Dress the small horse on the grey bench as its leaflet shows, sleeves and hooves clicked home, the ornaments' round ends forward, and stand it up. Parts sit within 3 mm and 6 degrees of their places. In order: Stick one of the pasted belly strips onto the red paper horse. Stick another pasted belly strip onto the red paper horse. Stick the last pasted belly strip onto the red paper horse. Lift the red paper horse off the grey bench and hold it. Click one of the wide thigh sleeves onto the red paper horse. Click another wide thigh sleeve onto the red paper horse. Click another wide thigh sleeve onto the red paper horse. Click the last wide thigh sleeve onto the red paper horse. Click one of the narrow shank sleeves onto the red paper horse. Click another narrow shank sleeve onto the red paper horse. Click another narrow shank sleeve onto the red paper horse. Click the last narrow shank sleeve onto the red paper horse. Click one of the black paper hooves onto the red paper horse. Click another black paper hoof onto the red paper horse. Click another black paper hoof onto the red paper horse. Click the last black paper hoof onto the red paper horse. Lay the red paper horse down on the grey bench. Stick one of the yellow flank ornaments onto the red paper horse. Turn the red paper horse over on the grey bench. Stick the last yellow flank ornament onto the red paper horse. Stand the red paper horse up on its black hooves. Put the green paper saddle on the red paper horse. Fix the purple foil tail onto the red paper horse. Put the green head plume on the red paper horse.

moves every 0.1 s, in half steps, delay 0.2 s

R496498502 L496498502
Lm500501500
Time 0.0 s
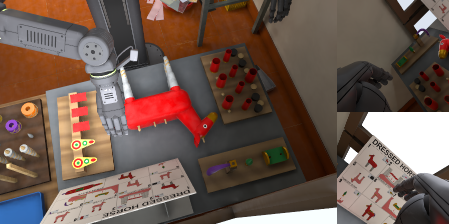C569 R469678317500600500519500402081t513490603i518589604m503590605r489590602l476588586e391622358 L575673401500600500481500598081t513510603i518411604m503410605r489410602l476412586e564663490

Li498500500m500516499r500509501l500502501
Li497500500m500537488r500536496l502520506
Li496500500m501548468r502554473l505545497
Li497500500m502536463r502545457l506552474
Lm501517472r502522461l504534460
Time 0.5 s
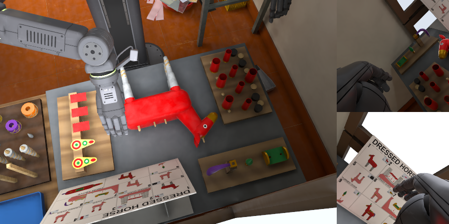C569 R469678317500600500519500402081t513490603i518589604m503590605r489590602l476588586e391622358 L575673401500600500481500598074t513510603i516411604m503437600r489433602l477424590e564663490

Li499500500m501504488
Lm500502494l500500487
Lm500500496r500500498l501500498
Rt500499500i500502500 Lm500500497r500500498l500500498
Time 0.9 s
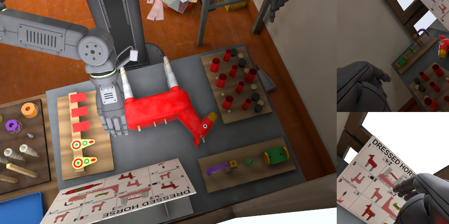C569 R469678317500600500519500402081t513490603i518589604m503590605r489590602l476588586e391622358 L575673401500600500481500598061t513511603i513411604m505463566r491467559l482467553e564663490

Rt500493497i500508496m500505498r500502499
Rt499487492i500515491m500512493r500508496l500504497
Rt500482488i500518488m500514491r500515490l499508494 Lr500499499
Rt499485489i500515489m500513490r500516489l498515487
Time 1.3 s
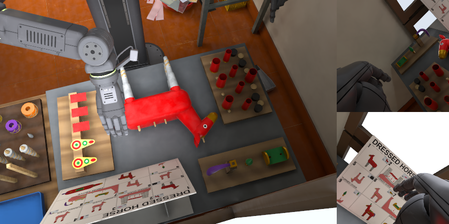C569 R469678317500600500519500402081t512486602i518592603m503592604r489591602l476588586e391622358 L575673401500600500481500598061t513511603i513411604m505464563r491467557l482467551e564663490

Rt499491492i500511490m500511491l498515486
Ri500508492r500508494 Lr500500499
Rt500499498i500505494l499505494
Rt502500500i500499500m500500501r500500499l500500499 Li500501500
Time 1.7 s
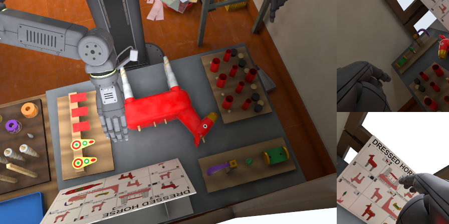C569 R469678317500600500519500402081t511469590i518608593m503608593r489608591l475602573e391622358 L575673401500600500481500598061t513511603i513411604m505464563r491466556l482467551e564663490

R498494501t502504504i500492505m500495504r500494504l501496505 L498494501t500494501i500506501
R498486501t501504504i500493505r500495504l501497504e505488504 L498488501t500489501i500511501
R499484503t500504504i500494505m500495504r500496504e504484507 L498486501t500488501i500515501e502490499
Ri500496503m500495504r500496503l501497503e503488505 Lt500487500i500514500
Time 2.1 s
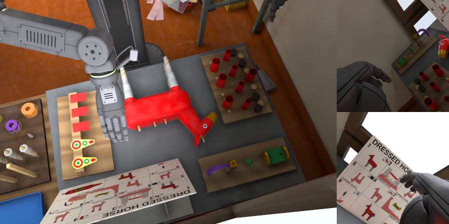C569 R469678317500600500519500402081t513471591i517606593m503608594r489607591l475603573e391622358 L575673401500600500481500598056t513508604i513415605m505464563r492467556l482467550e564663490

Rt500502502l501497503 Lt500488500i500513500
R496498502t500502501 Lt500487500i500512500
Rt500503502i500501500 Lt500487500i500512500
Rt500505503i500496502m500497501 Lt500489500i500512500
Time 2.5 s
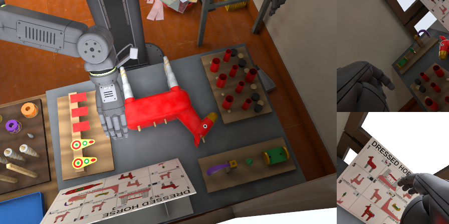C569 R470676317500600500519500402081t513474594i517601596m503602598r489602594l476599577e391620359 L575672401500600500481500598032t513492604i513433605m505464563r492467555l482467550e565662489

Rt500501501i500500501m501500500 Lt500491500i500505500
Rt500504502i500497502m500499500 Lt500492500i500505500
R496498502t500499499i500501499m500501499 Lt500496499i500506499l500500499
R495496503 Lt499500500i500501500
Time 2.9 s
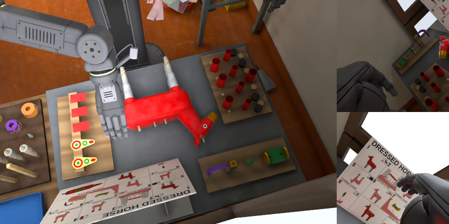C569 R469676317500600500519500402081t513478597i517600598m504601598r489602594l476599577e391620359 L575672401500600500481500598013t513479605i513444605m505464563r492467555l482467550e565662489

Rm500501500 Lt500496499i500504499
Lt502482494i503516494m500500498r500499498l501500499
Lt500498500i499499500m500499500r500499500l501500500
Lt501493498i501507498m500500499r500500499
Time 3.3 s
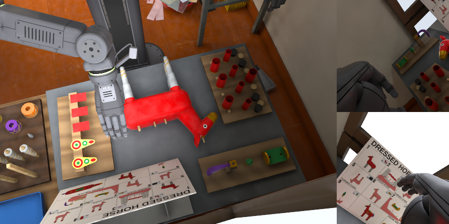C569 R469676317500600500519500402081t513477596i517601597m503601598r489602594l476599577e391620359 L575672401500600500481500598007t513475604i513448605m505464563r492467555l482467550e565662489

Lt499508503i498491503m500500501r500500501l500500501
Li499494502
B494504497
B482511490
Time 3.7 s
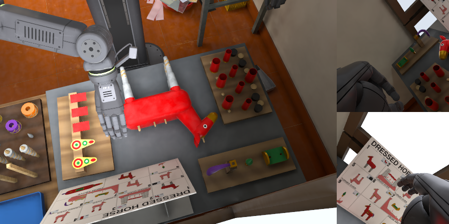C569 R469676317500600500519500402081t513477596i517601597m503602598r489602594l476599577e391620359 L575672401500600500481500598000t513470603i514452604m505463562r492466555l482467550e565662489

B469519483
L501496515 B461525480
B459526479
B465522482
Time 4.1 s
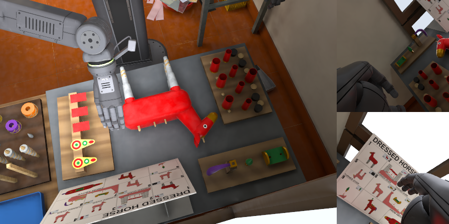C569 R467676326500600501516501401081t513477596i517601597m503602598r489602595l476599577e391620369 L576671406500600500484500599007t513474605i513447606m505463562r492466555l482467550e568662494

L497500490500500500500 B476515488
B490506495
hold
hold
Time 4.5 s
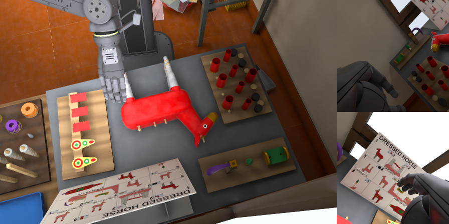C569 R468675342500600500511500401081t513477596i517601597m503602598r489602595l476599577e393620388 L581671416499600499489501599007t513475605i513447606m505463562r492466555l482467550e577662503

hold
hold
hold
hold
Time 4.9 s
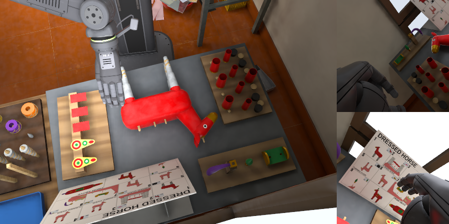C569 R467676339500600501511501401081t513477596i517601597m503602598r489602595l476599577e393620388 L580671414500600500489500599007t513475605i513447606m505463562r492466555l482467550e577662504

hold
hold
hold
hold
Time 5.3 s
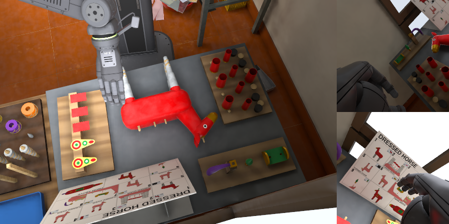C569 R468676340500600500511500401081t513477596i517601597m503602598r489602595l476599577e393620388 L580671414500600500489500599007t513475605i513447606m505463562r492466555l482467550e577662504

hold
hold
R496504502 L496504502
R496518502e502520499 L496518502e500518500
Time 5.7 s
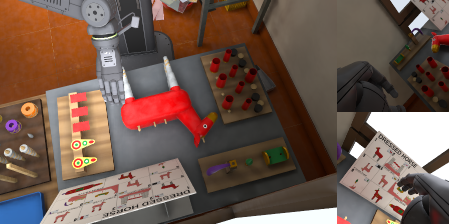C569 R468676340500600500511500401081t513477596i517601597m503602598r489602595l476599577e393620388 L580671415500600500489500599007t513475605i513447606m505463562r492466555l482467550e577662504

R496536502e502538499 L496536502e500536500
R498552501e502552499 L498550501e502550499
R498554501e502556499 L498554501e502554499
R498550501e503554501 L498548501e503554496
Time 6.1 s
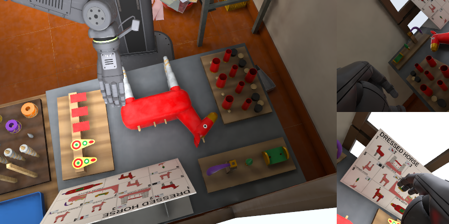C569 R468680340500600500511500401081t513477596i517601597m503602598r489602595l476599577e393623388 L580676415500600500489500599007t513475605i513447606m505463562r492466555l482467550e576665504

R496534502e501540502 L497532504e500540496
hold
R497502504
hold
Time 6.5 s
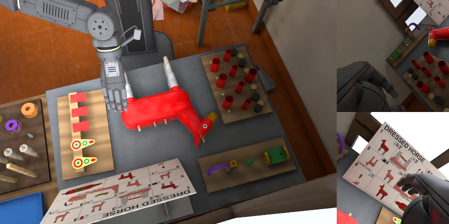C569 R468688340500600500511500401081t513477596i517601597m503602598r489602595l476599577e393632388 L580683414500600500489500599007t513475605i513447606m505463562r492466555l482467550e577674504

L498500501
R498500501
hold
hold
R487500500500496500500
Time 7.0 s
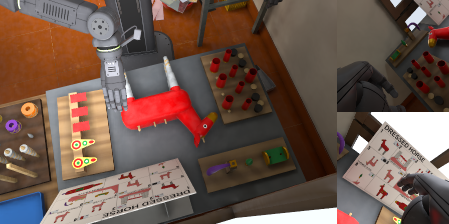C569 R468688340500600500511500401081t513477596i517601597m503602598r489602595l476599577e393632388 L580684415500600500489500599007t513475605i513447606m505463562r492466555l482467550e577674504

R460504494504490503500
R423510487506478503500
R383516486509468504500
R353522488508458502500e365530536
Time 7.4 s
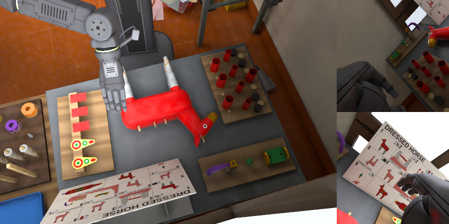C569 R466688339499600501514501401081t513477596i517601597m503602598r489602595l476599577e391633388 L580684414500600500489500599007t513475605i513447606m505463562r492466555l482467550e577674504

R339526496506452499500e353538552
R342528506500452496500e356542566
R358526515494458494500e372546571
R385524519493466495500e399544566
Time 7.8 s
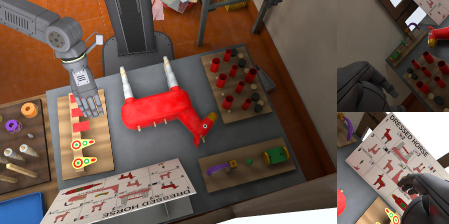C569 R443692337497600505535506407081t513477596i517601597m503602598r489602595l476599577e370638394 L580684414500600500489500599007t513475605i513447606m505463562r492466555l482467550e577674504

R422516515494476497500e434530549
R457510509
R481504503
R495500503500498500500
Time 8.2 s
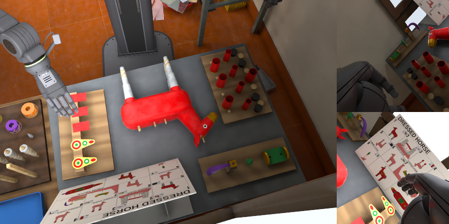C569 R423696340500600501555501417081t513477596i517601597m503602598r489602595l476599577e351645405 L580683415500600500489500599007t513475605i513447606m505463562r492466555l482467550e577674504

R498498501
hold
hold
hold
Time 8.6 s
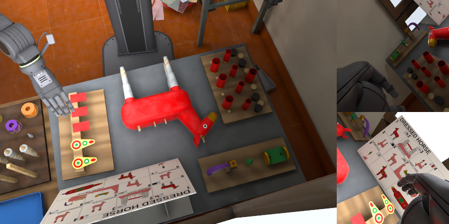C569 R421696340500600500557500418081t513477596i517601597m503602598r489602595l476599577e349646406 L580684414500600500489500599007t513475605i513447606m505463562r492466555l482467550e577674504

L496500502499500503500
L493502499498498508500
L488506495496494514500e500514496
L483510489495492521500e501524493
L475512484494490531500e501532488
L468514479491488539500e499538482
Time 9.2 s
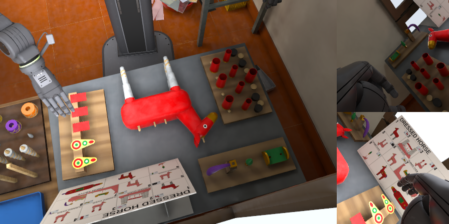C569 R421696340500600500557500418081t513477596i517601597m503602598r489602595l476599577e349646406 L579684414496600499487501599007t513475605i513447606m505463562r492466555l482467550e577675504

L461516473491486546500e498544480
L452516467491486555500e497552474
L443512458492488561500e498556467
L435506451493488567500e498558454
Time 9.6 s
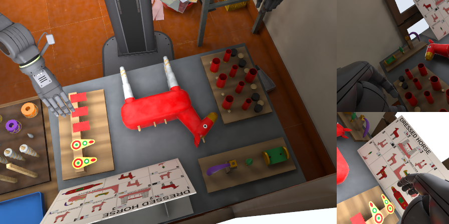C569 R421696340500600500557500418081t513477596i517601597m503602598r489602595l476599577e349646406 L574687410476597494480502598007t513475605i513447606m505463562r492466555l482467550e576681501

L425500445496490573500e497560447
L415492439501492577500e496562438
L404482436504498580500e497556427
L396470433510502581500e496552416
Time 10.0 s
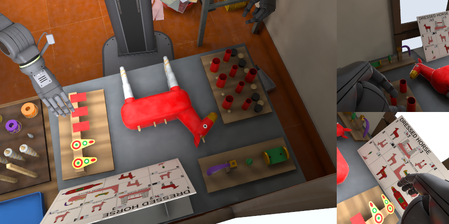C569 R421696340500600500557500418081t513477596i517601597m503602598r489602595l476599577e349645406 L562688402442580487473496596007t513475605i513447606m505463562r492466555l482467550e576691494

L389458433514506581500e494546405
L382448437519512578500e493538399
L375438440526518574500e493526390
L371434447533520569500e491514387
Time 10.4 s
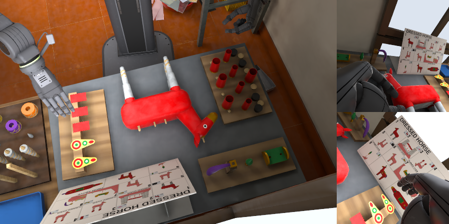C569 R421696340500600500557500418081t513477596i517601597m503602598r489602595l476599577e349645406 L544683390412546491479479596007t513475605i513447606m505463562r492466555l482467550e576699481

L367440447543522563500e486506382
L360460443555518556500e479502382
L356486439567514548500e471500384
L349508438573512538500e467498388
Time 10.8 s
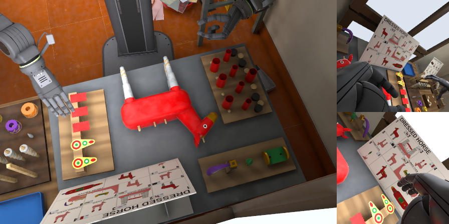C569 R421696340500600500557500418081t513477596i517601597m503602598r489602595l476599577e349645406 L522671381400506506503457590007t513475605i513447606m505463562r492466555l482467550e574702461

L344522446573510526500e464490395
L343530457569508515500e464480399
L348536471566506505500e463472406
L359540483563504498500e465466414
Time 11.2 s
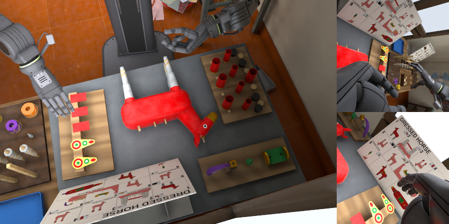C569 R421696340500600500557500418081t513477596i517601597m503602598r489602595l476599577e349645406 L497670370403477512525428565007t513475605i513447606m505463562r492466555l482467550e569702442

L370544491557502492500e466460421
L385546498551500486500e468456429
L402548503545498482500e470454436
L419548505538496482500e473456446
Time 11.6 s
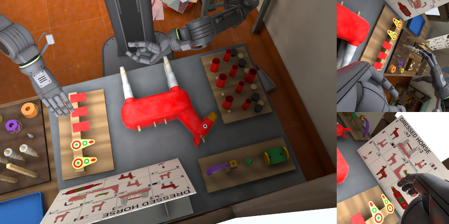C569 R420696340500600500557500418081t513477596i517601597m503602598r489602595l476599577e349645407 L472676365404472506528410533007t513475605i513447606m505463562r492466555l482467550e563697427

L435546506532496483500e476460456
L451540506525496484500e478466464
L464532506519496485500e483472473
L475524504514496488500e486476478
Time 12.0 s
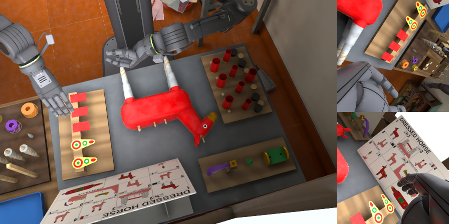C569 R420696340500600500557500418081t513477596i517601597m503602598r489602595l476599577e349646407 L456685365402481499519402510007t513475605i513447606m505463562r492466555l482467550e558690417

L484516504510496493500e492482486
hold
hold
hold
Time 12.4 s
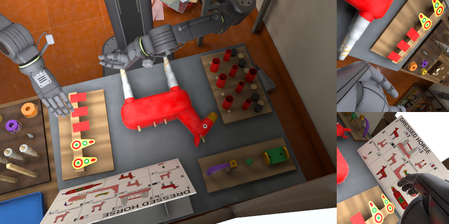C569 R420696340500600500557500418081t513477596i517601597m503602598r489602595l476599577e349645407 L451690366401488495512401501007t513475605i513447606m505463562r492466555l482467550e556685413

hold
hold
L502498504
hold
hold
L502498504
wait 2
L488520499500500496500
L473546496500500491500
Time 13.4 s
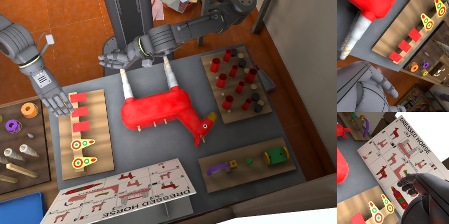C569 R420696340500600500557500418081t513477596i517601597m503602598r489602595l476599577e349646407 L451690366401488494512401500007t513475605i513447606m505463562r492466555l482467550e556685413

L454580491500500484500
L439604488500500479500
L431622485501500477500
L428628484502500474500
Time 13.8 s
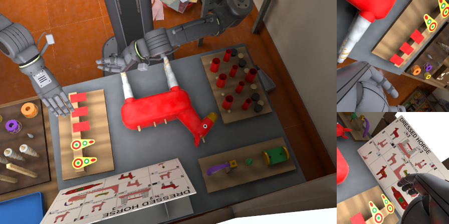C569 R420696340500600500557500418081t513477596i517601597m503602598r489602595l476599577e349646407 L447697365400493495507400500007t513475605i513447606m505463562r492466555l482467550e553686411

L432630487501500472500
L439626488500500470500e416520470
L457614492501498468500
L472600495501498468500
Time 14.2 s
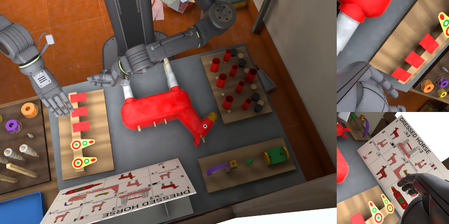C569 R420696340500600500557500418081t513477596i517601597m503602598r489602595l476599577e349645407 L435719362400507496493400499007t513475605i513447606m505463562r492466555l482467550e540692405

L487584498500498470500
L496566500500498475500
L501540502499498482500
hold
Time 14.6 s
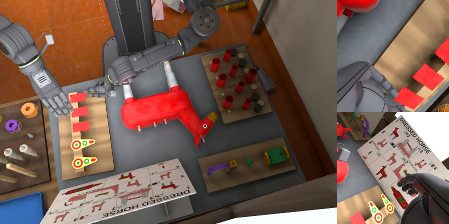C569 R420696340500600500557500418081t513477596i517601597m503602598r489602595l476599577e349645407 L429738361403524496476403499007t513475605i513447606m505463562r492466555l482467550e529694402

hold
L501500502
hold
hold
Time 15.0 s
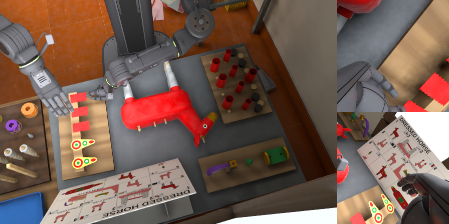C569 R420696340500600500557500418081t513477596i517601597m503602598r489602595l476599577e349645407 L429743361405531495469405499007t513475605i513447606m505463562r492466555l482467550e526694401

L494500501t500494500i500506500
L484500500
L478500498501500502500t500494500i501506500
L478498496t500494500i501507500
L486498499t500495500
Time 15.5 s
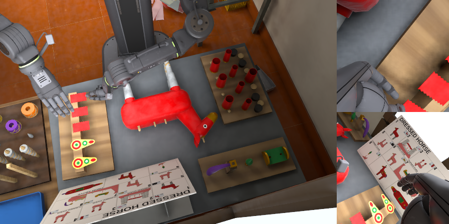C569 R420696340500600500557500418081t513477596i517601597m503602598r489602595l476599577e349645407 L427744360405532495468405499002t513471605i513450606m505463562r492466555l482467550e524694401

L494498501500500500500
Lt500497499i500504499m500500499r500500499l500500499
Lm500500498r500500498l500500498
Lm500500497
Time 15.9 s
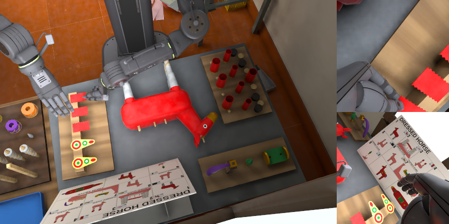C569 R420696340500600500557500418081t513477596i517601597m503602598r489602595l476599577e349645407 L424744360405531495469405498000t513466605i514455606m505463562r492466555l482467550e522695401

Lr500500498
hold
hold
L501474502499500510500l500499499
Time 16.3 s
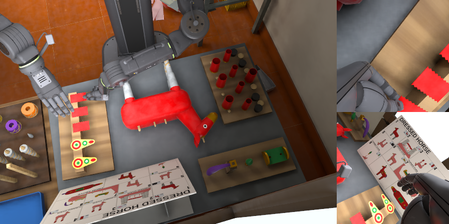C569 R420696340500600500557500418081t513477596i517601597m503602598r489602595l476599577e349645407 L424744360405531495469405498000t513466605i514456606m505463560r492466553l482467548e521695400

L499448503496502518500e523492501
L495420512483510527500e539490504
L494410522466518530500e545492508
L488420532448526526500e540496510
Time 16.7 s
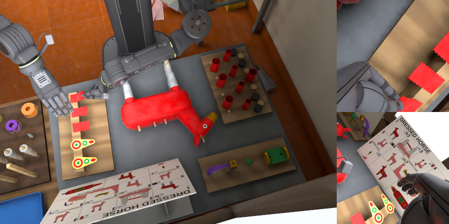C569 R420697340500600500557500418081t513477596i517601597m503602598r489602595l476599577e349646407 L424738360403525495475403500000t513466605i514456606m505463559r492466553l482466547e523694401

L482440539437530518500e530498509
L482454542431530510500
L483458541427528508500
L489456538425524504500
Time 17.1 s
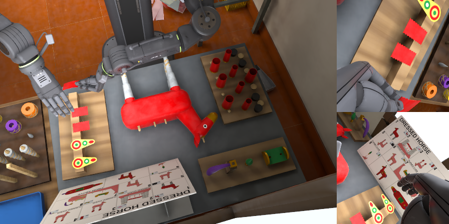C569 R420696340500600500557500418081t513477596i517601597m503602598r489602595l476599577e349645407 L421726365401512505490406531000t513466605i514456606m505463559r492466553l482466547e530693402

L496454534424520502500
L503452530423514501500
L507450526422510499500e520526521
L515452519422504494500e521526523
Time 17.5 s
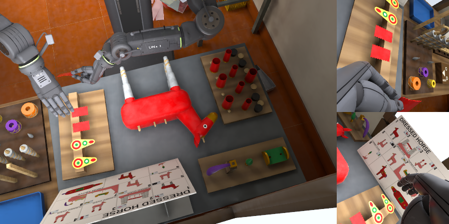C569 R420696340500600500557500418081t513477596i517601597m503602598r489602595l476599577e349645407 L420718371402515513498429570000t513466605i514456606m505463559r492466553l482466547e533694404

L522454515423500492500e520526524
L531458511423494487500e521528527
L537462505425488484500e521528527
L546470500427482478500e520524525
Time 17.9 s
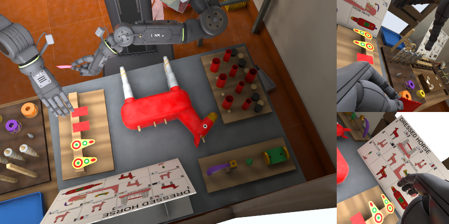C569 R420696340500600500557500418081t513477596i517601597m503602598r489602595l476599577e349645407 L422711374403524507499467594000t513466605i514456606m505463559r492466553l482466547e537699407

R505500504 L553478497431478474500e522518524
R523506508500496500500 L562486494435472467500e523514522
R549516515501490502500 L569494492441466462500e522510520
R581530524502482504500 L577504490448460458500e518508517
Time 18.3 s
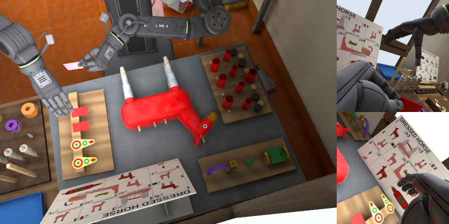C569 R421697340500600500557500418081t513477596i517601597m503602598r489602595l476599577e349645407 L430706373408535485488511599000t513466605i514456606m505463559r492466553l482466547e541702411

R608540532502476504500 L581512490452458453500e517510518
R626546539502472504500 L585520493459456449500e512530530
R634550541504472503500 L588526498466452446500e508552548
R635552541505472504500 L592534502472450444500e500568564
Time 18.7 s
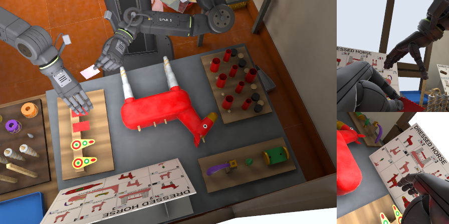C569 R434702343498600501566502425081t513477596i517601597m503602598r489602595l476599577e355645401 L443707370425547453474545585000t513466605i514456606m505463559r492466553l482466547e544704415

R631554541504472503500 L592538510478450442500e494584585
R612564535504474503500 L593540516483450439500e481602612
R588572528503480501500 L594540522489448438500e469604633
R555578518500488500500 L593540529493448436500e462594641
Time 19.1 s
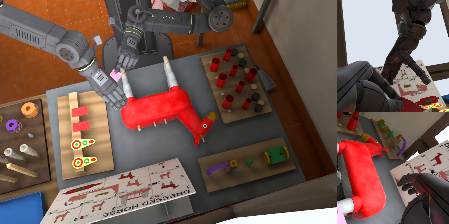C569 R457711350495600503577506437081t513477596i517601597m503602598r489602595l476599577e371646390 L460712370459556428472568568000t513466605i514456606m505463559r492466553l482466547e545714425

R526580511 L591542537495448437500e459576635
R507572505 L589546538498450437500e464556624
R501562502 L584552534498454442500e469538607
R500548500500500500500 L568560516500464457500e473526589
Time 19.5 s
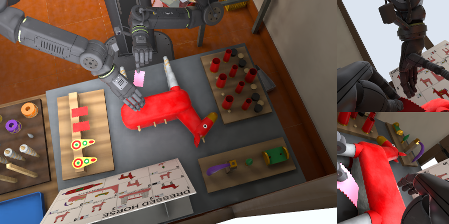C569 R466725353494600504581507442081t513477596i517601597m503602598r489602595l476599577e382652385 L477719375503559419481580557000t513466605i514456606m505463559r492466553l482466547e541730447

R500534500 L548568497501478472500e474518569
R501518502 L531570481501488486500e473514551
R499512503 L521566475e474512537
L516560475e474510528
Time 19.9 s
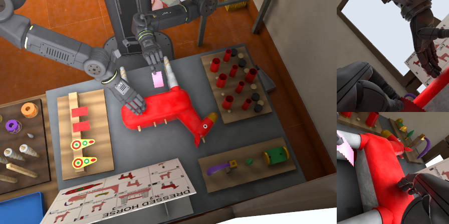C569 R466732353495600503582506443081t513477596i517601597m503602597r489602595l476599577e383657384 L489728376532554422490583554000t513466605i514456606m505463559r492466553l482466547e536735463

R498508501 L513552477e476510522
L509536486e482506517
Rm500498502
hold
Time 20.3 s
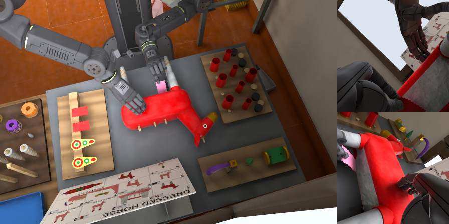C569 R466732353496600503582505442081t513477596i517601597m504603597r489602595l476599577e383658384 L491738372534554423491584554000t513466605i514456606m505463559r492466553l482466547e532737469

hold
Rm499498503
hold
Rm499497503
hold
L501500497
hold
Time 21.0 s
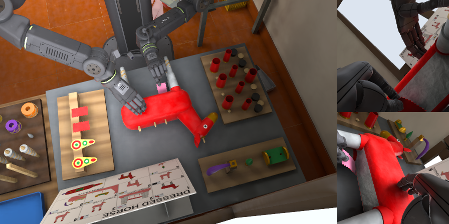C569 R466732353496600502582504443081t513477596i517601597m503603598r489602595l476599577e383658384 L492740372534554423490583554000t513466605i514456606m505463559r492466553l482466547e531737470

hold
R499508503m499497502
Rm499496502
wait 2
L501502502496498505500
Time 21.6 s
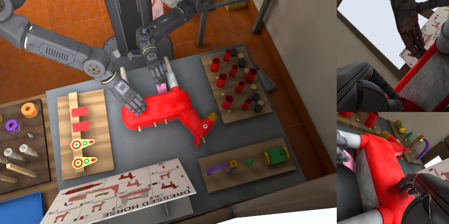C569 R467732353496600502582504443081t513477596i517601597m503602598r489602595l476599577e383658384 L492740371534554423490583554000t513466605i514456606m505463559r492466553l482466547e531737470

Rm500496503 L499506503494494510500e479506511
L499508503493492513500e468510517
L501508502493490513500e464510517
L504508498495492512500e471508509
L503504494496492509500e479504500
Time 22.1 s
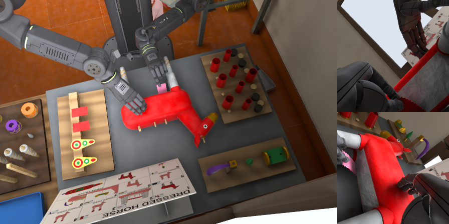C569 R467732353496600502582504443081t513477596i517601597m503602598r489602595l476599577e383658384 L492741372534554423485584552000t513466605i514456606m505463559r492466553l482466547e528738471

L505500488
L505494484499498503500
L506490481
L506490481
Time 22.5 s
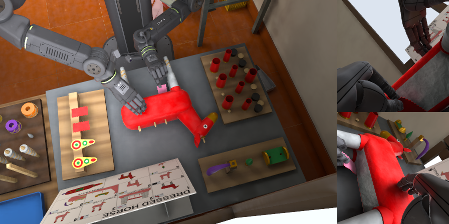C569 R466732353496600502582504443081t513477596i517601597m503602598r489602595l476599577e383658384 L492742371534553423478585549000t513466605i514456606m505463559r492466553l482466547e524739472

L506490481
L507492483
L507494483
Rm499495502 L506496486
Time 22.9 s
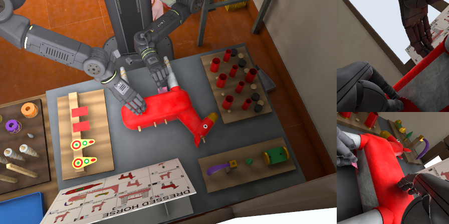C569 R466732353496600502582504443081t513477596i517601597m503602598r489602595l476599577e383658384 L493740367534554423478584549000t513466605i514456606m505463559r492466553l482466547e524739470

L503496489
hold
hold
Rm500495503
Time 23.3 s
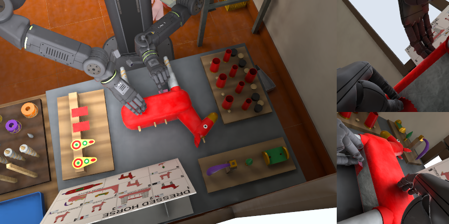C569 R467732353496600502582504443081t513477596i517601597m503602598r489602595l476599577e383658384 L494739365534554423478584549000t513466605i514456606m505463559r492466553l482466547e524739468

hold
hold
L501500502t501501500i501500500
Li501500500
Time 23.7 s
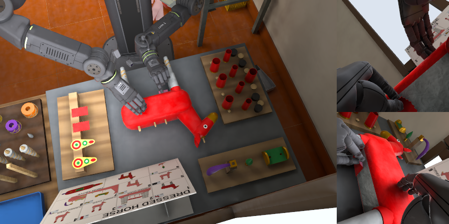C569 R467732353496600502582504443081t513477596i517601597m503602598r489602595l476599577e383658384 L494739364534554423478584549000t513466605i514456606m505463559r492466553l482466547e524739467

Li500501500
Lt501501500
Li499500500
Rm499494503
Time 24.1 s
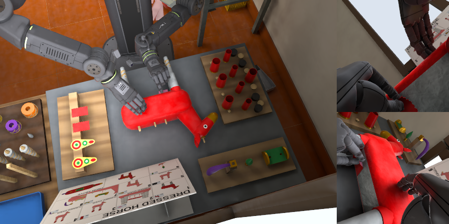C569 R467732353496600502582504443081t513477596i517601597m503602598r489602595l476599577e383658384 L494739364534554423478584549000t513467605i515456606m505463559r492466553l482466547e524739467

Lt500501500
hold
Lt499502500
hold
Lt499502500
Rm500494504 Lt499502500
Lt499503500
hold
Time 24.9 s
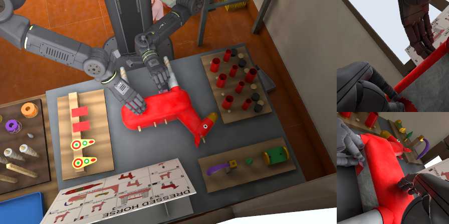C569 R467732353496600502582504443081t513477596i517601597m503602598r489602595l476599577e383658384 L494739365534554423478584549000t513471605i514456606m505463559r492466553l482466547e524739468

Lt500503500
L501498497t500503500
L501496497t500503500
L502492499t499503500
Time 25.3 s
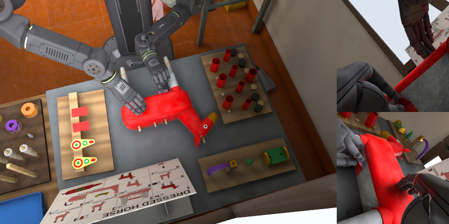C569 R467732353496600502582504443081t513477596i517601597m503602598r489602595l476599577e383658384 L494739365534554423478584549001t512474605i514456606m505463559r492466553l482466547e524739467

Rm500494502 L500488500t499503500
L501484502t499503500
L499486503t499503500
Lt500503500
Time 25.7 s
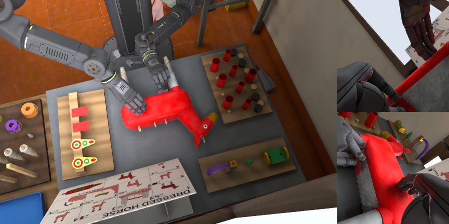C569 R467732352496600502582504443081t513477596i517601597m503602598r489602595l476599577e383658384 L494738364534554423478584549005t511477605i514456606m505463559r492466553l482466547e524739467

Lt500503500
L500498500
hold
hold
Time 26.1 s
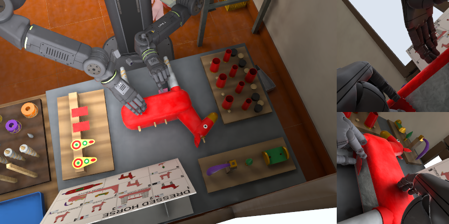C569 R467732352496600502582504443081t513477596i517601597m503602598r489602595l476599577e383658384 L494736364534554423478584549009t511481605i514456606m505463559r492466553l482466547e523739467

L499500503t501490500i500502500m500500503r500500503l501501503
L498500505
Rm499494503 L499500507
L499500507t501492499
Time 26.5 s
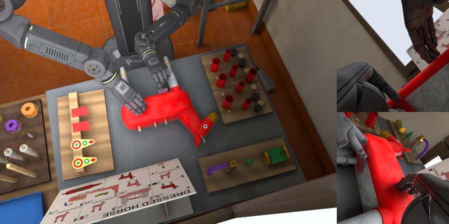C569 R467732352496600502582504443081t513477596i517601597m503602598r489602595l476599577e383658384 L494736364534554423478584549005t511477605i514457605m505463561r492466554l482467549e523739467

Lt501493499i500499500
Lt501494499
Lt500498500
Rm500494503 Lt500498499i500504499m500500499r500500499l500500499
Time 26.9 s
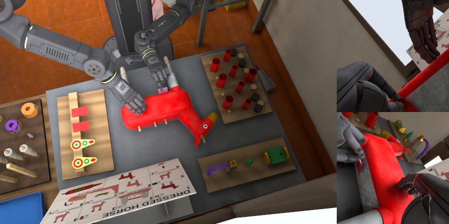C569 R467732353496600502582504443081t513477596i517601597m503602598r489602595l476599577e383658384 L494736365534554423478584549000t513469605i514457605m505463562r492466555l482467550e523739468

Lm500500498r500500498l500500498
Li501504499
Lm500500498r500500498
Lt500497499
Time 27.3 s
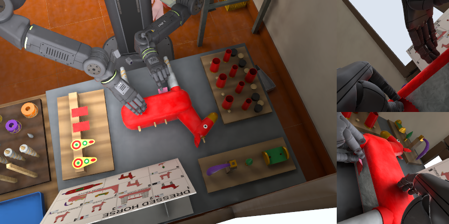C569 R467732353496600502582504443081t513477596i517601597m503602598r489602595l476599577e383658384 L494736365534554423478584549000t512469604i514458605m505463561r492466554l482467549e523739468

Ll500499499
Lm500500499
L498498508
L495498521
L492500532
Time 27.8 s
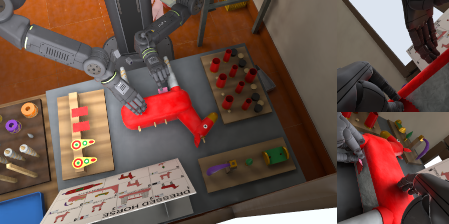C569 R467732353496600502582504443081t513477596i517601597m503602598r489602595l476599577e383658384 L494736365534554423478584549000t512469604i515458605m505463559r492466553l482467548e523739468

L489504538
L490514533
L494524522500498500500
L497526511
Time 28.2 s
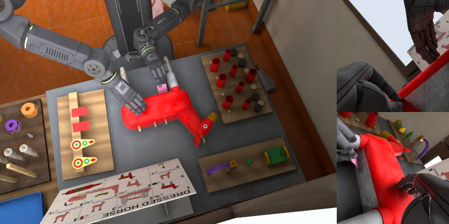C569 R467732353496600502582504443081t513477596i517601597m503602598r489602595l476599577e383658384 L492736370534554423478584549000t512468604i515458605m505463559r492466553l482466547e524739471

L498518505
hold
L501502502
hold
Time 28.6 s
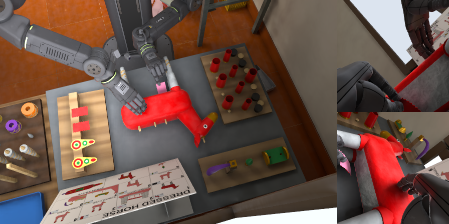C569 R467732353496600502582504443081t513477596i517601597m503602598r489602595l476599577e383658384 L491740372534554423478584549000t512468604i515458605m505463559r492466553l482466547e523739473

Lt501497500
L502500499
L504498491497496504500
L507498483495494507500e482504492
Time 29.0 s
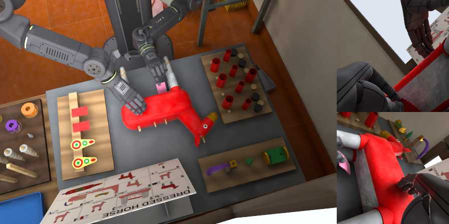C569 R467732353496600502582504443081t513477596i517601597m503602598r489602595l476599577e383658384 L491741373534554423477584549000t512468604i515458605m505463559r492466553l482466547e523739474

L508496477495494507500
L508496477498496505500
L506494478
L505492479
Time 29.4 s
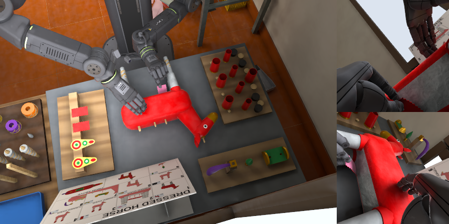C569 R467732353496600502582504443081t513477596i517601597m503602598r489602595l476599577e383658384 L493740370535553423473585546000t513468605i515458605m505463559r492466553l482466547e521739472

L505492479
L506492481
L507494483
L506494486
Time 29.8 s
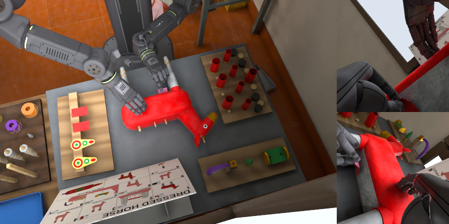C569 R467732352496600502582504443081t513477596i517601597m503602598r489602595l476599577e383658384 L493739366535554423473584546000t513468605i515458605m505463559r492466553l482466547e520740470

L504496491
Rm500493504
hold
hold
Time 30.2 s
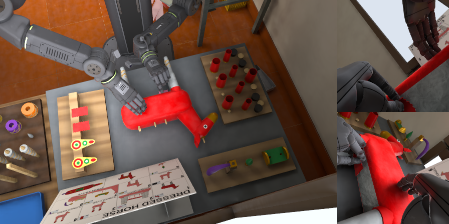C569 R467732352496600502582504443081t513477596i517601597m503602598r489602595l476599577e383658384 L494738364535554423472584546000t512468605i515458605m505463559r492466553l482466547e520740468

L500502500495500498500
Rm500493503 L500502500492500498500
L499502503489500497500
L499502503487500498500
L499504503487500498500
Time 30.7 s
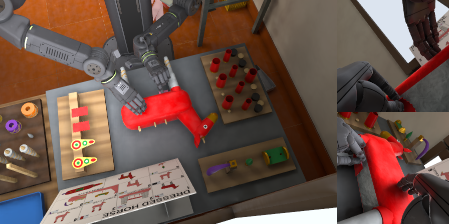C569 R467732352496600502582504443081t513477596i517601597m503602598r489602595l476599577e383658384 L494738364535552422473585544000t512468605i515458605m505463559r492466553l482466547e520740468

L501502502487500498500
L501502502492500498500
hold
hold
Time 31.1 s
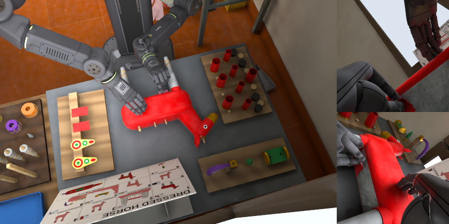C569 R467732352496600502582504443081t513477596i517601597m503602598r489602595l476599577e383658384 L494739364536545419474589538000t512468605i515458605m505463559r492466553l482466547e521739467

Rm500493502
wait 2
Lt501501500i500501500
Li500501500
Li500501500
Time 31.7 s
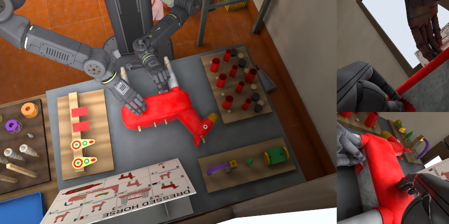C569 R467732352496600502582504443081t513477596i517601597m503602597r489602595l476599577e383658384 L494739364536544418475590537000t512468605i515458605m505463559r492466553l482466547e521739467

Lt501501500
hold
Rm500493504
Lt501501500i500499500
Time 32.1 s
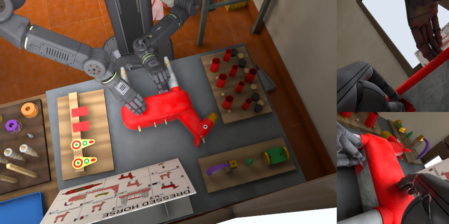C569 R467732352496600502582505443081t513477596i517601597m503602597r489602595l476599577e383658384 L494739364536544418475590537000t513470605i515458605m505463559r492466553l482466547e521739467

hold
hold
hold
hold
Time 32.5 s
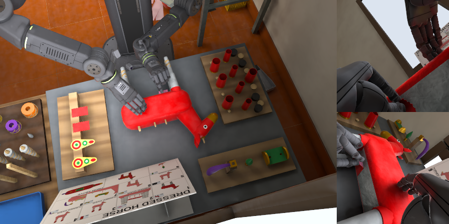C569 R467732352496600502582504443081t513477596i517601597m503602598r489602595l476599577e383658384 L494739364536544418475590537000t514472605i515460605m505463559r492466553l482466547e521739467

hold
hold
hold
hold
Lt500501500i500499500
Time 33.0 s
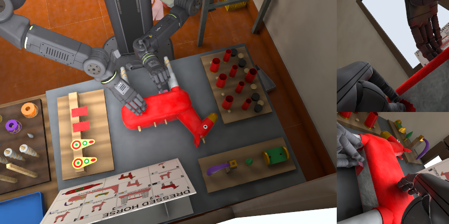C569 R467732352496600502582504443081t513477596i517601597m503602598r489602595l476599577e383658384 L494739364536544418475590537000t514472605i515460604m505463559r492466553l482466547e521739467

Lt501501500
hold
Lt501501500i500499501
hold
Lt501501500
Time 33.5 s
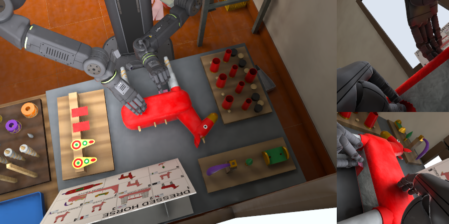C569 R467732352496600502582504442081t513477596i517601597m503602598r489602595l476599577e383658384 L494739364536544418475590537000t514473605i515462604m505463559r492466553l482466547e521739467

Rm500492503 Lt500502500
hold
Lt499502500
Lt499502500
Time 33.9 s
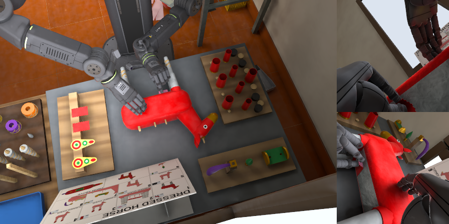C569 R467732352496600502582504443081t513477596i517601597m503602598r489602595l476599577e383658384 L494739364536544418475590537000t515474605i515460605m505463559r492466553l482466547e521739467

Lt499502500
Rm500493503 Lt500502500
Lt500503500
hold
Lt500503500
L500498500t499503500
L500494500t499503500
L500490500t499503500
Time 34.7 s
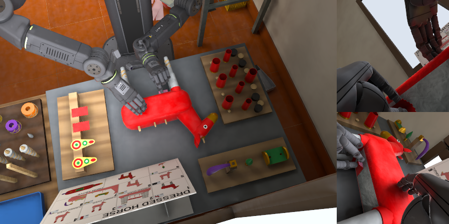C569 R467732352496600502582504443081t513477596i517601597m503602598r489602595l476599577e383658384 L494739364536544418475590537006t514480605i515460605m505463559r492466553l482466547e521739467

L500486500
L500484500t500503500
L500486500
L499488503t500502500
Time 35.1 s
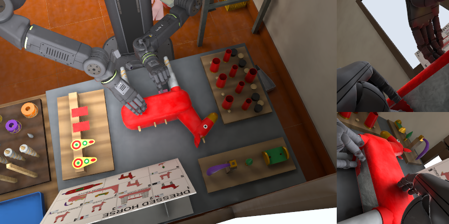C569 R467732352496600502582504443081t513477596i517601597m503601598r489602595l476599577e383658384 L494737364536544418475590537009t513483605i515461604m505463559r492466553l482466547e521739467

Rm500494503 Lt499502500
hold
Lt499500500
hold
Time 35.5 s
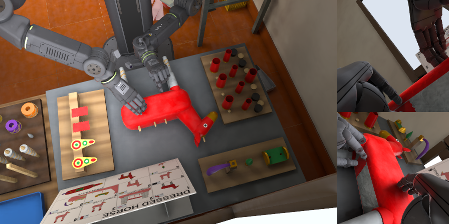C569 R467732352496600502582504443081t513477596i517601597m503601598r489602595l476599577e383658384 L494736364536544418475590537012t512486605i515460604m505463559r492466553l482466547e521739467

Lt501488499i499494501m500500504r500500502l500501502
Lt501494499i498482501
L500498500t501499499i498479501m500500503
L502496499r500500501l500500501
Li499492500r500500501
L502494499
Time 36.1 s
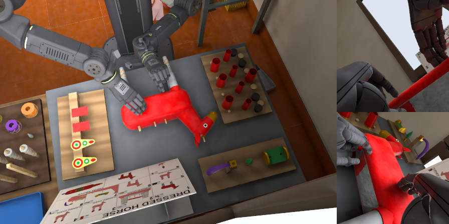C569 R467732352496600502582504443081t513477596i517601597m503601598r489602595l476599577e383658384 L494736364536544418475590537015t513480604i513443606m505463563r492466555l482467549e521739467

Rm500494503 L503494496
L502496492
L504500486
Rm500495503 L504502486
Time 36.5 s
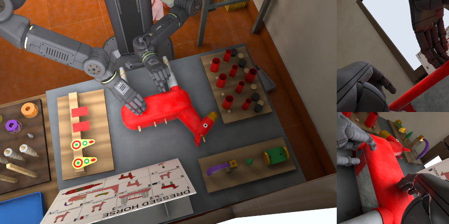C569 R467732352496600502582504443081t513477596i517601597m503601598r489602595l476599577e383658384 L494735363536544418475590537019t513483604i513439606m505463563r492466555l482467550e521739467

L504502486
hold
hold
hold
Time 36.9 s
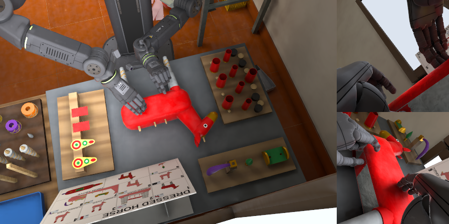C569 R467732352496600502582504442081t513477596i517601597m503602598r489602595l476599577e383658384 L495735361536544418475590536019t512483604i513439606m505463563r492466555l482467550e521739465

R499482503502500504500 L497480511t501497500i500504500
R496452502 L489456526t500495500i500506500
R483410498500504500500 L473424546500504504500t500495500i500506500
R461382491499510498500m500502499 L459408554501510511500t500496500i500505500
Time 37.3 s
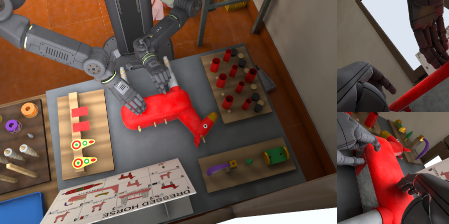C569 R466731352496600503582505442081t513477596i517601597m503599600r489602595l476599577e383658384 L495733361536544418475590537018t513482604i513440606m505463562r492466555l482467550e521739465

R423384484496518497500m500504497 L440428528503522526500t500496500
R393402474496524497500m500504497 L426462490502536542500t500498500i500505499e494500472
R368422467498528496500 L417492461504544554500t501489497i502513496m500500498r500500498l501500499e507496446
R358434461499530498500 L416506450507548560500t500499500i500502500m500500499r499500500l501500500e512494439
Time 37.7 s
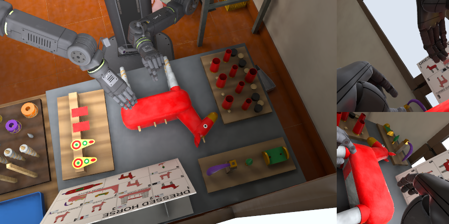C569 R458713351497600501578503437081t513477596i517601597m503600599r489602595l476599577e375649388 L487721368525548416470586540010t513477604i513446606m505463562r492466555l482467550e518740469

R359440462499530498500m500501500 L415510453511548562500i500496501m500500501r500500501e519490433
R366444466499530498500 L418508458514546563500i499492502m500500501r500500501l500500501e512490439
R388452474499526498500 L419506464517544566500e504490448
R414464480498520501500 L421504468522542566500e492492456
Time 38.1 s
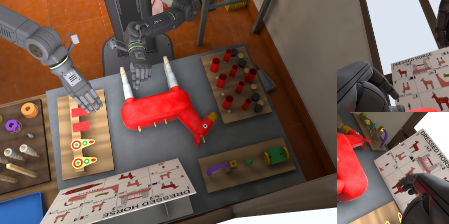C569 R435702344499600500566501425081t513477596i517601597m503602598r489602595l476599577e358645398 L471722359484553417455571554005t513474604i513449605m505463562r491466555l482467550e519739460

R449480489 L424502473524538566500e487492459
R477490494 L429502474529536566500
R496496500500502500500 L436502478533532566500
R501498502 L439502480539528563500
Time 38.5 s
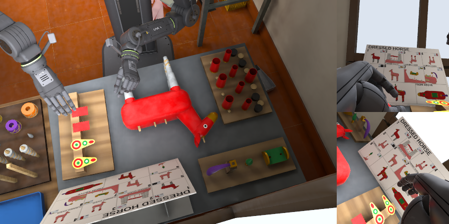C569 R421696340500600500557500418081t513477596i517601597m503602598r489602595l476599577e350645406 L455722354446549432448544573008t513475604i513446606m505463562r492466556l482467550e518738452

L443502483543524563500
L447504486548520560500
L452508487554516557500e496482450
L459510488558512553500e507474442
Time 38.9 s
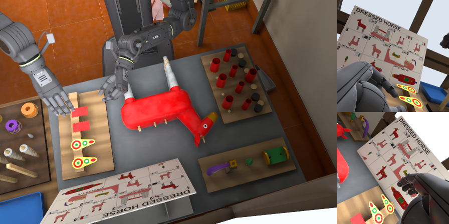C569 R421696340500600500557500418081t513477596i517601597m503602598r489602595l476599577e349645407 L444723351420537453451506587008t513475604i513446606m505463562r492466556l482467550e515736445

L467514489561508549500e518468436
L472516490565504545500e519466435
L477518492569500540500e517466439
L481518494572498536500e515462440
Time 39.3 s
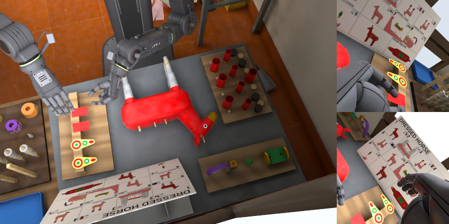C569 R421696340500600500557500418081t513477596i517601597m503602598r489602595l476599577e349645407 L436724349408522469462462585008t513475604i513446606m505463562r492466556l482467550e515733437

L486520496573494531500e505468450
L490518499574492528500e490474460
L494516501574492524500e489474463
L494512506575490521500e502464453
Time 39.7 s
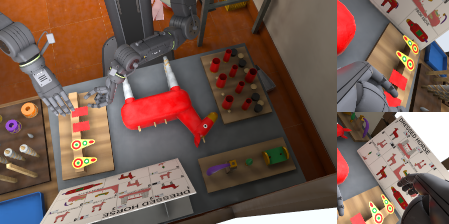C569 R421696340500600500557500418081t513477596i517601597m503602598r489602595l476599577e349645407 L432727348404514474473424560008t513475604i513446606m505463562r492466556l482467550e517727427

L498514508573490517500e509458450
L499520507569488510500e515454449
L501540506558490498500e513452452
L505558504544492485500e503460460
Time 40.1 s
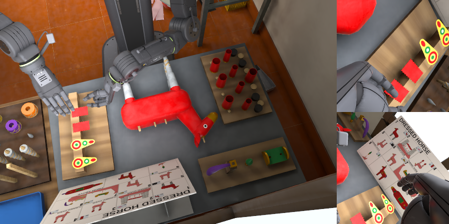C569 R421696340500600500557500418081t513477596i517601597m503602598r489602595l476599577e349645407 L431730349404512474482404520008t513475604i513446606m505463562r492466556l482467550e516722421

L505566502527496479500e490474473
L504560503515498478500e483486484
L502540504
L501518502502500492500
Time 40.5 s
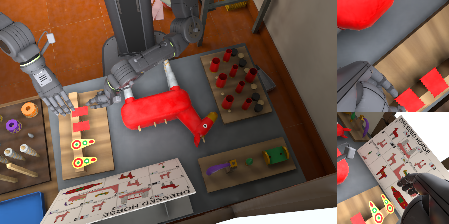C569 R421696340500600500557500418081t513477596i517601597m503602598r489602595l476599577e349645407 L431740349407526475475403495008t513475604i513446606m505463562r492466556l482467550e517716414

hold
hold
hold
hold
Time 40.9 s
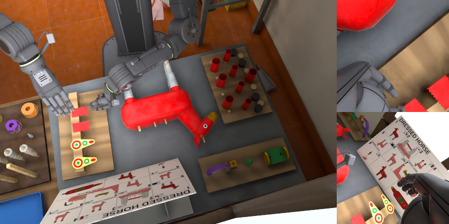C569 R421696340500600500557500418081t513477596i517601597m503602598r489602595l476599577e349645407 L431744349408531475470405493008t513475604i513446606m505463562r492466556l482467550e515715413

hold
R505498502 L502498504
hold
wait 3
L494498501t500495500i500506500
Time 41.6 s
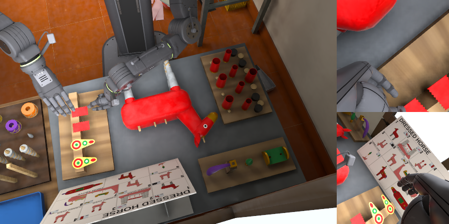C569 R421696340500600500557500418081t513477596i517601597m503602598r489602595l476599577e349645406 L431744350408531475470405493008t513475604i513446606m505463562r492466556l482467550e515715413

L486496499
L478496496500498500500i500506500
L478496496t500496500i501506500
Lt500496500i501506499
Lt500496500i501506499
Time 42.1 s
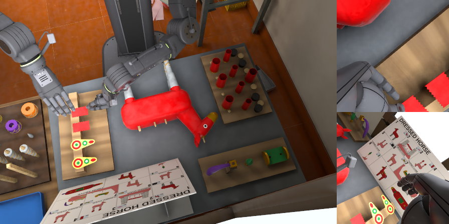C569 R421696340500600500557500418081t513477596i517601597m503602598r489602595l476599577e350645406 L429744349408531475470405493001t513471604i513452606m505463562r492466556l482467550e513715412

L500498500t500496500
Lt500499499
Lt500498499i500503499m500500499r500500499l500500499
Lt500496499i500505499m500500498r500500498l500500498
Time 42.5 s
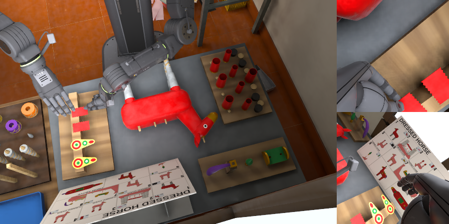C569 R421696340500600500557500418081t513477596i517601597m503602598r489602595l476599577e350645406 L427743349408531474470405492000t513468605i514456606m505463562r492466556l482467550e512714412

hold
Lt501496499m500500498r500500498
L501484502498500505500i500502499
L502460504494500514500l501500499
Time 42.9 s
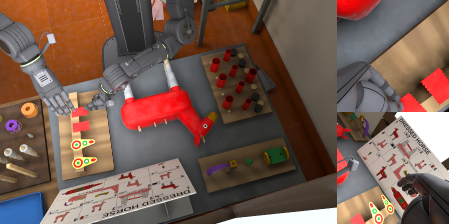C569 R421696340500600500557500418081t513477596i517601597m503602598r489602595l476599577e350645406 L427743348408531474470405492000t512468605i514458605m505463561r492466554l482467549e512714412

L504430503482504521500
L507406505463508524500
L510402506444512519500e548508513
L511416508430512508500e549508515
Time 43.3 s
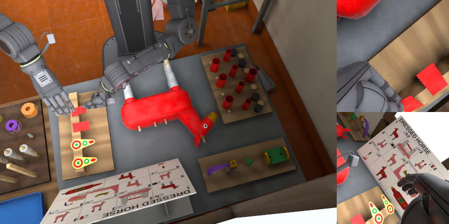C569 R421696340500600500557500418081t513477596i517601597m503602598r489602595l476599577e350645406 L427738348407524474476403496000t512468605i514459605m505463560r492466553l482467548e514715413

L512430509422512499500
L514438513420512491500
L518438517418510487500
L523440522418508483500
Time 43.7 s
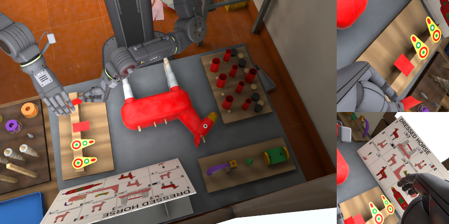C569 R421696340500600500557500418081t513477596i517601597m503602598r489602595l476599577e349645406 L428723349404509474483407533000t512468605i514459605m505463560r492466553l482467548e521716415

L527442524419504480500e538508525
L530444530420502475500e538508525
L533448532423498471500e537508526
L539454534425496466500
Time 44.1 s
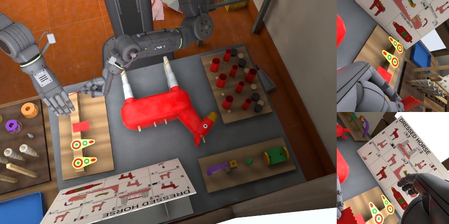C569 R421696340500600500557500418081t513477596i517601597m503602598r489602595l476599577e349645406 L432712352403506476478435572000t512468605i514459605m505463560r492466553l482467548e528718419

L543464534427492462500
L548474533431488456500
R513502507501496502500 L552484533437482450500e533508532
R533512511501492502500 L556496531443478445500e534504529
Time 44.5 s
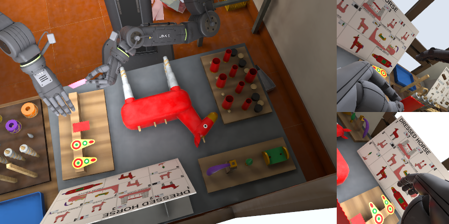C569 R421696340500600500557500418081t513477596i517601597m503602598r489602595l476599577e349645406 L438705357406513470468477592000t512468605i514459605m505463560r492466553l482467548e534719424

R565524519501486502500 L558506532448474442500e533502528
R594536527502478504500 L562516530455470438500
R616544533504474503500 L566526530462468434500
R629550537505470504500e584502437 L568536529470464432500
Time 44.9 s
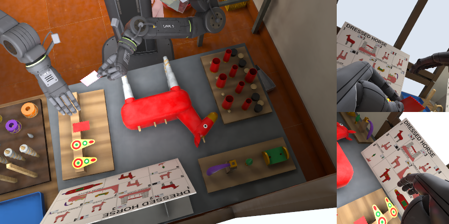C569 R426698341499600501560501420081t513477596i517601597m503602598r489602595l476599577e352645404 L447704362417528453457522588000t512468605i514459605m505463560r492466553l482467548e540721429

R633552540504470503500e594504438 L571540530475462432500e515514537
R633556540504468503500e600510441 L573544534481460431500e501532556
R619562536504472503500 L573546538484458429500e488546579
R598570529503476501500 L573546542489456429500e478552594
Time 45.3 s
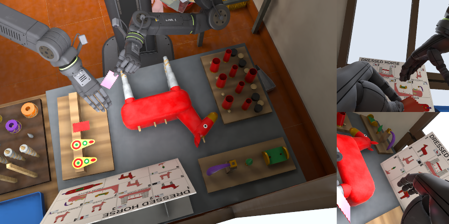C569 R446706347496600503572504431081t513477596i517601597m503602598r489602595l476599577e365645394 L459710366443545431457555571000t512468605i514459605m505463560r492466553l482467548e544721434

R567576523501484502500 L572546545493456429500e472550604
R537582514 L571548548496456429500e468546608
R514576506 L563556537497462440500e466538602
R504566503 L549568515499472455500e465530587
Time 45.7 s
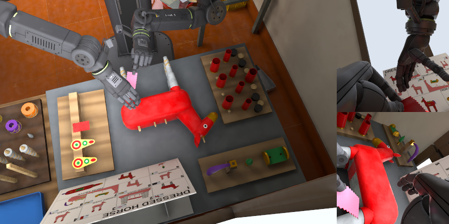C569 R464718352494600504582507443081t513477596i517601597m503602598r489602595l476599577e380649386 L473718372482554418469576557000t512468605i514459605m505463560r492466553l482467548e542729449

R500552500499500498500 L532574492498482471500e463522563
R501540502 L518572479e470514537
R499526503 L511566474
R499514503 L506558474
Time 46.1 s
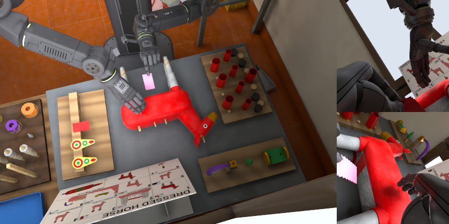C569 R466730353494600504582507444081t513477596i517601597m503602598r489602595l476599577e383656384 L483728375513554417482584552000t512468605i514459605m505463560r492466553l482467548e537735464

L505544479
L502526487
Rm501498502
Rm500498503
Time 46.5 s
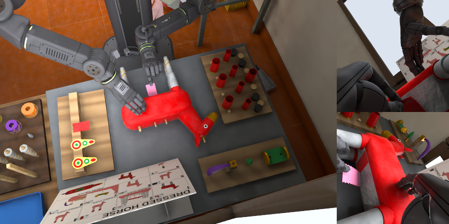C569 R466732353496600503582505444081t513477596i517601597m503603596r489602595l476599577e383658384 L485738370516553417484585551000t512468605i514459605m505463560r492466553l482467548e534736465

Rm500497503
hold
hold
Rm500497503
L500500500
Rm500496503
L499500498
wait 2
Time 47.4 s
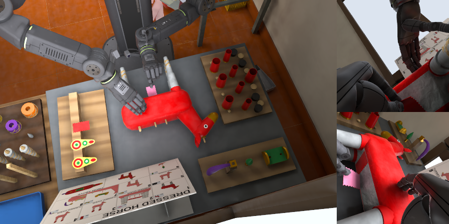C569 R466732352496600502583504444081t513477596i517601597m503603598r489602595l476599577e383658384 L485740370516553417483584551000t512468605i514459605m505463560r492466553l482467548e534736465

hold
L503502501501496506500
L504506503499494512500
Rm501496503 L502508504497490515500
Rm501495503 L502508504497490515500e475508516
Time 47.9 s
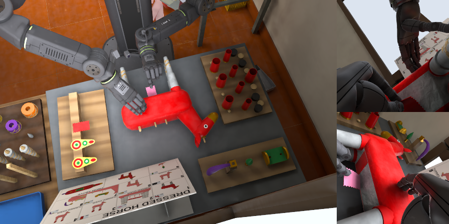C569 R466732352496600502583504444081t513477596i517601597m503603598r489602595l476599577e383658384 L485740369516554417483584551000t512468605i514459605m505463560r492466553l482467548e534736465

L502508504498490517500e468510520
L504508503498490517500e468510522
Rm500495503 L504504495498492513500
L505498488
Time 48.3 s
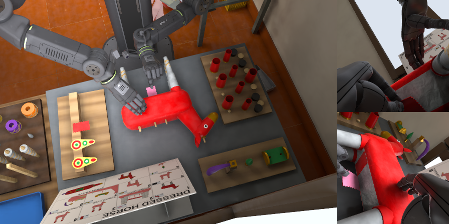C569 R466732352496600502583504444081t513477596i517601597m504602598r489602595l476599577e383658384 L485741370515554417472583549000t512468605i514459605m505463560r492466553l482467548e530737467

L507492483
L506490481
L507488480
Rm500494503 L507488480
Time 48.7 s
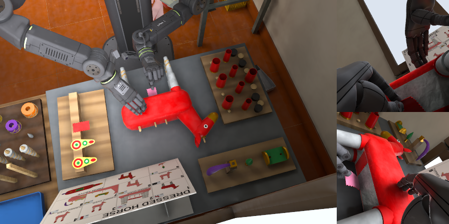C569 R466732352496600502583504444081t513477596i517601597m503602598r489602595l476599577e383658384 L486742368515554417466581547000t512468605i514459605m505463560r492466553l482467548e527738468

L507490480
L506492481
L504494482
L505496484
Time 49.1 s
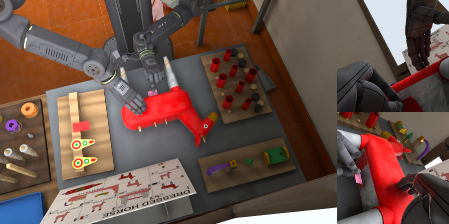C569 R466732352497600502583504444081t513477596i517601597m503602598r489602595l476599577e383658384 L487740365515554417466581547000t512468605i514459605m505463560r492466553l482467548e527738465

hold
hold
hold
hold
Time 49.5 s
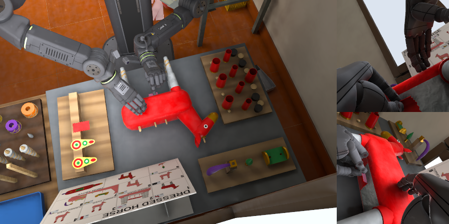C569 R466732352496600502583504444081t513477596i517601597m503602598r489602595l476599577e383658384 L488739362515554417466581547000t512469605i514459605m505463560r492466553l482467548e526738463

Lt501501500
Rm501493503
hold
Lt501501500i500499501
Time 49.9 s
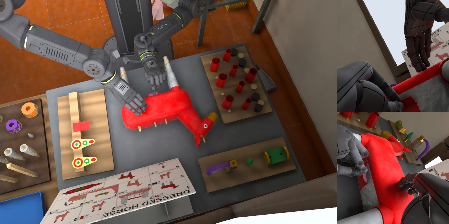C569 R466732352496600502583504444081t513477596i517601597m503602598r489602595l476599577e383658384 L488739362515554417466581547000t512470605i514460604m505463560r492466553l482467548e526738463

hold
Lt501501500
hold
Lt500501500
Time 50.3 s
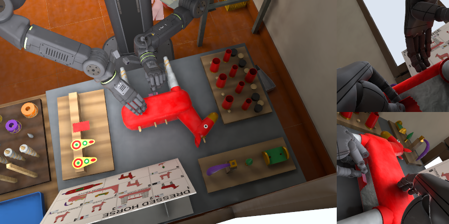C569 R467732352496600502583504444081t513477596i517601597m503602598r489602595l476599577e383658384 L488739362515554417466581547000t513472605i515460605m505463560r492466553l482467548e526738463

L500500500t499501500
Lt499502500
hold
hold
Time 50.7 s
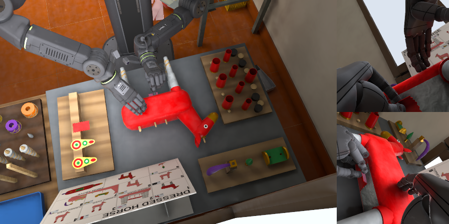C569 R467732352496600502583504444081t513477596i517601597m503602598r489602595l476599577e383658384 L488739362515554417466581547000t513473605i515459605m505463560r492466553l482467548e526738463

Rm500493504 Lt500502500
L500498500
Lt500502500
L502494499t499502500
L502490499t499502500
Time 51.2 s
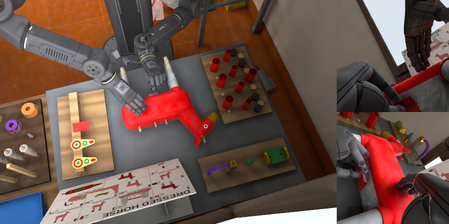C569 R467732352497600502583504444081t513477596i517601597m503602598r489602595l476599577e383658384 L488739362515554417466581547002t512476605i515459605m505463560r492466553l482467548e526738463

L500486500t499502500
L499484503t500502500
Rm501493503 L499484503t500502500
Lt500502500
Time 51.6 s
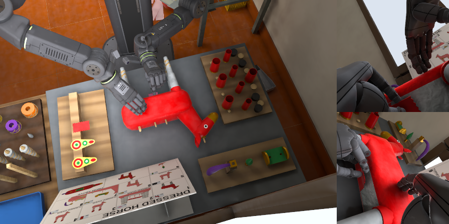C569 R467732352497600502583504444081t513477596i517601597m503602598r489602595l476599577e383658384 L488738361515554417466581547004t512478605i515460604m505463560r492466553l482467548e526738463

Lt500502500
Lt500502500
Lt500502500
Lt500502500
Rm501492503 Lt501492499i499494501m500500503r500500502l500500502
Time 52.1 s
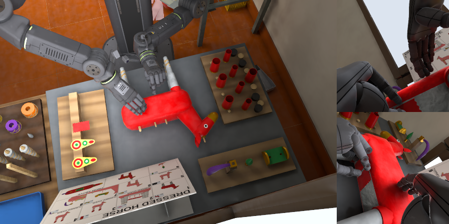C569 R467732352497600502582504444081t513477596i517601597m503602598r489602595l476599577e383658384 L488736362515554417466581547007t511481605i515460605m505463560r492466553l482467548e526738463

Lt501497500i498484501
L500498500t501502499i498480500
L500496500i499482500r500500501l500500501
L502494499r500500501
L503494496i500497500
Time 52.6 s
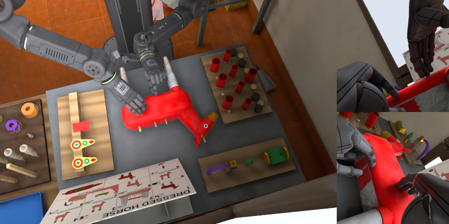C569 R467732352496600502582504444081t513477596i517601597m503602598r489602595l476599577e383658384 L488736362515554417466581547013t512479605i513444605m505463562r492466555l482467549e526738463

L503494494
L503498489
L505500484
L505500484
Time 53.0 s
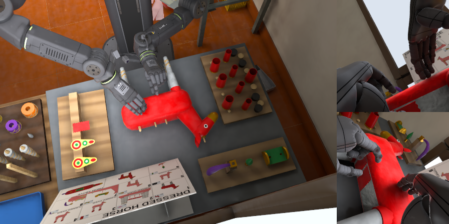C569 R467732352496600502582504444081t513477596i517601597m503602598r489602595l476599577e383658384 L488735361515554417466581547019t512482604i513438605m505463562r492466555l482467550e526738462

L504500486
L502500492
hold
hold
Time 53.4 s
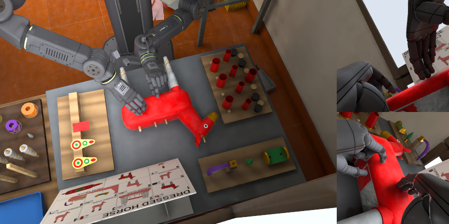C569 R467732352496600502582504444081t513477596i517601597m503602598r489602595l476599577e383658384 L489735358515554417466581547019t512483604i513438605m505463562r492466555l482467550e526738461

hold
R497482504 L499478512i500504500
R495452503502500504500m501491503 L495454525501500502500
R483410498500504500500 L486420546500502504500i500504500e501500515
R462382493497508499500m499503499 L474402557500506509500i499504500e496502514
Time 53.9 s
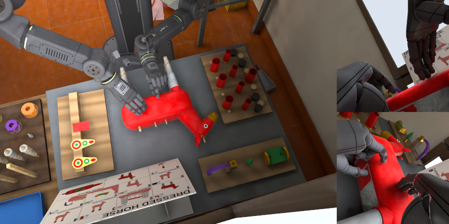C569 R466732352496600503582505444081t513477596i517601597m504601598r489602595l476599577e383657384 L489735358515554417466581547020t512483604i513439605m505463562r492466555l482467550e526738461

R425384484496518497500m499507498 L445420541501518527500i499504500e483504502
R393402474496524497500 L418456512502530546500t500498500i500502500e469506489
R370422466498530496500m500504498 L399486486505538559500t501487498i502510497m500500498r500500499l500500499e463506481
R359434462499532498500 L398500475506540565500t500496500i500502500m499500500r500499500l501500500e463504477
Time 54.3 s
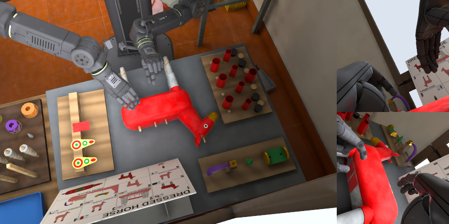C569 R461715351496600501580504440081t513477596i517601597m504598600r489602595l476599577e376648388 L484721366509556417463579549017t512483604i512444605m505463562r492466555l482467550e525738463

R357438463499532498500 L402504474509536568500t500497501m500500501r500500501l500500501e463502477
R364442467499532498500 L410504476511534571500t500501501i499498501m500500501r500500501l500500501e467500472
R388452474500526500500 L416500475517530573500t501488497i502511496m500500499r500500499l500500499e482494458
R414464480500520500500 L424500473519526574500t500498500i500499500m500500499r500500499l500500499e482494455
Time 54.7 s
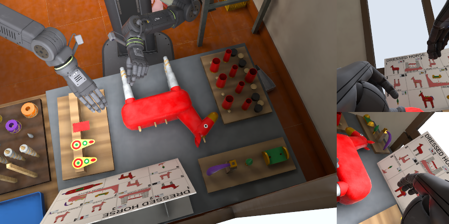C569 R438703344499600500568501427081t513477596i517601597m503601598r489602595l476599577e359645398 L466719362471555422449560561008t513477604i513448605m505463562r492466555l482467550e518739459

R450478488 L432500471526522573500m500500501e475494459
L441502471530518572500m500500501r500500501l500500501e468494465
R496494500498502501500 L451502468534514571500e479490457
L456504465537510569500e493484445
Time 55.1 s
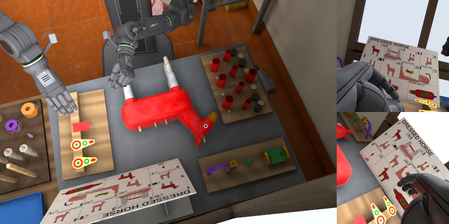C569 R422696340500600500558500418081t513477596i517601597m503602598r489602595l476599577e350645406 L451719358438543434440529575004t513473604i513449604m505463562r492466555l482467549e514739453

R501498502 L465508460542504566500e500480436
L471510459546502564500e503476435
L477514458551498561500e505472434
L480516459555496556500e501472438
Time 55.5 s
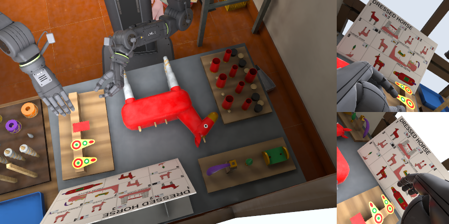C569 R421696340500600500557500418081t513477596i517601597m503602598r489602595l476599577e350645406 L442719352420525446442488581007t512475604i513447605m505463563r492466556l482467550e511736445

L484520458559494555500e487474446
L487520459562492551500
L490522460563492545500e477474453
L490522465564492543500e487468446
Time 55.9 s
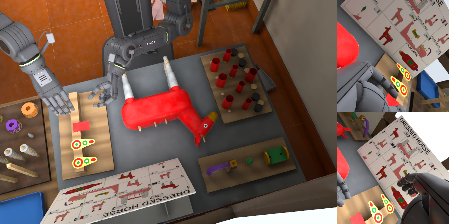C569 R421696340500600500557500418081t513477596i517601597m503602598r489602595l476599577e349645407 L437722345414512451453445569007t512475604i513447605m505463563r492466556l482467550e510732435

L490522469567490539500e499460439
L493522474569490535500e504456436
L495524478569490531500e505452438
L497530481567490523500e504450441
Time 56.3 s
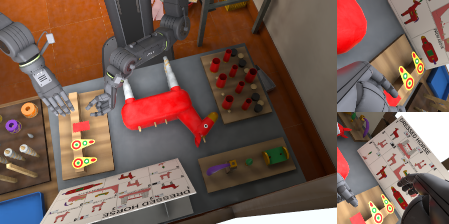C569 R421696340500600500557500418081t513477596i517601597m503602598r489602595l476599577e349645407 L435726338414507450469413539007t512475604i513447605m505463563r492466556l482467550e507727427

L497544486558492510500e501452447
L498560492546494496500e499456455
L501566497531496486500e494466467
L502560499520498482500e493472474
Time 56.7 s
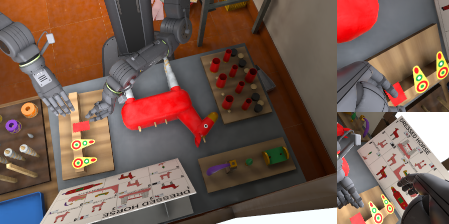C569 R421696340500600500557500418081t513477596i517601597m503602598r489602595l476599577e349645407 L434732334415515449483402501007t512475604i513447605m505463563r492466556l482467550e508720417

L503540501e493482483
L501520502505500493500e497488490
hold
hold
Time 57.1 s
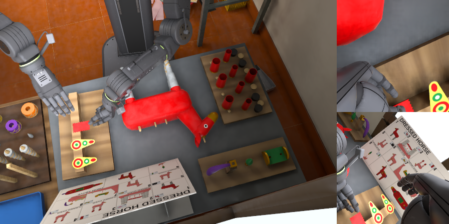C569 R421696340500600500557500418081t513477596i517601597m503602598r489602595l476599577e349645407 L434743334418529450475404486007t512475604i513447605m505463563r492466556l482467550e507715412

hold
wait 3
L502496504
hold
hold
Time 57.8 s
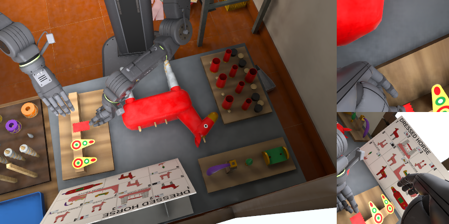C569 R421696340500600500557500418081t513477596i517601597m503602598r489602595l476599577e349645407 L434743334418530451474405485007t512475604i513447605m505463563r492466556l482467550e507714412

hold
L494500501t500497500i500502500
L486500499t500495500i500504500e490488490
L479500495t500495500e488482486
L479500495t500495500i500504500e488482486
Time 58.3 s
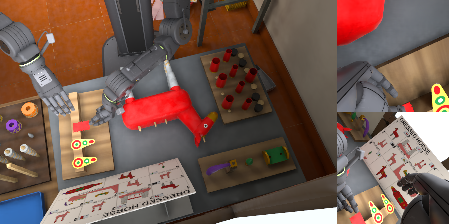C569 R421696340500600500557500418081t513477596i517601597m503602598r489602595l476599577e349645407 L433743334418530451474405485007t512474604i513447605m505463563r492466556l482467550e507714412

L487498498499500498500t500495500i500504500e490486490
L496498500t500495500i500504500
Lt500495500i501504500
Lt500496500i501505500
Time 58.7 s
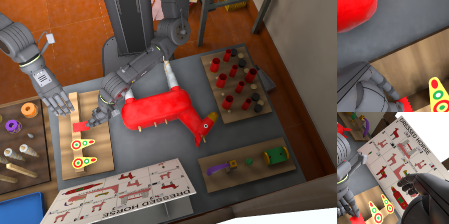C569 R421696340500600500557500418081t513477596i517601597m503602598r489602595l476599577e349645407 L430744333418530451474405485000t513468605i513452605m505463563r492466556l482467550e505712410

Lt500499500i500503500
Lt500497499i500503499m500500498r500500498l500500499
Li500503498l500500498
Li500501499m500500497r500500498
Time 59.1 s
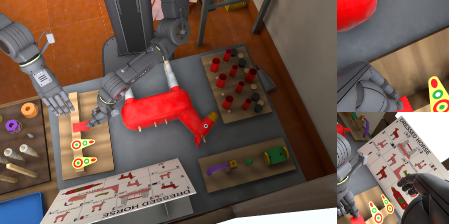C569 R421696340500600500557500418081t513477596i517601597m503602598r489602595l476599577e349645407 L430744333419531451473405485000t512465605i514454606m505463563r492466556l482467550e505711409

L501484502496500505500t501496498r500500498l501499498e510498497
L501460502491500512500e524498498
L508430502477502517500
L517402502458504516500
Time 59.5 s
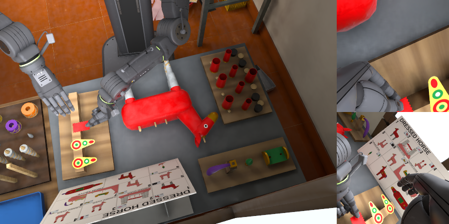C569 R421696340500600500557500418081t513477596i517601597m503602598r489602595l476599577e349645407 L430743333418530450474405486000t512467605i514457605m505463560r492466554l482467548e506711409

L526396502442508506500
L532404501430510492500
L535418502424510482500e557504513
L538426507423508476500e556504515
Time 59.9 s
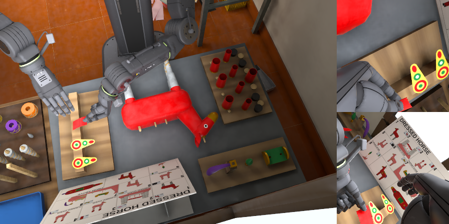C569 R421696340500600500557500418081t513477596i517601597m503602598r489602595l476599577e349645407 L432729332416514448481402506000t512467605i514457605m505463559r492466553l482466548e514713411

L537430514423508471500e552508520
L536432524423508467500e536524533
L536434533425508463500e518542547
L535438540426506460500e514546551
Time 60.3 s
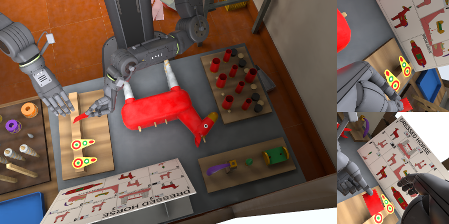C569 R421696340500600500557500418081t513477596i517601597m503602598r489602595l476599577e349645407 L438715333414502449470417547000t512467604i514457605m505463559r492466553l482466548e523714413

L535448545429502457500e523534547
L536456549431500453500e534520538
L535468556436498448500e543512534
L535480561440496444500e545508533
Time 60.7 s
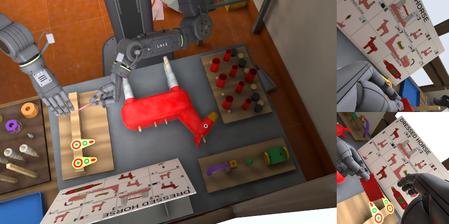C569 R421696340500600500557500418081t513477596i517601597m503602598r489602595l476599577e349645407 L443705339412501452457453577000t512467604i514457605m505463559r492466553l482466548e527720421

R514504506501498502500 L535492561444492439500e545506533
R535510511501494502500 L538506561450488436500e543504534
R565524519501486502500 L541520560457484432500
R596536526504478503500 L543532559462480430500
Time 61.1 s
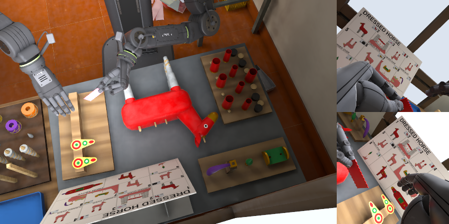C569 R421696340500600500557500418081t513477596i517601597m503602598r489602595l476599577e350645406 L449701348415512448448499585000t512467604i514457605m505463559r492466553l482466548e535721426

R617546532504474503500 L547542557468476429500
R631550536504470503500 L549550558473472428500e531504536
R635554539504470503500 L553556560478470426500e525508539
R635556539504470503500 L554558562481468426500e513522559
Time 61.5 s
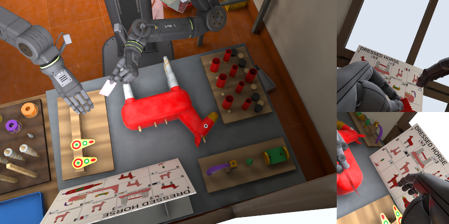C569 R435702344498600502566503425081t513477596i517601597m503602598r489602595l476599577e357645399 L457706358430531435447540575000t512467604i514457605m505463559r492466553l482466548e541722432

R621560535504472503500 L555560564485466426500e498540585
R600568530503478501500 L557562564488464427500e487548607
R570576521503484501500 L548566551490468435500e477546605
R539582513 L534576525492476452500e469540590
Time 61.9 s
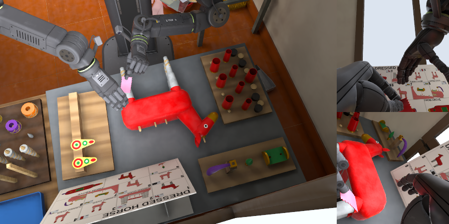C569 R457711349495600504578506437081t513477596i517601597m503602598r489602595l476599577e374647389 L467716367460546420459569560000t512467604i514457605m505463559r492466553l482466548e545726442

R517578507 L517580498496486471500e466530559
R504568503 L503574480
R501554502 L496566472
R498540501 L495556473
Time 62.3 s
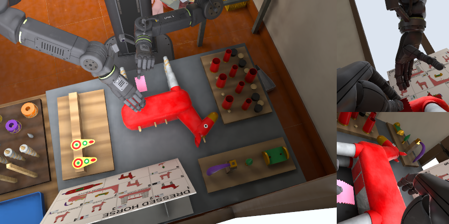C569 R467725352494600505582508443081t513477596i517601597m503602598r489602595l476599577e383653384 L475729372488549414474582551000t512467604i514457605m505463559r492466553l482466548e540732458

R499526503 L498542479500498500500
R499514503 L498524488
hold
R498508501501500502500m500498502
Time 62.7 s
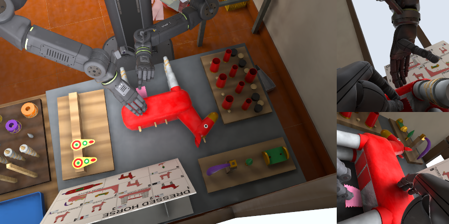C569 R467732352495600504582507443081t513477596i517601597m504602597r489602595l476599577e384658384 L474739367490549414475583550000t512466604i514457606m505463559r492466553l482466548e537734457

Rm500498503
hold
R499508503m500497503
Rm500497503
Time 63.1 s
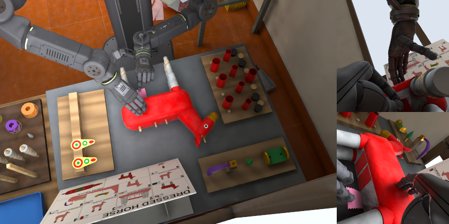C569 R467732352496600503582505443081t513477596i517601597m504603596r489602595l476599577e383658384 L474740367491549414475583550000t512466604i514457606m505463559r492466553l482466548e536734457

hold
L500500500
Rm500496503
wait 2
L502504499500498504500
Rm500496503 L502506499502494508500
L503506494503494510500
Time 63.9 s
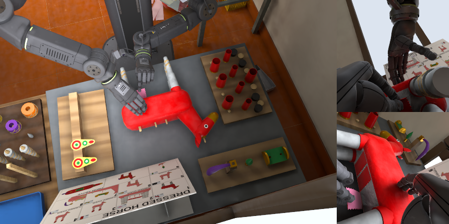C569 R467732352497600502582504443081t513477596i517601597m503603597r489602595l476599577e383659384 L474740366491549414475583550000t512466604i514456606m505463559r492466553l482466548e536734457

L503502489502496508500
Rm500495503 L505496484
L506492481501498502500
L506492481
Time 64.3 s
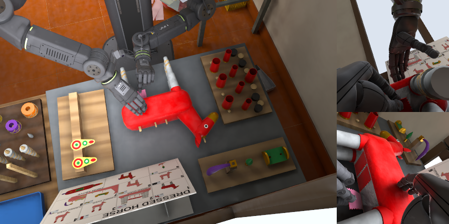C569 R467732352497600502582504443081t513477596i517601597m503603598r489602595l476599577e383659384 L474741365491550414470581550000t512466604i514456606m505463559r492466553l482466548e534735457

L506492481
Rm500495503 L507492483
L507494483
L505494484
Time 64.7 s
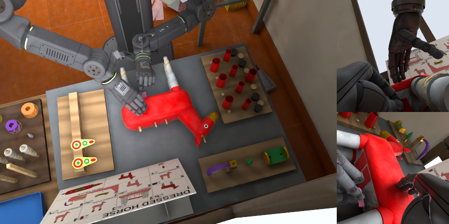C569 R467732352497600502582504443081t513477596i517601597m503603598r489602595l476599577e383659384 L475740362491550414469581550000t512466604i514456606m505463559r492466553l482466548e534735455

Rm500494503 L504496486
L504496491
hold
hold
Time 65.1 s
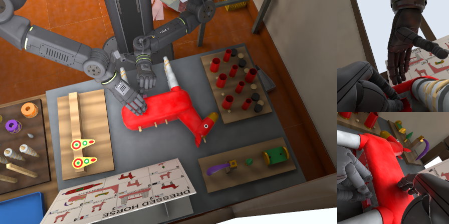C569 R467732352497600502582504443081t513477596i517601597m503602598r489602595l476599577e383659384 L476739359491550414469580550000t513466604i514456606m505463559r492466553l482466548e534734453

hold
Lt501501500
hold
Rm500494503
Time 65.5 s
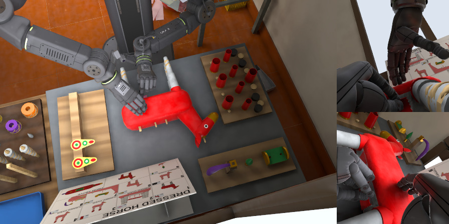C569 R467732352497600502582504443081t513477596i517601597m503602598r489602595l476599577e383659384 L476739359491550414469580550000t513466604i514456606m505463559r492466553l482466548e534734453

L500500500t501501500
Rm500493503 Li500499500
hold
Lt501501500
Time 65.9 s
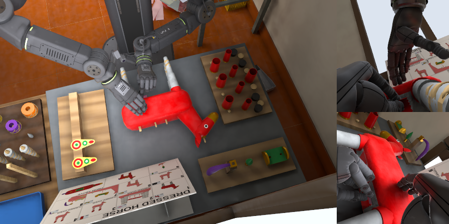C569 R467732352497600502582504443081t513477596i517601597m503602598r489602595l476599577e383659384 L476739359491550414469580550000t513468605i514457605m505463559r492466553l482466548e534734453

hold
hold
Rm500494504 Lt500502500i500499500
Lt501502500
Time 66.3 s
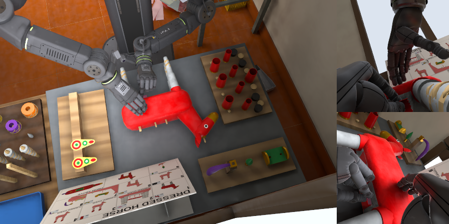C569 R467732352497600502582504443081t513477596i517601597m503602598r489602595l476599577e383659384 L476739359491550414469580550000t514470605i514459605m505463559r492466553l482466548e534734453

Li500499500
Lt501502500
Rm501493503 Lt500503501
hold
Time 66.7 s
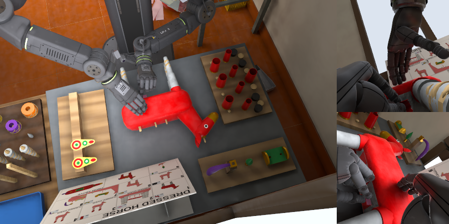C569 R467732352497600502582504443081t513477596i517601597m503602598r489602595l476599577e383658384 L476739359491550414469580550000t514472605i515460604m505463559r492466553l482466548e534734453

Lt499503500
Lt499501500
hold
Lt499502500
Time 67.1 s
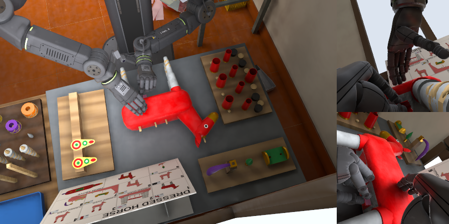C569 R467732352497600502582504443081t513477596i517601597m503602598r489602595l476599577e383658384 L476739359491550414469580550000t514475606i515461604m505463559r492466553l482466548e534734453

hold
hold
L500498500t500502500
L500496500
L500492500t500502500
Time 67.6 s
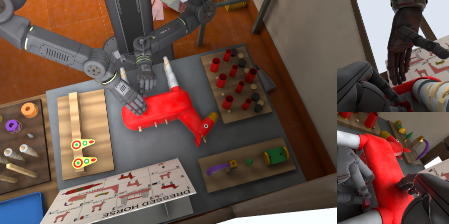C569 R467732352497600502582504443081t513477596i517601597m503602598r489602595l476599577e383658384 L476739359491550414469580550003t513477605i515461604m505463559r492466553l482466548e534734453

L500490500t500502500
L500486500
L500486500t499502500e505496493
L499486503
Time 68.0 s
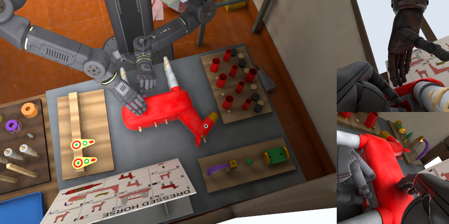C569 R467732352497600502582504443081t513477596i517601597m503602598r489602595l476599577e383658384 L476738359491550414468580550005t513479605i515461604m505463559r492466553l482466548e534734453

Lt499502500
hold
Lt500502500
hold
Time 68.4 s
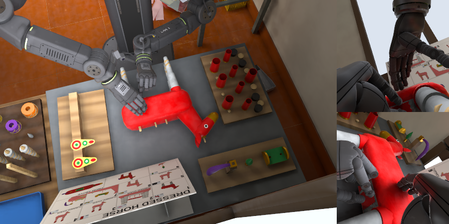C569 R467732352497600502582504443081t513477596i517601597m504602598r489602595l476599577e383658384 L476736359491550414469581550006t512481605i515461604m505463559r492466553l482466548e534734452

hold
Rm500493502 Lt500490499i498487501m500500503r500500502l500501502
L500498500t501495499i498482501
Lt500501499i498480500
Rm500493503 L500496500i499486500r500500501l500500501
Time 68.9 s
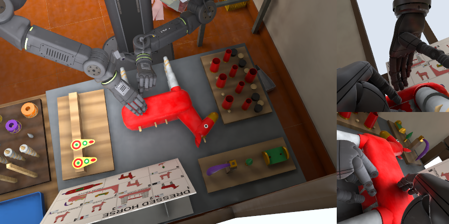C569 R467732352497600502582504443081t513477596i517601597m503602598r489602595l476599577e383658384 L476736359491550414469580550007t512479605i514456605m505464561r492466554l482467548e534734452

L502494499t500505500
Rm500493504 L503494496
L502496492
L504498486
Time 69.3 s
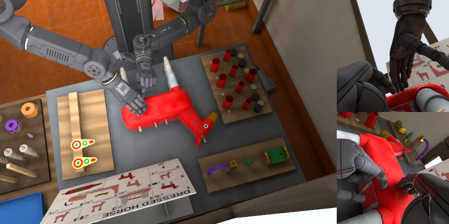C569 R467732352496600502582504443081t513477596i517601597m503602597r489602595l476599577e383658384 L476735358491550414468580550019t512482604i513439605m505463562r492466555l482467550e534734452

L505500484
Rm500492504 L505500484
L504500486
L503502489
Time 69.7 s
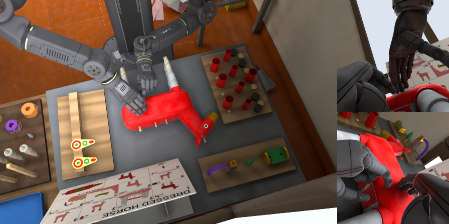C569 R467732352497600502582504443081t513477596i517601597m503602597r489602595l476599577e383658384 L477735356491550414469580550020t512483605i513439605m505463562r492466555l482467550e534734451

hold
L501500497
hold
Rm501492504 L501500497
hold
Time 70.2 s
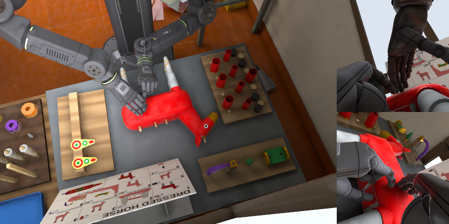C569 R467732352497600502582504443081t513477596i517601597m503602598r489602595l476599577e383658384 L477735354491550414469580550020t513483605i513439605m505463562r492466555l482467550e534733450

hold
Ri500501499m501493503r500501500l500501499 L502480512
R499504503t500499500 L504454528
R499482503 L510422549501502497500e533490514
R504454503502504504500i500501500 L520404555504508491500
R524430498498520501500m500495502 L540422533513518473500
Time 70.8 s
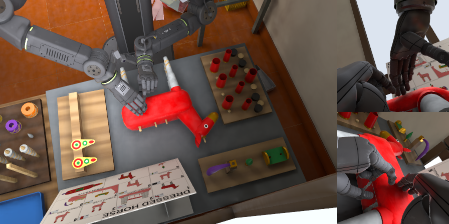C569 R467732352497600502582504443081t513477596i517601596m504602598r489603594l476599577e383658384 L477732356491551414468580551020t513483605i513439605m505463562r492466555l482467550e535733451

R547420495496540497500m500504498 L559456500521528455500
R572440491495558496500m499506497 L580484475526534443500
R586466487495572496500m499506497e602482486 L596496464531534440500e632380467
R591492487495576496500 L616496467536532440500e630358475
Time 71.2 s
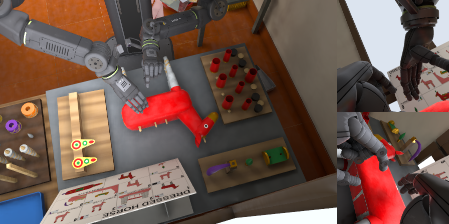C569 R470723351496600503576504435081t513476596i517602596m504597600r489603594l476600576e385653384 L483720362491557419484580558020t513483605i513438605m505463562r492466555l482467550e547727451

R585512488494574497500 L631492473539528442500e620344490
R564540493495556498500 L644486484543520449500
R541564496495536498500 L649484490542512457500
R518578499497518499500 L651484498544504467500
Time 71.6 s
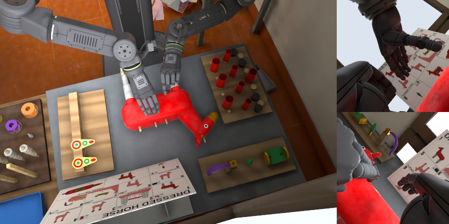C569 R485720349499600502542502409081t513476596i517602596m503602597r489603594l476600576e404652382 L502720356500574433523565572020t513483605i513438605m505463562r492466555l482467550e569705447

R504580500 L650484505544498476500
R499572503499502498500 L651484514546494484500
R496562502 L651482523546490493500
R497542504 L649478531547488502500
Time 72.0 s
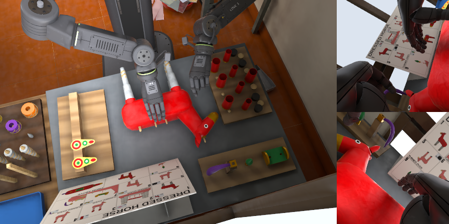C569 R491732348500600501527501404081t513476596i517602596m503602597r489603594l476600576e414660381 L529719355515587453539539584020t513483605i513438605m505463562r492466555l482467550e581683452

L644474540545486512500
L638468549541488521500
L626462552536490528500
L600460546528492530500
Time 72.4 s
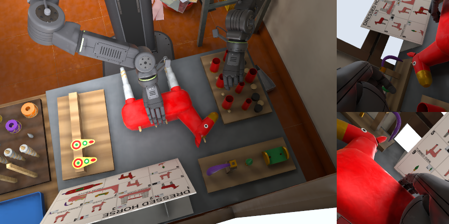C569 R491740348500600500527500404081t513476596i517602596m503602597r489603594l476600576e415665381 L555716360519596479533514593020t513483605i513438605m505463562r492466555l482467550e584672460

L572468536520494525500
L539478522511496517500
hold
hold
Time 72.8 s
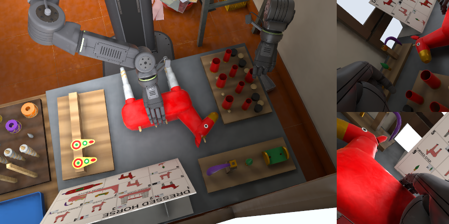C569 R491740348500600500527500404081t513476596i517602596m503602597r489603594l476600576e415665381 L574710369503600497527502596020t513483605i513438605m505463562r492466555l482467550e585667466

hold
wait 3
R496498500 L495498503
hold
hold
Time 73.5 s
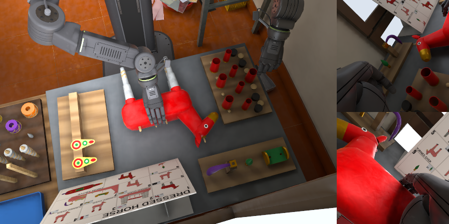C569 R490740348500600500527500404081t513476596i517602596m503602597r489603594l476600576e415665381 L576709370500600500526500596020t513483605i513438605m505463562r492466555l482467550e585666466

hold
hold
Rt500505503i500495504m500495504r500494504l500496504
Rm500495503
Ri500494504m500495504r500494504l500496504
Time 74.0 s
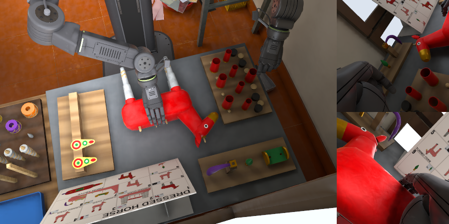C569 R490740348500600500527500404081t513476596i517602596m503602597r489603595l476599576e415665381 L576709370500600500526500596020t513483605i513438605m505463562r492466555l482467550e585666466

Ri500492504m500495503r500494503l500495504
Ri500492504m500495503r500494503
Rt500502501i500497502m500494503r500494503l500496503
Rt500503501i500501499m500494502r500495502l500494504
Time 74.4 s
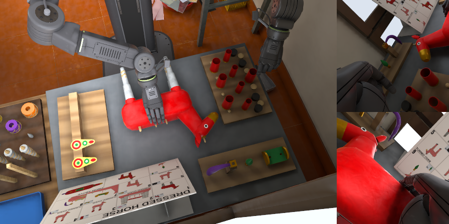C569 R490740348500600500527500404081t513481599i517595601m503596602r489595600l476594582e415665381 L576709370500600500526500596020t513483605i513438605m505463562r492466555l482467550e585666466

Rt500504502m500495502r500496501
Rt500504502m500495501r500496500l501495503
Rt500502502r500494500
Rt500499499i500501499m500495500r500494500l500502499
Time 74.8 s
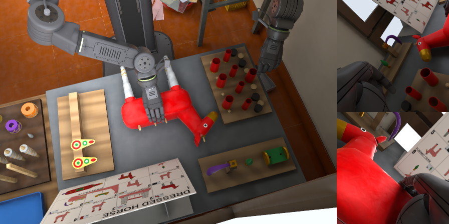C569 R490740348500600500527500404081t513484600i517594601m503589605r490589602l476588586e415665381 L576709370500600500526500596020t513483605i513438605m505463562r492466555l482467550e585666466

Rt500505501i500499500m500499500r500499500
Rt500515504i500496502m500498501r500501500
Rt499521505i500493503m500497501l500499500
Ri500493503m500494501r500498501
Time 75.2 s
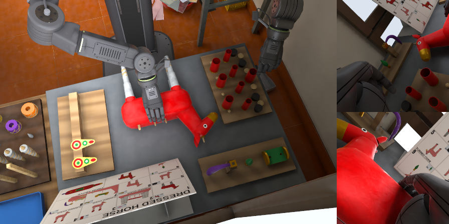C569 R490740348500600500527500404081t513485601i517594601m503587605r489586601l476589585e415665381 L576709370500600500526500596020t513483605i513438605m505463562r492466555l482467550e585666466

Rt499515503m501491501r501494502
Ri500494502r501492502l500502499
Rr501493502
Rt499514503r500494501
Ri500495501
hold
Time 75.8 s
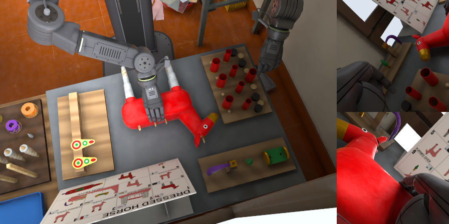C569 R490740348500600500527500404081t513489602i518590602m503588606r489588602l476590584e415665381 L576709370500600500526500596020t513483605i513438605m505463562r492466555l482467550e585666466

Lt500503501i500496501m500500504
Lt500511501i501488501m499497517
Lt500520500i503481500m498479535
Lt500523498i505480499m499459538
Lt500518497i504485498m500451525
Lt500510498i505491498m502467508
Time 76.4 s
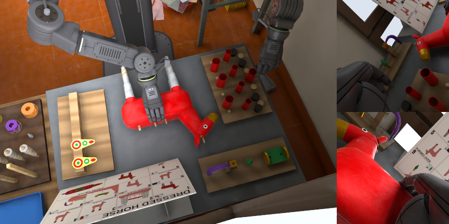C569 R490740348500600500527500404081t513489602i518590602m503588606r489588602l476590584e415665381 L576709370500600500526500596045t512497606i514424606m504455589r492466555l482467550e585666466

Lm502482500
hold
hold
Rt498513502r501493502l500499501 Lm500499500
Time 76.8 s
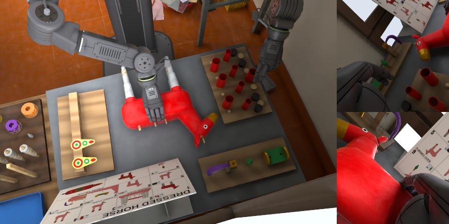C569 R490740348500600500527500404081t513489603i518590602m503589605r489588602l476590584e415665381 L576709370500600500526500596081t512511603i520411604m505412605r492466555l482467550e585666466

hold
hold
hold
R498476501t496511502m500489501l500498501
R500448500500504496500
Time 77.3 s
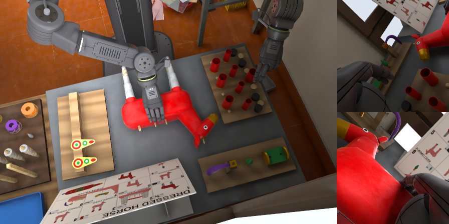C569 R490740348500600500527500404081t514491603i518592602m503590605r490590602l476589585e415665381 L576709370500600500526500596081t512510603i520411604m506410605r492466555l482467550e585666466

R510414493501514486500
R520396487504526473500t496511502l500501499
R530400479505538459500
R534418475506546449500
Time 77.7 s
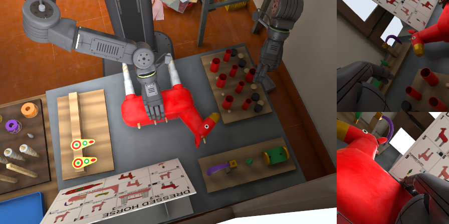C569 R491731347505600501523499403081t513490603i518591602m503590605r489589602l476588585e413661381 L576709370500600500526500596081t512510603i520411604m506410605r492466555l482467550e585666466

R534438475506550444500
R531448477508552443500
R524456478507552442500
R521464480507552442500
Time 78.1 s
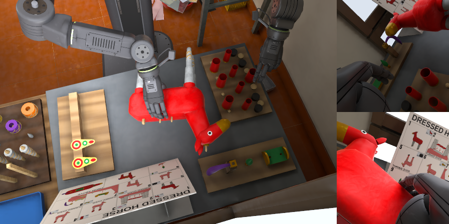C569 R498717343533594499496501400081t512490603i518591602m503589605r489589602l476590584e411659381 L576709370500600500526500596081t512510603i520411604m506410605r492466555l482467550e585666466

R516474483505552443500
R513480486505554443500
R508488489507554442500t498510502
R503494494507552442500
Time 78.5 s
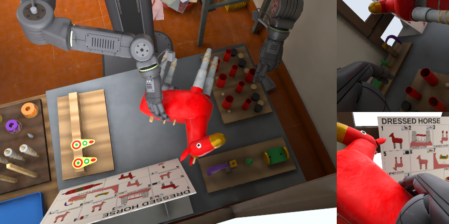C569 R503711339561578488467511406081t512490603i518591602m503589605r489589602l476590584e410663381 L576709370500600500526500596081t512510603i520411604m506410605r492466555l482467550e585666467

R499502494507552442500
R495508496505552443500e506532503
R492516498507554442500e513514502
R488522499507552442500e514506501
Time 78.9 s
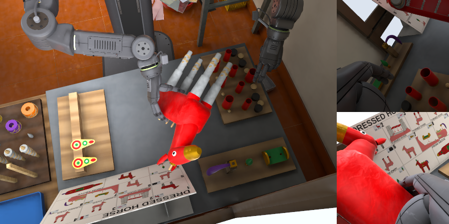C569 R505709336577555469446531421081t512490603i518591602m503589605r489589602l476590584e410671381 L576709370500600500526500596081t512510603i520411604m506410605r492466555l482467550e585666466

R484530500507552442500e517508502
R478536501507552442500e522504502
R474542503508554443500e522506504
R471548504508554443500e525506505
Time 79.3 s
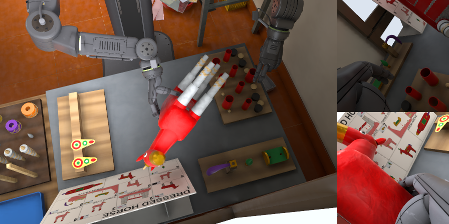C569 R503713335579530446439553441081t512490603i518591602m503589605r489589602l476590584e411673382 L576709370500600500526500596081t512510603i520411604m506410605r492466555l482467550e585666466

R469552505507552446500t499510502i499494502m501489501e528506505
R469552505506548449500e528504505
R471544504506540456500e530502504
R477534503504530466500e522498504
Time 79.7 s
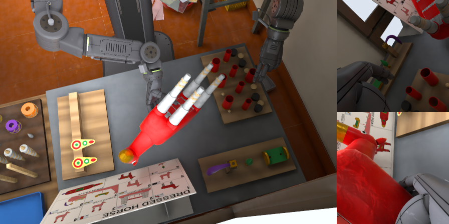C569 R498721335565509424446575462081t512490603i517591602m503589605r489589602l476590584e415674382 L576709370500600500526500596081t512510603i520411604m506410605r492466555l482467550e585666466

R486518503503518480500e517496502
R492508502
hold
hold
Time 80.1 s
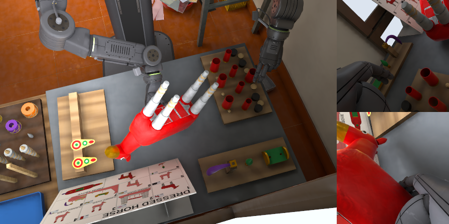C569 R494726334552500415455585472081t513490603i517591602m503589606r489589602l476590584e419674383 L576709370500600500526500596081t512510603i520411604m506410605r492466555l482467550e585666466

hold
R496506502500502500500
R496514502
R496522502500504500500
R497524504
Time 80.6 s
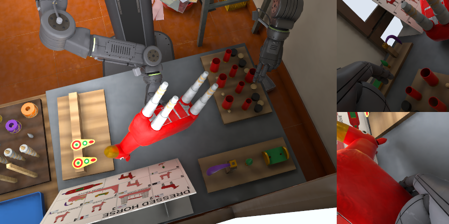C569 R494727334551500414455585473081t513490603i517591602m503589606r489589602l476590584e419674383 L576709370500600500526500596081t512510603i520411604m506410605r492466555l482467550e585666466

R496524505499504498500
R495522503
R496514502
hold
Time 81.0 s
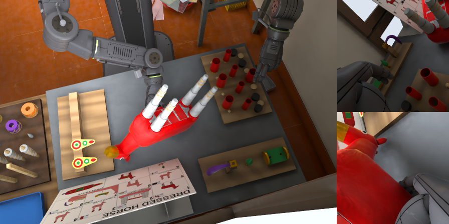C569 R494731335549500413455585474081t513490603i517591602m503589606r489589602l476590584e420677384 L576709370500600500526500596081t512510603i520411604m506410605r492466555l482467550e585666466

hold
hold
L482514487504506512500t500498501i500506501m500503500
L463530470511514524500t500492501i500513501m500509500
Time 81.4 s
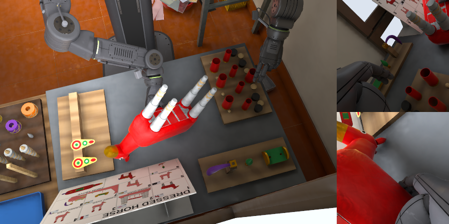C569 R494732335549499413455585474081t513489603i518591602m503589606r490589602l476590584e421679384 L576709370500600500526500596081t512510603i520411604m506410605r492466555l482467550e585666466

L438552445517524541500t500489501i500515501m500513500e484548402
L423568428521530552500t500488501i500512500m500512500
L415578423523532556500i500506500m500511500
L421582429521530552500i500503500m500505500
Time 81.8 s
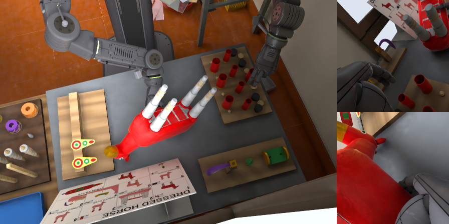C569 R494732335549499413455585474081t513489603i518590602m503589606r490589602l476590584e421679384 L570714366488599506533499594072t512505604i520423605m506418605r492466555l482467550e584671459

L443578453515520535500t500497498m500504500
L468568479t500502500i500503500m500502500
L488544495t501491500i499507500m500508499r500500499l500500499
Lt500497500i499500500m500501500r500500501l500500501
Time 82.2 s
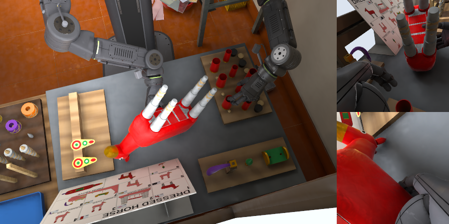C569 R494733335549499413455585474081t513489603i518590602m504589606r490588602l476590584e421678384 L557727354461589523549499587055t512496605i520429605m506428605r492466555l482467550e575683436

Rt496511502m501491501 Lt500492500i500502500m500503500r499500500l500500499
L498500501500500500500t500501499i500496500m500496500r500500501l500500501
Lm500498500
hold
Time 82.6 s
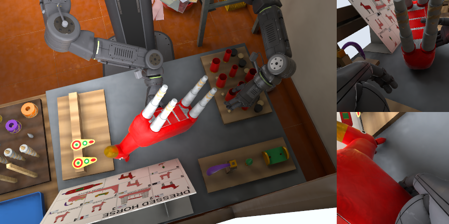C569 R494732335549499413455585474081t513489603i518590602m504589606r490588602l476590584e421678384 L555733354459588524550500586046t513491605i519432605m506432605r492466555l482467550e573685434

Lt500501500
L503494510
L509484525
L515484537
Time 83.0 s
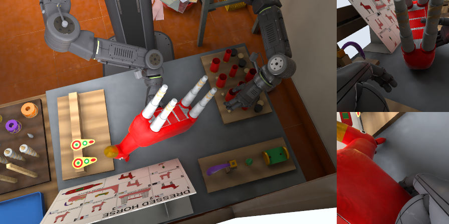C569 R494732335549499413455585474081t513489603i518590602m504589606r490588602l476590584e421678384 L555733354459588524550500586050t513492604i519430605m506430605r492466556l482467550e573686434

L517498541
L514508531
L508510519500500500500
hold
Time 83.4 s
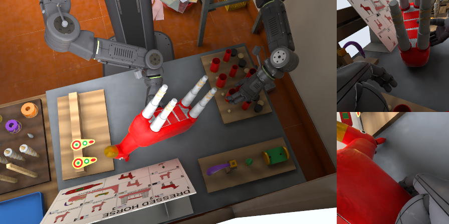C569 R494732335549499413455585474081t513489603i518590602m504589606r490588602l476590584e421678384 L558732359459588524550500586050t513492604i519430605m506430605r492466556l482467550e576684439

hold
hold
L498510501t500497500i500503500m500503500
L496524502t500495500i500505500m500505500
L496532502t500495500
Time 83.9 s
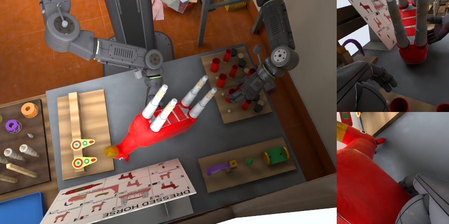C569 R494732335549499413455585474081t513489603i518590602m504589606r490588602l476590584e421678384 L559733361459588524550500586050t513492604i519430605m506430605r492466556l482467550e577684441

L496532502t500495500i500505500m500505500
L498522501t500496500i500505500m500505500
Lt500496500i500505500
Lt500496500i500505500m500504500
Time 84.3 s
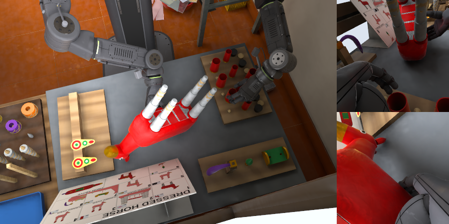C569 R494732335549499413455585474081t513489603i518590602m504589606r490588602l476590584e421678384 L559738361459588524550500586040t513487604i519435605m506435605r492466556l482467550e576686441

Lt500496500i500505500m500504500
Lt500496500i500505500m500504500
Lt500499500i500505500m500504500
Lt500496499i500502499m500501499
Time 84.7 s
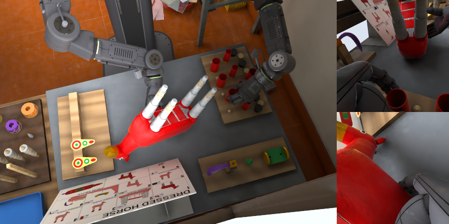C569 R494732335549499413455585474081t513489603i518590602m504589606r490588602l476590584e421678384 L559739361459588524550500586030t513483605i519441605m505440605r492466556l482467550e576687440

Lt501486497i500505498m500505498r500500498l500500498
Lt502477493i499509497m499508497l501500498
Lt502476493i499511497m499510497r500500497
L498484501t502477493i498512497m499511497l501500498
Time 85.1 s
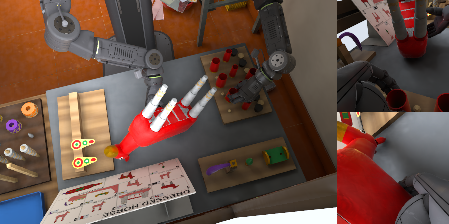C569 R494732335549499413455585474081t513489603i518590602m504589606r490588602l476590584e421678384 L559739361459588524550500586027t513482604i520443605m506442605r492466555l482467550e576687440

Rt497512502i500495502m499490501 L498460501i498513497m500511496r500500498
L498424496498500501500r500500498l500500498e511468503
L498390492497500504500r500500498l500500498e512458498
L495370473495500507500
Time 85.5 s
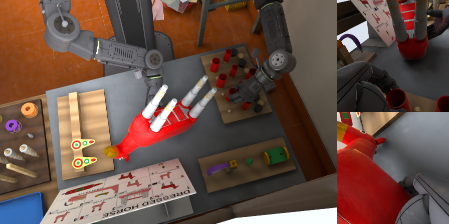C569 R494732335549499413455585474081t513489603i518590602m504589606r490588602l476590584e421678384 L559737361459588524550500586025t513480604i519443605m505443605r492466553l483467548e576686441

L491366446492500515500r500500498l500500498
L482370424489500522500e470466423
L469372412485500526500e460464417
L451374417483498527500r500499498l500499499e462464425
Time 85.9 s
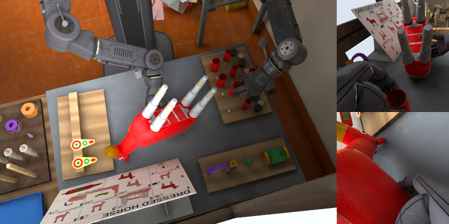C569 R494732335549499413455585474081t513489603i518591602m503589606r490589602l476590584e421679384 L559717356456587521550504586025t513480604i519443605m505443605r492466550l482467545e577680438

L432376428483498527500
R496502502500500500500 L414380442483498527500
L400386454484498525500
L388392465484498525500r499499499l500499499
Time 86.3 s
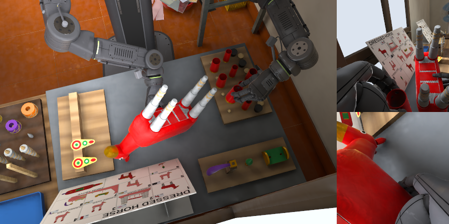C569 R494732335549499413455585474081t513489603i518591602m503589606r490589602l476590584e421679384 L551695341442581514548520586025t513480604i519443605m505443605r492466548l482466544e571674425

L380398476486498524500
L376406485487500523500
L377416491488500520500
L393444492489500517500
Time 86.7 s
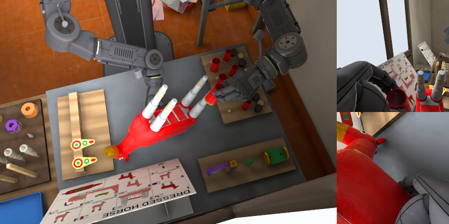C569 R494732335549499413455585474081t513489603i518591602m503589606r490588602l476590584e421679384 L533676334431573506543534583025t513480604i519443605m505443605r492465547l482465543e568672421

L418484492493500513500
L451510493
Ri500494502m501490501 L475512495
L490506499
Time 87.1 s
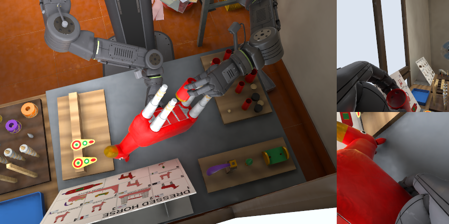C569 R493732335549499413455585474081t513489603i518591602m503589606r490588602l476590584e421679384 L514666332425566502540543581025t513480604i519443605m505443605r491465547l482465543e565673418

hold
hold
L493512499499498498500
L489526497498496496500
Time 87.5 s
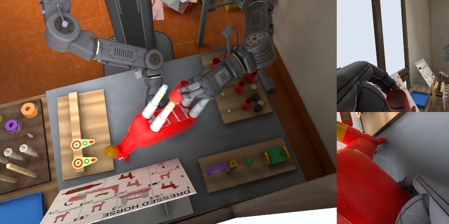C569 R494732335549499413455585474081t513489603i518591602m504589606r490589602l476590584e421679384 L511667331423564502539544581025t513480604i519443605m505443605r491465547l482465543e564674418

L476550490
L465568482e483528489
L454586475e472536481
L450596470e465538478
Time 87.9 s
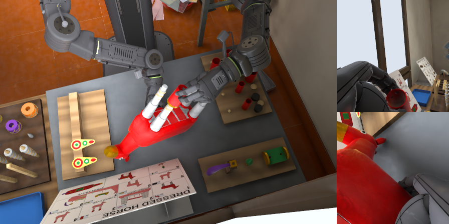C569 R494732335549499413455585474081t513489603i518591602m504589606r490589602l476590584e421679384 L509673330424565500538544581025t513480604i519443605m505443605r491465547l482465543e564676418

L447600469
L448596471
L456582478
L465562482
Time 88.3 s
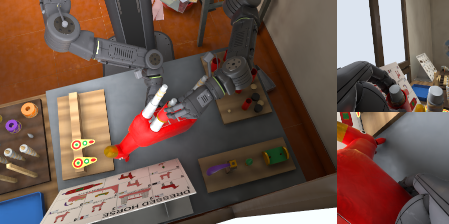C569 R494732335549499413455585474081t513489603i518591602m504589606r490589602l476590584e421678384 L501689325424565500538544581025t513480604i519443605m505443605r491465547l482465543e559683415

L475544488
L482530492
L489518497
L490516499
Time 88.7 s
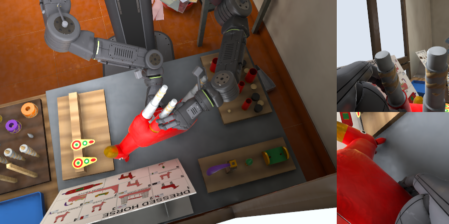C569 R493732335548499413454585474081t514490603i518591602m504589606r490589602l476590584e421678384 L496699321424565500538544581025t513480604i519443605m505443605r491465547l482465543e553688412

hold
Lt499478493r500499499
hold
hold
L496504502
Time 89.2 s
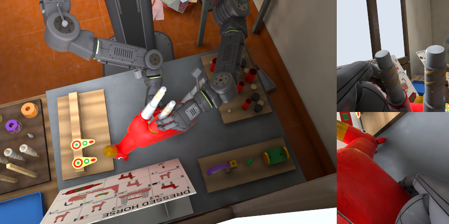C569 R493733335548499412454585474081t514491603i518591602m504589606r490588602l476590584e421679384 L495700321424565500538545581025t514480604i520443605m506442605r491464547l482465543e552689411

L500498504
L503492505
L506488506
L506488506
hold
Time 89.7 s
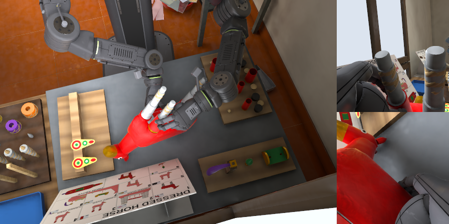C569 R493733335548499413454585474081t514491603i518591602m504589606r490588602l476590584e421679384 L496700321424565500538544581025t513480604i520443606m505442605r491464547l482465543e552689412

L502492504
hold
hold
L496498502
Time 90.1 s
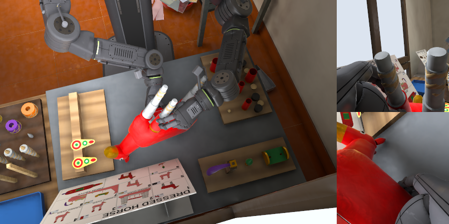C569 R493732335549499413455585473081t513490603i518591602m504589606r490589602l476590584e421678384 L496699322424566500538544581025t512480604i519443605m505443605r491464547l482465543e553689412

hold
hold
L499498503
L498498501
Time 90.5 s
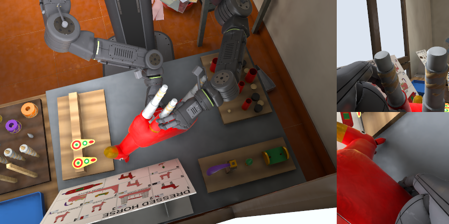C569 R493732335549499413455585473081t513490603i518591602m504589606r490589602l476590584e421678384 L496699322424565500538544581024t512480604i519443605m505443605r491464547l482465543e553689412

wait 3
Lt502479493
Lt501489498i500506499m500505499
L501496502t500501500i500499500m500499500
L502494504
Lt500501500i499498500m500498500
Lt500501500i500498500m500498500
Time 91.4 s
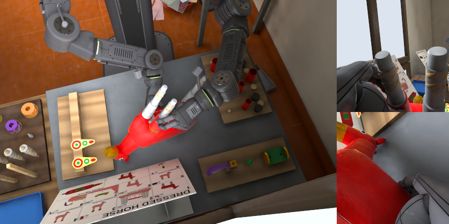C569 R493732335549499413455585474081t513490603i518591602m504589606r490589602l476590584e421678384 L496699322424565500538544581027t512482605i520442606m505442605r491464547l482465543e553689412

Lt500503500i500497500m500497500
Lt500508500i500491500m500491500r500500501l500502502
Lt500510500i500490500m500489500r500502505l500502504
Lt500507500m500492500r500501504l500501503
Lr500501506l501500502
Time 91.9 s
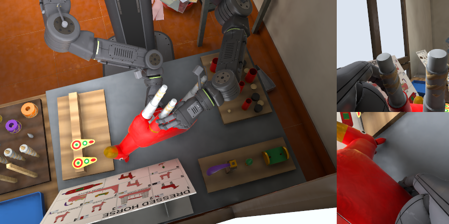C569 R493732335549499413455585474081t513490603i518591602m504589606r490589602l476590584e421678384 L497698322424565500538544581035t512485605i519438606m505438605r491464547l482466543e553688412

Lr500501504l501500501
Lr500501504l500500501
L496500502r500500502l500500501
Ll500500501
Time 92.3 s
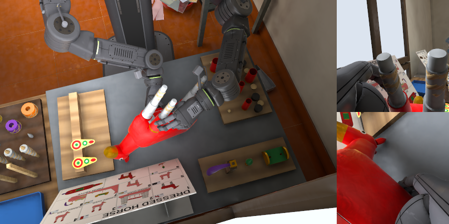C569 R493732335549499413455585474081t513490603i518591602m504589606r490589602l476590584e421678384 L497698322424565500538544581050t512492605i519430606m505430605r492466553l482467547e553688412

L499496503r500500501l500500501
L503488505l500500501
Ri498493502r501493502 L515468510l500500501
L527440520l501500501
L540416528l501500501
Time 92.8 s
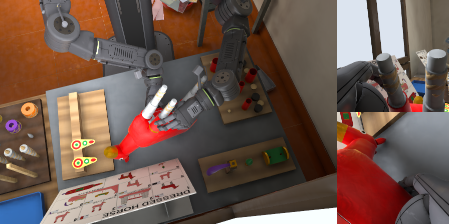C569 R493732335549499413455585474081t513490603i518591602m504589606r490589602l476590584e421678384 L497698322424565500538544581050t512492605i519430606m505430605r492466555l482467548e553688412

L548400533
Rr500494501 L563400541503498496500l500500501
L580412552508492493500e559448546
L601446566514484488500e571452568
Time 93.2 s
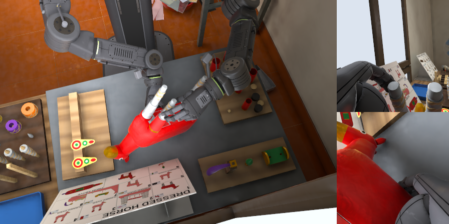C569 R493732335549499413455585474081t513490603i518591602m504589606r490589602l476590584e421678384 L503686326425566500538544581050t512492605i519430606m505430605r492466556l482467549e559683415

L614484577518476483500e578460594
L619524586523472479500
L613554591524470478500
L599580594525472480500
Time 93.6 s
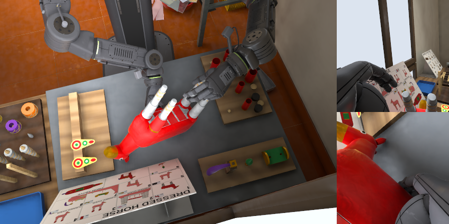C569 R493732335549499413455585473081t513490603i518591602m504589606r490589602l476590584e421678384 L519675336429570498533537587050t512492605i519430606m505430605r492466556l482467550e571675426

L585596595524472480500
L571610594524474480500
L559620593522476481500
L548628590520478482500
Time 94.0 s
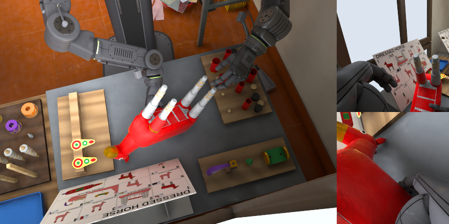C569 R493732335549499413455585473081t513490603i518591602m504589606r490589602l476590584e421678384 L538687351438578496520521596050t512492605i519430606m505430605r492466556l482467550e581672447

L540632587518480483500
L531632579517482484500
L524628569516484487500
Ri500493502 L516612551510488490500
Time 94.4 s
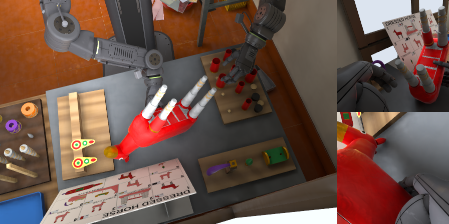C569 R493732335549499413455585473081t513490603i518591602m504589606r490589602l476590584e421679384 L547709366447585497508508599050t512492605i519430606m505430605r492466556l482467550e585669464

L507590530
L502558512503498496500
L500530504
hold
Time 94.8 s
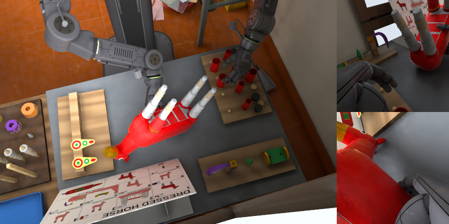C569 R493732335549499413455585473081t513490603i518591602m504589606r490589602l476590584e421679384 L551729376452588499500501600050t512492605i519430606m505430605r492466556l482467550e585668469

hold
hold
L496500502i501499499
L496510502t501495500i501503500m500505500
L496522502i500504500
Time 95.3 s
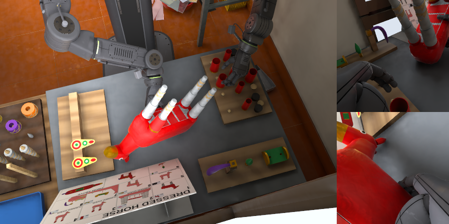C569 R493732335549499413455585474081t513490603i518591602m504589606r490589602l476590584e421679384 L551733376453588500500500600050t512492605i519430606m505430605r492466556l482467550e585669468

L498530501i500505500m500505500
L498530501t500496500i500505500m500505500
L498522501500500500500t500496500i500505500m500505500
Lt500496500i500505500m500505500
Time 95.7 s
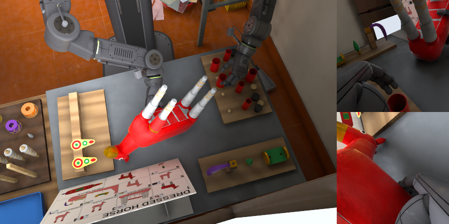C569 R493732335549499413455585474081t513490603i518591602m504589606r490589602l476590584e421679384 L551737376453588500500500600041t513488605i520434605m505435605r492466556l482467550e585670468

Lt500496500i500506500m500505500
Lt500496500i500506500m500505500
Lt500496500i500506500m500505500
Lt499500500i500506500m500499500
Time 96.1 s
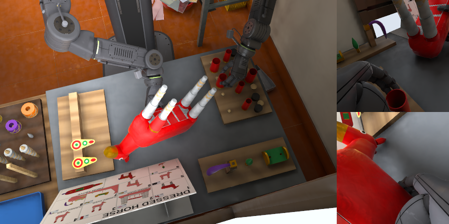C569 R493732335549499413455585474081t513490603i518591602m504589606r490589602l476590584e421679384 L551739376453588500500500600030t513483605i520440605m505441605r492466556l482467550e585672467

Lt500495499i500502499m500502499
Lt501485497i499506498m500506498r500500498l500500499
Lt502477494i498509497m500510497l501500498
Lt502482496i499508498m500508498r500500497
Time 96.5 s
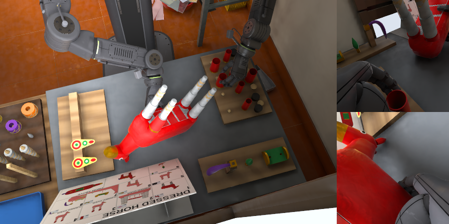C569 R493732335549499413455585474081t513490603i518591602m504589606r490589602l476590584e421679384 L551739376453588500500500600028t513483605i520444606m505442605r492466556l482467550e585672467

L498486501t501482495i499509497m499509497l501500498
L498464501i499510497r500500498l500500498
L498432501m499510496r500500498l500500498
L499402498498502501500t502482495r500500498l500500498
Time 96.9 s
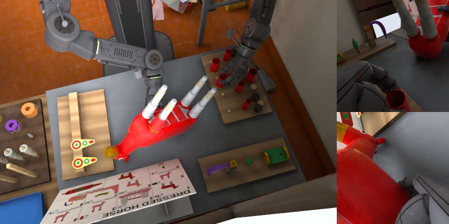C569 R493732335549499413455585474081t513490603i518591602m504589606r490589602l476590584e421679384 L551738376453588500500500600025t513481604i520444605m505443605r492466553l483467547e585671467

L506380490494508506500t502480494i498510497m500510496r500500498
L520368473489518513500t502478493i498511497m500511496r500500498l500499498
L524366455482528521500t502476493i498512497m500512496r500500498
L522368440474536528500r500499498l500499498
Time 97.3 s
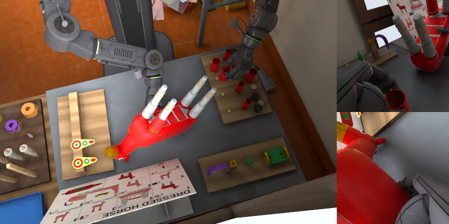C569 R493732335549499413455585474081t513490603i518591602m504589606r490589602l476590584e421679384 L552722375452588499502502600024t513480604i520444605m505443605r492467551l482467545e585667470

R498502501 L508374430467542531500e493528424
L487382421463546536500r500499499l500499499
L463398418461546537500
L440422419463544533500
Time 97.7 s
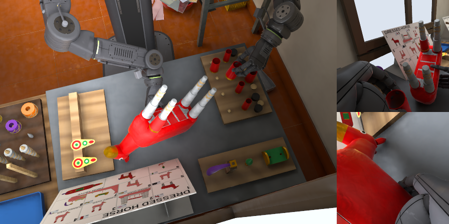C569 R493732335549499413455585474081t513490603i518591602m504589606r490589602l476590584e421679384 L555699365438579499522519596024t513480605i520444606m505443605r492466548l482466543e585669463

L435456435471534527500t502477492m500512495r500499499
L446494454482520517500
L463516474
hold
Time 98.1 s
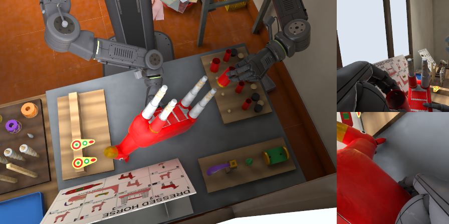C569 R493732334549499413455585474081t513490603i518591602m504589606r490589602l476590584e421678384 L546687352425566501538542582024t513480604i520444606m505443605r492465548l482465543e580676444

hold
hold
hold
hold
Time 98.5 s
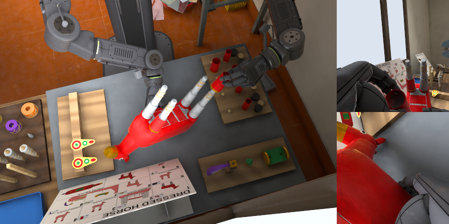C569 R493732335549499413455585474081t513490603i518591602m504589606r490589602l476590584e421678384 L543689350423564501539545581024t513480604i520444606m505443605r492465547l482465543e578678440

L494506501500498496500
L490512499498498492500
L483528493498498492500
L475542488
L465562482
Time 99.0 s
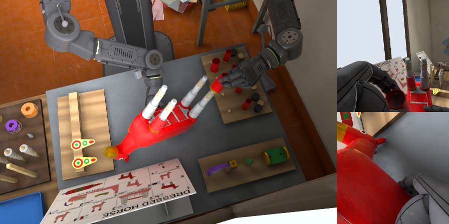C569 R493732335549499413455585474081t513490603i518591602m504589606r490589602l476590584e421678384 L542690349425566500539544581024t513480604i520444606m505443605r492465547l482465543e578679440

L459574479e481530478
L455586476e477534474
L454588475
L453588476
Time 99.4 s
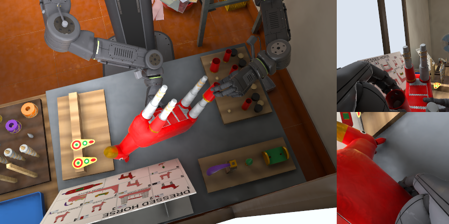C569 R493732335549499413455585474081t513490603i518591602m504589606r490589602l476590584e421678384 L537701346426567500539544581024t513480604i520444606m505443605r492465547l482465543e576682438

L455582476e463552470
L463568481
L473550487
L482534492
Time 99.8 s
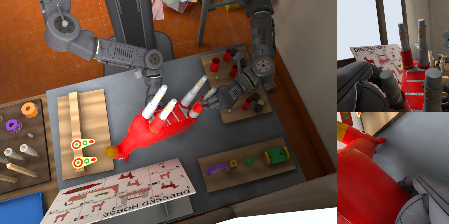C569 R493732335549499413455585474081t513490603i518591602m504589606r490589602l476590584e421678384 L529716342426567500539544581024t513480604i520444606m505443605r492465547l482465543e571689433

L486524494
hold
L489518497
hold
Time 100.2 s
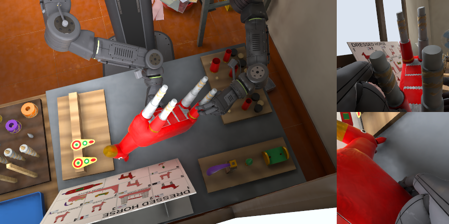C569 R493732335549499413454585474081t513490603i518591602m504589606r490589602l476590584e421679384 L527721340426567499539544581024t513480604i520444606m506443605r492465547l482465543e568694431

hold
hold
L494504501
L497498504
L501492506
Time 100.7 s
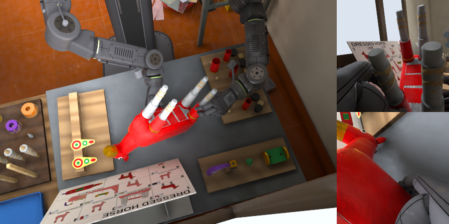C569 R493732335548499412454585474081t513490603i518591602m504589606r490589602l476590584e421679384 L527721340426567499539544581024t514480604i520444606m506443604r492465547l482465543e567694430

L504488507
L503488505
hold
L502490504
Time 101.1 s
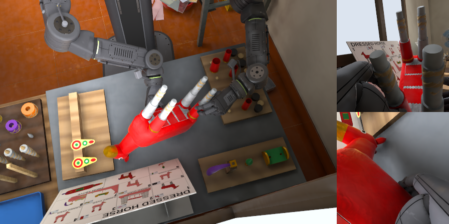C569 R493732335549499413455585474081t513490603i518591602m504589606r490589602l476590584e421679384 L527721340426567500539544581024t513480604i520444606m505443605r492465547l482465543e568694431

hold
hold
hold
L498498501
hold
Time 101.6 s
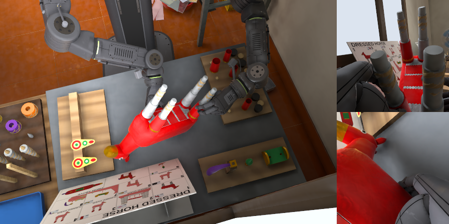C569 R494732335549499413455585473081t513490603i518591602m504589606r490589602l476590584e421678384 L527720341426567500539544581024t513480604i520444606m505443605r492465547l482465543e568693432

hold
hold
L496498502t503477493r499499499
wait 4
L499496503t501488497i499506498m500506498
L501494502t500500499i500501500m500501500
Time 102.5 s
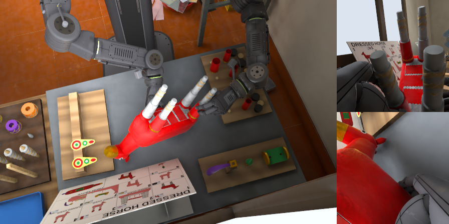C569 R494732335549499413455585473081t513490603i518591602m504589606r490589602l476590584e421679384 L527721340426567499539544581024t513480604i520445606m505443605r491464547l482465543e568694432

L502492504t500501500i500499500m500499500
Lt500501500i500498500m500498500
Lt500501500i500498500m500498500
Lt500502500i500497500m500498500
Lt500507500i500491500m500492500r500501503l500501502
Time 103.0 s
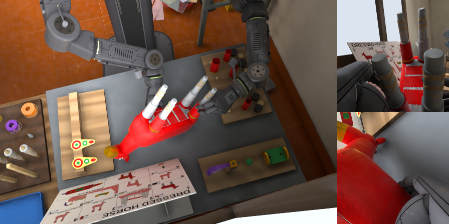C569 R494732335549499413455585473081t513490603i518591602m504589606r490589602l476590584e421679384 L528720341426567500539544581029t513483604i520442606m505441605r491464547l482465543e568693432

Lt500509500i500488499m500489500l501502503
Lm500491500r500502506l501502505
Ll500501502
Li500498500r500500503l500500502
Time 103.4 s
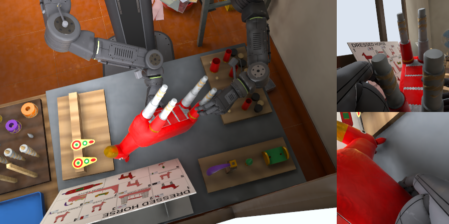C569 R494732335549499413455585474081t513490603i518591602m504589606r490589602l476590584e421679384 L528720341426567500539544581045t513490604i520433605m505432605r491465549l482466545e569693432

Lr500500502l500500501
hold
Lr500500502l500500501
L498496501l500500501
L501492502l500500501
L509474509l501500501
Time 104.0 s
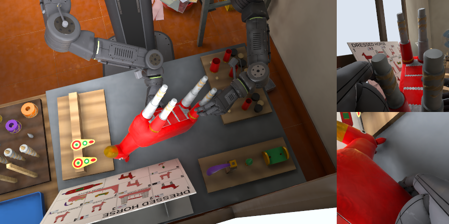C569 R494732335549499413455585474081t513490603i518591602m504589606r490589602l476590584e421679384 L528720341426567500539544581051t513492604i520429605m505429605r491466554l482467548e569693432

L523448517
L536422524
L544404531l500500501
L552404542504498498500
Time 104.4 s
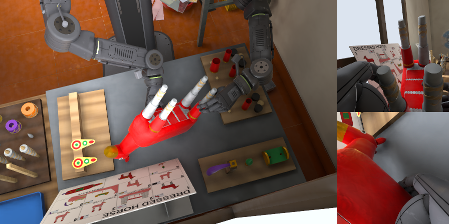C569 R494732335549499413455585474081t513490603i518591602m504589606r490589602l476590584e421679384 L530715342426567499539544581051t513492604i520429605m505429605r491466555l482467549e570692433

L563418557506492494500
L567458578512484489500e549444587
L567510598520474482500e550440614
L555552614526468477500e543430631
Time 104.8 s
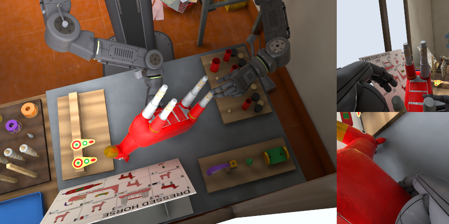C569 R494732335549499413455585474081t513490603i518591602m504589606r490589602l476590584e421679384 L540700350428569499538541583051t513492604i520429605m505429605r491466555l482467550e577684440

L540576624531464474500
L520584630533462473500
L501588633534460470500
L486586626532462471500
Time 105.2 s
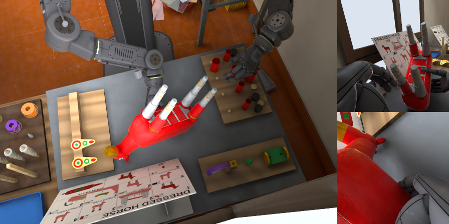C569 R494732335549499413455585473081t513490603i518591602m504589606r490589602l476590584e421679384 L550709369438578497525523594051t513492604i520429605m505429605r491466555l482467550e585672462

L474586612528466476500
L472580583520476482500
L478570548
L486552521
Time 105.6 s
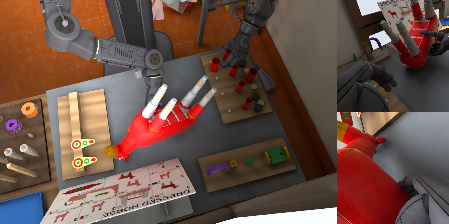C569 R494732335549499413455585473081t513490603i518591602m504589606r490589602l476590584e421679384 L548724389452588499504503600051t513492604i520429605m505429605r491466555l482467550e585658479

L495530507504498498500
L496512502
hold
hold
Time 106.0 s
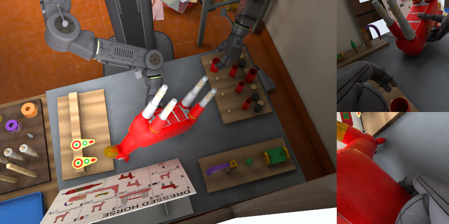C569 R494732335549499413455585474081t513490603i518591602m504589606r490589602l476590584e421679384 L547733394454589500500500600051t513492604i520429605m505429605r491466555l482467550e585657479

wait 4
L499498498
hold
hold
hold
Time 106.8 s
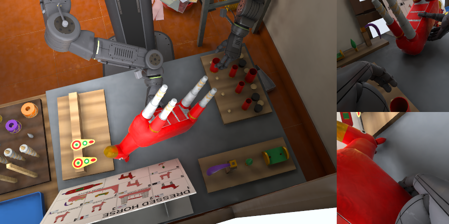C569 R494732335549499413455585474081t513490603i518591602m504589606r490589602l476590584e421679384 L547733393455589501500499600051t513492604i520429605m505429605r491466555l482467550e585657479

hold
L496510502t499494500i500505500m500505500
L495522503498500501500
L495532503i500505500m500505500
L495532503t500495500i500505500m500505500
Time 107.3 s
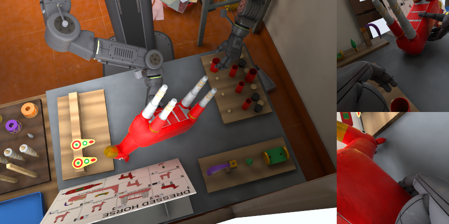C569 R494732335549499413455585474081t513490603i518591602m504589606r490589602l476590584e421679384 L547733393455589501500499600049t513492604i520430605m505430605r491466555l482467550e585658478

L496522502i500505500m500505500
Lt500496500i500505500m500505500
Lt500497500i500505500m500505500
Lt500496500i500505500m500505500
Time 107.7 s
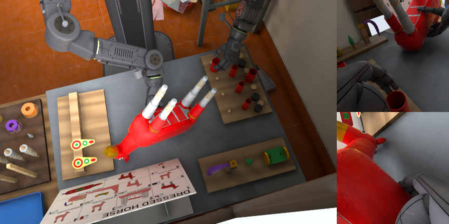C569 R494732335549499413455585474081t513490603i518591602m504589606r490589602l476590584e421679384 L546738393454589500500500600035t512485604i520437605m505437605r491466555l482467550e585660477

Li500505500m500505500
Lt500501500i500505500m500500499
Lt500496500i500501500m500502499
Lt501486497i499504499m500506498r500500498l500500498
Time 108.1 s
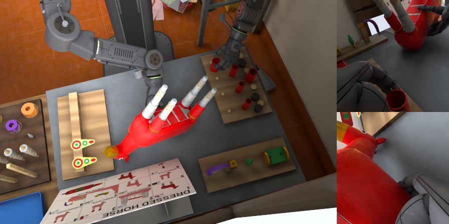C569 R494732335549499413455585474081t513490603i518591602m504589606r490589602l476590584e421679384 L546739394454589500500500600028t512483604i520442605m505442606r491466555l482467550e585660477

Lt502477494i499508498m500510497l501500498
Lt502483496i499507498m500508498r500500498
L498486501t501483496i499509498m500510497r500500498l501500498
L498464501t501484496r500500498
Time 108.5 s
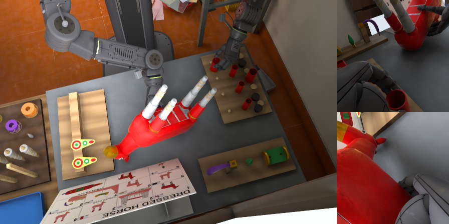C569 R494732335549499413455585474081t513490603i518591602m504589606r490589602l476590584e421679384 L546739394454589500500500600026t513481604i520443605m505442605r491466554l482467549e585660477

L497430499r500500498l500500498
L498396496499496503500r500500498l500500498
L506376486500484509500
L515368469499466519500t502481495i499509497m499511496r500500498l500499498
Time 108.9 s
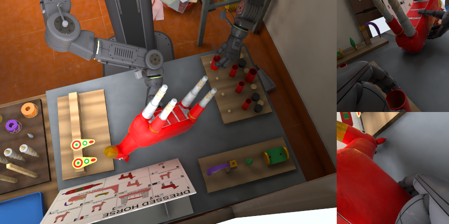C569 R494732335549499413455585474081t513490603i518591602m504589606r490589602l476590584e421679384 L546734394454589500500500600025t513481604i520444606m506443605r492466552l482467547e585658478

L520374453499450528500t502479494i498510497m499512496r500500498
L519384442498438535500t502476492i498511496m499513495l500499498
L509396436498434538500r500499498
L493408433498432538500l500499499
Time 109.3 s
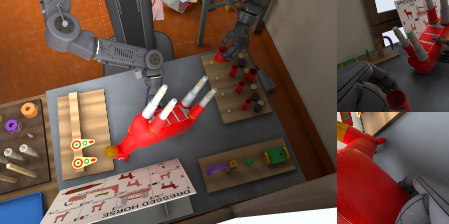C569 R494732335549499413455585473081t513490603i518591602m504589606r490589602l476590584e421679384 L549712389447585492484500599024t513481604i520444605m505443605r492466549l482466545e583649484

L477420433498432538500l500499499
L464428429498430538500
L453438430495430537500
L447450431496434534500t502477493r500499499
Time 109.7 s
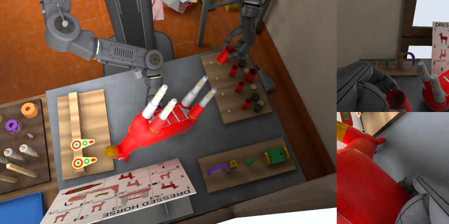C569 R494732335549499413455585474081t513490603i518591602m504589606r490589602l476590584e421679384 L548696377438572469448492585024t513480604i520444605m505443605r492465548l482465543e582645481

L446470443495446528500
L452500458497464520500
L466516475
L478516489
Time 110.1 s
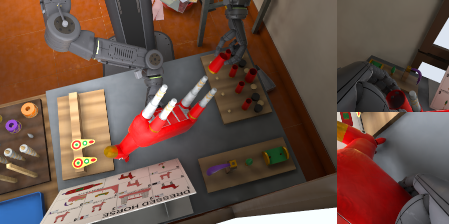C569 R494732335549499413455585474081t513490603i518591602m504589606r490589602l476590584e421679384 L541687365441560445423480561024t513480604i520444605m505443605r492464547l482465543e585669468

hold
hold
hold
hold
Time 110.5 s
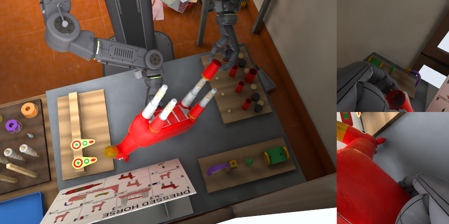C569 R494732335549499413455585474081t513490603i518591602m504589606r490589602l476590584e421679384 L537689361443557440420477555024t513480604i520444605m505443605r492464547l482465543e583678460

L498500501
hold
L497504499505500497500
L496510497509502495500
L490524494
L481538490
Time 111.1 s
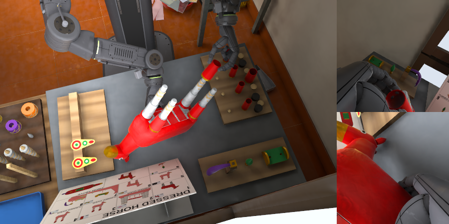C569 R494732335549499413455585474081t513490603i518591602m504589606r490589602l476590584e421679384 L536690361443558441420477555024t513480604i520444605m505443605r492464547l482465543e583679460

L469558485
L459574479
L454586475
L452590474
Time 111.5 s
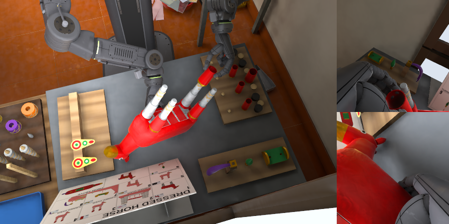C569 R494732335549499413455585474081t513490603i518591602m504589606r490589602l476590584e421679384 L533697359444560443420477555024t513480604i520444605m505443605r492464547l482465543e582684457

L452590474
L454584475e465556473
L462570480e470544478
L472552486e475532484
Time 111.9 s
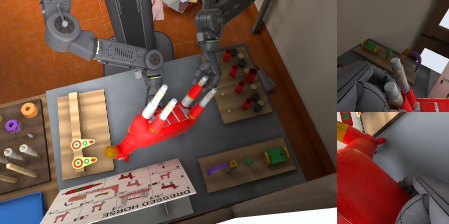C569 R494732335549499413455585474081t513490603i518591602m504589606r490589602l476590584e421679384 L525713354444560443420477555024t513480604i520444605m505443605r492464547l482465543e576696452

L479536491
L486526494t501477492i499510497
L489520497502500499500
L491516496
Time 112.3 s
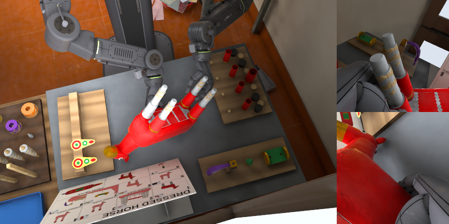C569 R493732335549499413455585474081t513490603i518591602m504589606r490589602l476590584e421679384 L521721351444560443420477555024t513481604i520445605m505444605r492464547l482465543e572702449

Rt499511502i500494502r499493502
hold
hold
hold
L496504500t499477493
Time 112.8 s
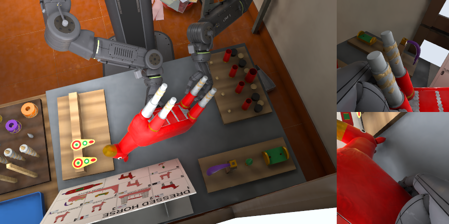C569 R493732335549498413454585473081t513490603i519591602m504589606r490589602l476590584e421679384 L521722351444560443420477555024t514481604i520445605m505444605r492464547l482465543e571703448

L498498501
L501492502
L504490503
L505490504
hold
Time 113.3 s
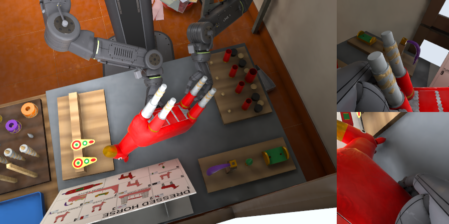C569 R493733335549499413454585473081t514490603i519591602m504589606r490589602l476590584e421679384 L521721351444560443420477555024t514481604i520445605m505444605r492464547l482465543e571703448

Rm499490500r500494501
hold
hold
L498498501
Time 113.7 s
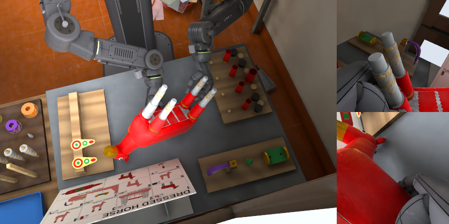C569 R494733335549499413454585474081t514489603i518591602m504589606r490589603l476590584e421679384 L521721351444561443420477555024t513481604i520445605m505444605r492464547l482465543e572702448

hold
hold
hold
L498498501
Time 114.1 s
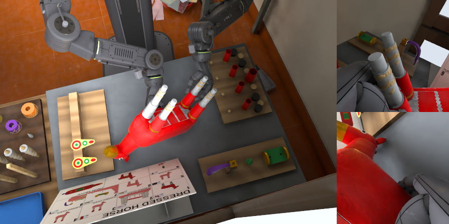C569 R494733335549499413454585474081t514489603i518591602m503589606r490589602l476590584e421679384 L521721351444561443420477555024t513481604i520445605m505444605r492464547l482465543e571702448

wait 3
Lt499478494i499509498
Rt497511502i499494502m500490501r501494501 L499498503t499489498i499504499m500506498
L500496504t501500500i500499500m500500501
Lt500501500m500499500
Lt500501500i500498500m500498500
L499496503t500501499i500498499m500498499
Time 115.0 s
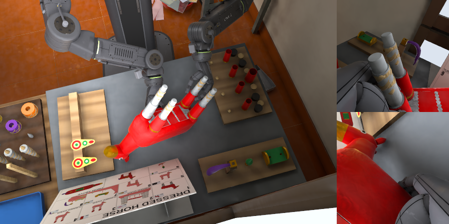C569 R494733335549499413454585474081t513489603i518591602m503589606r490589602l476590584e421679384 L521721351444560443420477555026t512482604i520444605m505443605r492464547l482465543e572702448

Lt500502500i500497500m500497500
Lt500508500i500491501m500491500r500502502l500501501
Lt500509500i500488501m500489500r500502505l500502505
Lt500507500r500501504l500501503
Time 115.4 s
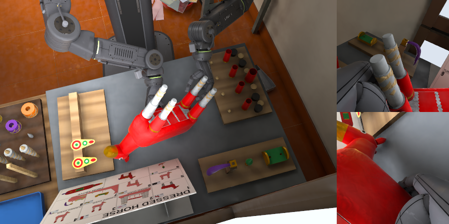C569 R494733335549499413455585474081t513489603i518591602m503589606r490589602l476590584e421679384 L522720352444560443420477555032t513484604i520441605m505440605r492464547l482465543e572702449

Lr500500503l501502503
Lt500501500i500496500r500499503l501501503
Ll501500503
Li500496499r500500503
Li500496499l500500501
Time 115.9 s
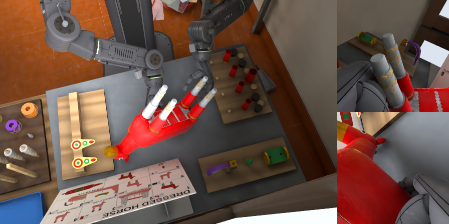C569 R494733335549499413454585474081t513489603i518591602m503589606r490589602l476590584e421679384 L522720352444560443420477555049t512492604i520432606m505430605r492466552l482468547e572702449

Li500495499l500500501
L498500501
L500496500i500495500r500500501
L504490503
L512470509i501497501
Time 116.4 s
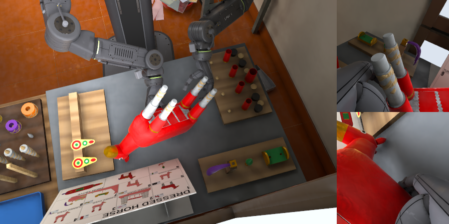C569 R494733334549499413454585474081t513489603i518591602m503589606r490589602l476590584e421679384 L522720352444560443420477555051t512492604i519429605m505429605r492466555l482467550e572702449

L526444518
L538418525
L547402532i500501500
L559408538503498496500i500503500
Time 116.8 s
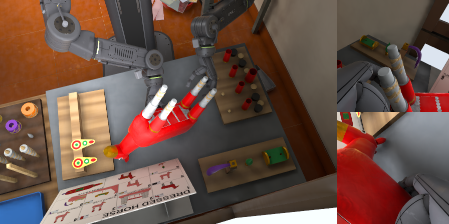C569 R494733335549499413454585474081t513489603i518591602m503589606r490588602l476590584e421679384 L525714353444560443420477555052t512492604i520426605m505429605r492466556l482467550e574699450

L576428548507496492500
L593470554512490484500
L605518559517484477500
L613556562522480472500
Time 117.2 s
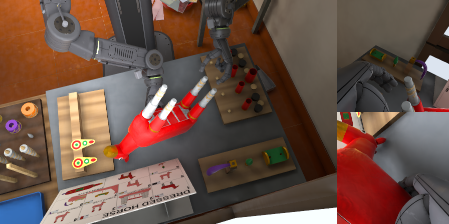C569 R493733335549499413455585474081t513489603i518591602m503589606r490588602l476590584e421679384 L536700360447563443418478553051t512492604i520429605m505429605r492466556l482467550e581686457

L616574563522478470500
L617578562524478469500
L617578562524478469500
L611580558522480470500
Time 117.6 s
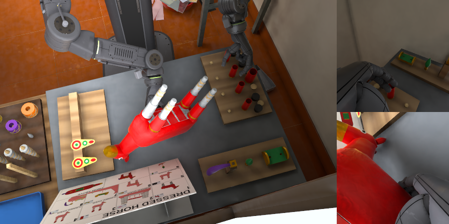C569 R493733335549499413455585474081t513489603i518591602m503589606r490589602l476590584e421679384 L556710370464576446410486541051t512492604i520429606m505429605r492466556l482467550e585669469

L600582555522482472500
L575578542515486478500
L541572526
L515554510
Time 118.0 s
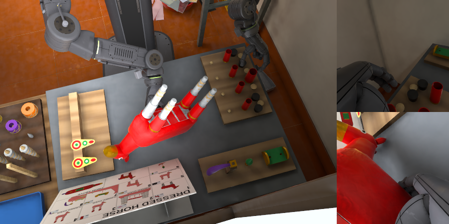C569 R493733335549499413455585474081t513489603i518591602m503589606r490589602l476590584e421679384 L576724380483587454404497529051t512492604i520429606m505429605r492466556l482467550e585659473

hold
hold
hold
hold
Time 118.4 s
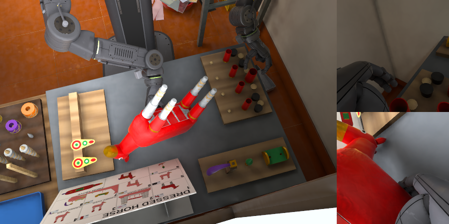C569 R494733335549499413454585474081t513489603i518591602m504589606r490589602l476590584e421679384 L580733382488589456404500527051t512492604i520429606m505429605r492466556l482467550e585663473

L496512502t500496500i500503500m500503500
Rt496512502i500493502m501490501r500494502 L496522502502498499500t500494500i500505500m500505500
L497532504
L498530501t500495500i500505500m500505500
L498520501500500500500t500496500i500505500m500505500
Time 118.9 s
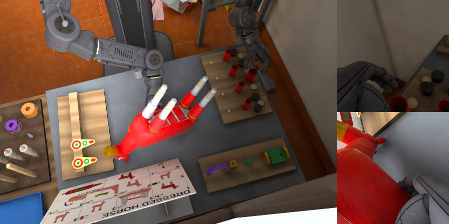C569 R493733335549499413455585474081t513489603i518591602m504589606r490589602l476590584e421679384 L579735382488589456404500526046t512490604i520431606m505432605r492466556l482467550e585665472

L498510501t500496500i500506500m500505500
Lt500497500i500506500m500505500
Lt500496500i500506500m500505500
Li500506500m501505500
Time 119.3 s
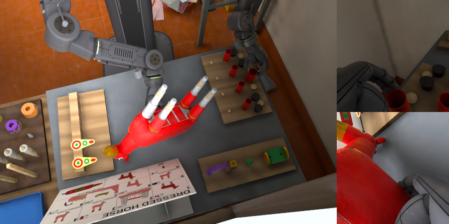C569 R493733335549499413455585474081t513489603i518590603m504589606r490589603l476590584e421679384 L579739382488589456403500526034t513484604i520438606m505438605r492466556l482467550e585669472

Lt500499500i500506500m501505500
Lt500496499i499503499m500502499
Lt501486497i499506498m499505498r500500498l500500499
Lt502476494i498509497m499508496l500500498
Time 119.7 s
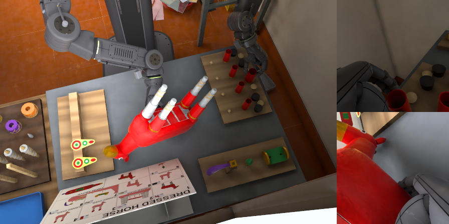C569 R493733335549499413455585474081t513489603i518590603m504589606r490589603l476590584e421679384 L579739382488589456403500526028t513483605i520443606m506442606r492466556l482467550e585669472

Lt503475493i499511497m500510496r500500497l501500498
L498486501t502476493i498512497m500512496l501500498
L498464501i498513496r500500498l501500498
L496432500r500500498l500500498
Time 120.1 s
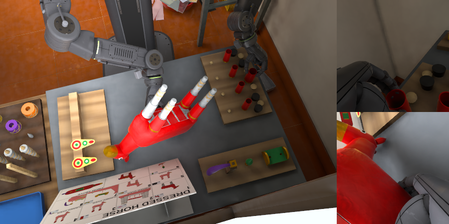C569 R493733335549499413455585474081t513489603i518590603m504589606r490589603l476590584e421679384 L579739382488589456403500526024t513480604i520444605m505443605r492466554l482467548e585669472

L491400500498500501500r500500498l500500498
L473382496497502504500
L446378493493506508500t502476492r500500498l500500498
L420384486491510512500
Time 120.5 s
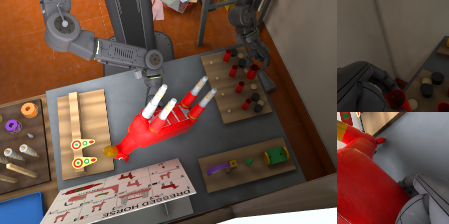C569 R493733335549499413455585474081t513489603i518590603m504589606r490589603l476590584e421679384 L579730382488589456403500526024t513481604i520445605m505443605r492466551l483467546e585662473

L404390482488512516500
L395396475486512517500r499499498l500499499
L393402469484512517500
L403414468486512517500e504588448
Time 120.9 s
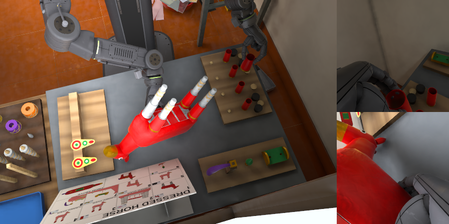C569 R493733335549499413455585474081t513489603i518590603m504589606r490589603l476590584e421679384 L568710380481586452405496530024t513480604i520445605m505443605r492466549l482467544e585655475

Rt498512502i500494502m500490501r500495501 L424434473489510513500e501556447
L439452476491508509500e499516453
Re504500500 L450462479493506508500e498490462
Re504500500 L456464481495506507500e498478467
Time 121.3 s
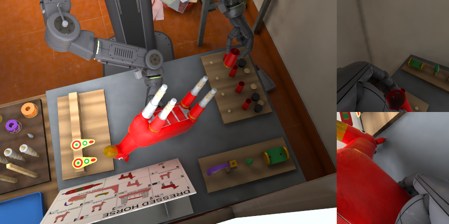C569 R494733335549499413455585474081t513489603i518590603m504589606r490589603l476590584e421679384 L552695375471580448407489536024t513480604i520445605m505443605r491465548l482466544e585667468

Re500502500 L453460480493506508500e496474463
Re500500500 L435446467490508510500e493468445
L414432451487510514500e486462423
L401424438486512517500e476454406
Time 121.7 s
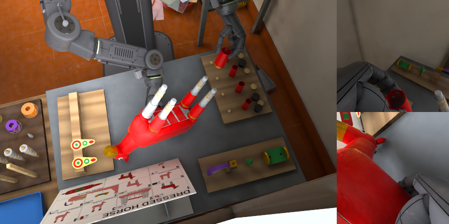C569 R493733335549499413455585474081t513490603i518591602m504589606r490589603l476590584e421678384 L543688371465577446409487540024t513480604i520445605m505443605r491465548l482466543e585665461

L394424430484514517500e470442407
L394428425484514517500e462436409
L398432421483512516500e457442412
L405442422485512515500
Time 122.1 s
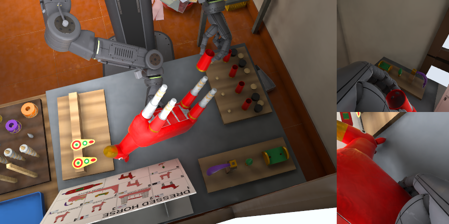C569 R493733335549499413455585474081t513490603i518591602m504589606r490589603l476590584e421678384 L528677361455569443413482546024t513480604i520445605m505443605r491465548l482466543e582658446

L414458428487510514500
L432486446491508512500
L454510466
L475516484
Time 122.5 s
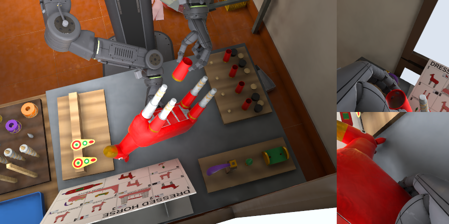C569 R493733335549499413455585474081t513490603i518591602m504589606r490589603l476590584e421678384 L511667348445560442419478554024t513480604i520445605m505443605r491465548l482466543e574649432

hold
hold
hold
L496502502
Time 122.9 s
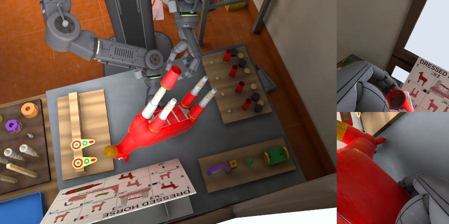C569 R493733335549499413455585474081t513490603i518591602m504589606r490589603l476590584e421678384 L505668343442557441420477556024t513480604i520445605m505443605r491465548l482466543e571650427

L492506498502502499500
L486514494505502497500
L478530489
L472546486t501476492i499511496r500499499l500499499
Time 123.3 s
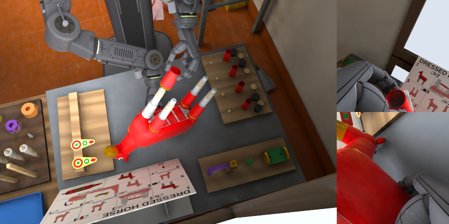C569 R493733335549499413455585474081t513490603i518591602m504589606r490589603l476590584e421678384 L505669343442557442421477556024t513480604i520445605m505443605r491465548l482466543e571650426

L467564481e478518468
L461576478
L454584475
L453588476
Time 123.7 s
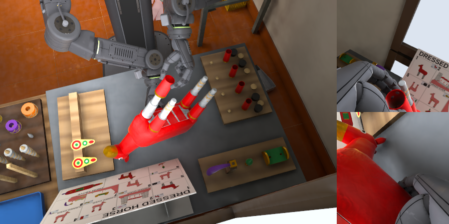C569 R493733335549499413455585474081t513490603i518591602m504589606r490589603l476590584e421678384 L500677340442559443421476556024t512480604i520445605m505443605r491464547l482465543e568652422

L454586475
L458580477e464534463
L467564481
L475546486
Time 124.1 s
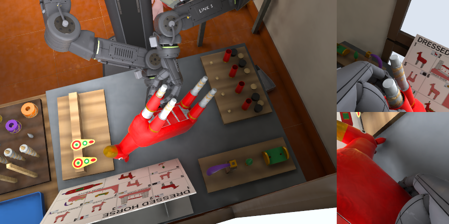C569 R493733335549499413455585474081t513490603i518591602m504589606r490589603l476590584e421678384 L493692335442559443421476556024t512480604i521445605m505443605r491464547l482465543e562659415

L482532492
L486524494
L489520497
hold
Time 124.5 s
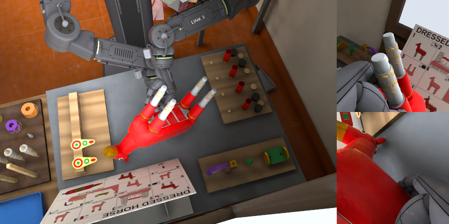C569 R493733335549499413454585474081t514491603i518591602m504589606r490589602l476590584e421678384 L489700333442558443421477556024t513480604i521445605m505443605r491464547l482465543e558662411

hold
hold
hold
L497506499
L501500502
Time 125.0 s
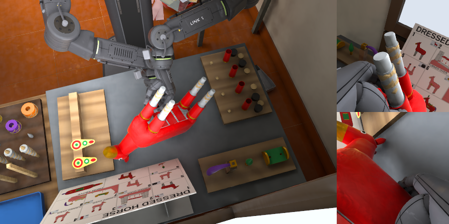C569 R493733334549499413454585474081t514491603i519591602m504589606r490589602l476590584e421678384 L489700333442558443421477556024t514481604i521445605m505444605r491464547l482465543e558663410

L502494504
L505490504
Rt495510501i499493502r501494501 L505490504
hold
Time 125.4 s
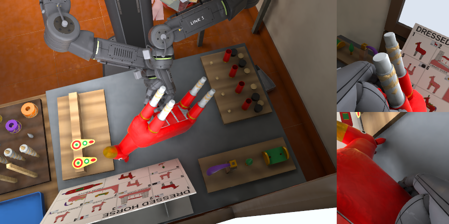C569 R493733334549499413455585474081t514491603i519591602m504589606r490589602l476590584e421678384 L489700333442559443421477556024t513481604i521445605m505444605r491464547l482465543e558663411

hold
hold
hold
Lt501487497i499505499m500506498
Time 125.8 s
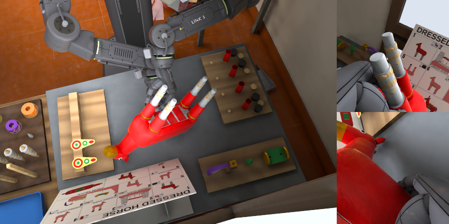C569 R493732335549499413454585474081t513491603i519591602m504589606r491589602l476590584e421678384 L489699333442559443421476556024t512481604i520445605m505443605r491464547l482465543e558663411

Lt501500500i500501500m500501500
Lt500501500i500499500m500499500
L498498501t500501500i500499500m500499500
Lt500501500i500498500m500498500
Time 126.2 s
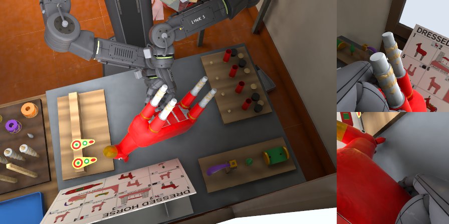C569 R493732335549499413454585474081t514490603i519591602m504589606r491589602l476590584e421678384 L489699333442559443421477556027t512482605i521444605m505442606r491464547l482465543e559663411

Lt500502500i500497500m500497500
Lt500506500i500492500m500492500r500500502l500501503
Lr500501503
Lt500503500i499494500r500501506l500502505
Lr500501505l500500503
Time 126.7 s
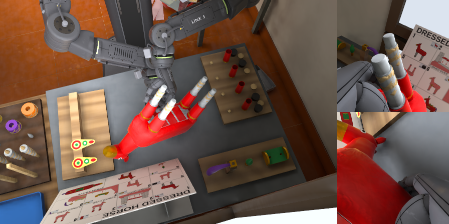C569 R493732335549499413455585474081t514490603i518591602m504589606r491589602l476590584e421678384 L489699333442559443421477556037t512487605i521438605m505437606r491465548l482466544e559662411

Lt501499500r500500503l500500503
Lr500500502
Lr500500502
Ll501500501
L499498503
L502494504
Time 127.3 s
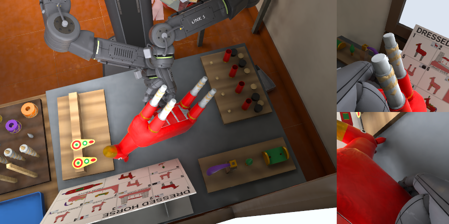C569 R493733335549499413455585474081t514490603i518591602m504589606r491589602l476590584e421678384 L489699333442559443421477556041t513488605i520434605m505433606r492466555l481466549e559663411

L509480509l500501501
L519458515r500501500
L529434521e526462527
L541414526
L551406532501500497500
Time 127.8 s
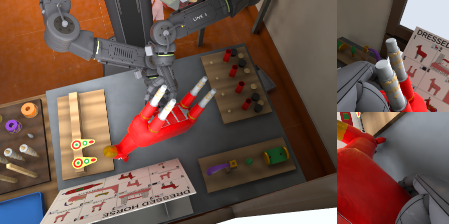C569 R493733335549499413455585474081t514490603i518591602m504589606r491589602l476590584e421678384 L491696334442559443421476556041t513488605i520434605m505433606r492466555l482467550e560661413

L562406535503498496500
L582428533505496493500
L605466530511492487500e547484566
L623508527515488481500e544498565
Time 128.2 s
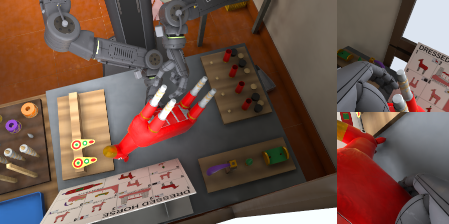C569 R493732335549499413455585474081t514490603i518591602m504589606r491589602l476590584e421678384 L499681339443559443420477556041t513488605i520434605m505433606r492467555l482467550e567654420

Rt497511501r499493502 L631538525517484477500e540508562
L630558523517484477500e536520558
L628570522517484477500e531526554
L622580520516484480500e527526549
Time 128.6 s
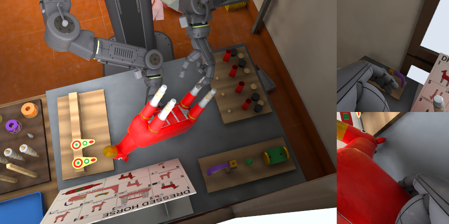C569 R493732335549499413454585474081t514491603i518591602m504589606r491589602l476590584e421678384 L519680344452568444415481549041t513488605i520434605m505433606r492467555l482467550e574653431

L616588521516484480500
L611594520516486480500
L608600519515486481500
L604604516515486481500
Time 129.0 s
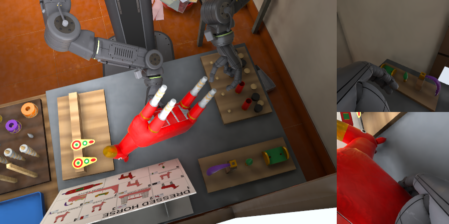C569 R493732335549499413454585474081t514491603i518591602m504589606r490589602l476590584e421678384 L542693347466578448409487540041t513488605i520434605m505433606r492467555l482467550e579657440

L600608517513486482500
L591608517511488483500
L578606515510490485500e500524500
L556594511508492489500e496518488
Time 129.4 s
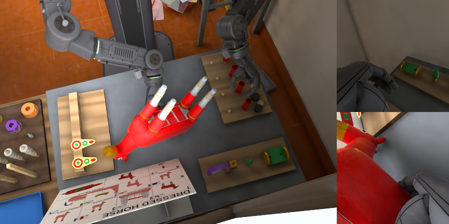C569 R493732335549499413454585474081t514491603i518591602m504589606r490589602l476590584e421678384 L561711350479586453405494532041t513488605i520434605m505433606r492467555l482467550e581662445

L531578506
L511554503
L501530502499500498500
Rt496510501r501494502
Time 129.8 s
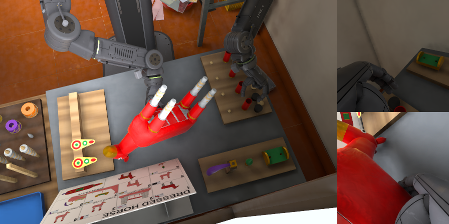C569 R493733335549499413454585474081t514491603i518591602m504589606r490589602l476590584e421678384 L572728352487589457404499527041t513488605i520434605m505433606r492467555l482467550e581666444

hold
hold
L496510500t500497500i500503500m500504499
L496524500500498500500t500495500i500505500m500506499
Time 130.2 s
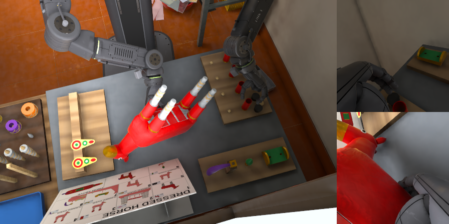C569 R493733335549499413454585474081t514491603i518591602m504589606r491590603l476590584e421678384 L572732352488589456404500527041t513488605i520434605m505433606r492467555l482467550e581667444

L496534502
L496534502t500495500i500505500m500505500
L498522501t500496500i500505500m500504500
Lt500496500i500505500m500504500
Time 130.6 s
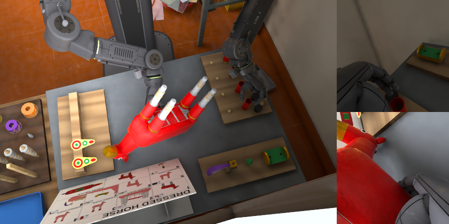C569 R493733335549499413454585474081t514491603i518591602m504589606r491590603l476590584e421678384 L572736352488589456404500526033t513484605i520438605m505438605r492467555l482467550e580669443

L498502501t500496500i500505500m500504500
Lt500495500i500505500m500504500
Lt499495500i500505500m500504500
Lt499495500i500505500m500504500
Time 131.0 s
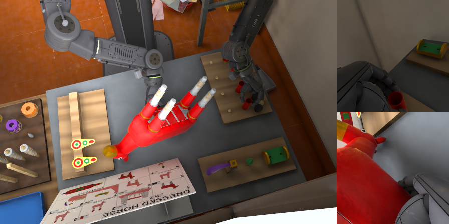C569 R493733335549499413454585474081t514491603i519591602m504589606r491590603l476590584e421678384 L572739352488589456403500526024t513480605i520444605m505443605r492467555l482467550e580670442

Lt500496499i500502500m500501500
Lt501487496i499505498m500505498r500499499l501500499
Lt502478492i498509496m500509496r500500497l501500498
Lt503477491i498511496m499511495
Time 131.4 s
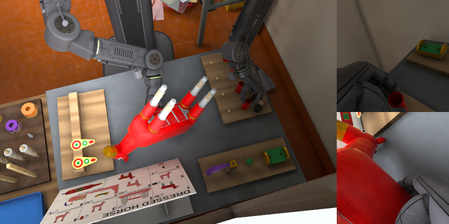C569 R493733335549499413454585474081t514491603i518591602m504589606r491590603l476590584e421678384 L572739352488589456403500526018t513477605i520448606m505446606r492467555l482467550e580670442

L498486501t502477492i498513496m499512495r500500498l501500498
L498462501t502478492r500500498l501500498
L497428504r500500498
L495394507498502501500r500500498l500500498
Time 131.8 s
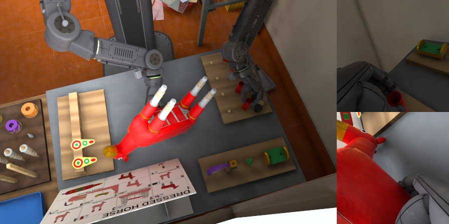C569 R493733335549499413454585474081t514491603i519591602m504589606r491590603l476590584e421678384 L572739352488589456403500526015t513474604i519448605m505446605r492466553l482467548e580670442

L485374519495506507500e518464550
L473366539488510516500r500500498l500500498
L455370556481516524500
L437374561475522529500
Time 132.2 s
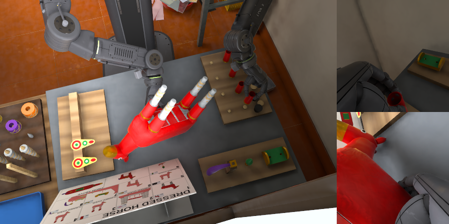C569 R493733335549499413454585474081t514491603i519591602m504589606r491590603l476590584e421678384 L571723353487588455404499527015t513475604i519448606m504447605r492467551l482467546e582665447

L421382552471526534500r500499498l500499499
L405390538469526535500
L391406518470528537500
L385426498472526536500
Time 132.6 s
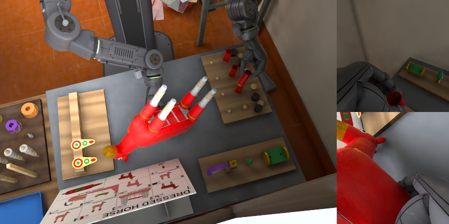C569 R493732335549499413454585474081t514491603i518591602m504589606r491590603l476590584e421678384 L562701362468578447408489538015t513475604i519448606m504447605r492467549l482467544e585662463

L398460487477522528500
L423496483485514519500
L452516487492508511500
L476516493
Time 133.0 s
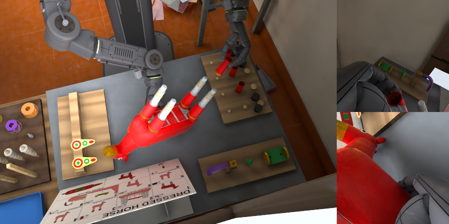C569 R493732335549499413454585474081t514491603i518591602m504589606r491590603l476590584e421678384 L543687363447561441418480553015t513475604i519448606m504447605r492466548l482466544e585662466

L490508499
hold
hold
L491504496500498496500
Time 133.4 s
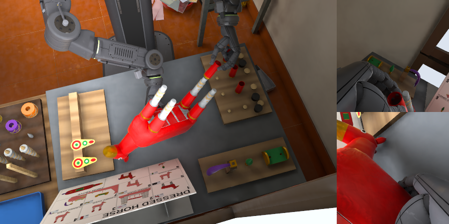C569 R493732335549499413454585474081t514491603i518591602m504589606r491590603l476590584e421678384 L537690361442556441421477557015t513475604i519448606m504447605r492466548l482466544e585662463

L484514491499498494500
L475532486499498494500
Re500502500 L468550483e494502455
L464566479
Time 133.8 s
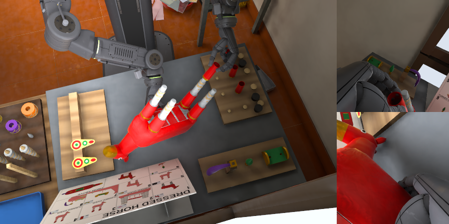C569 R493732335549499413454585474081t514491603i518591602m504589606r491590603l476590584e421678384 L536691360444557440420479556015t513475604i519448606m504447605r492466548l482466544e585662461

L460574476
L464566481
L472552486
L481536490
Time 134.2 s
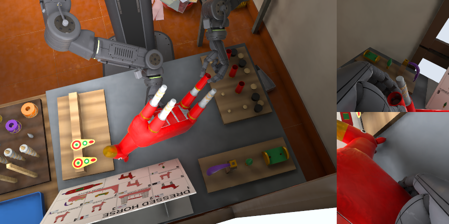C569 R493732335549499413454585474081t514491603i518591602m504589606r491590603l476590584e421678384 L530702356444557440420480556015t513475604i519448606m504447605r492466548l482466544e584663453

L486526494
L489518497
Lt500477491m500510496r500499499l500499499
hold
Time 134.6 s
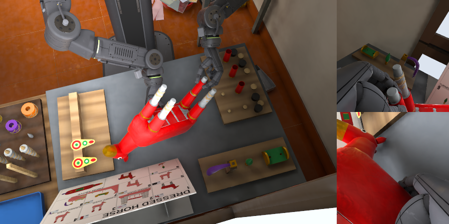C569 R493732335549499413454585474081t514491603i518591602m504590606r491590603l476590584e421678384 L527708355444557440419480556014t515475604i519449605m505447604r492466548l482466544e582665448

Lt497477491i499509496
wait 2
L494510497
L491512496
hold
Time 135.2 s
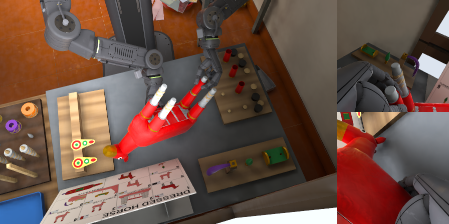C569 R493732335549499413454585473081t514491603i519591602m504590606r491590603l476590584e421678384 L527708355444557440419480556013t515474604i520451605m505447604r492465547l482465543e582666447

L494510497
Lt496479491i498507497r499499500
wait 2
Ri500493502r499493501 L494512497
L491514496
hold
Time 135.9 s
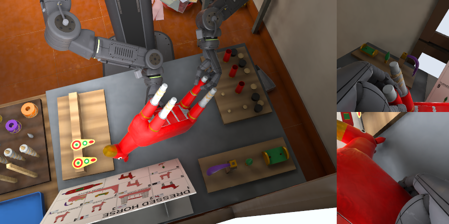C569 R493732335549499413454585473081t513491603i519591602m504590606r491590603l476590584e421678384 L526709354444557440419481556012t515474604i520452604m505446604r491464547l482465543e582666447

Lt495479492m500512496
hold
hold
L497504499
L501498502
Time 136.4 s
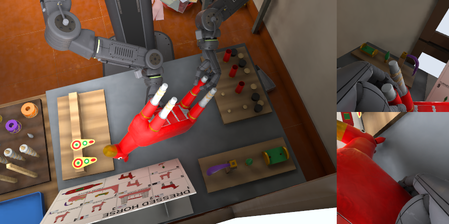C569 R493732335549498413454585473081t513491603i519591602m504590606r490590602l476590584e421678384 L526710354444557440419481556012t515474604i520452604m505446604r491464547l482465543e582666446

L504492503
L505488504
L505488504t495479492i499506498
hold
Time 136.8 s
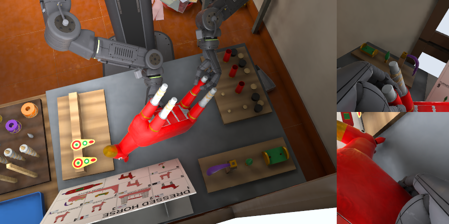C569 R493732335549499413455585473081t513491603i519591602m504590606r490590602l476590584e421678384 L526709354444558440420480556013t514474604i520452604m505446605r491464547l482465543e582666447

hold
Rt498510501i499493502r500493502
hold
Lt498479492m500514494
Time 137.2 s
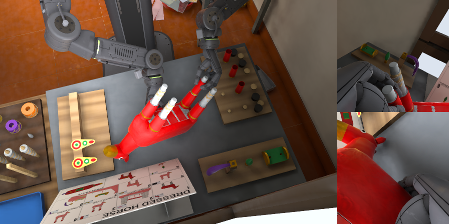C569 R494732335549499413455585473081t513491603i518591602m504590606r490590602l476590584e421678384 L526708354444558440419480556013t512474604i520452604m505445605r491464547l482465543e582666447

L498498501
hold
hold
L499498503
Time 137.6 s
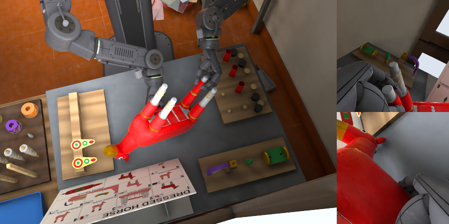C569 R494732335549499413455585473081t513491603i518591602m504589606r490589602l476590584e422678384 L526708354444558440419480556013t512474604i520453604m505445605r491464547l482465543e582666447

L498498501
hold
hold
hold
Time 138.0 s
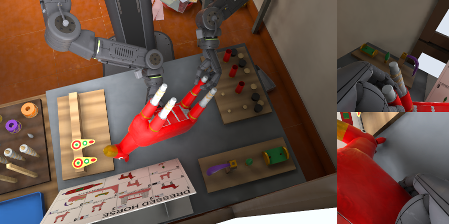C569 R494732335549499413455585473081t513491603i518591602m504589606r490589602l476590584e422678384 L526708354444558440419480556013t512474604i520453604m505445605r491464547l482465543e582666447

hold
L501498502t500489497i499502499m500508497
L503496505t501500500i500500501m500501500
Lt500501500i500499500m500499500
L503496505t500501500i500498500m500498500
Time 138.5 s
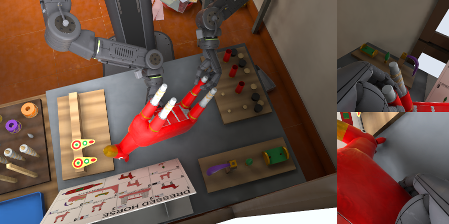C569 R494732335549499413455585473081t513491603i518591602m504589606r490589602l476590584e422678384 L526708354444558440419480556014t512475604i520452604m505445605r491464547l482465543e582666447

Lt499501499i500498499m500498499
Lt499501500i500498500m500497500
Lt500507500i500489500m500492500r500500502l500500502
Lt500512500i501483500m500490500r500501503l500501503
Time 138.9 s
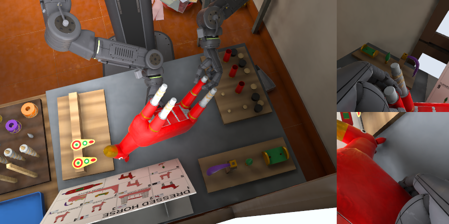C569 R494732335549499413455585473081t513491603i518591602m504589606r490589602l476590584e421678384 L527708355444558440419480556020t512478604i520449604m505443605r491464547l482465543e582666448

Lt501510500i500485500m500493500r500502506l500502505
Lt501505500i500493501
Lr500500503l500500503
Lt500499500r500500502l501500501
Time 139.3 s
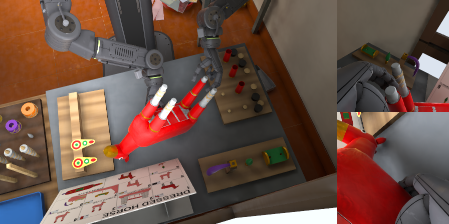C569 R494732335549499413455585473081t513491603i518591602m504589606r490589602l476590584e421678384 L527708355444558440419480556042t512488604i521433605m505434605r491466551l481467547e582666448

Rm499489500 Ll501500501
L497500499r500500502l501500501
L498498501l500500501
L499494503r500500501l500500501
L509476509
L520452516
L535422522501500497500
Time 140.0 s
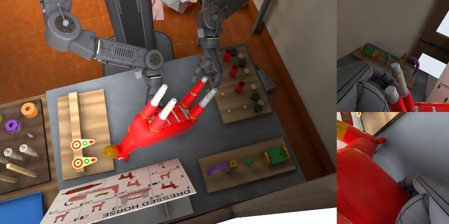C569 R494732335549499413454585473081t513491603i518591602m503589605r490589603l476590584e421678384 L527708355444558440420480556042t512488604i520433606m505434605r491466555l482467550e582666448

L544398526504500495500
L551380527508500489500
L559368525511498483500
L573388526516498475500
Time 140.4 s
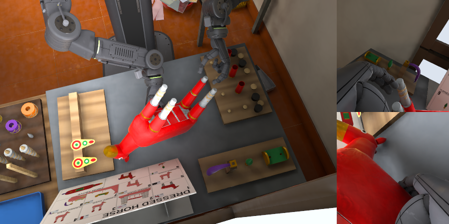C569 R494732335549499413454585473081t513491603i518591602m503589605r490589603l476590584e421678384 L533697358445559440419481555042t512488604i520433606m505434605r491466555l482467550e584663456

L591434530523498467500
L597500532526498463500
L588564528523498467500
L571612523520498473500
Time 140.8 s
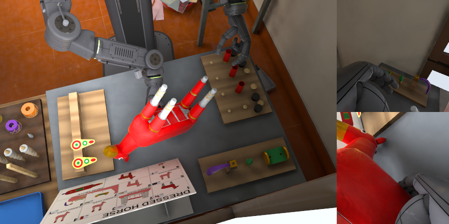C569 R494732335549499413455585473081t513491603i518591602m503589605r490589603l476590584e421678384 L545679363454570445416487553042t512487604i520433606m505434605r491466555l482467550e585659462

L557638517515498478500
L545646516513498482500
L540648515511498483500
L533644514510498485500
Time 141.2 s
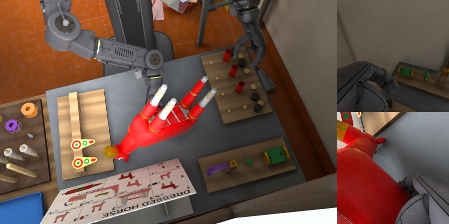C569 R494732335549499413454585473081t513491603i518591602m503589605r490589603l476590584e421678384 L559694367467583454414494551042t512487604i520433606m505434605r491466555l482467550e585662468

L526636511507500487500
L518618508504500491500
L509594504e499510473
L502562504e501504477
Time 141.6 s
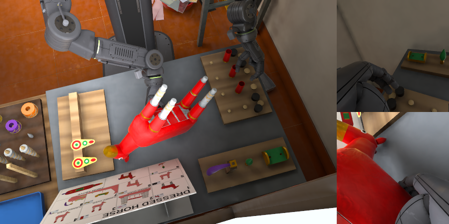C569 R494732335549499413454585473081t513491603i518591602m503589605r490589603l476590584e421678384 L566719369475588459414499550042t512487604i520433606m505434605r491466555l482467550e585665467

L499532503
hold
hold
hold
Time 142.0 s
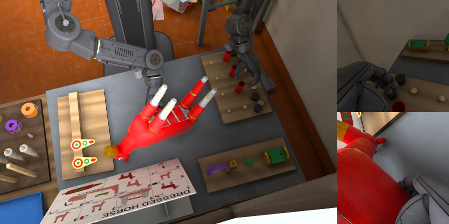C569 R494732335549499413454585473081t513491603i518591602m503589605r490589603l476590584e421678384 L568733369477589460414500551042t512487604i520433606m505434605r491466555l482467550e585667464

hold
L497510499502500499500t500495500i500506500m500505500
L497522499
L498530501503500501500t500495500i500506500m500505500
L496530502t500496500i500507500m500505500
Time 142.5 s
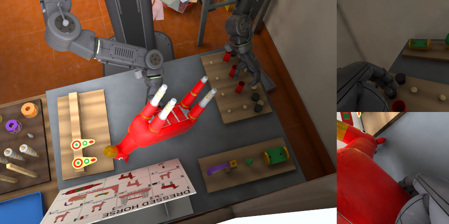C569 R494732335549499413454585473081t513491603i518591602m503589605r490589603l476590584e421678384 L568733369477589460414500550040t512487604i520434606m505434605r491466555l482467550e585667463

Rt496511501m500490501 L496520502t500496500i500507500m500505500
Lt500496500i500507500m500505500
L498502501t500496500i500507500m500505500
Lt500496500i500507500m500505500
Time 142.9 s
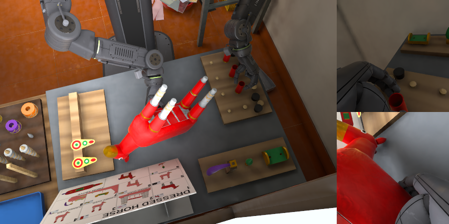C569 R494732335549499413454585473081t513491603i518591602m503589605r490589603l476590584e421678384 L568739369477589461414499551026t513481604i520443606m505441605r491466555l482467550e585668461

Lt500496500i500507500m500505500
Lt500496499i499504499m500502499
Lt501487496i498507497m500505497r500500499l501500499
Lt502478492i497510495m500509495r500500497l501500498
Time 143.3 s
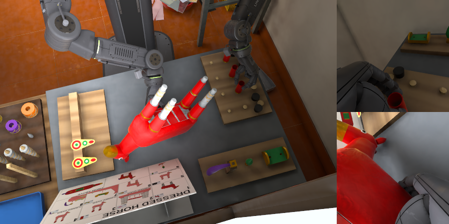C569 R494732335549499413455585473081t513491603i518591602m503589605r490589602l476590584e421678384 L568739369477589461414499550018t513479605i521450606m505446606r491466555l482467550e585668461

Lt503475491i498511495m500510495
Li498512495m500512495l501500498
L498486501t502482494i498508497m499511496r500500498l501500498
L498464501t501486496i498506498m499509497r500500498
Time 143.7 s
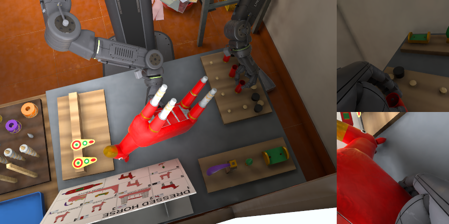C569 R494732335549499413455585473081t513491603i518591602m503589605r490589602l476590584e421678384 L568739369477589461414499550013t513475604i520452605m505446605r491466553l482467548e585668461

L496432497498498501500t501485496r500500498l500500498
L494402494496500502500r500500498l500500498
L488384477490500507500r500500498
L477382453480500518500t501483494i499508497m500510496r500499498l500499498
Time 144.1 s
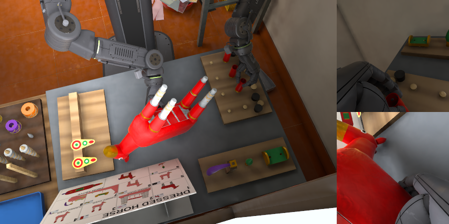C569 R494732335549499413455585473081t513491603i518591602m503589605r490589602l476590584e421678384 L568734369477589461413499550014t513475604i520452605m505446605r492466551l483467546e585667463

L464386433471500527500t502480493i498509497m500511495r500499498
L455392417465502532500t502478491i498510496m500513494
L450394416464502535500t502479492r500499499l500499499
L445394419464502535500r500499499
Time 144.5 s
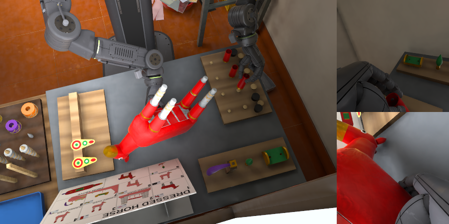C569 R494732335549499413455585473081t513491603i518591602m503589605r490589602l476590584e421678384 L564714362470583453413497550013t513475604i520453605m505446605r492466549l482466544e585665464

L438392427468504533500e490482453
L432390432470506532500e490478451
L423390442475508529500
L413392449478508528500
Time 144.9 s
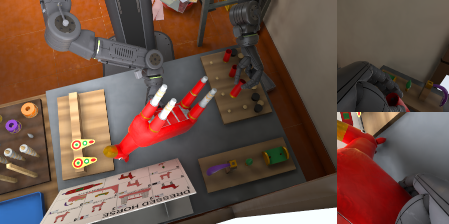C569 R494732335549499413455585473081t513491603i518591602m503589605r490589602l476590584e421678384 L555696348454564439416489553013t513475604i520453605m505446605r492465547l482465543e584663457

L402398462484510525500
L390406473491510521500
L379418490499510514500e473462437
L368432508508508507500
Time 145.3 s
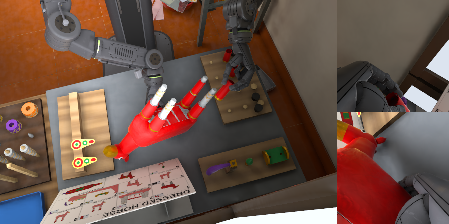C569 R494732335549499413455585473081t513491603i518591602m503589605r490589602l476590584e421678384 L541677338441547434421483558013t513475604i520453605m505446605r492464547l482465543e582658447

L368452526516502496500
L375476542521496484500
L399500541519494481500
L429522525515496485500
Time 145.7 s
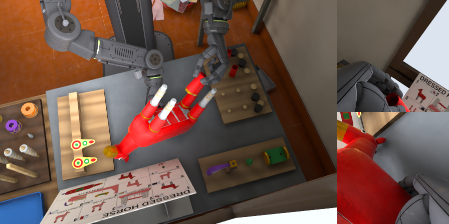C569 R494732335549499413455585473081t513491603i518591602m503589605r490589602l476590584e421678384 L519665338436545438424477561012t513475604i520453605m505446605r492464547l482465543e577652436

L460528506
L481520499t501483494i498507498m500512495r500499499
Lt500486496i499505499m500510496
Li499505498
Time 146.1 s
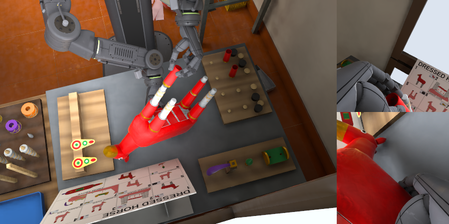C569 R494732335549499413455585473081t513491603i518591602m503589605r490589602l476590584e422678384 L506667343442556441421478557012t513475604i520453605m505446605r492464547l482465543e571648428

hold
Lt501485495
hold
L499494503504500495500
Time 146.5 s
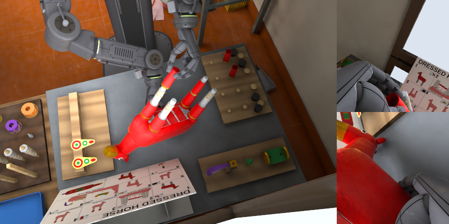C569 R494732335549499413455585473081t513491603i518591602m504589605r490589602l476590584e421678384 L505668343442556441421478557013t512476604i520453605m505446605r492464547l482465543e571648427

L501488502508502493500
L497490499514504488500e486474491
L491496496516504487500e479466486
L487508493512502489500e477470483
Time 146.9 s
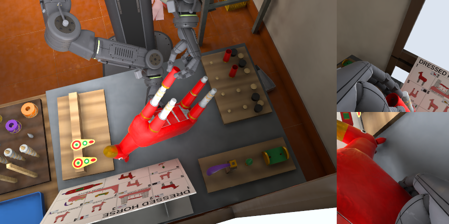C569 R494732335549499413455585473081t513491603i518591602m504589605r490589602l476590584e421678384 L505667343443559442420478557013t512475604i521453605m505446605r492464547l482465543e570647427

L484522491e483482484
L477540487
L471554484
L464568479
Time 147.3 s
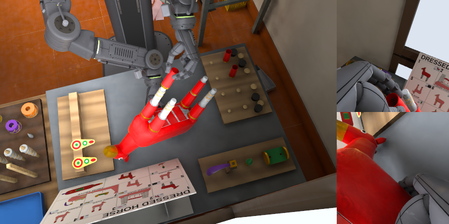C569 R494732335549499413455585473081t513491603i518591602m503589605r490589602l476590584e421678384 L504669342446566448420479556013t512475604i521453605m505446605r492464547l482465543e567642424

L461576478
L464566481
L472552486t502484495m499511495e479516473
L479536491
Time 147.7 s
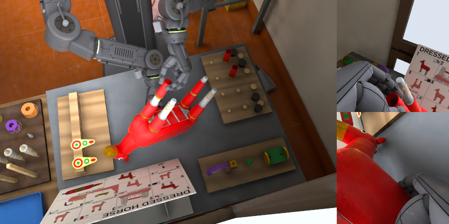C569 R494732335549499413455585473081t513491603i518591602m504589605r490589602l476590584e421678384 L499679338446566448420479556013t512475604i521453605m505446605r492464547l482465543e564646419

L486526494
L489518497t501482494i498505498
Lt500480493i498506498m500511496
Lt499478492i498507498m500511496
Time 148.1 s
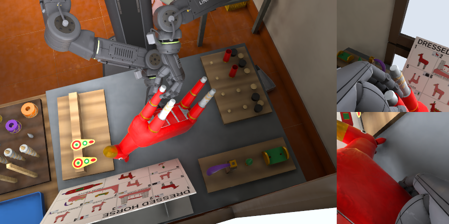C569 R493733335549499413455585473081t513492603i518591602m503590605r490589602l476590584e421678384 L495686336446566448420479556013t514476604i521453605m505447604r492464547l482465543e561648415

Lt498478491
Li498507497
hold
L495510498
L494514497
Lt497478492
hold
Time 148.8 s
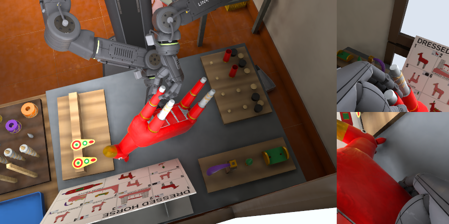C569 R493733335549499413455585473081t513492603i518591602m504589605r490589603l476590584e421678384 L494687336446566447420479556012t516475604i520453605m505448604r492464547l482465543e560648415

L493514499
hold
Lt495478492i499506498m500510497
L495512498
hold
L494514497
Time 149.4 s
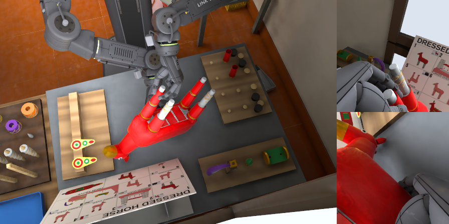C569 R493733335549499413455585473081t513492604i518591602m504589605r490589602l476590584e421678384 L494687336446566447420479556012t515475604i520454605m505448603r492464547l482465543e560648414

L494516497
hold
Lt495479492i499503499m498512495
hold
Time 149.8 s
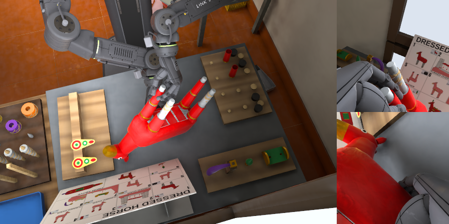C569 R493733335549499413455585473081t513492603i518591602m504590605r490590602l476590584e421678384 L493688335446566447420479556010t514474604i520456604m506447604r492464547l482465543e560649414

L500514500
hold
hold
L503510501t497490497i500501500m500506498
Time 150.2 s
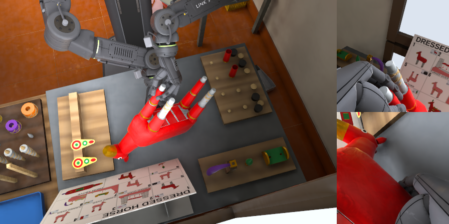C569 R493732335549498413455585473081t513492603i518591602m504590605r490590602l476590584e421678384 L493688335446566447420479556009t515474604i519456604m504448604r492464547l482465543e559649414

L503506501t500501500i500499500m500500501
L504500503m500498500
L505496504t498504500i500497500m500497500
L506492506502500499500t497503500i500497500m500497500
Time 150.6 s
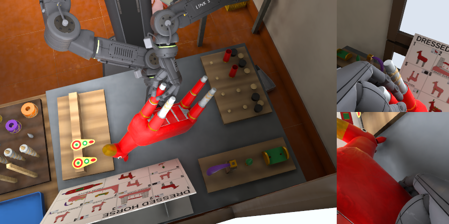C569 R493732335549498413455585473081t513491603i518591602m504590605r490590602l476590584e421678384 L493689335446566448420479556008t517473603i519457604m504448604r492464547l482465543e559649414

L506490506504502498500t498503500i500496500m500497500
L505490504506502494500t497509501i501484501m500491501r500501503l500500502
L505488504511504492500t497512501i501479501m500490501l500501503
L503484505515504490500t497509500m501494500r500502506l500502505
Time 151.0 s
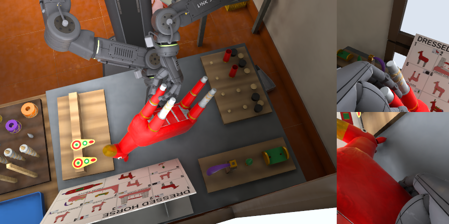C569 R493732335549499413455585473081t513491603i518591602m504590605r490590602l476590584e421678384 L494688336446567449420479556017t516478604i519452604m504444604r492464547l482465543e560648414

L504482507517504489500t499503500i500494500m501498500r500501504
L504482507518506488500t500499500l500500503e486464499
L504482507520506487500t500498500r500500502l501500501e479452500
Rt497510501m500489501 L504482507520506487500m500499500l501500501e475446500
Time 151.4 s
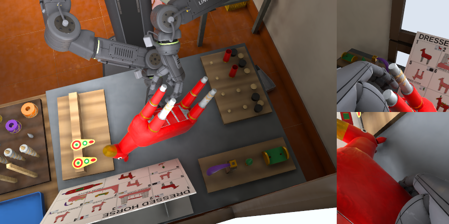C569 R493732335549499413454585474081t513491603i518591602m504590605r490590602l476590584e421678384 L495686337449574456420479556040t513487604i520434605m505436605r492466552l482467548e559646414

L503482505519504485500i500501500r500500502l500500501e473448501
L503482505517504486500l500500501e475454500
L503484505516504487500l500500501e477464499
L502488504511502492500r500501501e484476500
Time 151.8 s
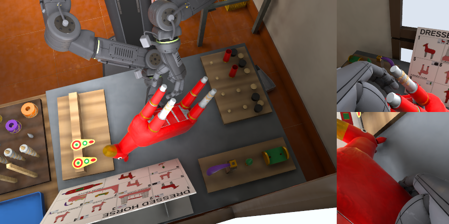C569 R493732335549499413454585474081t514491603i518591602m504590605r490590602l476590584e422678384 L496683338454583467420479556038t513486604i520436605m505436605r492466554l482467549e556637415

hold
hold
hold
hold
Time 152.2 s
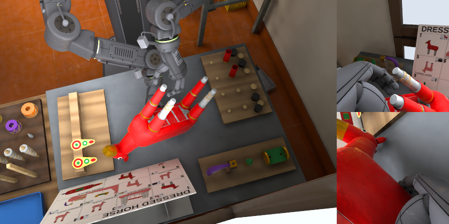C569 R493732335549499413454585474081t514491603i518591602m504590606r490590602l476590584e422678384 L497681339458586473420479556037t513486604i520436605m505436605r492466555l482467550e553632415

L498498501500502500500t500495500i500504500m500504500
L500498500500504500500e502494504
Li500504500m500504500e500492504
Lt500496500i500504500m500504500
Lt500496500i500504500m500504500
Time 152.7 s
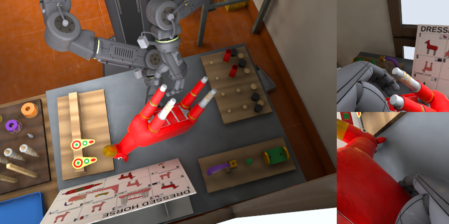C569 R493732335549499413454585474081t513491603i518591602m504590605r490590602l476590584e422678384 L497681339457586473421479557030t513482604i520439605m505439605r492467556l482467550e553632415

Lt500496500i500504500m500504500
Lt500496500i500504500m500504500
Lt500496500i500504500m500504500
Lt500496500i500504500m500504500
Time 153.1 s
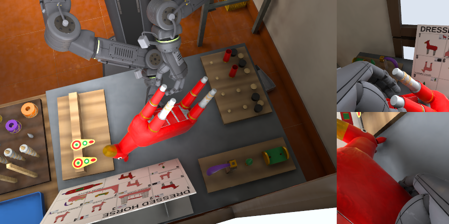C569 R493732335549499413454585474081t514491603i518591602m504590605r490590602l476590584e422678384 L497681339457586473421479557022t513478604i520444605m505443605r492467556l482467550e553631415

Lt500496500i500504500m500504500
Lt500496500i500504500m500504500
Lt500495500i500504500m500504500
L498502501t499500500i500505500m500499500
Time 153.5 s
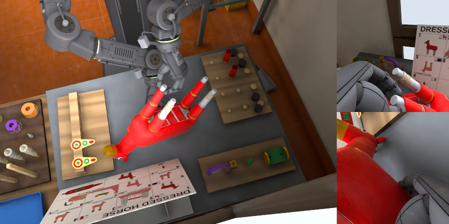C569 R493732335549499413454585474081t514491603i518591602m504590605r490590602l476590584e422678384 L497681339457586473421479557013t513474605i520449605m505448605r492467556l482467550e553631415

L496506500t500498499i500502500m500501500
L492510498t500490497i499503499m500504499r500500499
L491512496t502481493i498505497m499507497r500500498l500500498
L491516496t502476491i498508496m499508496r500500497l501500498
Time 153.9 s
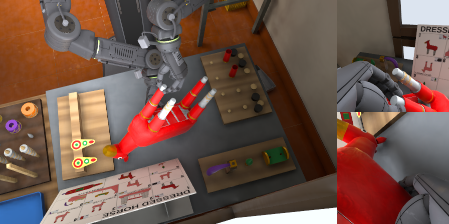C569 R493732335549499413454585474081t514491603i518591602m504590605r490590602l476590584e422678384 L497682339457586473421479557011t513474605i520451606m505449605r492467556l482467550e553631415

L491518496t502477491m500507497
L492520498t502479492m500507498r500500498l501500498
Li498509497m500508498r500500498
Lr500500498l500500498
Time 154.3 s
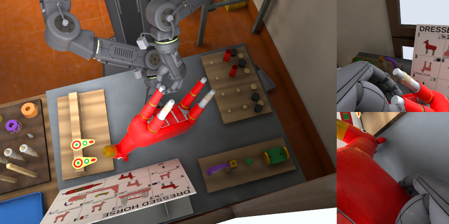C569 R493733335549499413454585474081t514492604i518591602m504590606r490590602l476590584e421678384 L497682338457586473421479557008t513472604i520452605m505451603r492467553l483467548e552632415

hold
Lr500500498l500500498
hold
L494516497t501484494i499506498m500506498
L495514498t500494498i500502499m500502499r500500501l500500501
L497510499t500501500i500499500m500499500
L498504501t500501500i500498500
L501500502500500500500t500502500i500498500m500497501
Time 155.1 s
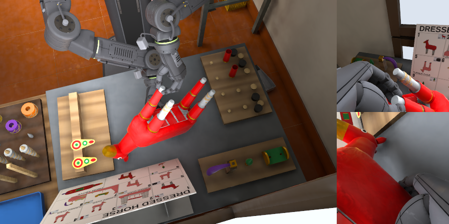C569 R493733335549499413455585473081t514492604i518591602m504590606r490590602l476590584e421678384 L497682338457586473421479557009t514473604i520452605m505451603r492467550l482467545e552632414

L502498504498500501500t500502500i500497500m500496501
L502498504496500505500t500505500i500493500m500492501r500500501l500500501
L499500503490498507500t499511500i500486500m500484502r500500503
L499502503487496509500t499512500i500485500m500483501l500501502
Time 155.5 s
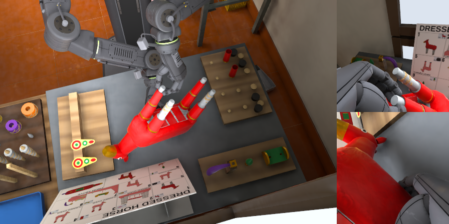C569 R493733335549499413455585474081t514492603i518591602m504590606r490590602l476590584e421678384 L497682338457586473421478557013t514475604i520449605m505450603r492467551l482467546e553632415

L497504504485496510500i500490501m500490501r499499503
L497506504483496511500t500504500m500497500r499500501l500500501
L496508502482496512500r500500501l500500501
L496508502483496514500r500500501l500500501
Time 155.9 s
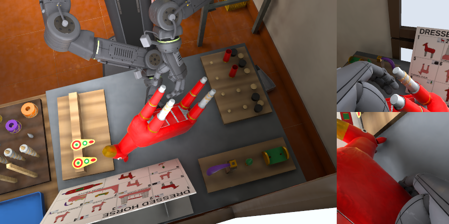C569 R493733335549499413454585474081t514492603i518591602m504590606r490590602l476590584e421678384 L497683338453582467421478558040t513487604i520434605m505433605r492467554l482468548e555633416

L496508502483494514500l500500502
L496506502483494514500e512512505
L496508502482494512500
L496508502482496512500
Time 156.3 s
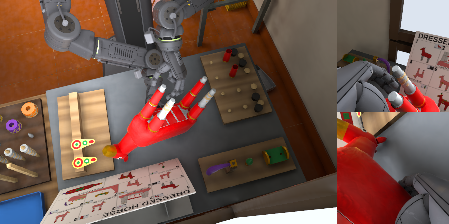C569 R493732335549499413454585474081t514491603i518591602m504590606r490590602l476590584e421678384 L496684338448574458421478558042t513488604i520433606m505433605r492467555l482468549e558636417

L496508502483496511500
L496508502484496513500
L495506503484496513500
L496506502485496510500
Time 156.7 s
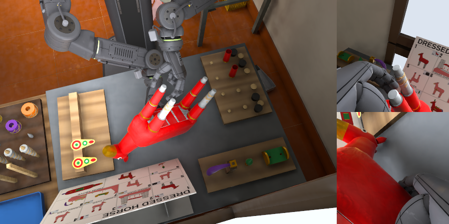C569 R493732335549499413454585474081t514491603i518591602m504590606r490590602l476590584e422678384 L496685338445565448421479558042t513488604i520433606m505433605r492467555l482468550e560639418

L496504502489498508500
L498502501
hold
hold
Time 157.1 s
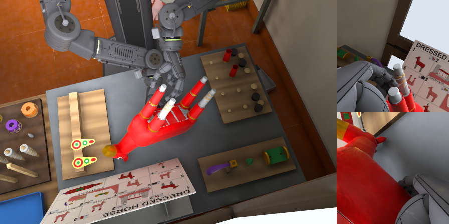C569 R493732335549499413454585474081t514491603i518591602m504590606r490590602l476590584e422678384 L495686338442557442421478558042t513488604i520433606m505433605r492467555l482468550e562642419

hold
L498498501499498498500t500495500i500506499m500505500e500512496
Le499516494
Lt500495500i500506500
Lt500496500i500504500m500504500
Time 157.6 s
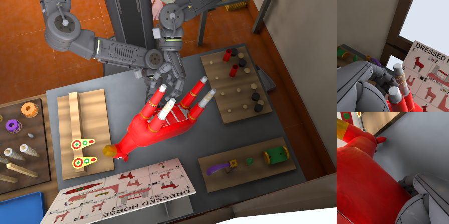C569 R493732335549499413454585474081t514491603i518591602m504590606r490590602l476590584e422678384 L495686338441556441421478558040t513487604i520435606m505434605r492467555l482468550e563643419

Lt500496500i500504500m500504500
Lt500496500i500505500m500504500
Lt500496500i500505500m500504500
Lt500496500i500505500m500504500
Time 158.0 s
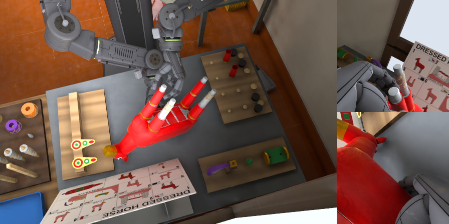C569 R493732335549499413454585474081t514491603i518591602m504590606r490590602l476590584e422678384 L495686338442556441421479557028t513481605i520441605m505440605r492467555l482468550e563644418

Lt500496500i500505500m500504500
Lt500496500i499500500m500504500
Lt500499500i499501500m501500500
Lt500491497i499505498m500503498l501500499
Lt501483494i499510497m500507497r500500498l501500498
hold
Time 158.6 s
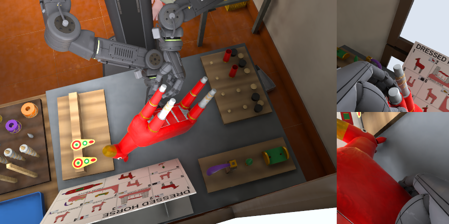C569 R493732335549499413454585473081t514491603i518591602m504590606r490590602l476590584e421678384 L495686338442556441421479557020t513477605i520446606m505445605r492467555l482468550e563644418

L501498502m499508497r500500497l501500498
L502494504l501500498
Lr500500498
Lt502484495i498509497r500500498l500500498
Lt503482494i498510497m500509497r500500498l500500498
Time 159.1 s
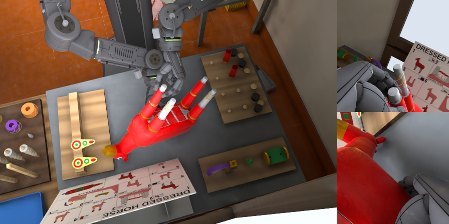C569 R493732335549499413454585473081t514491603i518591602m504590606r490590602l476590584e422678384 L496686338442556441421479557016t512475604i520448605m504446605r492467552l483468547e563644419

Lt503479493i498511496m500510496r500500498
Lt504478492r500500498l500499498
Li498511496r500499498
Lt503484495i499509497m500508497
Lt501494499i500503499m500503499r500500501l500501501
Lt500501500i500499500m500499500l500501501
Lt500501500i499498500
Lt500501500i499498500m500498500
Lt500502500i500498500m500498500
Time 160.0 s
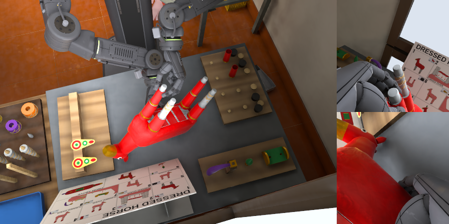C569 R493732335549499413454585473081t514491603i518591602m504590606r490590602l476590584e422678384 L496685338442556441421479557018t512476604i521447605m504445605r492467549l482467545e563644419

Lt501505500i500493500m500494500r500500501l500500501
Lt501510500i500488500m500490500r500500502l500500502
Li500490500m501492500l500500502
Lm501495500r500500502
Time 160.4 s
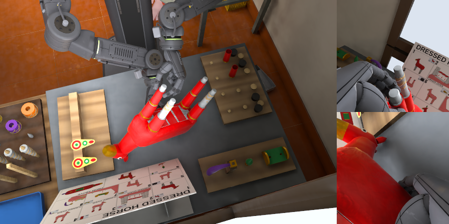C569 R493732335549499413454585474081t514491603i518591602m504590606r490590602l476590584e422678384 L496685338442556441421479557024t512479604i520444605m504442605r492467550l482468545e563644419

Lt500502500r500500502l500500501
Ll500500501
Lr500500502l500500501
L498500501l501500501
Lr500499502l501500503
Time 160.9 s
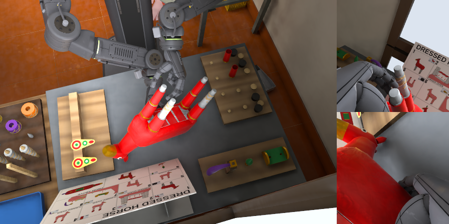C569 R493732335549499413454585474081t514491603i518591602m504590606r490590602l476590584e422678384 L496685338442556441421479557041t512488605i520434605m505434605r492467554l482468548e563644419

L501494502l500500501
L506484506l500500501
L522460515502502499500
L540444528501508497500l500500501
L569460547499526489500
L593492563497548481500
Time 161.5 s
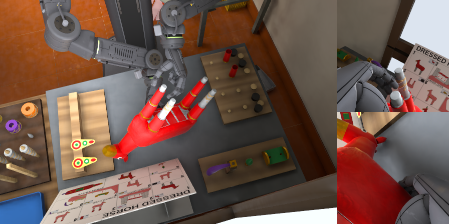C569 R493732335549499413454585474081t514491603i518591602m504590606r490590602l476590584e422678384 L497683339442556441421479558041t512487605i520434605m505434605r492466555l482468549e564644421

L610530573496566475500e585548645
L612554576495574473500
L606566575493576474500
L602570572493574474500
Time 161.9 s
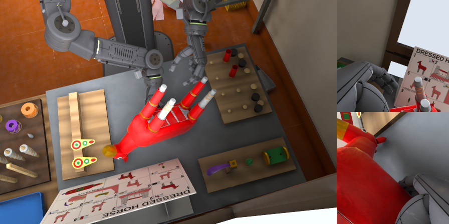C569 R493732335549499413454585474081t514491603i518591602m504590606r490590602l476590584e422678384 L511680348435561455434486574041t512487605i520434605m505434605r492466555l482468550e577647439

L602576570493572474500
L603580569493572474500
L602586570494572476500
L600588571493574474500
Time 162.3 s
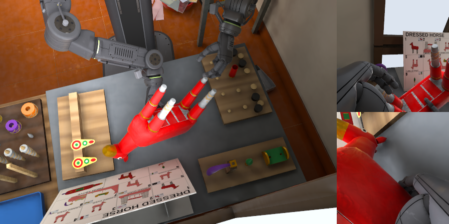C569 R493732335549499413454585474081t514491603i518591602m504590606r490590602l476590584e421678384 L529692362432571482471496596041t512487605i520434605m505434605r492466555l482468550e585657460

L598594572493574474500
L596598573493574474500
L589600568497568477500
L578600560498560479500
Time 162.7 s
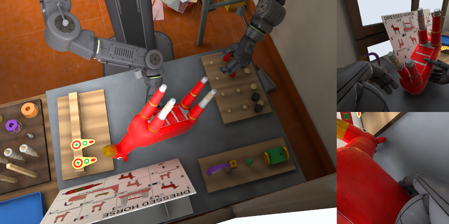C569 R493732335549499413454585474081t514491603i518591602m504590606r490590602l476590584e421678384 L547708375441581506512502599041t512487605i520434605m505434605r492466555l482468550e585663468

L555592543498542483500
L532580526499524489500
L513554511
L502528504501504497500
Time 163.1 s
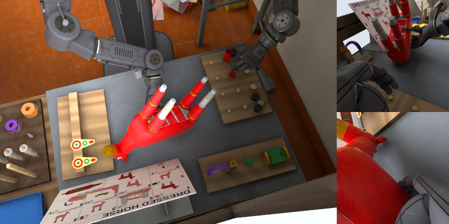C569 R493732335549499413454585474081t514491603i518591602m504590606r490590602l476590584e421678384 L562725385457587522546501589041t512487605i520434605m505434605r492466555l482468550e585664465

hold
L498502501
hold
hold
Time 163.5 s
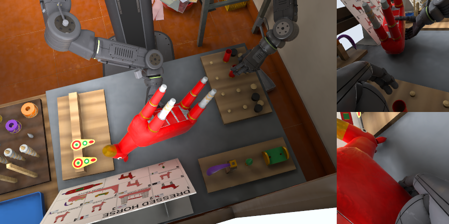C569 R493732335549499413454585474081t514491603i518591602m504590606r490590602l476590584e421678384 L564732387459588524550500586041t512487605i520434605m505434605r492466555l482468550e585665462

L496512500t500496500i500504500m500504500
L495524498t500495500i500505500m500505500
L496534500t500495500i500505500
L497534499t500495500i500506500m500505500
L498524501t500496500i500506500m500505500
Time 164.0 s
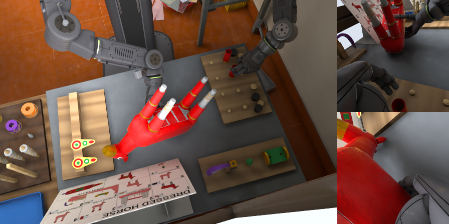C569 R493732335549499413454585474081t514491603i518591602m504590606r490590602l476590584e421678384 L563734386460588524550500586036t512485605i520437605m505437605r492466555l482468550e585665461

L498512501t500496500i500506500m500505500
Lt500496500i500506500m500505500
Lt500495500i500506500m500505500
Lt500495500i500506500m500505500
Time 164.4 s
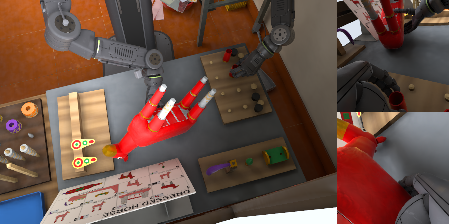C569 R493732335549499413454585474081t514491603i518591602m504590606r490590602l476590584e421678384 L563739386460588524550500586024t512480605i520443606m505443605r492466555l482468550e585666459

Lt500499500i500503500m500501500
Lt501490497i499505498m500504498r500500499l500499499
Lt502481493i498508496m500507496r500500497l501500498
Lt503475490i498511495m500510495
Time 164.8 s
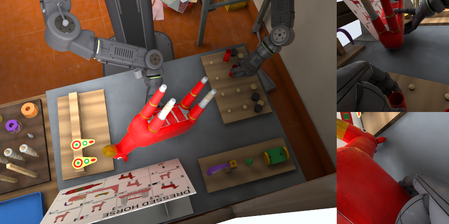C569 R493732335549499413454585474081t514491603i518591602m504590606r490590602l476590584e421678384 L563739386460588524550500586019t512478605i521448606m505446606r492466555l482468550e585666459

Ll501500498
L498486501t502478492i498512496m499511496r499500498l501500498
L498462501m499512495r499500498
L496428497498500501500r500500498l500500498
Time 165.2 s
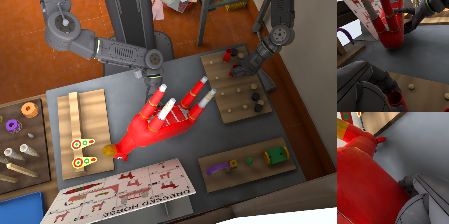C569 R493732335549499413454585474081t514491603i518591602m504590606r490590602l476590584e421678384 L563739386460588524550500586015t513475604i520448605m506446605r492466553l483467548e585666459

L493392492499500503500
L486374474497500506500r500500498l500500498
L474368448494500510500
L462376425491502516500
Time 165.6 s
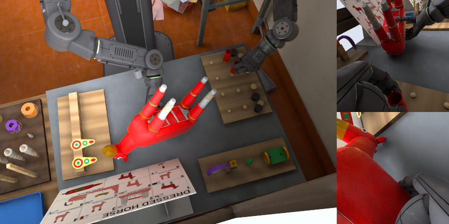C569 R493732335549499413454585474081t514491603i518591602m504590606r490590602l476590584e421678384 L563729386459588523550500587015t513475604i520449605m505447605r492466551l483467546e585665463

L453382412490502519500r500499498l500499499
L445388407489502522500
L437390404486500521500
L429394406485500522500
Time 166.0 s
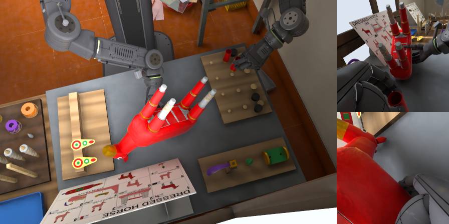C569 R493732335549499413454585474081t514491603i518591602m504590606r490590602l476590584e421678384 L558707375453586520550508586015t513475604i520449605m505447605r492466549l482467544e584661458

L421398408485500522500e475492425
L414402412486500524500r500499499l500499499e473508424
L406406414486500524500e468522424
L399412418486500524500e463526422
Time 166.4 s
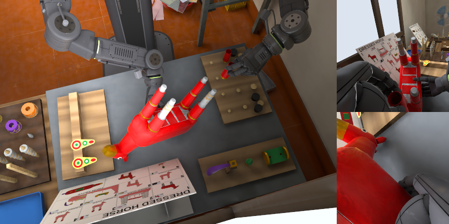C569 R493732335549499413454585474081t514491603i518591602m504590606r490590602l476590584e421678384 L546689358443581514549521585015t513475604i520449605m505447605r492465548l482466544e581658444

L394418421486500524500e458530418
L390426427486498524500e455524420
L390436432486498521500e452518428
Re498504501 L404460445489498517500e453522439
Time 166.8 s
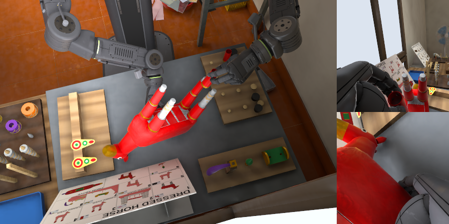C569 R493733335549499413454585474081t514491603i518591602m504590606r490590602l476590584e421678384 L530673343432573508546534582015t513475604i520449605m505447605r492464547l482465543e575661431

L428494459492498511500e464526454
L455516476
L478516489
L492508498
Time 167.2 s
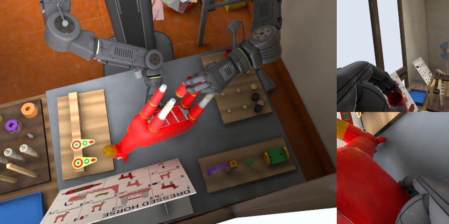C569 R493732335549499413454585474081t514491603i518591602m504590606r490590602l476590584e421678384 L513665333425566503542543580015t513475604i520449605m505447605r492464547l482465543e567665420

hold
hold
hold
L495506503496498497500
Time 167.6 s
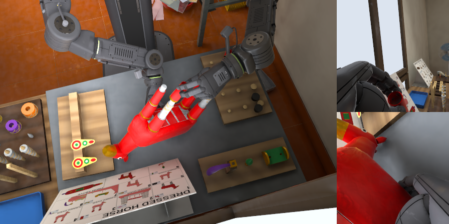C569 R493732335549499413454585474081t514491603i518591602m504590606r490590602l476590584e421678384 L511667331424565502541545580015t513475604i520449605m505447605r492464547l482465543e566666419

L490514503493496495500
L483530498493496495500
L476544490
L464566481
L457578475
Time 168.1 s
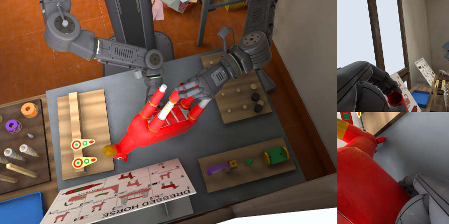C569 R493732335549499413454585474081t514491603i518591602m504590606r490590602l476590584e421678384 L510669331426567499541546579015t513475604i520449605m505447605r492464547l482465543e567668420

L459574479
L468560483
L477542487
L482530492
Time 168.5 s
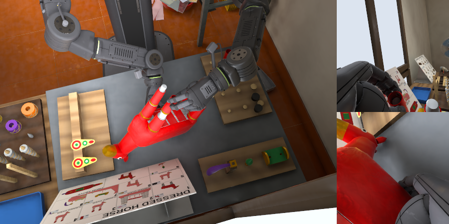C569 R493732335549499413454585474081t514491603i518591602m504590606r490590602l476590584e421678384 L503681327426567499541546579015t513475604i520449605m505447605r492464547l482465543e563674417

L489520497
L490516499
Lt500479492
hold
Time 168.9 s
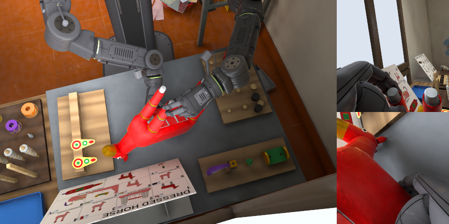C569 R493733335548499413454585474081t514492604i518591602m504590606r490590602l476590584e421678384 L501686326426567498540547579015t514475604i520448605m505447604r492464547l482465543e561676415

Ri500493502m499489501r501493501
hold
L491514500
L491516500
L490518499
hold
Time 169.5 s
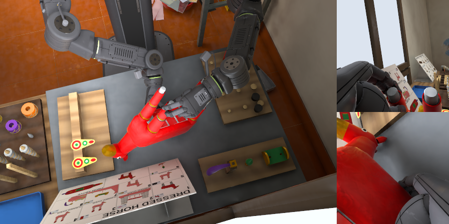C569 R493733335548500412454585474081t514492604i518591602m504590606r491589602l476590584e421678384 L501686325426567498540547579015t514475604i520448605m505447604r492464547l482465543e561677415

L494512501t498480493
hold
hold
L495508503t499490497i499506498m500506498
L496506502t501500500i500501500m500501500
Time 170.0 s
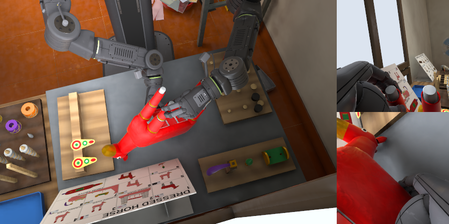C569 R493733335548500412454585474081t514492604i518591602m504590606r491589602l476590584e421678384 L500687325426567498540547579015t514474604i520448605m505446604r492464547l482465543e560677415

L497504504t500501500i500499500m500499500
L499500503t500502500i500499500m500499500
L503494505t499502500i500498500m500499500e504492503
L503490505499500498500t499502500i500498500m500498500e504486498
L503490505497498495500t499508500i500489499m500491500r500500502l500500502
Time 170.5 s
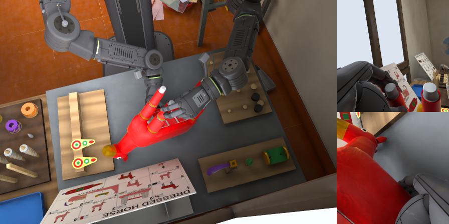C569 R493733335548499413454585474081t514492603i519591602m504590606r491589602l476590584e421678384 L500688325426567498540547579020t515477604i521446606m506444605r492464547l482465543e561677415

L500488504495494491500i499490500m500490500r500501503l500501503
L500490504495492487500t499506500i499493500m500494500r500502504l500502505
L500488504493492483500m500499500r500501505
L500488504492492481500l500500503
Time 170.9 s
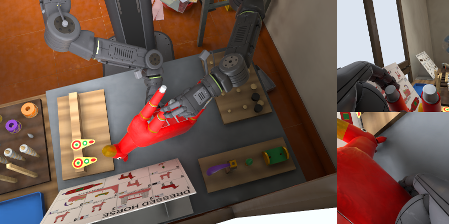C569 R493733335549499413454585474081t514491603i519591602m504590606r491590602l476590584e421678384 L501686326428570496540546579035t514483604i521436605m506435605r492465549l482466545e562675416

L501486506491490482500r500500503l501500501
L501488506492490481500l501500501
L501488506492490481500r500500502l500500501
L500488504492490481500l500500501
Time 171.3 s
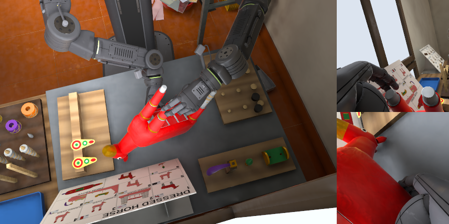C569 R493732335549499413454585474081t514491603i519591602m504590606r491590602l476590584e421678384 L502685326436576489541546579037t513485604i520436606m506435605r492466554l482467549e565671418

L498488505491490482500l500500501
L498488505492490481500
Rm500489501r499493502 L501488506492492481500
L500488504493492483500
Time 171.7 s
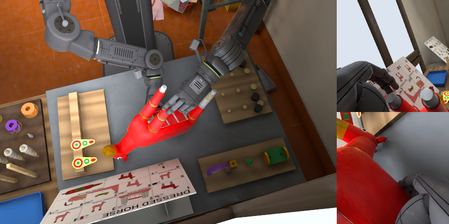C569 R493732335549499413454585474081t514491603i519591602m504590606r491590602l476590584e421678384 L502683327446582481541545579037t513485604i520436606m506435605r492466555l482467550e567666420

L500490504492492486500
L498492505494494489500
hold
hold
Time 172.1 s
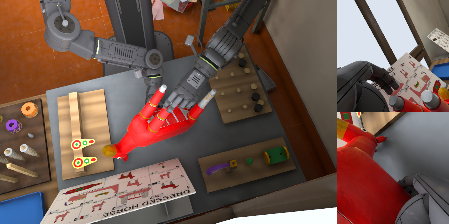C569 R493732335549499413454585474081t514491603i519591602m505590606r491590602l476590584e421678384 L503682327455585475541545579037t513485604i520436606m506435605r492466556l482467550e568661421

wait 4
L498502501
hold
hold
hold
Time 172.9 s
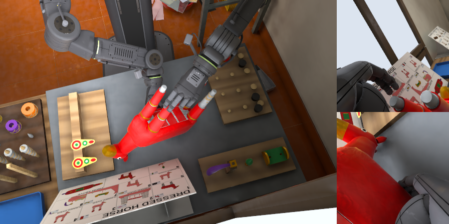C569 R493732335549499413454585474081t514491603i519591602m505590606r491590602l476590584e421678384 L503681327456586474541545579037t513485604i520436606m506435605r492466556l482467550e568659422

L498498501t500498500i500503500m500503500
L501496502t500496500i500506500m500505500
L501496502502500499500
Lt500496500i500506500m500505500
Li500506500m500505500
Lt499497500i500506500m500505500
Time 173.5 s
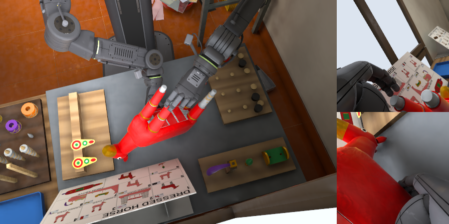C569 R493732335549499413454585474081t514491603i519591602m505590606r491590602l476590584e421678384 L504681327456586474541545579030t513482604i520441606m506440605r492466556l482467550e569659422

Lt499497500i500506500m500505500
Lt500497500i500506499m500505500
Lt500497500i500506499m500505500
Lt500496500i500506500m500505500
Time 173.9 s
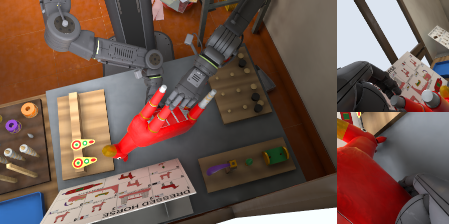C569 R493732335549499413454585474081t514491603i519591602m505590606r491590602l476590584e421678384 L504681327457586475542544579020t513479604i520448606m506445605r492466556l482467550e568659422

Lt500496500i499500500m500505500
Lt500496500i499499500m499500500
L498500501t500500501i499500499m500501499
L496502500t501493498i499508498m499505497r500500499l500500499
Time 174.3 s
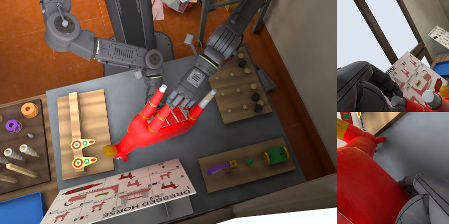C569 R493732335549499413454585474081t514491603i519591602m505590606r491590602l476590584e421678384 L503681327456586475542544579012t513475604i521452606m506450606r492466556l482467550e568659421

L493506499t501486495i498512496m500510495r500500497l500500498
L493510499t502480492i498513496m499511495l501500498
L492514498i498510496l501500498
L492518498r500500498l501500498
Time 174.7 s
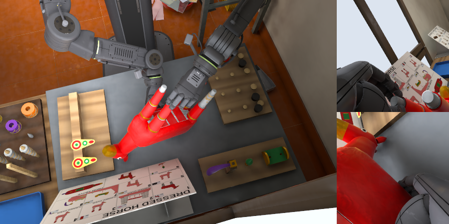C569 R493732335549499413454585474081t514491603i519591602m505590606r491590602l476590584e421678384 L503681327456586475542544579010t513474604i520453605m505450605r492466555l482467549e568659421

L489520497m500511495r500500498
L489522497r500500498l500500498
hold
Li497510496r499500498l500500498
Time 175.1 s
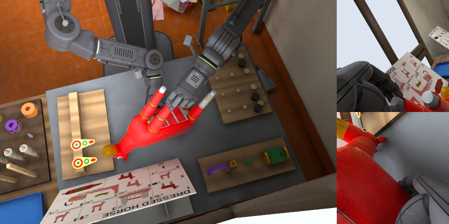C569 R493733335549499413454585474081t514492604i518591602m504590606r490589602l476590584e421678384 L503682327456586474541545579008t513473604i520454605m504450605r492466552l483467547e568660421

hold
hold
L490524499r500499498l500499499
L489526497
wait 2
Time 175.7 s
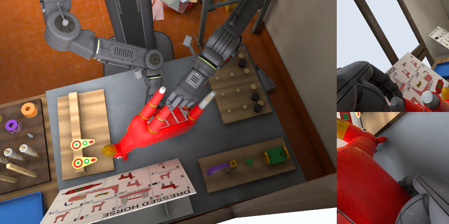C569 R493733335548499412454585474081t514492604i518591602m504590606r490589602l476590584e421678384 L503682327456586473541546579008t512472604i520453605m505450605r491466549l482467544e568660421

hold
L491520500t501491497i499506498m500506498e496494497
L494516501t500501500i500501500m500501500e499494498
L495512503i500499500m500499500e500498500
L497508504t500502500i500498500m500498500
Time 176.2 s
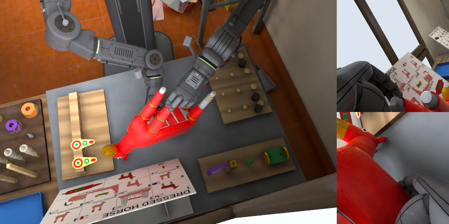C569 R493733335548500412454585474081t514492604i518591602m504590606r490589602l476590584e421678384 L503682326456586473541546579008t512472603i519454605m505450605r492465548l482466544e568660420

L498506505t500502500i500497500m500497500
L499502503504502503500t500503500i500497500m500497500
L500504500506504506500t500508501i500487500m500491500r500500502l500500501
L499506498507506512500t500513501i500480500m500484500r500501505
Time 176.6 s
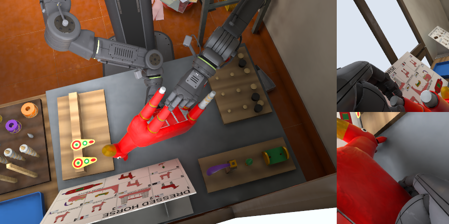C569 R493733335548500412454585474081t514492604i518591602m504590606r490589602l476590584e421678384 L503682327456586474541545579013t512474603i520451605m505447605r492465548l482466544e568659421

L496506497509510516500t500510500i500478499m500485499l500501504
L496506497508510519500t500506500i500489500m500494500
L496504497509510520500i500499500r500500502
L499506498509510520500i500504501r500500502
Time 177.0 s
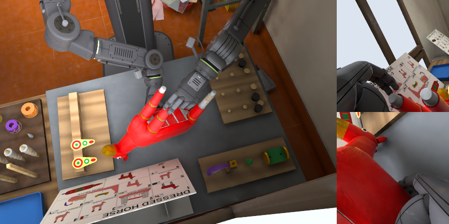C569 R493733335548500413454585474081t514492603i518591602m504590605r490589602l476590584e421678384 L503683327451584479541544580039t512485604i520433605m505433605r492466552l482466545e567662420

L498506496510510519500m500502500l500500501
L498506496509510518500r500500502l500500501
L498506496509510518500i500501500l500500501
L498506496509510518500l501500501
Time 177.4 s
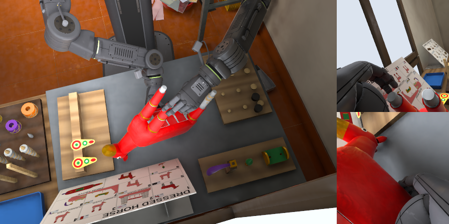C569 R493733335549499413454585474081t514491603i519591602m504590605r491590602l476590584e421678384 L502684326440579487541545580042t512487604i520433605m505433605r492466554l482467548e566668418

L498506496509510520500l501500501
L498506496509510520500
L498508496509510518500l500500501
L496506497509510516500
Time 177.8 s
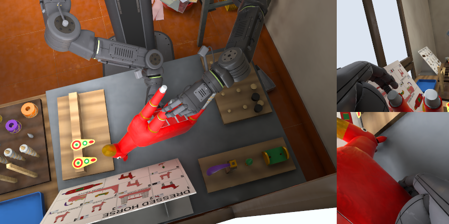C569 R493732335549499413454585474081t514491603i519591602m505590605r491590602l476590584e421678384 L502685326431572495541544580041t512487604i520434605m505434605r492466556l482467549e563672416

hold
hold
hold
hold
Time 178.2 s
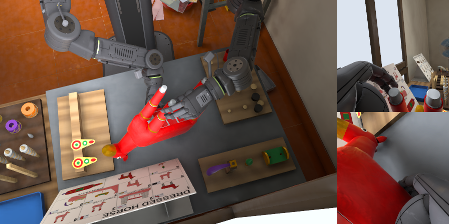C569 R493732335549499413454585474081t514491603i519591602m505590605r491590602l476590584e421678384 L502685325424565503541545579041t512487604i520434605m505434605r492466556l482467550e560675414

L500500500501500502500t500495500i500505500m500505500
L501500502501502502500
Li500505500m500505500
Lt500496500i500505500m500505500
Li500505500m500505500
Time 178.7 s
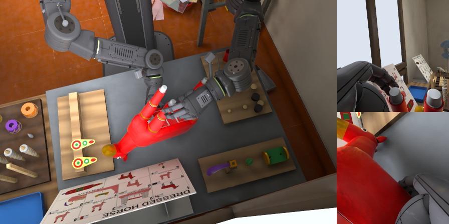C569 R493732335549499413454585474081t514491603i519591602m505590605r491590602l476590584e421678384 L502686325424564504541545579034t512484604i520437605m505438605r492466556l482467550e560676413

Lt500496500i500505500m500505500
Lt500496500i500505500m500505500
Lt500496500i500505500m500505500
Lt500496500i500505500m500505500
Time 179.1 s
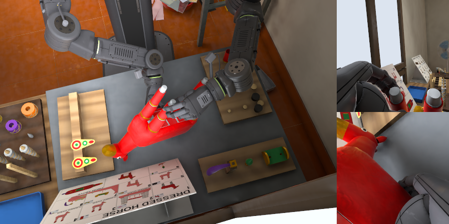C569 R493732335549499413454585474081t514491603i519591602m505590605r491590602l476590584e421678384 L502686326423564504542545579025t512480604i520443605m505443605r492466556l482467550e559676413

Lt500501500i500506500m501500500
Lt501495499i500503499m500503499
Lt501485496i499506498m500507497r500500498l500500498
Lt502478493i498509496m499510495
Lt501483495i498507497m500508496r500500497l501500498
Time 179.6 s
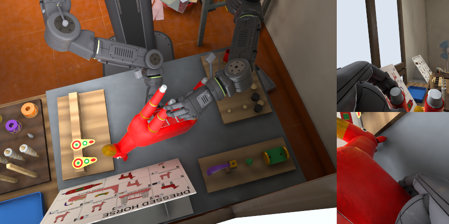C569 R493732335549499413454585474081t514491603i519591602m505590605r491590602l476590584e421678384 L502685325423564504542545579019t513478604i520447606m505447606r492466556l482467550e559676413

L498498501t502482494i498509497m500509496l501499498
L499496503r500500498
L501494502t502482494i499510497m499510496r500500498l500500498
Lt502481494r500500498l500500498
Lt502480493m499511496r500500498
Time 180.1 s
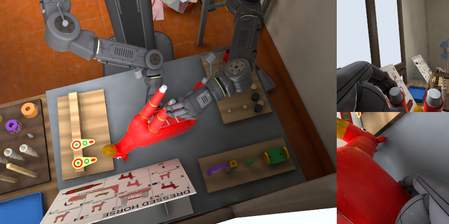C569 R493732335549499413454585474081t514491603i519591602m505590605r491590602l476590584e421678384 L502685326424564504542545579016t513476604i520447605m506447605r492466552l483466547e559676413

L499496503t503477492i498511496r500500498l500500498
Lt503476491m500512495r500500498
Lr500499498l500499498
Lt502482494i499509497m500509496
Lt501494499i500503499m500503499r500500501l500500501
Rm498489501r501493502 Lt500501500i500499500m500499500
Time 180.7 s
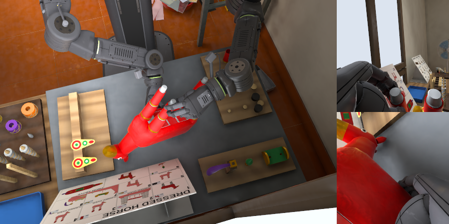C569 R493732335549499413454585473081t514491603i519591602m504590605r491590602l476590584e421678384 L502685326424564504542545579016t512477604i520448605m505448605r492466548l482466543e560676414

Lt500501500i500498500
Lt500501500i500498500m500498500
Lt500502500i500498500m499498500
L496500502t500505500i500494500m499493500r500500501l500500501
Lt501510500i500489500m500488500r500500502
Lt501507500i500490500l500500501
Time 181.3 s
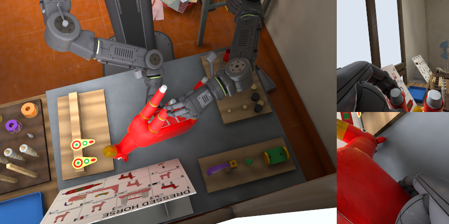C569 R493732335549499413454585473081t514491603i519591602m504590605r491590602l476590584e421678384 L502685326423564504542545579022t512479605i520445605m505445606r492466550l482466545e560676414

Lr500500502l500500501
Ll500500501
Lr500500502l500500501
Ll500500501
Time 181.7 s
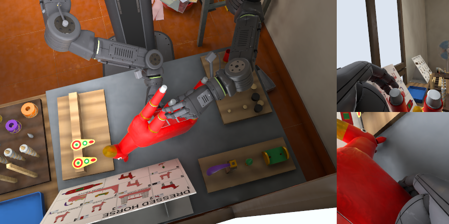C569 R493732335549499413454585473081t514491603i519591602m504590605r491590602l476590584e421678384 L502685326423564504542545579041t513487605i520435605m505434606r492466552l482466546e560676414

L498500501r500500503l501501503
hold
L499494503
L506486506l500500501
Rm500489501r500493502 L517462516e516474509
L533444528502496499500e532468526
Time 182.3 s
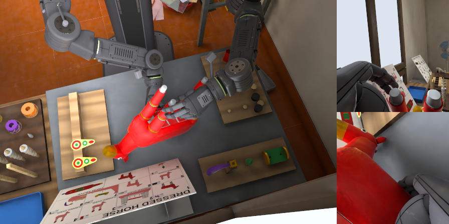C569 R493732335549499413454585473081t514491603i519591602m504590605r491590602l476590584e421678384 L502685326423564504542545579041t513488605i520434605m505433606r492466556l482467549e560676414

L554454557506488494500e561466558
L570482587513478491500
L579518609516472487500
L582542622519468485500
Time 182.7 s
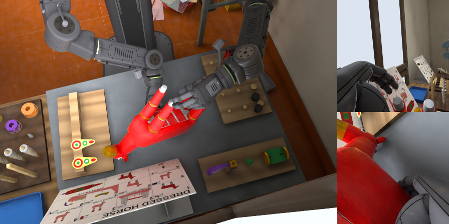C569 R493733335549499413454585474081t514491603i519591602m504590605r491590603l476590584e421678384 L509678332425566502539542582041t513488605i520434605m505433606r492466556l482467550e565671418

L578558624521466484500
L576566625521464484500
L575570623521466484500
L576574620520466487500
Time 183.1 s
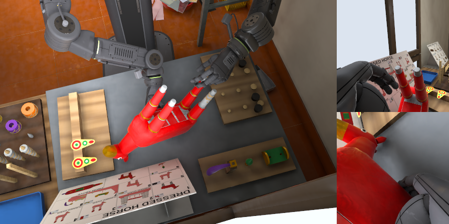C569 R493733335549499413454585473081t514491603i519591602m504590605r491590603l476590584e421678384 L523685351431572495525530592041t513488605i520434605m505433606r492466556l482467550e580668442

L575578618520466487500
L574580617519466485500
L572584616521468484500
L571586614521468484500
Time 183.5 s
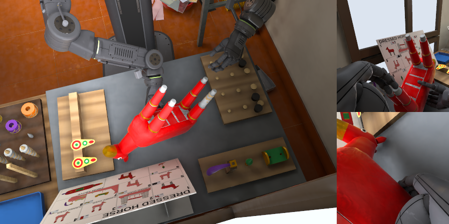C569 R493733335549499413454585473081t514491603i519591602m504590605r491590603l476590584e421678384 L537698372438578489506518598041t513488605i520434605m505433606r492466556l482467550e585665468

L570590612521468484500e478474603
L570590608519468485500
L562590598518472488500
L553590585515476490500
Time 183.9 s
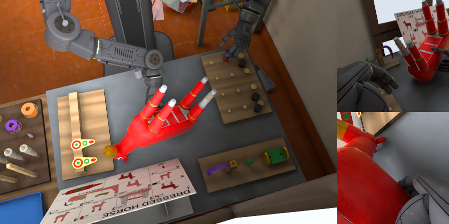C569 R493732335549499413454585473081t514491603i519591602m504590605r491590603l476590584e421678384 L550713391448584487488507599041t513488605i520434605m505433606r492466556l482467550e583660488

L533582557510484493500
L516568530506492494500
L504544512
hold
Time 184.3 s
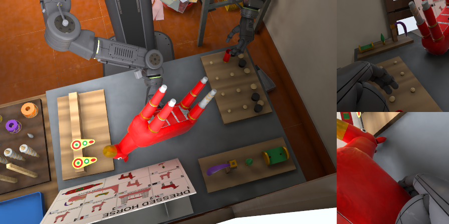C569 R493732335549499413454585473081t514491603i519591602m504590605r491590603l476590584e421678384 L559728404454588487475501597041t513488605i520434605m505433606r492466556l482467550e580656498

hold
hold
hold
hold
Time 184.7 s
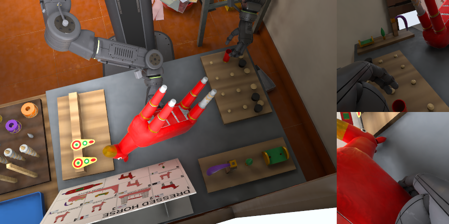C569 R493732335549499413454585474081t514491603i519591602m504590605r491590603l476590584e421678384 L559733404455588488474500597041t513488605i520434605m505433606r492466556l482467550e581656496

hold
L499498498
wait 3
L496510500t500497500i500503500m500503500
L496524500t500495500i500505500m500506500
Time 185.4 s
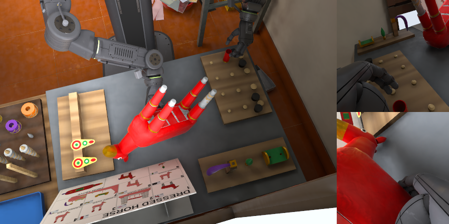C569 R493733335549499413454585474081t514491603i519591602m504590605r491590603l476590584e421678384 L559732404455588488474500597041t513488605i520434605m505433606r492466556l482467550e581656496

L496534500t500495500i500505500
L498534501501500502500t500495500i500505500m501506500
L498524501t500495500i500505500m501506500
Lt500496500i500505500m500506500
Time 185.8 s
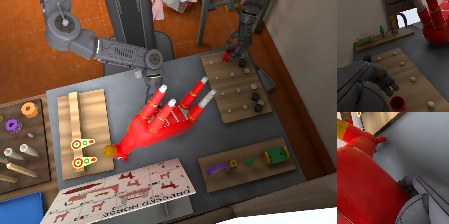C569 R493733335549499413454585474081t514491603i519591602m504590605r491590603l476590584e421678384 L559736404455588488474500597032t513483605i520439605m505439606r492466556l482467550e581657494

Lt500495500i500505500m500506500
Lt500495500i500505500m500506500
Lt500495500i500505500m500506500
Lt499500500i500506500m500501499
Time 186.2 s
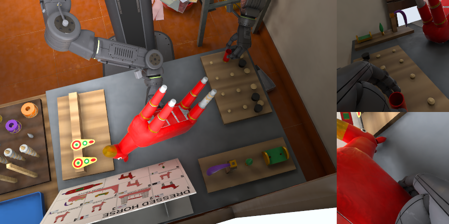C569 R493733335549499413454585474081t514491603i519591602m504590605r491590603l476590584e421678384 L559739404454588488474500597021t513479605i520445605m505445606r492466556l482467550e582658492

Li500504500
Lt500488497i499504499m499507497r500500499
Lt502478493i498506497m499511496r500500497l500500498
Ll501500498
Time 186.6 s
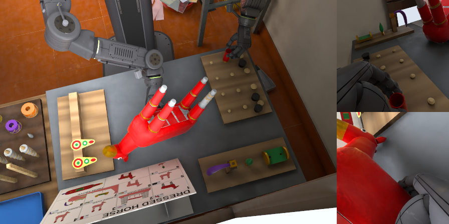C569 R493733335549499413454585474081t514491603i519591602m504590605r491590603l476590584e421678384 L559739404454588488474500597019t513480605i521449606m505447605r492466556l482467550e582658492

L496486500i499508497
L496462500i499509497r500500498l501500498
L496428497498502501500m500511496r500500498
L496394493496504502500t501481494r500500498l500500498e482490546
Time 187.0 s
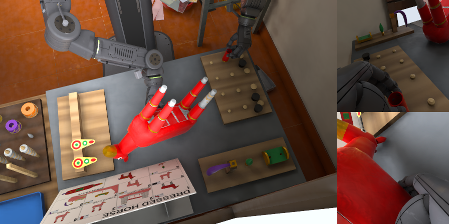C569 R493733335549499413454585474081t514491603i519591602m504590605r491590603l476590584e421678384 L559738404454588488474499597016t513476604i520448605m505447606r492466553l483467548e582658492

L491376471493512504500t501479493i498510496m500512495r500500498l500500498e489502531
L482374441485524510500t502476491i498511496m500513494r500500498e504526498
L476382413479538516500i497512496m500514494r500500498l500500498
L472390393474546519500r499499498
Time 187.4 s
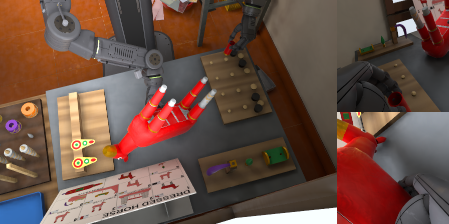C569 R493732335549499413454585473081t514491603i519591602m504590605r491590603l476590584e421678384 L558720401453587488478502598015t513476604i520449605m505448606r492467550l483467546e579656498

L470396382472550520500l500499499
L469404376470552521500
L466412370469552523500
L466418366468554524500
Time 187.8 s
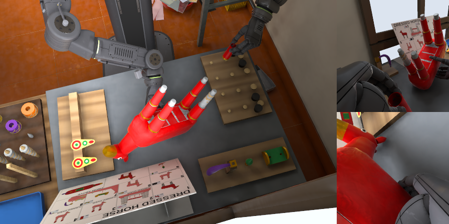C569 R493733335549499413454585474081t514491603i519591602m504590605r491590603l476590584e421678384 L554702383441580491504514599015t513476605i519449605m506448606r492466548l482467544e584662487

Rt497510501i499493502m500489501r499493501 L466428366467554523500t502475491i499511496r500499499l500499499
L465442369468552522500e462524316
L464470392475540518500e454538339
L465502426483526511500e458542393
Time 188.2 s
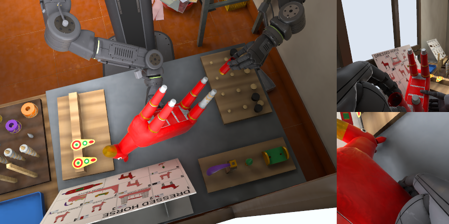C569 R493733335549499413454585474081t514491603i519591602m504590605r491590602l476590584e421678384 L548688361429570499532534589015t513476605i520449605m507448606r491465548l482466543e585664459

L473522462e473540442
L485520485e487526475
Le495510491
L496502500500498500500
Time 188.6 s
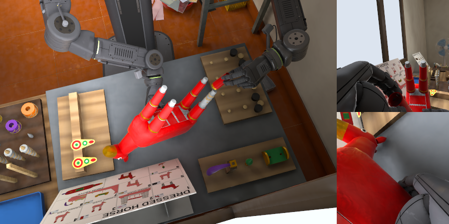C569 R493732335549499413454585474081t514491603i518591602m504590605r490590602l476590584e421678384 L543687348425566504543544579015t513476605i520449605m507448606r492465547l482465543e578670437

hold
L498500501
hold
L500494504498498496500
L502490508493494492500
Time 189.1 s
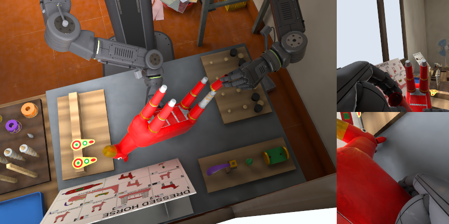C569 R493732335549499413454585473081t514491603i518591602m504590605r490590602l476590584e421678384 L543688348424565503542544579015t513476605i521449605m507448606r492465547l482465543e578671437

L501492511490490485500e512498527
L500498509488488482500t503475490m498514493r500499499e513500532
L493510504489490483500e508506523
L487520498
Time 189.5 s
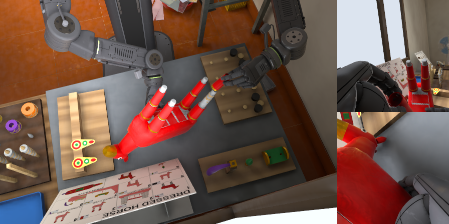C569 R493732335549499413454585473081t514491603i518591602m504590605r490590602l476590584e421678384 L543687349427568499541545579015t513476605i521449605m507448606r492465547l482465543e579671439

L477536492
L472550486499498498500
L463568481e485542481
L458578477e480552475
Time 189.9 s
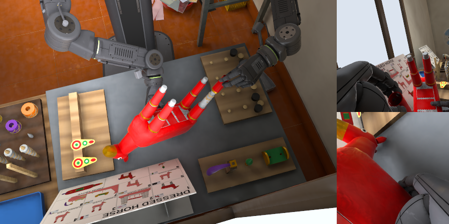C569 R493732335549499413454585473081t514491603i518591602m504590605r490590602l476590584e421678384 L542691348432573493541546579015t514476604i521449605m506448606r492464547l482465543e580672442

L462572480e479552477
L469556485e482536480
L476540490
L483528493
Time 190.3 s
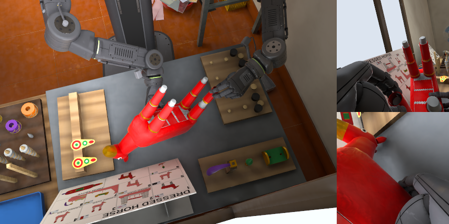C569 R493733335549499413454585473081t514491603i518591602m504590605r490590602l476590584e421678384 L536703344433573492541546579015t514476604i521449605m506448606r492464547l482465543e577679439

L488518495
hold
hold
L490514499
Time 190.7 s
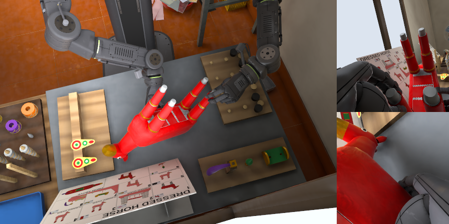C569 R493732335549499413454585473081t514491603i518591602m504590605r490590602l476590584e421678384 L534707343432573492540546579014t514475604i521449605m506448605r492464547l482465543e576682437

hold
L491512500t501476491i497511495m499513495
L494508501
L495502503
L497496504
L501490506
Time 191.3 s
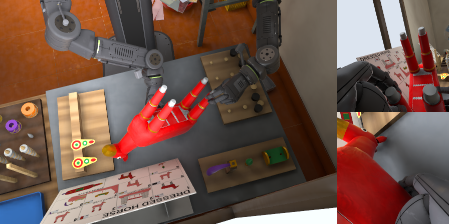C569 R493732335549499413454585474081t514491603i518591602m504590605r490590602l476590584e421678384 L534708343433573492540546579014t514475604i520449605m506448605r492464547l482465543e575682437

L503490505
L502490504
hold
hold
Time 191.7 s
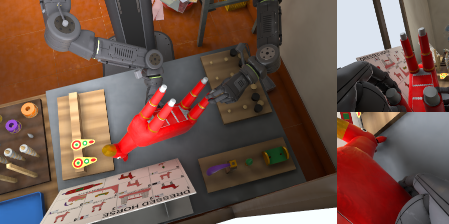C569 R493733335549499413454585474081t514491603i518591602m504590605r490590602l476590584e421678384 L534707343433574492541546579014t514475604i520449605m505448606r492464547l482465543e576682437

hold
L496498502
Lt501476491
hold
hold
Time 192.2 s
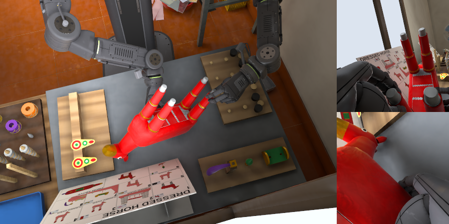C569 R494732335549499413454585473081t514491603i518591602m504590605r490590602l476590584e421678384 L534707343433574492541546579014t514475604i519449605m505448606r492464547l482465543e576682438

L496498502
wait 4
L499496503t500487497i499506499m500506498
L501494502t500501500i500501500m500501500
L502494504i500499500m500499500
Lt500501500i500498500m500498500
Lt500501499i500498499m500498499
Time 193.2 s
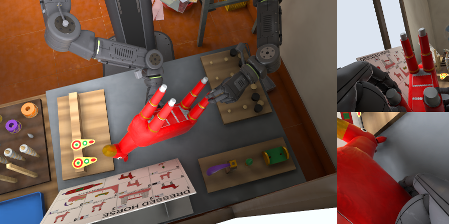C569 R494733335549499413454585473081t514491603i518591602m504590605r490590602l476590584e421678384 L534707343433574492541546579016t513477605i520449605m505448606r492464547l482465543e576682438

Lt500502499i500497499m500498499
L498498501t500507500i500491500m500491499r500501503l500500502
Lt500511500i500486500m500485499l500501503
Li500488501m500488500r500502506l500502505
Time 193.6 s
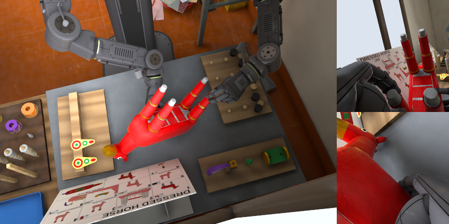C569 R494733335549499413454585473081t514491603i518591602m504590605r490590602l476590584e421678384 L534706344433573492541546579021t513479604i520446605m505445605r492464547l482465543e576682438

Lr500500504
Lr500500502l500500503
Li500499500r500500502l501500501
Ll501500501
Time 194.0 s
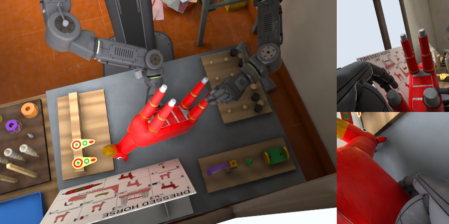C569 R494733335549499413454585473081t514491603i518591602m504590605r490590602l476590584e421678384 L534706344433573492541546579044t513489604i520432605m505432605r492466552l482467547e576682438

hold
Rm499489501r501493502 Lr500500502l500500501
Ll500500501
L498498501
L501494502
L508480507
L518458513
L540448524498504492500
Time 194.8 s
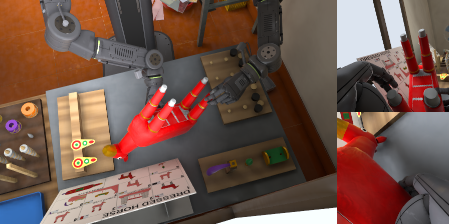C569 R494733335549499413454585473081t514491603i518591602m504590605r491590602l476590584e421678384 L534706344433573492541546579046t513490604i520432605m505431605r492466555l482467550e576681438

L568454534498512479500
L592486539496520463500
L606524541496528450500
L610558540496532443500
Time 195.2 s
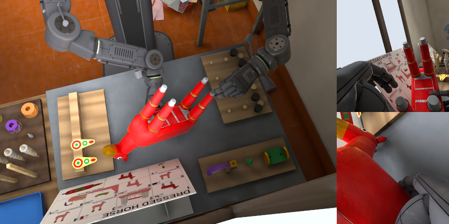C569 R494733335549499413454585473081t514491603i518591602m504590605r491590602l476590584e421678384 L541699347436576493544545578046t513490604i520431605m505431605r492466555l482467550e578678440

L609580541497532440500e496488484
L603592540496532443500
L599600540496530443500
L590606536497528447500
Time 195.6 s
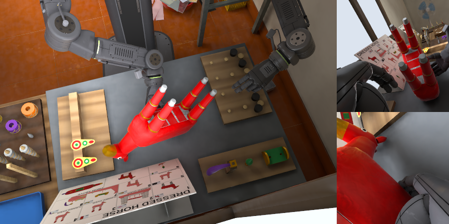C569 R494733335549499413454585473081t514491603i518591602m504590605r491590602l476590584e421678384 L560707354461592499568530567046t513490604i520431605m505431605r492466555l482467550e578675440

L576608532496524454500
L556604524497518465500
L534596516499512478500
L515582508
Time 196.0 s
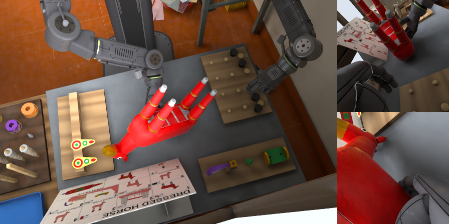C569 R494733335549499413454585473081t514491603i518591602m504590605r491590602l476590584e421678384 L577725360490599500584509554046t513490604i520431605m505431605r492466555l482467550e578676439

L504570503
L499550503
L497528504
L497510504499500498500
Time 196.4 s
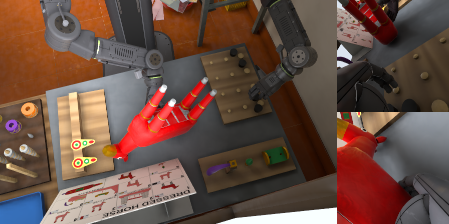C569 R494733335549499413454585473081t514491603i518591602m504590605r491590602l476590584e421678384 L582740361499600500587501550046t513490604i520431605m505431605r492466555l482467550e575682436

hold
hold
L498498501
Lt500497500i500503500m500503500
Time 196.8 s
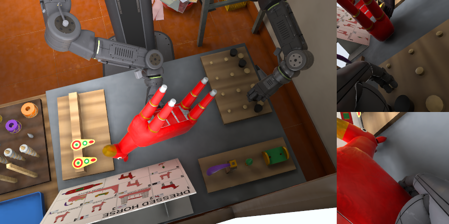C569 R494733335549499413454585473081t514491603i518591602m504590605r491590602l476590584e421678384 L582744361499600500587501550046t513490604i520431605m505431605r492466555l482467550e575683436

L498506501t500494500i500505500m500505500
L498516501m500505500
L498522501i500505500m500505500
L498522501t500497500i500505500m500505500
L498516501t500497500i500505500m500505500
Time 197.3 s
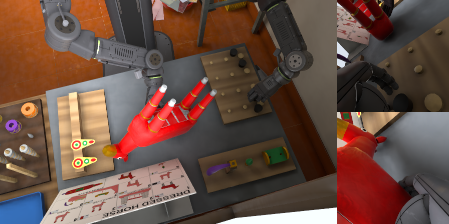C569 R494733335549499413454585473081t514491603i518591602m504590605r491590602l476590584e421678384 L582746361499600500587500550036t513485604i520436605m505436605r492466555l482467550e574684435

Lt500497500i500506500m500505500
Lt499497500i500506500m500505500
Lt499496500i500506500m500505500
Li500506500m500505500
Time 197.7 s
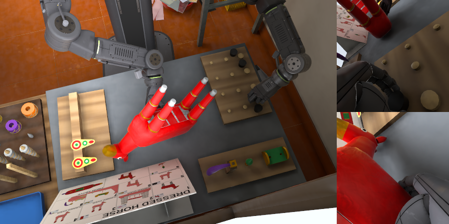C569 R494733335549499413454585473081t514491603i518591602m504590605r491590602l476590584e421678384 L583748361499600500587501550027t513482604i520442606m505442605r492466555l482467550e573685434

Lt500499500i500501500m500501500
Lt501494499i500503499m500502499r500500499
Lt502487497i499505498m500505498r500500497l500500498
Lt502484496i499507497m500507497l501500498
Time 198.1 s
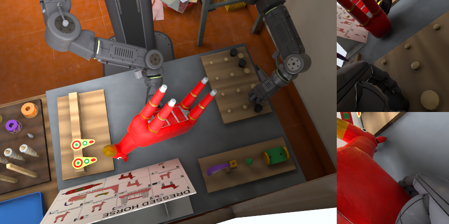C569 R494733335549499413454585473081t514491603i518591602m504590605r491590602l476590584e421678384 L582748361499600500587500550024t512482605i520446606m505445606r492466555l482467550e573685434

hold
Lt501485496i499508498m499508497r500500498l501500498
Lr500500498
Rr499493502 L496498502r500500498l500500498
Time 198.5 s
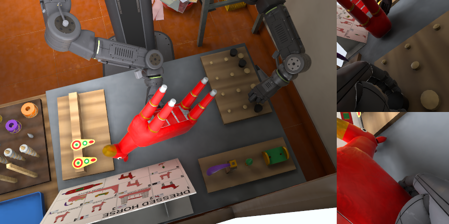C569 R494733335549499413454585473081t514491603i518591602m504590605r491590602l476590584e421678384 L583748361499600500587500550021t513480604i520446605m506445605r492466553l483467548e573685434

Lr500500498l500500498
hold
Lr500500498l500500498
hold
hold
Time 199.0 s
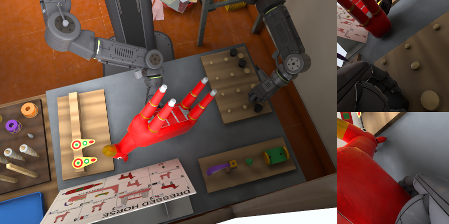C569 R494733335549499413454585473081t514491603i518591602m504590605r490590602l476590584e421678384 L582748361499600500587500550021t513479604i520447605m505446605r492466550l482467545e573685434

L497474504i498508497r500499499l500499499e509482504
L496448502
L493412499
L486388491499498503500
L470376478497494506500i499508498r499499499l500499499
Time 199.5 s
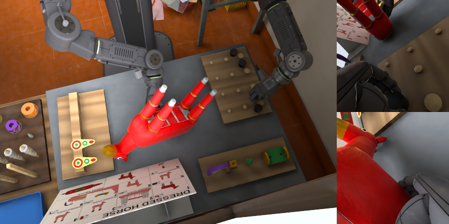C569 R494733335549499413454585473081t514491603i518591602m504590605r490590602l476590584e421678384 L582743361500600500587500550021t513479604i520447605m505446605r492465548l482466543e575683436

L450376461495492512500
L431382448493490517500
L419390442493488520500
L411396441494486522500e489478472
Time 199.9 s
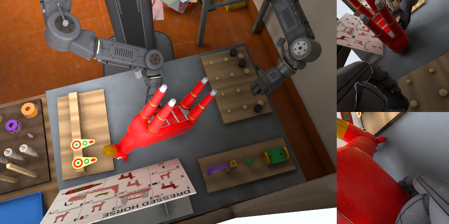C569 R494733335549499413454585473081t514491603i518591602m504590605r490590602l476590584e421678384 L577723357496600498585505553021t513479604i520447605m505446605r491465547l482465543e577676438

L405398442492486523500e488480470
L400402445492486523500e488482473
L396406450491486521500e488482474
L389408455491486521500
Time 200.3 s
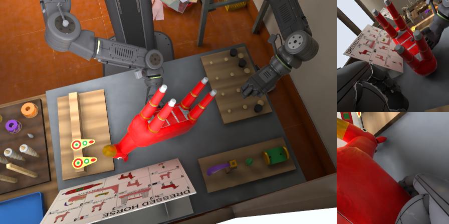C569 R494733335549499413454585473081t514491603i518591602m504590605r490590602l476590584e421678384 L561705346484598493579517559021t513479604i520447605m505446605r491464547l482465543e576672434

L386412457490486524500
L382418462490486524500
L379422465490484524500
L373426471492484523500
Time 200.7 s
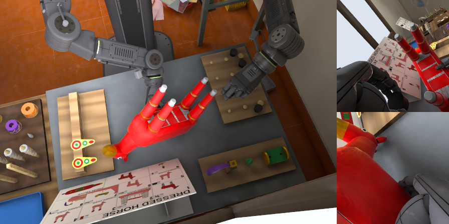C569 R494733335549499413454585473081t514491603i518591602m504590605r490590603l476590584e421678384 L542690338472595486571530564021t513479604i520447605m505446605r491464547l482465543e574669430

L370430475492486523500e480488472
L374440477491488521500e480484472
L384456479492488518500
L411486482493492513500
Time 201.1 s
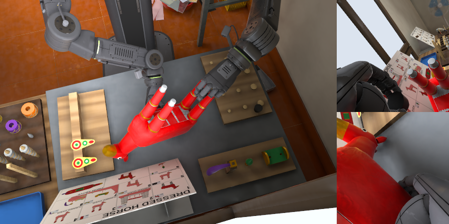C569 R494732335549499413454585473081t513491603i518591602m504590605r490590602l476590584e421678384 L521677332462590479561541568021t513479604i520447605m505446605r491464547l482465543e571668425

L441510487
L468520492
hold
hold
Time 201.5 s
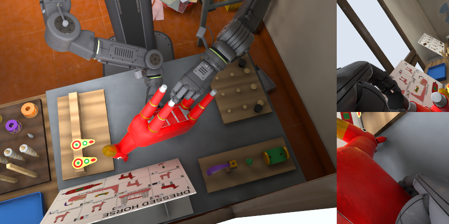C569 R494733335549499413454585473081t513491603i518591602m504590605r490590603l476590584e421678384 L507675329457587475555547569021t513479604i520447605m505446605r491464547l482465543e568666421

hold
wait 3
L498500501499500503500
L500502500500500504500
L498506501500500504500
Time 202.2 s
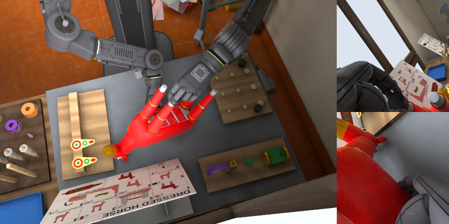C569 R494733335549499413454585473081t513491603i518591602m504590605r490590603l476590584e421678384 L506676329457586474554548569021t513479604i520447605m505446605r491464547l482465543e567667420

L496508500500500504500
Rr501493501 L493512499t500485496i498509497r500499500
L492512498
L491514496
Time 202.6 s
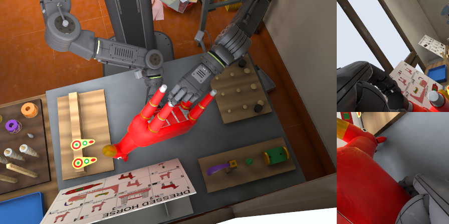C569 R494733335549499413454585473081t513491603i518591602m504590605r490590603l476590584e421678384 L506677328455585474553549569021t513479604i520447605m505446605r491464547l482465543e568668421

L489514497
L489514497
L490512499
L493508499
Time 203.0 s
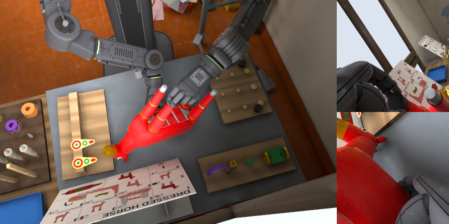C569 R494733335549499413454585473081t514491603i518591602m504590605r491590602l476590584e421678384 L505679328454585474553549569021t512479604i520447605m505446605r491464547l482465542e567670420

hold
L496506500
hold
hold
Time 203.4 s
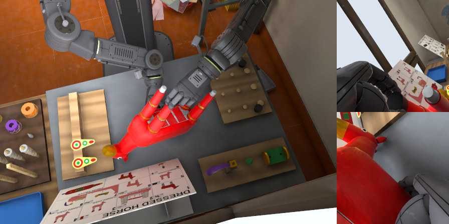C569 R493733335549499413454585474081t514492603i518591602m504590605r491589602l476590584e421678384 L504680327454585474553550569021t511479604i520447605m504446605r491464547l482465542e567670420

L499498503
L502494504
L502492504
L502494504
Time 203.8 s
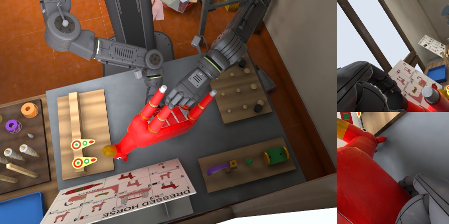C569 R493733335549499413454585474081t514491603i518591602m504590605r491590602l476590584e421678384 L504680327454585474553550569021t511479604i520447605m504446605r491464547l482465542e567670420

hold
hold
hold
Lt501492499i499505499m501504499
Lt500499500i500500501m500501500
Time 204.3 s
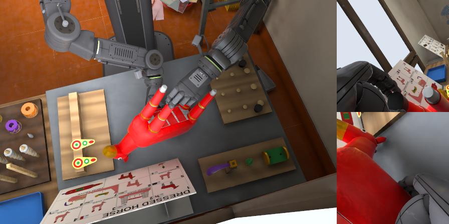C569 R494732335549499413454585473081t514491603i518591602m504590605r491590602l476590584e421678384 L504680328454585475553549569021t511480604i520446605m505445605r491464547l482465542e567670420

Lt500501500i500499500m500499500
L498498501t500501500i500498500m499498500
Lt500502499i500498499m500498499
Lt500502499i500498499m500497499
Lt500508500i500490500m500491500r500502502l500501503
Lt501509500i500488500m500489500r500501502
Lt501506500m501491500r500502505l500502505
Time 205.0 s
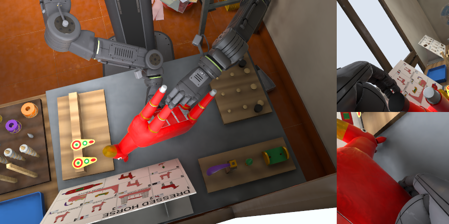C569 R493733335549499413454585473081t514491603i518591602m504590605r491590602l476590584e421678384 L504680328454585474553549569027t511483604i520443605m504443605r491464547l482465542e567670420

Lt501502500r500500504l500501503
Lr500501503
Lr500500502l501500501
Lr500500502l501500501
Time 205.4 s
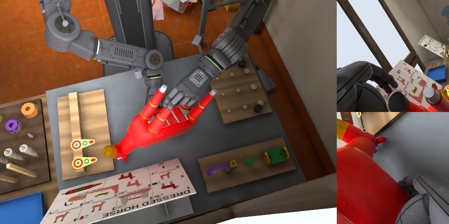C569 R493733335549499413454585473081t514491603i518591602m504590605r491590602l476590584e421678384 L504680328454585474553549569046t512490604i520432605m505432605r492466552l481467547e567670420

Lr500500502l501500501
L499496503l500500501
L500492504r500500501l500500502
L515484510502496499500r500500501
L536474517504490498500
L566484526509478495500
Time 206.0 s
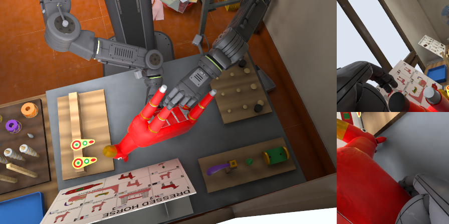C569 R493733335549499413454585473081t514491603i518591602m504590605r491590602l476590584e421678384 L504679328454585474553549569046t512490604i520432605m505431605r492466555l482467549e567670420

L595514533518462491500e546474564
L616548538524450489500e549474574
L625568537526444488500
L626578536527442488500
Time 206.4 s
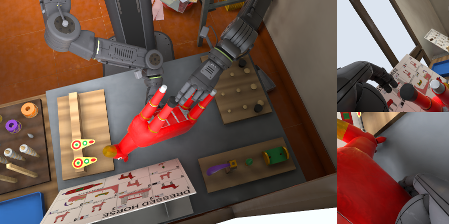C569 R493733335549499413454585473081t514491603i518591602m504590605r491590602l476590584e421678384 L514678331459587474545545577046t512490604i520432605m505431605r492466555l482467550e572667426

L624582536526442486500
L621586535526442486500
L620588533525442487500
L617592532525444487500
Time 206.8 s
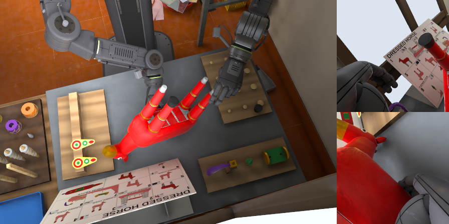C569 R493733335549499413454585473081t514491603i518591602m504590605r491590602l476590584e421678384 L537691337474594476519529594046t512490604i520432605m505431605r492466555l482467550e579665439

Rm500489501r499493502 L616596530525444487500
L615600531525446487500
L612602531525448487500
L606604529523450488500e496514488
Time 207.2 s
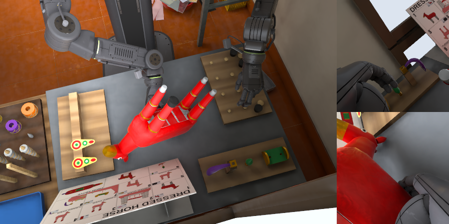C569 R493733335549499413454585473081t514491603i518591602m504590605r491590602l476590584e421678384 L558706343487598484487515598046t512490604i520432605m505431605r492466555l482467550e581667445

L596606526521454489500
L574602519518464491500
L546596514512476493500
L522584506
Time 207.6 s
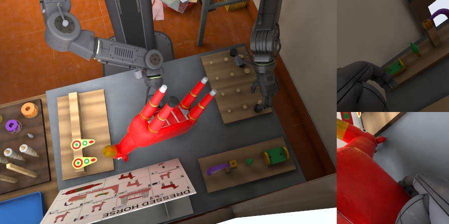C569 R493733335549499413454585473081t514491603i518591602m504590605r490590602l476590584e421678384 L577724348496600495459503591046t513490604i520432605m505431605r492466555l482467550e581669446

L506572503
L501552502
L496530502
hold
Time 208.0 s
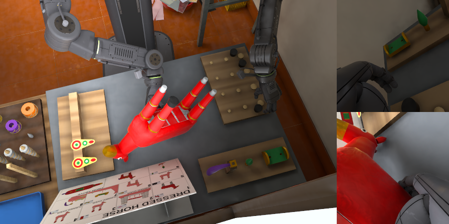C569 R493733335549499413454585473081t514491603i518591602m504590605r490590602l476590584e421678384 L584740350499600500450499587046t513490604i520432605m505431605r492466555l482467550e580674442

hold
hold
L499508498t500497500i500503500m500503500
L499516498499500498500t500494500i500505500m500505500
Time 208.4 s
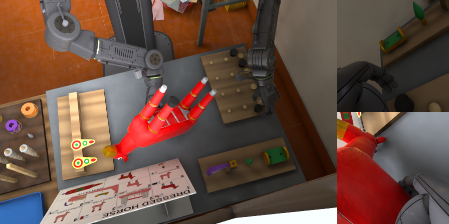C569 R493733335549499413454585473081t514491603i518591602m504590605r490590602l476590584e421678384 L583744350499600500450500587046t513490604i520432605m505431605r492466555l482467550e579675442

L499524498i500505500
L497524499t500496500i500505500m500505500
Lt500496500i500505500m500505500
L498506501i500505500m500505500
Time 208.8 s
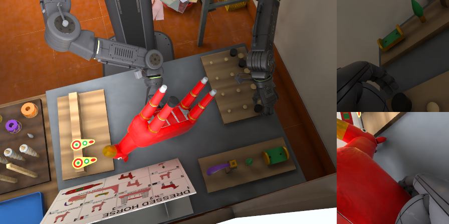C569 R493733335549499413454585473081t514491603i518591602m504590605r490590602l476590584e421678384 L584747350500600500450500587037t513485604i520436605m505436605r492466555l482467550e579676441

Lt500497500i500505500m500505500
Lt500497500i500505500m500505500
Lt500496500i500505500m500505500
Li500505500m500505500
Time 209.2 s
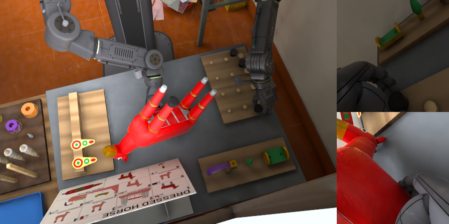C569 R493733335549499413454585473081t514491603i518591602m504590605r490590602l476590584e421678384 L583748349500600500450500587027t513482604i520442605m505442605r492466555l482467550e578677440

Lt500499500i500501500m500501500
Lt500493499i499503499m500502499r500500499l500500499
Lt501487497i499505498m500504498r500500497l501500498
Lt501484496i499507498m499506497
L498486501l501500498
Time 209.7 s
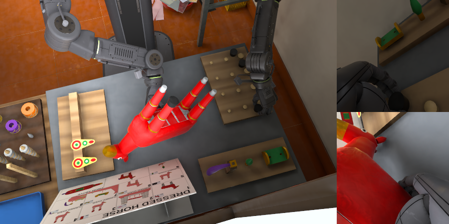C569 R493733335549499413454585473081t514491603i518591602m504590605r490590602l476590584e421678384 L584748349500600500450500587024t513481605i520445606m505444605r492466555l482467550e578677440

L498464501i499509498m500508498r500500498l501500498
L496432502498502501500m500507498r500500498
L494400501498504501500r500500498l500500498
L479382502493516504500
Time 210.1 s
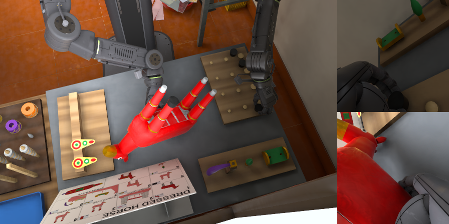C569 R493733335549499413454585473081t514491603i518591602m504590605r490590602l476590584e421678384 L584746350500600500450500587022t513479604i520445605m505445605r492466552l483467547e579676441

L457374500485534506500t501485496r500500498l500500498e518456538
L436382500478552510500e517466543
L423390501474564512500e515470544
Rr501493502 L419402501473568512500r500499498l500499499
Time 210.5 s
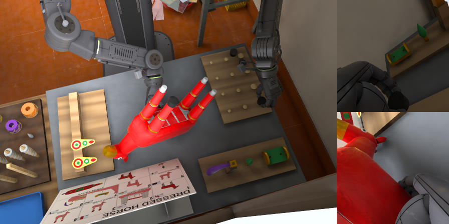C569 R493733335549499413454585473081t514491603i518591602m504590605r490590602l476590584e421678384 L580728349498600496457503590021t512479604i520445606m505445605r492466550l482467545e581670446

L417410502471570513500
L418418499469570514500
L417424497469570514500
L417430497469570514500t502485496r500499499l500499499
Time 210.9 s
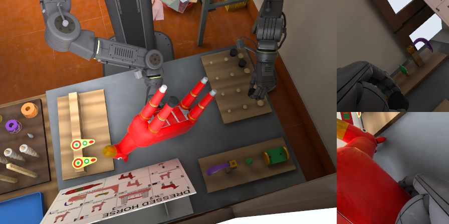C569 R493733335549499413454585473081t514491603i518591602m504590605r491590602l476590584e421678384 L567711349488598483494516599021t512479604i520445606m505445605r492465548l482466544e584666453

L417438497469570514500
L418448496469568514500
L422460494471564513500
L433480493477550512500
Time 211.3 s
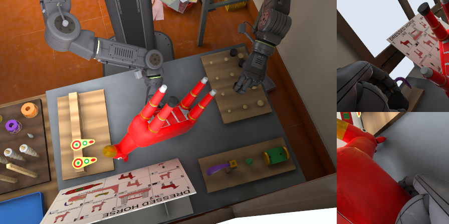C569 R493733335549499413454585473081t514491603i518591602m504590605r491590602l476590584e421678384 L553699348472593475531533589021t513479604i520445606m505445605r492465547l482465543e584666453

L447506490484532509500
L463520490
L481516494496506502500
hold
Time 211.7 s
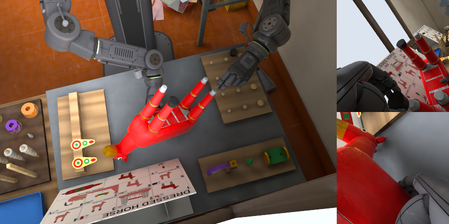C569 R493733335549499413454585473081t514491603i518591602m504590605r491590602l476590584e421678384 L541695347458587474554547570021t513479604i520445606m505445605r492464547l482465543e582670447

hold
hold
L496504502501500502500
L494508501504502503500
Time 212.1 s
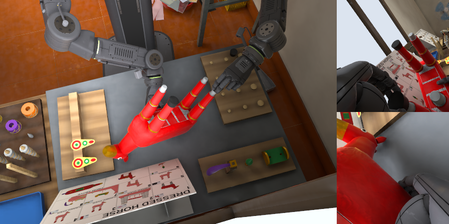C569 R493733335549499413454585473081t514491603i518591602m504590605r491590602l476590584e421678384 L539697346457586473555549568022t513479604i520445606m505445605r492464547l482465543e581672445

L493510499
L493512499
L492512498
L492512498
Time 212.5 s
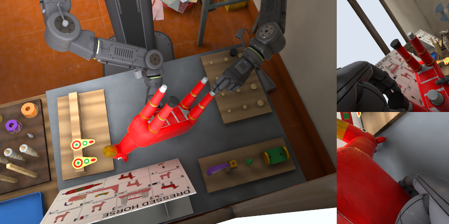C569 R493733335549499413454585473081t514491603i518591602m504590605r491590602l476590584e421678384 L538698346455586475555548568022t513479604i520445606m505445605r492464547l482465543e581672445

L489512497
L489512497
L489514497
L492512498
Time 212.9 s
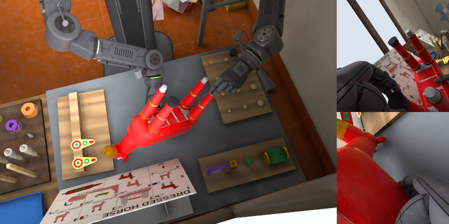C569 R493733335549499413454585473081t514491603i518591602m504590605r491590602l476590584e421678384 L537700345455586475555548568022t513479604i520445606m505445605r492464547l482465543e580673444

L495510498
hold
hold
hold
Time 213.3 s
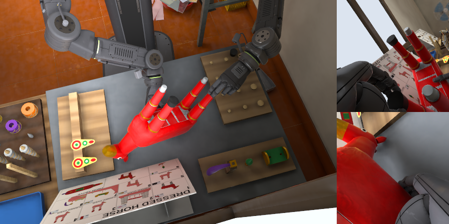C569 R493733335549499413454585473081t514491603i518591602m504590605r491590602l476590584e421678384 L536702345455586475555549568021t513479604i520445606m505446605r492464547l482465543e580674443

L498498501
L502492504
hold
hold
L499494503
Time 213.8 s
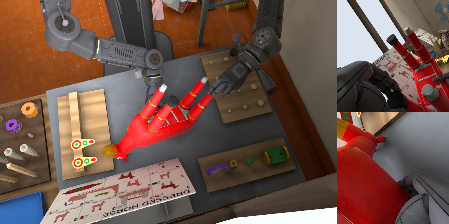C569 R493733335549499413454585473081t514491603i518591602m504590605r491590602l476590584e421678384 L536702345455586475555548568021t513479604i520445606m505445605r492464547l482465543e580674443

hold
L499494503
hold
L496498502
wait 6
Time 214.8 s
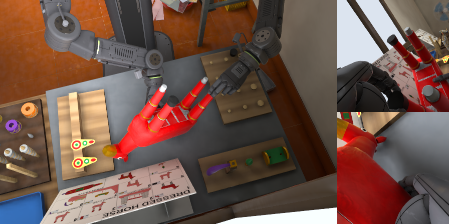C569 R494733335549499413455585473081t514491603i518591602m504590605r491590602l476590584e421678384 L536702345455586475555548568021t512480604i519446606m505446605r492464547l482465543e580674444

Lt501486497i498510497
hold
Lt501493499i499505499m500503499
L499496503t500499500i501500500m500499500
L501496502t500501500i501499500
Li500498500m500498500
Lt500502500i500498500m500498500
Lt501502500i500497500m500497500
Lt501508500i500490500m500491500r500500502l500500501
Lt501509500i500489500m500489500r500501503l500502505
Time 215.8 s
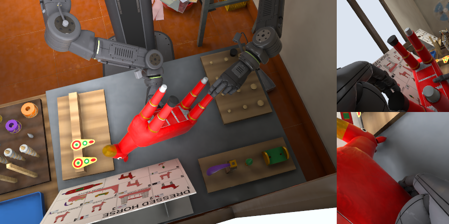C569 R494733335549499413454585473081t514491603i518591602m504590605r491590602l476590584e421678384 L537701345455586475555548568027t512482605i520443606m505443605r492464547l482465543e580674444

Lt500506500i500491499r500502504l500501504
Lr500501505l500501502
Ll501501502
Lr500500503l501501502
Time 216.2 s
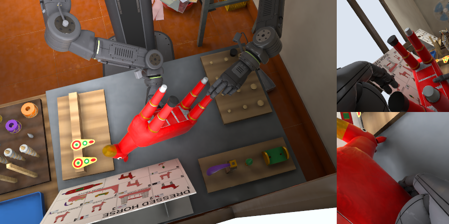C569 R494733335549499413454585473081t514491603i518591602m504590605r491590602l476590584e421678384 L537701345455586475555548568045t513490605i520432606m505432605r492466551l482466547e580674444

hold
Lr500500502l500500502
L499496503
L500490504
L512480514
L528468530502504495500
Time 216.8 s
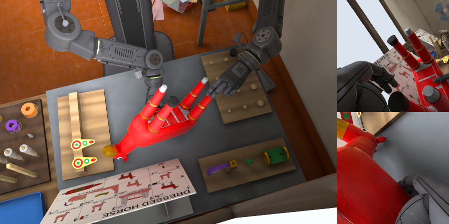C569 R494733335549499413454585473081t514491603i518591602m504590605r491590602l476590584e421678384 L537701345455586475555548568046t513490605i520431605m505431605r492466555l482467550e580674444

L547476558505508488500
L563502587508514477500
L571532607512518471500
L573554618513522466500
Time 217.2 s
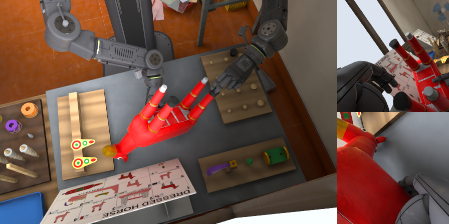C569 R494733335549499413454585473081t514491603i518591602m504590605r491590602l476590584e421678384 L541697350457587476558546567046t513490605i520431605m505431605r492466555l482467550e582672448

L574566619515522465500
L573576618515522465500
Ri500493502m499489501r499493502 L571582614514522467500
L567590612514522467500
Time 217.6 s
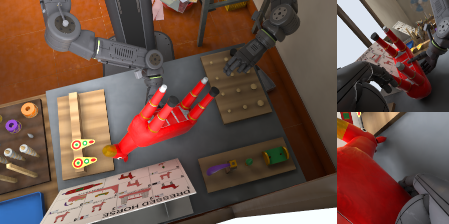C569 R494733335549499413454585473081t514491603i518591602m504590605r491590602l476590584e421678384 L554705369472595486572530563046t513490605i520431605m505431605r492466555l482467550e585668461

L563594605513520470500
L557600597513518473500
L545598576509514479500
L528594548506510486500
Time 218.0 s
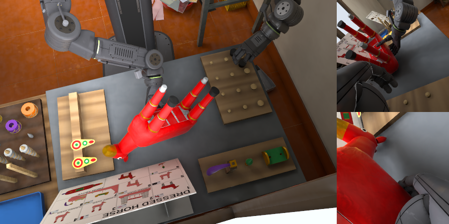C569 R494733335549499413454585473081t514491603i519591602m504590605r490590603l476590584e421678384 L567720388489599495583511555046t513490605i520431605m505431605r492466555l482467550e585664472

L513584525
L503572510502502495500
L498552505
L497530504
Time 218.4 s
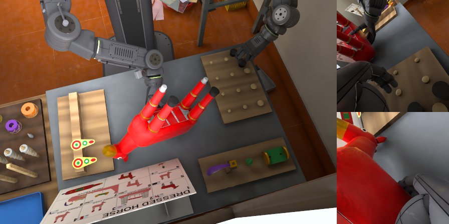C569 R494733335549499413454585473081t514491603i519591602m504590606r490590603l476590584e421678384 L573737398499600500587501550046t513490605i520431605m505431605r492466555l482467550e585664474

hold
hold
hold
L499506498t500497500i500503500m500503500
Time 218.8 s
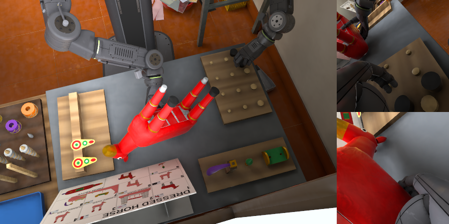C569 R494733335549499413454585473081t514491603i519591602m504590606r490590603l476590584e421678384 L573744398500600500587500550046t513490605i520431605m505431605r492466555l482467550e585666472

L499516498t500495500i500505500m500505500
L500522500i500505500m500505500
L500524500t500495500i500505500m500505500
L498516501t500496500i500505500m500505500
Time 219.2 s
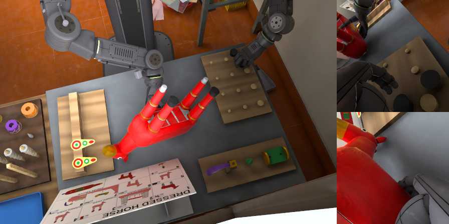C569 R494733335549499413454585473081t514491603i519591602m504590606r490590603l476590584e421678384 L574746398500600500587500550040t513487605i520434605m505435605r492466555l482467550e585667472

Lt500496500i500505500m500505500
Lt500496500i500505500m500505500
Lt500495500i500504500m500505500
Lt500495500i500505500m500505500
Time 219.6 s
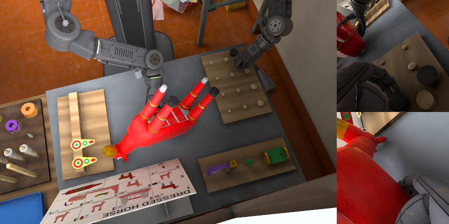C569 R494733335549499413454585473081t514491603i519591602m504590606r490590603l476590584e421678384 L574748398500600500587500550029t513482605i520440605m505441605r492466555l482467550e585668470

Lt500495500i500505500m500506500
Lt500497499i499501500m500502499
Lt501491497i499502499m500503498r500500499l500500499
Lt501484495i499504498m500505497r500500497l501500498
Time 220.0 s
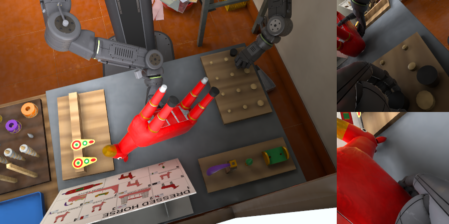C569 R494733335549499413454585473081t514491603i519591602m504590606r490590603l476590584e421678384 L574748398500600500587500550023t513480605i521444606m505445606r492466555l482467550e585668470

Lt501484495i499507498m500507497
L498486501t501486496l501500498
L498462501i499508498m500508497r500500498l500500498
L496428497r500500498l500500498
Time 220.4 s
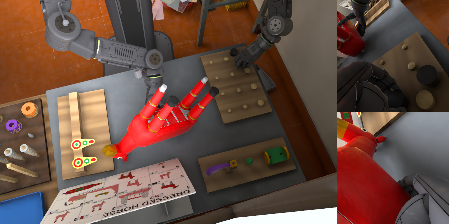C569 R494733335549499413454585473081t514491603i519591602m504590606r490590603l476590584e421678384 L574748398500600500587500550021t513477604i520443605m505444605r492466553l483467548e585668470

L493394492498498501500t500487497r500500498l500500498
L482384467493492504500
L466394432487484509500r499500498l500499498
L446412404481478515500
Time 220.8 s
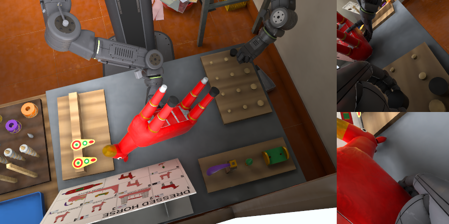C569 R494733335549499413454585473081t514491603i519591602m504590606r490590603l476590584e421678384 L573735397500600499586500550021t513478604i520444605m505445605r492466551l483467546e585665473

L432420391476474520500
L421420392477474524500t501486496r500499498l500499499
L415416401479476529500
Ri499493502r501493501 L407410412483480536500e499512453
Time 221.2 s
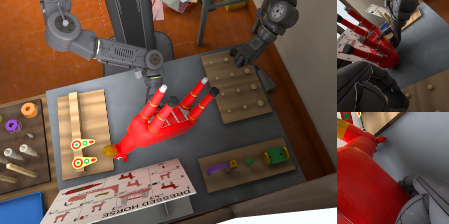C569 R494733335549499413454585473081t514491603i519591602m504590606r490590603l476590584e421678384 L564720381492599488579513560021t513478604i520444605m505445605r491466549l482466544e585665471

L404406422486482542500e497508452
L400406433490486544500
L401412447494488544500
L414438458497492536500
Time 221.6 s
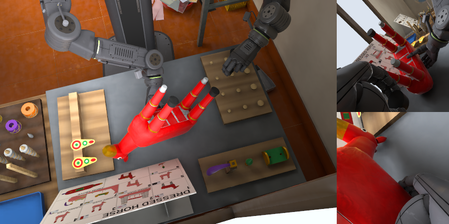C569 R494733335549499413454585473081t514491603i518591602m504590605r491590602l476590584e421678384 L548705365474594478566534567021t513478604i520444605m505445605r492465548l482466543e585667463

L434478470497496524500
L456506481
hold
L490506499499500503500
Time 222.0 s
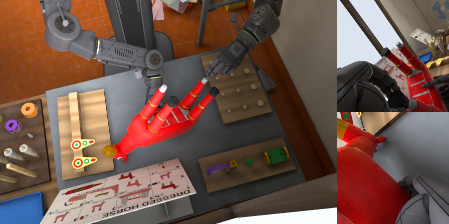C569 R494733335549499413454585473081t514491603i518591602m504590605r491590602l476590584e421678384 L534696358458587475555547569021t513478604i520444605m505445605r492465548l482466543e584669456

hold
hold
L498498501
hold
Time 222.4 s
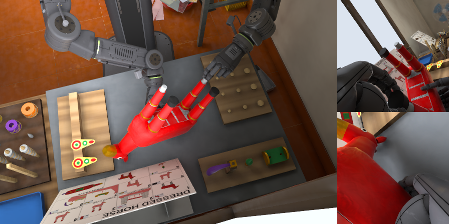C569 R494733335549499413454585473081t514491603i518591602m504590605r491590602l476590584e421678384 L532697357456586474554548569021t513478604i520444605m505445605r492465548l482466543e584670455

L499502498
L499508498501502502500
L496512497
L495512498
L492512498501500502500
L492512498
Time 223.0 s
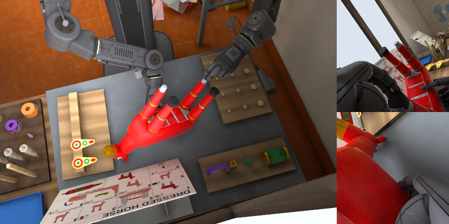C569 R494733335549499413454585473081t514491603i518591602m504590605r491590602l476590584e421678384 L533698357455586475555548568021t513478604i520444605m505445605r492465548l482466543e583671454

L492512498
L492512498
L489514497
L489512497
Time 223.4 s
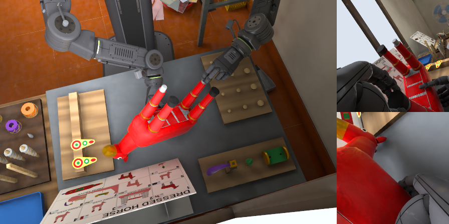C569 R494733335549499413454585473081t514491603i518591602m504590605r491590602l476590584e421678384 L532701356454586475554549569021t513478604i520444605m505445605r492465548l482466543e583672453

L493508499
hold
hold
hold
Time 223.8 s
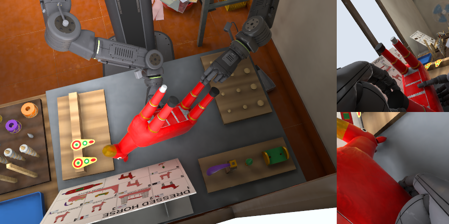C569 R494733335549499413454585473081t514491603i518591602m504590605r491590602l476590584e421678384 L531702356455586475554549569021t513478604i520444605m505445605r492465548l482466543e583672452

L498498501
L501492502
L501492502
hold
hold
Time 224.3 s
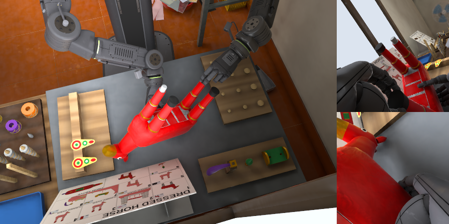C569 R494733335549499413454585473081t514491603i518591602m504590605r491590602l476590584e421678384 L531702356455586475554549569021t513478604i520444605m505445605r492465548l482466543e583672452

hold
Lt501493498i499503499m500503499
Lt500499500i500501500m500501500
Lt500501500i500499500m500499500
Lt500501500i500498500m500498500
Rr499493502 Lt500501500i500498500m500498500
Lt500502500i500497500m500497500
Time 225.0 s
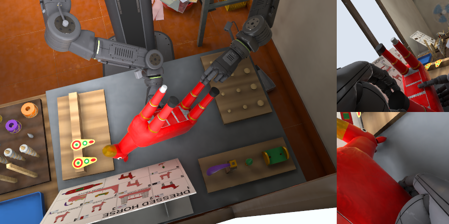C569 R494733335549499413454585474081t514491603i518591602m504590605r491590602l476590584e421678384 L531702356455586475554549569025t513480605i520443605m505444605r492465548l482466543e583672453

Lt500508500i500492500m500491500r500500502l500501502
Lt500510500i500491500m500489500r500501505l501502503
Lt500508500l500501504
Lt500503500r500500502
Lr500500502l500500502
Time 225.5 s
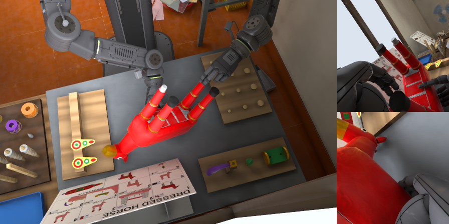C569 R493733335549499413454585473081t514491603i518591602m504590605r490590602l476590584e421678384 L531701356455586475554549569039t512487605i520435605m505436605r492466550l482467545e583672453

Li500499500
Lr500501502l500500501
L498500501r500500502l500500501
L498498501l500500501
L502492504l501500501
L512480514501502497500
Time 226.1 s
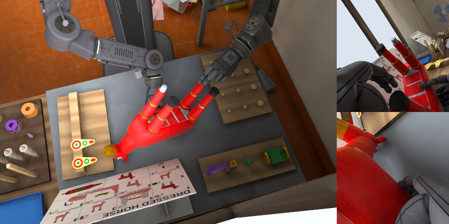C569 R493733335549499413454585473081t514491603i518591602m504590605r490590602l476590584e421678384 L531702356455586475554549569046t512490605i520432605m505431605r492466555l482467549e583672453

L529466532502504495500
L546474559504508486500l500500501
L560500590508514477500
L567530612511520469500
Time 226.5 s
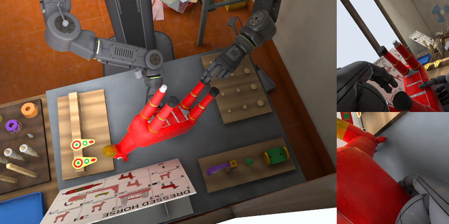C569 R493733335549499413454585473081t514491603i518591602m504590605r490590602l476590584e421678384 L534698359456587476556547568046t512490605i520432605m505431605r492466555l482467549e584671455

L571552623513522466500
L569564624513522466500
L568572622513522466500
L566580619513522466500e495472566
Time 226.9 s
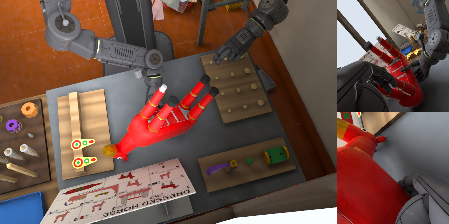C569 R493733335549499413454585473081t514491603i518591602m504590605r490590602l476590584e421678384 L546704378470594485570533564046t512490605i520432605m505431605r492466555l482467550e585665468

L564586615514522467500e492478561
L561592608512520468500
L556596599512518471500
L543598579510514476500
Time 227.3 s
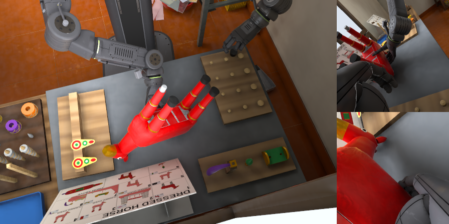C569 R493733335549499413454585473081t514491603i518591602m504590605r490590602l476590584e421678384 L559718398487599494581514556046t512490605i520432605m505431605r492466555l482467550e584659481

L528594551508510485500
L512584527
L504572512
L500552504
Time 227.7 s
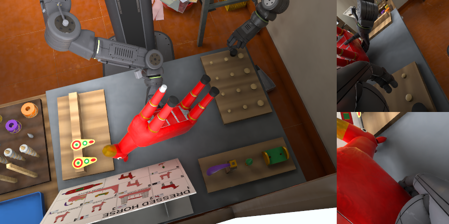C569 R493733335549499413454585473081t514491603i518591602m504590605r490590602l476590584e421678384 L566734410499600499587501550046t512490605i520432605m505431605r492466555l482467550e584658486

L498528501
hold
L496502502
hold
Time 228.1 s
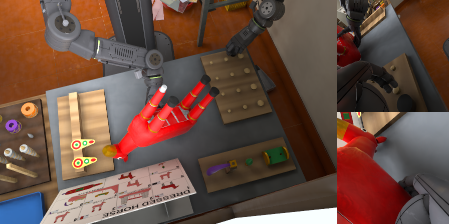C569 R493733335549499413454585473081t514491603i518591602m504590605r490590602l476590584e421678384 L567743411500600500587500550046t512490605i520432605m505431605r492466555l482467550e584660482

hold
L498510501t500497500i500503500m500503500
L496520502t500495500i500505500m500505500
L496528500i500505500m500505500
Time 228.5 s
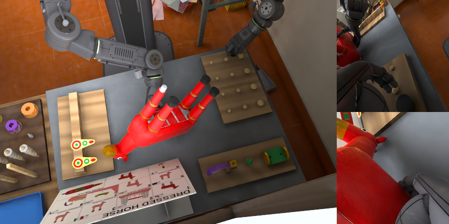C569 R493733335549499413454585473081t514491603i518591602m504590605r490590602l476590584e421678384 L566743411500600500587500550046t512490605i520432605m505431605r492466555l482467550e584660482

L496528502t500495500i500505500m500505500
L498520501t500496500i500505500m500505500
Lt500496500i500505500m500505500
Lt500496500i500505500m500505500
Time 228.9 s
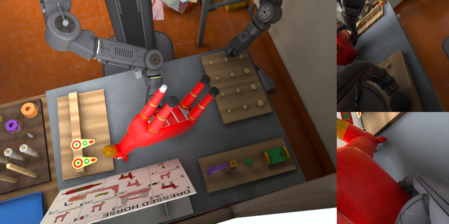C569 R493733335549499413454585473081t514491603i518591602m504590605r490590602l476590584e421678384 L566748411500600500587500550034t513484605i520438605m505437605r492466555l482467550e585661481

Lt500496500i500505500m500505500
Lt500495500i500505500m500505500
Lt500498500i500505500m500505500
Li499501500m500501500
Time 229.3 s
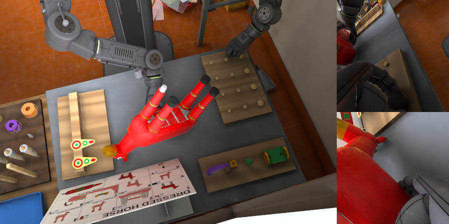C569 R493733335549499413454585473081t514491603i518591602m504590605r490590602l476590584e421678384 L566749411500600500587500550025t513480605i520443605m505443606r492466555l482467550e585662480

Rt496510501r501493502 Lt501492498i499503499m500503498r500500499l500500499
Lt501485496i499505498m500505497r500500497l500500498
Lt502483495i499507498m500507497l501500498
L498484501t501485496l501500498
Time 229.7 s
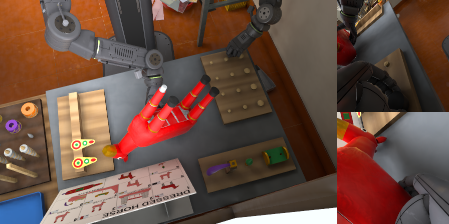C569 R493733335549499413454585473081t514491603i518591602m504590605r490590602l476590584e421678384 L566749411500600500587500550023t513480605i520444605m505445605r492466555l482467550e585662480

L498460501t501485496i499508498m500507498r500500498l501500498
L495426496r500500498
L490392490499500503500r500500498l500500498
L473376471498496505500
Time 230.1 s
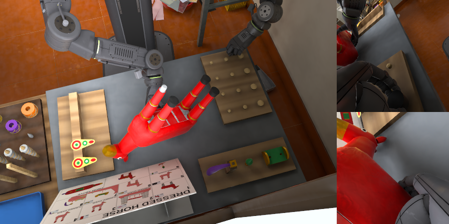C569 R493733335549499413454585474081t513491603i518591602m504590606r491590603l476590584e421678384 L566745411500600500587500550021t513478604i520444605m506445605r492466552l483467547e585661481

L452376449497492511500m499508497r500500498l500500498
L432384428495490516500
L420392416493490520500
L414398408493488520500m500507497r500499498l500499499
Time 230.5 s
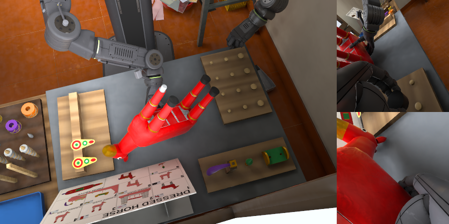C569 R493733335549499413454585473081t513491603i518591602m504590606r491590603l476590584e421678384 L561725405497600499585503552021t513478604i520444605m505445605r492466550l482467545e584657485

L413404406491488521500
L409406403491486521500
L409408403491486521500
L408410402491486521500r499499499l500499499
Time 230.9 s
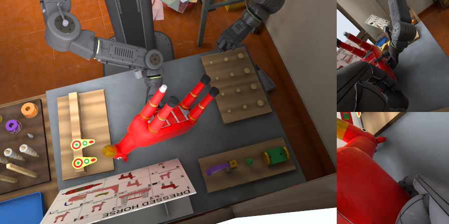C569 R493733335549499413454585474081t513491603i518591602m504590606r491590603l476590584e421678384 L547708389486599494581515557021t513478604i520444605m505445605r492466548l482466544e585661477

L407412400492486523500
L405416399490486524500e485518392
L405420399489486522500
L404422397489486522500
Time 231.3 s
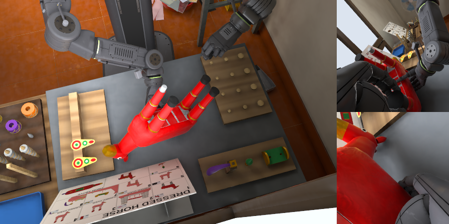C569 R493733335549499413454585474081t513491603i518591602m504590606r491590603l476590584e421678384 L531692372475596488573527563021t513478604i520444605m505445605r491465547l482465543e585666461

L401426397489486522500
L402432398489484522500
L406440401491486521500
L417462418491488516500
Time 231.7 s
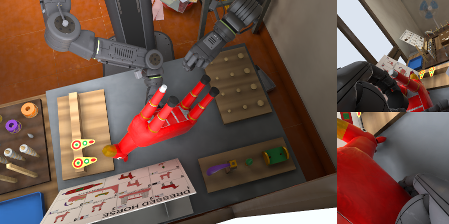C569 R493733335549499413454585474081t513491603i518591602m504590606r491590603l476590584e421678384 L515679354464591481564539567021t513478604i520444605m505445605r491465547l482465543e580668442

L436496441492492511500
L460516467
hold
L491508496
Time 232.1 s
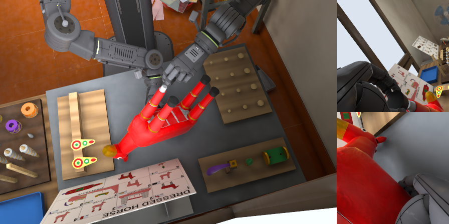C569 R493733335549499413454585474081t513491603i518591602m504590606r491590603l476590584e421678384 L502674341457587475556547568021t513478604i520444605m505445605r491465547l482465543e572668427

hold
hold
hold
Rt498510502r499493501
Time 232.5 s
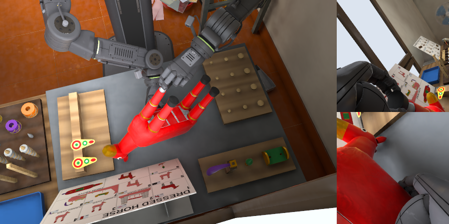C569 R493733335549499413454585474081t513491603i518591602m504590606r491590603l476590584e421678384 L500676339457586474555548568021t513478604i520444605m505445605r491465547l482465543e571669426

hold
hold
L499500503
L499500503
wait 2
L496502502501500502500
L497504504502502504500
L496508502503502505500e500500500
L496510500e501500502
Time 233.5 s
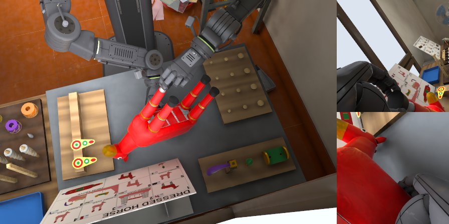C569 R493733335549499413454585474081t513489603i518590602m504589606r490588602l476590584e421678384 L500676339457586474555548568021t512478604i520444605m505445605r491465547l482465543e571670426

L493512499e498502496
L490512499
L490514499
L492514498
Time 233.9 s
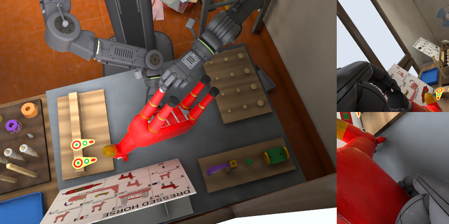C569 R493733335549499413454585474081t513489603i518590602m504589606r490588602l476590584e421678384 L500678339454586475554549568021t512478604i520444605m505445605r491465547l482465543e572670426

L492514498
L492514498
hold
hold
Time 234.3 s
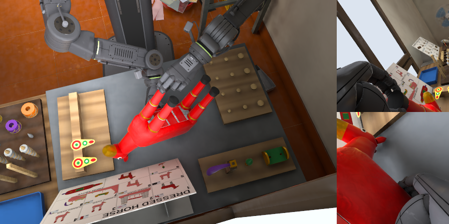C569 R493733335549499413454585474081t513489603i518590602m504589606r490588602l476590584e421678384 L498680339454586476554549569021t513478604i520444605m505445605r491465547l482465543e571671425

L496506500500500500500
L496504500
hold
hold
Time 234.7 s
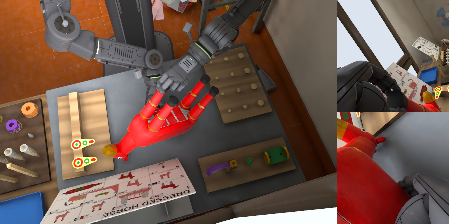C569 R493733335549499413454585474081t513489603i518590602m504589606r490588602l476590584e421678384 L498681339454585475554549568021t513478604i520444605m505445605r491465547l482465543e571671425

L499498503
L502492504
L502492504
L502492504
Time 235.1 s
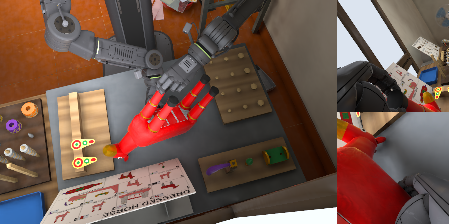C569 R493733335549499413454585474081t513489603i518590602m504588606r490588602l476590584e421678384 L498681338454585475554549568021t513478604i520444605m505445605r491465547l482465543e571671425

hold
hold
hold
L496498502
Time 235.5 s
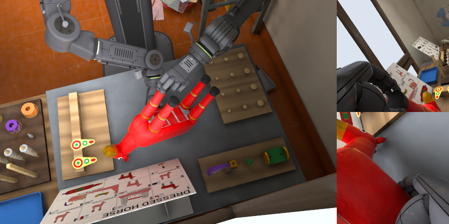C569 R494733335549499413454585474081t513489603i518590602m504588606r490588602l476590584e421678384 L499681339454585476554549569021t512478604i520444605m505445605r491465547l482465543e571671425

hold
Lt502485496i498509497m500506498r500499500
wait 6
Lt501493498i500504499m500503499
L497496504t500501500i500499500m500499500
hold
L499496503t500501500i500498500m500498500
Lt500501500i500498500m500498500
Lt500503500i500497500m500497500
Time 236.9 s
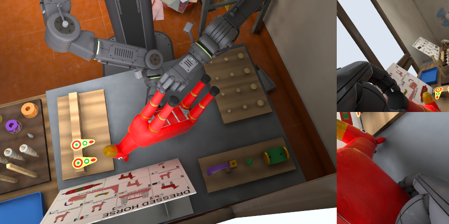C569 R494733335549499413454585474081t513489603i518590602m504588606r490588602l476590584e421678384 L498680339454585475554549568024t512481605i520443605m505444605r491464547l482465543e571671425

Lt500508500i500491500m500491500r500500502l500501503
Lt500511500i500488500m500487500r500500503
Lr500503504l501502503
L496498502r500502505l501501504
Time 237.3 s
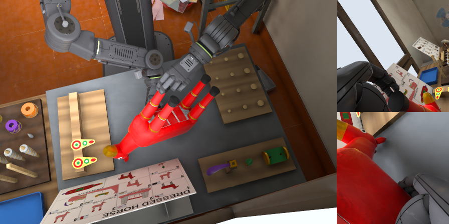C569 R494733335549499413454585474081t513489603i518590602m504588606r490588602l476590584e421678384 L499680339454585475554549568035t512485605i520437605m505438605r491464548l482466544e571671425

Lr500500503
Lr500499503l500500503
Lr500500502
L496500502r500501502
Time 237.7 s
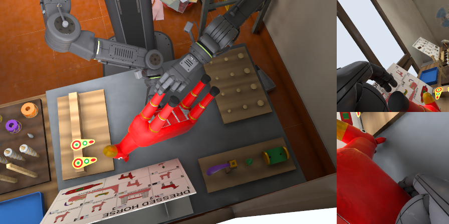C569 R494733335549499413454585474081t513489603i518590602m504588606r490588602l476590584e421678384 L499680339454585476554549568050t512492605i520430605m505429605r491465553l482467549e571671425

L498498501
L499496503
L511480508t500499500
L525460514
L556448520495500498500
L589446522492500498500
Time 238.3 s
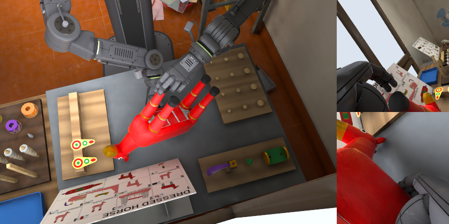C569 R494733335549499413454585474081t513489603i518590602m504588606r490588602l476590584e421678384 L499679339454585475554549568051t512493605i520430605m505429605r492466555l482467550e571671426

R498484501499498503500 L619452522489500497500
R503458501498492508500 L634456521488502495500
R509438500492480518500t499512502i500495502r501494501 L641458522486502494500e527492554
R518430499486466533500 L642460523486502494500
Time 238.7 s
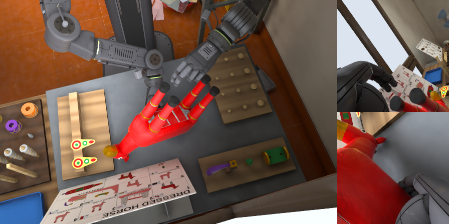C569 R493733335549499413454585474081t513489603i518590602m503589606r490588602l476590584e421678384 L513671342455585472554551567050t512492605i520430605m505429605r492466555l482467550e576669432

R522436499481454544500 L639460523486500494500
R527442499477448551500 L636462520486500496500
R524450498477446554500 L618468516488500495500
R521454500477444554500e491436500 L592474514491500496500
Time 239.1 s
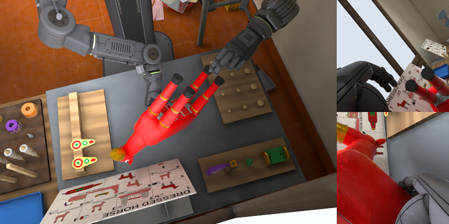C569 R497722335563503422447574460081t513491603i517591602m503589606r490589602l476590584e420668382 L537664345457583465557555562050t512492605i520430605m505429605r492466555l482467550e580668441

R517458502478444555500e481452499 L558482510494500497500
R514464504479444554500e469472497 L529490507
R512468505478444553500e463488495
R510472506477444554500e459494495 L499498503
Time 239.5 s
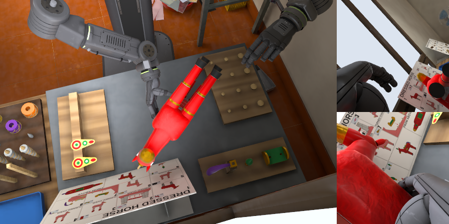C569 R502715335582518445444549433081t513491603i517591602m503590606r490589602l476590584e418657382 L555659347459582460558557558050t512492605i520430605m505429605r492466555l482467550e581667443

R508478507477444554500t497510501i500493502e461498496
R505482509477444554500e469498497
R501488511477444554500e470496498
R499494512477444554500e477496499
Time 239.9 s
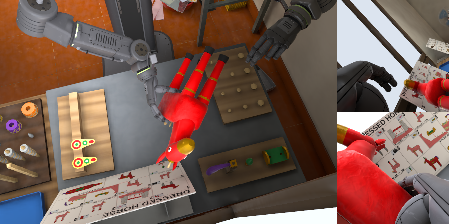C569 R504711337586540469458522412081t513491603i518591602m503590606r490589602l476590584e412655382 L556659347459582460558557558050t512492605i520430605m505429605r492466555l482467550e581667443

R497500515477442554500e484494500
R493506517477444554500e489488501
R491512521478444555500e494490501
R487518523478444555500e498492501
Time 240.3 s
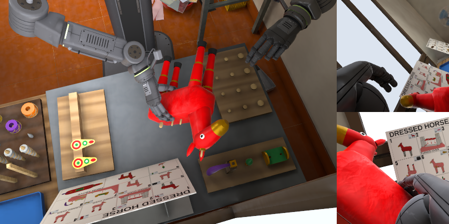C569 R505711339576565490486500401081t513491603i518591602m503590605r490590602l476590584e407654381 L556659347459582460558557558050t512492605i520430605m505429605r492466555l482467550e581667443

R484524525479444554500e498494501
R478530528478444553500e500498500
R476538531477444554500e503498501
R472546536478442555500e509502500
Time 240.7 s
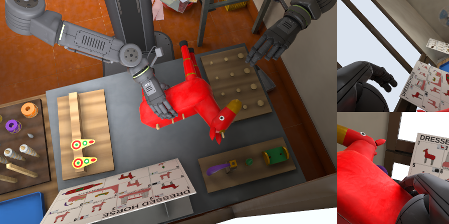C569 R502715343552585501522488403081t513491603i518591602m503590605r490590602l476590584e406652382 L556659347459582460558557558050t512492605i520430605m505429605r492466555l482467550e581667443

R470554537478444553500e508514498
R469562535481450549500e507530496
R474566528484460538500e504544495
R483562518491474525500e507548496
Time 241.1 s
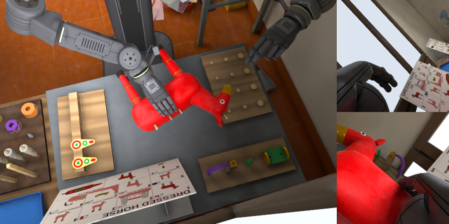C569 R497723348522598501556489418081t513491603i518591602m503590605r490590602l476590584e406653381 L556659347459582460558557558050t512492605i520430605m505429605r492466555l482467550e581667443

R490556510496488514500
R495548507498496505500
R498534505
hold
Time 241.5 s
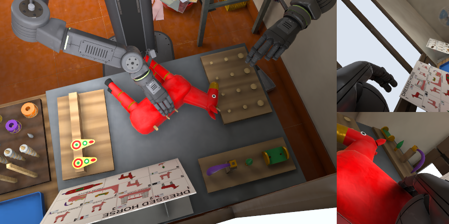C569 R494734351504600497571495430081t513491603i518591602m503590605r490590602l476590584e407660381 L556659347459582460558557558050t512492605i520430605m505429605r492466555l482467550e581667443

hold
hold
hold
hold
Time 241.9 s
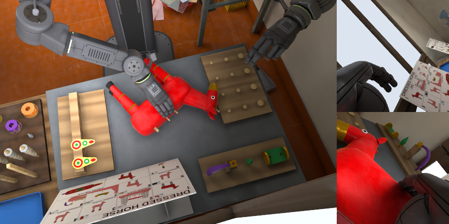C569 R494739352503600497572495430081t513492603i517592602m503590605r490590602l476590584e407663381 L556659347459582460558557558050t512492605i520430605m505429605r492466555l482467550e581667443

hold
hold
L496496502
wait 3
R496500502t497507501i500495502m501492501r501494502 Lt500497500i500504500m500503500
Rt499502500i500498500m500498500r500498500 Lt500491500i500509500m500509500
Rt500499500i500501500m500501500r500501500l500501500 Lt500488500i500512500m500512500
R498498501t500499500i500501499m500501499r500501500l500502499 Lt500489500i500511500m500512500
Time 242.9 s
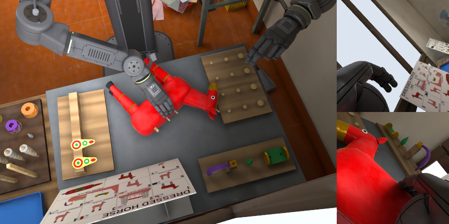C569 R494739352503600497572495430081t513491603i517592602m503590605r490590602l476590584e407663381 L556659347459582460558557558047t512491605i520431605m505431605r492466555l482467550e581667443

R498498501t500499500i500502499m500502499r500502499l500502498 Lt500498500i500501500m500501500
Rt500499500i500502498m500503498r500503499l500503498 Lt501493499i500504500m500503499r500500499l500500499
Rt500495498i500507495m500506496r500506497l500505496 Lt500497500m500502500r500500501l501500500
Rt500489494i500514491m500510493r500508495l499510492 Lt500497499i500503499m500503499r500500501
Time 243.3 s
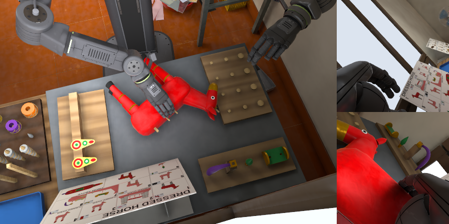C569 R493739352503600497572495430081t513488603i517594601m503593604r490592601l476591584e407663381 L556659347459582460558557558027t512481605i520441605m505441605r492466555l482467550e581667443

Rt500488493i500513492m500509494r500507495 Lt501492498i499505499m500506499r500500499l500500499
Rt499492494i500507495m500505496r500506495l500505496 L497498504t500499500i500501500m500501500r500500499l500500501
Rt498497497i500501500r500504497l500502498 Lt500495499i500503500m500502500l500500499
Rt499499499i500498502 Lt499504501i500498501m500499501r500500501l500500501
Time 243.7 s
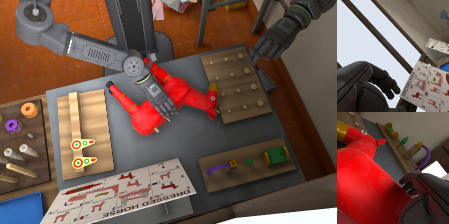C569 R494739352503600497572495430081t513478597i517607592m503602598r489600596l476599577e407663381 L556659347459582460558557558016t513474603i520446605m505446604r492466555l482467549e581667443

Ri500496503 Lm500499501
Rt501500500i500495503
Lm500499500
hold
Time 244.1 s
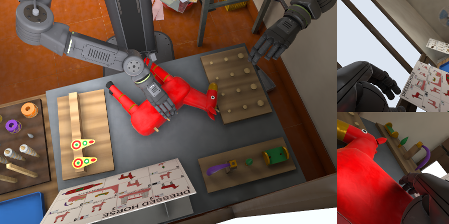C569 R493739352503600497572495430081t512476595i517605594m503602597r489603594l476600576e407663381 L556659347459582460558557558019t512476604i520445606m505445605r492466555l482467550e581667443

hold
R497494504
R497488504 L495502503
R497472504 L480514509496502505500
R496454502 L462530514491504509500
R496424505 L437550523487506514500e512522543
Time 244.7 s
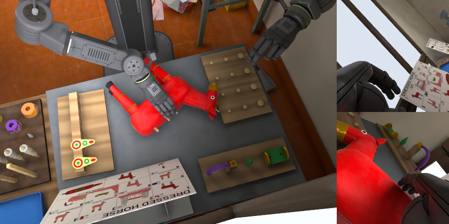C569 R493738352503600497572495430081t513476595i517602596m503602597r489603594l476600576e407663381 L556659347459582460558557558020t512477604i519445606m505444605r492466555l482467550e581667443

R494398506 L419568528484506517500
R494380506 L405580531482508521500
R492380507 L399586532479508525500
R494396506 L399584532478508523500e496566530
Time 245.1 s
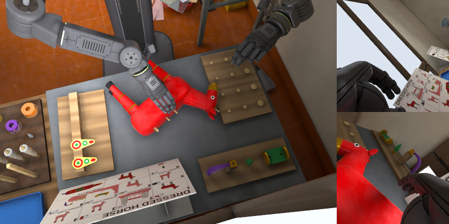C569 R493725352504600496572495430081t513476596i517602596m503603597r489603594l476600576e405656381 L545668350451575455554566551020t512477604i520444606m505444605r492466556l482467550e583670450

R496420505 L407578530482508521500e487582518
R497452504 L427564526484506517500e482582509
L447546520489506513500e480572506
L468526513
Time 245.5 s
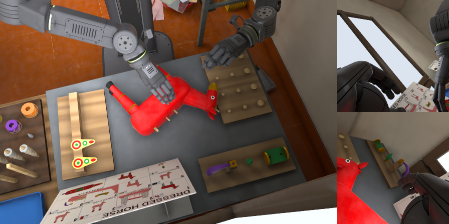C569 R492708353504600496572495430081t513476596i517602596m503603597r489603594l476600576e402644383 L528682355440562449547578540020t512477604i520444606m505444605r492466556l482467550e583680456

L485512506497502504500
hold
hold
hold
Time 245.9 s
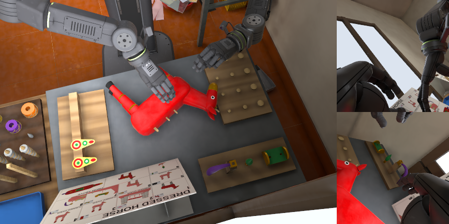C569 R492706353503600497572495430081t513476596i517602596m503603597r489603594l476600576e402643384 L524686357437557448544582536020t512477604i520444606m505444605r492466556l482467550e580689457

hold
R499498507504502495500
R501498515515506490500
R504496529530514479500e486508499
R509490543546524468500e477510499
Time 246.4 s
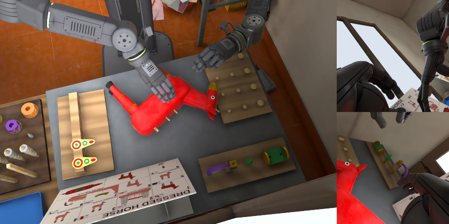C569 R493706353505600498571495430081t513476596i517602596m503603597r489603594l476600576e402643384 L524686357436557448544582536020t512477604i520444606m505444605r492466556l482467550e580689457

R512480555565534456500e468512499
R516464564584544445500e457514500
R518444563602554436500e448522501
R517420557619564429500e440528503
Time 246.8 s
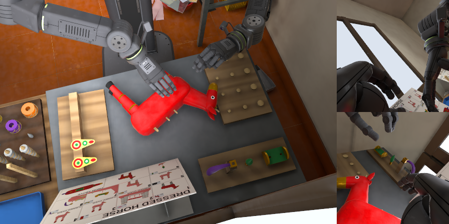C569 R495704361526594524560504420081t513476596i517602596m503603597r489603594l476600576e398644383 L524686357436557448544582536020t512477604i520444606m505444605r492466556l482467550e580689457

R511396542636572424500e430534506
R498374517652578420500e428536509
R479362486667582417500e417540515
R454360452679586415500e417544520
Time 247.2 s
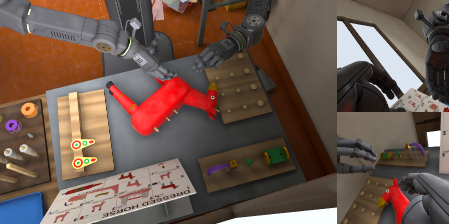C569 R500689371572542555537544418081t513476596i517602596m503603597r489603594l476600576e389647384 L524686357436557448544582536020t512477604i520444606m505444605r492466556l482467550e580689457

R425374420688586415500e414544526
R397402397696584412500
R371438383700582412500
R351480385699580411500
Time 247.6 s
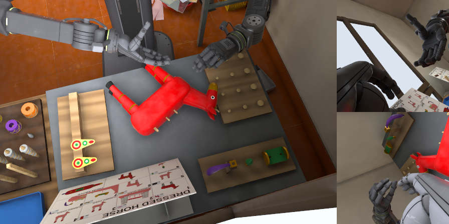C569 R493663361590458507542587475081t513476596i517602596m503603597r489603594l476600576e375652387 L524686357436557448544582536020t512477604i520444606m505444605r492466556l482467550e580689457

R342522401697578410500
R338558428691576411500
R345584461681576414500
R356600494670574420500e433532557
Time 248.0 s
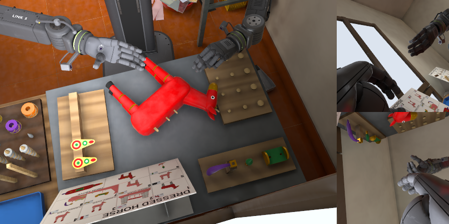C569 R467661339546469417584544531081t513476596i517602596m503603597r489603594l476600576e360658395 L523686357436557448544582536020t512477604i520444606m505444605r492466556l482467550e580689457

R373606525661572427500
R390602553647570435500
R409590572633566444500
R426576581617560455500
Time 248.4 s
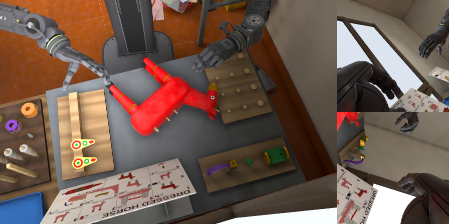C569 R442680338510550414598478499081t513476596i517602596m503603597r489603594l476600576e348663405 L523686357436557448544582536020t512477604i520444606m505444605r492466556l482467550e580689457

R442562581601552464500
R455548577585544472500
R465534566568534479500
R476524552551524486500
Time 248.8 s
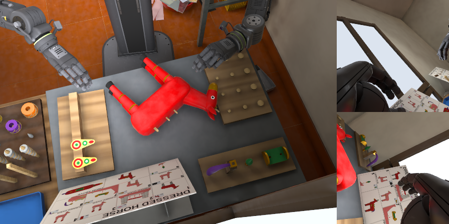C569 R429694352508592460580471448081t513476596i517602596m503603597r489603594l476600576e341665414 L523686357436557448544582536020t512477604i520444606m505444605r492466556l482467550e580689457

R484512534532516492500
R493506517 L499498503
hold
hold
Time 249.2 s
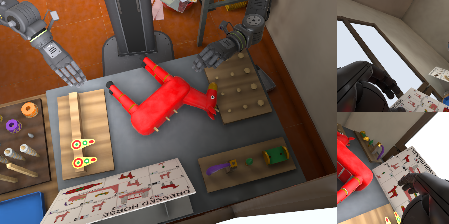C569 R426698361512598486569482430081t513476596i517602596m503603597r489603594l476600576e338665418 L523686357436557448544582536020t512477604i520444606m505444605r492466556l482467550e580689457

R499498503
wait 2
B504500498
B515499492
B528499484
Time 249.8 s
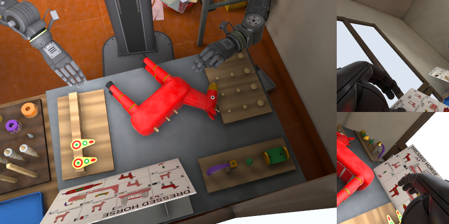C569 R425698362512598487569483430081t513476596i517602596m503603597r489603594l476600576e338665419 L523686357436557448544582536020t512477604i520444606m505444605r492466556l482467550e580689457

B537498478
B540498476
B535498479
B524499486
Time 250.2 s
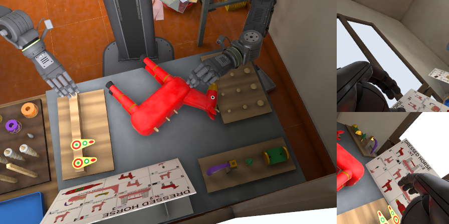C569 R420699351511598487565483426081t513476596i517602596m503603597r489603594l476600576e336665413 L518686341434557451546582534020t512477604i520444606m505444605r492466556l482467550e580689441

hold
hold
hold
hold
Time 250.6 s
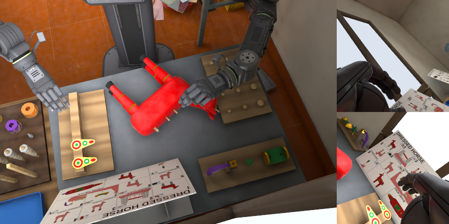C569 R416699343511598487563483424081t513476596i517602596m503603597r489603594l476600576e333665408 L513686330432557454547582533020t512477604i520444606m505444605r492466556l482467550e579689426

hold
hold
hold
hold
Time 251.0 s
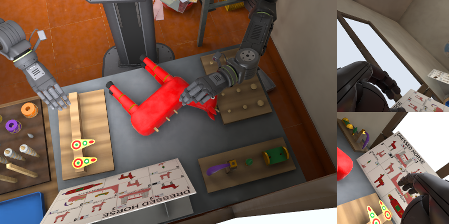C569 R416699343511598487563483424081t513476596i517602596m503603597r489603594l476600576e334665408 L513686330432557454547582533020t512477604i520444606m505444605r492466556l482467550e578689426

hold
hold
L494506497512500505500
L486514491525502512500e489518483
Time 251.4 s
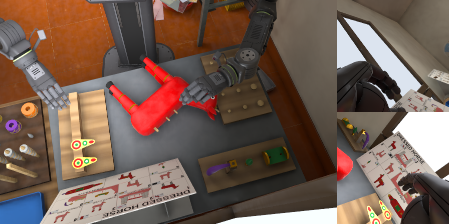C569 R416698344511598486563482424081t513476596i517602596m503603597r489603594l476600576e334665408 L513686331432557454547582533020t512477604i520444606m505444605r492466556l482467550e579689426

L478524485542502523500e479534473
L472532478553504531500e472542465
L466538475564504534500e474530460
L461540473566504535500
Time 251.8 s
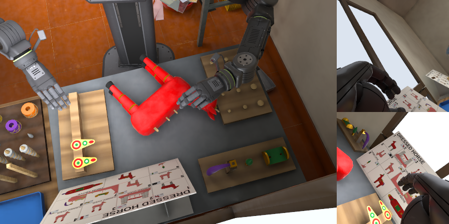C569 R416699344511598486563483424081t513476596i517602596m503603597r489603594l476600576e334665408 L511689329427558464540579545020t512477604i520444606m505444605r492466556l482467550e577691424

L456538474570504533500
L454538475572502532500
L450538475573502531500
L445538473572502529500
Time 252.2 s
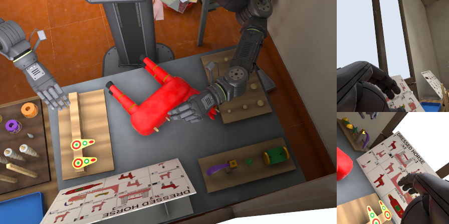C569 R416699344511598486563483424081t513476596i517602596m503603597r489603594l476600576e334665408 L504696325415551489527562573020t512477604i520444606m505444605r492466556l482467550e573696416

L440536473572502527500
L438536474573502526500e471488445
L436536473576500523500e470484444
L434534474577498520500e467482443
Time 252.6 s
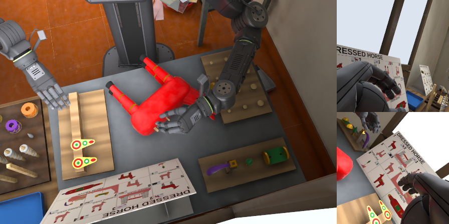C569 R416699344511598486563483424081t513476596i517602596m503603597r489603594l476600576e334665408 L494702321407535510521529593020t512477604i520444606m505444605r492466556l482467550e568696408

L430534476577498516500e462482443
L428534475576496514500e459478440
L426534476576494511500e453484443
L426536476577492508500e449486443
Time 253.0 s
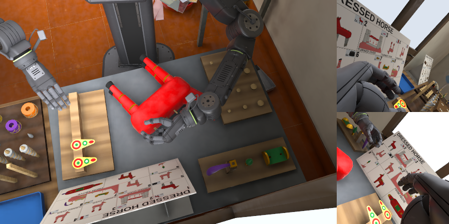C569 R416698344511598486563483424081t513476596i517602596m503603597r489603594l476600576e334665408 L482708316404516522520487597020t512477604i519444606m505444605r492466556l482467550e562694398

L424536477578490506500
L425536479578488501500
L425536479578484497500
L426536481576480493500
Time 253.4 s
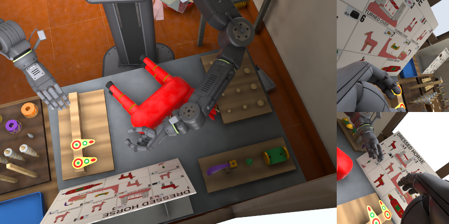C569 R416699344511598486563483424081t513476596i517602596m503603597r489603594l476600576e334665408 L469714312402500521518446582020t512477604i519444606m505444605r492466556l482467550e554691389

L429536482575476491500
L431538482573472488500
L436536482571468484500
L440536482568466479500e417444456
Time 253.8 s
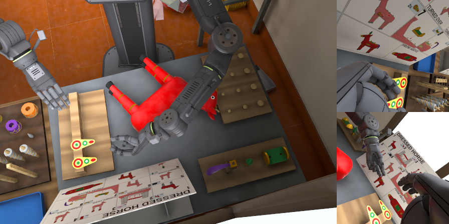C569 R416699344511598486563483424081t513476596i517602596m503603597r489603594l476600576e334665408 L456720308401496509508415551020t512477604i519444606m505444605r492466556l482467550e543685379

L449538485564464475500e413444461
L456544485556464472500e407456466
L469556489543470470500e412482477
L478566494529480469500e417504486
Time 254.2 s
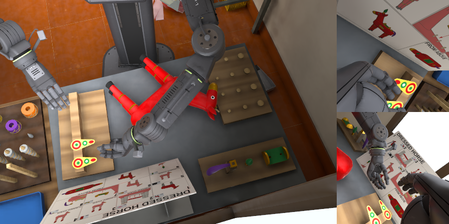C569 R416699344511598486563483424081t513476596i517602596m503603597r489603594l476600576e334665408 L446728304401508490491401514020t512477604i520444606m505444605r492466556l482467550e530677372

L490568499518488470500
L496560500509494475500
L499540503504498482500
hold
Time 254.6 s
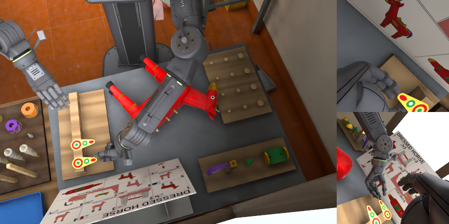C569 R416699344511598486563483424081t513476596i517602596m503603597r489603594l476600576e334665408 L442740302405527482474404495020t512477604i520444606m505444605r492466556l482467550e517676369

hold
hold
hold
hold
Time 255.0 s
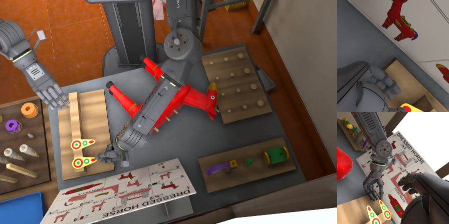C569 R416699344511598486563482424081t513476596i517602596m503603597r489603594l476600576e334665408 L442744302407533482468406494020t512477604i520444606m505444605r492466556l482467550e512677369

hold
L505498502
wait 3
L502498504
hold
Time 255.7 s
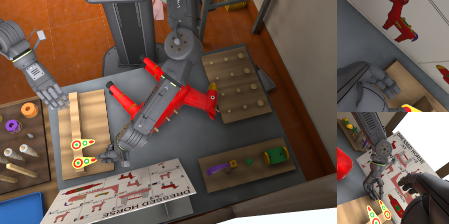C569 R416699344511598486563482424081t513476596i517602596m503603597r489603594l476600576e333665408 L443744302407533482468406494020t512477604i520444606m505444605r492466556l482467550e512677369

hold
L489498501t500495500i500506500m500505500
L478498498
L469498497i500507499m500505500
L469498497t500496500i500507499m500505500
L479498500t500496500i500506500m500505500
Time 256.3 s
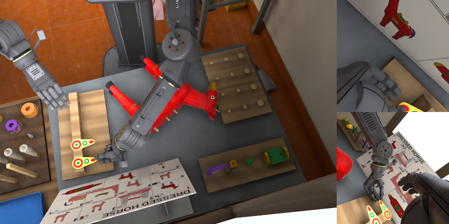C569 R416699344511598486563483424081t513476596i517602596m503603597r489603594l476600576e333665408 L440744302407533482468406494012t512473604i520449606m505448605r492466556l482467550e511677369

Lm500505500
Lt500496500i500504500m500505500
Lt500496500m500505500
Lt500496500
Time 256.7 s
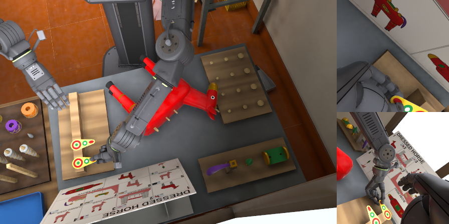C569 R416699344511598486563482424081t513476596i517602596m503603597r489603594l476600576e334665408 L437744301407533482468406494002t512469604i520455606m505454605r492466556l482467550e506679369

Lt500499499m500501499
Lt501494498i499504499m500502498r500500498l501500499
Ll501500498
Re500508500 Lm499503499r500500497
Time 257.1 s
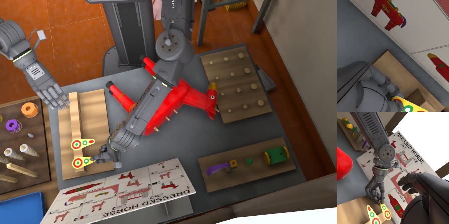C569 R416699344511598486563482424081t513476596i517602596m503603597r489603594l476600576e334665408 L437744301407533482468406494000t512468605i520457606m506457606r492466555l482467550e506679369

Re504524495 Li499504498l500500498
Re504536495 Lt501494498r500500498l500500498
Re506546494 Lm500502499r500500498l500500498
Re510548493
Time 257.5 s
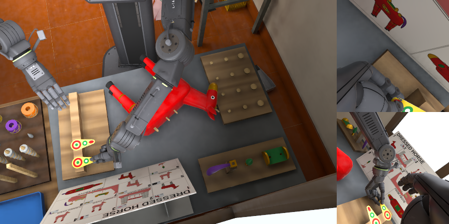C569 R416699344511598486563483424081t513476596i517602596m503603597r489603594l476600576e334666408 L437744301407533482468406494000t512468604i520458605m505457605r492466553l482467548e506679369

Re509556495
Re514558492
R509500504e517554489 L501492502499500503500i499503499r500499499l500499499
R531508515496500497500 L501474502498500505500
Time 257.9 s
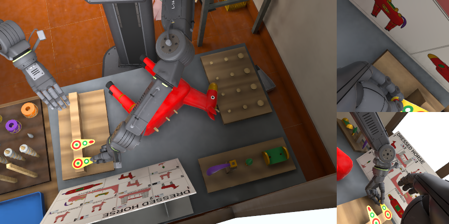C569 R416698344511598486563482424081t513476596i517602596m503603597r489603594l476600576e335674407 L437744301407533482468406494000t513467604i520458605m505457605r492466551l482467546e506679369

R562516526493502495500 L505450504498504513500
R597526541488502491500 L515426510492514523500
R625532551484502488500 L528416519486530525500
R640536557482502487500 L542430527481550515500
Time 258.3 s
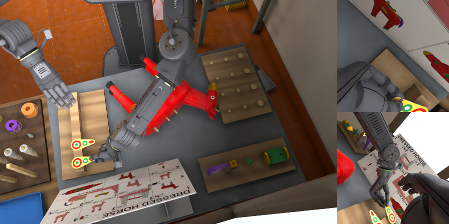C569 R422700346513598484562480424081t513476596i517602596m503603597r489603594l476600576e337682405 L437739302406529483472404495000t513467604i520458605m505457605r492466550l482466545e509677368

R648536559481502485500 L549450537479564502500e538486502
R649538561483502484500 L552466542476572493500
R649538561483502484500 L553470544475576488500
R647538562481502485500 L553472544475578486500
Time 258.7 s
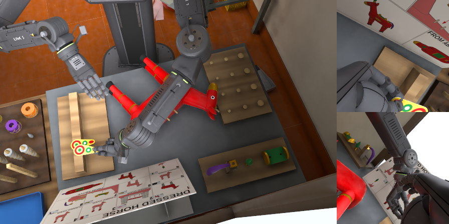C569 R446707355520595474559468426081t513476596i517602596m503603597r489603594l476600576e350696395 L443727307403521507480403512000t513467604i520458605m505457605r492466550l482466545e520674369

R647538562481502485500 L554472546476576486500
R645538563481502485500e652606534 L552474545476576486500
R643538559482502487500e646594548 L550474546476574486500
R645536554482502487500e640572549 L550474546476576486500
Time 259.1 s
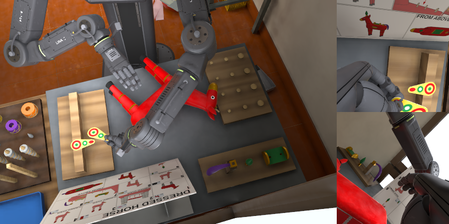C569 R471714364527589464555455429081t513476596i517602596m503603597r489603594l476600576e374714390 L453723315416533544482408535000t513467604i520458605m505457605r492466550l482466545e523671369

R646530539483502486500e630540534 L548472547475576484500e507456501
R640512502485500490500 L548472547475576484500e506438503
R624494465490500494500 L547472550475576484500e509434504
R592482443e577464461 L547474550475576484500e511430508
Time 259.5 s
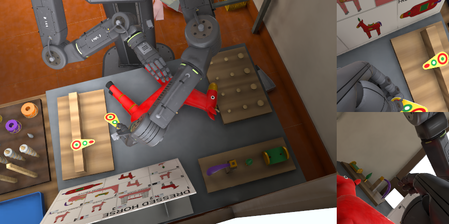C569 R497719372533583456549445433081t513476596i517602596m503603597r489603594l476600576e399727398 L462719323445547569494416553000t513467604i520458605m505457605r492466550l482466545e525666369

R561480444e547456452 L548474551475578484500e513432511
R532484462e520464462 L548474551475578484500e519436515
Re505480479 L545472553475576484500e519434519
R501496493499500498500 L546472555475576484500t500495498r500499499e521432523
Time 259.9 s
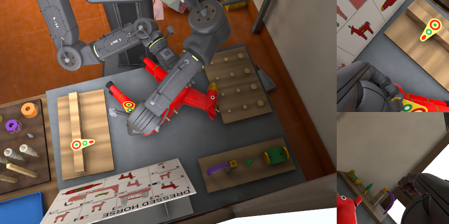C569 R513717364534581453549442435081t513476596i517602596m503603597r489603594l476600576e415723393 L472716332483562577513424564000t513467604i520458605m505457605r492466550l482466545e528654370

L547472557475576484500e525438525
L547474557476576486500e530442530
L547482554478574485500
L541502546482562487500
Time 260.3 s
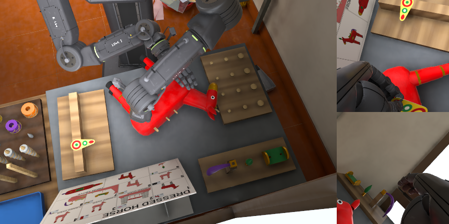C569 R514716362535581453548441435081t513476596i517602596m503603597r489603594l476600576e416721391 L481712340521573565536432564000t512467604i520458605m505457605r492465549l482466545e532642374

L531524536485548490500
L518542520492528493500
L507546510
L502534504e502526492
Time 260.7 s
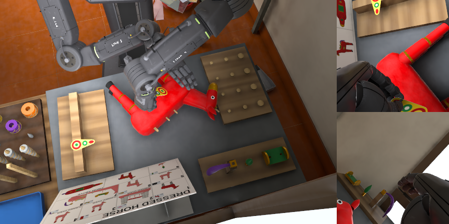C569 R514716362535581453548441435081t513476596i517602596m503603597r489603594l476600576e416721391 L488713347546577545552436556000t512467604i520458605m505457605r492465549l482466545e538636379

L499516503500502500500
hold
hold
hold
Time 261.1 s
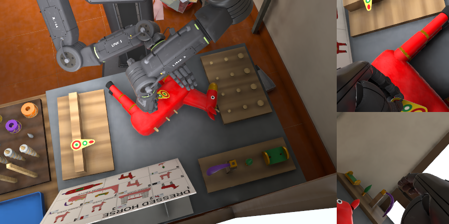C569 R514716362535581453548441435081t513476596i517602596m503603597r489603594l476600576e416721391 L489718347548576543554436555000t512467604i520458605m505457605r492465549l482466545e538639378

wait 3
L496500500
hold
hold
L496498502
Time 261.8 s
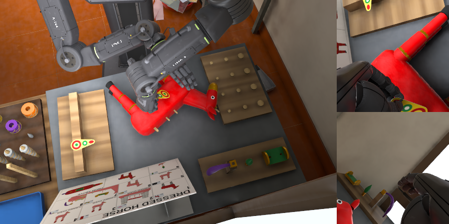C569 R514716362535581453548441435081t513476596i517602596m503603597r489603594l476600576e416721391 L489719347548577543554436555000t512467604i520458605m505457605r492465549l482466545e538640378

hold
hold
L502504508495498496500
L507508512492496493500
L507512512492496493500
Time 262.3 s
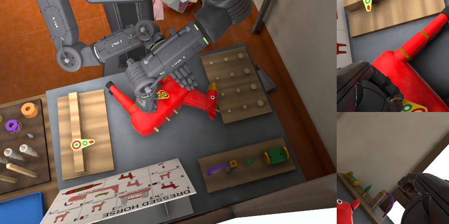C569 R514716362535581453548441435081t513476596i517602596m503603597r489603594l476600576e416721391 L489719347548577543554436555000t512467604i520458605m505457605r492465549l482466545e538640378

L503514510493498495500
L498518501
R497500499 L494520494
R494504485e489486483 L493522490
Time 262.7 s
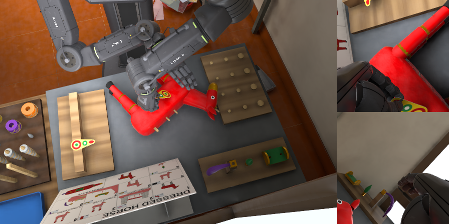C569 R514716362535581453548441435081t513476596i517602596m503603597r489603594l476600576e416721391 L490721349550577540550436559000t512467604i520458605m505457605r492465549l482466545e538639378

R492508468e481482478 L493522490
R489512454e477482478 L493524490
R488512448e479484482 L493526492
R488512448e478480476 L494524494
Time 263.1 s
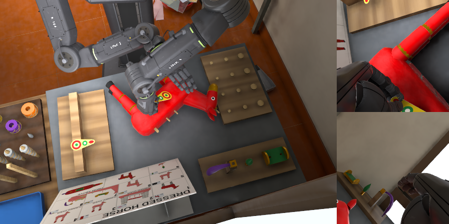C569 R513717359535581453548441435081t513476596i517602596m503603597r489603594l476600576e414719389 L489725347550577540550436559000t512467604i520458605m505457605r492465549l482466545e536641376

R490510453e480480476 L495524496
R492506468 L496516497
hold
hold
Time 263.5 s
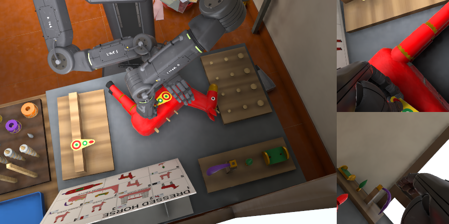C569 R511719350535581453548441435081t513476596i517602596m503603597r489603594l476600576e411716385 L488729345551576540550436559000t512468604i520457605m505456606r492465549l482466545e535644375

hold
hold
R498506496
R495514491
R494518489500498500500
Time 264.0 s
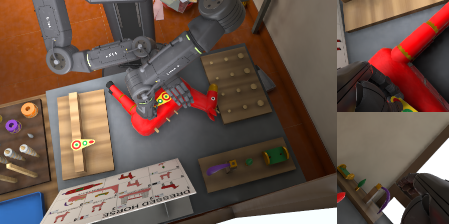C569 R511720348535581453548441435081t513476596i517602596m503603597r489603594l476600576e410715384 L488730345550577540550436559000t512468604i520457606m505456606r492465549l482466545e534644374

R495516491
R497514495
R497512499
Lt501494499m500504498
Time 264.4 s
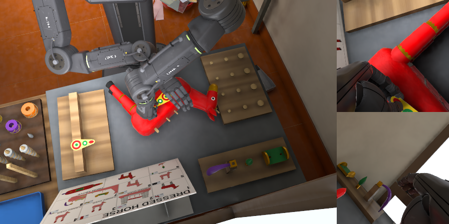C569 R510723347535581453549441435081t513476596i517602596m503603597r489603594l476600576e409716385 L488730345550577540550436559000t512468604i520457606m505456606r492465549l482466545e534644374

hold
hold
hold
Lt500501500i500501500m499500500l501500500
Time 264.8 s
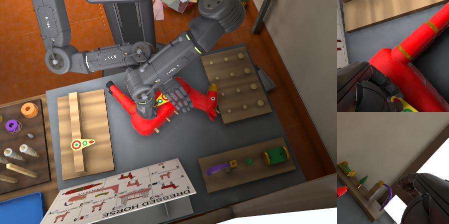C569 R510724347535581453549442435081t513477596i517602596m503603597r489603594l476600576e409716385 L488730345550577540550436559000t512468604i520457606m506456606r492465549l482466545e534644374

Lt501502500i500501500m499500500
Rt499498499 Lt502501500i500501500m500501500
Lt502501500m501500500
Lt502501500
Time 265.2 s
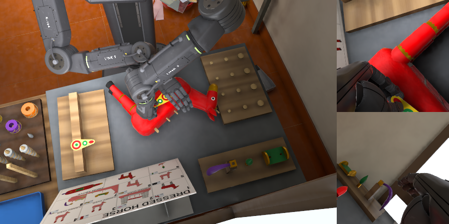C569 R510724347535581454549442435081t513477596i517602596m503603597r489603594l476600576e409716385 L488730345550577540550436559002t512469604i521455606m505455606r492465549l482466545e534644374

hold
Lt501502500
hold
hold
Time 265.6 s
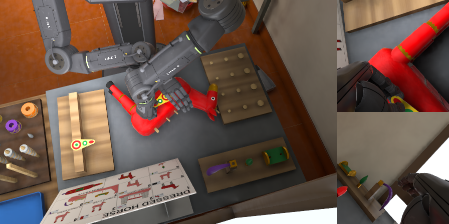C569 R510724346535581454549442435081t513477596i517602596m503603597r489603594l476600576e409716385 L488730345550577540550437559003t513471605i521455606m506455606r492465549l483466545e534644374

Lt500504500i500499500
Li500499500
Lt500504500
Rt499498498 Lt499505500i500499500
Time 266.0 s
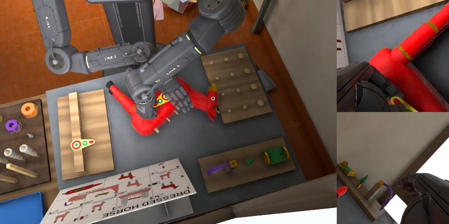C569 R510724347535581454549442435081t513477596i517602596m503603597r489603594l476600576e409716385 L488730345550577540550437559006t514474605i520456606m506455606r492465549l483466545e534644374

Lt499505500
Rt499497498 Lt499505500i501498501
R498502501 Lt499505500
Rt499496498
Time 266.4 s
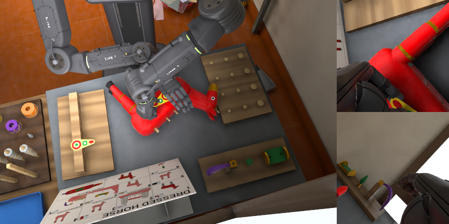C569 R510724346535581454549442435081t513477595i517602596m503603597r489603594l476600576e409716385 L488730345550577540550437559010t513479605i520458605m506455606r492465549l483466545e534644374

Rt499495497
hold
Rt499495497
hold
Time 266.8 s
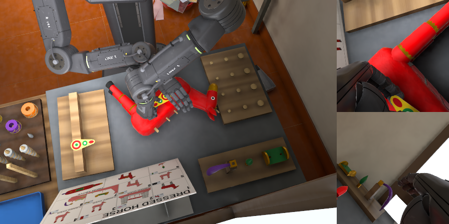C569 R510724346535581453549442435081t512475595i517602596m503603597r489603594l476600576e409716385 L488730345550577540550437559015t512483605i521455606m506455606r492465549l483466545e534644374

Rt498496497
Rt498496496
Rt498496496
Rt497496497
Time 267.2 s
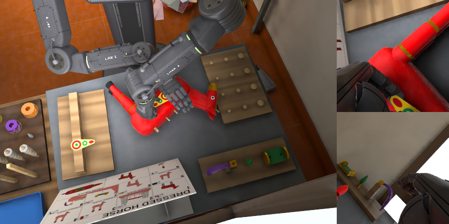C569 R510724346535581453549442435081t512473593i517602596m503603597r489603594l476600576e409716385 L488730345550577540550437559015t512483605i521456606m506455606r492465549l483466545e534644374

Rt498497497
Rt497497497
Rt501497497 L497500499
Rt501498498 L495500498
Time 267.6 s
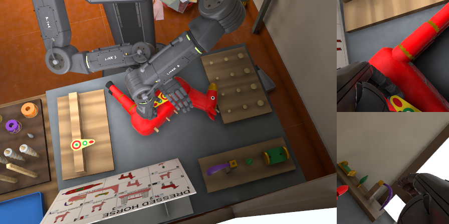C569 R510724346535581453549441435081t511470591i517602596m503603597r489603594l476600576e409716385 L488730345550577540550437559015t512483605i521456606m506455606r492465549l483466545e534644374

Rt499499498 L491500496
Rt496498497 L487498493
Rt496499497 L485498490
Rt499500498 L484498488
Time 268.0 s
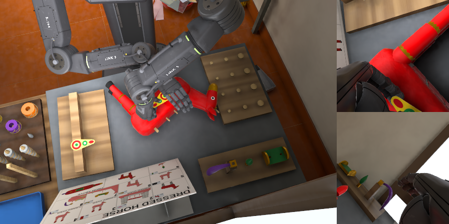C569 R510724346535581453549441435081t510469589i517602596m503603597r489603594l476600576e409716385 L487730344550577540550437559015t512483605i521456606m506455606r492465549l483466545e534645374

R498500501t503502502 L484498488
Rt504505506 L485498490
Rt504506507
R499500503t503506505 L495498498
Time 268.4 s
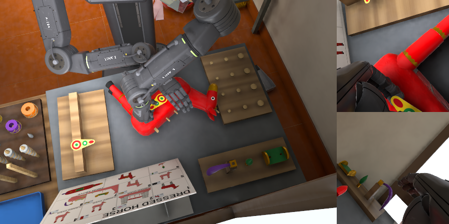C569 R510724346535581453549441435081t509470589i517602596m503603597r489603594l476600576e408717385 L485730342550577540550436559015t512483605i521455606m506455606r492465549l483466545e531646373

Rt503505504
Rt503505503
hold
hold
Rt502502501
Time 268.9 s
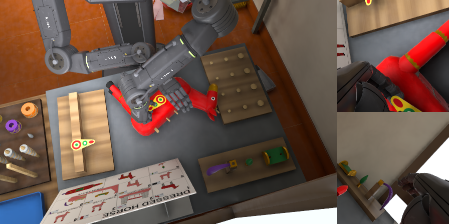C569 R510724346535581453549442435081t512476595i517602596m503603597r489603594l476600576e408716385 L484730342550577540550437559015t512483605i521455606m506455606r492465549l483466545e530646373

Rt502500500
Rt501499500 L501500502
Rt501498499
Rt501498499
Rt501498498
Rt501497498
Rt501497498
Rt501497498
R499502503t500496498
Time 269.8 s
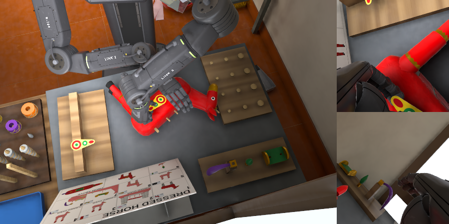C569 R510724346535581453549442435081t513475594i517602596m503603597r489603594l476600576e409716385 L484730341550577540550437559015t512483605i521455606m506455606r492465549l483466545e530646373

R498504501
Rt500496498
Rt500496497
R498504501t499495497
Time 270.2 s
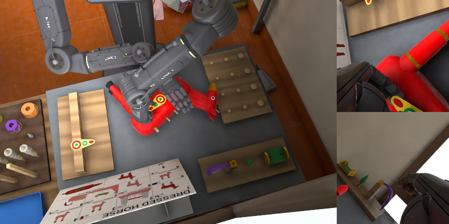C569 R510724346535581453549442435081t512474594i517602596m503603597r489603594l476600576e409716385 L484730341550577540550437559015t512483605i521455606m506455606r492465549l483466545e530646373

Rt497495496
Rt499495496
Rt500495495
Rt504494495
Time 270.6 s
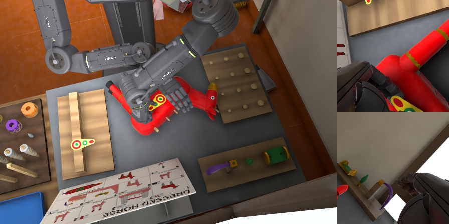C569 R510724346535581454549442435081t512473594i517602596m503603597r489603594l476600576e409716385 L484730341550577540550437559015t512483605i521455606m506455606r492465549l483466545e530646373

Rt503494495
Rt499494494
Rt497494494
R499504503t498495494
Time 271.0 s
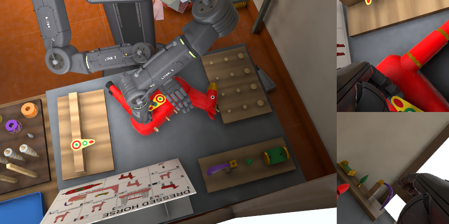C569 R510724346535581454549442435081t513470591i517602596m503603597r489603594l476600576e409716385 L484730341550577540550437559015t512483605i521456606m506455606r492465549l483466545e530646373

Rt498497495
Rt497497495
Rt498498496
Rt498497495
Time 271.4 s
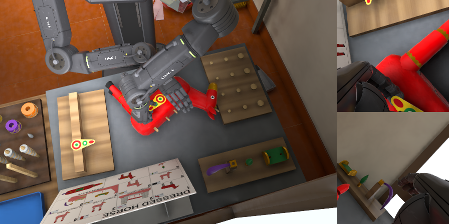C569 R510724346535581454549442435081t511468589i517602596m503603597r489603594l476600576e409716385 L484730342550577540550437559015t512483605i521456606m506455606r492465549l483466545e530646373

Rt499497497
hold
Rt500497497
hold
hold
Rt501497497
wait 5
Rt501497497
hold
Rt502497498
hold
hold
hold
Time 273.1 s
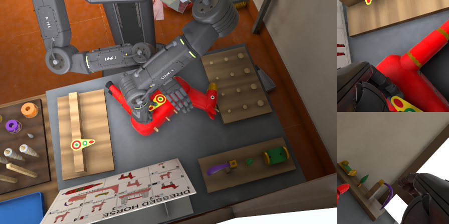C569 R510725346535581453549442435081t511469588i517602596m503603597r489603594l476600576e409717385 L484730341550577540550437559015t512483605i521456606m506455606r492465549l483466545e530646373

hold
hold
Rt501496498
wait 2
Rt502496496
Rt500496496
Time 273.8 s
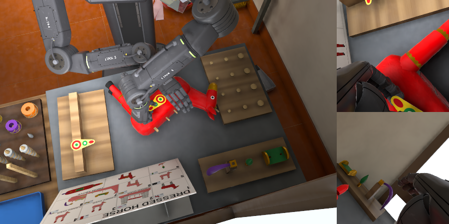C569 R510724346535581454549442435081t511468589i517602596m503603597r489603594l476600576e409716385 L484730341550577540550437559015t512483605i521455606m506455606r492465549l483466545e530646373

Rt502496495
Rt498497495
Rt499497496
Rt497498497
Rt498497497
Rt499497497
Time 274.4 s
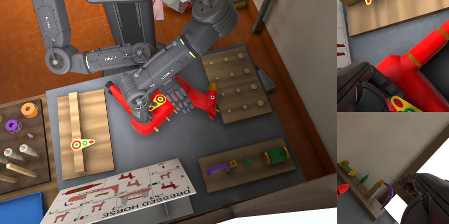C569 R510725346535581454549442435081t511469588i517602596m503603597r489603594l476600576e409717385 L484730341550577540550437559015t512483605i521456606m506455606r492465549l483466545e530646373

hold
hold
Rt500497497
hold
hold
Rt501497497
hold
Rt501497498
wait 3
Rt498496496
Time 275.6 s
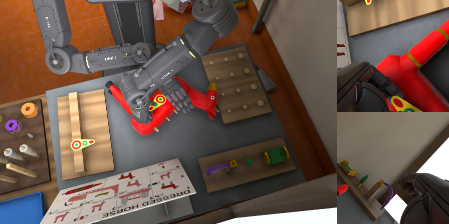C569 R510724346535581453549442435081t511469589i517602596m503603597r489603594l476600576e409717385 L484730341550577540550437559015t512483605i521455606m506455606r492465549l483466545e530646373

hold
Rt500496495
Rt502496495
Rt500496495
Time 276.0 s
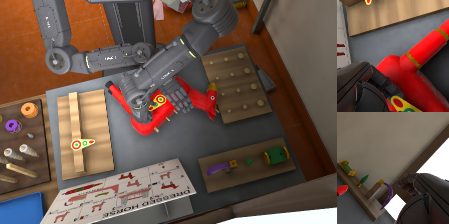C569 R510724346535581454549442435081t511469590i517602596m503603597r489603594l476600576e409717385 L484730342550577540550437559015t512483605i521455606m506455606r492465549l483466545e530646373

Rt498497496
hold
hold
Rt499497497
Rt500497497
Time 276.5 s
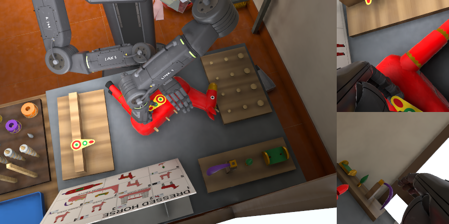C569 R510725346535581453549442435081t510469588i517602596m503603597r489603594l476600576e409717385 L484730342550577540550437559015t512483605i521455606m506455606r492465549l483466545e530646373

hold
hold
Rt501497497
hold
hold
hold
Rt501496497
hold
hold
hold
Rt501496497
hold
hold
Rt502496497
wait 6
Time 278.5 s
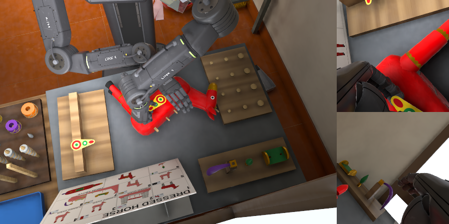C569 R510725346535581453549442435081t511469588i517602596m503603597r489603594l476600576e409717385 L484730341550577540550437559015t512483605i521455606m506455606r492465549l483466545e530646373

hold
Rt501496498
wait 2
Rt502496497
Rt501497496
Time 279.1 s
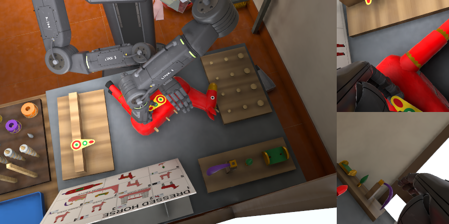C569 R510724346535581453549442435081t512468589i517602596m503603597r489603594l476600576e409717385 L484730341550577540550437559015t512483605i521455606m506455606r492465549l483466545e530646373

Rt500496496
Rt498498495
Rt498497496
hold
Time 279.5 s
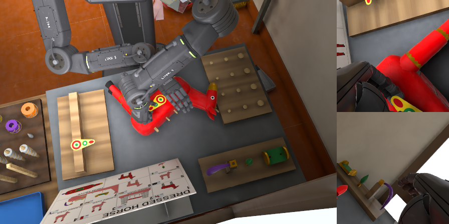C569 R510724346535581454549442435081t511468589i517602596m503603597r489603594l476600576e409716385 L484730341550577540550437559015t512483605i521455606m506455606r492465549l483466545e530646373

Rt498497497
Rt499497497
hold
Rt498498497
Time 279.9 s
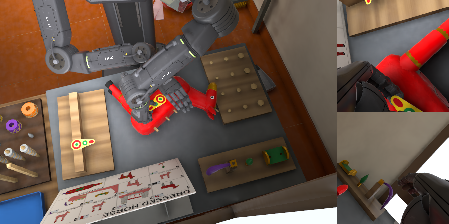C569 R510725346535581453549442435081t510469588i517602596m503603597r489603594l476600576e409717385 L484730341550577540550437559015t512483605i521455606m506455606r492465549l483466545e530646373

Rt499497497
hold
hold
Rt500497497
hold
Rt501497497
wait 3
Rt501497498 Lt501490500i499503499m499503499r500502506l500501505
hold
Lr500501505
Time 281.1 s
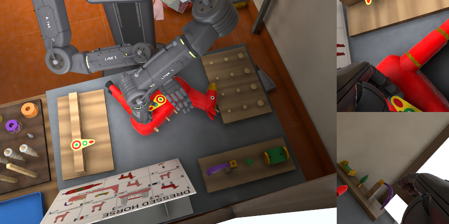C569 R510725346535581453549442435081t510469588i517602596m503603597r489603594l476600576e409717385 L484730341550577540550437559015t512483605i521455606m506455606r492465549l483466545e530646373

Lt500493500
Rt498497496 Lt500494500
Lt500497499i500502499m500501499
Rt496497496 Lt500494498i499504499m500504498r500500498l500500498
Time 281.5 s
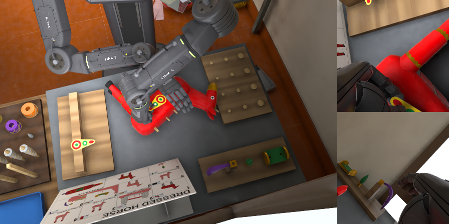C569 R510724346535581453549442435081t511469589i517602596m503603597r489603594l476600576e409717385 L484730342550577540550437559003t513474605i520458605m505458605r492466555l482467550e530646373

Rt499497496
Rt500497497 Lt500493498i499504499r500500497
Lt501493498l500500498
Lr500500498
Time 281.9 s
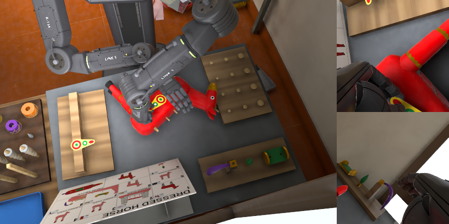C569 R510725346535581453549442435081t509469588i517602596m503603597r489603594l476600576e409717385 L484730341550577540550436559001t513472605i520459605m505459605r492466554l482467549e530646373

Rt501496497 Lt501495499i499503499m500502500r500499498l500500498
Ll500499499
hold
Rt502496497 Lt501494498
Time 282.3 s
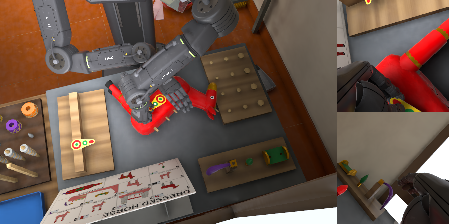C569 R510725346535581453549442435081t510469588i517602596m503603597r489603594l476600576e409717385 L484730341550577540550436559001t513473605i520459605m506459605r492466551l482467547e530646373

hold
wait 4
Lt502494499i499502499m499503498
hold
hold
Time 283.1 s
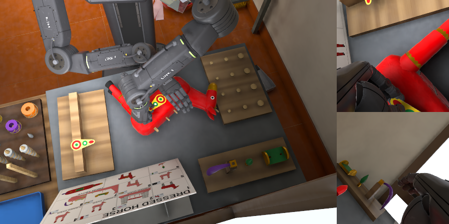C569 R510725346535581453549442435081t511469588i517602596m503603597r489603594l476600576e408717385 L484730341550577540550436559001t513473604i520460605m506459606r492465551l482466546e530646373

hold
hold
Rt502496497
Rt502496498
hold
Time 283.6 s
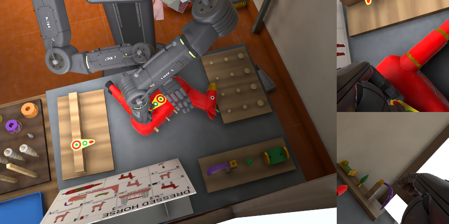C569 R510725346535581453549442435081t511469588i517602596m503603597r489603594l476600576e408717385 L484730341551577540550436559001t512474605i519460605m505460605r492465551l482466546e530646373

hold
Rt501498497 Lt503493498i501500500m500502499
Rt500497496
Rt501498496
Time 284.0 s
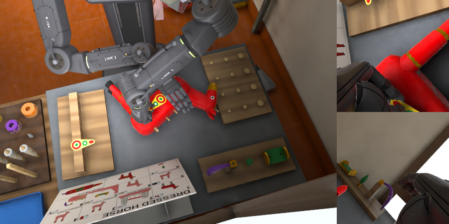C569 R510724346535581454549442435081t512468589i517602596m503603597r489603594l476600576e408717385 L484730342551577540550436559001t512474605i520460605m505460605r492465551l482466546e530646373

Rt497497497
Rt498497497 Li499501500
hold
hold
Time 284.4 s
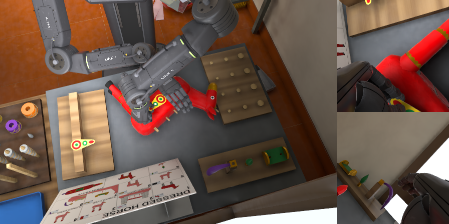C569 R510725346535581453549442435081t510469588i517602596m503603597r489603594l476600576e408717385 L484730341550577540550436559001t513473605i521460605m505460605r492465551l482466546e530646373

Rt500497497
Li499503499
hold
hold
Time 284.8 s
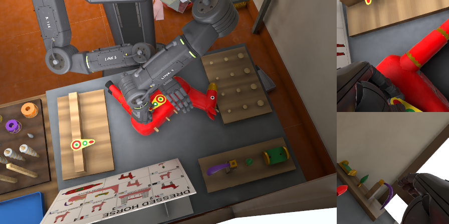C569 R510725346535581453549442435081t510469588i517602596m503603597r489603594l476600576e409717385 L484730341550577540550436559001t513473604i520459605m505460605r492465551l482466546e530646373

hold
Rt501497498
hold
hold
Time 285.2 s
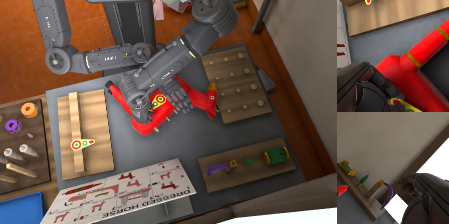C569 R510725346535581453549442435081t510469588i517602596m503603597r489603594l476600576e409717385 L484730341550577540550436559001t513473604i520459605m505460605r492465551l482466546e530646373

Rt499497497
Rt499498497
hold
Rt501498497
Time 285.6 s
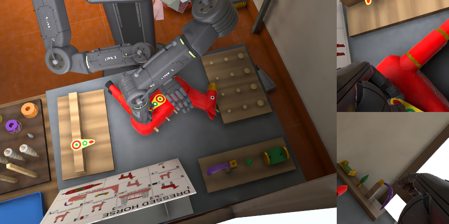C569 R510724346535581454549442435081t511468589i517602596m503603597r489603594l476600576e409717385 L484730342550577540550436559001t513473604i520459605m505460605r492465551l482466546e530646373

Rt499498497
Rt497498497
Rt498498497
Rt499499497
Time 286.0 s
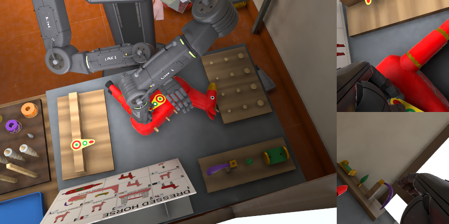C569 R510725346535581454549442435081t510469589i517602596m503603597r489603594l476600576e409717385 L484730341550577540550436559001t514473604i520459605m505460605r492465551l482466546e530646373

Rt497498497
Rt500498497
hold
hold
Rt501497498
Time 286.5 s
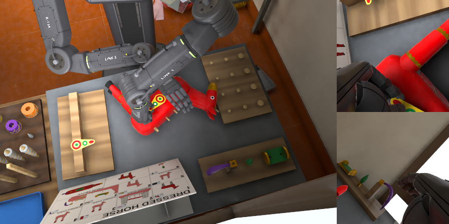C569 R510725346535581453549442435081t509469588i517602596m503603597r489603594l476600576e409717385 L484730341550577540550436559001t514473604i520459605m505460605r492465551l482466546e530646373

Rt502497498
hold
Rt500498497
Rt501498497
hold
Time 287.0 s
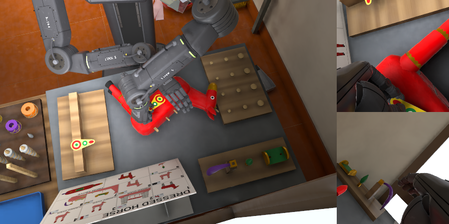C569 R510725346535581453549442435081t510469588i517602596m503603597r489603594l476600576e409717385 L484730341550577540550436559000t514472604i520459605m505460605r492465551l482466546e530646373

Rt502497498
hold
hold
Rt502497498 Lt500495499
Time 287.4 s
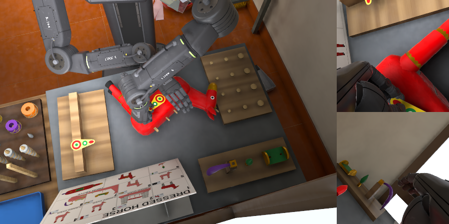C569 R510725346535581453549442435081t510469588i517602596m503603597r489603594l476600576e409717385 L484730341550577540550436559000t514472604i520459605m505460605r492465551l482466546e530646373

hold
hold
Rt500498497
hold
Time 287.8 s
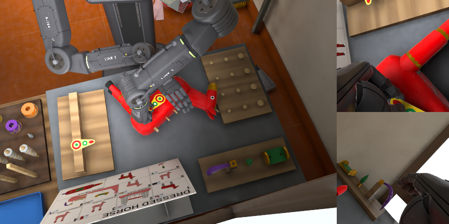C569 R510725346535581453549442435081t511468589i517602596m503603597r489603594l476600576e408717385 L484730342550577540550436559000t513472604i520459605m505460605r492465551l482466546e530646373

Rt499498497
Rt500499498
R498494501
R498488501
R498484501
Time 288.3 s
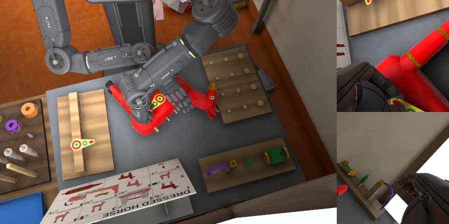C569 R510725346535581453549442435081t510469588i517602596m503603597r489603594l476600576e408717385 L484730341550577540550436559000t513472604i520459605m505460605r492465551l482466546e530646373

R499482503t501503503
R499484503t502506506 L503498505500502500500
Rt502507507 L505498509500504500500
Rt502505505 L507500512500508500500
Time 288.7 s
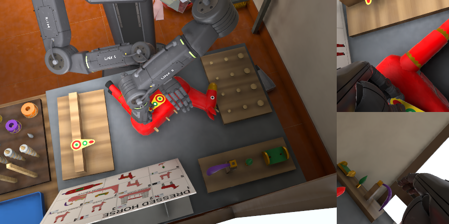C569 R510723346535581453549441435081t510469588i517602596m503603597r489603594l476600576e409716385 L484730341550577540550436559000t513472604i520459605m505460605r492465551l482466546e530646373

L508500514500508500500
L509500516500508500500
L510500515499508498500
L510500515499508498500
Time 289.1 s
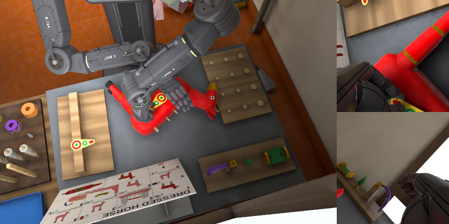C569 R510722346535581453549441435081t513476595i517602596m503603597r489603594l476600576e409716385 L485730343552576538552436557000t513472604i520459605m505460605r492465551l482466546e532646373

L509500513500508500500
L507500512500506500500
L502500508500504500500
L500500504
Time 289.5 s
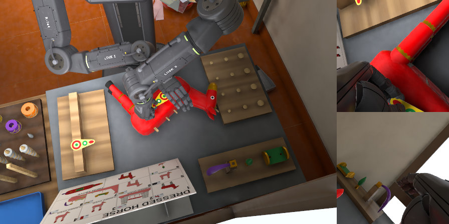C569 R510722346535581453549441436081t513476595i517602596m503603597r489603594l476600576e409716385 L487730345554576535554436555000t513472604i520459605m505460605r492465551l482466546e534645374

hold
hold
L499500503500502500500e495498498
L499500503500504500500
hold
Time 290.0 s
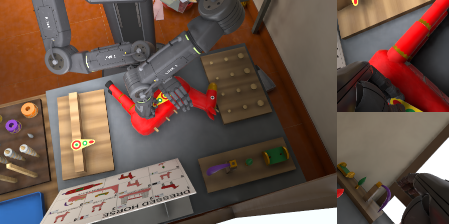C569 R510722346535581453549441435081t513476595i517602596m503603597r489603594l476600576e409716385 L488730346555576535555436553000t513472604i520459605m505460605r492465551l482466546e534645374

L497498504498506501500
hold
L497498504500506500500
hold
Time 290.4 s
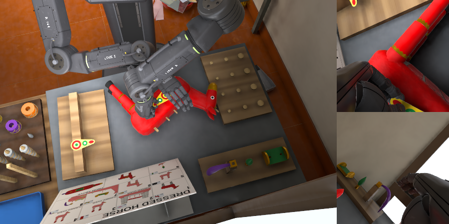C569 R510722346535581453549441435081t513476595i517602596m503603597r489603594l476600576e409716385 L488730346555576533556436552000t513472604i520459605m505460605r492465551l482466546e534644374

L498500501500502500500
hold
hold
R491502500500502500500
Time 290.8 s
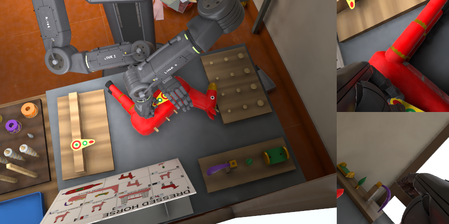C569 R510722346535581453549441435081t513476595i517602596m503603597r489603594l476600576e409716385 L488730346556576532558436551000t513472604i520459605m505460605r492465551l482466546e534644374

R484508500
R484512500
R491512500
R496508502
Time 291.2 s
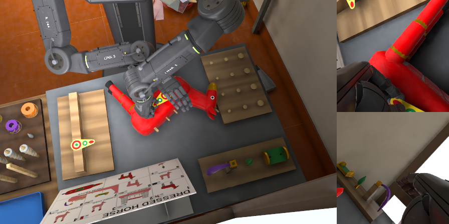C569 R509722346535581453548441435081t513476595i517602596m503603597r489603594l476600576e408716385 L488730346556576532558436551000t513473604i520459605m505460605r492465551l482466546e534644374

Lt502495499m500503498
hold
hold
R500504500
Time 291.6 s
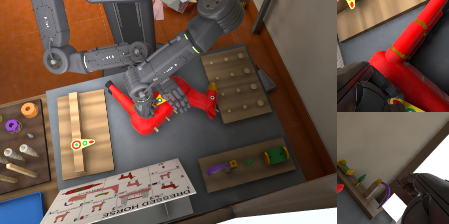C569 R508723346535581453548442435081t513477596i517602596m503603597r489603594l476600576e407717385 L488730346556576532558436551000t514472604i521459605m506460605r492465551l482466546e534644374

R500502500
Rt500498499
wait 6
R498502501t499499499
hold
hold
Rt499498499
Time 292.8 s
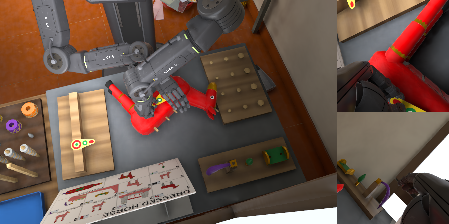C569 R508723346535581453548442435081t513476595i517602596m503603597r489603594l476600576e407717385 L488730346556576532558436551000t514472605i521459605m506460605r492465551l482466546e534644374

Rt499497499
hold
Rt499497498
Rt498496497
R500502500
hold
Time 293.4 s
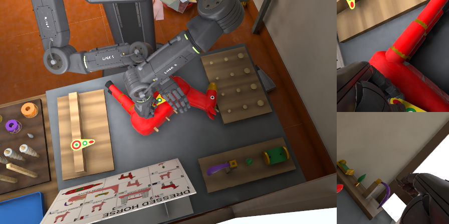C569 R508723346535581453548442435081t513476595i517602596m503603597r489603594l476600576e407717385 L488730346556576532558436551000t514472605i521459605m506460605r492465551l482466546e534644374

R502500499t498497498
Rt498497498
R502502499
Rt498497498
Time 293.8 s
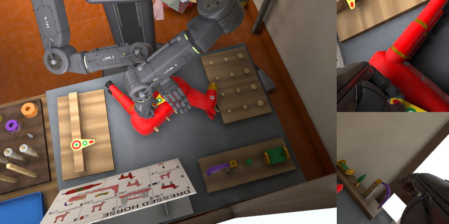C569 R508723346535581453548442435081t512473593i517602596m503603597r489603594l476600576e407717385 L488730346556576532558436551000t514472605i521459605m506460605r492465551l482466546e534644374

Rt496498498
Rt498498497
Rt501498497
Rt499498497
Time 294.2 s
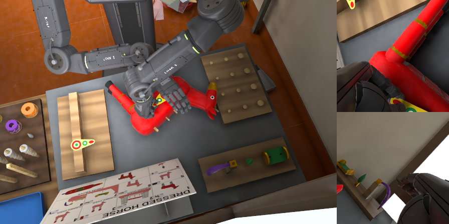C569 R509723345535581453548442435081t511471592i517602596m503603597r489603594l476600576e408717385 L488730346556576532558436551000t514472605i521459605m506460605r492465551l482466546e534644374

Rt497498498
Rt497498498
Rt497498498
hold
Rt498498498
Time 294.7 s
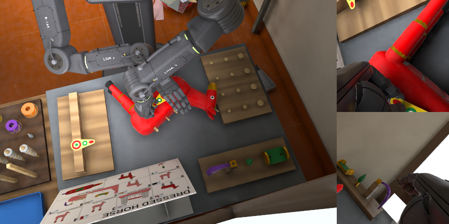C569 R509724345535581453548442435081t510470590i517602596m503603597r489603594l476600576e408717385 L488730346556576532558436551000t514472605i521459605m506460605r492465551l482466546e534644374

R498502501
Rt497499497 Lt500495499
Rt499499497
Rt500499498
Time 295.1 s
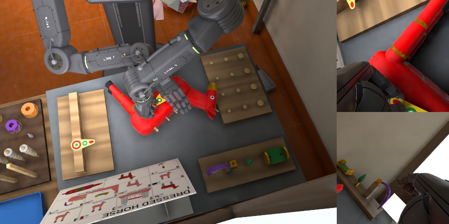C569 R509724345535581453548442435081t509469589i517602596m503603597r489603594l476600576e408717385 L488730346556576532558436551000t514472605i521459605m506460605r492465551l482466546e534644374

Rt501499499
hold
R499500503t501499499
Rt501499499
Rt502499499
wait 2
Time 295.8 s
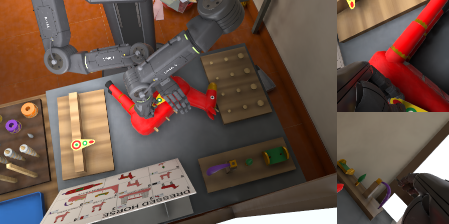C569 R509724345535581453548442435081t509469588i517602596m503603597r489603594l476600576e408717385 L488730346556576532558436551000t514472605i521459605m506460605r492465551l482466546e534644374

Rt502499499
hold
hold
Rt502499499
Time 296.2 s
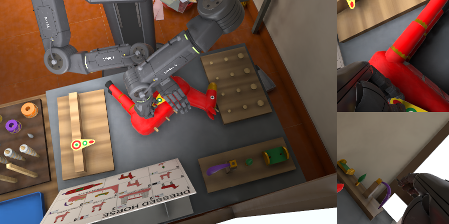C569 R509724345535581453548442435081t510469588i517602596m503603597r489603594l476600576e408717385 L488730346556576532558436551000t514472605i521459605m506460605r492465551l482466546e534644374

hold
Rt502498499
hold
hold
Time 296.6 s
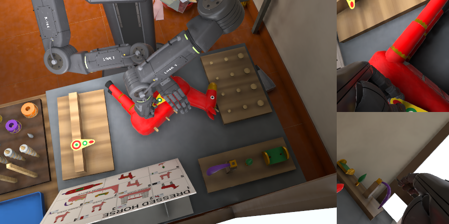C569 R509724345535581453549442435081t511469588i517602596m503603597r489603594l476600576e407717385 L488730346556576532558436551001t514472605i521459605m506460605r492465551l482466546e534644374

hold
hold
hold
hold
hold
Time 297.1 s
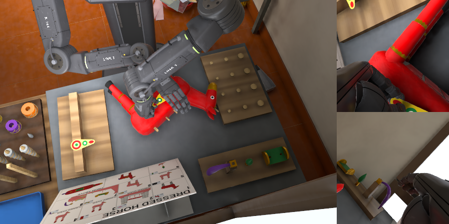C569 R509724345535581453549442435081t512469588i517602596m503603597r489603594l476600576e407717385 L488730346556576532558436551001t514472605i521459605m506460605r492465551l482466546e534644374

hold
hold
hold
Rt500499499
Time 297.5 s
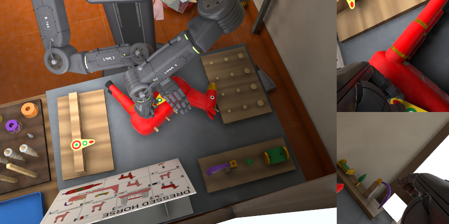C569 R509724345535581453549442435081t512469588i517602596m503603597r489603594l476600576e407717385 L488730346556576532558436551001t514472605i521459605m506460605r492465551l482466546e534644374

hold
hold
hold
hold
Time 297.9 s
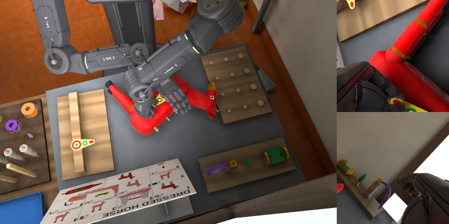C569 R509724345535581453549442435081t511469588i517602596m503603597r489603594l476600576e407717385 L488730346556576532558436551001t514472605i521459605m506460605r492465551l482466546e534644374

hold
R498502501
hold
R498500501
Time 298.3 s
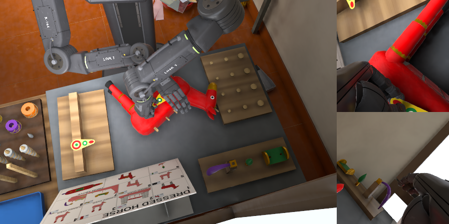C569 R509724345535581453548442435081t511469588i517602596m503603597r489603594l476600576e408717385 L488730346556576532558436551001t514472605i521459605m506460605r492465551l482466546e534644374

hold
Rt500499500
hold
hold
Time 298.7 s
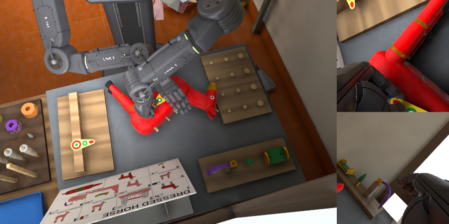C569 R509724345535581453548442435081t512469588i517602596m503603597r489603594l476600576e407717385 L488730346556576532558436551001t514472605i521459605m506460605r492465551l482466546e534644374

R501502502t498499499
R500502500t497499499
R502500499t498499498
R501500497t499499499
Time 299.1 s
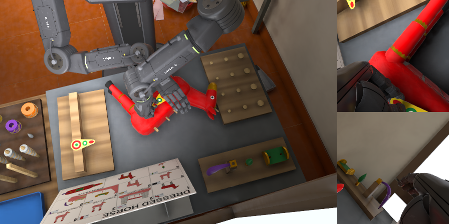C569 R509724345535581453548442435081t511469589i517602596m503603597r489603594l476600576e408717385 L488730346556576532558436551000t514472605i521459605m506460605r492465551l482466546e534644374

R503500496t500499498
Rt500499499
R503502496
Rt500500499
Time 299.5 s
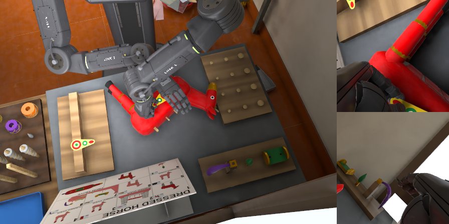C569 R509724345535581453548442435081t511469588i517602596m503603597r489603594l476600576e408717385 L488730346556576532558436551000t514472605i521459605m506460605r492465551l482466546e534644374

hold
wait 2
R498500501
hold
hold
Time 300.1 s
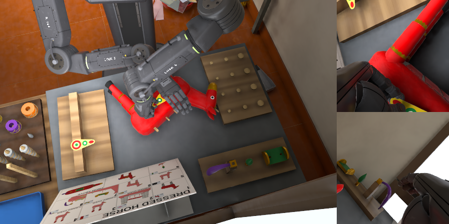C569 R509724345535581453548442435081t510469588i517602596m503603597r489603594l476600576e408717385 L488730346556576532558436551000t513472605i521459605m506460605r492465551l482466546e534644374

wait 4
Rt501499499
hold
hold
hold
Rt501499500
hold
hold
Rt500500499
Rt498500499
hold
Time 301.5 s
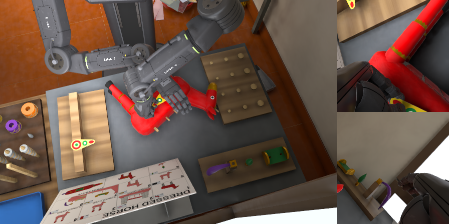C569 R509724345535581453549442435081t512468589i517602596m503603597r489603594l476600576e408717385 L488730346556576532558436551000t514472605i521459605m506460605r492465551l482466546e534644374

Rt500500499
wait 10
Rt500499500
hold
hold
hold
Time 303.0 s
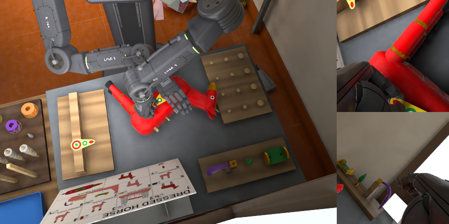C569 R509724345535581453548442435081t511469588i517602596m503603597r489603594l476600576e408717385 L488730346556576532558436551000t514472605i521459605m506460605r492465551l482466546e534644374

R500500500t498500499
Rt499500499
Rt498500499
Rt499500499
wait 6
R498502501t500500499
R498500501
hold
R500500500
R502500499t501499499
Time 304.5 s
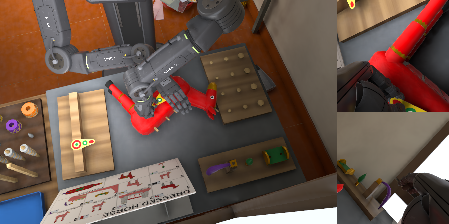C569 R509724345535581453548442435081t510469588i517602596m503603597r489603594l476600576e408717385 L488730346556576532558436551000t513472605i521459605m506460605r492465551l482466546e534644374

R504502498
R503500496
R503500496
hold
R502500499t500499500
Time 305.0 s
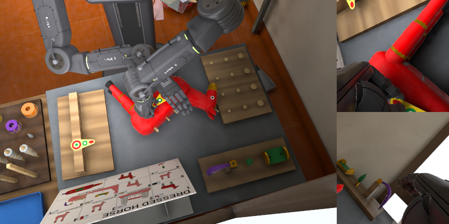C569 R510724344534581453548442435081t511469588i517602596m503603597r489603594l476600576e409716385 L488730346556576532558436551000t513472605i521459605m506460605r492465551l482466546e534644374

hold
hold
Rt498500499
hold
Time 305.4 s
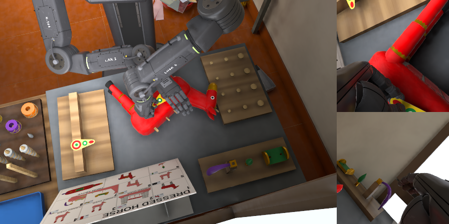C569 R510724344534581453549442435081t512468589i517602596m503603597r489603594l476600576e409716385 L488730346556576532558436551000t513472605i520459605m506459605r492465551l482466546e534644374

Rt497500499
Rt499500499
hold
hold
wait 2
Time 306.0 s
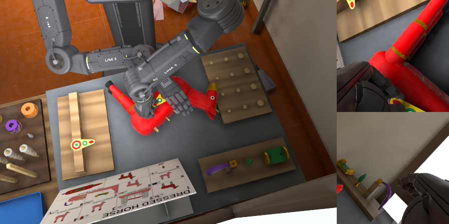C569 R510724344534581453548442435081t511469588i517602596m503603597r489603594l476600576e409716385 L488730346556576532558436551000t513472605i520459605m506459605r492465551l482466546e534644374

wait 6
Rt500499500
hold
hold
hold
Rt497500499
Rt498500499
Rt497500499
Rt498500499
hold
hold
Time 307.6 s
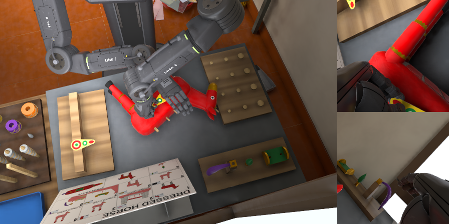C569 R510724344534581453548442434081t511469588i517602596m503603597r489603594l476600576e409716385 L488730346556576532558436551000t513472605i520459605m506459605r492465551l482466546e534644374

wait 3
Rt499500500
hold
hold
Rt499500500
hold
hold
Lt500503500i500499500m500501500
Lt500504500i500499500m500501500
Rt499500500 Lt501504500i500501500m500501500
Lt501505500m500500499
Lt501506501
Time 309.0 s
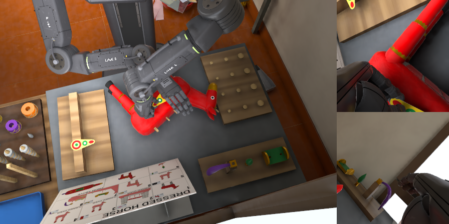C569 R510724344535581453548442435081t511469588i517602596m503603597r489603594l476600576e409716385 L488730346556576532558436551003t513474605i520459605m506459606r492465551l482466546e534644374

Lt499505500i500499500
Lt498505500
Rt500500501 Lm500501500
Lt499504500
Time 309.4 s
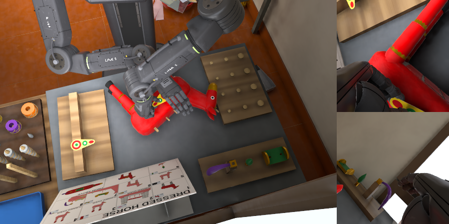C569 R510724344534581453548442435081t511469588i517602596m503603597r489603594l476600576e409716385 L488730346556576532558436551009t514480605i520460605m506459605r492465551l482466546e534644374

hold
hold
Rt499500500
hold
hold
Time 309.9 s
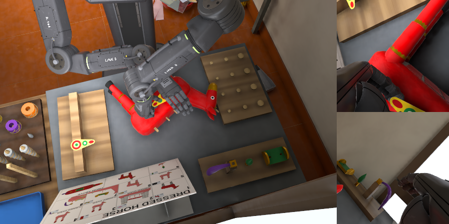C569 R510724344534581453548442435081t511469588i517602596m503603597r489603594l476600576e409716385 L488730346556576532558436551014t512485605i520459605m506459605r492465551l482466546e534644374

hold
hold
Rt499501499
Rt498501499
hold
hold
hold
Rt500500499
hold
Rt501499499
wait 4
Rt501499500
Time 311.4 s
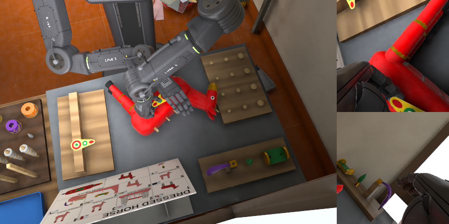C569 R510724344535581453548442435081t510469588i517602596m503603597r489603594l476600576e409716385 L488730346556576532558436551014t512485605i520459605m506459605r492465551l482466546e534644374

hold
hold
hold
R501500502t499500499
hold
hold
Rt501500499
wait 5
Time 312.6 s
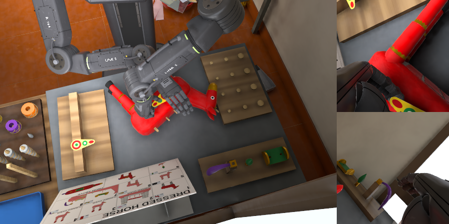C569 R510724344535581453549442435081t511469588i517602596m503603597r489603594l476600576e409716385 L488730346556576532558436551014t512485605i520459605m506459605r492465551l482466546e534644374

hold
Rt502499499 L498498501
L496498497
L495500496
L494500494
L493500495
L493498495
L491498496
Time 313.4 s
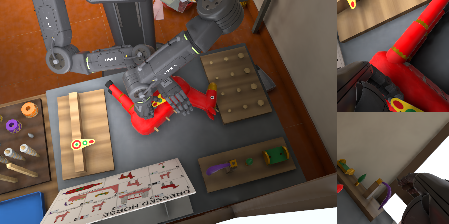C569 R510724344535581453549442435081t511469588i517602596m503603597r489603594l476600576e409716385 L487730345556576532558436551014t512485605i520459605m506459605r492465551l482466546e533645374

L493498495
L493498495
L493498495
L493498495
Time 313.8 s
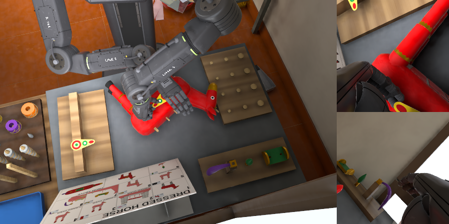C569 R510724344535581453549442435081t511469588i517602596m503603597r489603594l476600576e409716385 L486730344556576532558436551014t512485605i520459605m506460605r492465551l482466546e532645373

R499500503 L493498495
Rt501499500 L493498495
R498502501 L491498496
hold
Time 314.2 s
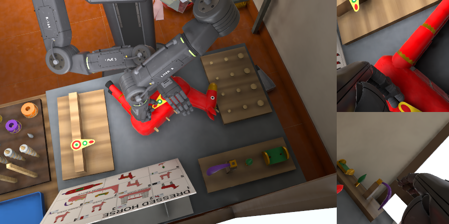C569 R510724344535581453548442435081t512469588i517602596m503603597r489603594l476600576e409716385 L485730343556576532558436551014t512485605i520459605m506460605r492465551l482466546e531646373

Rt499499499
Rt498499499
hold
hold
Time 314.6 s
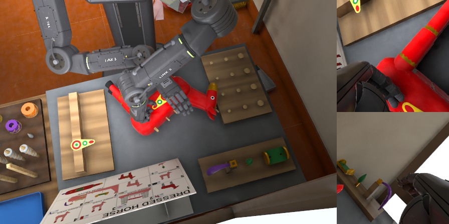C569 R510724344535581453548442435081t512469589i517602596m503603597r489603594l476600576e409716385 L484730342556576532558436551014t512485605i520459605m506460605r492465551l482466546e530646373

Rt498499498
hold
Rt497499498
Rt498499498
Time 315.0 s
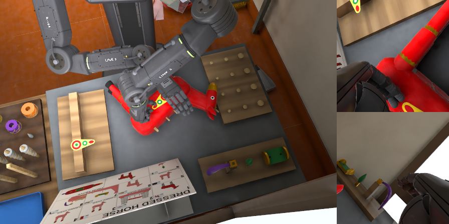C569 R510724344535581453548442435081t511469589i517602596m503603597r489603594l476600576e409716385 L484730342556576532558436551014t512485605i520459605m506460605r492465551l482466546e530646373

hold
hold
R498502501t500499499
hold
hold
hold
Rt501498499
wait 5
Rt501498499
hold
hold
hold
hold
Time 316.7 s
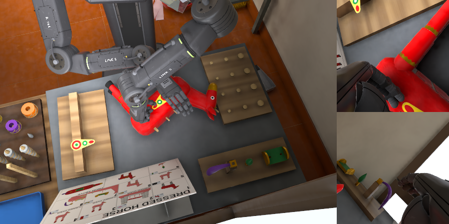C569 R510725344535581453549442435081t511469588i517602596m503603597r489603594l476600576e409716385 L484730342556576532558436551014t512485605i520459605m506460605r492465551l482466546e530646373

hold
hold
hold
hold
hold
hold
Rt501499498
hold
hold
Rt501499499
hold
R501502502
hold
R499504503
hold
hold
Rt502498499
hold
hold
hold
R501504502
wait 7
R493480504503500501500 L487478489
R484462509508498507500 L477452478
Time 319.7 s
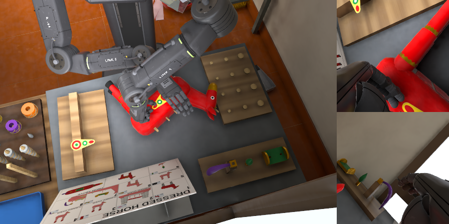C569 R510725344534582454549442435081t511469588i517602596m503603597r489603594l476600576e409716385 L484730342556576532558436551014t512485605i520459605m506460605r492465551l482466546e530646373

R466460516525494521500 L471412475l501500500e477464503
R444476526540488533500t500504504e474446455 L475378479e479442511
R432496534552484545500t500506506e463420440 L478354485e478420523
R430510538555482548500t500506506e460402435 L482344487501500502500e486428524
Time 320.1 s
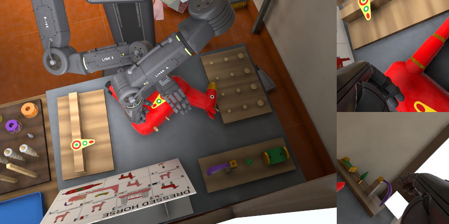C569 R507721345529588462554452431081t513469588i517602596m503603597r489603594l476600576e408714383 L481721338556576532558436551014t512485605i520459605m506460605r492465551l482466546e528644373

R440534532547486541500e464408447 L478342489501500511500e497444524
R457558521534490529500t500503502e471430463 L475356491503500523500e510464519
R476572511520494516500e481460481 L468408495506502545500e533498511
R489574501509498509500e491490496 L465464498507500564500e556534504
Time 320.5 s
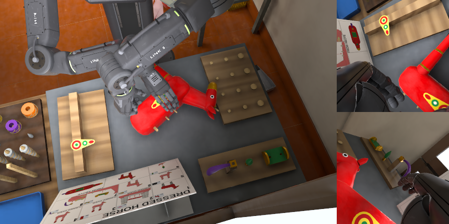C569 R495724352508599490568487428081t513475595i517602596m503603597r489603594l476600576e402700373 L477695336553578532560438551014t512485605i520459605m506460605r492465551l482466546e526631377

R497568499e498512505 L471506497507498576500e581562502
R500560500 L486520494505492581500e591578505
R501540502 L507516487501484581500
R499520503 L530506484495476580500
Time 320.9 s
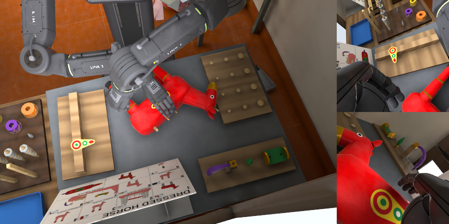C569 R493737352503600497569495428081t513477595i517602596m503603597r489603594l476600576e400696371 L470688335522591535579462549014t512485605i520459605m506460605r492465551l482466546e534633378

L565496481492468577500
L598490479489460572500
L632488483488456561500e620568601
L652486491487452548500
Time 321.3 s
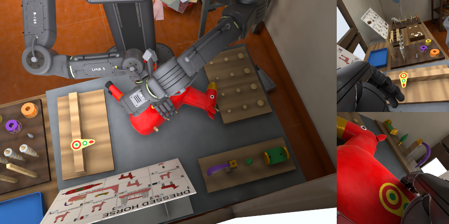C569 R493741352503600497569495428081t513477595i517602596m503603597r489603594l476600576e400699373 L475688332475591532580501560014t512485605i520459605m506460605r492465551l482466546e553647384

L661486504489454533500
L662484517488456520500
L659484530490460510500
L656484541491462500500
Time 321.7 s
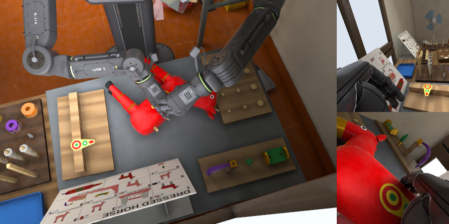C569 R493741352503600496569495428081t513477595i517602596m503603597r489603594l476600576e400699372 L500686329444582514557526578014t512485605i520459605m506460605r492465551l482466546e572657403

L649480554493466490500
L643474564495470482500
L635468577498474471500
L625460589502476462500
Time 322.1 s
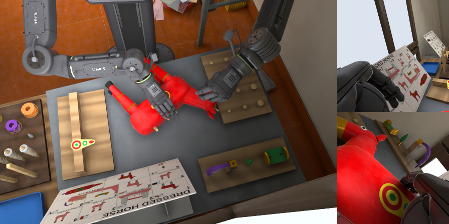C569 R493741352503600497569495428081t513477595i517602596m503603597r489603594l476600576e400699372 L526683336443582496539531587014t512485605i520459605m506460605r492465551l482466546e583661425

L606448600508482448500
L588444605514486438500
L561466601518492431500
L541504589519496435500
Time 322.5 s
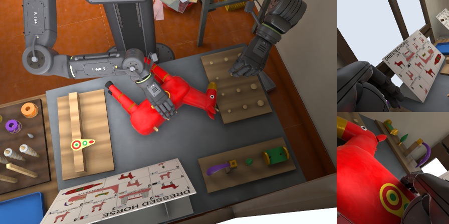C569 R493741352503600497569496428081t513477595i517602596m503603597r489603594l476600576e399699372 L548676350464593490533522592014t512485605i520459605m506460605r492465551l482466546e585663443

L522560561516498453500
L511602533510500472500
L503608514
Re503500501 L498590505e496514522
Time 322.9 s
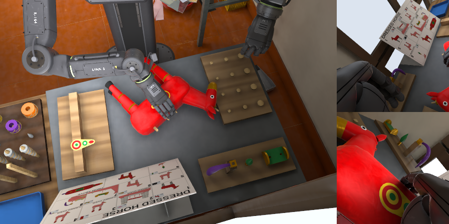C569 R493741352503600497569495428081t513477595i517602596m503603597r489603594l476600576e399699372 L556679364497600498534503594014t512485605i520459605m506460605r492465551l482466546e585665451

L497554504
hold
hold
hold
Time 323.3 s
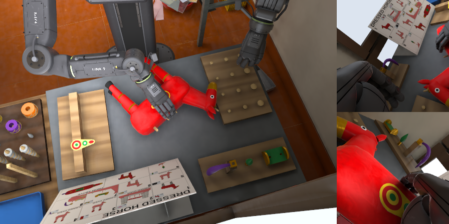C569 R493741352503600497569496428081t513477595i517602596m503603597r489603594l476600576e400699373 L557693365500600500535500594014t512485605i520459605m506460605r492465551l482466546e584667456

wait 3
L496496502
hold
hold
L496498502
hold
hold
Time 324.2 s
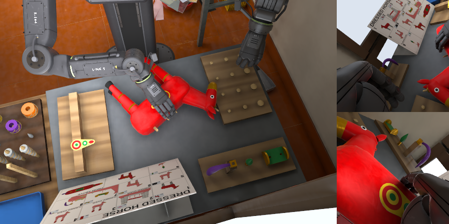C569 R493741352503600496569496428081t513477595i517602596m503603597r489603594l476600576e400699373 L557694365500600500535500594014t512485605i520459605m506460605r492465551l482466546e584667456

Rt500503503i500497503m500496504r500495503l500496504
Rt500504503
Ri500496503m500495503r500496503l500496504
Rt500502501i500494503m500494503r500496503l500495504
Rt500502501i500494504m500494503r500496503
Rt500503501m500495503r500495503l500496503
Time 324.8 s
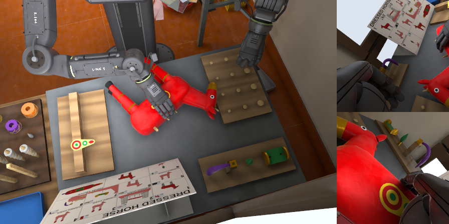C569 R493741352503600496569496428081t513480598i517599598m503599601r490599597l476596580e400699373 L556694365500600500535500594014t512485605i520459605m506460605r492465551l482466546e584667456

Ri500499501m500495503r500495503l500496503
Rt500503501i500500499m500495502r500495503l500496503
Rt500503502m500495501r500495502l500495503
Rt500503502m500495500r500494501l500499501
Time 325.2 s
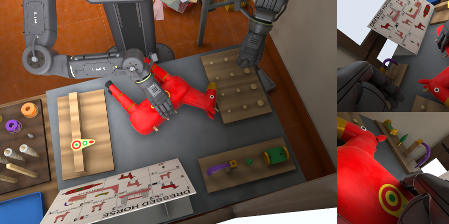C569 R493741352503600496569495428081t513483599i517596601m503592604r490594600l476591584e400699373 L556694365500600500535500594014t512485605i520459605m506460605r492465551l482466546e584667456

Rt500499500m500494500r500495500
Rt500504501i500499501m500499501r500498500
Rt500508502i500496502m500498501l501499501
Rt500510503i500495502l501498501
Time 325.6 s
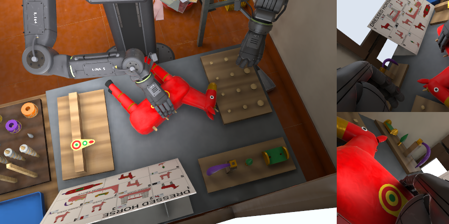C569 R493741352503600496570495428081t512484601i517596600m503588605r490588602l476590585e400699373 L556694365500600500535500594014t512485605i520459605m506460605r492465551l482466546e584667456

Rt500509503i500495502m500495501r500497501
Ri500496502m500493501r500496501l500497502
Rt499509502
Rt499511502i500496501
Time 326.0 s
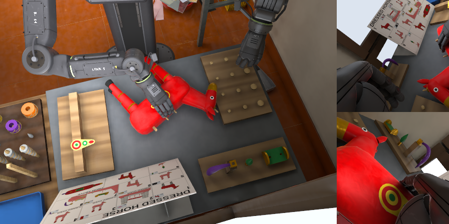C569 R493741352503600497570496428081t513488602i517593602m503589605r490588602l476589585e399699373 L556694365500600500535500594014t512485605i520459605m506460605r492465551l482466546e584667456

Rt498512502i500494501m501493500
Ri500493502m501492500r501495501
Rt497511502m501491500l500497502
Lt500505501i503489503m500495502r500500501
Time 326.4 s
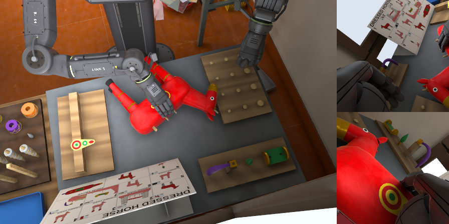C569 R493741352503600497570496428081t514490602i517592602m503589606r489588602l476589585e399699373 L556694365500600500535500594014t512485605i520459605m506460605r492465551l482466546e584667456

Lt500517500i506466503m502476504r499501513l501502504
Lt499534493i501447494m502451499r497485538l500499523
Lt500536487i496445484m501440487r496447544l496474541
Lt500528486i495461482m496452482r496428526l490439529
Rt496511502 Lt500516488i495479486m495474485r499442504l491429501
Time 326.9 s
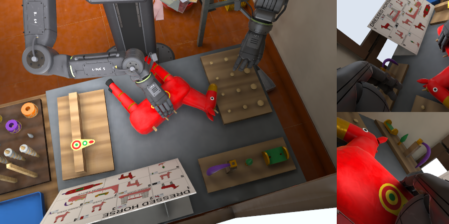C569 R493741352503600497570496428081t513489602i517592602m503588605r490588602l476589585e400699372 L556694365500600500535500594056t512501605i525428608m508437609r491467565l484469552e584667456

Lt501508493i497491492m496491493r502472492l494452485
Li498496495m498497498r502489494l501483488
Li499500498m499499499r501492495l501494493
Li500498496m500499499l501497496
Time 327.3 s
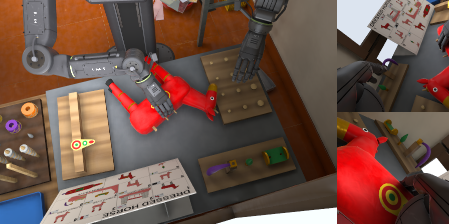C569 R493741352503600497570496428081t513489602i517592602m503588605r490588602l476589585e400699372 L556694365500600500535500594081t512530590i518393594m504391592r489397593l473400576e584667456

Li500499497
Li500497497
R498496501
R498474501t495511502i501495502r501494501
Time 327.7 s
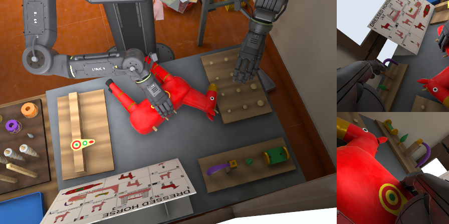C569 R493741352503600497569496428081t513489602i517592602m503588605r490588602l476589585e400699373 L556694365500600500535500594081t513531589i518391591m503389591r489389588l474395570e584667456

R497446499502502495500
R492412498508506482500e478470489
R485394492514512467500
R477396487522516452500
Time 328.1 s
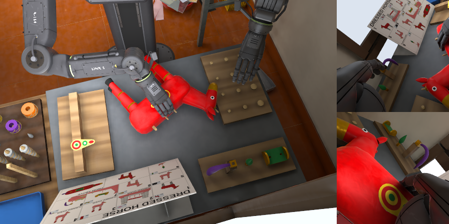C569 R493737352503600497569495428081t513489602i518592602m503588605r490588602l476589585e399698372 L557694365500600500535500594081t513531589i517389590m503389591r489389588l474395570e584667456

R474414485529520439500
R471430484531524431500
R470442482532524428500
R471450484530524429500t496510502i500496501
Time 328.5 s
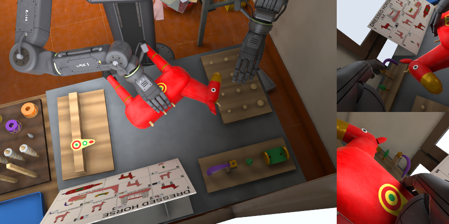C569 R491720351528596507561488422081t512489602i518591602m503588605r490588602l476589585e390696372 L556694365500600500535500594081t513531589i517389590m503389591r489389588l474395570e584667456

R472460486530524429500
R473468487532526428500e462564564
R475476488532526428500
R478482489532524428500
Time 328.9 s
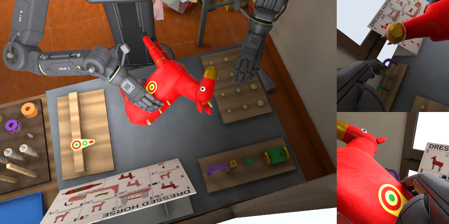C569 R488710348565574516542481411081t512489602i518591602m503588605r490588602l476589585e380706381 L556694365500600500535500594081t513531589i517389590m503389591r489389588l474395570e584667456

R480490493532524428500
R483496493532524433500t498510502i500497501m501492501r500493502l500496502
R484502495528522437500
R489504497523518449500
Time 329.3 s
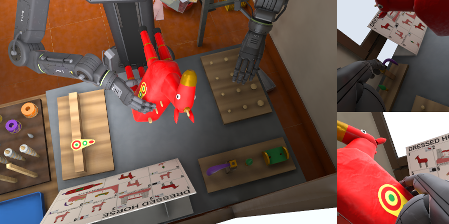C569 R485706346591538515522486403081t512488602i518591602m503588605r490588602l476589585e376718393 L556694365500600500535500594081t513531589i517389590m503389591r489389588l474395570e584666457

R490506499518514461500r501494501l500499501
R495504498512510475500
hold
Rt499510502m501491501l500496502
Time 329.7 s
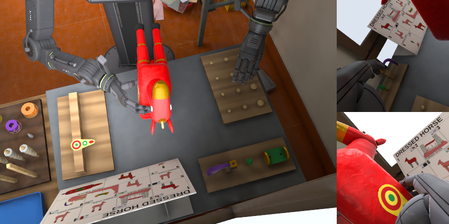C569 R483705344600506507508495400081t512489602i517591602m503588605r489588602l476588586e381729406 L556694365500600500535500594081t513531589i517389590m503389591r489389588l474395570e584666456

hold
hold
Rl500499501
Le502484499
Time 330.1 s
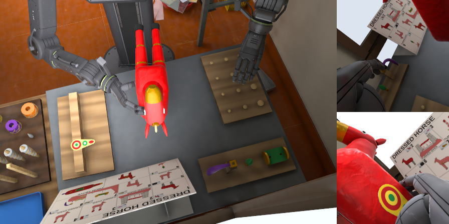C569 R483705344600501505505498400081t512489602i518591602m503588605r489588602l476588586e383731409 L556694365500600500535500594081t513531589i517389590m503389591r489389588l474395570e584666456

Le501472502
Ri499497501r501493502l500496502 Le499462503
Re504500498 Le498456505
L498498501500500500500e497448506
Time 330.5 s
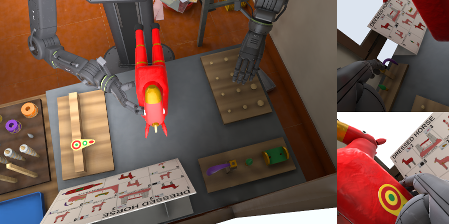C569 R483705344600500505505498400081t513489602i518591602m503588605r489588602l476589585e383731409 L557694365500600500535500594081t513531589i517389590m503389591r489389588l474395569e584665457

R497498504i500497501r501494501l500499500 Le496444505
Le495450503
Le494450506
Le492448502
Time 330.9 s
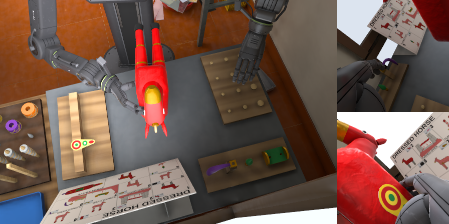C569 R483705344600500505505498400081t513489602i517591602m503588605r489588603l476588586e383731409 L557694365500600500535500594081t513531589i517389590m503389591r489389588l474395569e584658458

Le489442501
Le487438500
Le483430498
Le478424498
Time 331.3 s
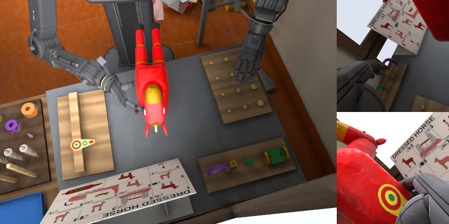C569 R483705344600500505505498400081t513489602i517591602m503588605r489588602l476588585e383731409 L557694365500600500535500594081t513531589i517389590m503389591r489389588l474395569e582650459

L498500496499498503500t500497504i500507505m500504504r500504503l501503503e479432491
L500502479493488508500t500495504m500505504r500505504l501503504e491468484
L503506455487476518500t500496504i500507505m500505504e505502475
L506512426481464528500t500497502m500505504r500504504l501502502
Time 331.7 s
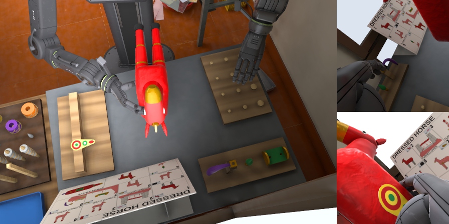C569 R483705344600500505505498400081t513489602i517591602m503588605r489588602l476588585e383731409 L557694364499600500534500594081t513530591i517393592m503391592r490391589l475396571e579637458

L506516406475454538500r500503503l501503504
L503520396472450545500t500499501
L496524395468452551500t500498502
L486526403468458558500t500499500i500502501m500501500
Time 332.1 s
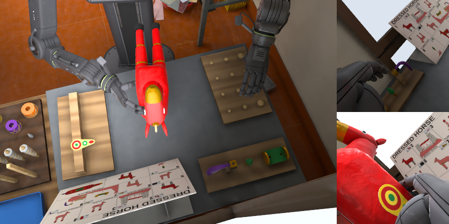C569 R483705344600501505505498400081t513489602i517591602m503588605r489588602l476588585e383731409 L557696351484598488512514598081t513526594i517397596m504397597r490396594l476399575e581640452

L474528414466466564500t500501499i501500500
L460530431469478569500t500499500i500501500
L447532449474488569500t500496502i500502501m500501500
L444528469481498562500
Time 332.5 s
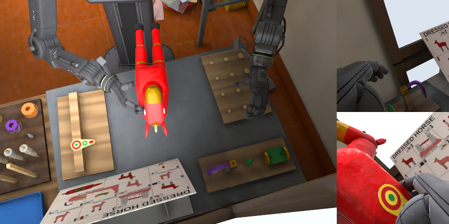C569 R483705344600501505505498400081t513489602i517591602m503588605r489588602l476588585e383731409 L554700334458583465481530594081t513525594i518398596m504398597r490397594l476400576e584653443

L449524485487502552500t500501500i500499500m500499500e492596489
L453520493491504546500t500502499e487604498
L451522506493508549500e473642512
L439524517493514558500e448678521
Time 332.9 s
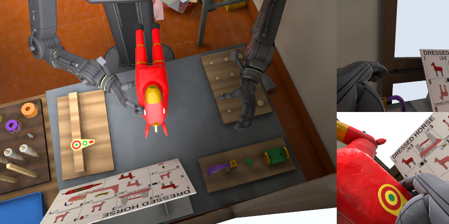C569 R483705344600501505505498400081t513489602i517591602m503588605r489588602l476588585e383731409 L544704328432560457469530590081t513523596i518399597m504398597r490397594l476400576e585670439

L429526532496522568500e426690526
L424526545500528571500
L423522555502532572500
L425520563507534571500
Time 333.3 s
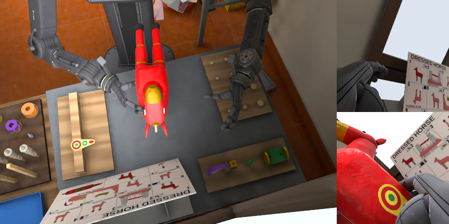C569 R483705344600501505505498400081t513489602i517591602m503588605r489588602l476588585e383731409 L533708331413531463468521592081t513524595i518398596m504397597r490397594l476400576e578696441

L423516564509534568500
L415510562510534561500
L408500548507528546500
L404490529504520529500e467528497
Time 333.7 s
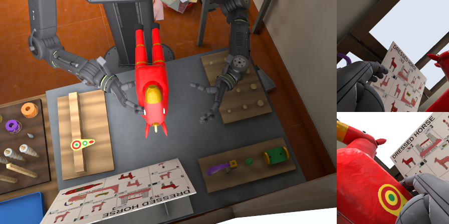C569 R483705344600501505505498400081t513489602i517591602m503588605r489588602l476588585e383731409 L520711341402494481480506598081t513524595i518398596m504397597r490397594l476400576e563717446

L409484513503512514500
L417480502
L424482498501502502500
Ri501498501m500491501 L432482496
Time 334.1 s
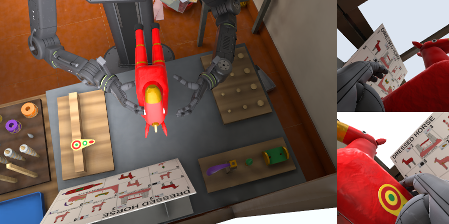C569 R483705344600500505505498400081t513489602i517591602m503588605r489588602l476588585e383731409 L504709346403477491491500600081t513524595i518398596m504397597r490397594l476400576e556724447

L447486499
L469490501
hold
L496498502
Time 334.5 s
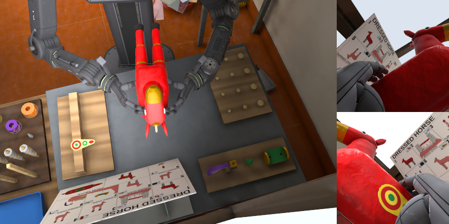C569 R483705344600500505505498400081t513489602i518592602m503588606r489588602l476588585e383731409 L494706346403476491491500600081t513524595i518398596m504397597r490397594l476400576e555725444

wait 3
Lt500498502i500503502m500503502r500503502l500502502
Lt500495504i500506504m500505504r500506504l500504504
Lt500495503
Li500506504m500505504r500505503l501505504
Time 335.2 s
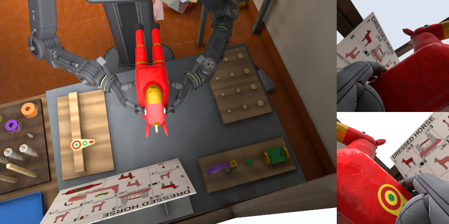C569 R483705344600500505505498400081t513489602i518592602m503588606r489588602l476588585e383731409 L493706346403476491491500600081t513523596i518398597m504398597r490397594l476401577e555725443

Ri499497501m501491501l499498501 Li500506503m500506503r500505503l501500500
Lt500498501i500506503m500507503r500505503
Lt500498501i500501500m500507503r500505503
Lt500497502m500505502r500505502
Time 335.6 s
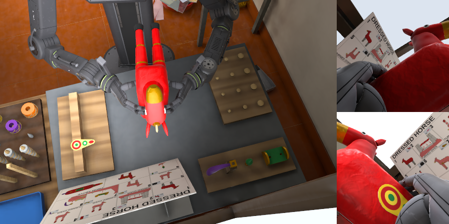C569 R483705344600500505505498400081t513489602i518591602m503588606r489588602l476588585e383731409 L493706346403476491491500600081t513518599i518405601m504404602r490404599l476405581e555725443

Lt500497502m500505501r500505501
Lt500496502m499500500r500502500
Lt500495503m500499500r500499500
Lt500496501i500501500m500501500r500503501
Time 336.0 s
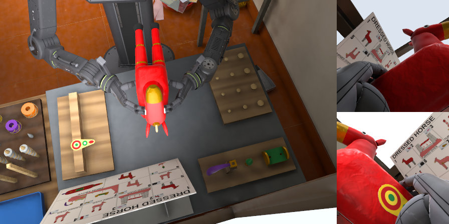C569 R483705344600500505505498400081t513489602i517591602m503588606r489588602l475587585e383731409 L493706346403476491491500600081t513516601i518406601m504410605r490409601l477403579e555725443

Lt500491502i500504502m500504501r500501500
Lt500484503i500508503m500507501r500502501l500501501
Lt500484503i500509503m500508501r500502501
Lr500503501
Lm500508501r500505501
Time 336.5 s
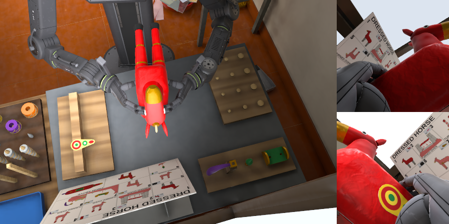C569 R483705344600501505505498400081t513489602i517591602m503588606r489588602l475587585e383731409 L493706346403476491491500600081t513510602i518407602m503410605r490409601l477404579e555725443

hold
Lr500507502
hold
Rt498510502i500498501l501498501
Rt499505501i500499500m501496500r501497501l500499501
Rt499500500i500499500m500500501r500500501l499500500
Rt500499500i500501500m500501500r500501500l500501499 Lt498487503
Rt500498499i500502499m500502499r500501500l500502499
Rt500498498i500503498m500502498r500502499l500503498
Rt500498498i500503498m500503498r500503498l500503498
Rt504491495i500510494m500512493r500511494l500508494
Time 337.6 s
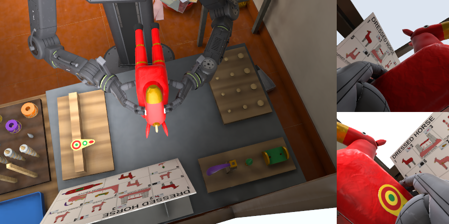C569 R483705344600500505505498400081t513486601i517593601m503590605r489589603l475589584e383731409 L493706346403476491491500600081t512511602i518409602m503411605r489411602l477404580e555725443

Rt500490494i500508495r500509494l500508494
Rt501490493i501505497r500509494l500507495
Rt495494494r500505496l501503497 Lt500486503i500504502m501506501
Rt497498497r500504498
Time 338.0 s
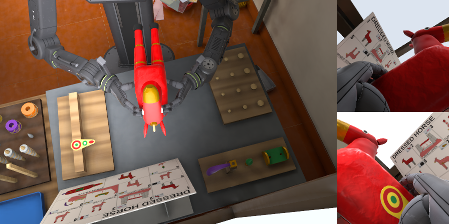C569 R483705344600500505505498400081t514476596i517602596m503600599r489598597l475597579e383731409 L493706346403476491491500600081t512511602i518409602m503411605r489411602l477404580e555725443

Rm501501499
Rt499502500
Rt499502501
R496498502t499503502
R492498502t500504502 Lt501487503i499507502m501507501l499501501
R479498500
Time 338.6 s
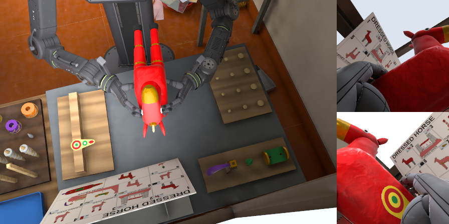C569 R483705344600500505505498400081t511472591i518602596m504603597r489603594l477598578e383731409 L493706346403477491491500600081t512511603i518408602m503411605r489410602l477404580e555725443

R461500499t500502501
R433500498t500500501
R403500498t501500501 Li500504502r501505501l500507505
R382496496496498505500t501501502
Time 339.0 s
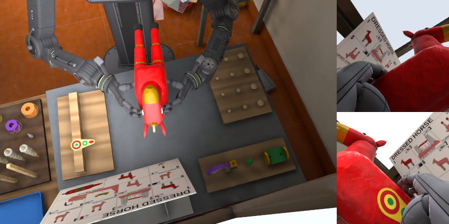C569 R480705344600500505505498400081t511475592i518602596m504603597r489603594l477598578e380730409 L493706346403476491491500600081t513511602i517409603m503411605r489411602l476405580e555725443

R370494495491496514500t501501502
R377488496484492529500t501501502 Lt498486503i500506502l500502501
R397484499478488548500
R414480501471484561500e395298457 Ll501500500
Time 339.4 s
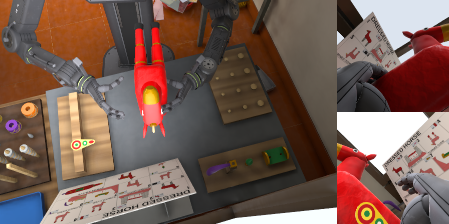C569 R462705343600504506506496400081t512476594i518602596m504603597r489603594l476598578e360719409 L493706346403477491491500600081t514512602i517408603m503412606r489412602l476409583e555725443

R426480501467482570500e423296462 Ll500499499
R428480500466484571500e445320482
R428482502466484571500 Lt497486502r501506501l500499499
R433482507466484573500
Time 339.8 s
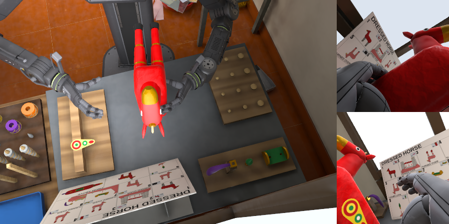C569 R447704343593535511517484403081t513476595i518602596m504603597r489603594l476598578e341689403 L493706346403477491491500600081t513511603i517408602m503411605r489411602l476408582e555725443

R439482508466482573500
R440482507466480573500
R440484507466480573500 Lt498489502i500508502m501509501r500509502
R451486506473484560500
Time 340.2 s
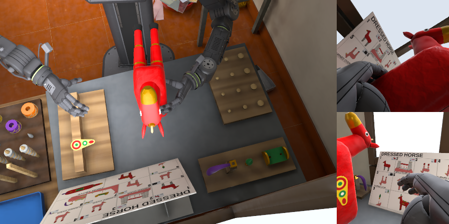C569 R434702343569572507534476409081t513476595i518602596m504603597r489603594l476598578e335669405 L493706346403477492491500600081t513509603i517407602m503410605r490410601l476406581e555725443

R471490504483492536500 Le479514502
Le463526507
R495498503496498509500 L501498502501500497500e455530509
R481496503490494524500 L505498504502498487500e485510506
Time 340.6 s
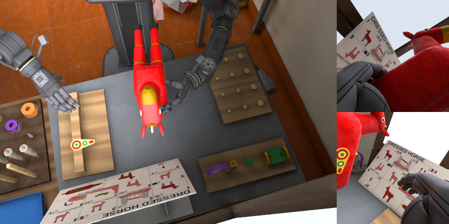C569 R425700344540592499550477417081t513476595i518602596m504603597r489603594l476598578e334664407 L493706346403477492491500600081t512510603i517409602m503410605r489411601l476406581e554725443

R467492506481490540500 L511496508505496475500
R463490507479488545500 L520494512508494457500t498489502i500504502m501508501r501508502l500501501
R469492505481490540500 L525492514512492441500
R481494503488494525500 L529496516513492432500e657310467
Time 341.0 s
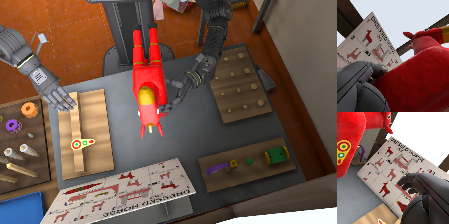C569 R421700344529596494556479420081t513476595i518602596m504603597r489603594l476598578e334663407 L493706346402483490490499600081t512510603i517409602m503411605r489411602l476406581e551727445

L528500519513492427500e615334472
L527506520515492426500e559396484
L523512517514490424500e523454488
L523520513514488424500e506482478
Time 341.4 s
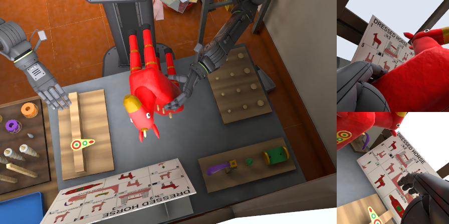C569 R417699344512598487563482424081t513476595i518602596m504603597r489603594l476598578e333662408 L498707348403521486485497599081t512510603i517408602m503411605r489411602l476406582e575701441

L524528510513488423500
R501500502 L522538511514488424500
L518546513514490424500
L517554514516490423500e479522436
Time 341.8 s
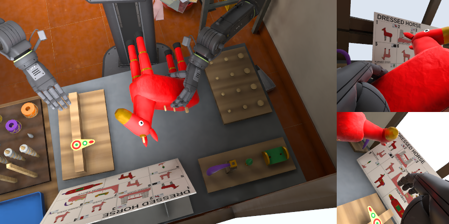C569 R417699344512598487563482424081t513476595i518602596m504603597r489603594l476598578e334662408 L502712351423562485478497597081t512510603i517408602m503411605r489411602l477406582e578695438

L514562513515492426500e475518429
L510570510513494436500t499490502i500506502l499501501e478508434
L507574510511496449500e486498444
L504568507508498468500e490498465
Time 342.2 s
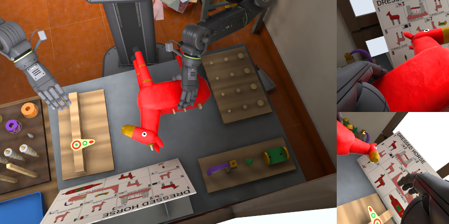C569 R417699344512598487563483424081t513476595i518602596m504603597r489603594l476598578e334662408 L507722352459590487470501596081t512510603i517408602m503411605r489411602l477406582e575698429

L503558505l500506504e492504486
L500548504502500495500e494512501
L499540503e496512505
L499526503t496489502l501501501
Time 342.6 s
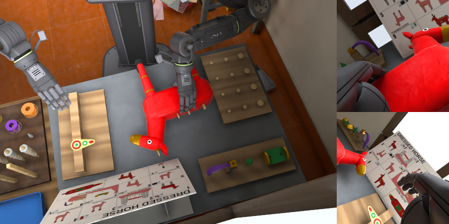C569 R417699344512598487563483424081t513476595i518602596m504603597r489603594l476598578e334662408 L508734353481598491469503595081t514510603i517408602m504411605r489411602l476407582e573699422

hold
hold
Lt495488502l501503502
hold
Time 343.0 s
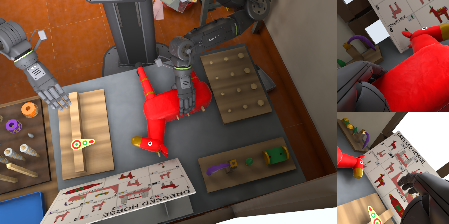C569 R417699344512598487563482424081t513476595i518602596m504603597r489603594l476598578e334662408 L508740353481598491469503595081t514511603i517408602m504411606r490412602l476408583e573700423

hold
hold
Lt494488502i501505502
R501498502
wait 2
R501500502 Lt497494501i500503501m500504501r500504501l500501501
Lt501500500i500501500m500500501r500500501l499500500
Lt500501500i500499500m500499500r500499500l500499499
Lt499502500i500498499m500499499r500499500
Lt499501500i500498499m500498498r500498499l501500500
Lt499500500i500498498m500497498r500497499
Lt499505497i500492494m500492495r500492496l500494495
R501498502 Lt498511492i500487491m500488492r500489493l499490491
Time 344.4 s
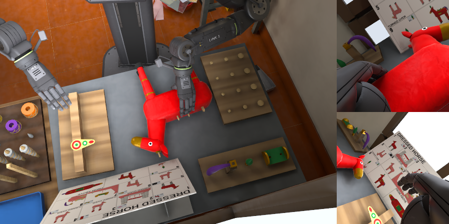C569 R417699344512598487563483424081t513476595i518602596m504603597r489603594l476598578e334662408 L508740353482598491469503595081t515516601i517405601m504409605r489410602l476407582e573700423

Lt498511491i500490493r500490493l499491491
L501498502t500505496i500496498m500495497l499496496
Lt500499500i500502502l500501500
Lt500497502i500504503l500502502
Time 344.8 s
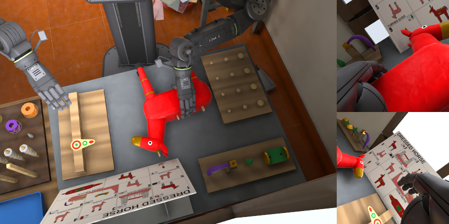C569 R417699344512598487563483424081t513476595i518602596m504603597r489603594l476598578e334662408 L508740353481598491469503595081t513525595i517394593m504398598r489399596l476399575e573700423

Li500504502
Ll500500501
hold
hold
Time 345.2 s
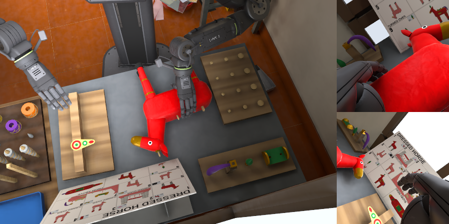C569 R417699344512598487563482424081t513476595i518602596m504603597r489603594l476598578e334662408 L508740353481598491469503595081t513524595i517397596m504397597r489397594l476400576e573700423

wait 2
L501496502
L501490502
L505474504
L508452507
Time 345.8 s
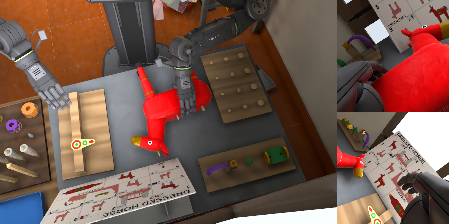C569 R417699344512598487563483424081t513476595i518602596m504603597r489603594l476598578e334662408 L508740353481598491469503595081t513524596i517398596m504397597r489397594l476401577e573700423

L515424510e522446490
L519396510e533414485
L522390511e533396485
L520402512e528404494
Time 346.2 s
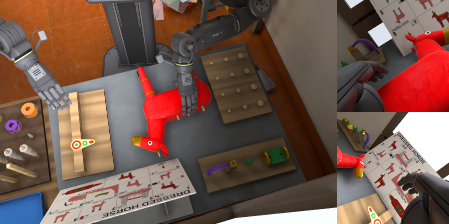C569 R417699344512598487563483424081t513476595i518602596m504603597r489603594l476598578e334662408 L510733354481598491469503595081t513524596i517398596m504397597r489397594l476401577e575696422

L515430510e518430499
L508460507
hold
hold
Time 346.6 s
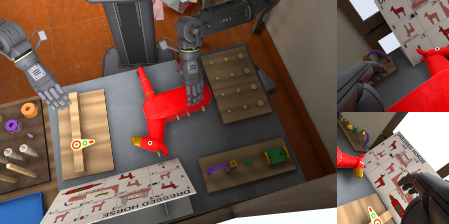C569 R417699344512598487563483424081t513476595i518602596m504603597r489603594l476598578e334662408 L513716356482598490469503595081t513524596i517398596m504397597r489397594l476401577e580680421

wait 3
Li500500501
Lt500497502i501503503m500502501r500508503l500501500
Lt500493505i502508506m501506504r500537504l501517510
Lt502490506i502512507m501510506r501563484l504548508
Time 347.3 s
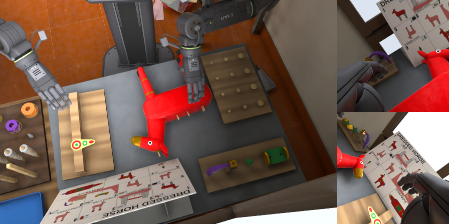C569 R417699344512598487563483424081t513476595i518602596m504603597r489603594l476598578e334661408 L513714356481598491469503595081t513523596i517398596m504397598r489397594l476401577e580678421

Lt502490506i502510506m502511507r502558463l506562485
Lm501508504r500533463l504547464
Lt499496502l502520465
Lr501501493l501503484
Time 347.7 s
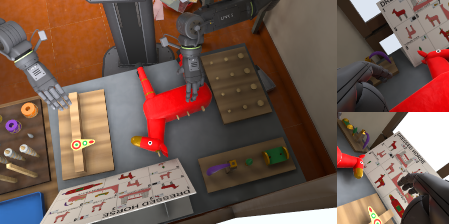C569 R417699344512598487563483424081t513476595i518602596m504603597r489603594l476598578e334661408 L513714356481598491469503595081t514513602i520409603m505407604r490463572l481459578e580678421

hold
L490500494501498506500t499494501i500509501m500506500r501500495l501500497
L471502479502498521500t499489501i500514501m500512500e490502478
L443502458505496538500t500487501i500514500m500513500e483512459
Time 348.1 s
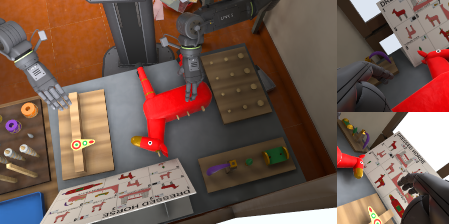C569 R417699344512598487563483424081t513476595i518602596m504603597r489603594l476598578e334661408 L513714356481598491469503595081t513511603i520411604m505410605r491466559l482468553e580678421

L419504439509492554500i500512500m500513500r500500499
L401504426511490567500i500513500m500512500
L394502421515486574500t500497499i500513500m500512500
L393500419518482576500t499497498i500512500m500512500
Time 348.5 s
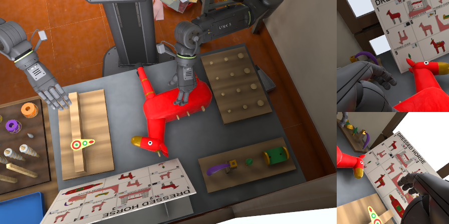C569 R417699344512598487563483424081t513476595i518602596m504603597r489603594l476598578e334662408 L503715348460591494467492594058t513497607i520428605m505426605r492466555l482467550e577680415

L394498421523478576500t500492499i500505500m500512500
L397500424528474573500t500489500i500505500m500507500
L402502428533472569500t500488500i500504500m500505500
L405508433539468563500t500488500m500503500e423548446
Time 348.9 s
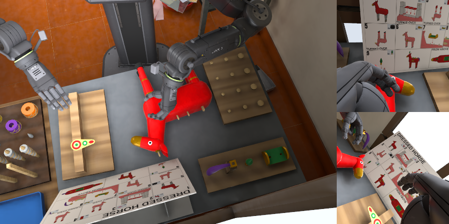C569 R417699344512598487563483424081t513476595i518602596m504603597r489603594l476598578e334662408 L483714334425566498467465588038t513491604i520441605m505440605r492466555l482467550e568690404

L409514440545466558500t500498500
L411524448551466552500t500494499i499504499m500505499r500500499l500500499
L414532458559466546500t500497500i499500500m500501500r499500500l500500501
L413540470564466538500t500495499i500502499m500501499r499500500l500499500
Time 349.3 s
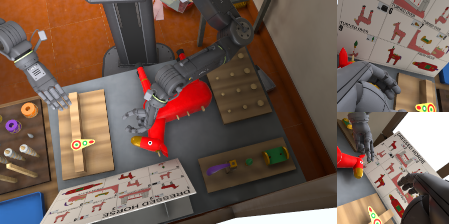C569 R417699344512598487563483424081t513476595i518602596m504603597r489603594l476598578e334662408 L466715323407536494471434570024t513481605i520445605m505444605r492466555l482467550e555699394

L414548483569468531500t501489498i500504499m500503499r500500498l500499499
L416554495570472524500t500499500i500499500m500499500r501500500l500500501
L418560508570474517500i500497501m500498501l500500501
L431568512562478505500r500500501
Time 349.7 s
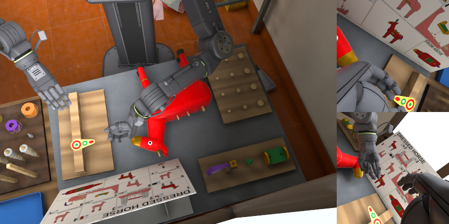C569 R417699344512598487563483424081t513476595i518602596m504603597r489603594l476598578e334662408 L451722317403518486479408534013t513473603i520448604m505447604r491466554l482467549e540705388

L451576510547484490500
L473576508528492480500
L488570504514496476500e463494486
L497552504507498480500e476492490
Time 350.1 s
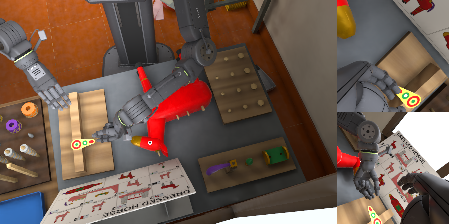C569 R417699344512598487563482424081t513476595i518602596m504603597r489603594l476598578e334662408 L440734318404522481478402498019t513476604i520444605m505445605r492466555l482467550e526708384

L501530502
hold
hold
hold
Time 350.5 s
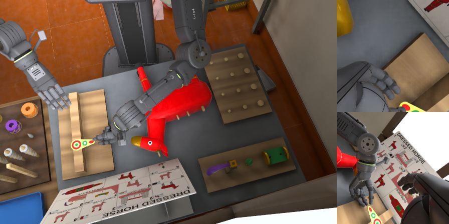C569 R417699344512598487563482424081t513476595i518602596m504603597r489603594l476598578e334662408 L439743318407532482469405493020t513477604i520444605m505445605r492466555l482467550e521707382

hold
hold
hold
L504498503
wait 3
L491500500t500498500i500503500m500502500
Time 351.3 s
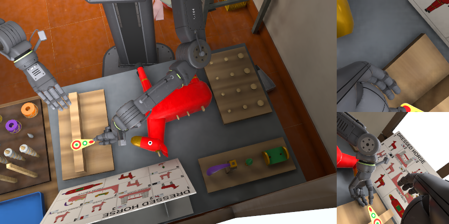C569 R417699344512598487563482424081t513476595i518602596m504603597r489603594l476598578e334662408 L439743318407532482468405493020t513477604i520444605m505445605r492466555l482467550e521707382

L480500497t500496500i500505500m500505500
L470500496t500496500i500505500
L470500496t500496500i500505500m500505500
L481500499t500496500i500505500m500505500
L491498500i500505500m500505500
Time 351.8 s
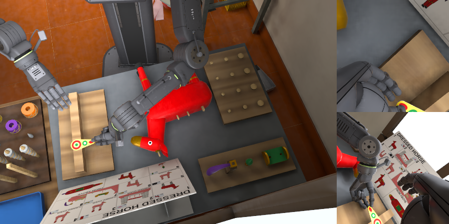C569 R417699344512598487563482424081t513476595i518602596m504603597r489603594l476598578e334662408 L436743318407532482468405493013t513474604i520448605m505448605r492466555l482467550e519707381

Lt500496500i500506500m500505500
Lt500496500i500506500m500505500
Lm500504500
Lt500496500
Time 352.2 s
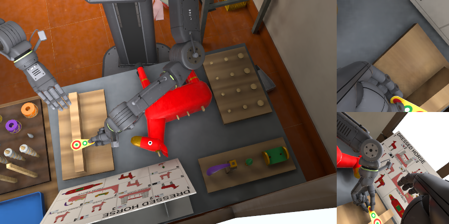C569 R417699344512598487563482424081t513476595i518602596m504603597r489603594l476598578e334662408 L434744317407532482468405493003t513470604i520454606m505454605r492466555l482467550e516707381

Lt500497499i499503499m500501499l500500499
Lt500494497i499504498m500502498r500500498l500500498
L501488502498500501500
L502470504498500505500t500493498i499504499m500504499r500500497l501500498
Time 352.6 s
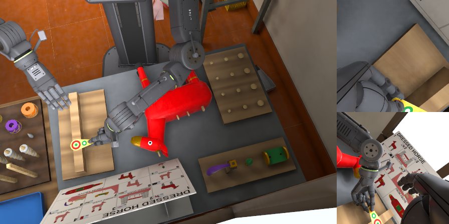C569 R417699344512598487563482424081t513476595i518602596m504603597r489603594l476598578e334662408 L434743317407532482468405493000t513468605i520457606m505457606r492466555l482467550e516707381

L513444507498500513500l501500498
L529418516495498521500t501493499r500500498
R514502504497500499500 L559414529497496515500
R538506507494500497500 L592426548500494500500r500499498l500500498e602484520
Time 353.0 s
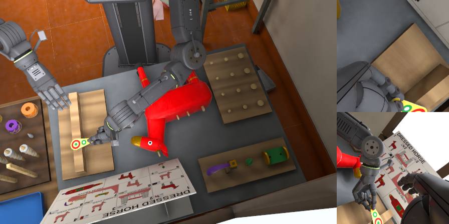C569 R417699344512598487563482424081t513476595i518602596m504603597r489603594l476598578e334662408 L434739317406530481471405494000t513468604i520458606m506457606r492466552l482467548e518706381

R569514510490502494500 L617442562504494482500e624452515
R600522512485502490500 L630452568507494471500e635414511
R624526515483502486500 L636458572509494466500e635384514
R638530516480502484500 L636458572509494466500e624372524
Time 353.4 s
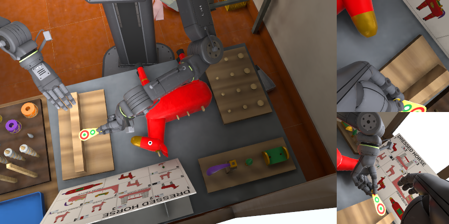C569 R422700344513598484562479424081t513476595i518602596m504603597r489603594l476598578e335662405 L447726324407528478473404494000t513467605i520458606m506457606r492466550l482467546e534704384

R646530519479502482500 L638460571509494466500e612364535
R646530519477502483500 L636460572511492465500e597366545
R646530519477502483500 L636460572511492465500e585368556
R646532519477502483500 L636458572511492465500
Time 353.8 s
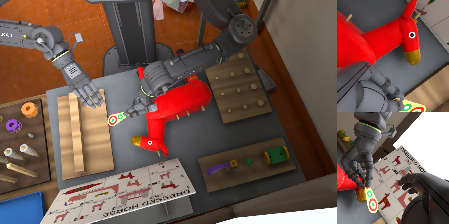C569 R444706346520594474559467426081t513476595i518602596m504603597r489603594l476598578e347669389 L470720335415546475455411489000t513467605i520458606m506457606r492465550l482467545e556684388

R645532520479504482500e635586443 L634458571511492465500e560392577
R639532518479504482500e635580459 L634460571511492465500e553400581
R620528517481502485500e620566474 L618474563510492467500e542416573
R596522514484502488500e595552487 L596500552509494475500m499504498l500499500e529450562
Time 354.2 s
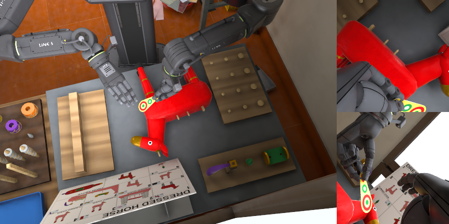C569 R469711348529588462554453430081t513476595i518602596m504603597r489603594l476598578e368683375 L494713347427563473439423483000t513467605i520458606m506457606r492465550l482467545e570664399

R562514510489502492500 L565526536507496483500e512472535
R531508503 L535544518505498488500e503490510
L513540507e498496496
L503526501
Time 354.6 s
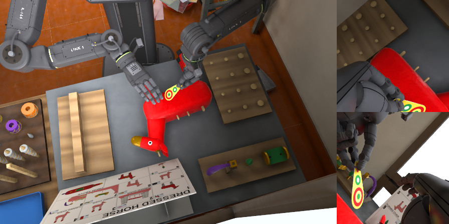C569 R488715350534582454549442434081t513476595i518602596m504603597r489603594l476598578e386693372 L512713356439575473429434477000t513467605i520458606m505458606r492465550l482466545e577653411

hold
hold
L499498503
hold
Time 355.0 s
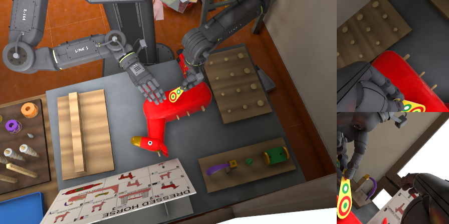C569 R489715350535581453548441435081t513476595i518602596m504603597r489603594l476598578e387694372 L514718357441577474427436476000t513467605i520458606m505458606r492465550l482466545e576653410

hold
hold
R496498502 L496498502t501492497i500503499
R496498500 L494498501
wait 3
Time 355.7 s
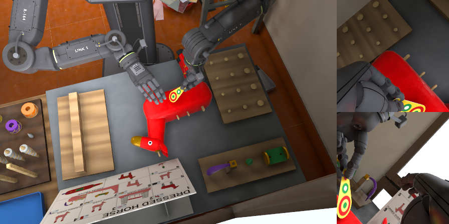C569 R489715350535581453548441435081t513476595i518602596m504603597r489603594l476598578e387694372 L514718357441577474427436476000t513467605i521458606m505458606r492465550l482466545e576653410

hold
L490502499500502500500
L484508495503502501500
L486512496
L497516499
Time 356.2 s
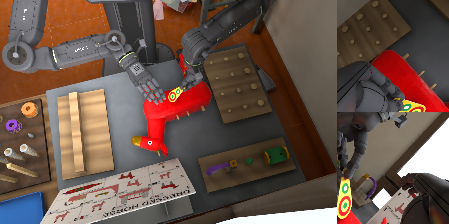C569 R489715350535581453548441435081t513476595i518602596m504603597r489603594l476598578e387693372 L513718357441577474427436476000t513467604i521458606m505458606r492465550l482466545e576653410

L508518502
R501500502 L514520504
R512502498 L514522501
R527506490 L513522502
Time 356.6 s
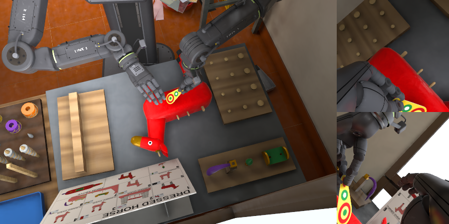C569 R489715350535581453548441435081t513476595i518602596m504603597r489603594l476598578e387693372 L512721356441577476427436476000t513467604i521458606m505458606r492465550l482466545e575653408

R537508485 L510524501
R543508483 L510524501
R545508482 L508526502
R545508482499498498500e543498495 L506524503
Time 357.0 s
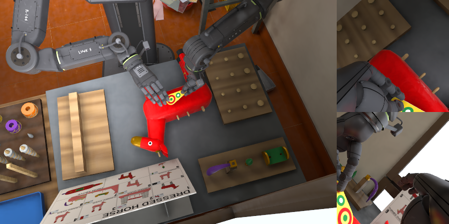C569 R492716348535581453549442435081t513476595i518602596m504603597r489603594l476598578e391694372 L515725356441577476427436476000t513467604i521458606m505458606r492465550l482466545e576655409

R544508481 L504516503t501493498i498505498
R544506481 Lt501494498m500503498
R542508484
R537506485
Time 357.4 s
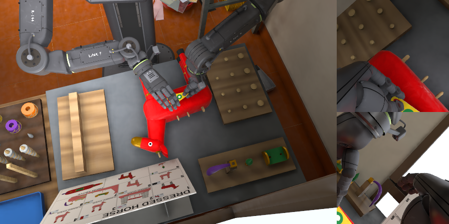C569 R501718345535581453549441435081t513476595i518602596m504603597r489603594l476598578e398695371 L516729356441577476427436476000t513468605i522456606m505457606r492465550l482466545e576657409

R525504491 Lr500500501l500500501
hold
hold
hold
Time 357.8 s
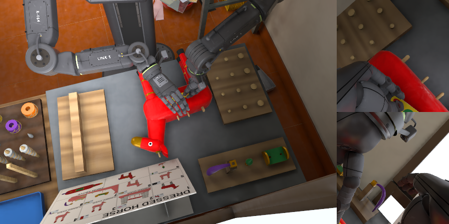C569 R507719342535581453549441435081t513476595i518602596m504603597r489603594l476598578e404695371 L516730356441577476427436476000t513468604i521457606m506457606r492465550l482466545e576657409

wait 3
R499498503
hold
hold
R505504497
R510508493500502500500
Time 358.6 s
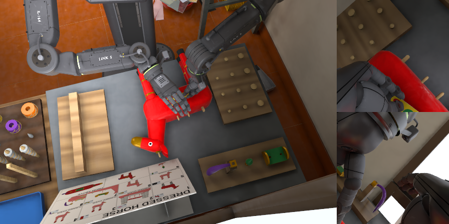C569 R508719342536581453549441436081t513476595i518602596m504603597r489603594l476598578e405695371 L516729356441577476427436476000t513468604i521457606m506457606r492465551l482466546e576657409

R512514489
R510514490
R506514494
R502510499
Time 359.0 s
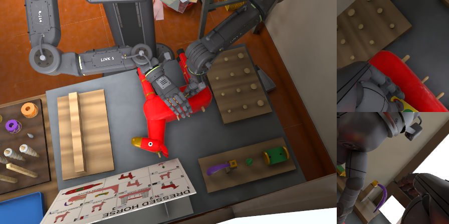C569 R510721340535581453548441435081t513476595i518602596m504603597r489603594l476598578e407696371 L516729356441577476427436476000t513468604i521457606m506457606r492465551l482466546e576657409

R500506500
hold
hold
R498502501
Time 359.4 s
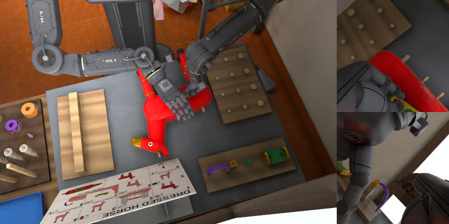C569 R510723339535581453548441435081t513476595i518602596m504603597r489603594l476598578e408697372 L516729356441577476427436476000t513468604i521457606m506457606r492465551l482466546e576657409

Lt502494499m499504498
hold
hold
R500502500
R501500497
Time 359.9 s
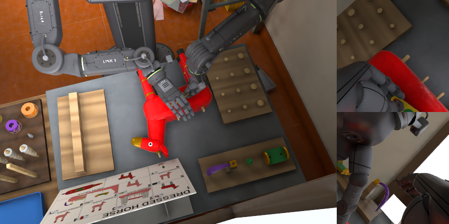C569 R511723339535581453548442435081t513476595i518602596m504603597r489603594l476598578e408697372 L516730356441577476427436476000t513468605i522456606m505457606r492465551l482466546e576657409

R503500496
R504500495t500501501
R504500495
R502502495
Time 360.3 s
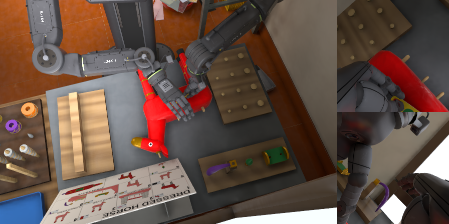C569 R511723339535581453549442435081t513476595i518602596m504603597r489603594l476598578e408697372 L516729356441577476427436476000t513467605i522456606m505457606r492465551l482466546e576657409

R502502495
hold
R501502497t501502501
hold
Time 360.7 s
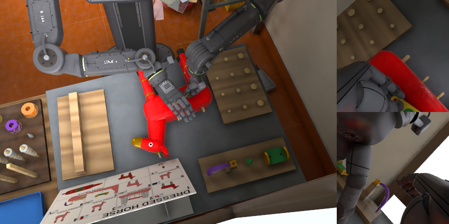C569 R512723338535581453549442435081t512476595i518602596m504603597r489603594l476598578e409696372 L516729356441577476427436476000t513467605i522456606m505457606r492465551l482466546e576657409

hold
hold
Lt501501500i500501500m500501500
Lt501502500i500499500m500501500
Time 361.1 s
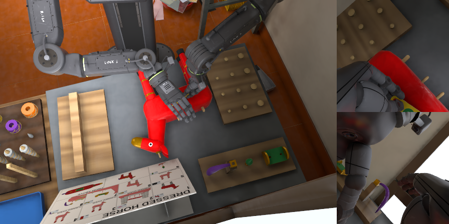C569 R512723338535581453549442435081t512476595i518602596m504603597r489603594l476598578e409696372 L516730356441577476427436476000t513467605i522456606m505457606r492465551l482466546e576657409

R498500501 Lt502501500i500501500m500501500
Lt502501499m500500499
Rt502502501 Lt502501500
Lt501502500
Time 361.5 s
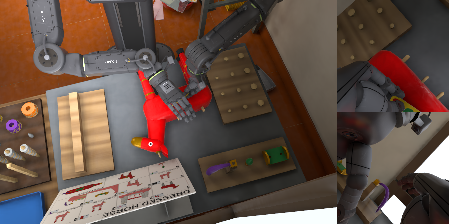C569 R512723338535581453549442435081t512476596i518602596m504603597r489603594l476598578e409696372 L517730356441577476427436476000t514469605i522455606m505457607r492465551l482466546e576657409

Lt500504500
Lt498504501l501500500
Lt498505501
Lt498505501
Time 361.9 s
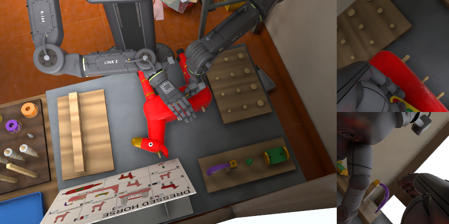C569 R512723338535581453549442435081t513477596i518602596m504603597r489603594l476598578e409696372 L516730356441577476427436476003t515471605i523455606m505456606r492465551l482466546e576657409

Rt501501500 Li500501500
Lt499503500
Rt501500500 Lt499503500i499500500
Lt499503500i499500500
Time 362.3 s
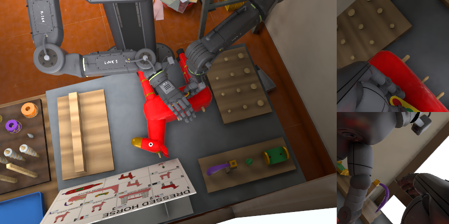C569 R512723338535581453549442435081t513477596i518602596m504603597r489603594l476598578e409697372 L516730356441577476427436476008t513477606i523455606m505456606r492465551l482466546e576657409

Lt499503500i499500500
R498502501 Lt499503500i500501500
Rt501499500 Lt499503500
R498500501 Lt500503500
Lt500503500
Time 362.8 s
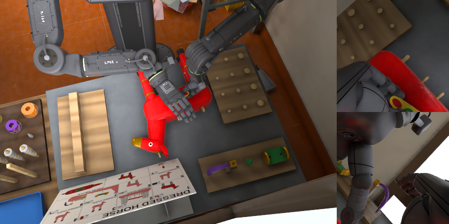C569 R512723338535581453549442435081t513477596i518602596m504603597r489603594l476598578e409697372 L516730356441577476427436476012t512480606i522455606m505456606r492465551l482466546e576657409

Lt500503500
hold
Rt500499499 L501498502
L502498504
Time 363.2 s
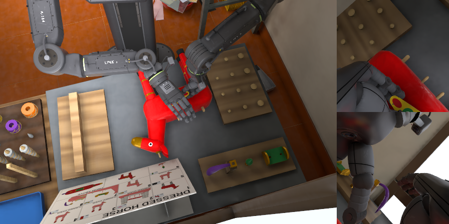C569 R512723338535581453549442435081t513477596i518602596m504603597r489603594l476598578e409696372 L516730356441577476427436476016t512484606i522455606m505456606r492465551l482466546e576657409

L505500504
L506500506
L506498506i500499500
R496502502 L505498504i500499500
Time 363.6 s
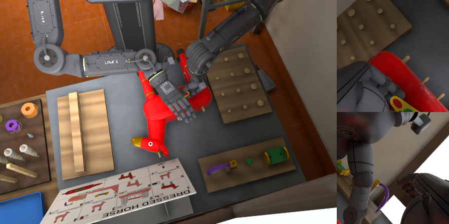C569 R512723337535581453548442435081t513476595i518602596m504603597r489603594l476598578e409697372 L517730356441577476427436476017t511485606i522455606m505456606r492465551l482466546e577657410

L504498503i500499500
R498500501t499499500 L504498503
L505498504
L505498504
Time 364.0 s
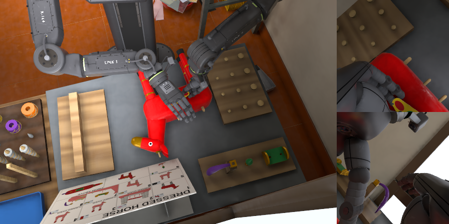C569 R512723338535581453548441435081t513477596i518602596m504603597r489603594l476598578e409697372 L518730357441577476427436476017t511485606i522455606m505456606r492465551l482466546e577657411

L505498504i500501500
R496502502t499499499
L504498503
L504498503
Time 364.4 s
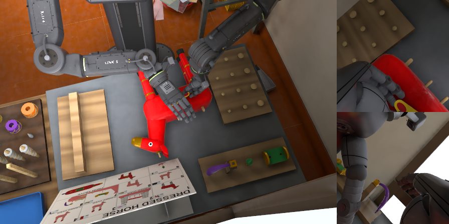C569 R512723337535581453548442435081t513476596i518602596m504603597r489603594l476598578e409697372 L519730357441577476427436476017t511485606i522454606m505456606r492465551l482466546e578658412

L504498503
L503498505
R499500503t501500500 L503498505
L503498505t500500499
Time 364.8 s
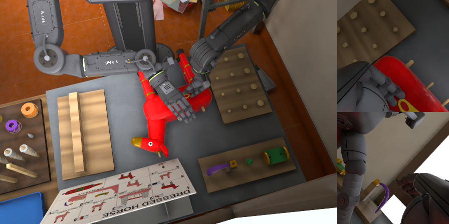C569 R512723337535581453548441435081t512476595i518602596m504603597r489603594l476598578e409697372 L520729357441577476427436476017t511485606i522455606m505456606r492465551l482466546e578658413

L505498504
R498502501t501500500 L507500505
L506500503
hold
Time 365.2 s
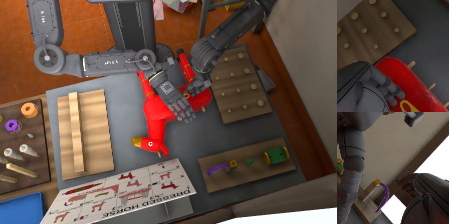C569 R512723338535581453548441435081t512476595i518602596m504603597r489603594l476598578e409697372 L521729358441577476427436476016t512484605i522455606m505456606r492465551l482466546e579658414

Rt502500500
hold
Rt503500500
hold
hold
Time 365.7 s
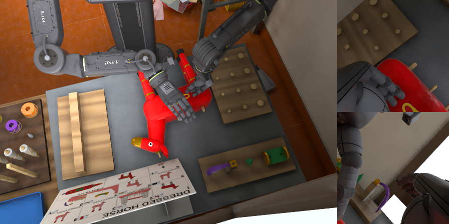C569 R512724338535581453549442435081t512477596i518602596m504603597r489603594l476598578e409697372 L522730358441577476427436476017t512485605i522455606m505456606r492465551l482466546e579658415

R499502503
hold
R499504503t503499499
hold
Rt504499499
hold
Rt505498499
hold
Rt505497499
Rt505497499
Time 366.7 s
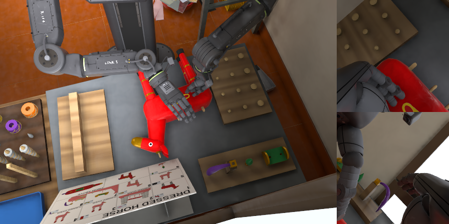C569 R512724338534581453549442435081t511477596i518602596m504603597r489603594l476598578e409697372 L522730358441577476427436476017t512485605i522455606m505456606r492465551l482466546e579658415

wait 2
R497480506504504500500t505498498 L514478509
R491462514513506500500 L528456514
R482462530533512503500t503499499 L538418516
R473482546554518507500t498501501e502480492 L540390515497502499500e516482555
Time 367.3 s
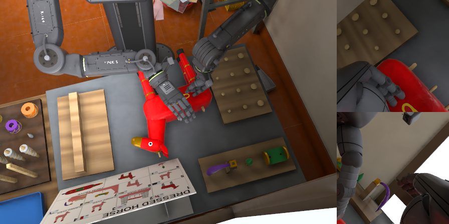C569 R512723338534582454549443434081t514476596i518602596m504603597r489603594l476598578e409697372 L522729358441577476427436476017t512485605i522455606m505456606r492465551l482466546e579658415

R467500557569522510500t496502501e508472489 L542374498490506499500e510464552
R467514561574524510500e509456484 L548374476479512495500e507456546
R477538554565520511500e509454484 L561398444461522491500e506476540
R491560541548516508500e514460488 L573426420448530487500e507508535
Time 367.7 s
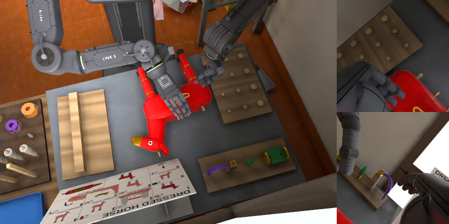C569 R508720345528592474543464417081t515476595i518602596m504603597r489603594l476598577e409693370 L530713360441576475427436478017t512485605i522455606m505456606r492465551l482466546e582656425

R503574526529510507500e520470491 L579450410440536482500e511532528
R509574513e522488499 L580460412438540477500e508540527
R510570506e519508506 L576462422439542471500e508536527
R509560504e516520509 L573460433441542466500
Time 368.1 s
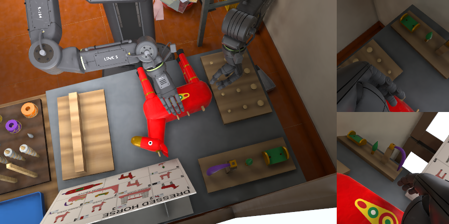C569 R506729353523597501535493407081t512477596i518602596m504603597r489603594l476598577e411687368 L541698348440572465422438506017t512485605i522455606m505456606r492465551l482466546e584655432

R506540503 L566460446445544461500
L560462456448546458500
L550466466453546455500
R499500503 L542470477456548453500
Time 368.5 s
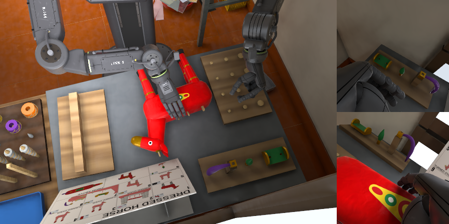C569 R508740354522598504534496406081t512477596i518602596m504603597r489603594l476598577e414689369 L554692335442569456420461545017t512485605i522455606m505456606r492465551l482466546e585660436

L534472486459548454500
L525476496463550452500
L517480502464550451500
L507484510469552451500
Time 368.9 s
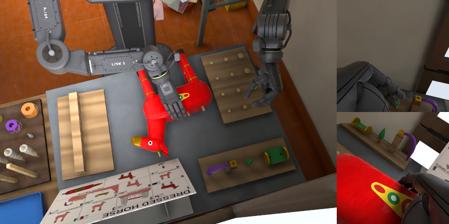C569 R508740354522598503534496406081t512477596i518602596m504603597r489603594l476598577e414689369 L562687330448572454431496573017t512485605i522455606m505456606r492465551l482466546e585664441

L502490517469552451500
Rl500501499 L494494523472554452500
Rl499501498 L489498531474556452500e497524524
L484502538476558452500
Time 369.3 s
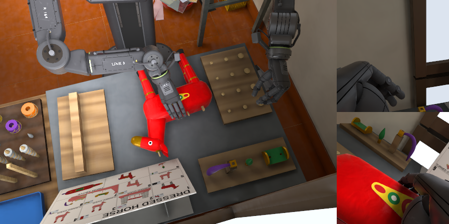C569 R508740354522598503534496406081t512477596i518602596m504603597r489603594l476599577e414689369 L564684331455577455460528587017t512485605i522455606m505456606r492465551l482466546e585667445

Rl500501499 L481506544477560453500
Rl500501499 L479510550478560455500
L477514554479560457500
Rt501499500 L475514554481558460500
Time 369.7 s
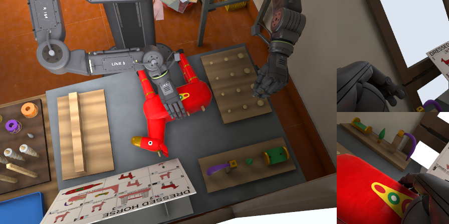C569 R508740354522598503535496406081t512477596i518602596m504603597r489603594l476599577e414689369 L563685336464582457501547588017t512485605i522455606m505456606r492465551l482466546e585671449

L478512548485550467500
L481508537489538476500
L488506525495522487500
hold
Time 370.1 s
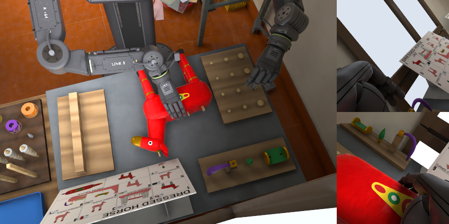C569 R508740354522598503534496406081t513476596i518602596m504603597r489603594l476599577e414689369 L560688345470585458540552576017t512485605i522455606m505456606r492465551l482466546e584675453

L495500507501504497500
hold
L496498502
hold
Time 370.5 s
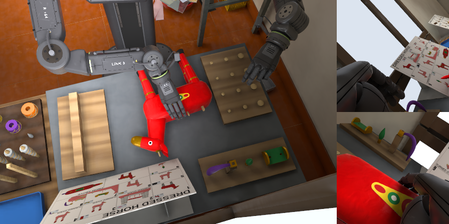C569 R508740354522598503534496406081t513476596i518602596m504603597r489603594l476599577e414689369 L559689348471586458550551570017t512485605i522455606m505456606r492465551l482466546e584676453

Rt500505503i500497503m500495504r500494504l500495504
hold
Ri500496503m500495503r500494504l499500500
Rt500499499i500493504m500494503r500494503l500503497
Rt500498498i500493504m500494503r500494503
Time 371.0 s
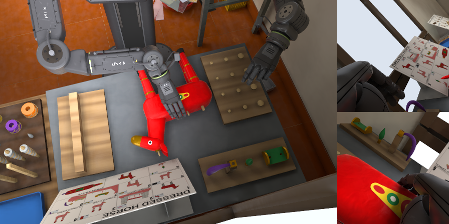C569 R508740354522598503534495406081t513479597i518600598m504600600r489599597l477595581e414689369 L559689348471586459550550570017t512485605i522455606m505456606r492465551l482466546e584676453

Rr500495503
Ri500494503m500495503r500496502
Ri500499500m499496502r500496501
Rm499495502r500495501
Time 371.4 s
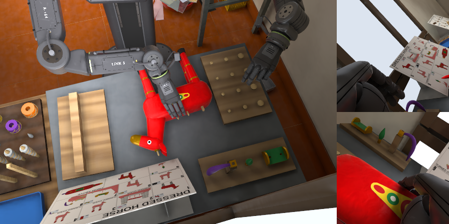C569 R508740354522598503534496406081t513478596i518594602m504593603r489593601l477596580e414689369 L559689348471586459550550570017t512485605i522455606m505456606r492465551l482466546e584676453

Rm500495501
Rm500495500r500494500
Ri500502500
Rt500504502i500499500m500501500r500499500l499493505
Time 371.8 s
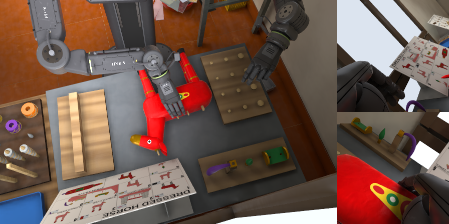C569 R508740354522598503534496406081t513477596i518592602m503588606r490588602l477596580e414689369 L559689348471586459550550570017t512485605i522455606m505456606r492465551l482466546e584676453

Rt500510505i499495502m500499501r500501500
Rt500516507i499491503m500497501
Rt499508503i500497501m500498500r500499501l500496503
Rt498500500i500499500m500499500
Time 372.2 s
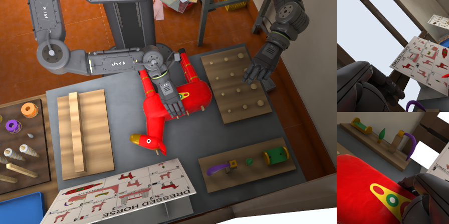C569 R508740354522598503535495406081t514480597i518591603m503587606r490586602l476591583e414689369 L559689348471586459550550570017t512485605i522455606m505456606r492465551l482466546e584676453

hold
Rt498498499
Rt499504502i500497502m500496500l500499501
Rt500505502m500497500r500501500
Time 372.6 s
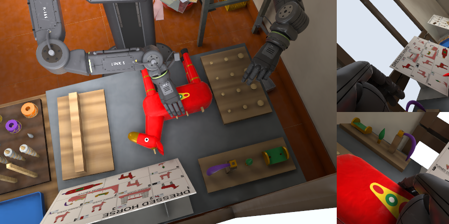C569 R508740354522598503535496406081t514483599i517590603m503586606r490585603l476589585e414689369 L559689348471586459550550570017t512485605i522455606m505456606r492465551l482466546e584676453

Ri500496502m500497500
Ri500492503
hold
Rt500503501
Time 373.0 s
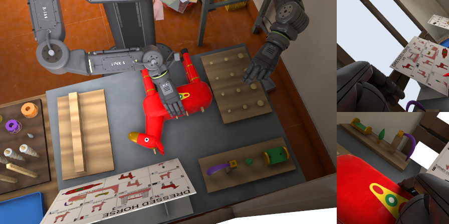C569 R508740354522598503534495406081t514484600i518592603m503585606r490586603l476589585e414689369 L559689348471586459550550570017t512485605i522455606m505456606r492465551l482466546e584676453

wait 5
Lt500498500i500494501m500495500r500500502l500500501
Rt501503501 Lt501497500i499493500m500494500r500501502l500501502
Lt501502499i499490499m500491499r500501503l500501502
Lt501508500i499490499m500487500l500501502
Lt500514500i500485499m500484500r500500502
Rl500501500 Lt500517500i499483500m500482500l500500501
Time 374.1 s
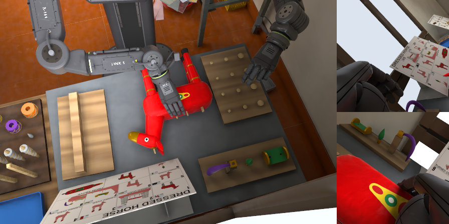C569 R508740354522598503534495406081t514484600i518592603m503585606r490586603l476589585e414689369 L559689348471586459550550570021t512483605i521450606m505450605r492466553l482467548e584676453

Lt500517500i499484501m500482500l500500501
Lt501514499i499483500m500484500
Ri500491503m500497500 Lt500509498i499483499m500481499r500500501
Rt500505502i499490503 Li499487499m500486500
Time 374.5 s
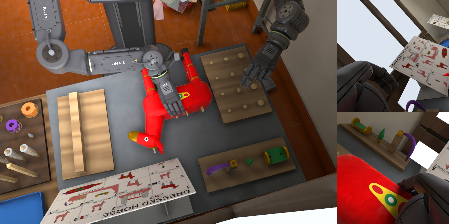C569 R508740354522598503534495406081t514484600i518592603m503585606r490586603l476589585e414689369 L559689348471586459550550570058t512501605i521431606m505430605r492466555l482467549e584676453

hold
Rt500507502i499490503m500496500 Li500496499
Rt500508503i500490503m500495501
hold
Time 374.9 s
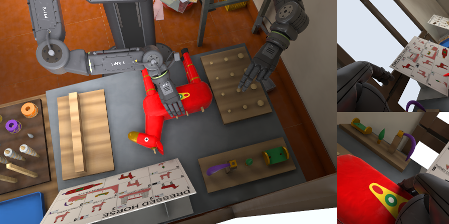C569 R508740354522598503534495406081t514485600i517590604m503585605r490586603l476589585e414689369 L559689348471586459550550570081t512510603i519413605m505411606r492466556l482467550e584676453

Rt500509503i500488504m500494501r500499500
Rt500511503m500493500
hold
hold
hold
hold
Rt498509502m501492500r500498500
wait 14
Rt498511503i500480505m500491501r500497501
Rm500490501
Rt497512503
Ri499485504r500498500
hold
Rt498513503
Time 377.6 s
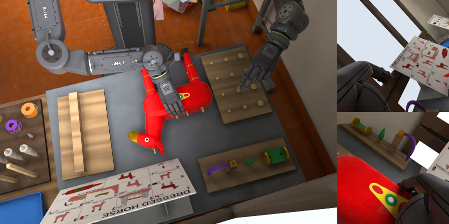C569 R508740354522598504534496406081t514486601i517591603m503585606r490585603l476589585e414689369 L559689348471586459550550570081t512510603i520411604m505411606r492466556l482467550e584676453

Ri500482504
hold
Ri500484504r500497501
hold
hold
Ri500484504
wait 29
R498476501
R498446501498498496500
R494402501493494490500e480456484
R488374502483488482500e460448481
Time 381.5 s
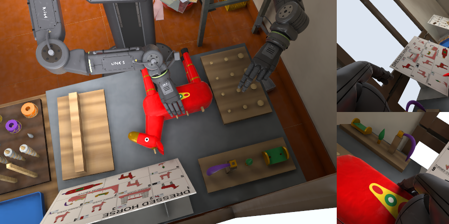C569 R508738354522598504535496406081t514486601i518590604m503585606r490585603l476589585e414689369 L559689347471586459550550570081t512510603i520411604m505411606r492466556l482467550e584676453

R480370504469478469500e432460484
R475382504461470457500t499513503i498484504e412482493
R471400502455464450500e399506502 Le498506496
R471414502454462448500e398526514
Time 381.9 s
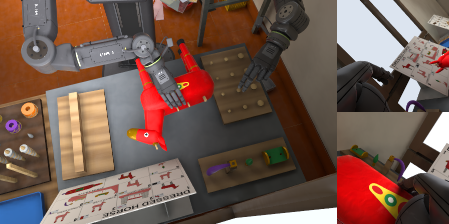C569 R507718354534594495541480411081t514486601i518590604m503585606r490584603l476589585e408682366 L559689348471586459550550570081t512510603i520411604m505411606r492466556l482467550e584676453

R470430500451460447500e401548526
R472442499451460447500t498513503i500484504m501491500e412568539
R472454499450460445500e424592552
R474466498452460444500
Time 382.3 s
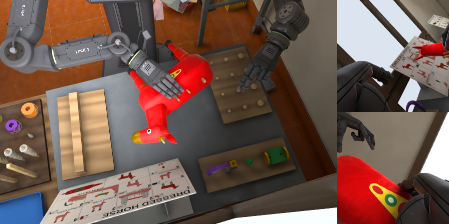C569 R503703353563576481547444432081t514486601i517591604m503585606r489584603l476589585e391684368 L559689348471586459550550570081t512510603i520411604m505411606r492466556l482467550e583677453

R473480496450460445500
R476496493451462447500
R474514489450464450500
R474532485453464450500e623652643
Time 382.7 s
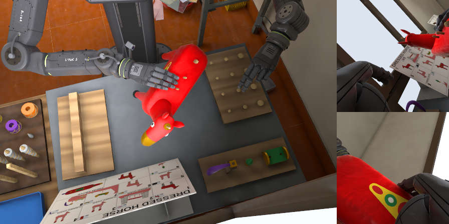C569 R500695352588545482536414463081t514486601i517589604m503585606r489584603l476589585e381702378 L559689348471586459550550570081t512510603i520411604m505411606r492466556l482467550e583677453

R474542482456466451500
R478542485460470451500
R484542491469478460500
R489540497480484472500
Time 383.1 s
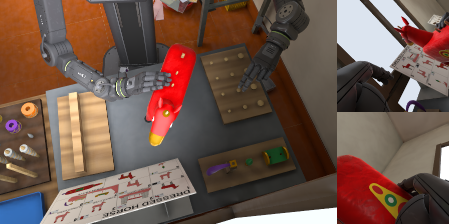C569 R497699350599515495515401495081t514486601i517589604m503585606r489584603l476589585e396729400 L559689348471586459550550570081t512510603i520411604m505411606r492466556l482467550e583677453

R496528500490492485500
hold
hold
hold
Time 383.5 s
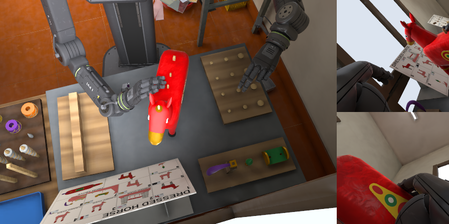C569 R496704349600499502499400508081t514486601i517589604m503585606r489584603l476589585e408730402 L559689347471586459550550570081t512510603i520411604m505411606r492466556l482467550e583677453

hold
hold
hold
hold
hold
R496498502
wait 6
Rt497513503i500484504
hold
hold
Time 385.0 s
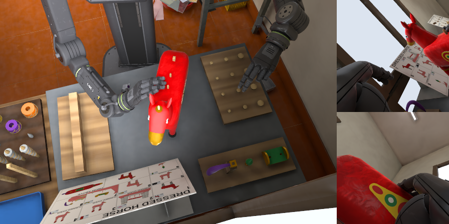C569 R496705349600499502499400508081t514486601i517589604m503585606r489584603l476589585e408730402 L559689348471586459550550570081t512510603i520411604m505411606r492466556l482467550e583677453

hold
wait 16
R497504504
R497512504
R497516504500498500500
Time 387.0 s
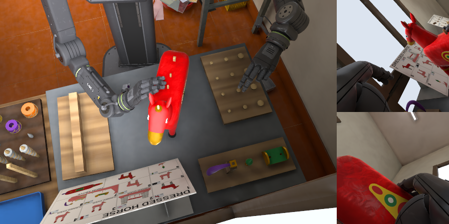C569 R496705349600499502499400508081t514486601i518590604m503585606r489584603l476589585e408730402 L559689348471586459550550570081t512510603i520411604m505411606r492466556l482467550e583677453

R496516502
R496510502
hold
hold
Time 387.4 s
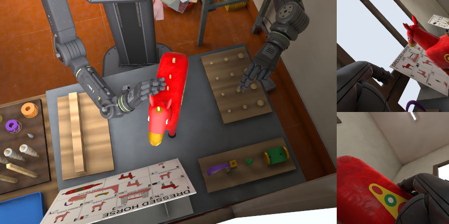C569 R496707349600499503499400508081t514486601i518590604m503585606r489584603l476589585e408730402 L559689348471586459550550570081t512510603i520411604m505411606r492466556l482467550e583677453

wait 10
R498498501
hold
hold
hold
hold
Rt499506501i499492502m500495500r500499500
Rt500501500i500499500m500500501r500500501
Rt500499499i500501499m500501500r500501500l500501499
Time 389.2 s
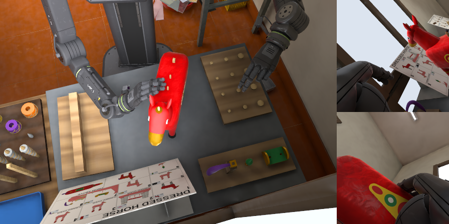C569 R496707349600500503499400507081t514486601i518590604m503585606r489585603l476589585e408730402 L559689348471586459550550570081t512510603i520411604m505411606r492466556l482467550e583677453

Rt500498499i500502499m500501500r500502500l500502499
Rt500497499i500503499m500502499r500502500l500503498
Rt499497499i500503498m500503499r500503499l500503498
Rt501492495i500508495m500513493r500509495l500507494
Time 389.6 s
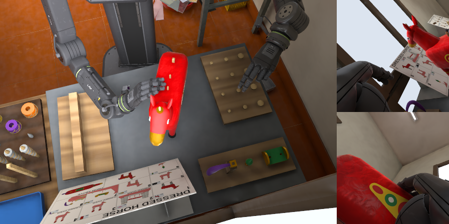C569 R496707349600499503499400508081t514484600i518592603m503587606r489586603l476591584e408730402 L559689348471586459550550570081t512510603i520411604m505411606r492466556l482467550e583677453

Rt500490493i500509494m500513493r500513492
Rt498493495m500511493
Rr500509495l500504497
Rt499500500m500503498
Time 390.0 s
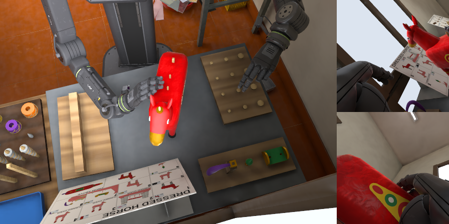C569 R496707349600499503499400508081t515474595i518600598m503599600r489597598l476596579e408730402 L559689348471586459550550570081t512510603i520411604m505411606r492466556l482467550e583677453

hold
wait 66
R495500503 Lt500499501i500502501
R483502502 Lt500491502i500507501m500505500
R467502502t499501500 Li500506501
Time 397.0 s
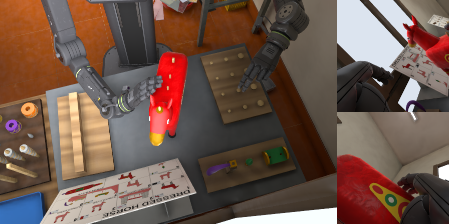C569 R496707349600499503499400508081t513474594i518602596m503603597r489603594l476599576e408730402 L559689348471586459550550570081t512510603i520411604m505411606r492466556l482467550e583677453

R443502499t499502501 Li500504500
R419500498t500503502 Li500499499m500504500
R402492499 Li501497499m500504500
R394478498498500501500e411492503 Li501496498m500504500
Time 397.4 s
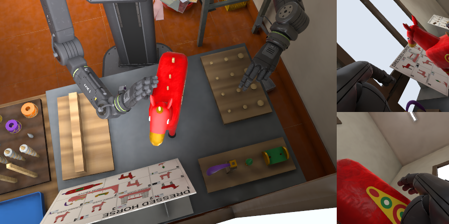C569 R491708349600500503499400508081t513474594i518602596m503603597r489603594l476599576e405731403 L559689348471586459550550570071t512502605i519420607m505415606r492466556l482467550e583677453

R393454492498500508500 Li501496498
R396428484497502520500 L498498501500498500500i500496498
R400406470498504538500 L500504491506490499500t500498500i500493498
R403394459495506555500 L500510479512478498500t500495501i500495499m500502500r500500498l500500498
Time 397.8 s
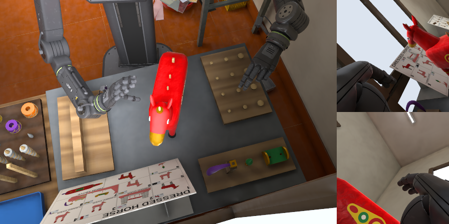C569 R474705348600501503501400508081t513477596i518602596m503603597r489603594l476599576e390730404 L559689348471586459550550570069t512501605i520421607m505419606r492466556l482467550e583677453

R404388449495508566500 L502518462523462497500t501500500i500497499m500501500r499500500l501500500
R407386446493510572500 L503524451529448496500i500499499l500500501
R406386444494512574500 L504528441534440495500t500503499r500500501
R409386445494512574500 L507530437536436494500i500502499
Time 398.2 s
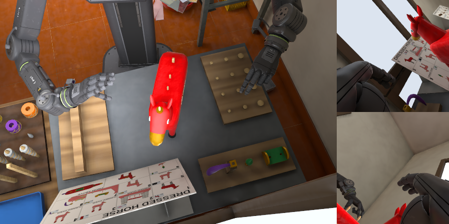C569 R457689341595530500530405510081t513477596i518602596m503603597r489603594l476599576e367714395 L559691344476589462542545579067t512498605i520417606m505421606r492466555l482467549e584674451

R410390446495512571500 L507530433536434494500t500499500i500499500
R416396450495510566500 L507530433536432492500t500494501i500502501m500503500r500500498l501500498
R430414458496508556500 L507530433535434493500t500501500i500502500m500499500r500500499l501500500
R447434469496508543500 L507528437532438492500t500502500i500501500r500500501
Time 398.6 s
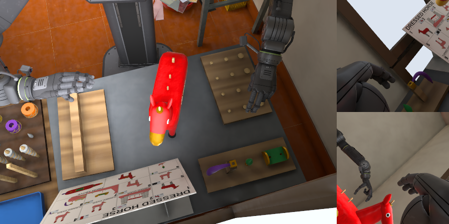C569 R441672331574567493568427510081t513477596i518602596m503603597r489603594l476599576e354685386 L561697334489597477512524596069t513501604i520419606m505421606r492466556l482467550e585664440

R469460485498506526500 L506524449527448492500r500500501l500500501
R486480494 L505516463521460493500i500500499
L502508478512476496500
hold
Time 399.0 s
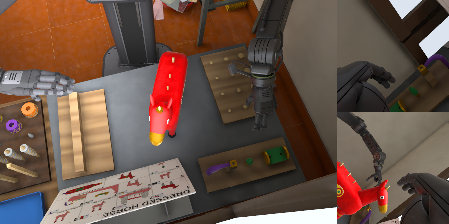C569 R431660325552585489586449507081t513477596i518602596m503603597r489603594l476599576e354668382 L563702324498600495477505597069t513501605i520419606m505420606r492466556l482467550e581654421

hold
hold
hold
hold
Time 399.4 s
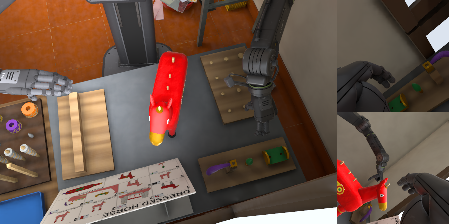C569 R430659325550586488586450507081t513477596i518602596m503603597r489603594l476599576e354667382 L563703321500600500467500594069t513501605i520420605m505420606r492466556l482467550e578651416

hold
hold
R501500502 L500498504
hold
hold
R499500503
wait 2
B499504499
B496514495
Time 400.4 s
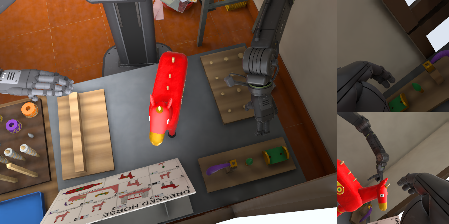C569 R431660324550586488586450507081t513477596i518602596m503603597r489603594l476599576e354667382 L563703321500600500467500594069t513501605i520420605m505420606r492466556l482467550e579651416

R503498505498498501500 B492529490
B489542485
B487551482
B486554481
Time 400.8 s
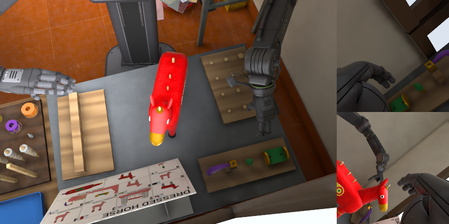C569 R433660326551585488586450506081t513477596i518602596m503603597r489603594l476599576e359667385 L566703321501600500469500595069t513501605i520420605m505420606r492466556l482467550e584651416

B487551482
B489543485
B492532489
B495517494
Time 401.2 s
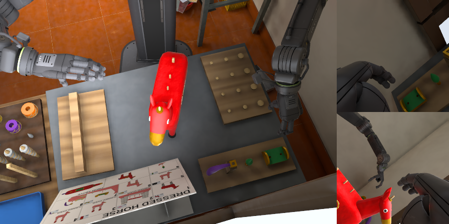C569 R450659335549586485587451502081t513477596i518602596m503603597r489603594l476599576e377667396 L582704322500600500474500597069t513501605i520420605m505420606r492466556l482467550e604651415

R491500500
hold
hold
hold
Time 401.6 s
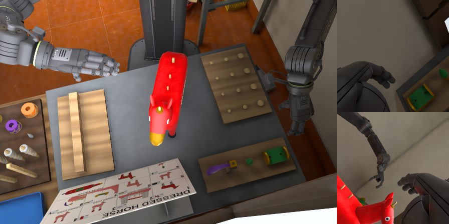C569 R456660337549586484587451500081t513477596i518602596m503603597r489603594l476599576e385667401 L588704322500600500476500597069t513501605i520420605m505420606r492466556l482467550e611651414

hold
hold
hold
hold
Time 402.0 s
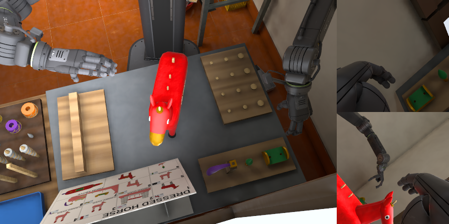C569 R455660337549586484587451500081t513477596i518602596m503603597r489603594l476599576e385667401 L587704322500600500476500597069t513501605i520420605m505420606r492466556l482467550e611651414

L498498501
hold
hold
hold
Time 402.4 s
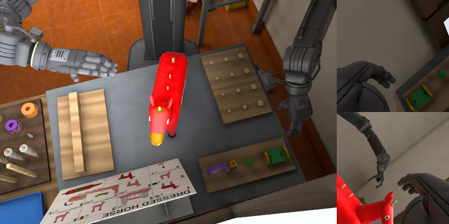C569 R455660337549586484587450500081t513477596i518602596m503603597r489603594l476599576e385667401 L587703321500600500476500597069t513501605i520420605m505420606r492466556l482467550e611651414

L501518490
L506540477
L514570458
L518590445
L521608434
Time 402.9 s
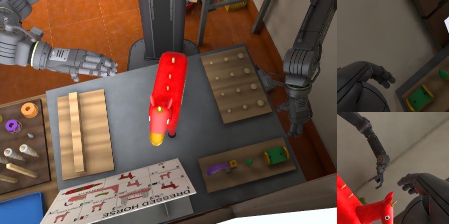C569 R455660337549586484587450500081t513477596i518602596m503603597r489603594l476599576e385667401 L588706320500600500476500597069t513501605i520420605m505420606r492466556l482467550e610652413

L520614432
L514610447
L510598467497498499500
L506580486
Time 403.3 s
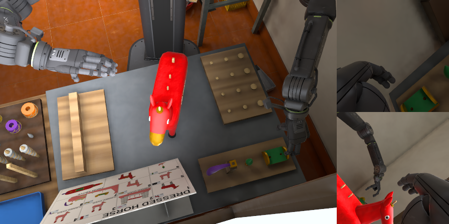C569 R455660337549586484587451500081t513477596i518602596m503603597r489603594l476599576e385667401 L591723309500600501476499597069t513501605i520420605m505420606r492466556l482467550e604657402

L503562496
L500538500
hold
hold
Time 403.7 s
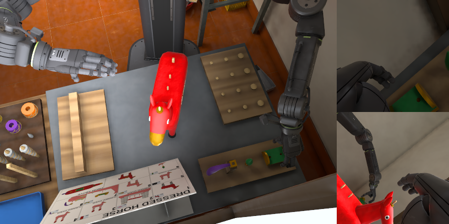C569 R455660337549586484587451500081t513477596i518602596m503603597r489603594l476599576e385667401 L593738305500600500475500597069t513501605i520420605m505420606r492466556l482467550e599664396

hold
hold
L499512503t500496500i500504501m500504500
L498526505
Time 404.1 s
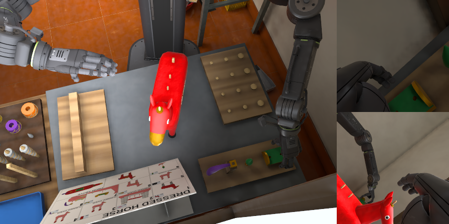C569 R455660337549586484587450500081t513477596i518602596m503603597r489603594l476599576e385667401 L592741304500600500475500597069t513501605i520420605m505420606r492466556l482467550e598665395

L498536505502500499500i500503500
L499534503
L499522503t500496500i500503500m500502500r500500498l500500498
Lt500501500i501500500m500501500r499500500l500500499
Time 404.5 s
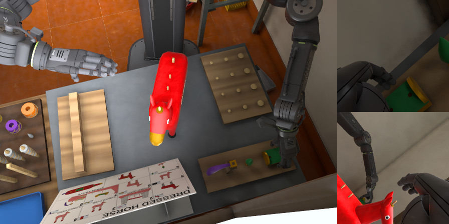C569 R455660337549586484587450500081t513477596i518602596m503603597r489603594l476599576e385667401 L592745305500600500475500597061t513498605i520424606m505424606r492466556l482467550e598667394

Lt500495500i500503500m500503499r500500499
Lt500501500i500499500m501500500r500500501l500500501
hold
Lm500498500
Lt500497500i500504500m500505500
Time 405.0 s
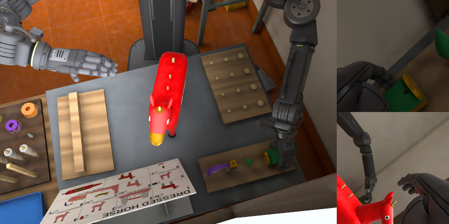C569 R455660337549586484587450500081t513477596i518602596m503603597r489603594l476599576e385667401 L592747305500600501475499597058t513496605i520425606m506425605r492466555l482467550e597669394

Lt500497500i500504500
Li500504500
Lt500497500i500504500m500505500
Li500504500m500505500
Lt500497500i500504500m500505500
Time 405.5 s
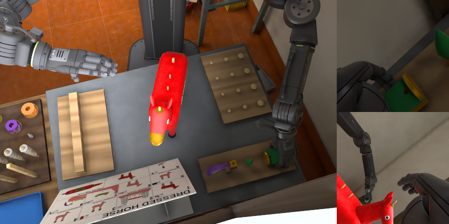C569 R455660337549586484587450500081t513477596i518602596m503603597r489603594l476599576e385667401 L592747305500600501475499597052t513494605i520429606m505430605r492466555l482467550e597669394

Lt500502500i500505500m500501500
Li500505500m500499500
Lt500499500i500500499m500502500
Lt500492500i500500499m500504499r500500499l500500499
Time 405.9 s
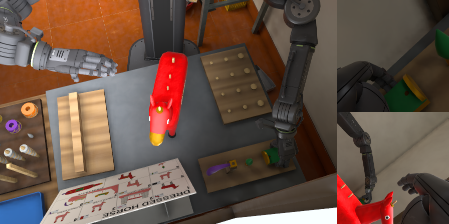C569 R455660337549586484587450500081t513477596i518602596m503603597r489603594l476599576e385667401 L592747305500600501475499597048t513493605i520433606m505433606r492466555l482467550e597669394

Lt501488500i500501500m500506499r500500497l501500498
Lt501490499i500503500
Li500504500l501499498
Lt500492499r500500498l501500498
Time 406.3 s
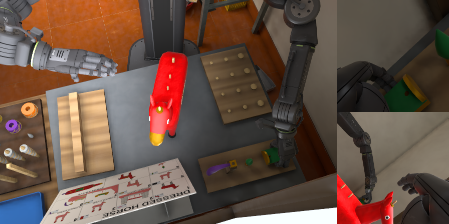C569 R455660337549586484587450500081t513477596i518602596m503603597r489603594l476599576e385667401 L592747305500600501475499597047t513493605i520433605m506434605r492466554l482467549e597669394

Lr500500498
Lr500500498l500500498
hold
Lr500500498l500500498
hold
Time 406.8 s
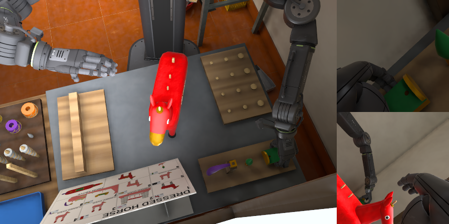C569 R455660337549586484587450500081t513477596i518602596m503603597r489603594l476599576e385667401 L592747305500600501475499597046t513492604i520433605m506434605r492466551l482467546e597669394

hold
L499484503r500499498l500499499
L499470503
L499452503
L496440502500502500500
L490414507500506500500
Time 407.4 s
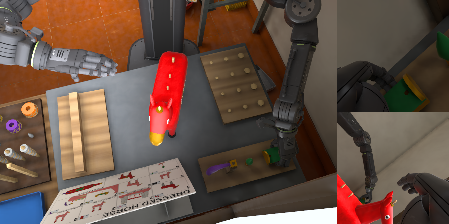C569 R455660337549586484587450500081t513477596i518602596m503603597r489603594l476599576e385667401 L593746305500600501475499597046t513492604i520433605m506434605r492466548l482466544e597668394

L477392512500514500500m500506499r499499499l500499499e521454523
L451382527500530500500e527448533
L423386539500546500500e527452538
L402394550500560500500
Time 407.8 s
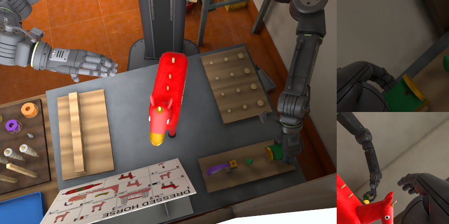C569 R455660337549586484587450500081t513477596i518602596m503603597r489603594l476599576e385667401 L591733305500600500478500598046t513492604i520433605m506434605r492465548l482466544e601662398

L391402554501568502500
L384408558501572502500
L380412560501576502500
L378416561503578501500e496474502
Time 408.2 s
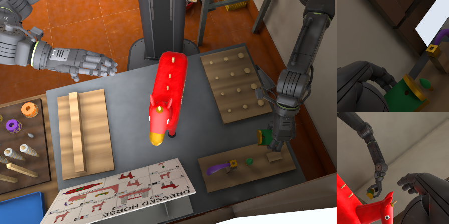C569 R455660337549586484587450500081t513477596i518602596m503603597r489603594l476599576e385667401 L577714312501600500509500600046t513492604i520434605m506434606r491465547l482465543e606655405

L377422562503578501500
L375426563503578501500
L373432564501580502500
L373438564501580502500
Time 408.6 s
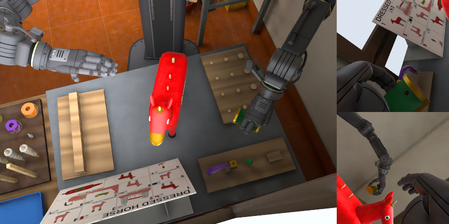C569 R455660337549586484587450500081t513477596i518602596m503603597r489603594l476599576e385667401 L557700322501600500551500586046t513492604i520434605m506434606r491465547l482465543e606651406

L373446564501580502500e461480457
L371452565501580502500
L371458565501580502500
L373464564503580501500
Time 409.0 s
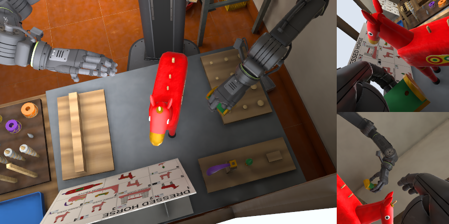C569 R455660337549586484587451500081t513477596i518602596m503603597r489603594l476599576e385667401 L535689333501600499584499554046t513492604i520434605m506434606r491465547l482465543e602648402

L375472563503578501500e428490439
L385486557501572502500e425494441
L400502550501562502500
L435522535501542502500
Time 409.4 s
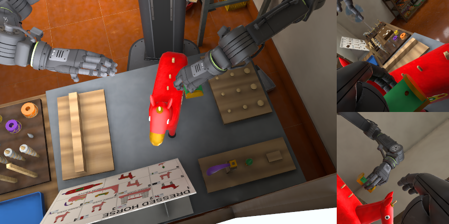C569 R455660337549586484587451500081t513477596i518602596m503603597r489603594l476599576e385667401 L514683343502600499599499511046t513492604i520434605m506434606r491465547l482465543e592646392

L466536521501522502500
L490530507
hold
hold
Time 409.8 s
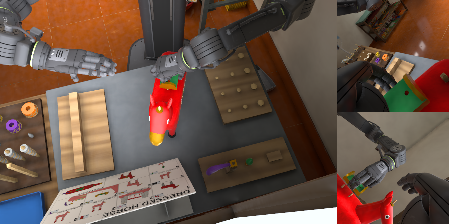C569 R455660337549586484587450500081t513477596i518602596m503603597r489603594l476599576e385667401 L501685349501600499598499482046t513492604i520434605m506434606r491465547l482465543e583647386

hold
hold
L498506501500502500500
L498512501500504500500
L498516501
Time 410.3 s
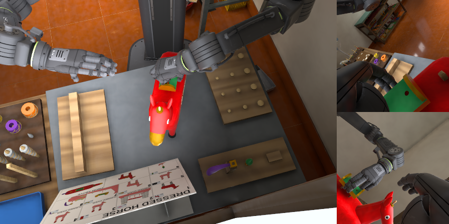C569 R455660337549586484587450500081t513477596i518602596m503603597r489603594l476599576e385667401 L500687349501600499598499482046t513492604i520434605m506434606r491465547l482465543e583648385

L500516500
L501510502
hold
hold
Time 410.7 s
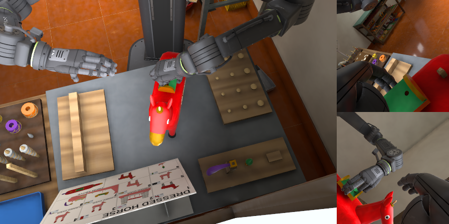C569 R455660337549586484587450500081t513477596i518602596m503603597r489603594l476599576e385667401 L500690349501600499598499480046t513492604i520434605m506434606r491465547l482465543e583649384

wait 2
L501504502
L500510500
L500516500
L500516500
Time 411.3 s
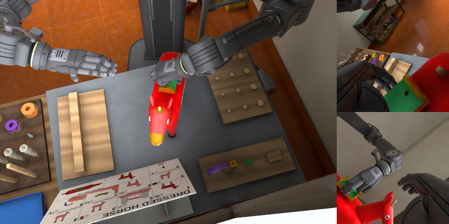C569 R455660337549586484587450500081t513477596i518602596m503603597r489603594l476599576e385667401 L500691349501600499598499480046t513492604i520434605m506434606r491465547l482465543e583650384

hold
L501504502
hold
hold
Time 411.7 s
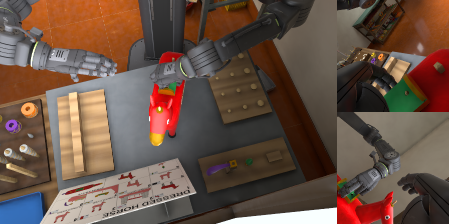C569 R455660337549586484587450500081t513477596i518602596m503603597r489603594l476599576e385667401 L500693349501600499598499480046t513492604i520434605m506434606r491465547l482465543e583651384

Lt501493500i499503500m499504499r500499500
Lt500498500i500501500m500501500
Lt500501500i500499500m500499500r500501500
Lt500501500i500498500m500498500r500501500
Lt500502500i500498500m500498500
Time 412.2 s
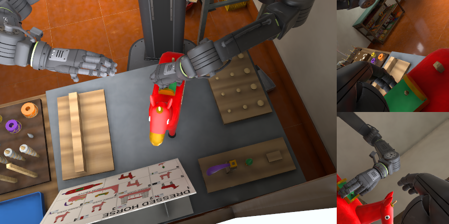C569 R455660337549586484587450500081t513477596i518602596m503603597r489603594l476599576e385667401 L500694349501600499598499480046t514493605i520433605m505434606r491464547l482465543e583651384

Lt500502500i500497500m500497500
Lt499505500i500493500m500493500r500500501l500501501
Lt499505500i500492500m500491500r500500503
Lt499502500r500501503l500502504
Lr500501506l500501503
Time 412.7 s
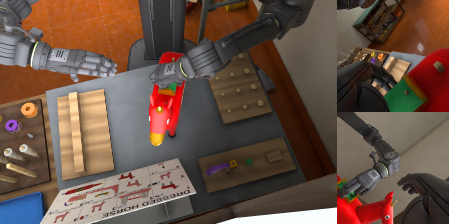C569 R455660337549586484587450500081t513477596i518602596m503603597r489603594l476599576e385667401 L500694349501600499598499480054t513496605i520429605m506430606r491465547l482465543e583651384

Lm500499500l501502503
Ll501501502
Lr500500502l501501502
hold
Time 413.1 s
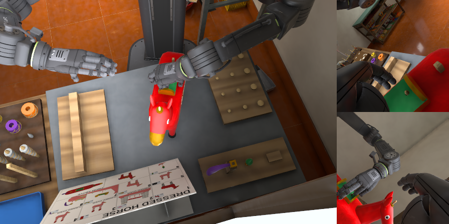C569 R455660337549586484587450500081t513477596i518602596m503603597r489603594l476599576e385667401 L500694349501600499598499480062t512498605i520423605m506423606r491467553l482467547e583651384

Lr500500501l500500501
L501498502l500500501
hold
L501492502
L501482502l500499501
L503458501e494478501
L505440497500496500500e496468505
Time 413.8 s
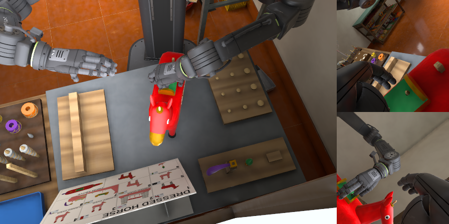C569 R455660337549586484587450500081t513477596i518602596m503603597r489603594l476599576e385667401 L500693349501600499598499480062t512498604i520423605m506423606r491467555l482468549e583651384

L523438479500476500500
L542452459500454500500
L561474440500434500500
L569492431499424498500
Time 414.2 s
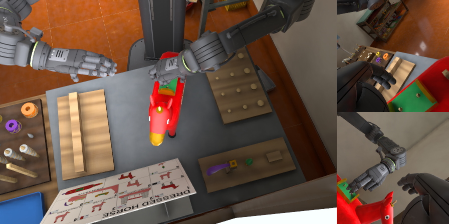C569 R455660337549586484587450500081t513477596i518602596m503603597r489603594l476599576e385667401 L502684347501600499599499487062t512498605i520423605m506423606r491467555l482467550e583646385

L572506427499420498500e531486529
L572514427497420499500e524484523
L571522425497420499500e518486520
L571528425496420497500
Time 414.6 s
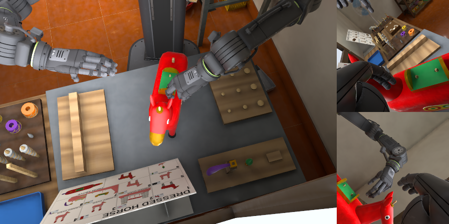C569 R455660337549586484587450500081t513477596i518602596m503603597r489603594l476599576e385667401 L513683335501600500595498531062t512498605i520423605m506423606r491467555l482467550e589644390

L573538424496418497500
L573544424496418497500
L573550424496418497500
L572556427496420497500e477494483
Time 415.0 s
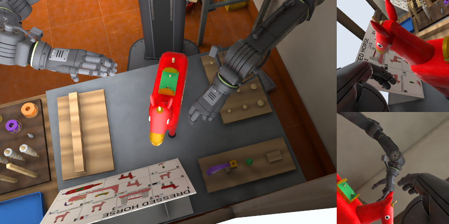C569 R455660337549586484587450500081t513477596i518602596m503603597r489603594l476599576e385667401 L526688321502600501570498571062t512498605i520423605m506423606r491467555l482467550e591642393

L572564427498418496500
L571568425496418497500
L571576425496418497500
L570582428496422497500e452548453
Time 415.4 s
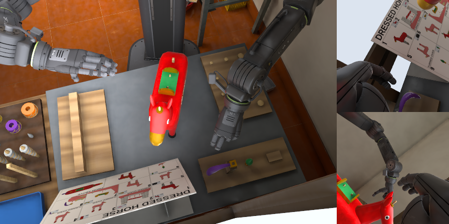C569 R455660337549586484587450500081t513477596i518602596m503603597r489603594l476599576e385667401 L538698308503600502529498596062t512498605i520423605m506423606r491467555l482467550e589641391

L559590441498434496500
L544592456498450496500
L525586475498470496500
L510570490
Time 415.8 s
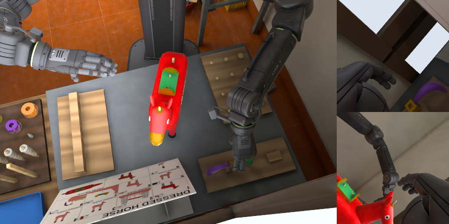C569 R455660337549586484587450500081t513477596i518602596m503603597r489603594l476599576e385667401 L549712296502600503486498599062t512498605i520423605m506423606r491467555l482467550e582648384

L504544500
L500522504
hold
L499502503
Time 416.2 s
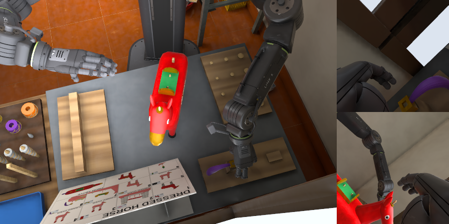C569 R455660337549586484587450500081t513477596i518602596m503603597r489603594l476599576e385667401 L552723294503600502477498597062t512498605i520423605m506423606r491467555l482467550e577655381

hold
hold
L499510503498500501500t500495500i500506500m500505500
L499520503t500489500i500511500m500511500
L499528503497498499500t500488500i500512500m500512500
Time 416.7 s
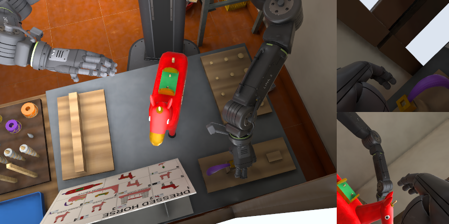C569 R455660337549586484587450500081t513477596i518602596m503603597r489603594l476599576e385667401 L552724294504600502477499597062t512498605i520423605m506423606r491467555l482467550e577655381

L499528503t500489500i500511500m500512500
L499520503t500498500i500502500m500502499
Lt501493499i500504500m500504499r500499498l501500498
Lt500498500m500502500r500500501l501500500
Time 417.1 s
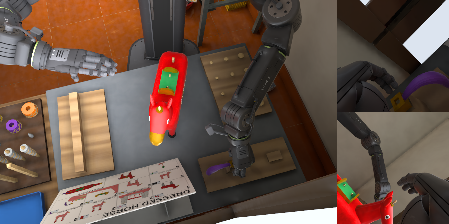C569 R455660337549586484587450500081t513477596i518602596m503603597r489603594l476599576e385667401 L551728294504600501476500597039t513486605i520436605m506435606r491467555l482467550e577657380

Lt500499500i500502500m500502500r500500501
Lt500495499i499505499m500504499r500500499l500500499
Lt500499500i500501500m500501500r500499500l500500501
Lt500496500i500505500m500504500r500500501
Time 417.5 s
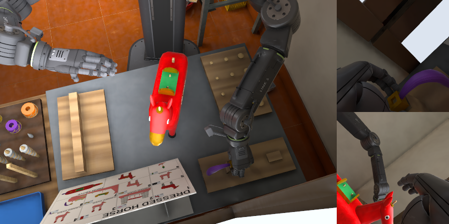C569 R455660337549586484587450500081t513477596i518602596m503603597r489603594l476599576e385667401 L551729294504600501476500597031t513483604i520439605m506439605r492466555l483467550e577658380

Lt500497501m500504501r500500501l500500501
Li500505500
Lt500496500i500505500m500505500
Lt500495500i500505500m500505500
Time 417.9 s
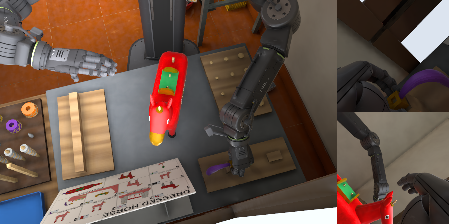C569 R455660337549586484587450500081t513477596i518602596m503603597r489603594l476599576e385667401 L551729294504600501476500597024t513479604i520443605m506442605r492466556l482467550e577658380

Lt500495500i500505500m500505500
Lt500499500i500501500m500501500
Lt500493498i499504499m499503499l500500499
Lt501486496i499507498m499506497r500500497l500500498
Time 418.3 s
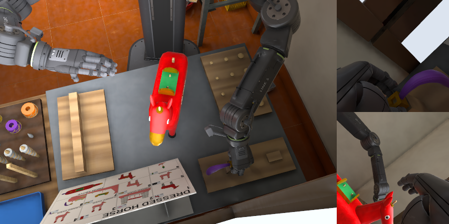C569 R455660337549586484587450500081t513477596i518602596m503603597r489603594l476599576e385667401 L551729294504600501476500597017t513477605i520447606m506447606r492466555l482467550e577658380

Lt501482494i498509497m499508496l501500498
Ll501500498
Lt502482494i498510496m500509496r500500498l501500498
Lr500500498
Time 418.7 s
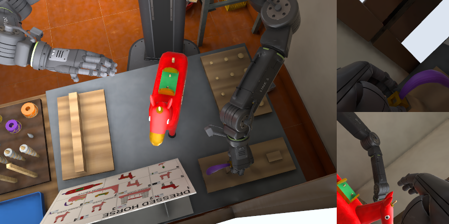C569 R455660337549586484587450500081t513477596i518602596m503603597r489603594l476599576e385667401 L551729294504600501476500597015t513475605i520448606m505448605r492466553l482467549e577658380

Li499510497m500508497r500500498l500500498
hold
Lt501482494r500500498l500500498
hold
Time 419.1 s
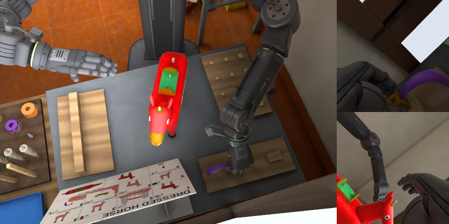C569 R455660337549586484587450500081t513477596i518602596m503603597r489603594l476599576e385667401 L551729294504600501476500597015t513475605i519448605m505448605r492466551l483467546e577658380

hold
L502484504r500499498l500499499
L502470504
L502452504e502476504
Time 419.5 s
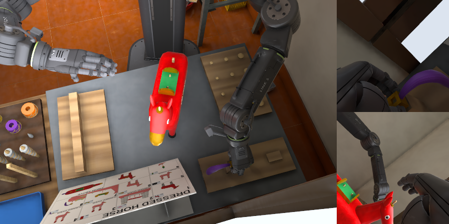C569 R455660337549586484587450500081t513477596i518602596m503603597r489603594l476599576e385667401 L551729294504600501476500597015t513475605i520448606m505448605r492466549l482467545e577658380

L500440504500502500500e504468507
L502418512500506500500r500499499l500499499e514458513
L504398528501514502500e533450528
L513392561501530502500e570450553
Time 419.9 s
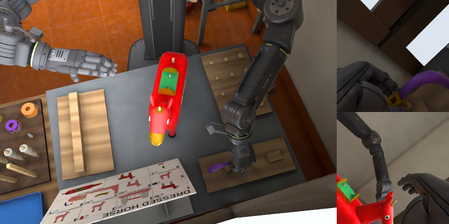C569 R455660337549586484587450500081t513477596i518602596m503603597r489603594l476599576e385667401 L552723294504600501476500597015t512475605i520448606m505448605r492466548l482466544e578654381

L519398594503546501500e596454580
L523410622503560501500e610470599
L518422634503570501500e604488605
L505430636503576501500
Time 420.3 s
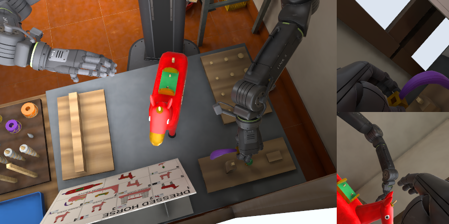C569 R455660337549586484587450500081t513477596i518602596m503603597r489603594l476599576e385667401 L553706302503600500491500600015t512475605i520448606m505448605r492465547l482465543e588645389

L493434634504578503500
L480438627504578503500
L468444622504580503500
L453450614504580503500
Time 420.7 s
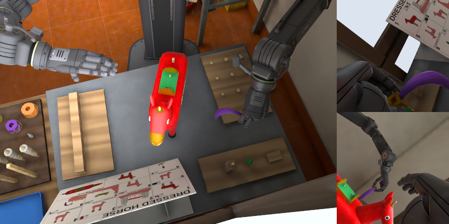C569 R455660337549586484587450500081t513477596i518602596m503603597r489603594l476599576e385667401 L555693324503600499532500595015t512475605i520448606m505448605r492465547l482465543e605645407

L439456606504580503500
L423462598504580503500e499490503
L411470591504580503500
L395476584504580503500
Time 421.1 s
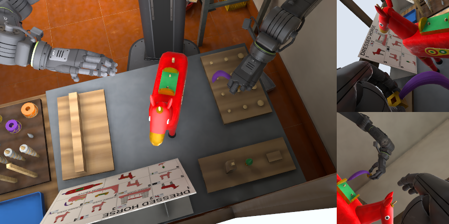C569 R455660337549586484587450500081t513477596i518602596m503603597r489603594l476599576e385667401 L548684344502600499571500570015t512475605i520448606m505448605r492465547l482465543e612648417

L382482575504578503500t503483494r499499500
L369490569504578503500e444468426
L362496561504576503500e428468414
L370508550504568503500e421474413
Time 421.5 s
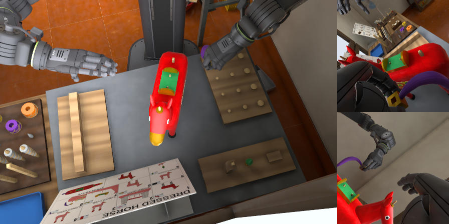C569 R455660337549586484587451500081t513477596i518602596m503603597r489603594l476599576e385667401 L531680358501600499595499531015t512475604i520448606m505448605r492465547l482465543e608645412

L388522540502556504500
L424536527501538502500
L461542516
L486532508
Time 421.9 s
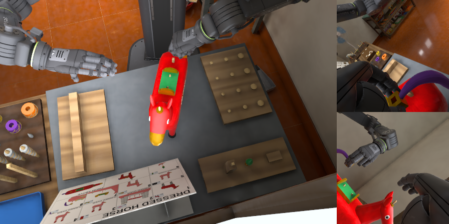C569 R455660337549586484587450500081t513477596i518602596m503603597r489603594l476599576e385667401 L509681367501600500600499491015t513475604i520448606m505448605r491464547l482465543e596640399

hold
hold
L501500502
L501500502
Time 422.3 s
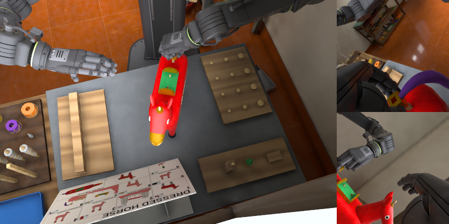C569 R455660337549586484587450500081t513477596i518602596m503603597r489603594l476599576e385667401 L504686368500600500598500482015t513475604i520448606m505448605r491464547l482465543e593641395

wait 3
L501500502
hold
hold
L501502502502500504500
L501504502504500507500
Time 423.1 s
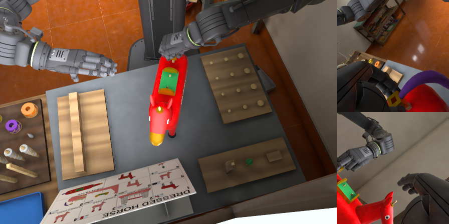C569 R455660337549586484587450500081t513477596i518602596m503603597r489603594l476599576e385667401 L504687368500600500598500482015t513475604i520448606m505448605r491464547l482465543e593642395

L501508502504500507500
L501510502503500505500
L499512503502500504500
L499510503
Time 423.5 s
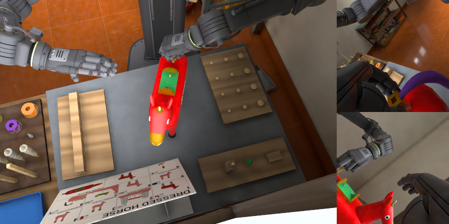C569 R455660337549586484587450500081t513477596i518602596m503603597r489603594l476599576e385667401 L504688368497600502598503482015t513475604i520448606m505448605r491464547l482465543e594643395

L499508503
hold
hold
hold
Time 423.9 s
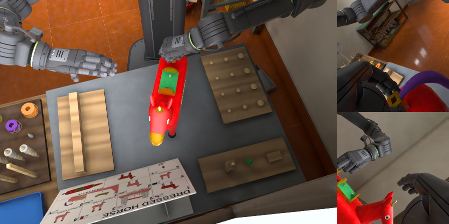C569 R455660337549586484587450500081t513477596i518602596m503603597r489603594l476599576e385667401 L504689368496600503598505482015t513475604i520448606m505448605r491464547l482465543e594645394

L501506502
L501512502498502501500
L501518502
L501518502
hold
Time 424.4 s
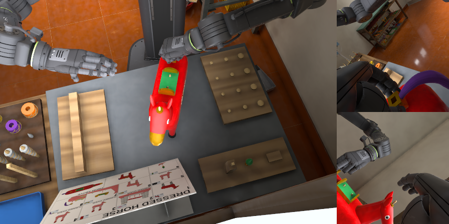C569 R455660337549586484587450500081t513477596i518602596m503603597r489603594l476599576e385667401 L504691368496600502598505482015t513475604i520448606m505448605r491464547l482465543e594645394

hold
Lt501483495i499511496
hold
hold
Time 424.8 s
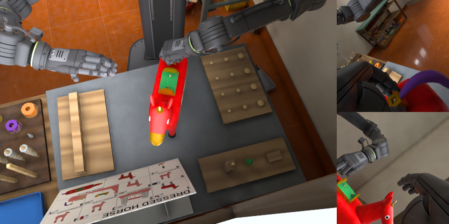C569 R455660337549586484587450500081t513477596i518602596m503603597r489603594l476599576e385667401 L504693368495600502598505481015t513475604i520448606m505448605r491464547l482465543e595646394

Lt501491498i499505499m500504499
Lt500499500i499499500m500499500
Lt501500500i499498500
Lt500501500i499498500m500498500
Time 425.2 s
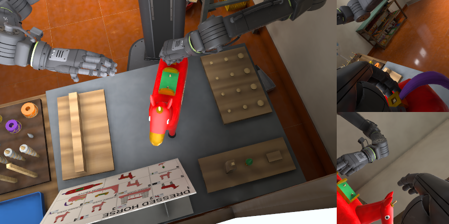C569 R455660337549586484587450500081t513477596i518602596m503603597r489603594l476599576e385667401 L504693368495600502598505481016t513476605i521448606m506448606r491464547l482465543e595647394

Lt500502500i500498500m500498500
Lt500502500i500497500m500497500
Lt500508500i500491500m500492500r500502502l500501502
Lt500508500i500490500m500491500r500502503l501502503
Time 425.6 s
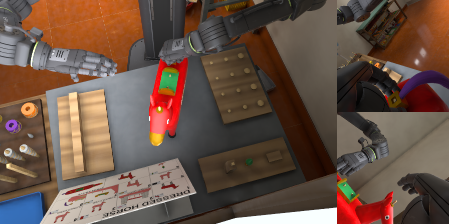C569 R455660337549586484587450500081t513477596i518602596m503603597r489603594l476599576e385667401 L504693368495600502598505481020t513478605i520445606m506445606r491464547l482465543e595646394

Lr500501506l500502504
Lr500501504
hold
Lr500501502l501500501
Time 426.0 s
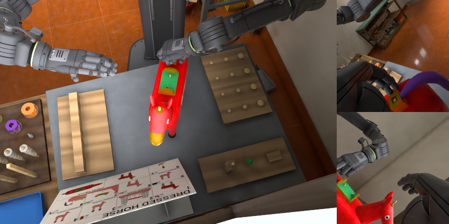C569 R455660337549586484587450500081t513477596i518602596m503603597r489603594l476599576e385667401 L504693368495600502598505481037t513485605i520436606m506436606r491466552l482467546e595647394

Lr500500502l501500501
Ll501500501
Ll500500501
Lr500500501l500500502
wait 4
L500496500
L501490502
L501474502e496484502
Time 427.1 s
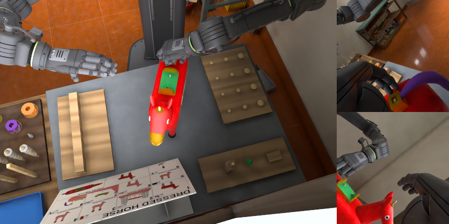C569 R455660337549586484587450500081t513477596i518602596m503603597r489603594l476599576e385667401 L504693368495600502598505481038t513486605i520435606m506436606r491467555l482467550e595647394

L501452502
L516434487501488502500
L539426463507470505500
L568432436512452509500
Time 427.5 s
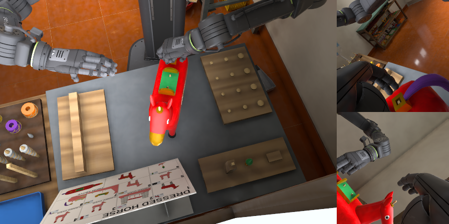C569 R455660337549586484587450500081t513477596i518602596m503603597r489603594l476599576e385667401 L504689368495600502598505481038t513486605i520435606m506436606r491467555l482467550e594644395

L589448416517438514500e539502543
L599466406517430516500
L604486403519426515500
L606504402519424515500
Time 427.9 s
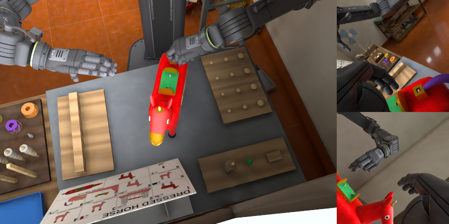C569 R455660337549586484587450500081t513477596i518602596m503603597r489603594l476599576e385667401 L513678359490599506599510505038t513486605i520435606m506436606r491467555l482467550e599643400

L605524400519424515500
L603542401519424515500
L603560401518426513500e510522506
L601576405518428513500e505520502
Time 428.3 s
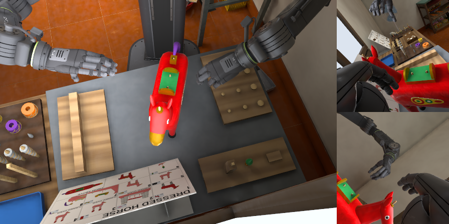C569 R455660337549586484587450500081t513477596i518602596m503603597r489603594l476599576e385667401 L531677342476597511586516548038t513486605i520435606m506436606r491467555l482467550e605647406

L597586409516430512500
L590598415516434512500
L586606419515436510500
L582612424515440510500
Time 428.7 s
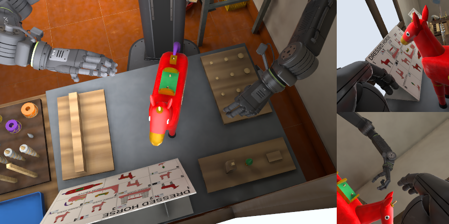C569 R455660337549586484587450500081t513477596i518602596m503603597r489603594l476599576e385667401 L547688325464593509557514581038t513486605i520435606m506436606r491467555l482467550e607651407

L577618429514442509500
L574622431512444509500e470542457
L570624435511448508500e464548449
L561620444510454506500
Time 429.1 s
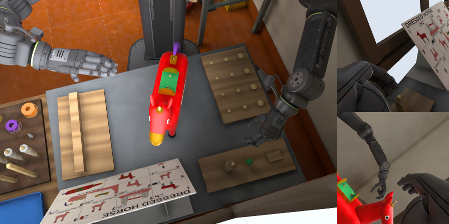C569 R455660337549586484587451500081t513477596i518602596m503603597r489603594l476599576e385667401 L562707311455589504524508597038t513486605i520435606m506436606r491467555l482467550e605657403

L545612457506466503500
L527600474504478503500
L512584489500488500500
L504560498
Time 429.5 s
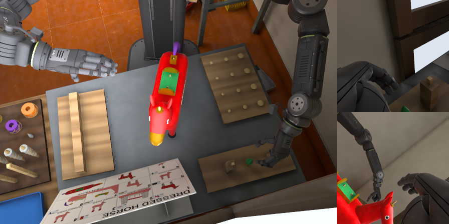C569 R455660337549586484587451500081t513477596i518602596m503603597r489603594l476599576e385667401 L572727300450587497497501600038t513486605i520435606m506436606r491467555l482467550e599666396

hold
hold
L497502504
hold
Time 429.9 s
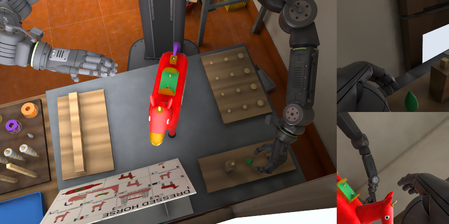C569 R455660337549586484587451500081t513477596i518602596m503603597r489603594l476599576e385667401 L574738298450586495492501600038t513486605i520435606m506436606r491467555l482467550e596673393

hold
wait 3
L496496502
hold
hold
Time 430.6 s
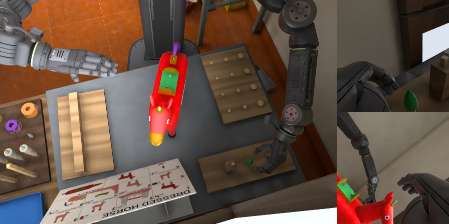C569 R455660337549586484587450500081t513477596i518602596m503603597r489603594l476599576e385667401 L574739299450587495492501600038t513486605i520435606m506436606r491467555l482467550e596674393

hold
L493512504502500499500t500496500i500504500m500504500
L486524503503500501500t500495499i500504499m500503499
L480534504t501490498i500506499m500505499r500499498l500500499
L479534502t500497499i500503499m500502499r500499500l501500500
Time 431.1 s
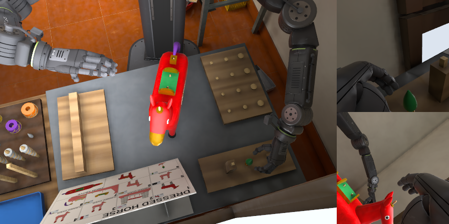C569 R455660337549586484587450500081t513477596i518602596m503603597r489603594l476599576e385667401 L574739299450587495492501600037t513486605i520436606m506436606r491467555l482467550e595674393

L480532502t500494499i500504499m500503499r500500499l500500499
L482528501t499503501i500499501m500499501r500500501l500500501
L488518502i500498501m500499501
L492508502r500500501
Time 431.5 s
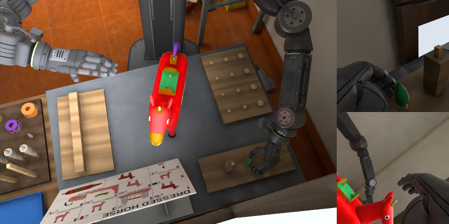C569 R455660337549586484587450500081t513477596i518602596m503603597r489603594l476599576e385667401 L570745299450586496492500600025t513479604i520441605m506440604r491466555l482467550e593677392

L497502504
hold
hold
hold
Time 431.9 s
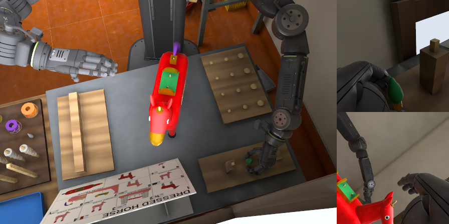C569 R455660337549586484587450500081t513477596i518602596m503603597r489603594l476599576e385667401 L569748298450586496492500600029t512481605i520439606m506440605r491466555l482467550e592679391

Lt500494500i500506500m500505500
hold
Li500506500m500506500
Lt500495500i500507500m500506500
Lt500496500i500506500m500506500
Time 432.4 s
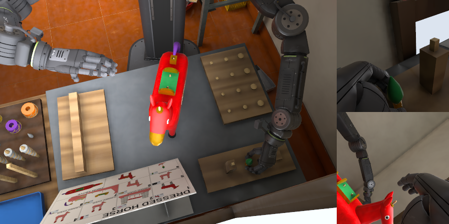C569 R455660337549586484587450500081t513477596i518602596m503603597r489603594l476599576e385667401 L569748299450586496492500600020t512477605i520444606m506444605r491466556l482467550e592679391

Lt500496500i500507500m500506500
Lt500495500i500507500m500506500
Lt500499500m500501500
Lt500495498i499503498m499503498l501500499
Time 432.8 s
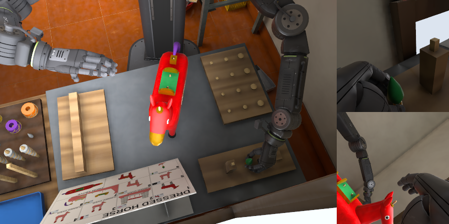C569 R455660337549586484587450500081t513477596i518602596m503603597r489603594l476599576e385667401 L569748299450586496492500600010t513473605i520451606m506450606r491466556l482467550e592679391

Lt501490496i498504497m499504497r500500498l501500498
Lt502486495i498505497m499506497
Lr500500497l501500498
Lt501489496l501500498
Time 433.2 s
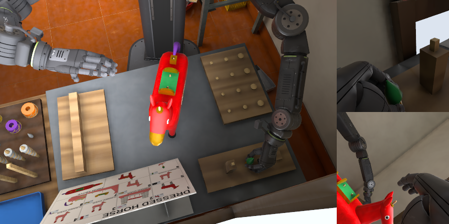C569 R455660337549586484587450500081t513477596i518602596m503603597r489603594l476599576e385667401 L569748299450586496492500600007t512472604i520453605m505451605r491466555l482467549e592679391

Lt501490497m500506497r500500498
Lr500500498l500500498
hold
Lr500500498l500500498
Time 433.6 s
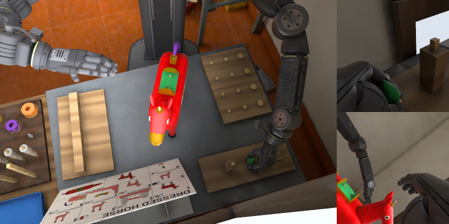C569 R455660337549586484587450500081t513477596i518602596m503603597r489603594l476599576e385667401 L569748299450586496492500600007t513471604i520453605m505451605r492466552l483467547e592679391

hold
Lm500506498r500500498l500499498
hold
L499494503
L499482503t500489497r500499499l500499499
L499468503t500493498i500503499m500504498r500499499
L499450503
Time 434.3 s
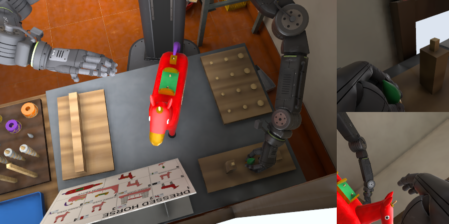C569 R455660337549586484587450500081t513477596i518602596m503603597r489603594l476599576e385667401 L569748299450586496492500600007t513471604i520453605m505451605r492466549l482466544e592679391

L496436502m500505498r500499499
L490408503500502500500
L482382505500504500500
Re504500495 L463364511500508500500t500491497i499503499r500499499e515414510
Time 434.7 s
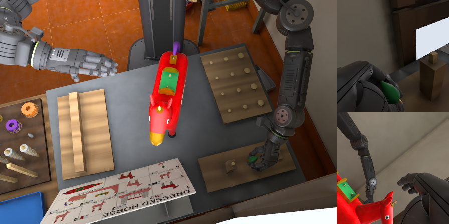C569 R455660337549586484587450500081t513477596i518602596m503603597r489603594l476599576e385667401 L569741299450587496492500600007t512471604i520453605m505450605r492465548l482465543e594674392

L445360516500512500500t500490497i499504499m500506498e508410511
L426360519502514499500t500489496m500506497
L418362521502516499500m500507497
L412364522502518499500t501489497i499504498
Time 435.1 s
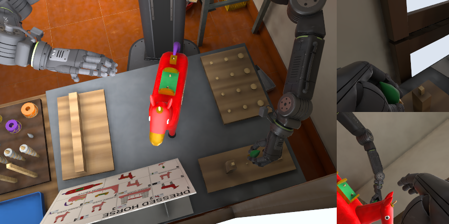C569 R455660337549586484587450500081t513477596i518602596m503603597r489603594l476599576e385667401 L564720300450587497495500600007t512471604i520453605m505450605r492464547l482465543e598660395

L409366524501520502500t501490497
L402370525501522502500e474440494
L398372526500522500500
L393378526500522500500
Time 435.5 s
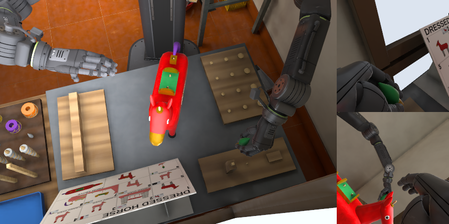C569 R455660337549586484587450500081t513477596i518602596m503603597r489603594l476599576e385667401 L549697303450587503505500600006t512471604i520454605m506450605r492464547l482465543e597648396

L390382528500522500500
L386390529501524502500e446452479
L380398531500526500500
L374408532500526500500
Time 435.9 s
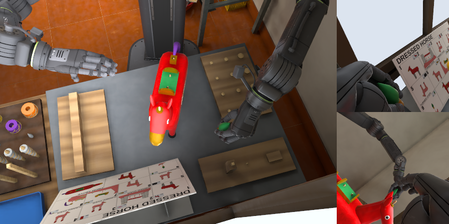C569 R455660337549586484587450500081t513477596i518602596m503603597r489603594l476599576e385667401 L532676307451587509517500599006t512471604i520454605m506450605r492464547l482465543e591638394

L369418532500526500500
L372442533501526502500e425476470
L385466530501524502500e430484472
L421500522t502489497i499503499
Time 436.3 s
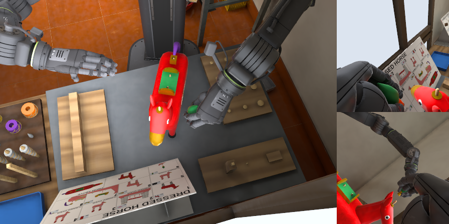C569 R455660337549586484587450500081t513477596i518602596m503603597r489603594l476599576e385667401 L511660312453587516532499595006t512471604i520454605m506450605r492464547l482465543e580630390

L459524513498508501500
L489528506
hold
hold
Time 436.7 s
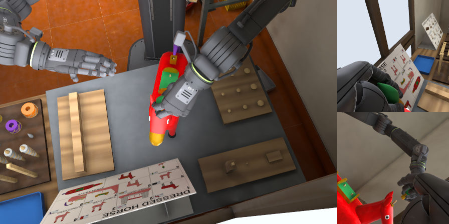C569 R455660337549586484587450500081t513477596i518602596m503603597r489603594l476599576e385667401 L495658316455587521542499591006t513471604i520453605m506450605r492464547l482465543e571628387

Lt501491497
Lt500493498i499502500m499506498
hold
Li499503499
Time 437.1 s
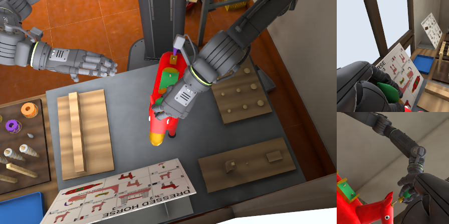C569 R455660337549586484587450500081t513477596i518602596m503603597r489603594l476599576e385667401 L495660316455587521542500591006t513471604i520453605m506450605r492464547l482465543e572629386

hold
L504500503
hold
hold
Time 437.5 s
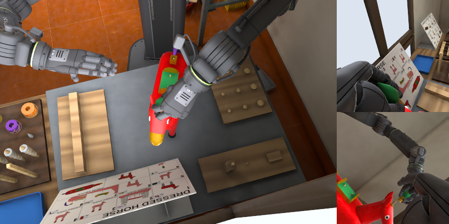C569 R455660337549586484587450500081t513477596i518602596m503603597r489603594l476599576e385667401 L495660316455587521542500591007t513471604i520453605m505451606r492464547l482465543e572629386

hold
L502498504501500497500
L500498504499498494500
L500498504498496492500
L500498504495494491500
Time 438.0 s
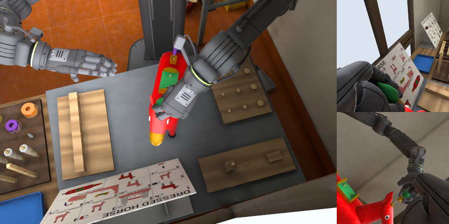C569 R455660337549586484587450500081t513477596i518602596m503603597r489603594l476599576e385667401 L495660316456587521542499591007t513471604i520453605m505451606r492464547l482465543e572629386

L500500504495494491500
L500500504497494490500
L500498504497494490500
L500500504497494490500
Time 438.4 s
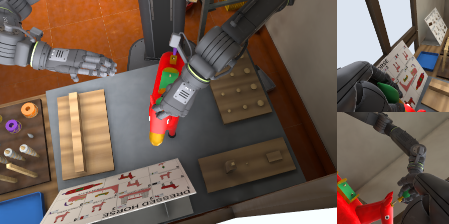C569 R455660337549586484587450500081t513477596i518602596m503603597r489603594l476599576e385667401 L495660316459590518539499592007t513471604i520453605m505451606r492464547l482465543e571627387

L498500505497494490500t499493497i500502499m500505497
L501498506497494490500
L501500506497494490500
L500498504495494491500
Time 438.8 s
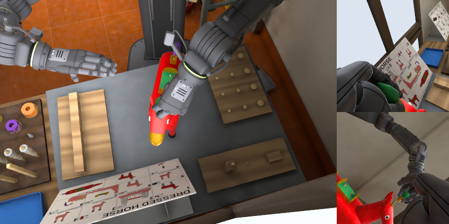C569 R455660337549586484587450500081t513477596i518602596m503603597r489603594l476599576e385667401 L495661317464592515536498593007t513471604i520453605m505451605r492464547l482465543e570624388

L500500504495494491500
L500500504497494490500
L500498504497494490500
L500498504497494490500t499492498
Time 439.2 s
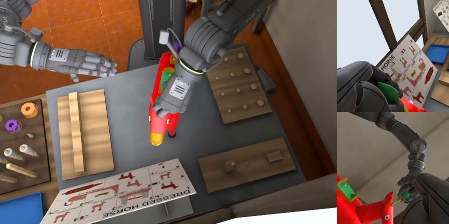C569 R455660337549586484587450500081t513477596i518602596m503603597r489603594l476599576e385667401 L495661317469594512532499595007t512471604i520453605m505451605r492464547l482465543e568622390

L500500504498494492500e482484505
L500500504496494493500m500506497
L500498504495494491500t500491497
L498498505495496491500i499503499
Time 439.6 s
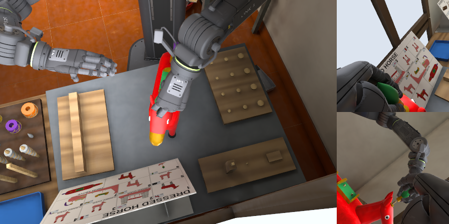C569 R455660337549586484587450500081t513477596i518602596m503603597r489603594l476599576e385667401 L495661317473596510529498596007t512471604i520453605m505450605r492464547l482465543e566619391

Lt501491497m499507497
L502500504498498496500
Lt501491497
hold
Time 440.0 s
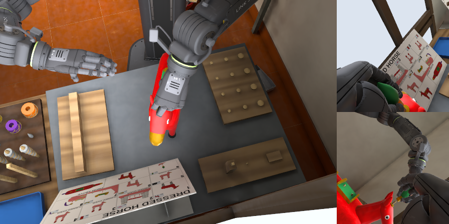C569 R455660337549586484587450500081t513477596i518602596m503603597r489603594l476599576e385667401 L495661317477597507527499596007t512471604i520453605m505450605r492464547l482465543e564616392

L501498502t500490497
hold
Lm500508496
L499502503
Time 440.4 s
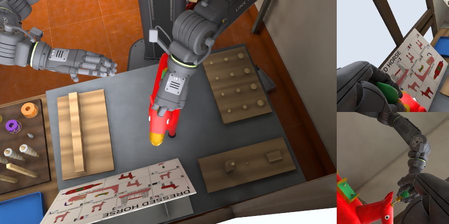C569 R455660337549586484587450500081t513477596i518602596m503603597r489603594l476599576e385667401 L495661317478597507526499597006t512471604i520453605m505451605r492464547l482465543e564616392

L499504503
L499506503
L499508503
L502510504
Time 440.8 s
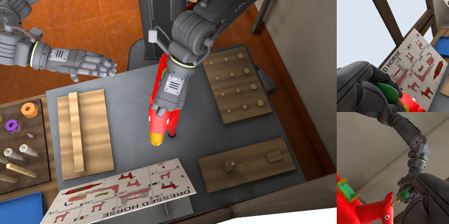C569 R455660337549586484587450500081t513477596i518602596m503603597r489603594l476599576e385667401 L495661317478597507526499597006t512471604i520453605m505451605r492464547l482465543e563616392

L502510504
hold
hold
hold
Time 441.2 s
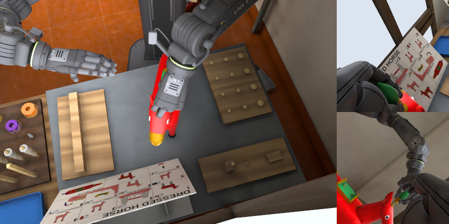C569 R455660337549586484587450500081t513477596i518602596m503603597r489603594l476599576e385667401 L495663317478597506526500597006t512471604i520453605m505451605r492464547l482465543e564616392

hold
L501504502497498499500
L501510502
L501514502e504512491
L503514501497500499500e508516489
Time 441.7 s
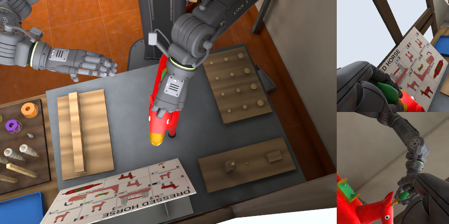C569 R455660337549586484587450500081t513477596i518602596m503603597r489603594l476599576e385667401 L495664317478597506525500597006t512471604i520453605m505451605r492464547l482465543e564616392

L504510503e506514490
hold
hold
hold
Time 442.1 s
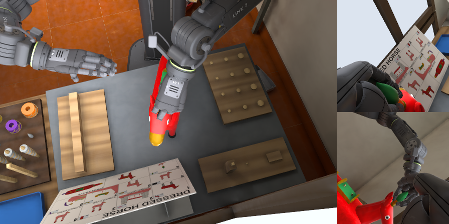C569 R455660337549586484587450500081t513477596i518602596m503603597r489603594l476599576e385667401 L495666317478598505525501597006t512471604i520453605m505451605r492464547l482465543e565618391

Lt501492498m500505498
Lt500497499i500501500m500502499
Lt500501500i500499500m500499500
Lt500501500i500498500m500499500
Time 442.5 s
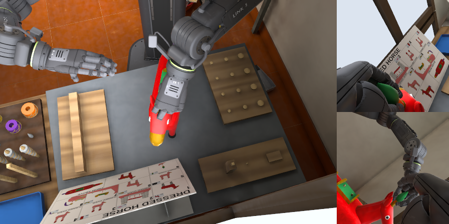C569 R455660337549586484587450500081t513477596i518602596m503603597r489603594l476599576e385667401 L495666317478598505525501597007t512471604i520453605m506451605r492464547l482465543e565618391

Lt500502500i500498500m500498500
Lt500502500i500497500m500498500
Lt500506500i500493500m500494500r500501501l500500501
Lt500510500i500488500m500490500r500502503l500501503
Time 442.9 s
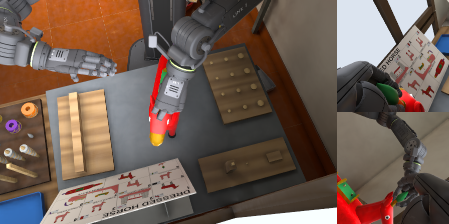C569 R455660337549586484587450500081t513477596i518602596m503603597r489603594l476599576e385667401 L495666317478598505525501597011t512473604i520451605m506448605r492464547l482465543e565618391

Li500489500r500502505
Ll501501505
hold
Lr500500502l500501503
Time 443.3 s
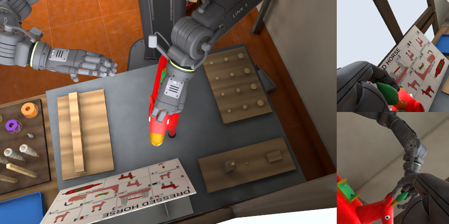C569 R455660337549586484587450500081t513477596i518602596m503603597r489603594l476599576e385667401 L495666317478598505525501597030t512482604i520440605m506439605r492466551l482466546e565618391

hold
Lt501500500r500500502l500500501
hold
Lr500500502
L501498502
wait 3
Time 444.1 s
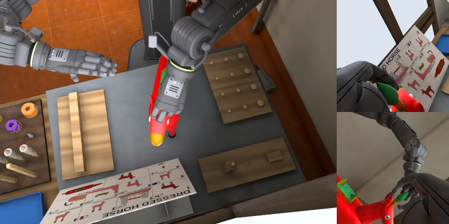C569 R455660337549586484587450500081t513477596i518602596m503603597r489603594l476599576e385667401 L495666317478598505525501597033t513483604i520438605m506438605r492466555l482467550e565618391

hold
L505496502
L509492500
L516484496
L521476493
L527472492
L536468487
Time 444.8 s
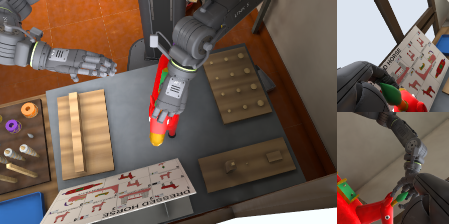C569 R455660337549586484587450500081t513477596i518602596m503603597r489603594l476599576e385667401 L496665317478598505525501597033t513483604i520438605m506438605r492466555l482467550e565618391

L554468478
L572468470
L589470463e525520496
L595472460e522520495
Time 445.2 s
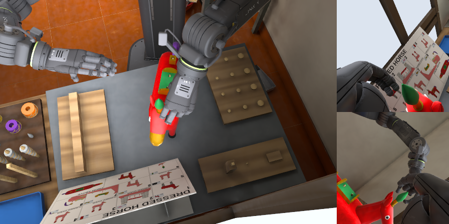C569 R455660337549586484587450500081t513477596i518602596m503603597r489603594l476599576e385667401 L502660314478598504525501597033t513483604i520438605m506438605r492466555l482467550e568619391

L587476464
L571480471
L545486482
L521492493
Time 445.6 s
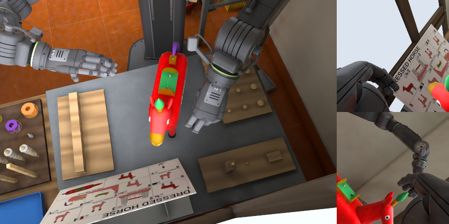C569 R455660337549586484587450500081t513477596i518602596m503603597r489603594l476599576e385667401 L517655307478597505525501597033t513483604i520438605m506438605r492466555l482467550e573622391

hold
hold
hold
hold
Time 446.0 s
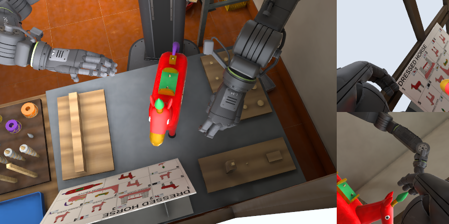C569 R455660337549586484587450500081t513477596i518602596m503603597r489603594l476599576e385667401 L522654305478597505525501597033t513483604i520438605m506438605r492466555l482467550e574624390

hold
hold
hold
hold
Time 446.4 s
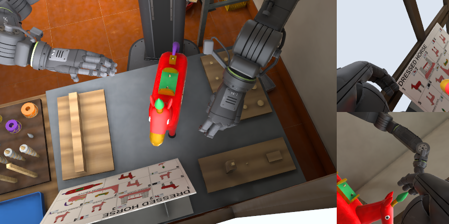C569 R455660337549586484587450500081t513477596i518602596m503603597r489603594l476599576e385667401 L522654305478598505525501597033t513483604i520438605m506438605r492466555l482467550e574624391

hold
hold
hold
hold
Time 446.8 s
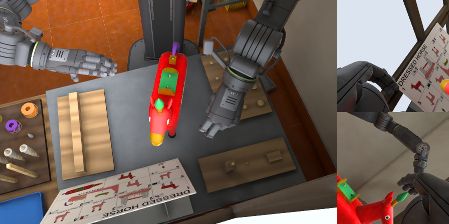C569 R455660337549586484587450500081t513477596i518602596m503603597r489603594l476599576e385667401 L522654305478598505525501597033t513483604i520438605m506438605r492466555l482467550e574624391

done
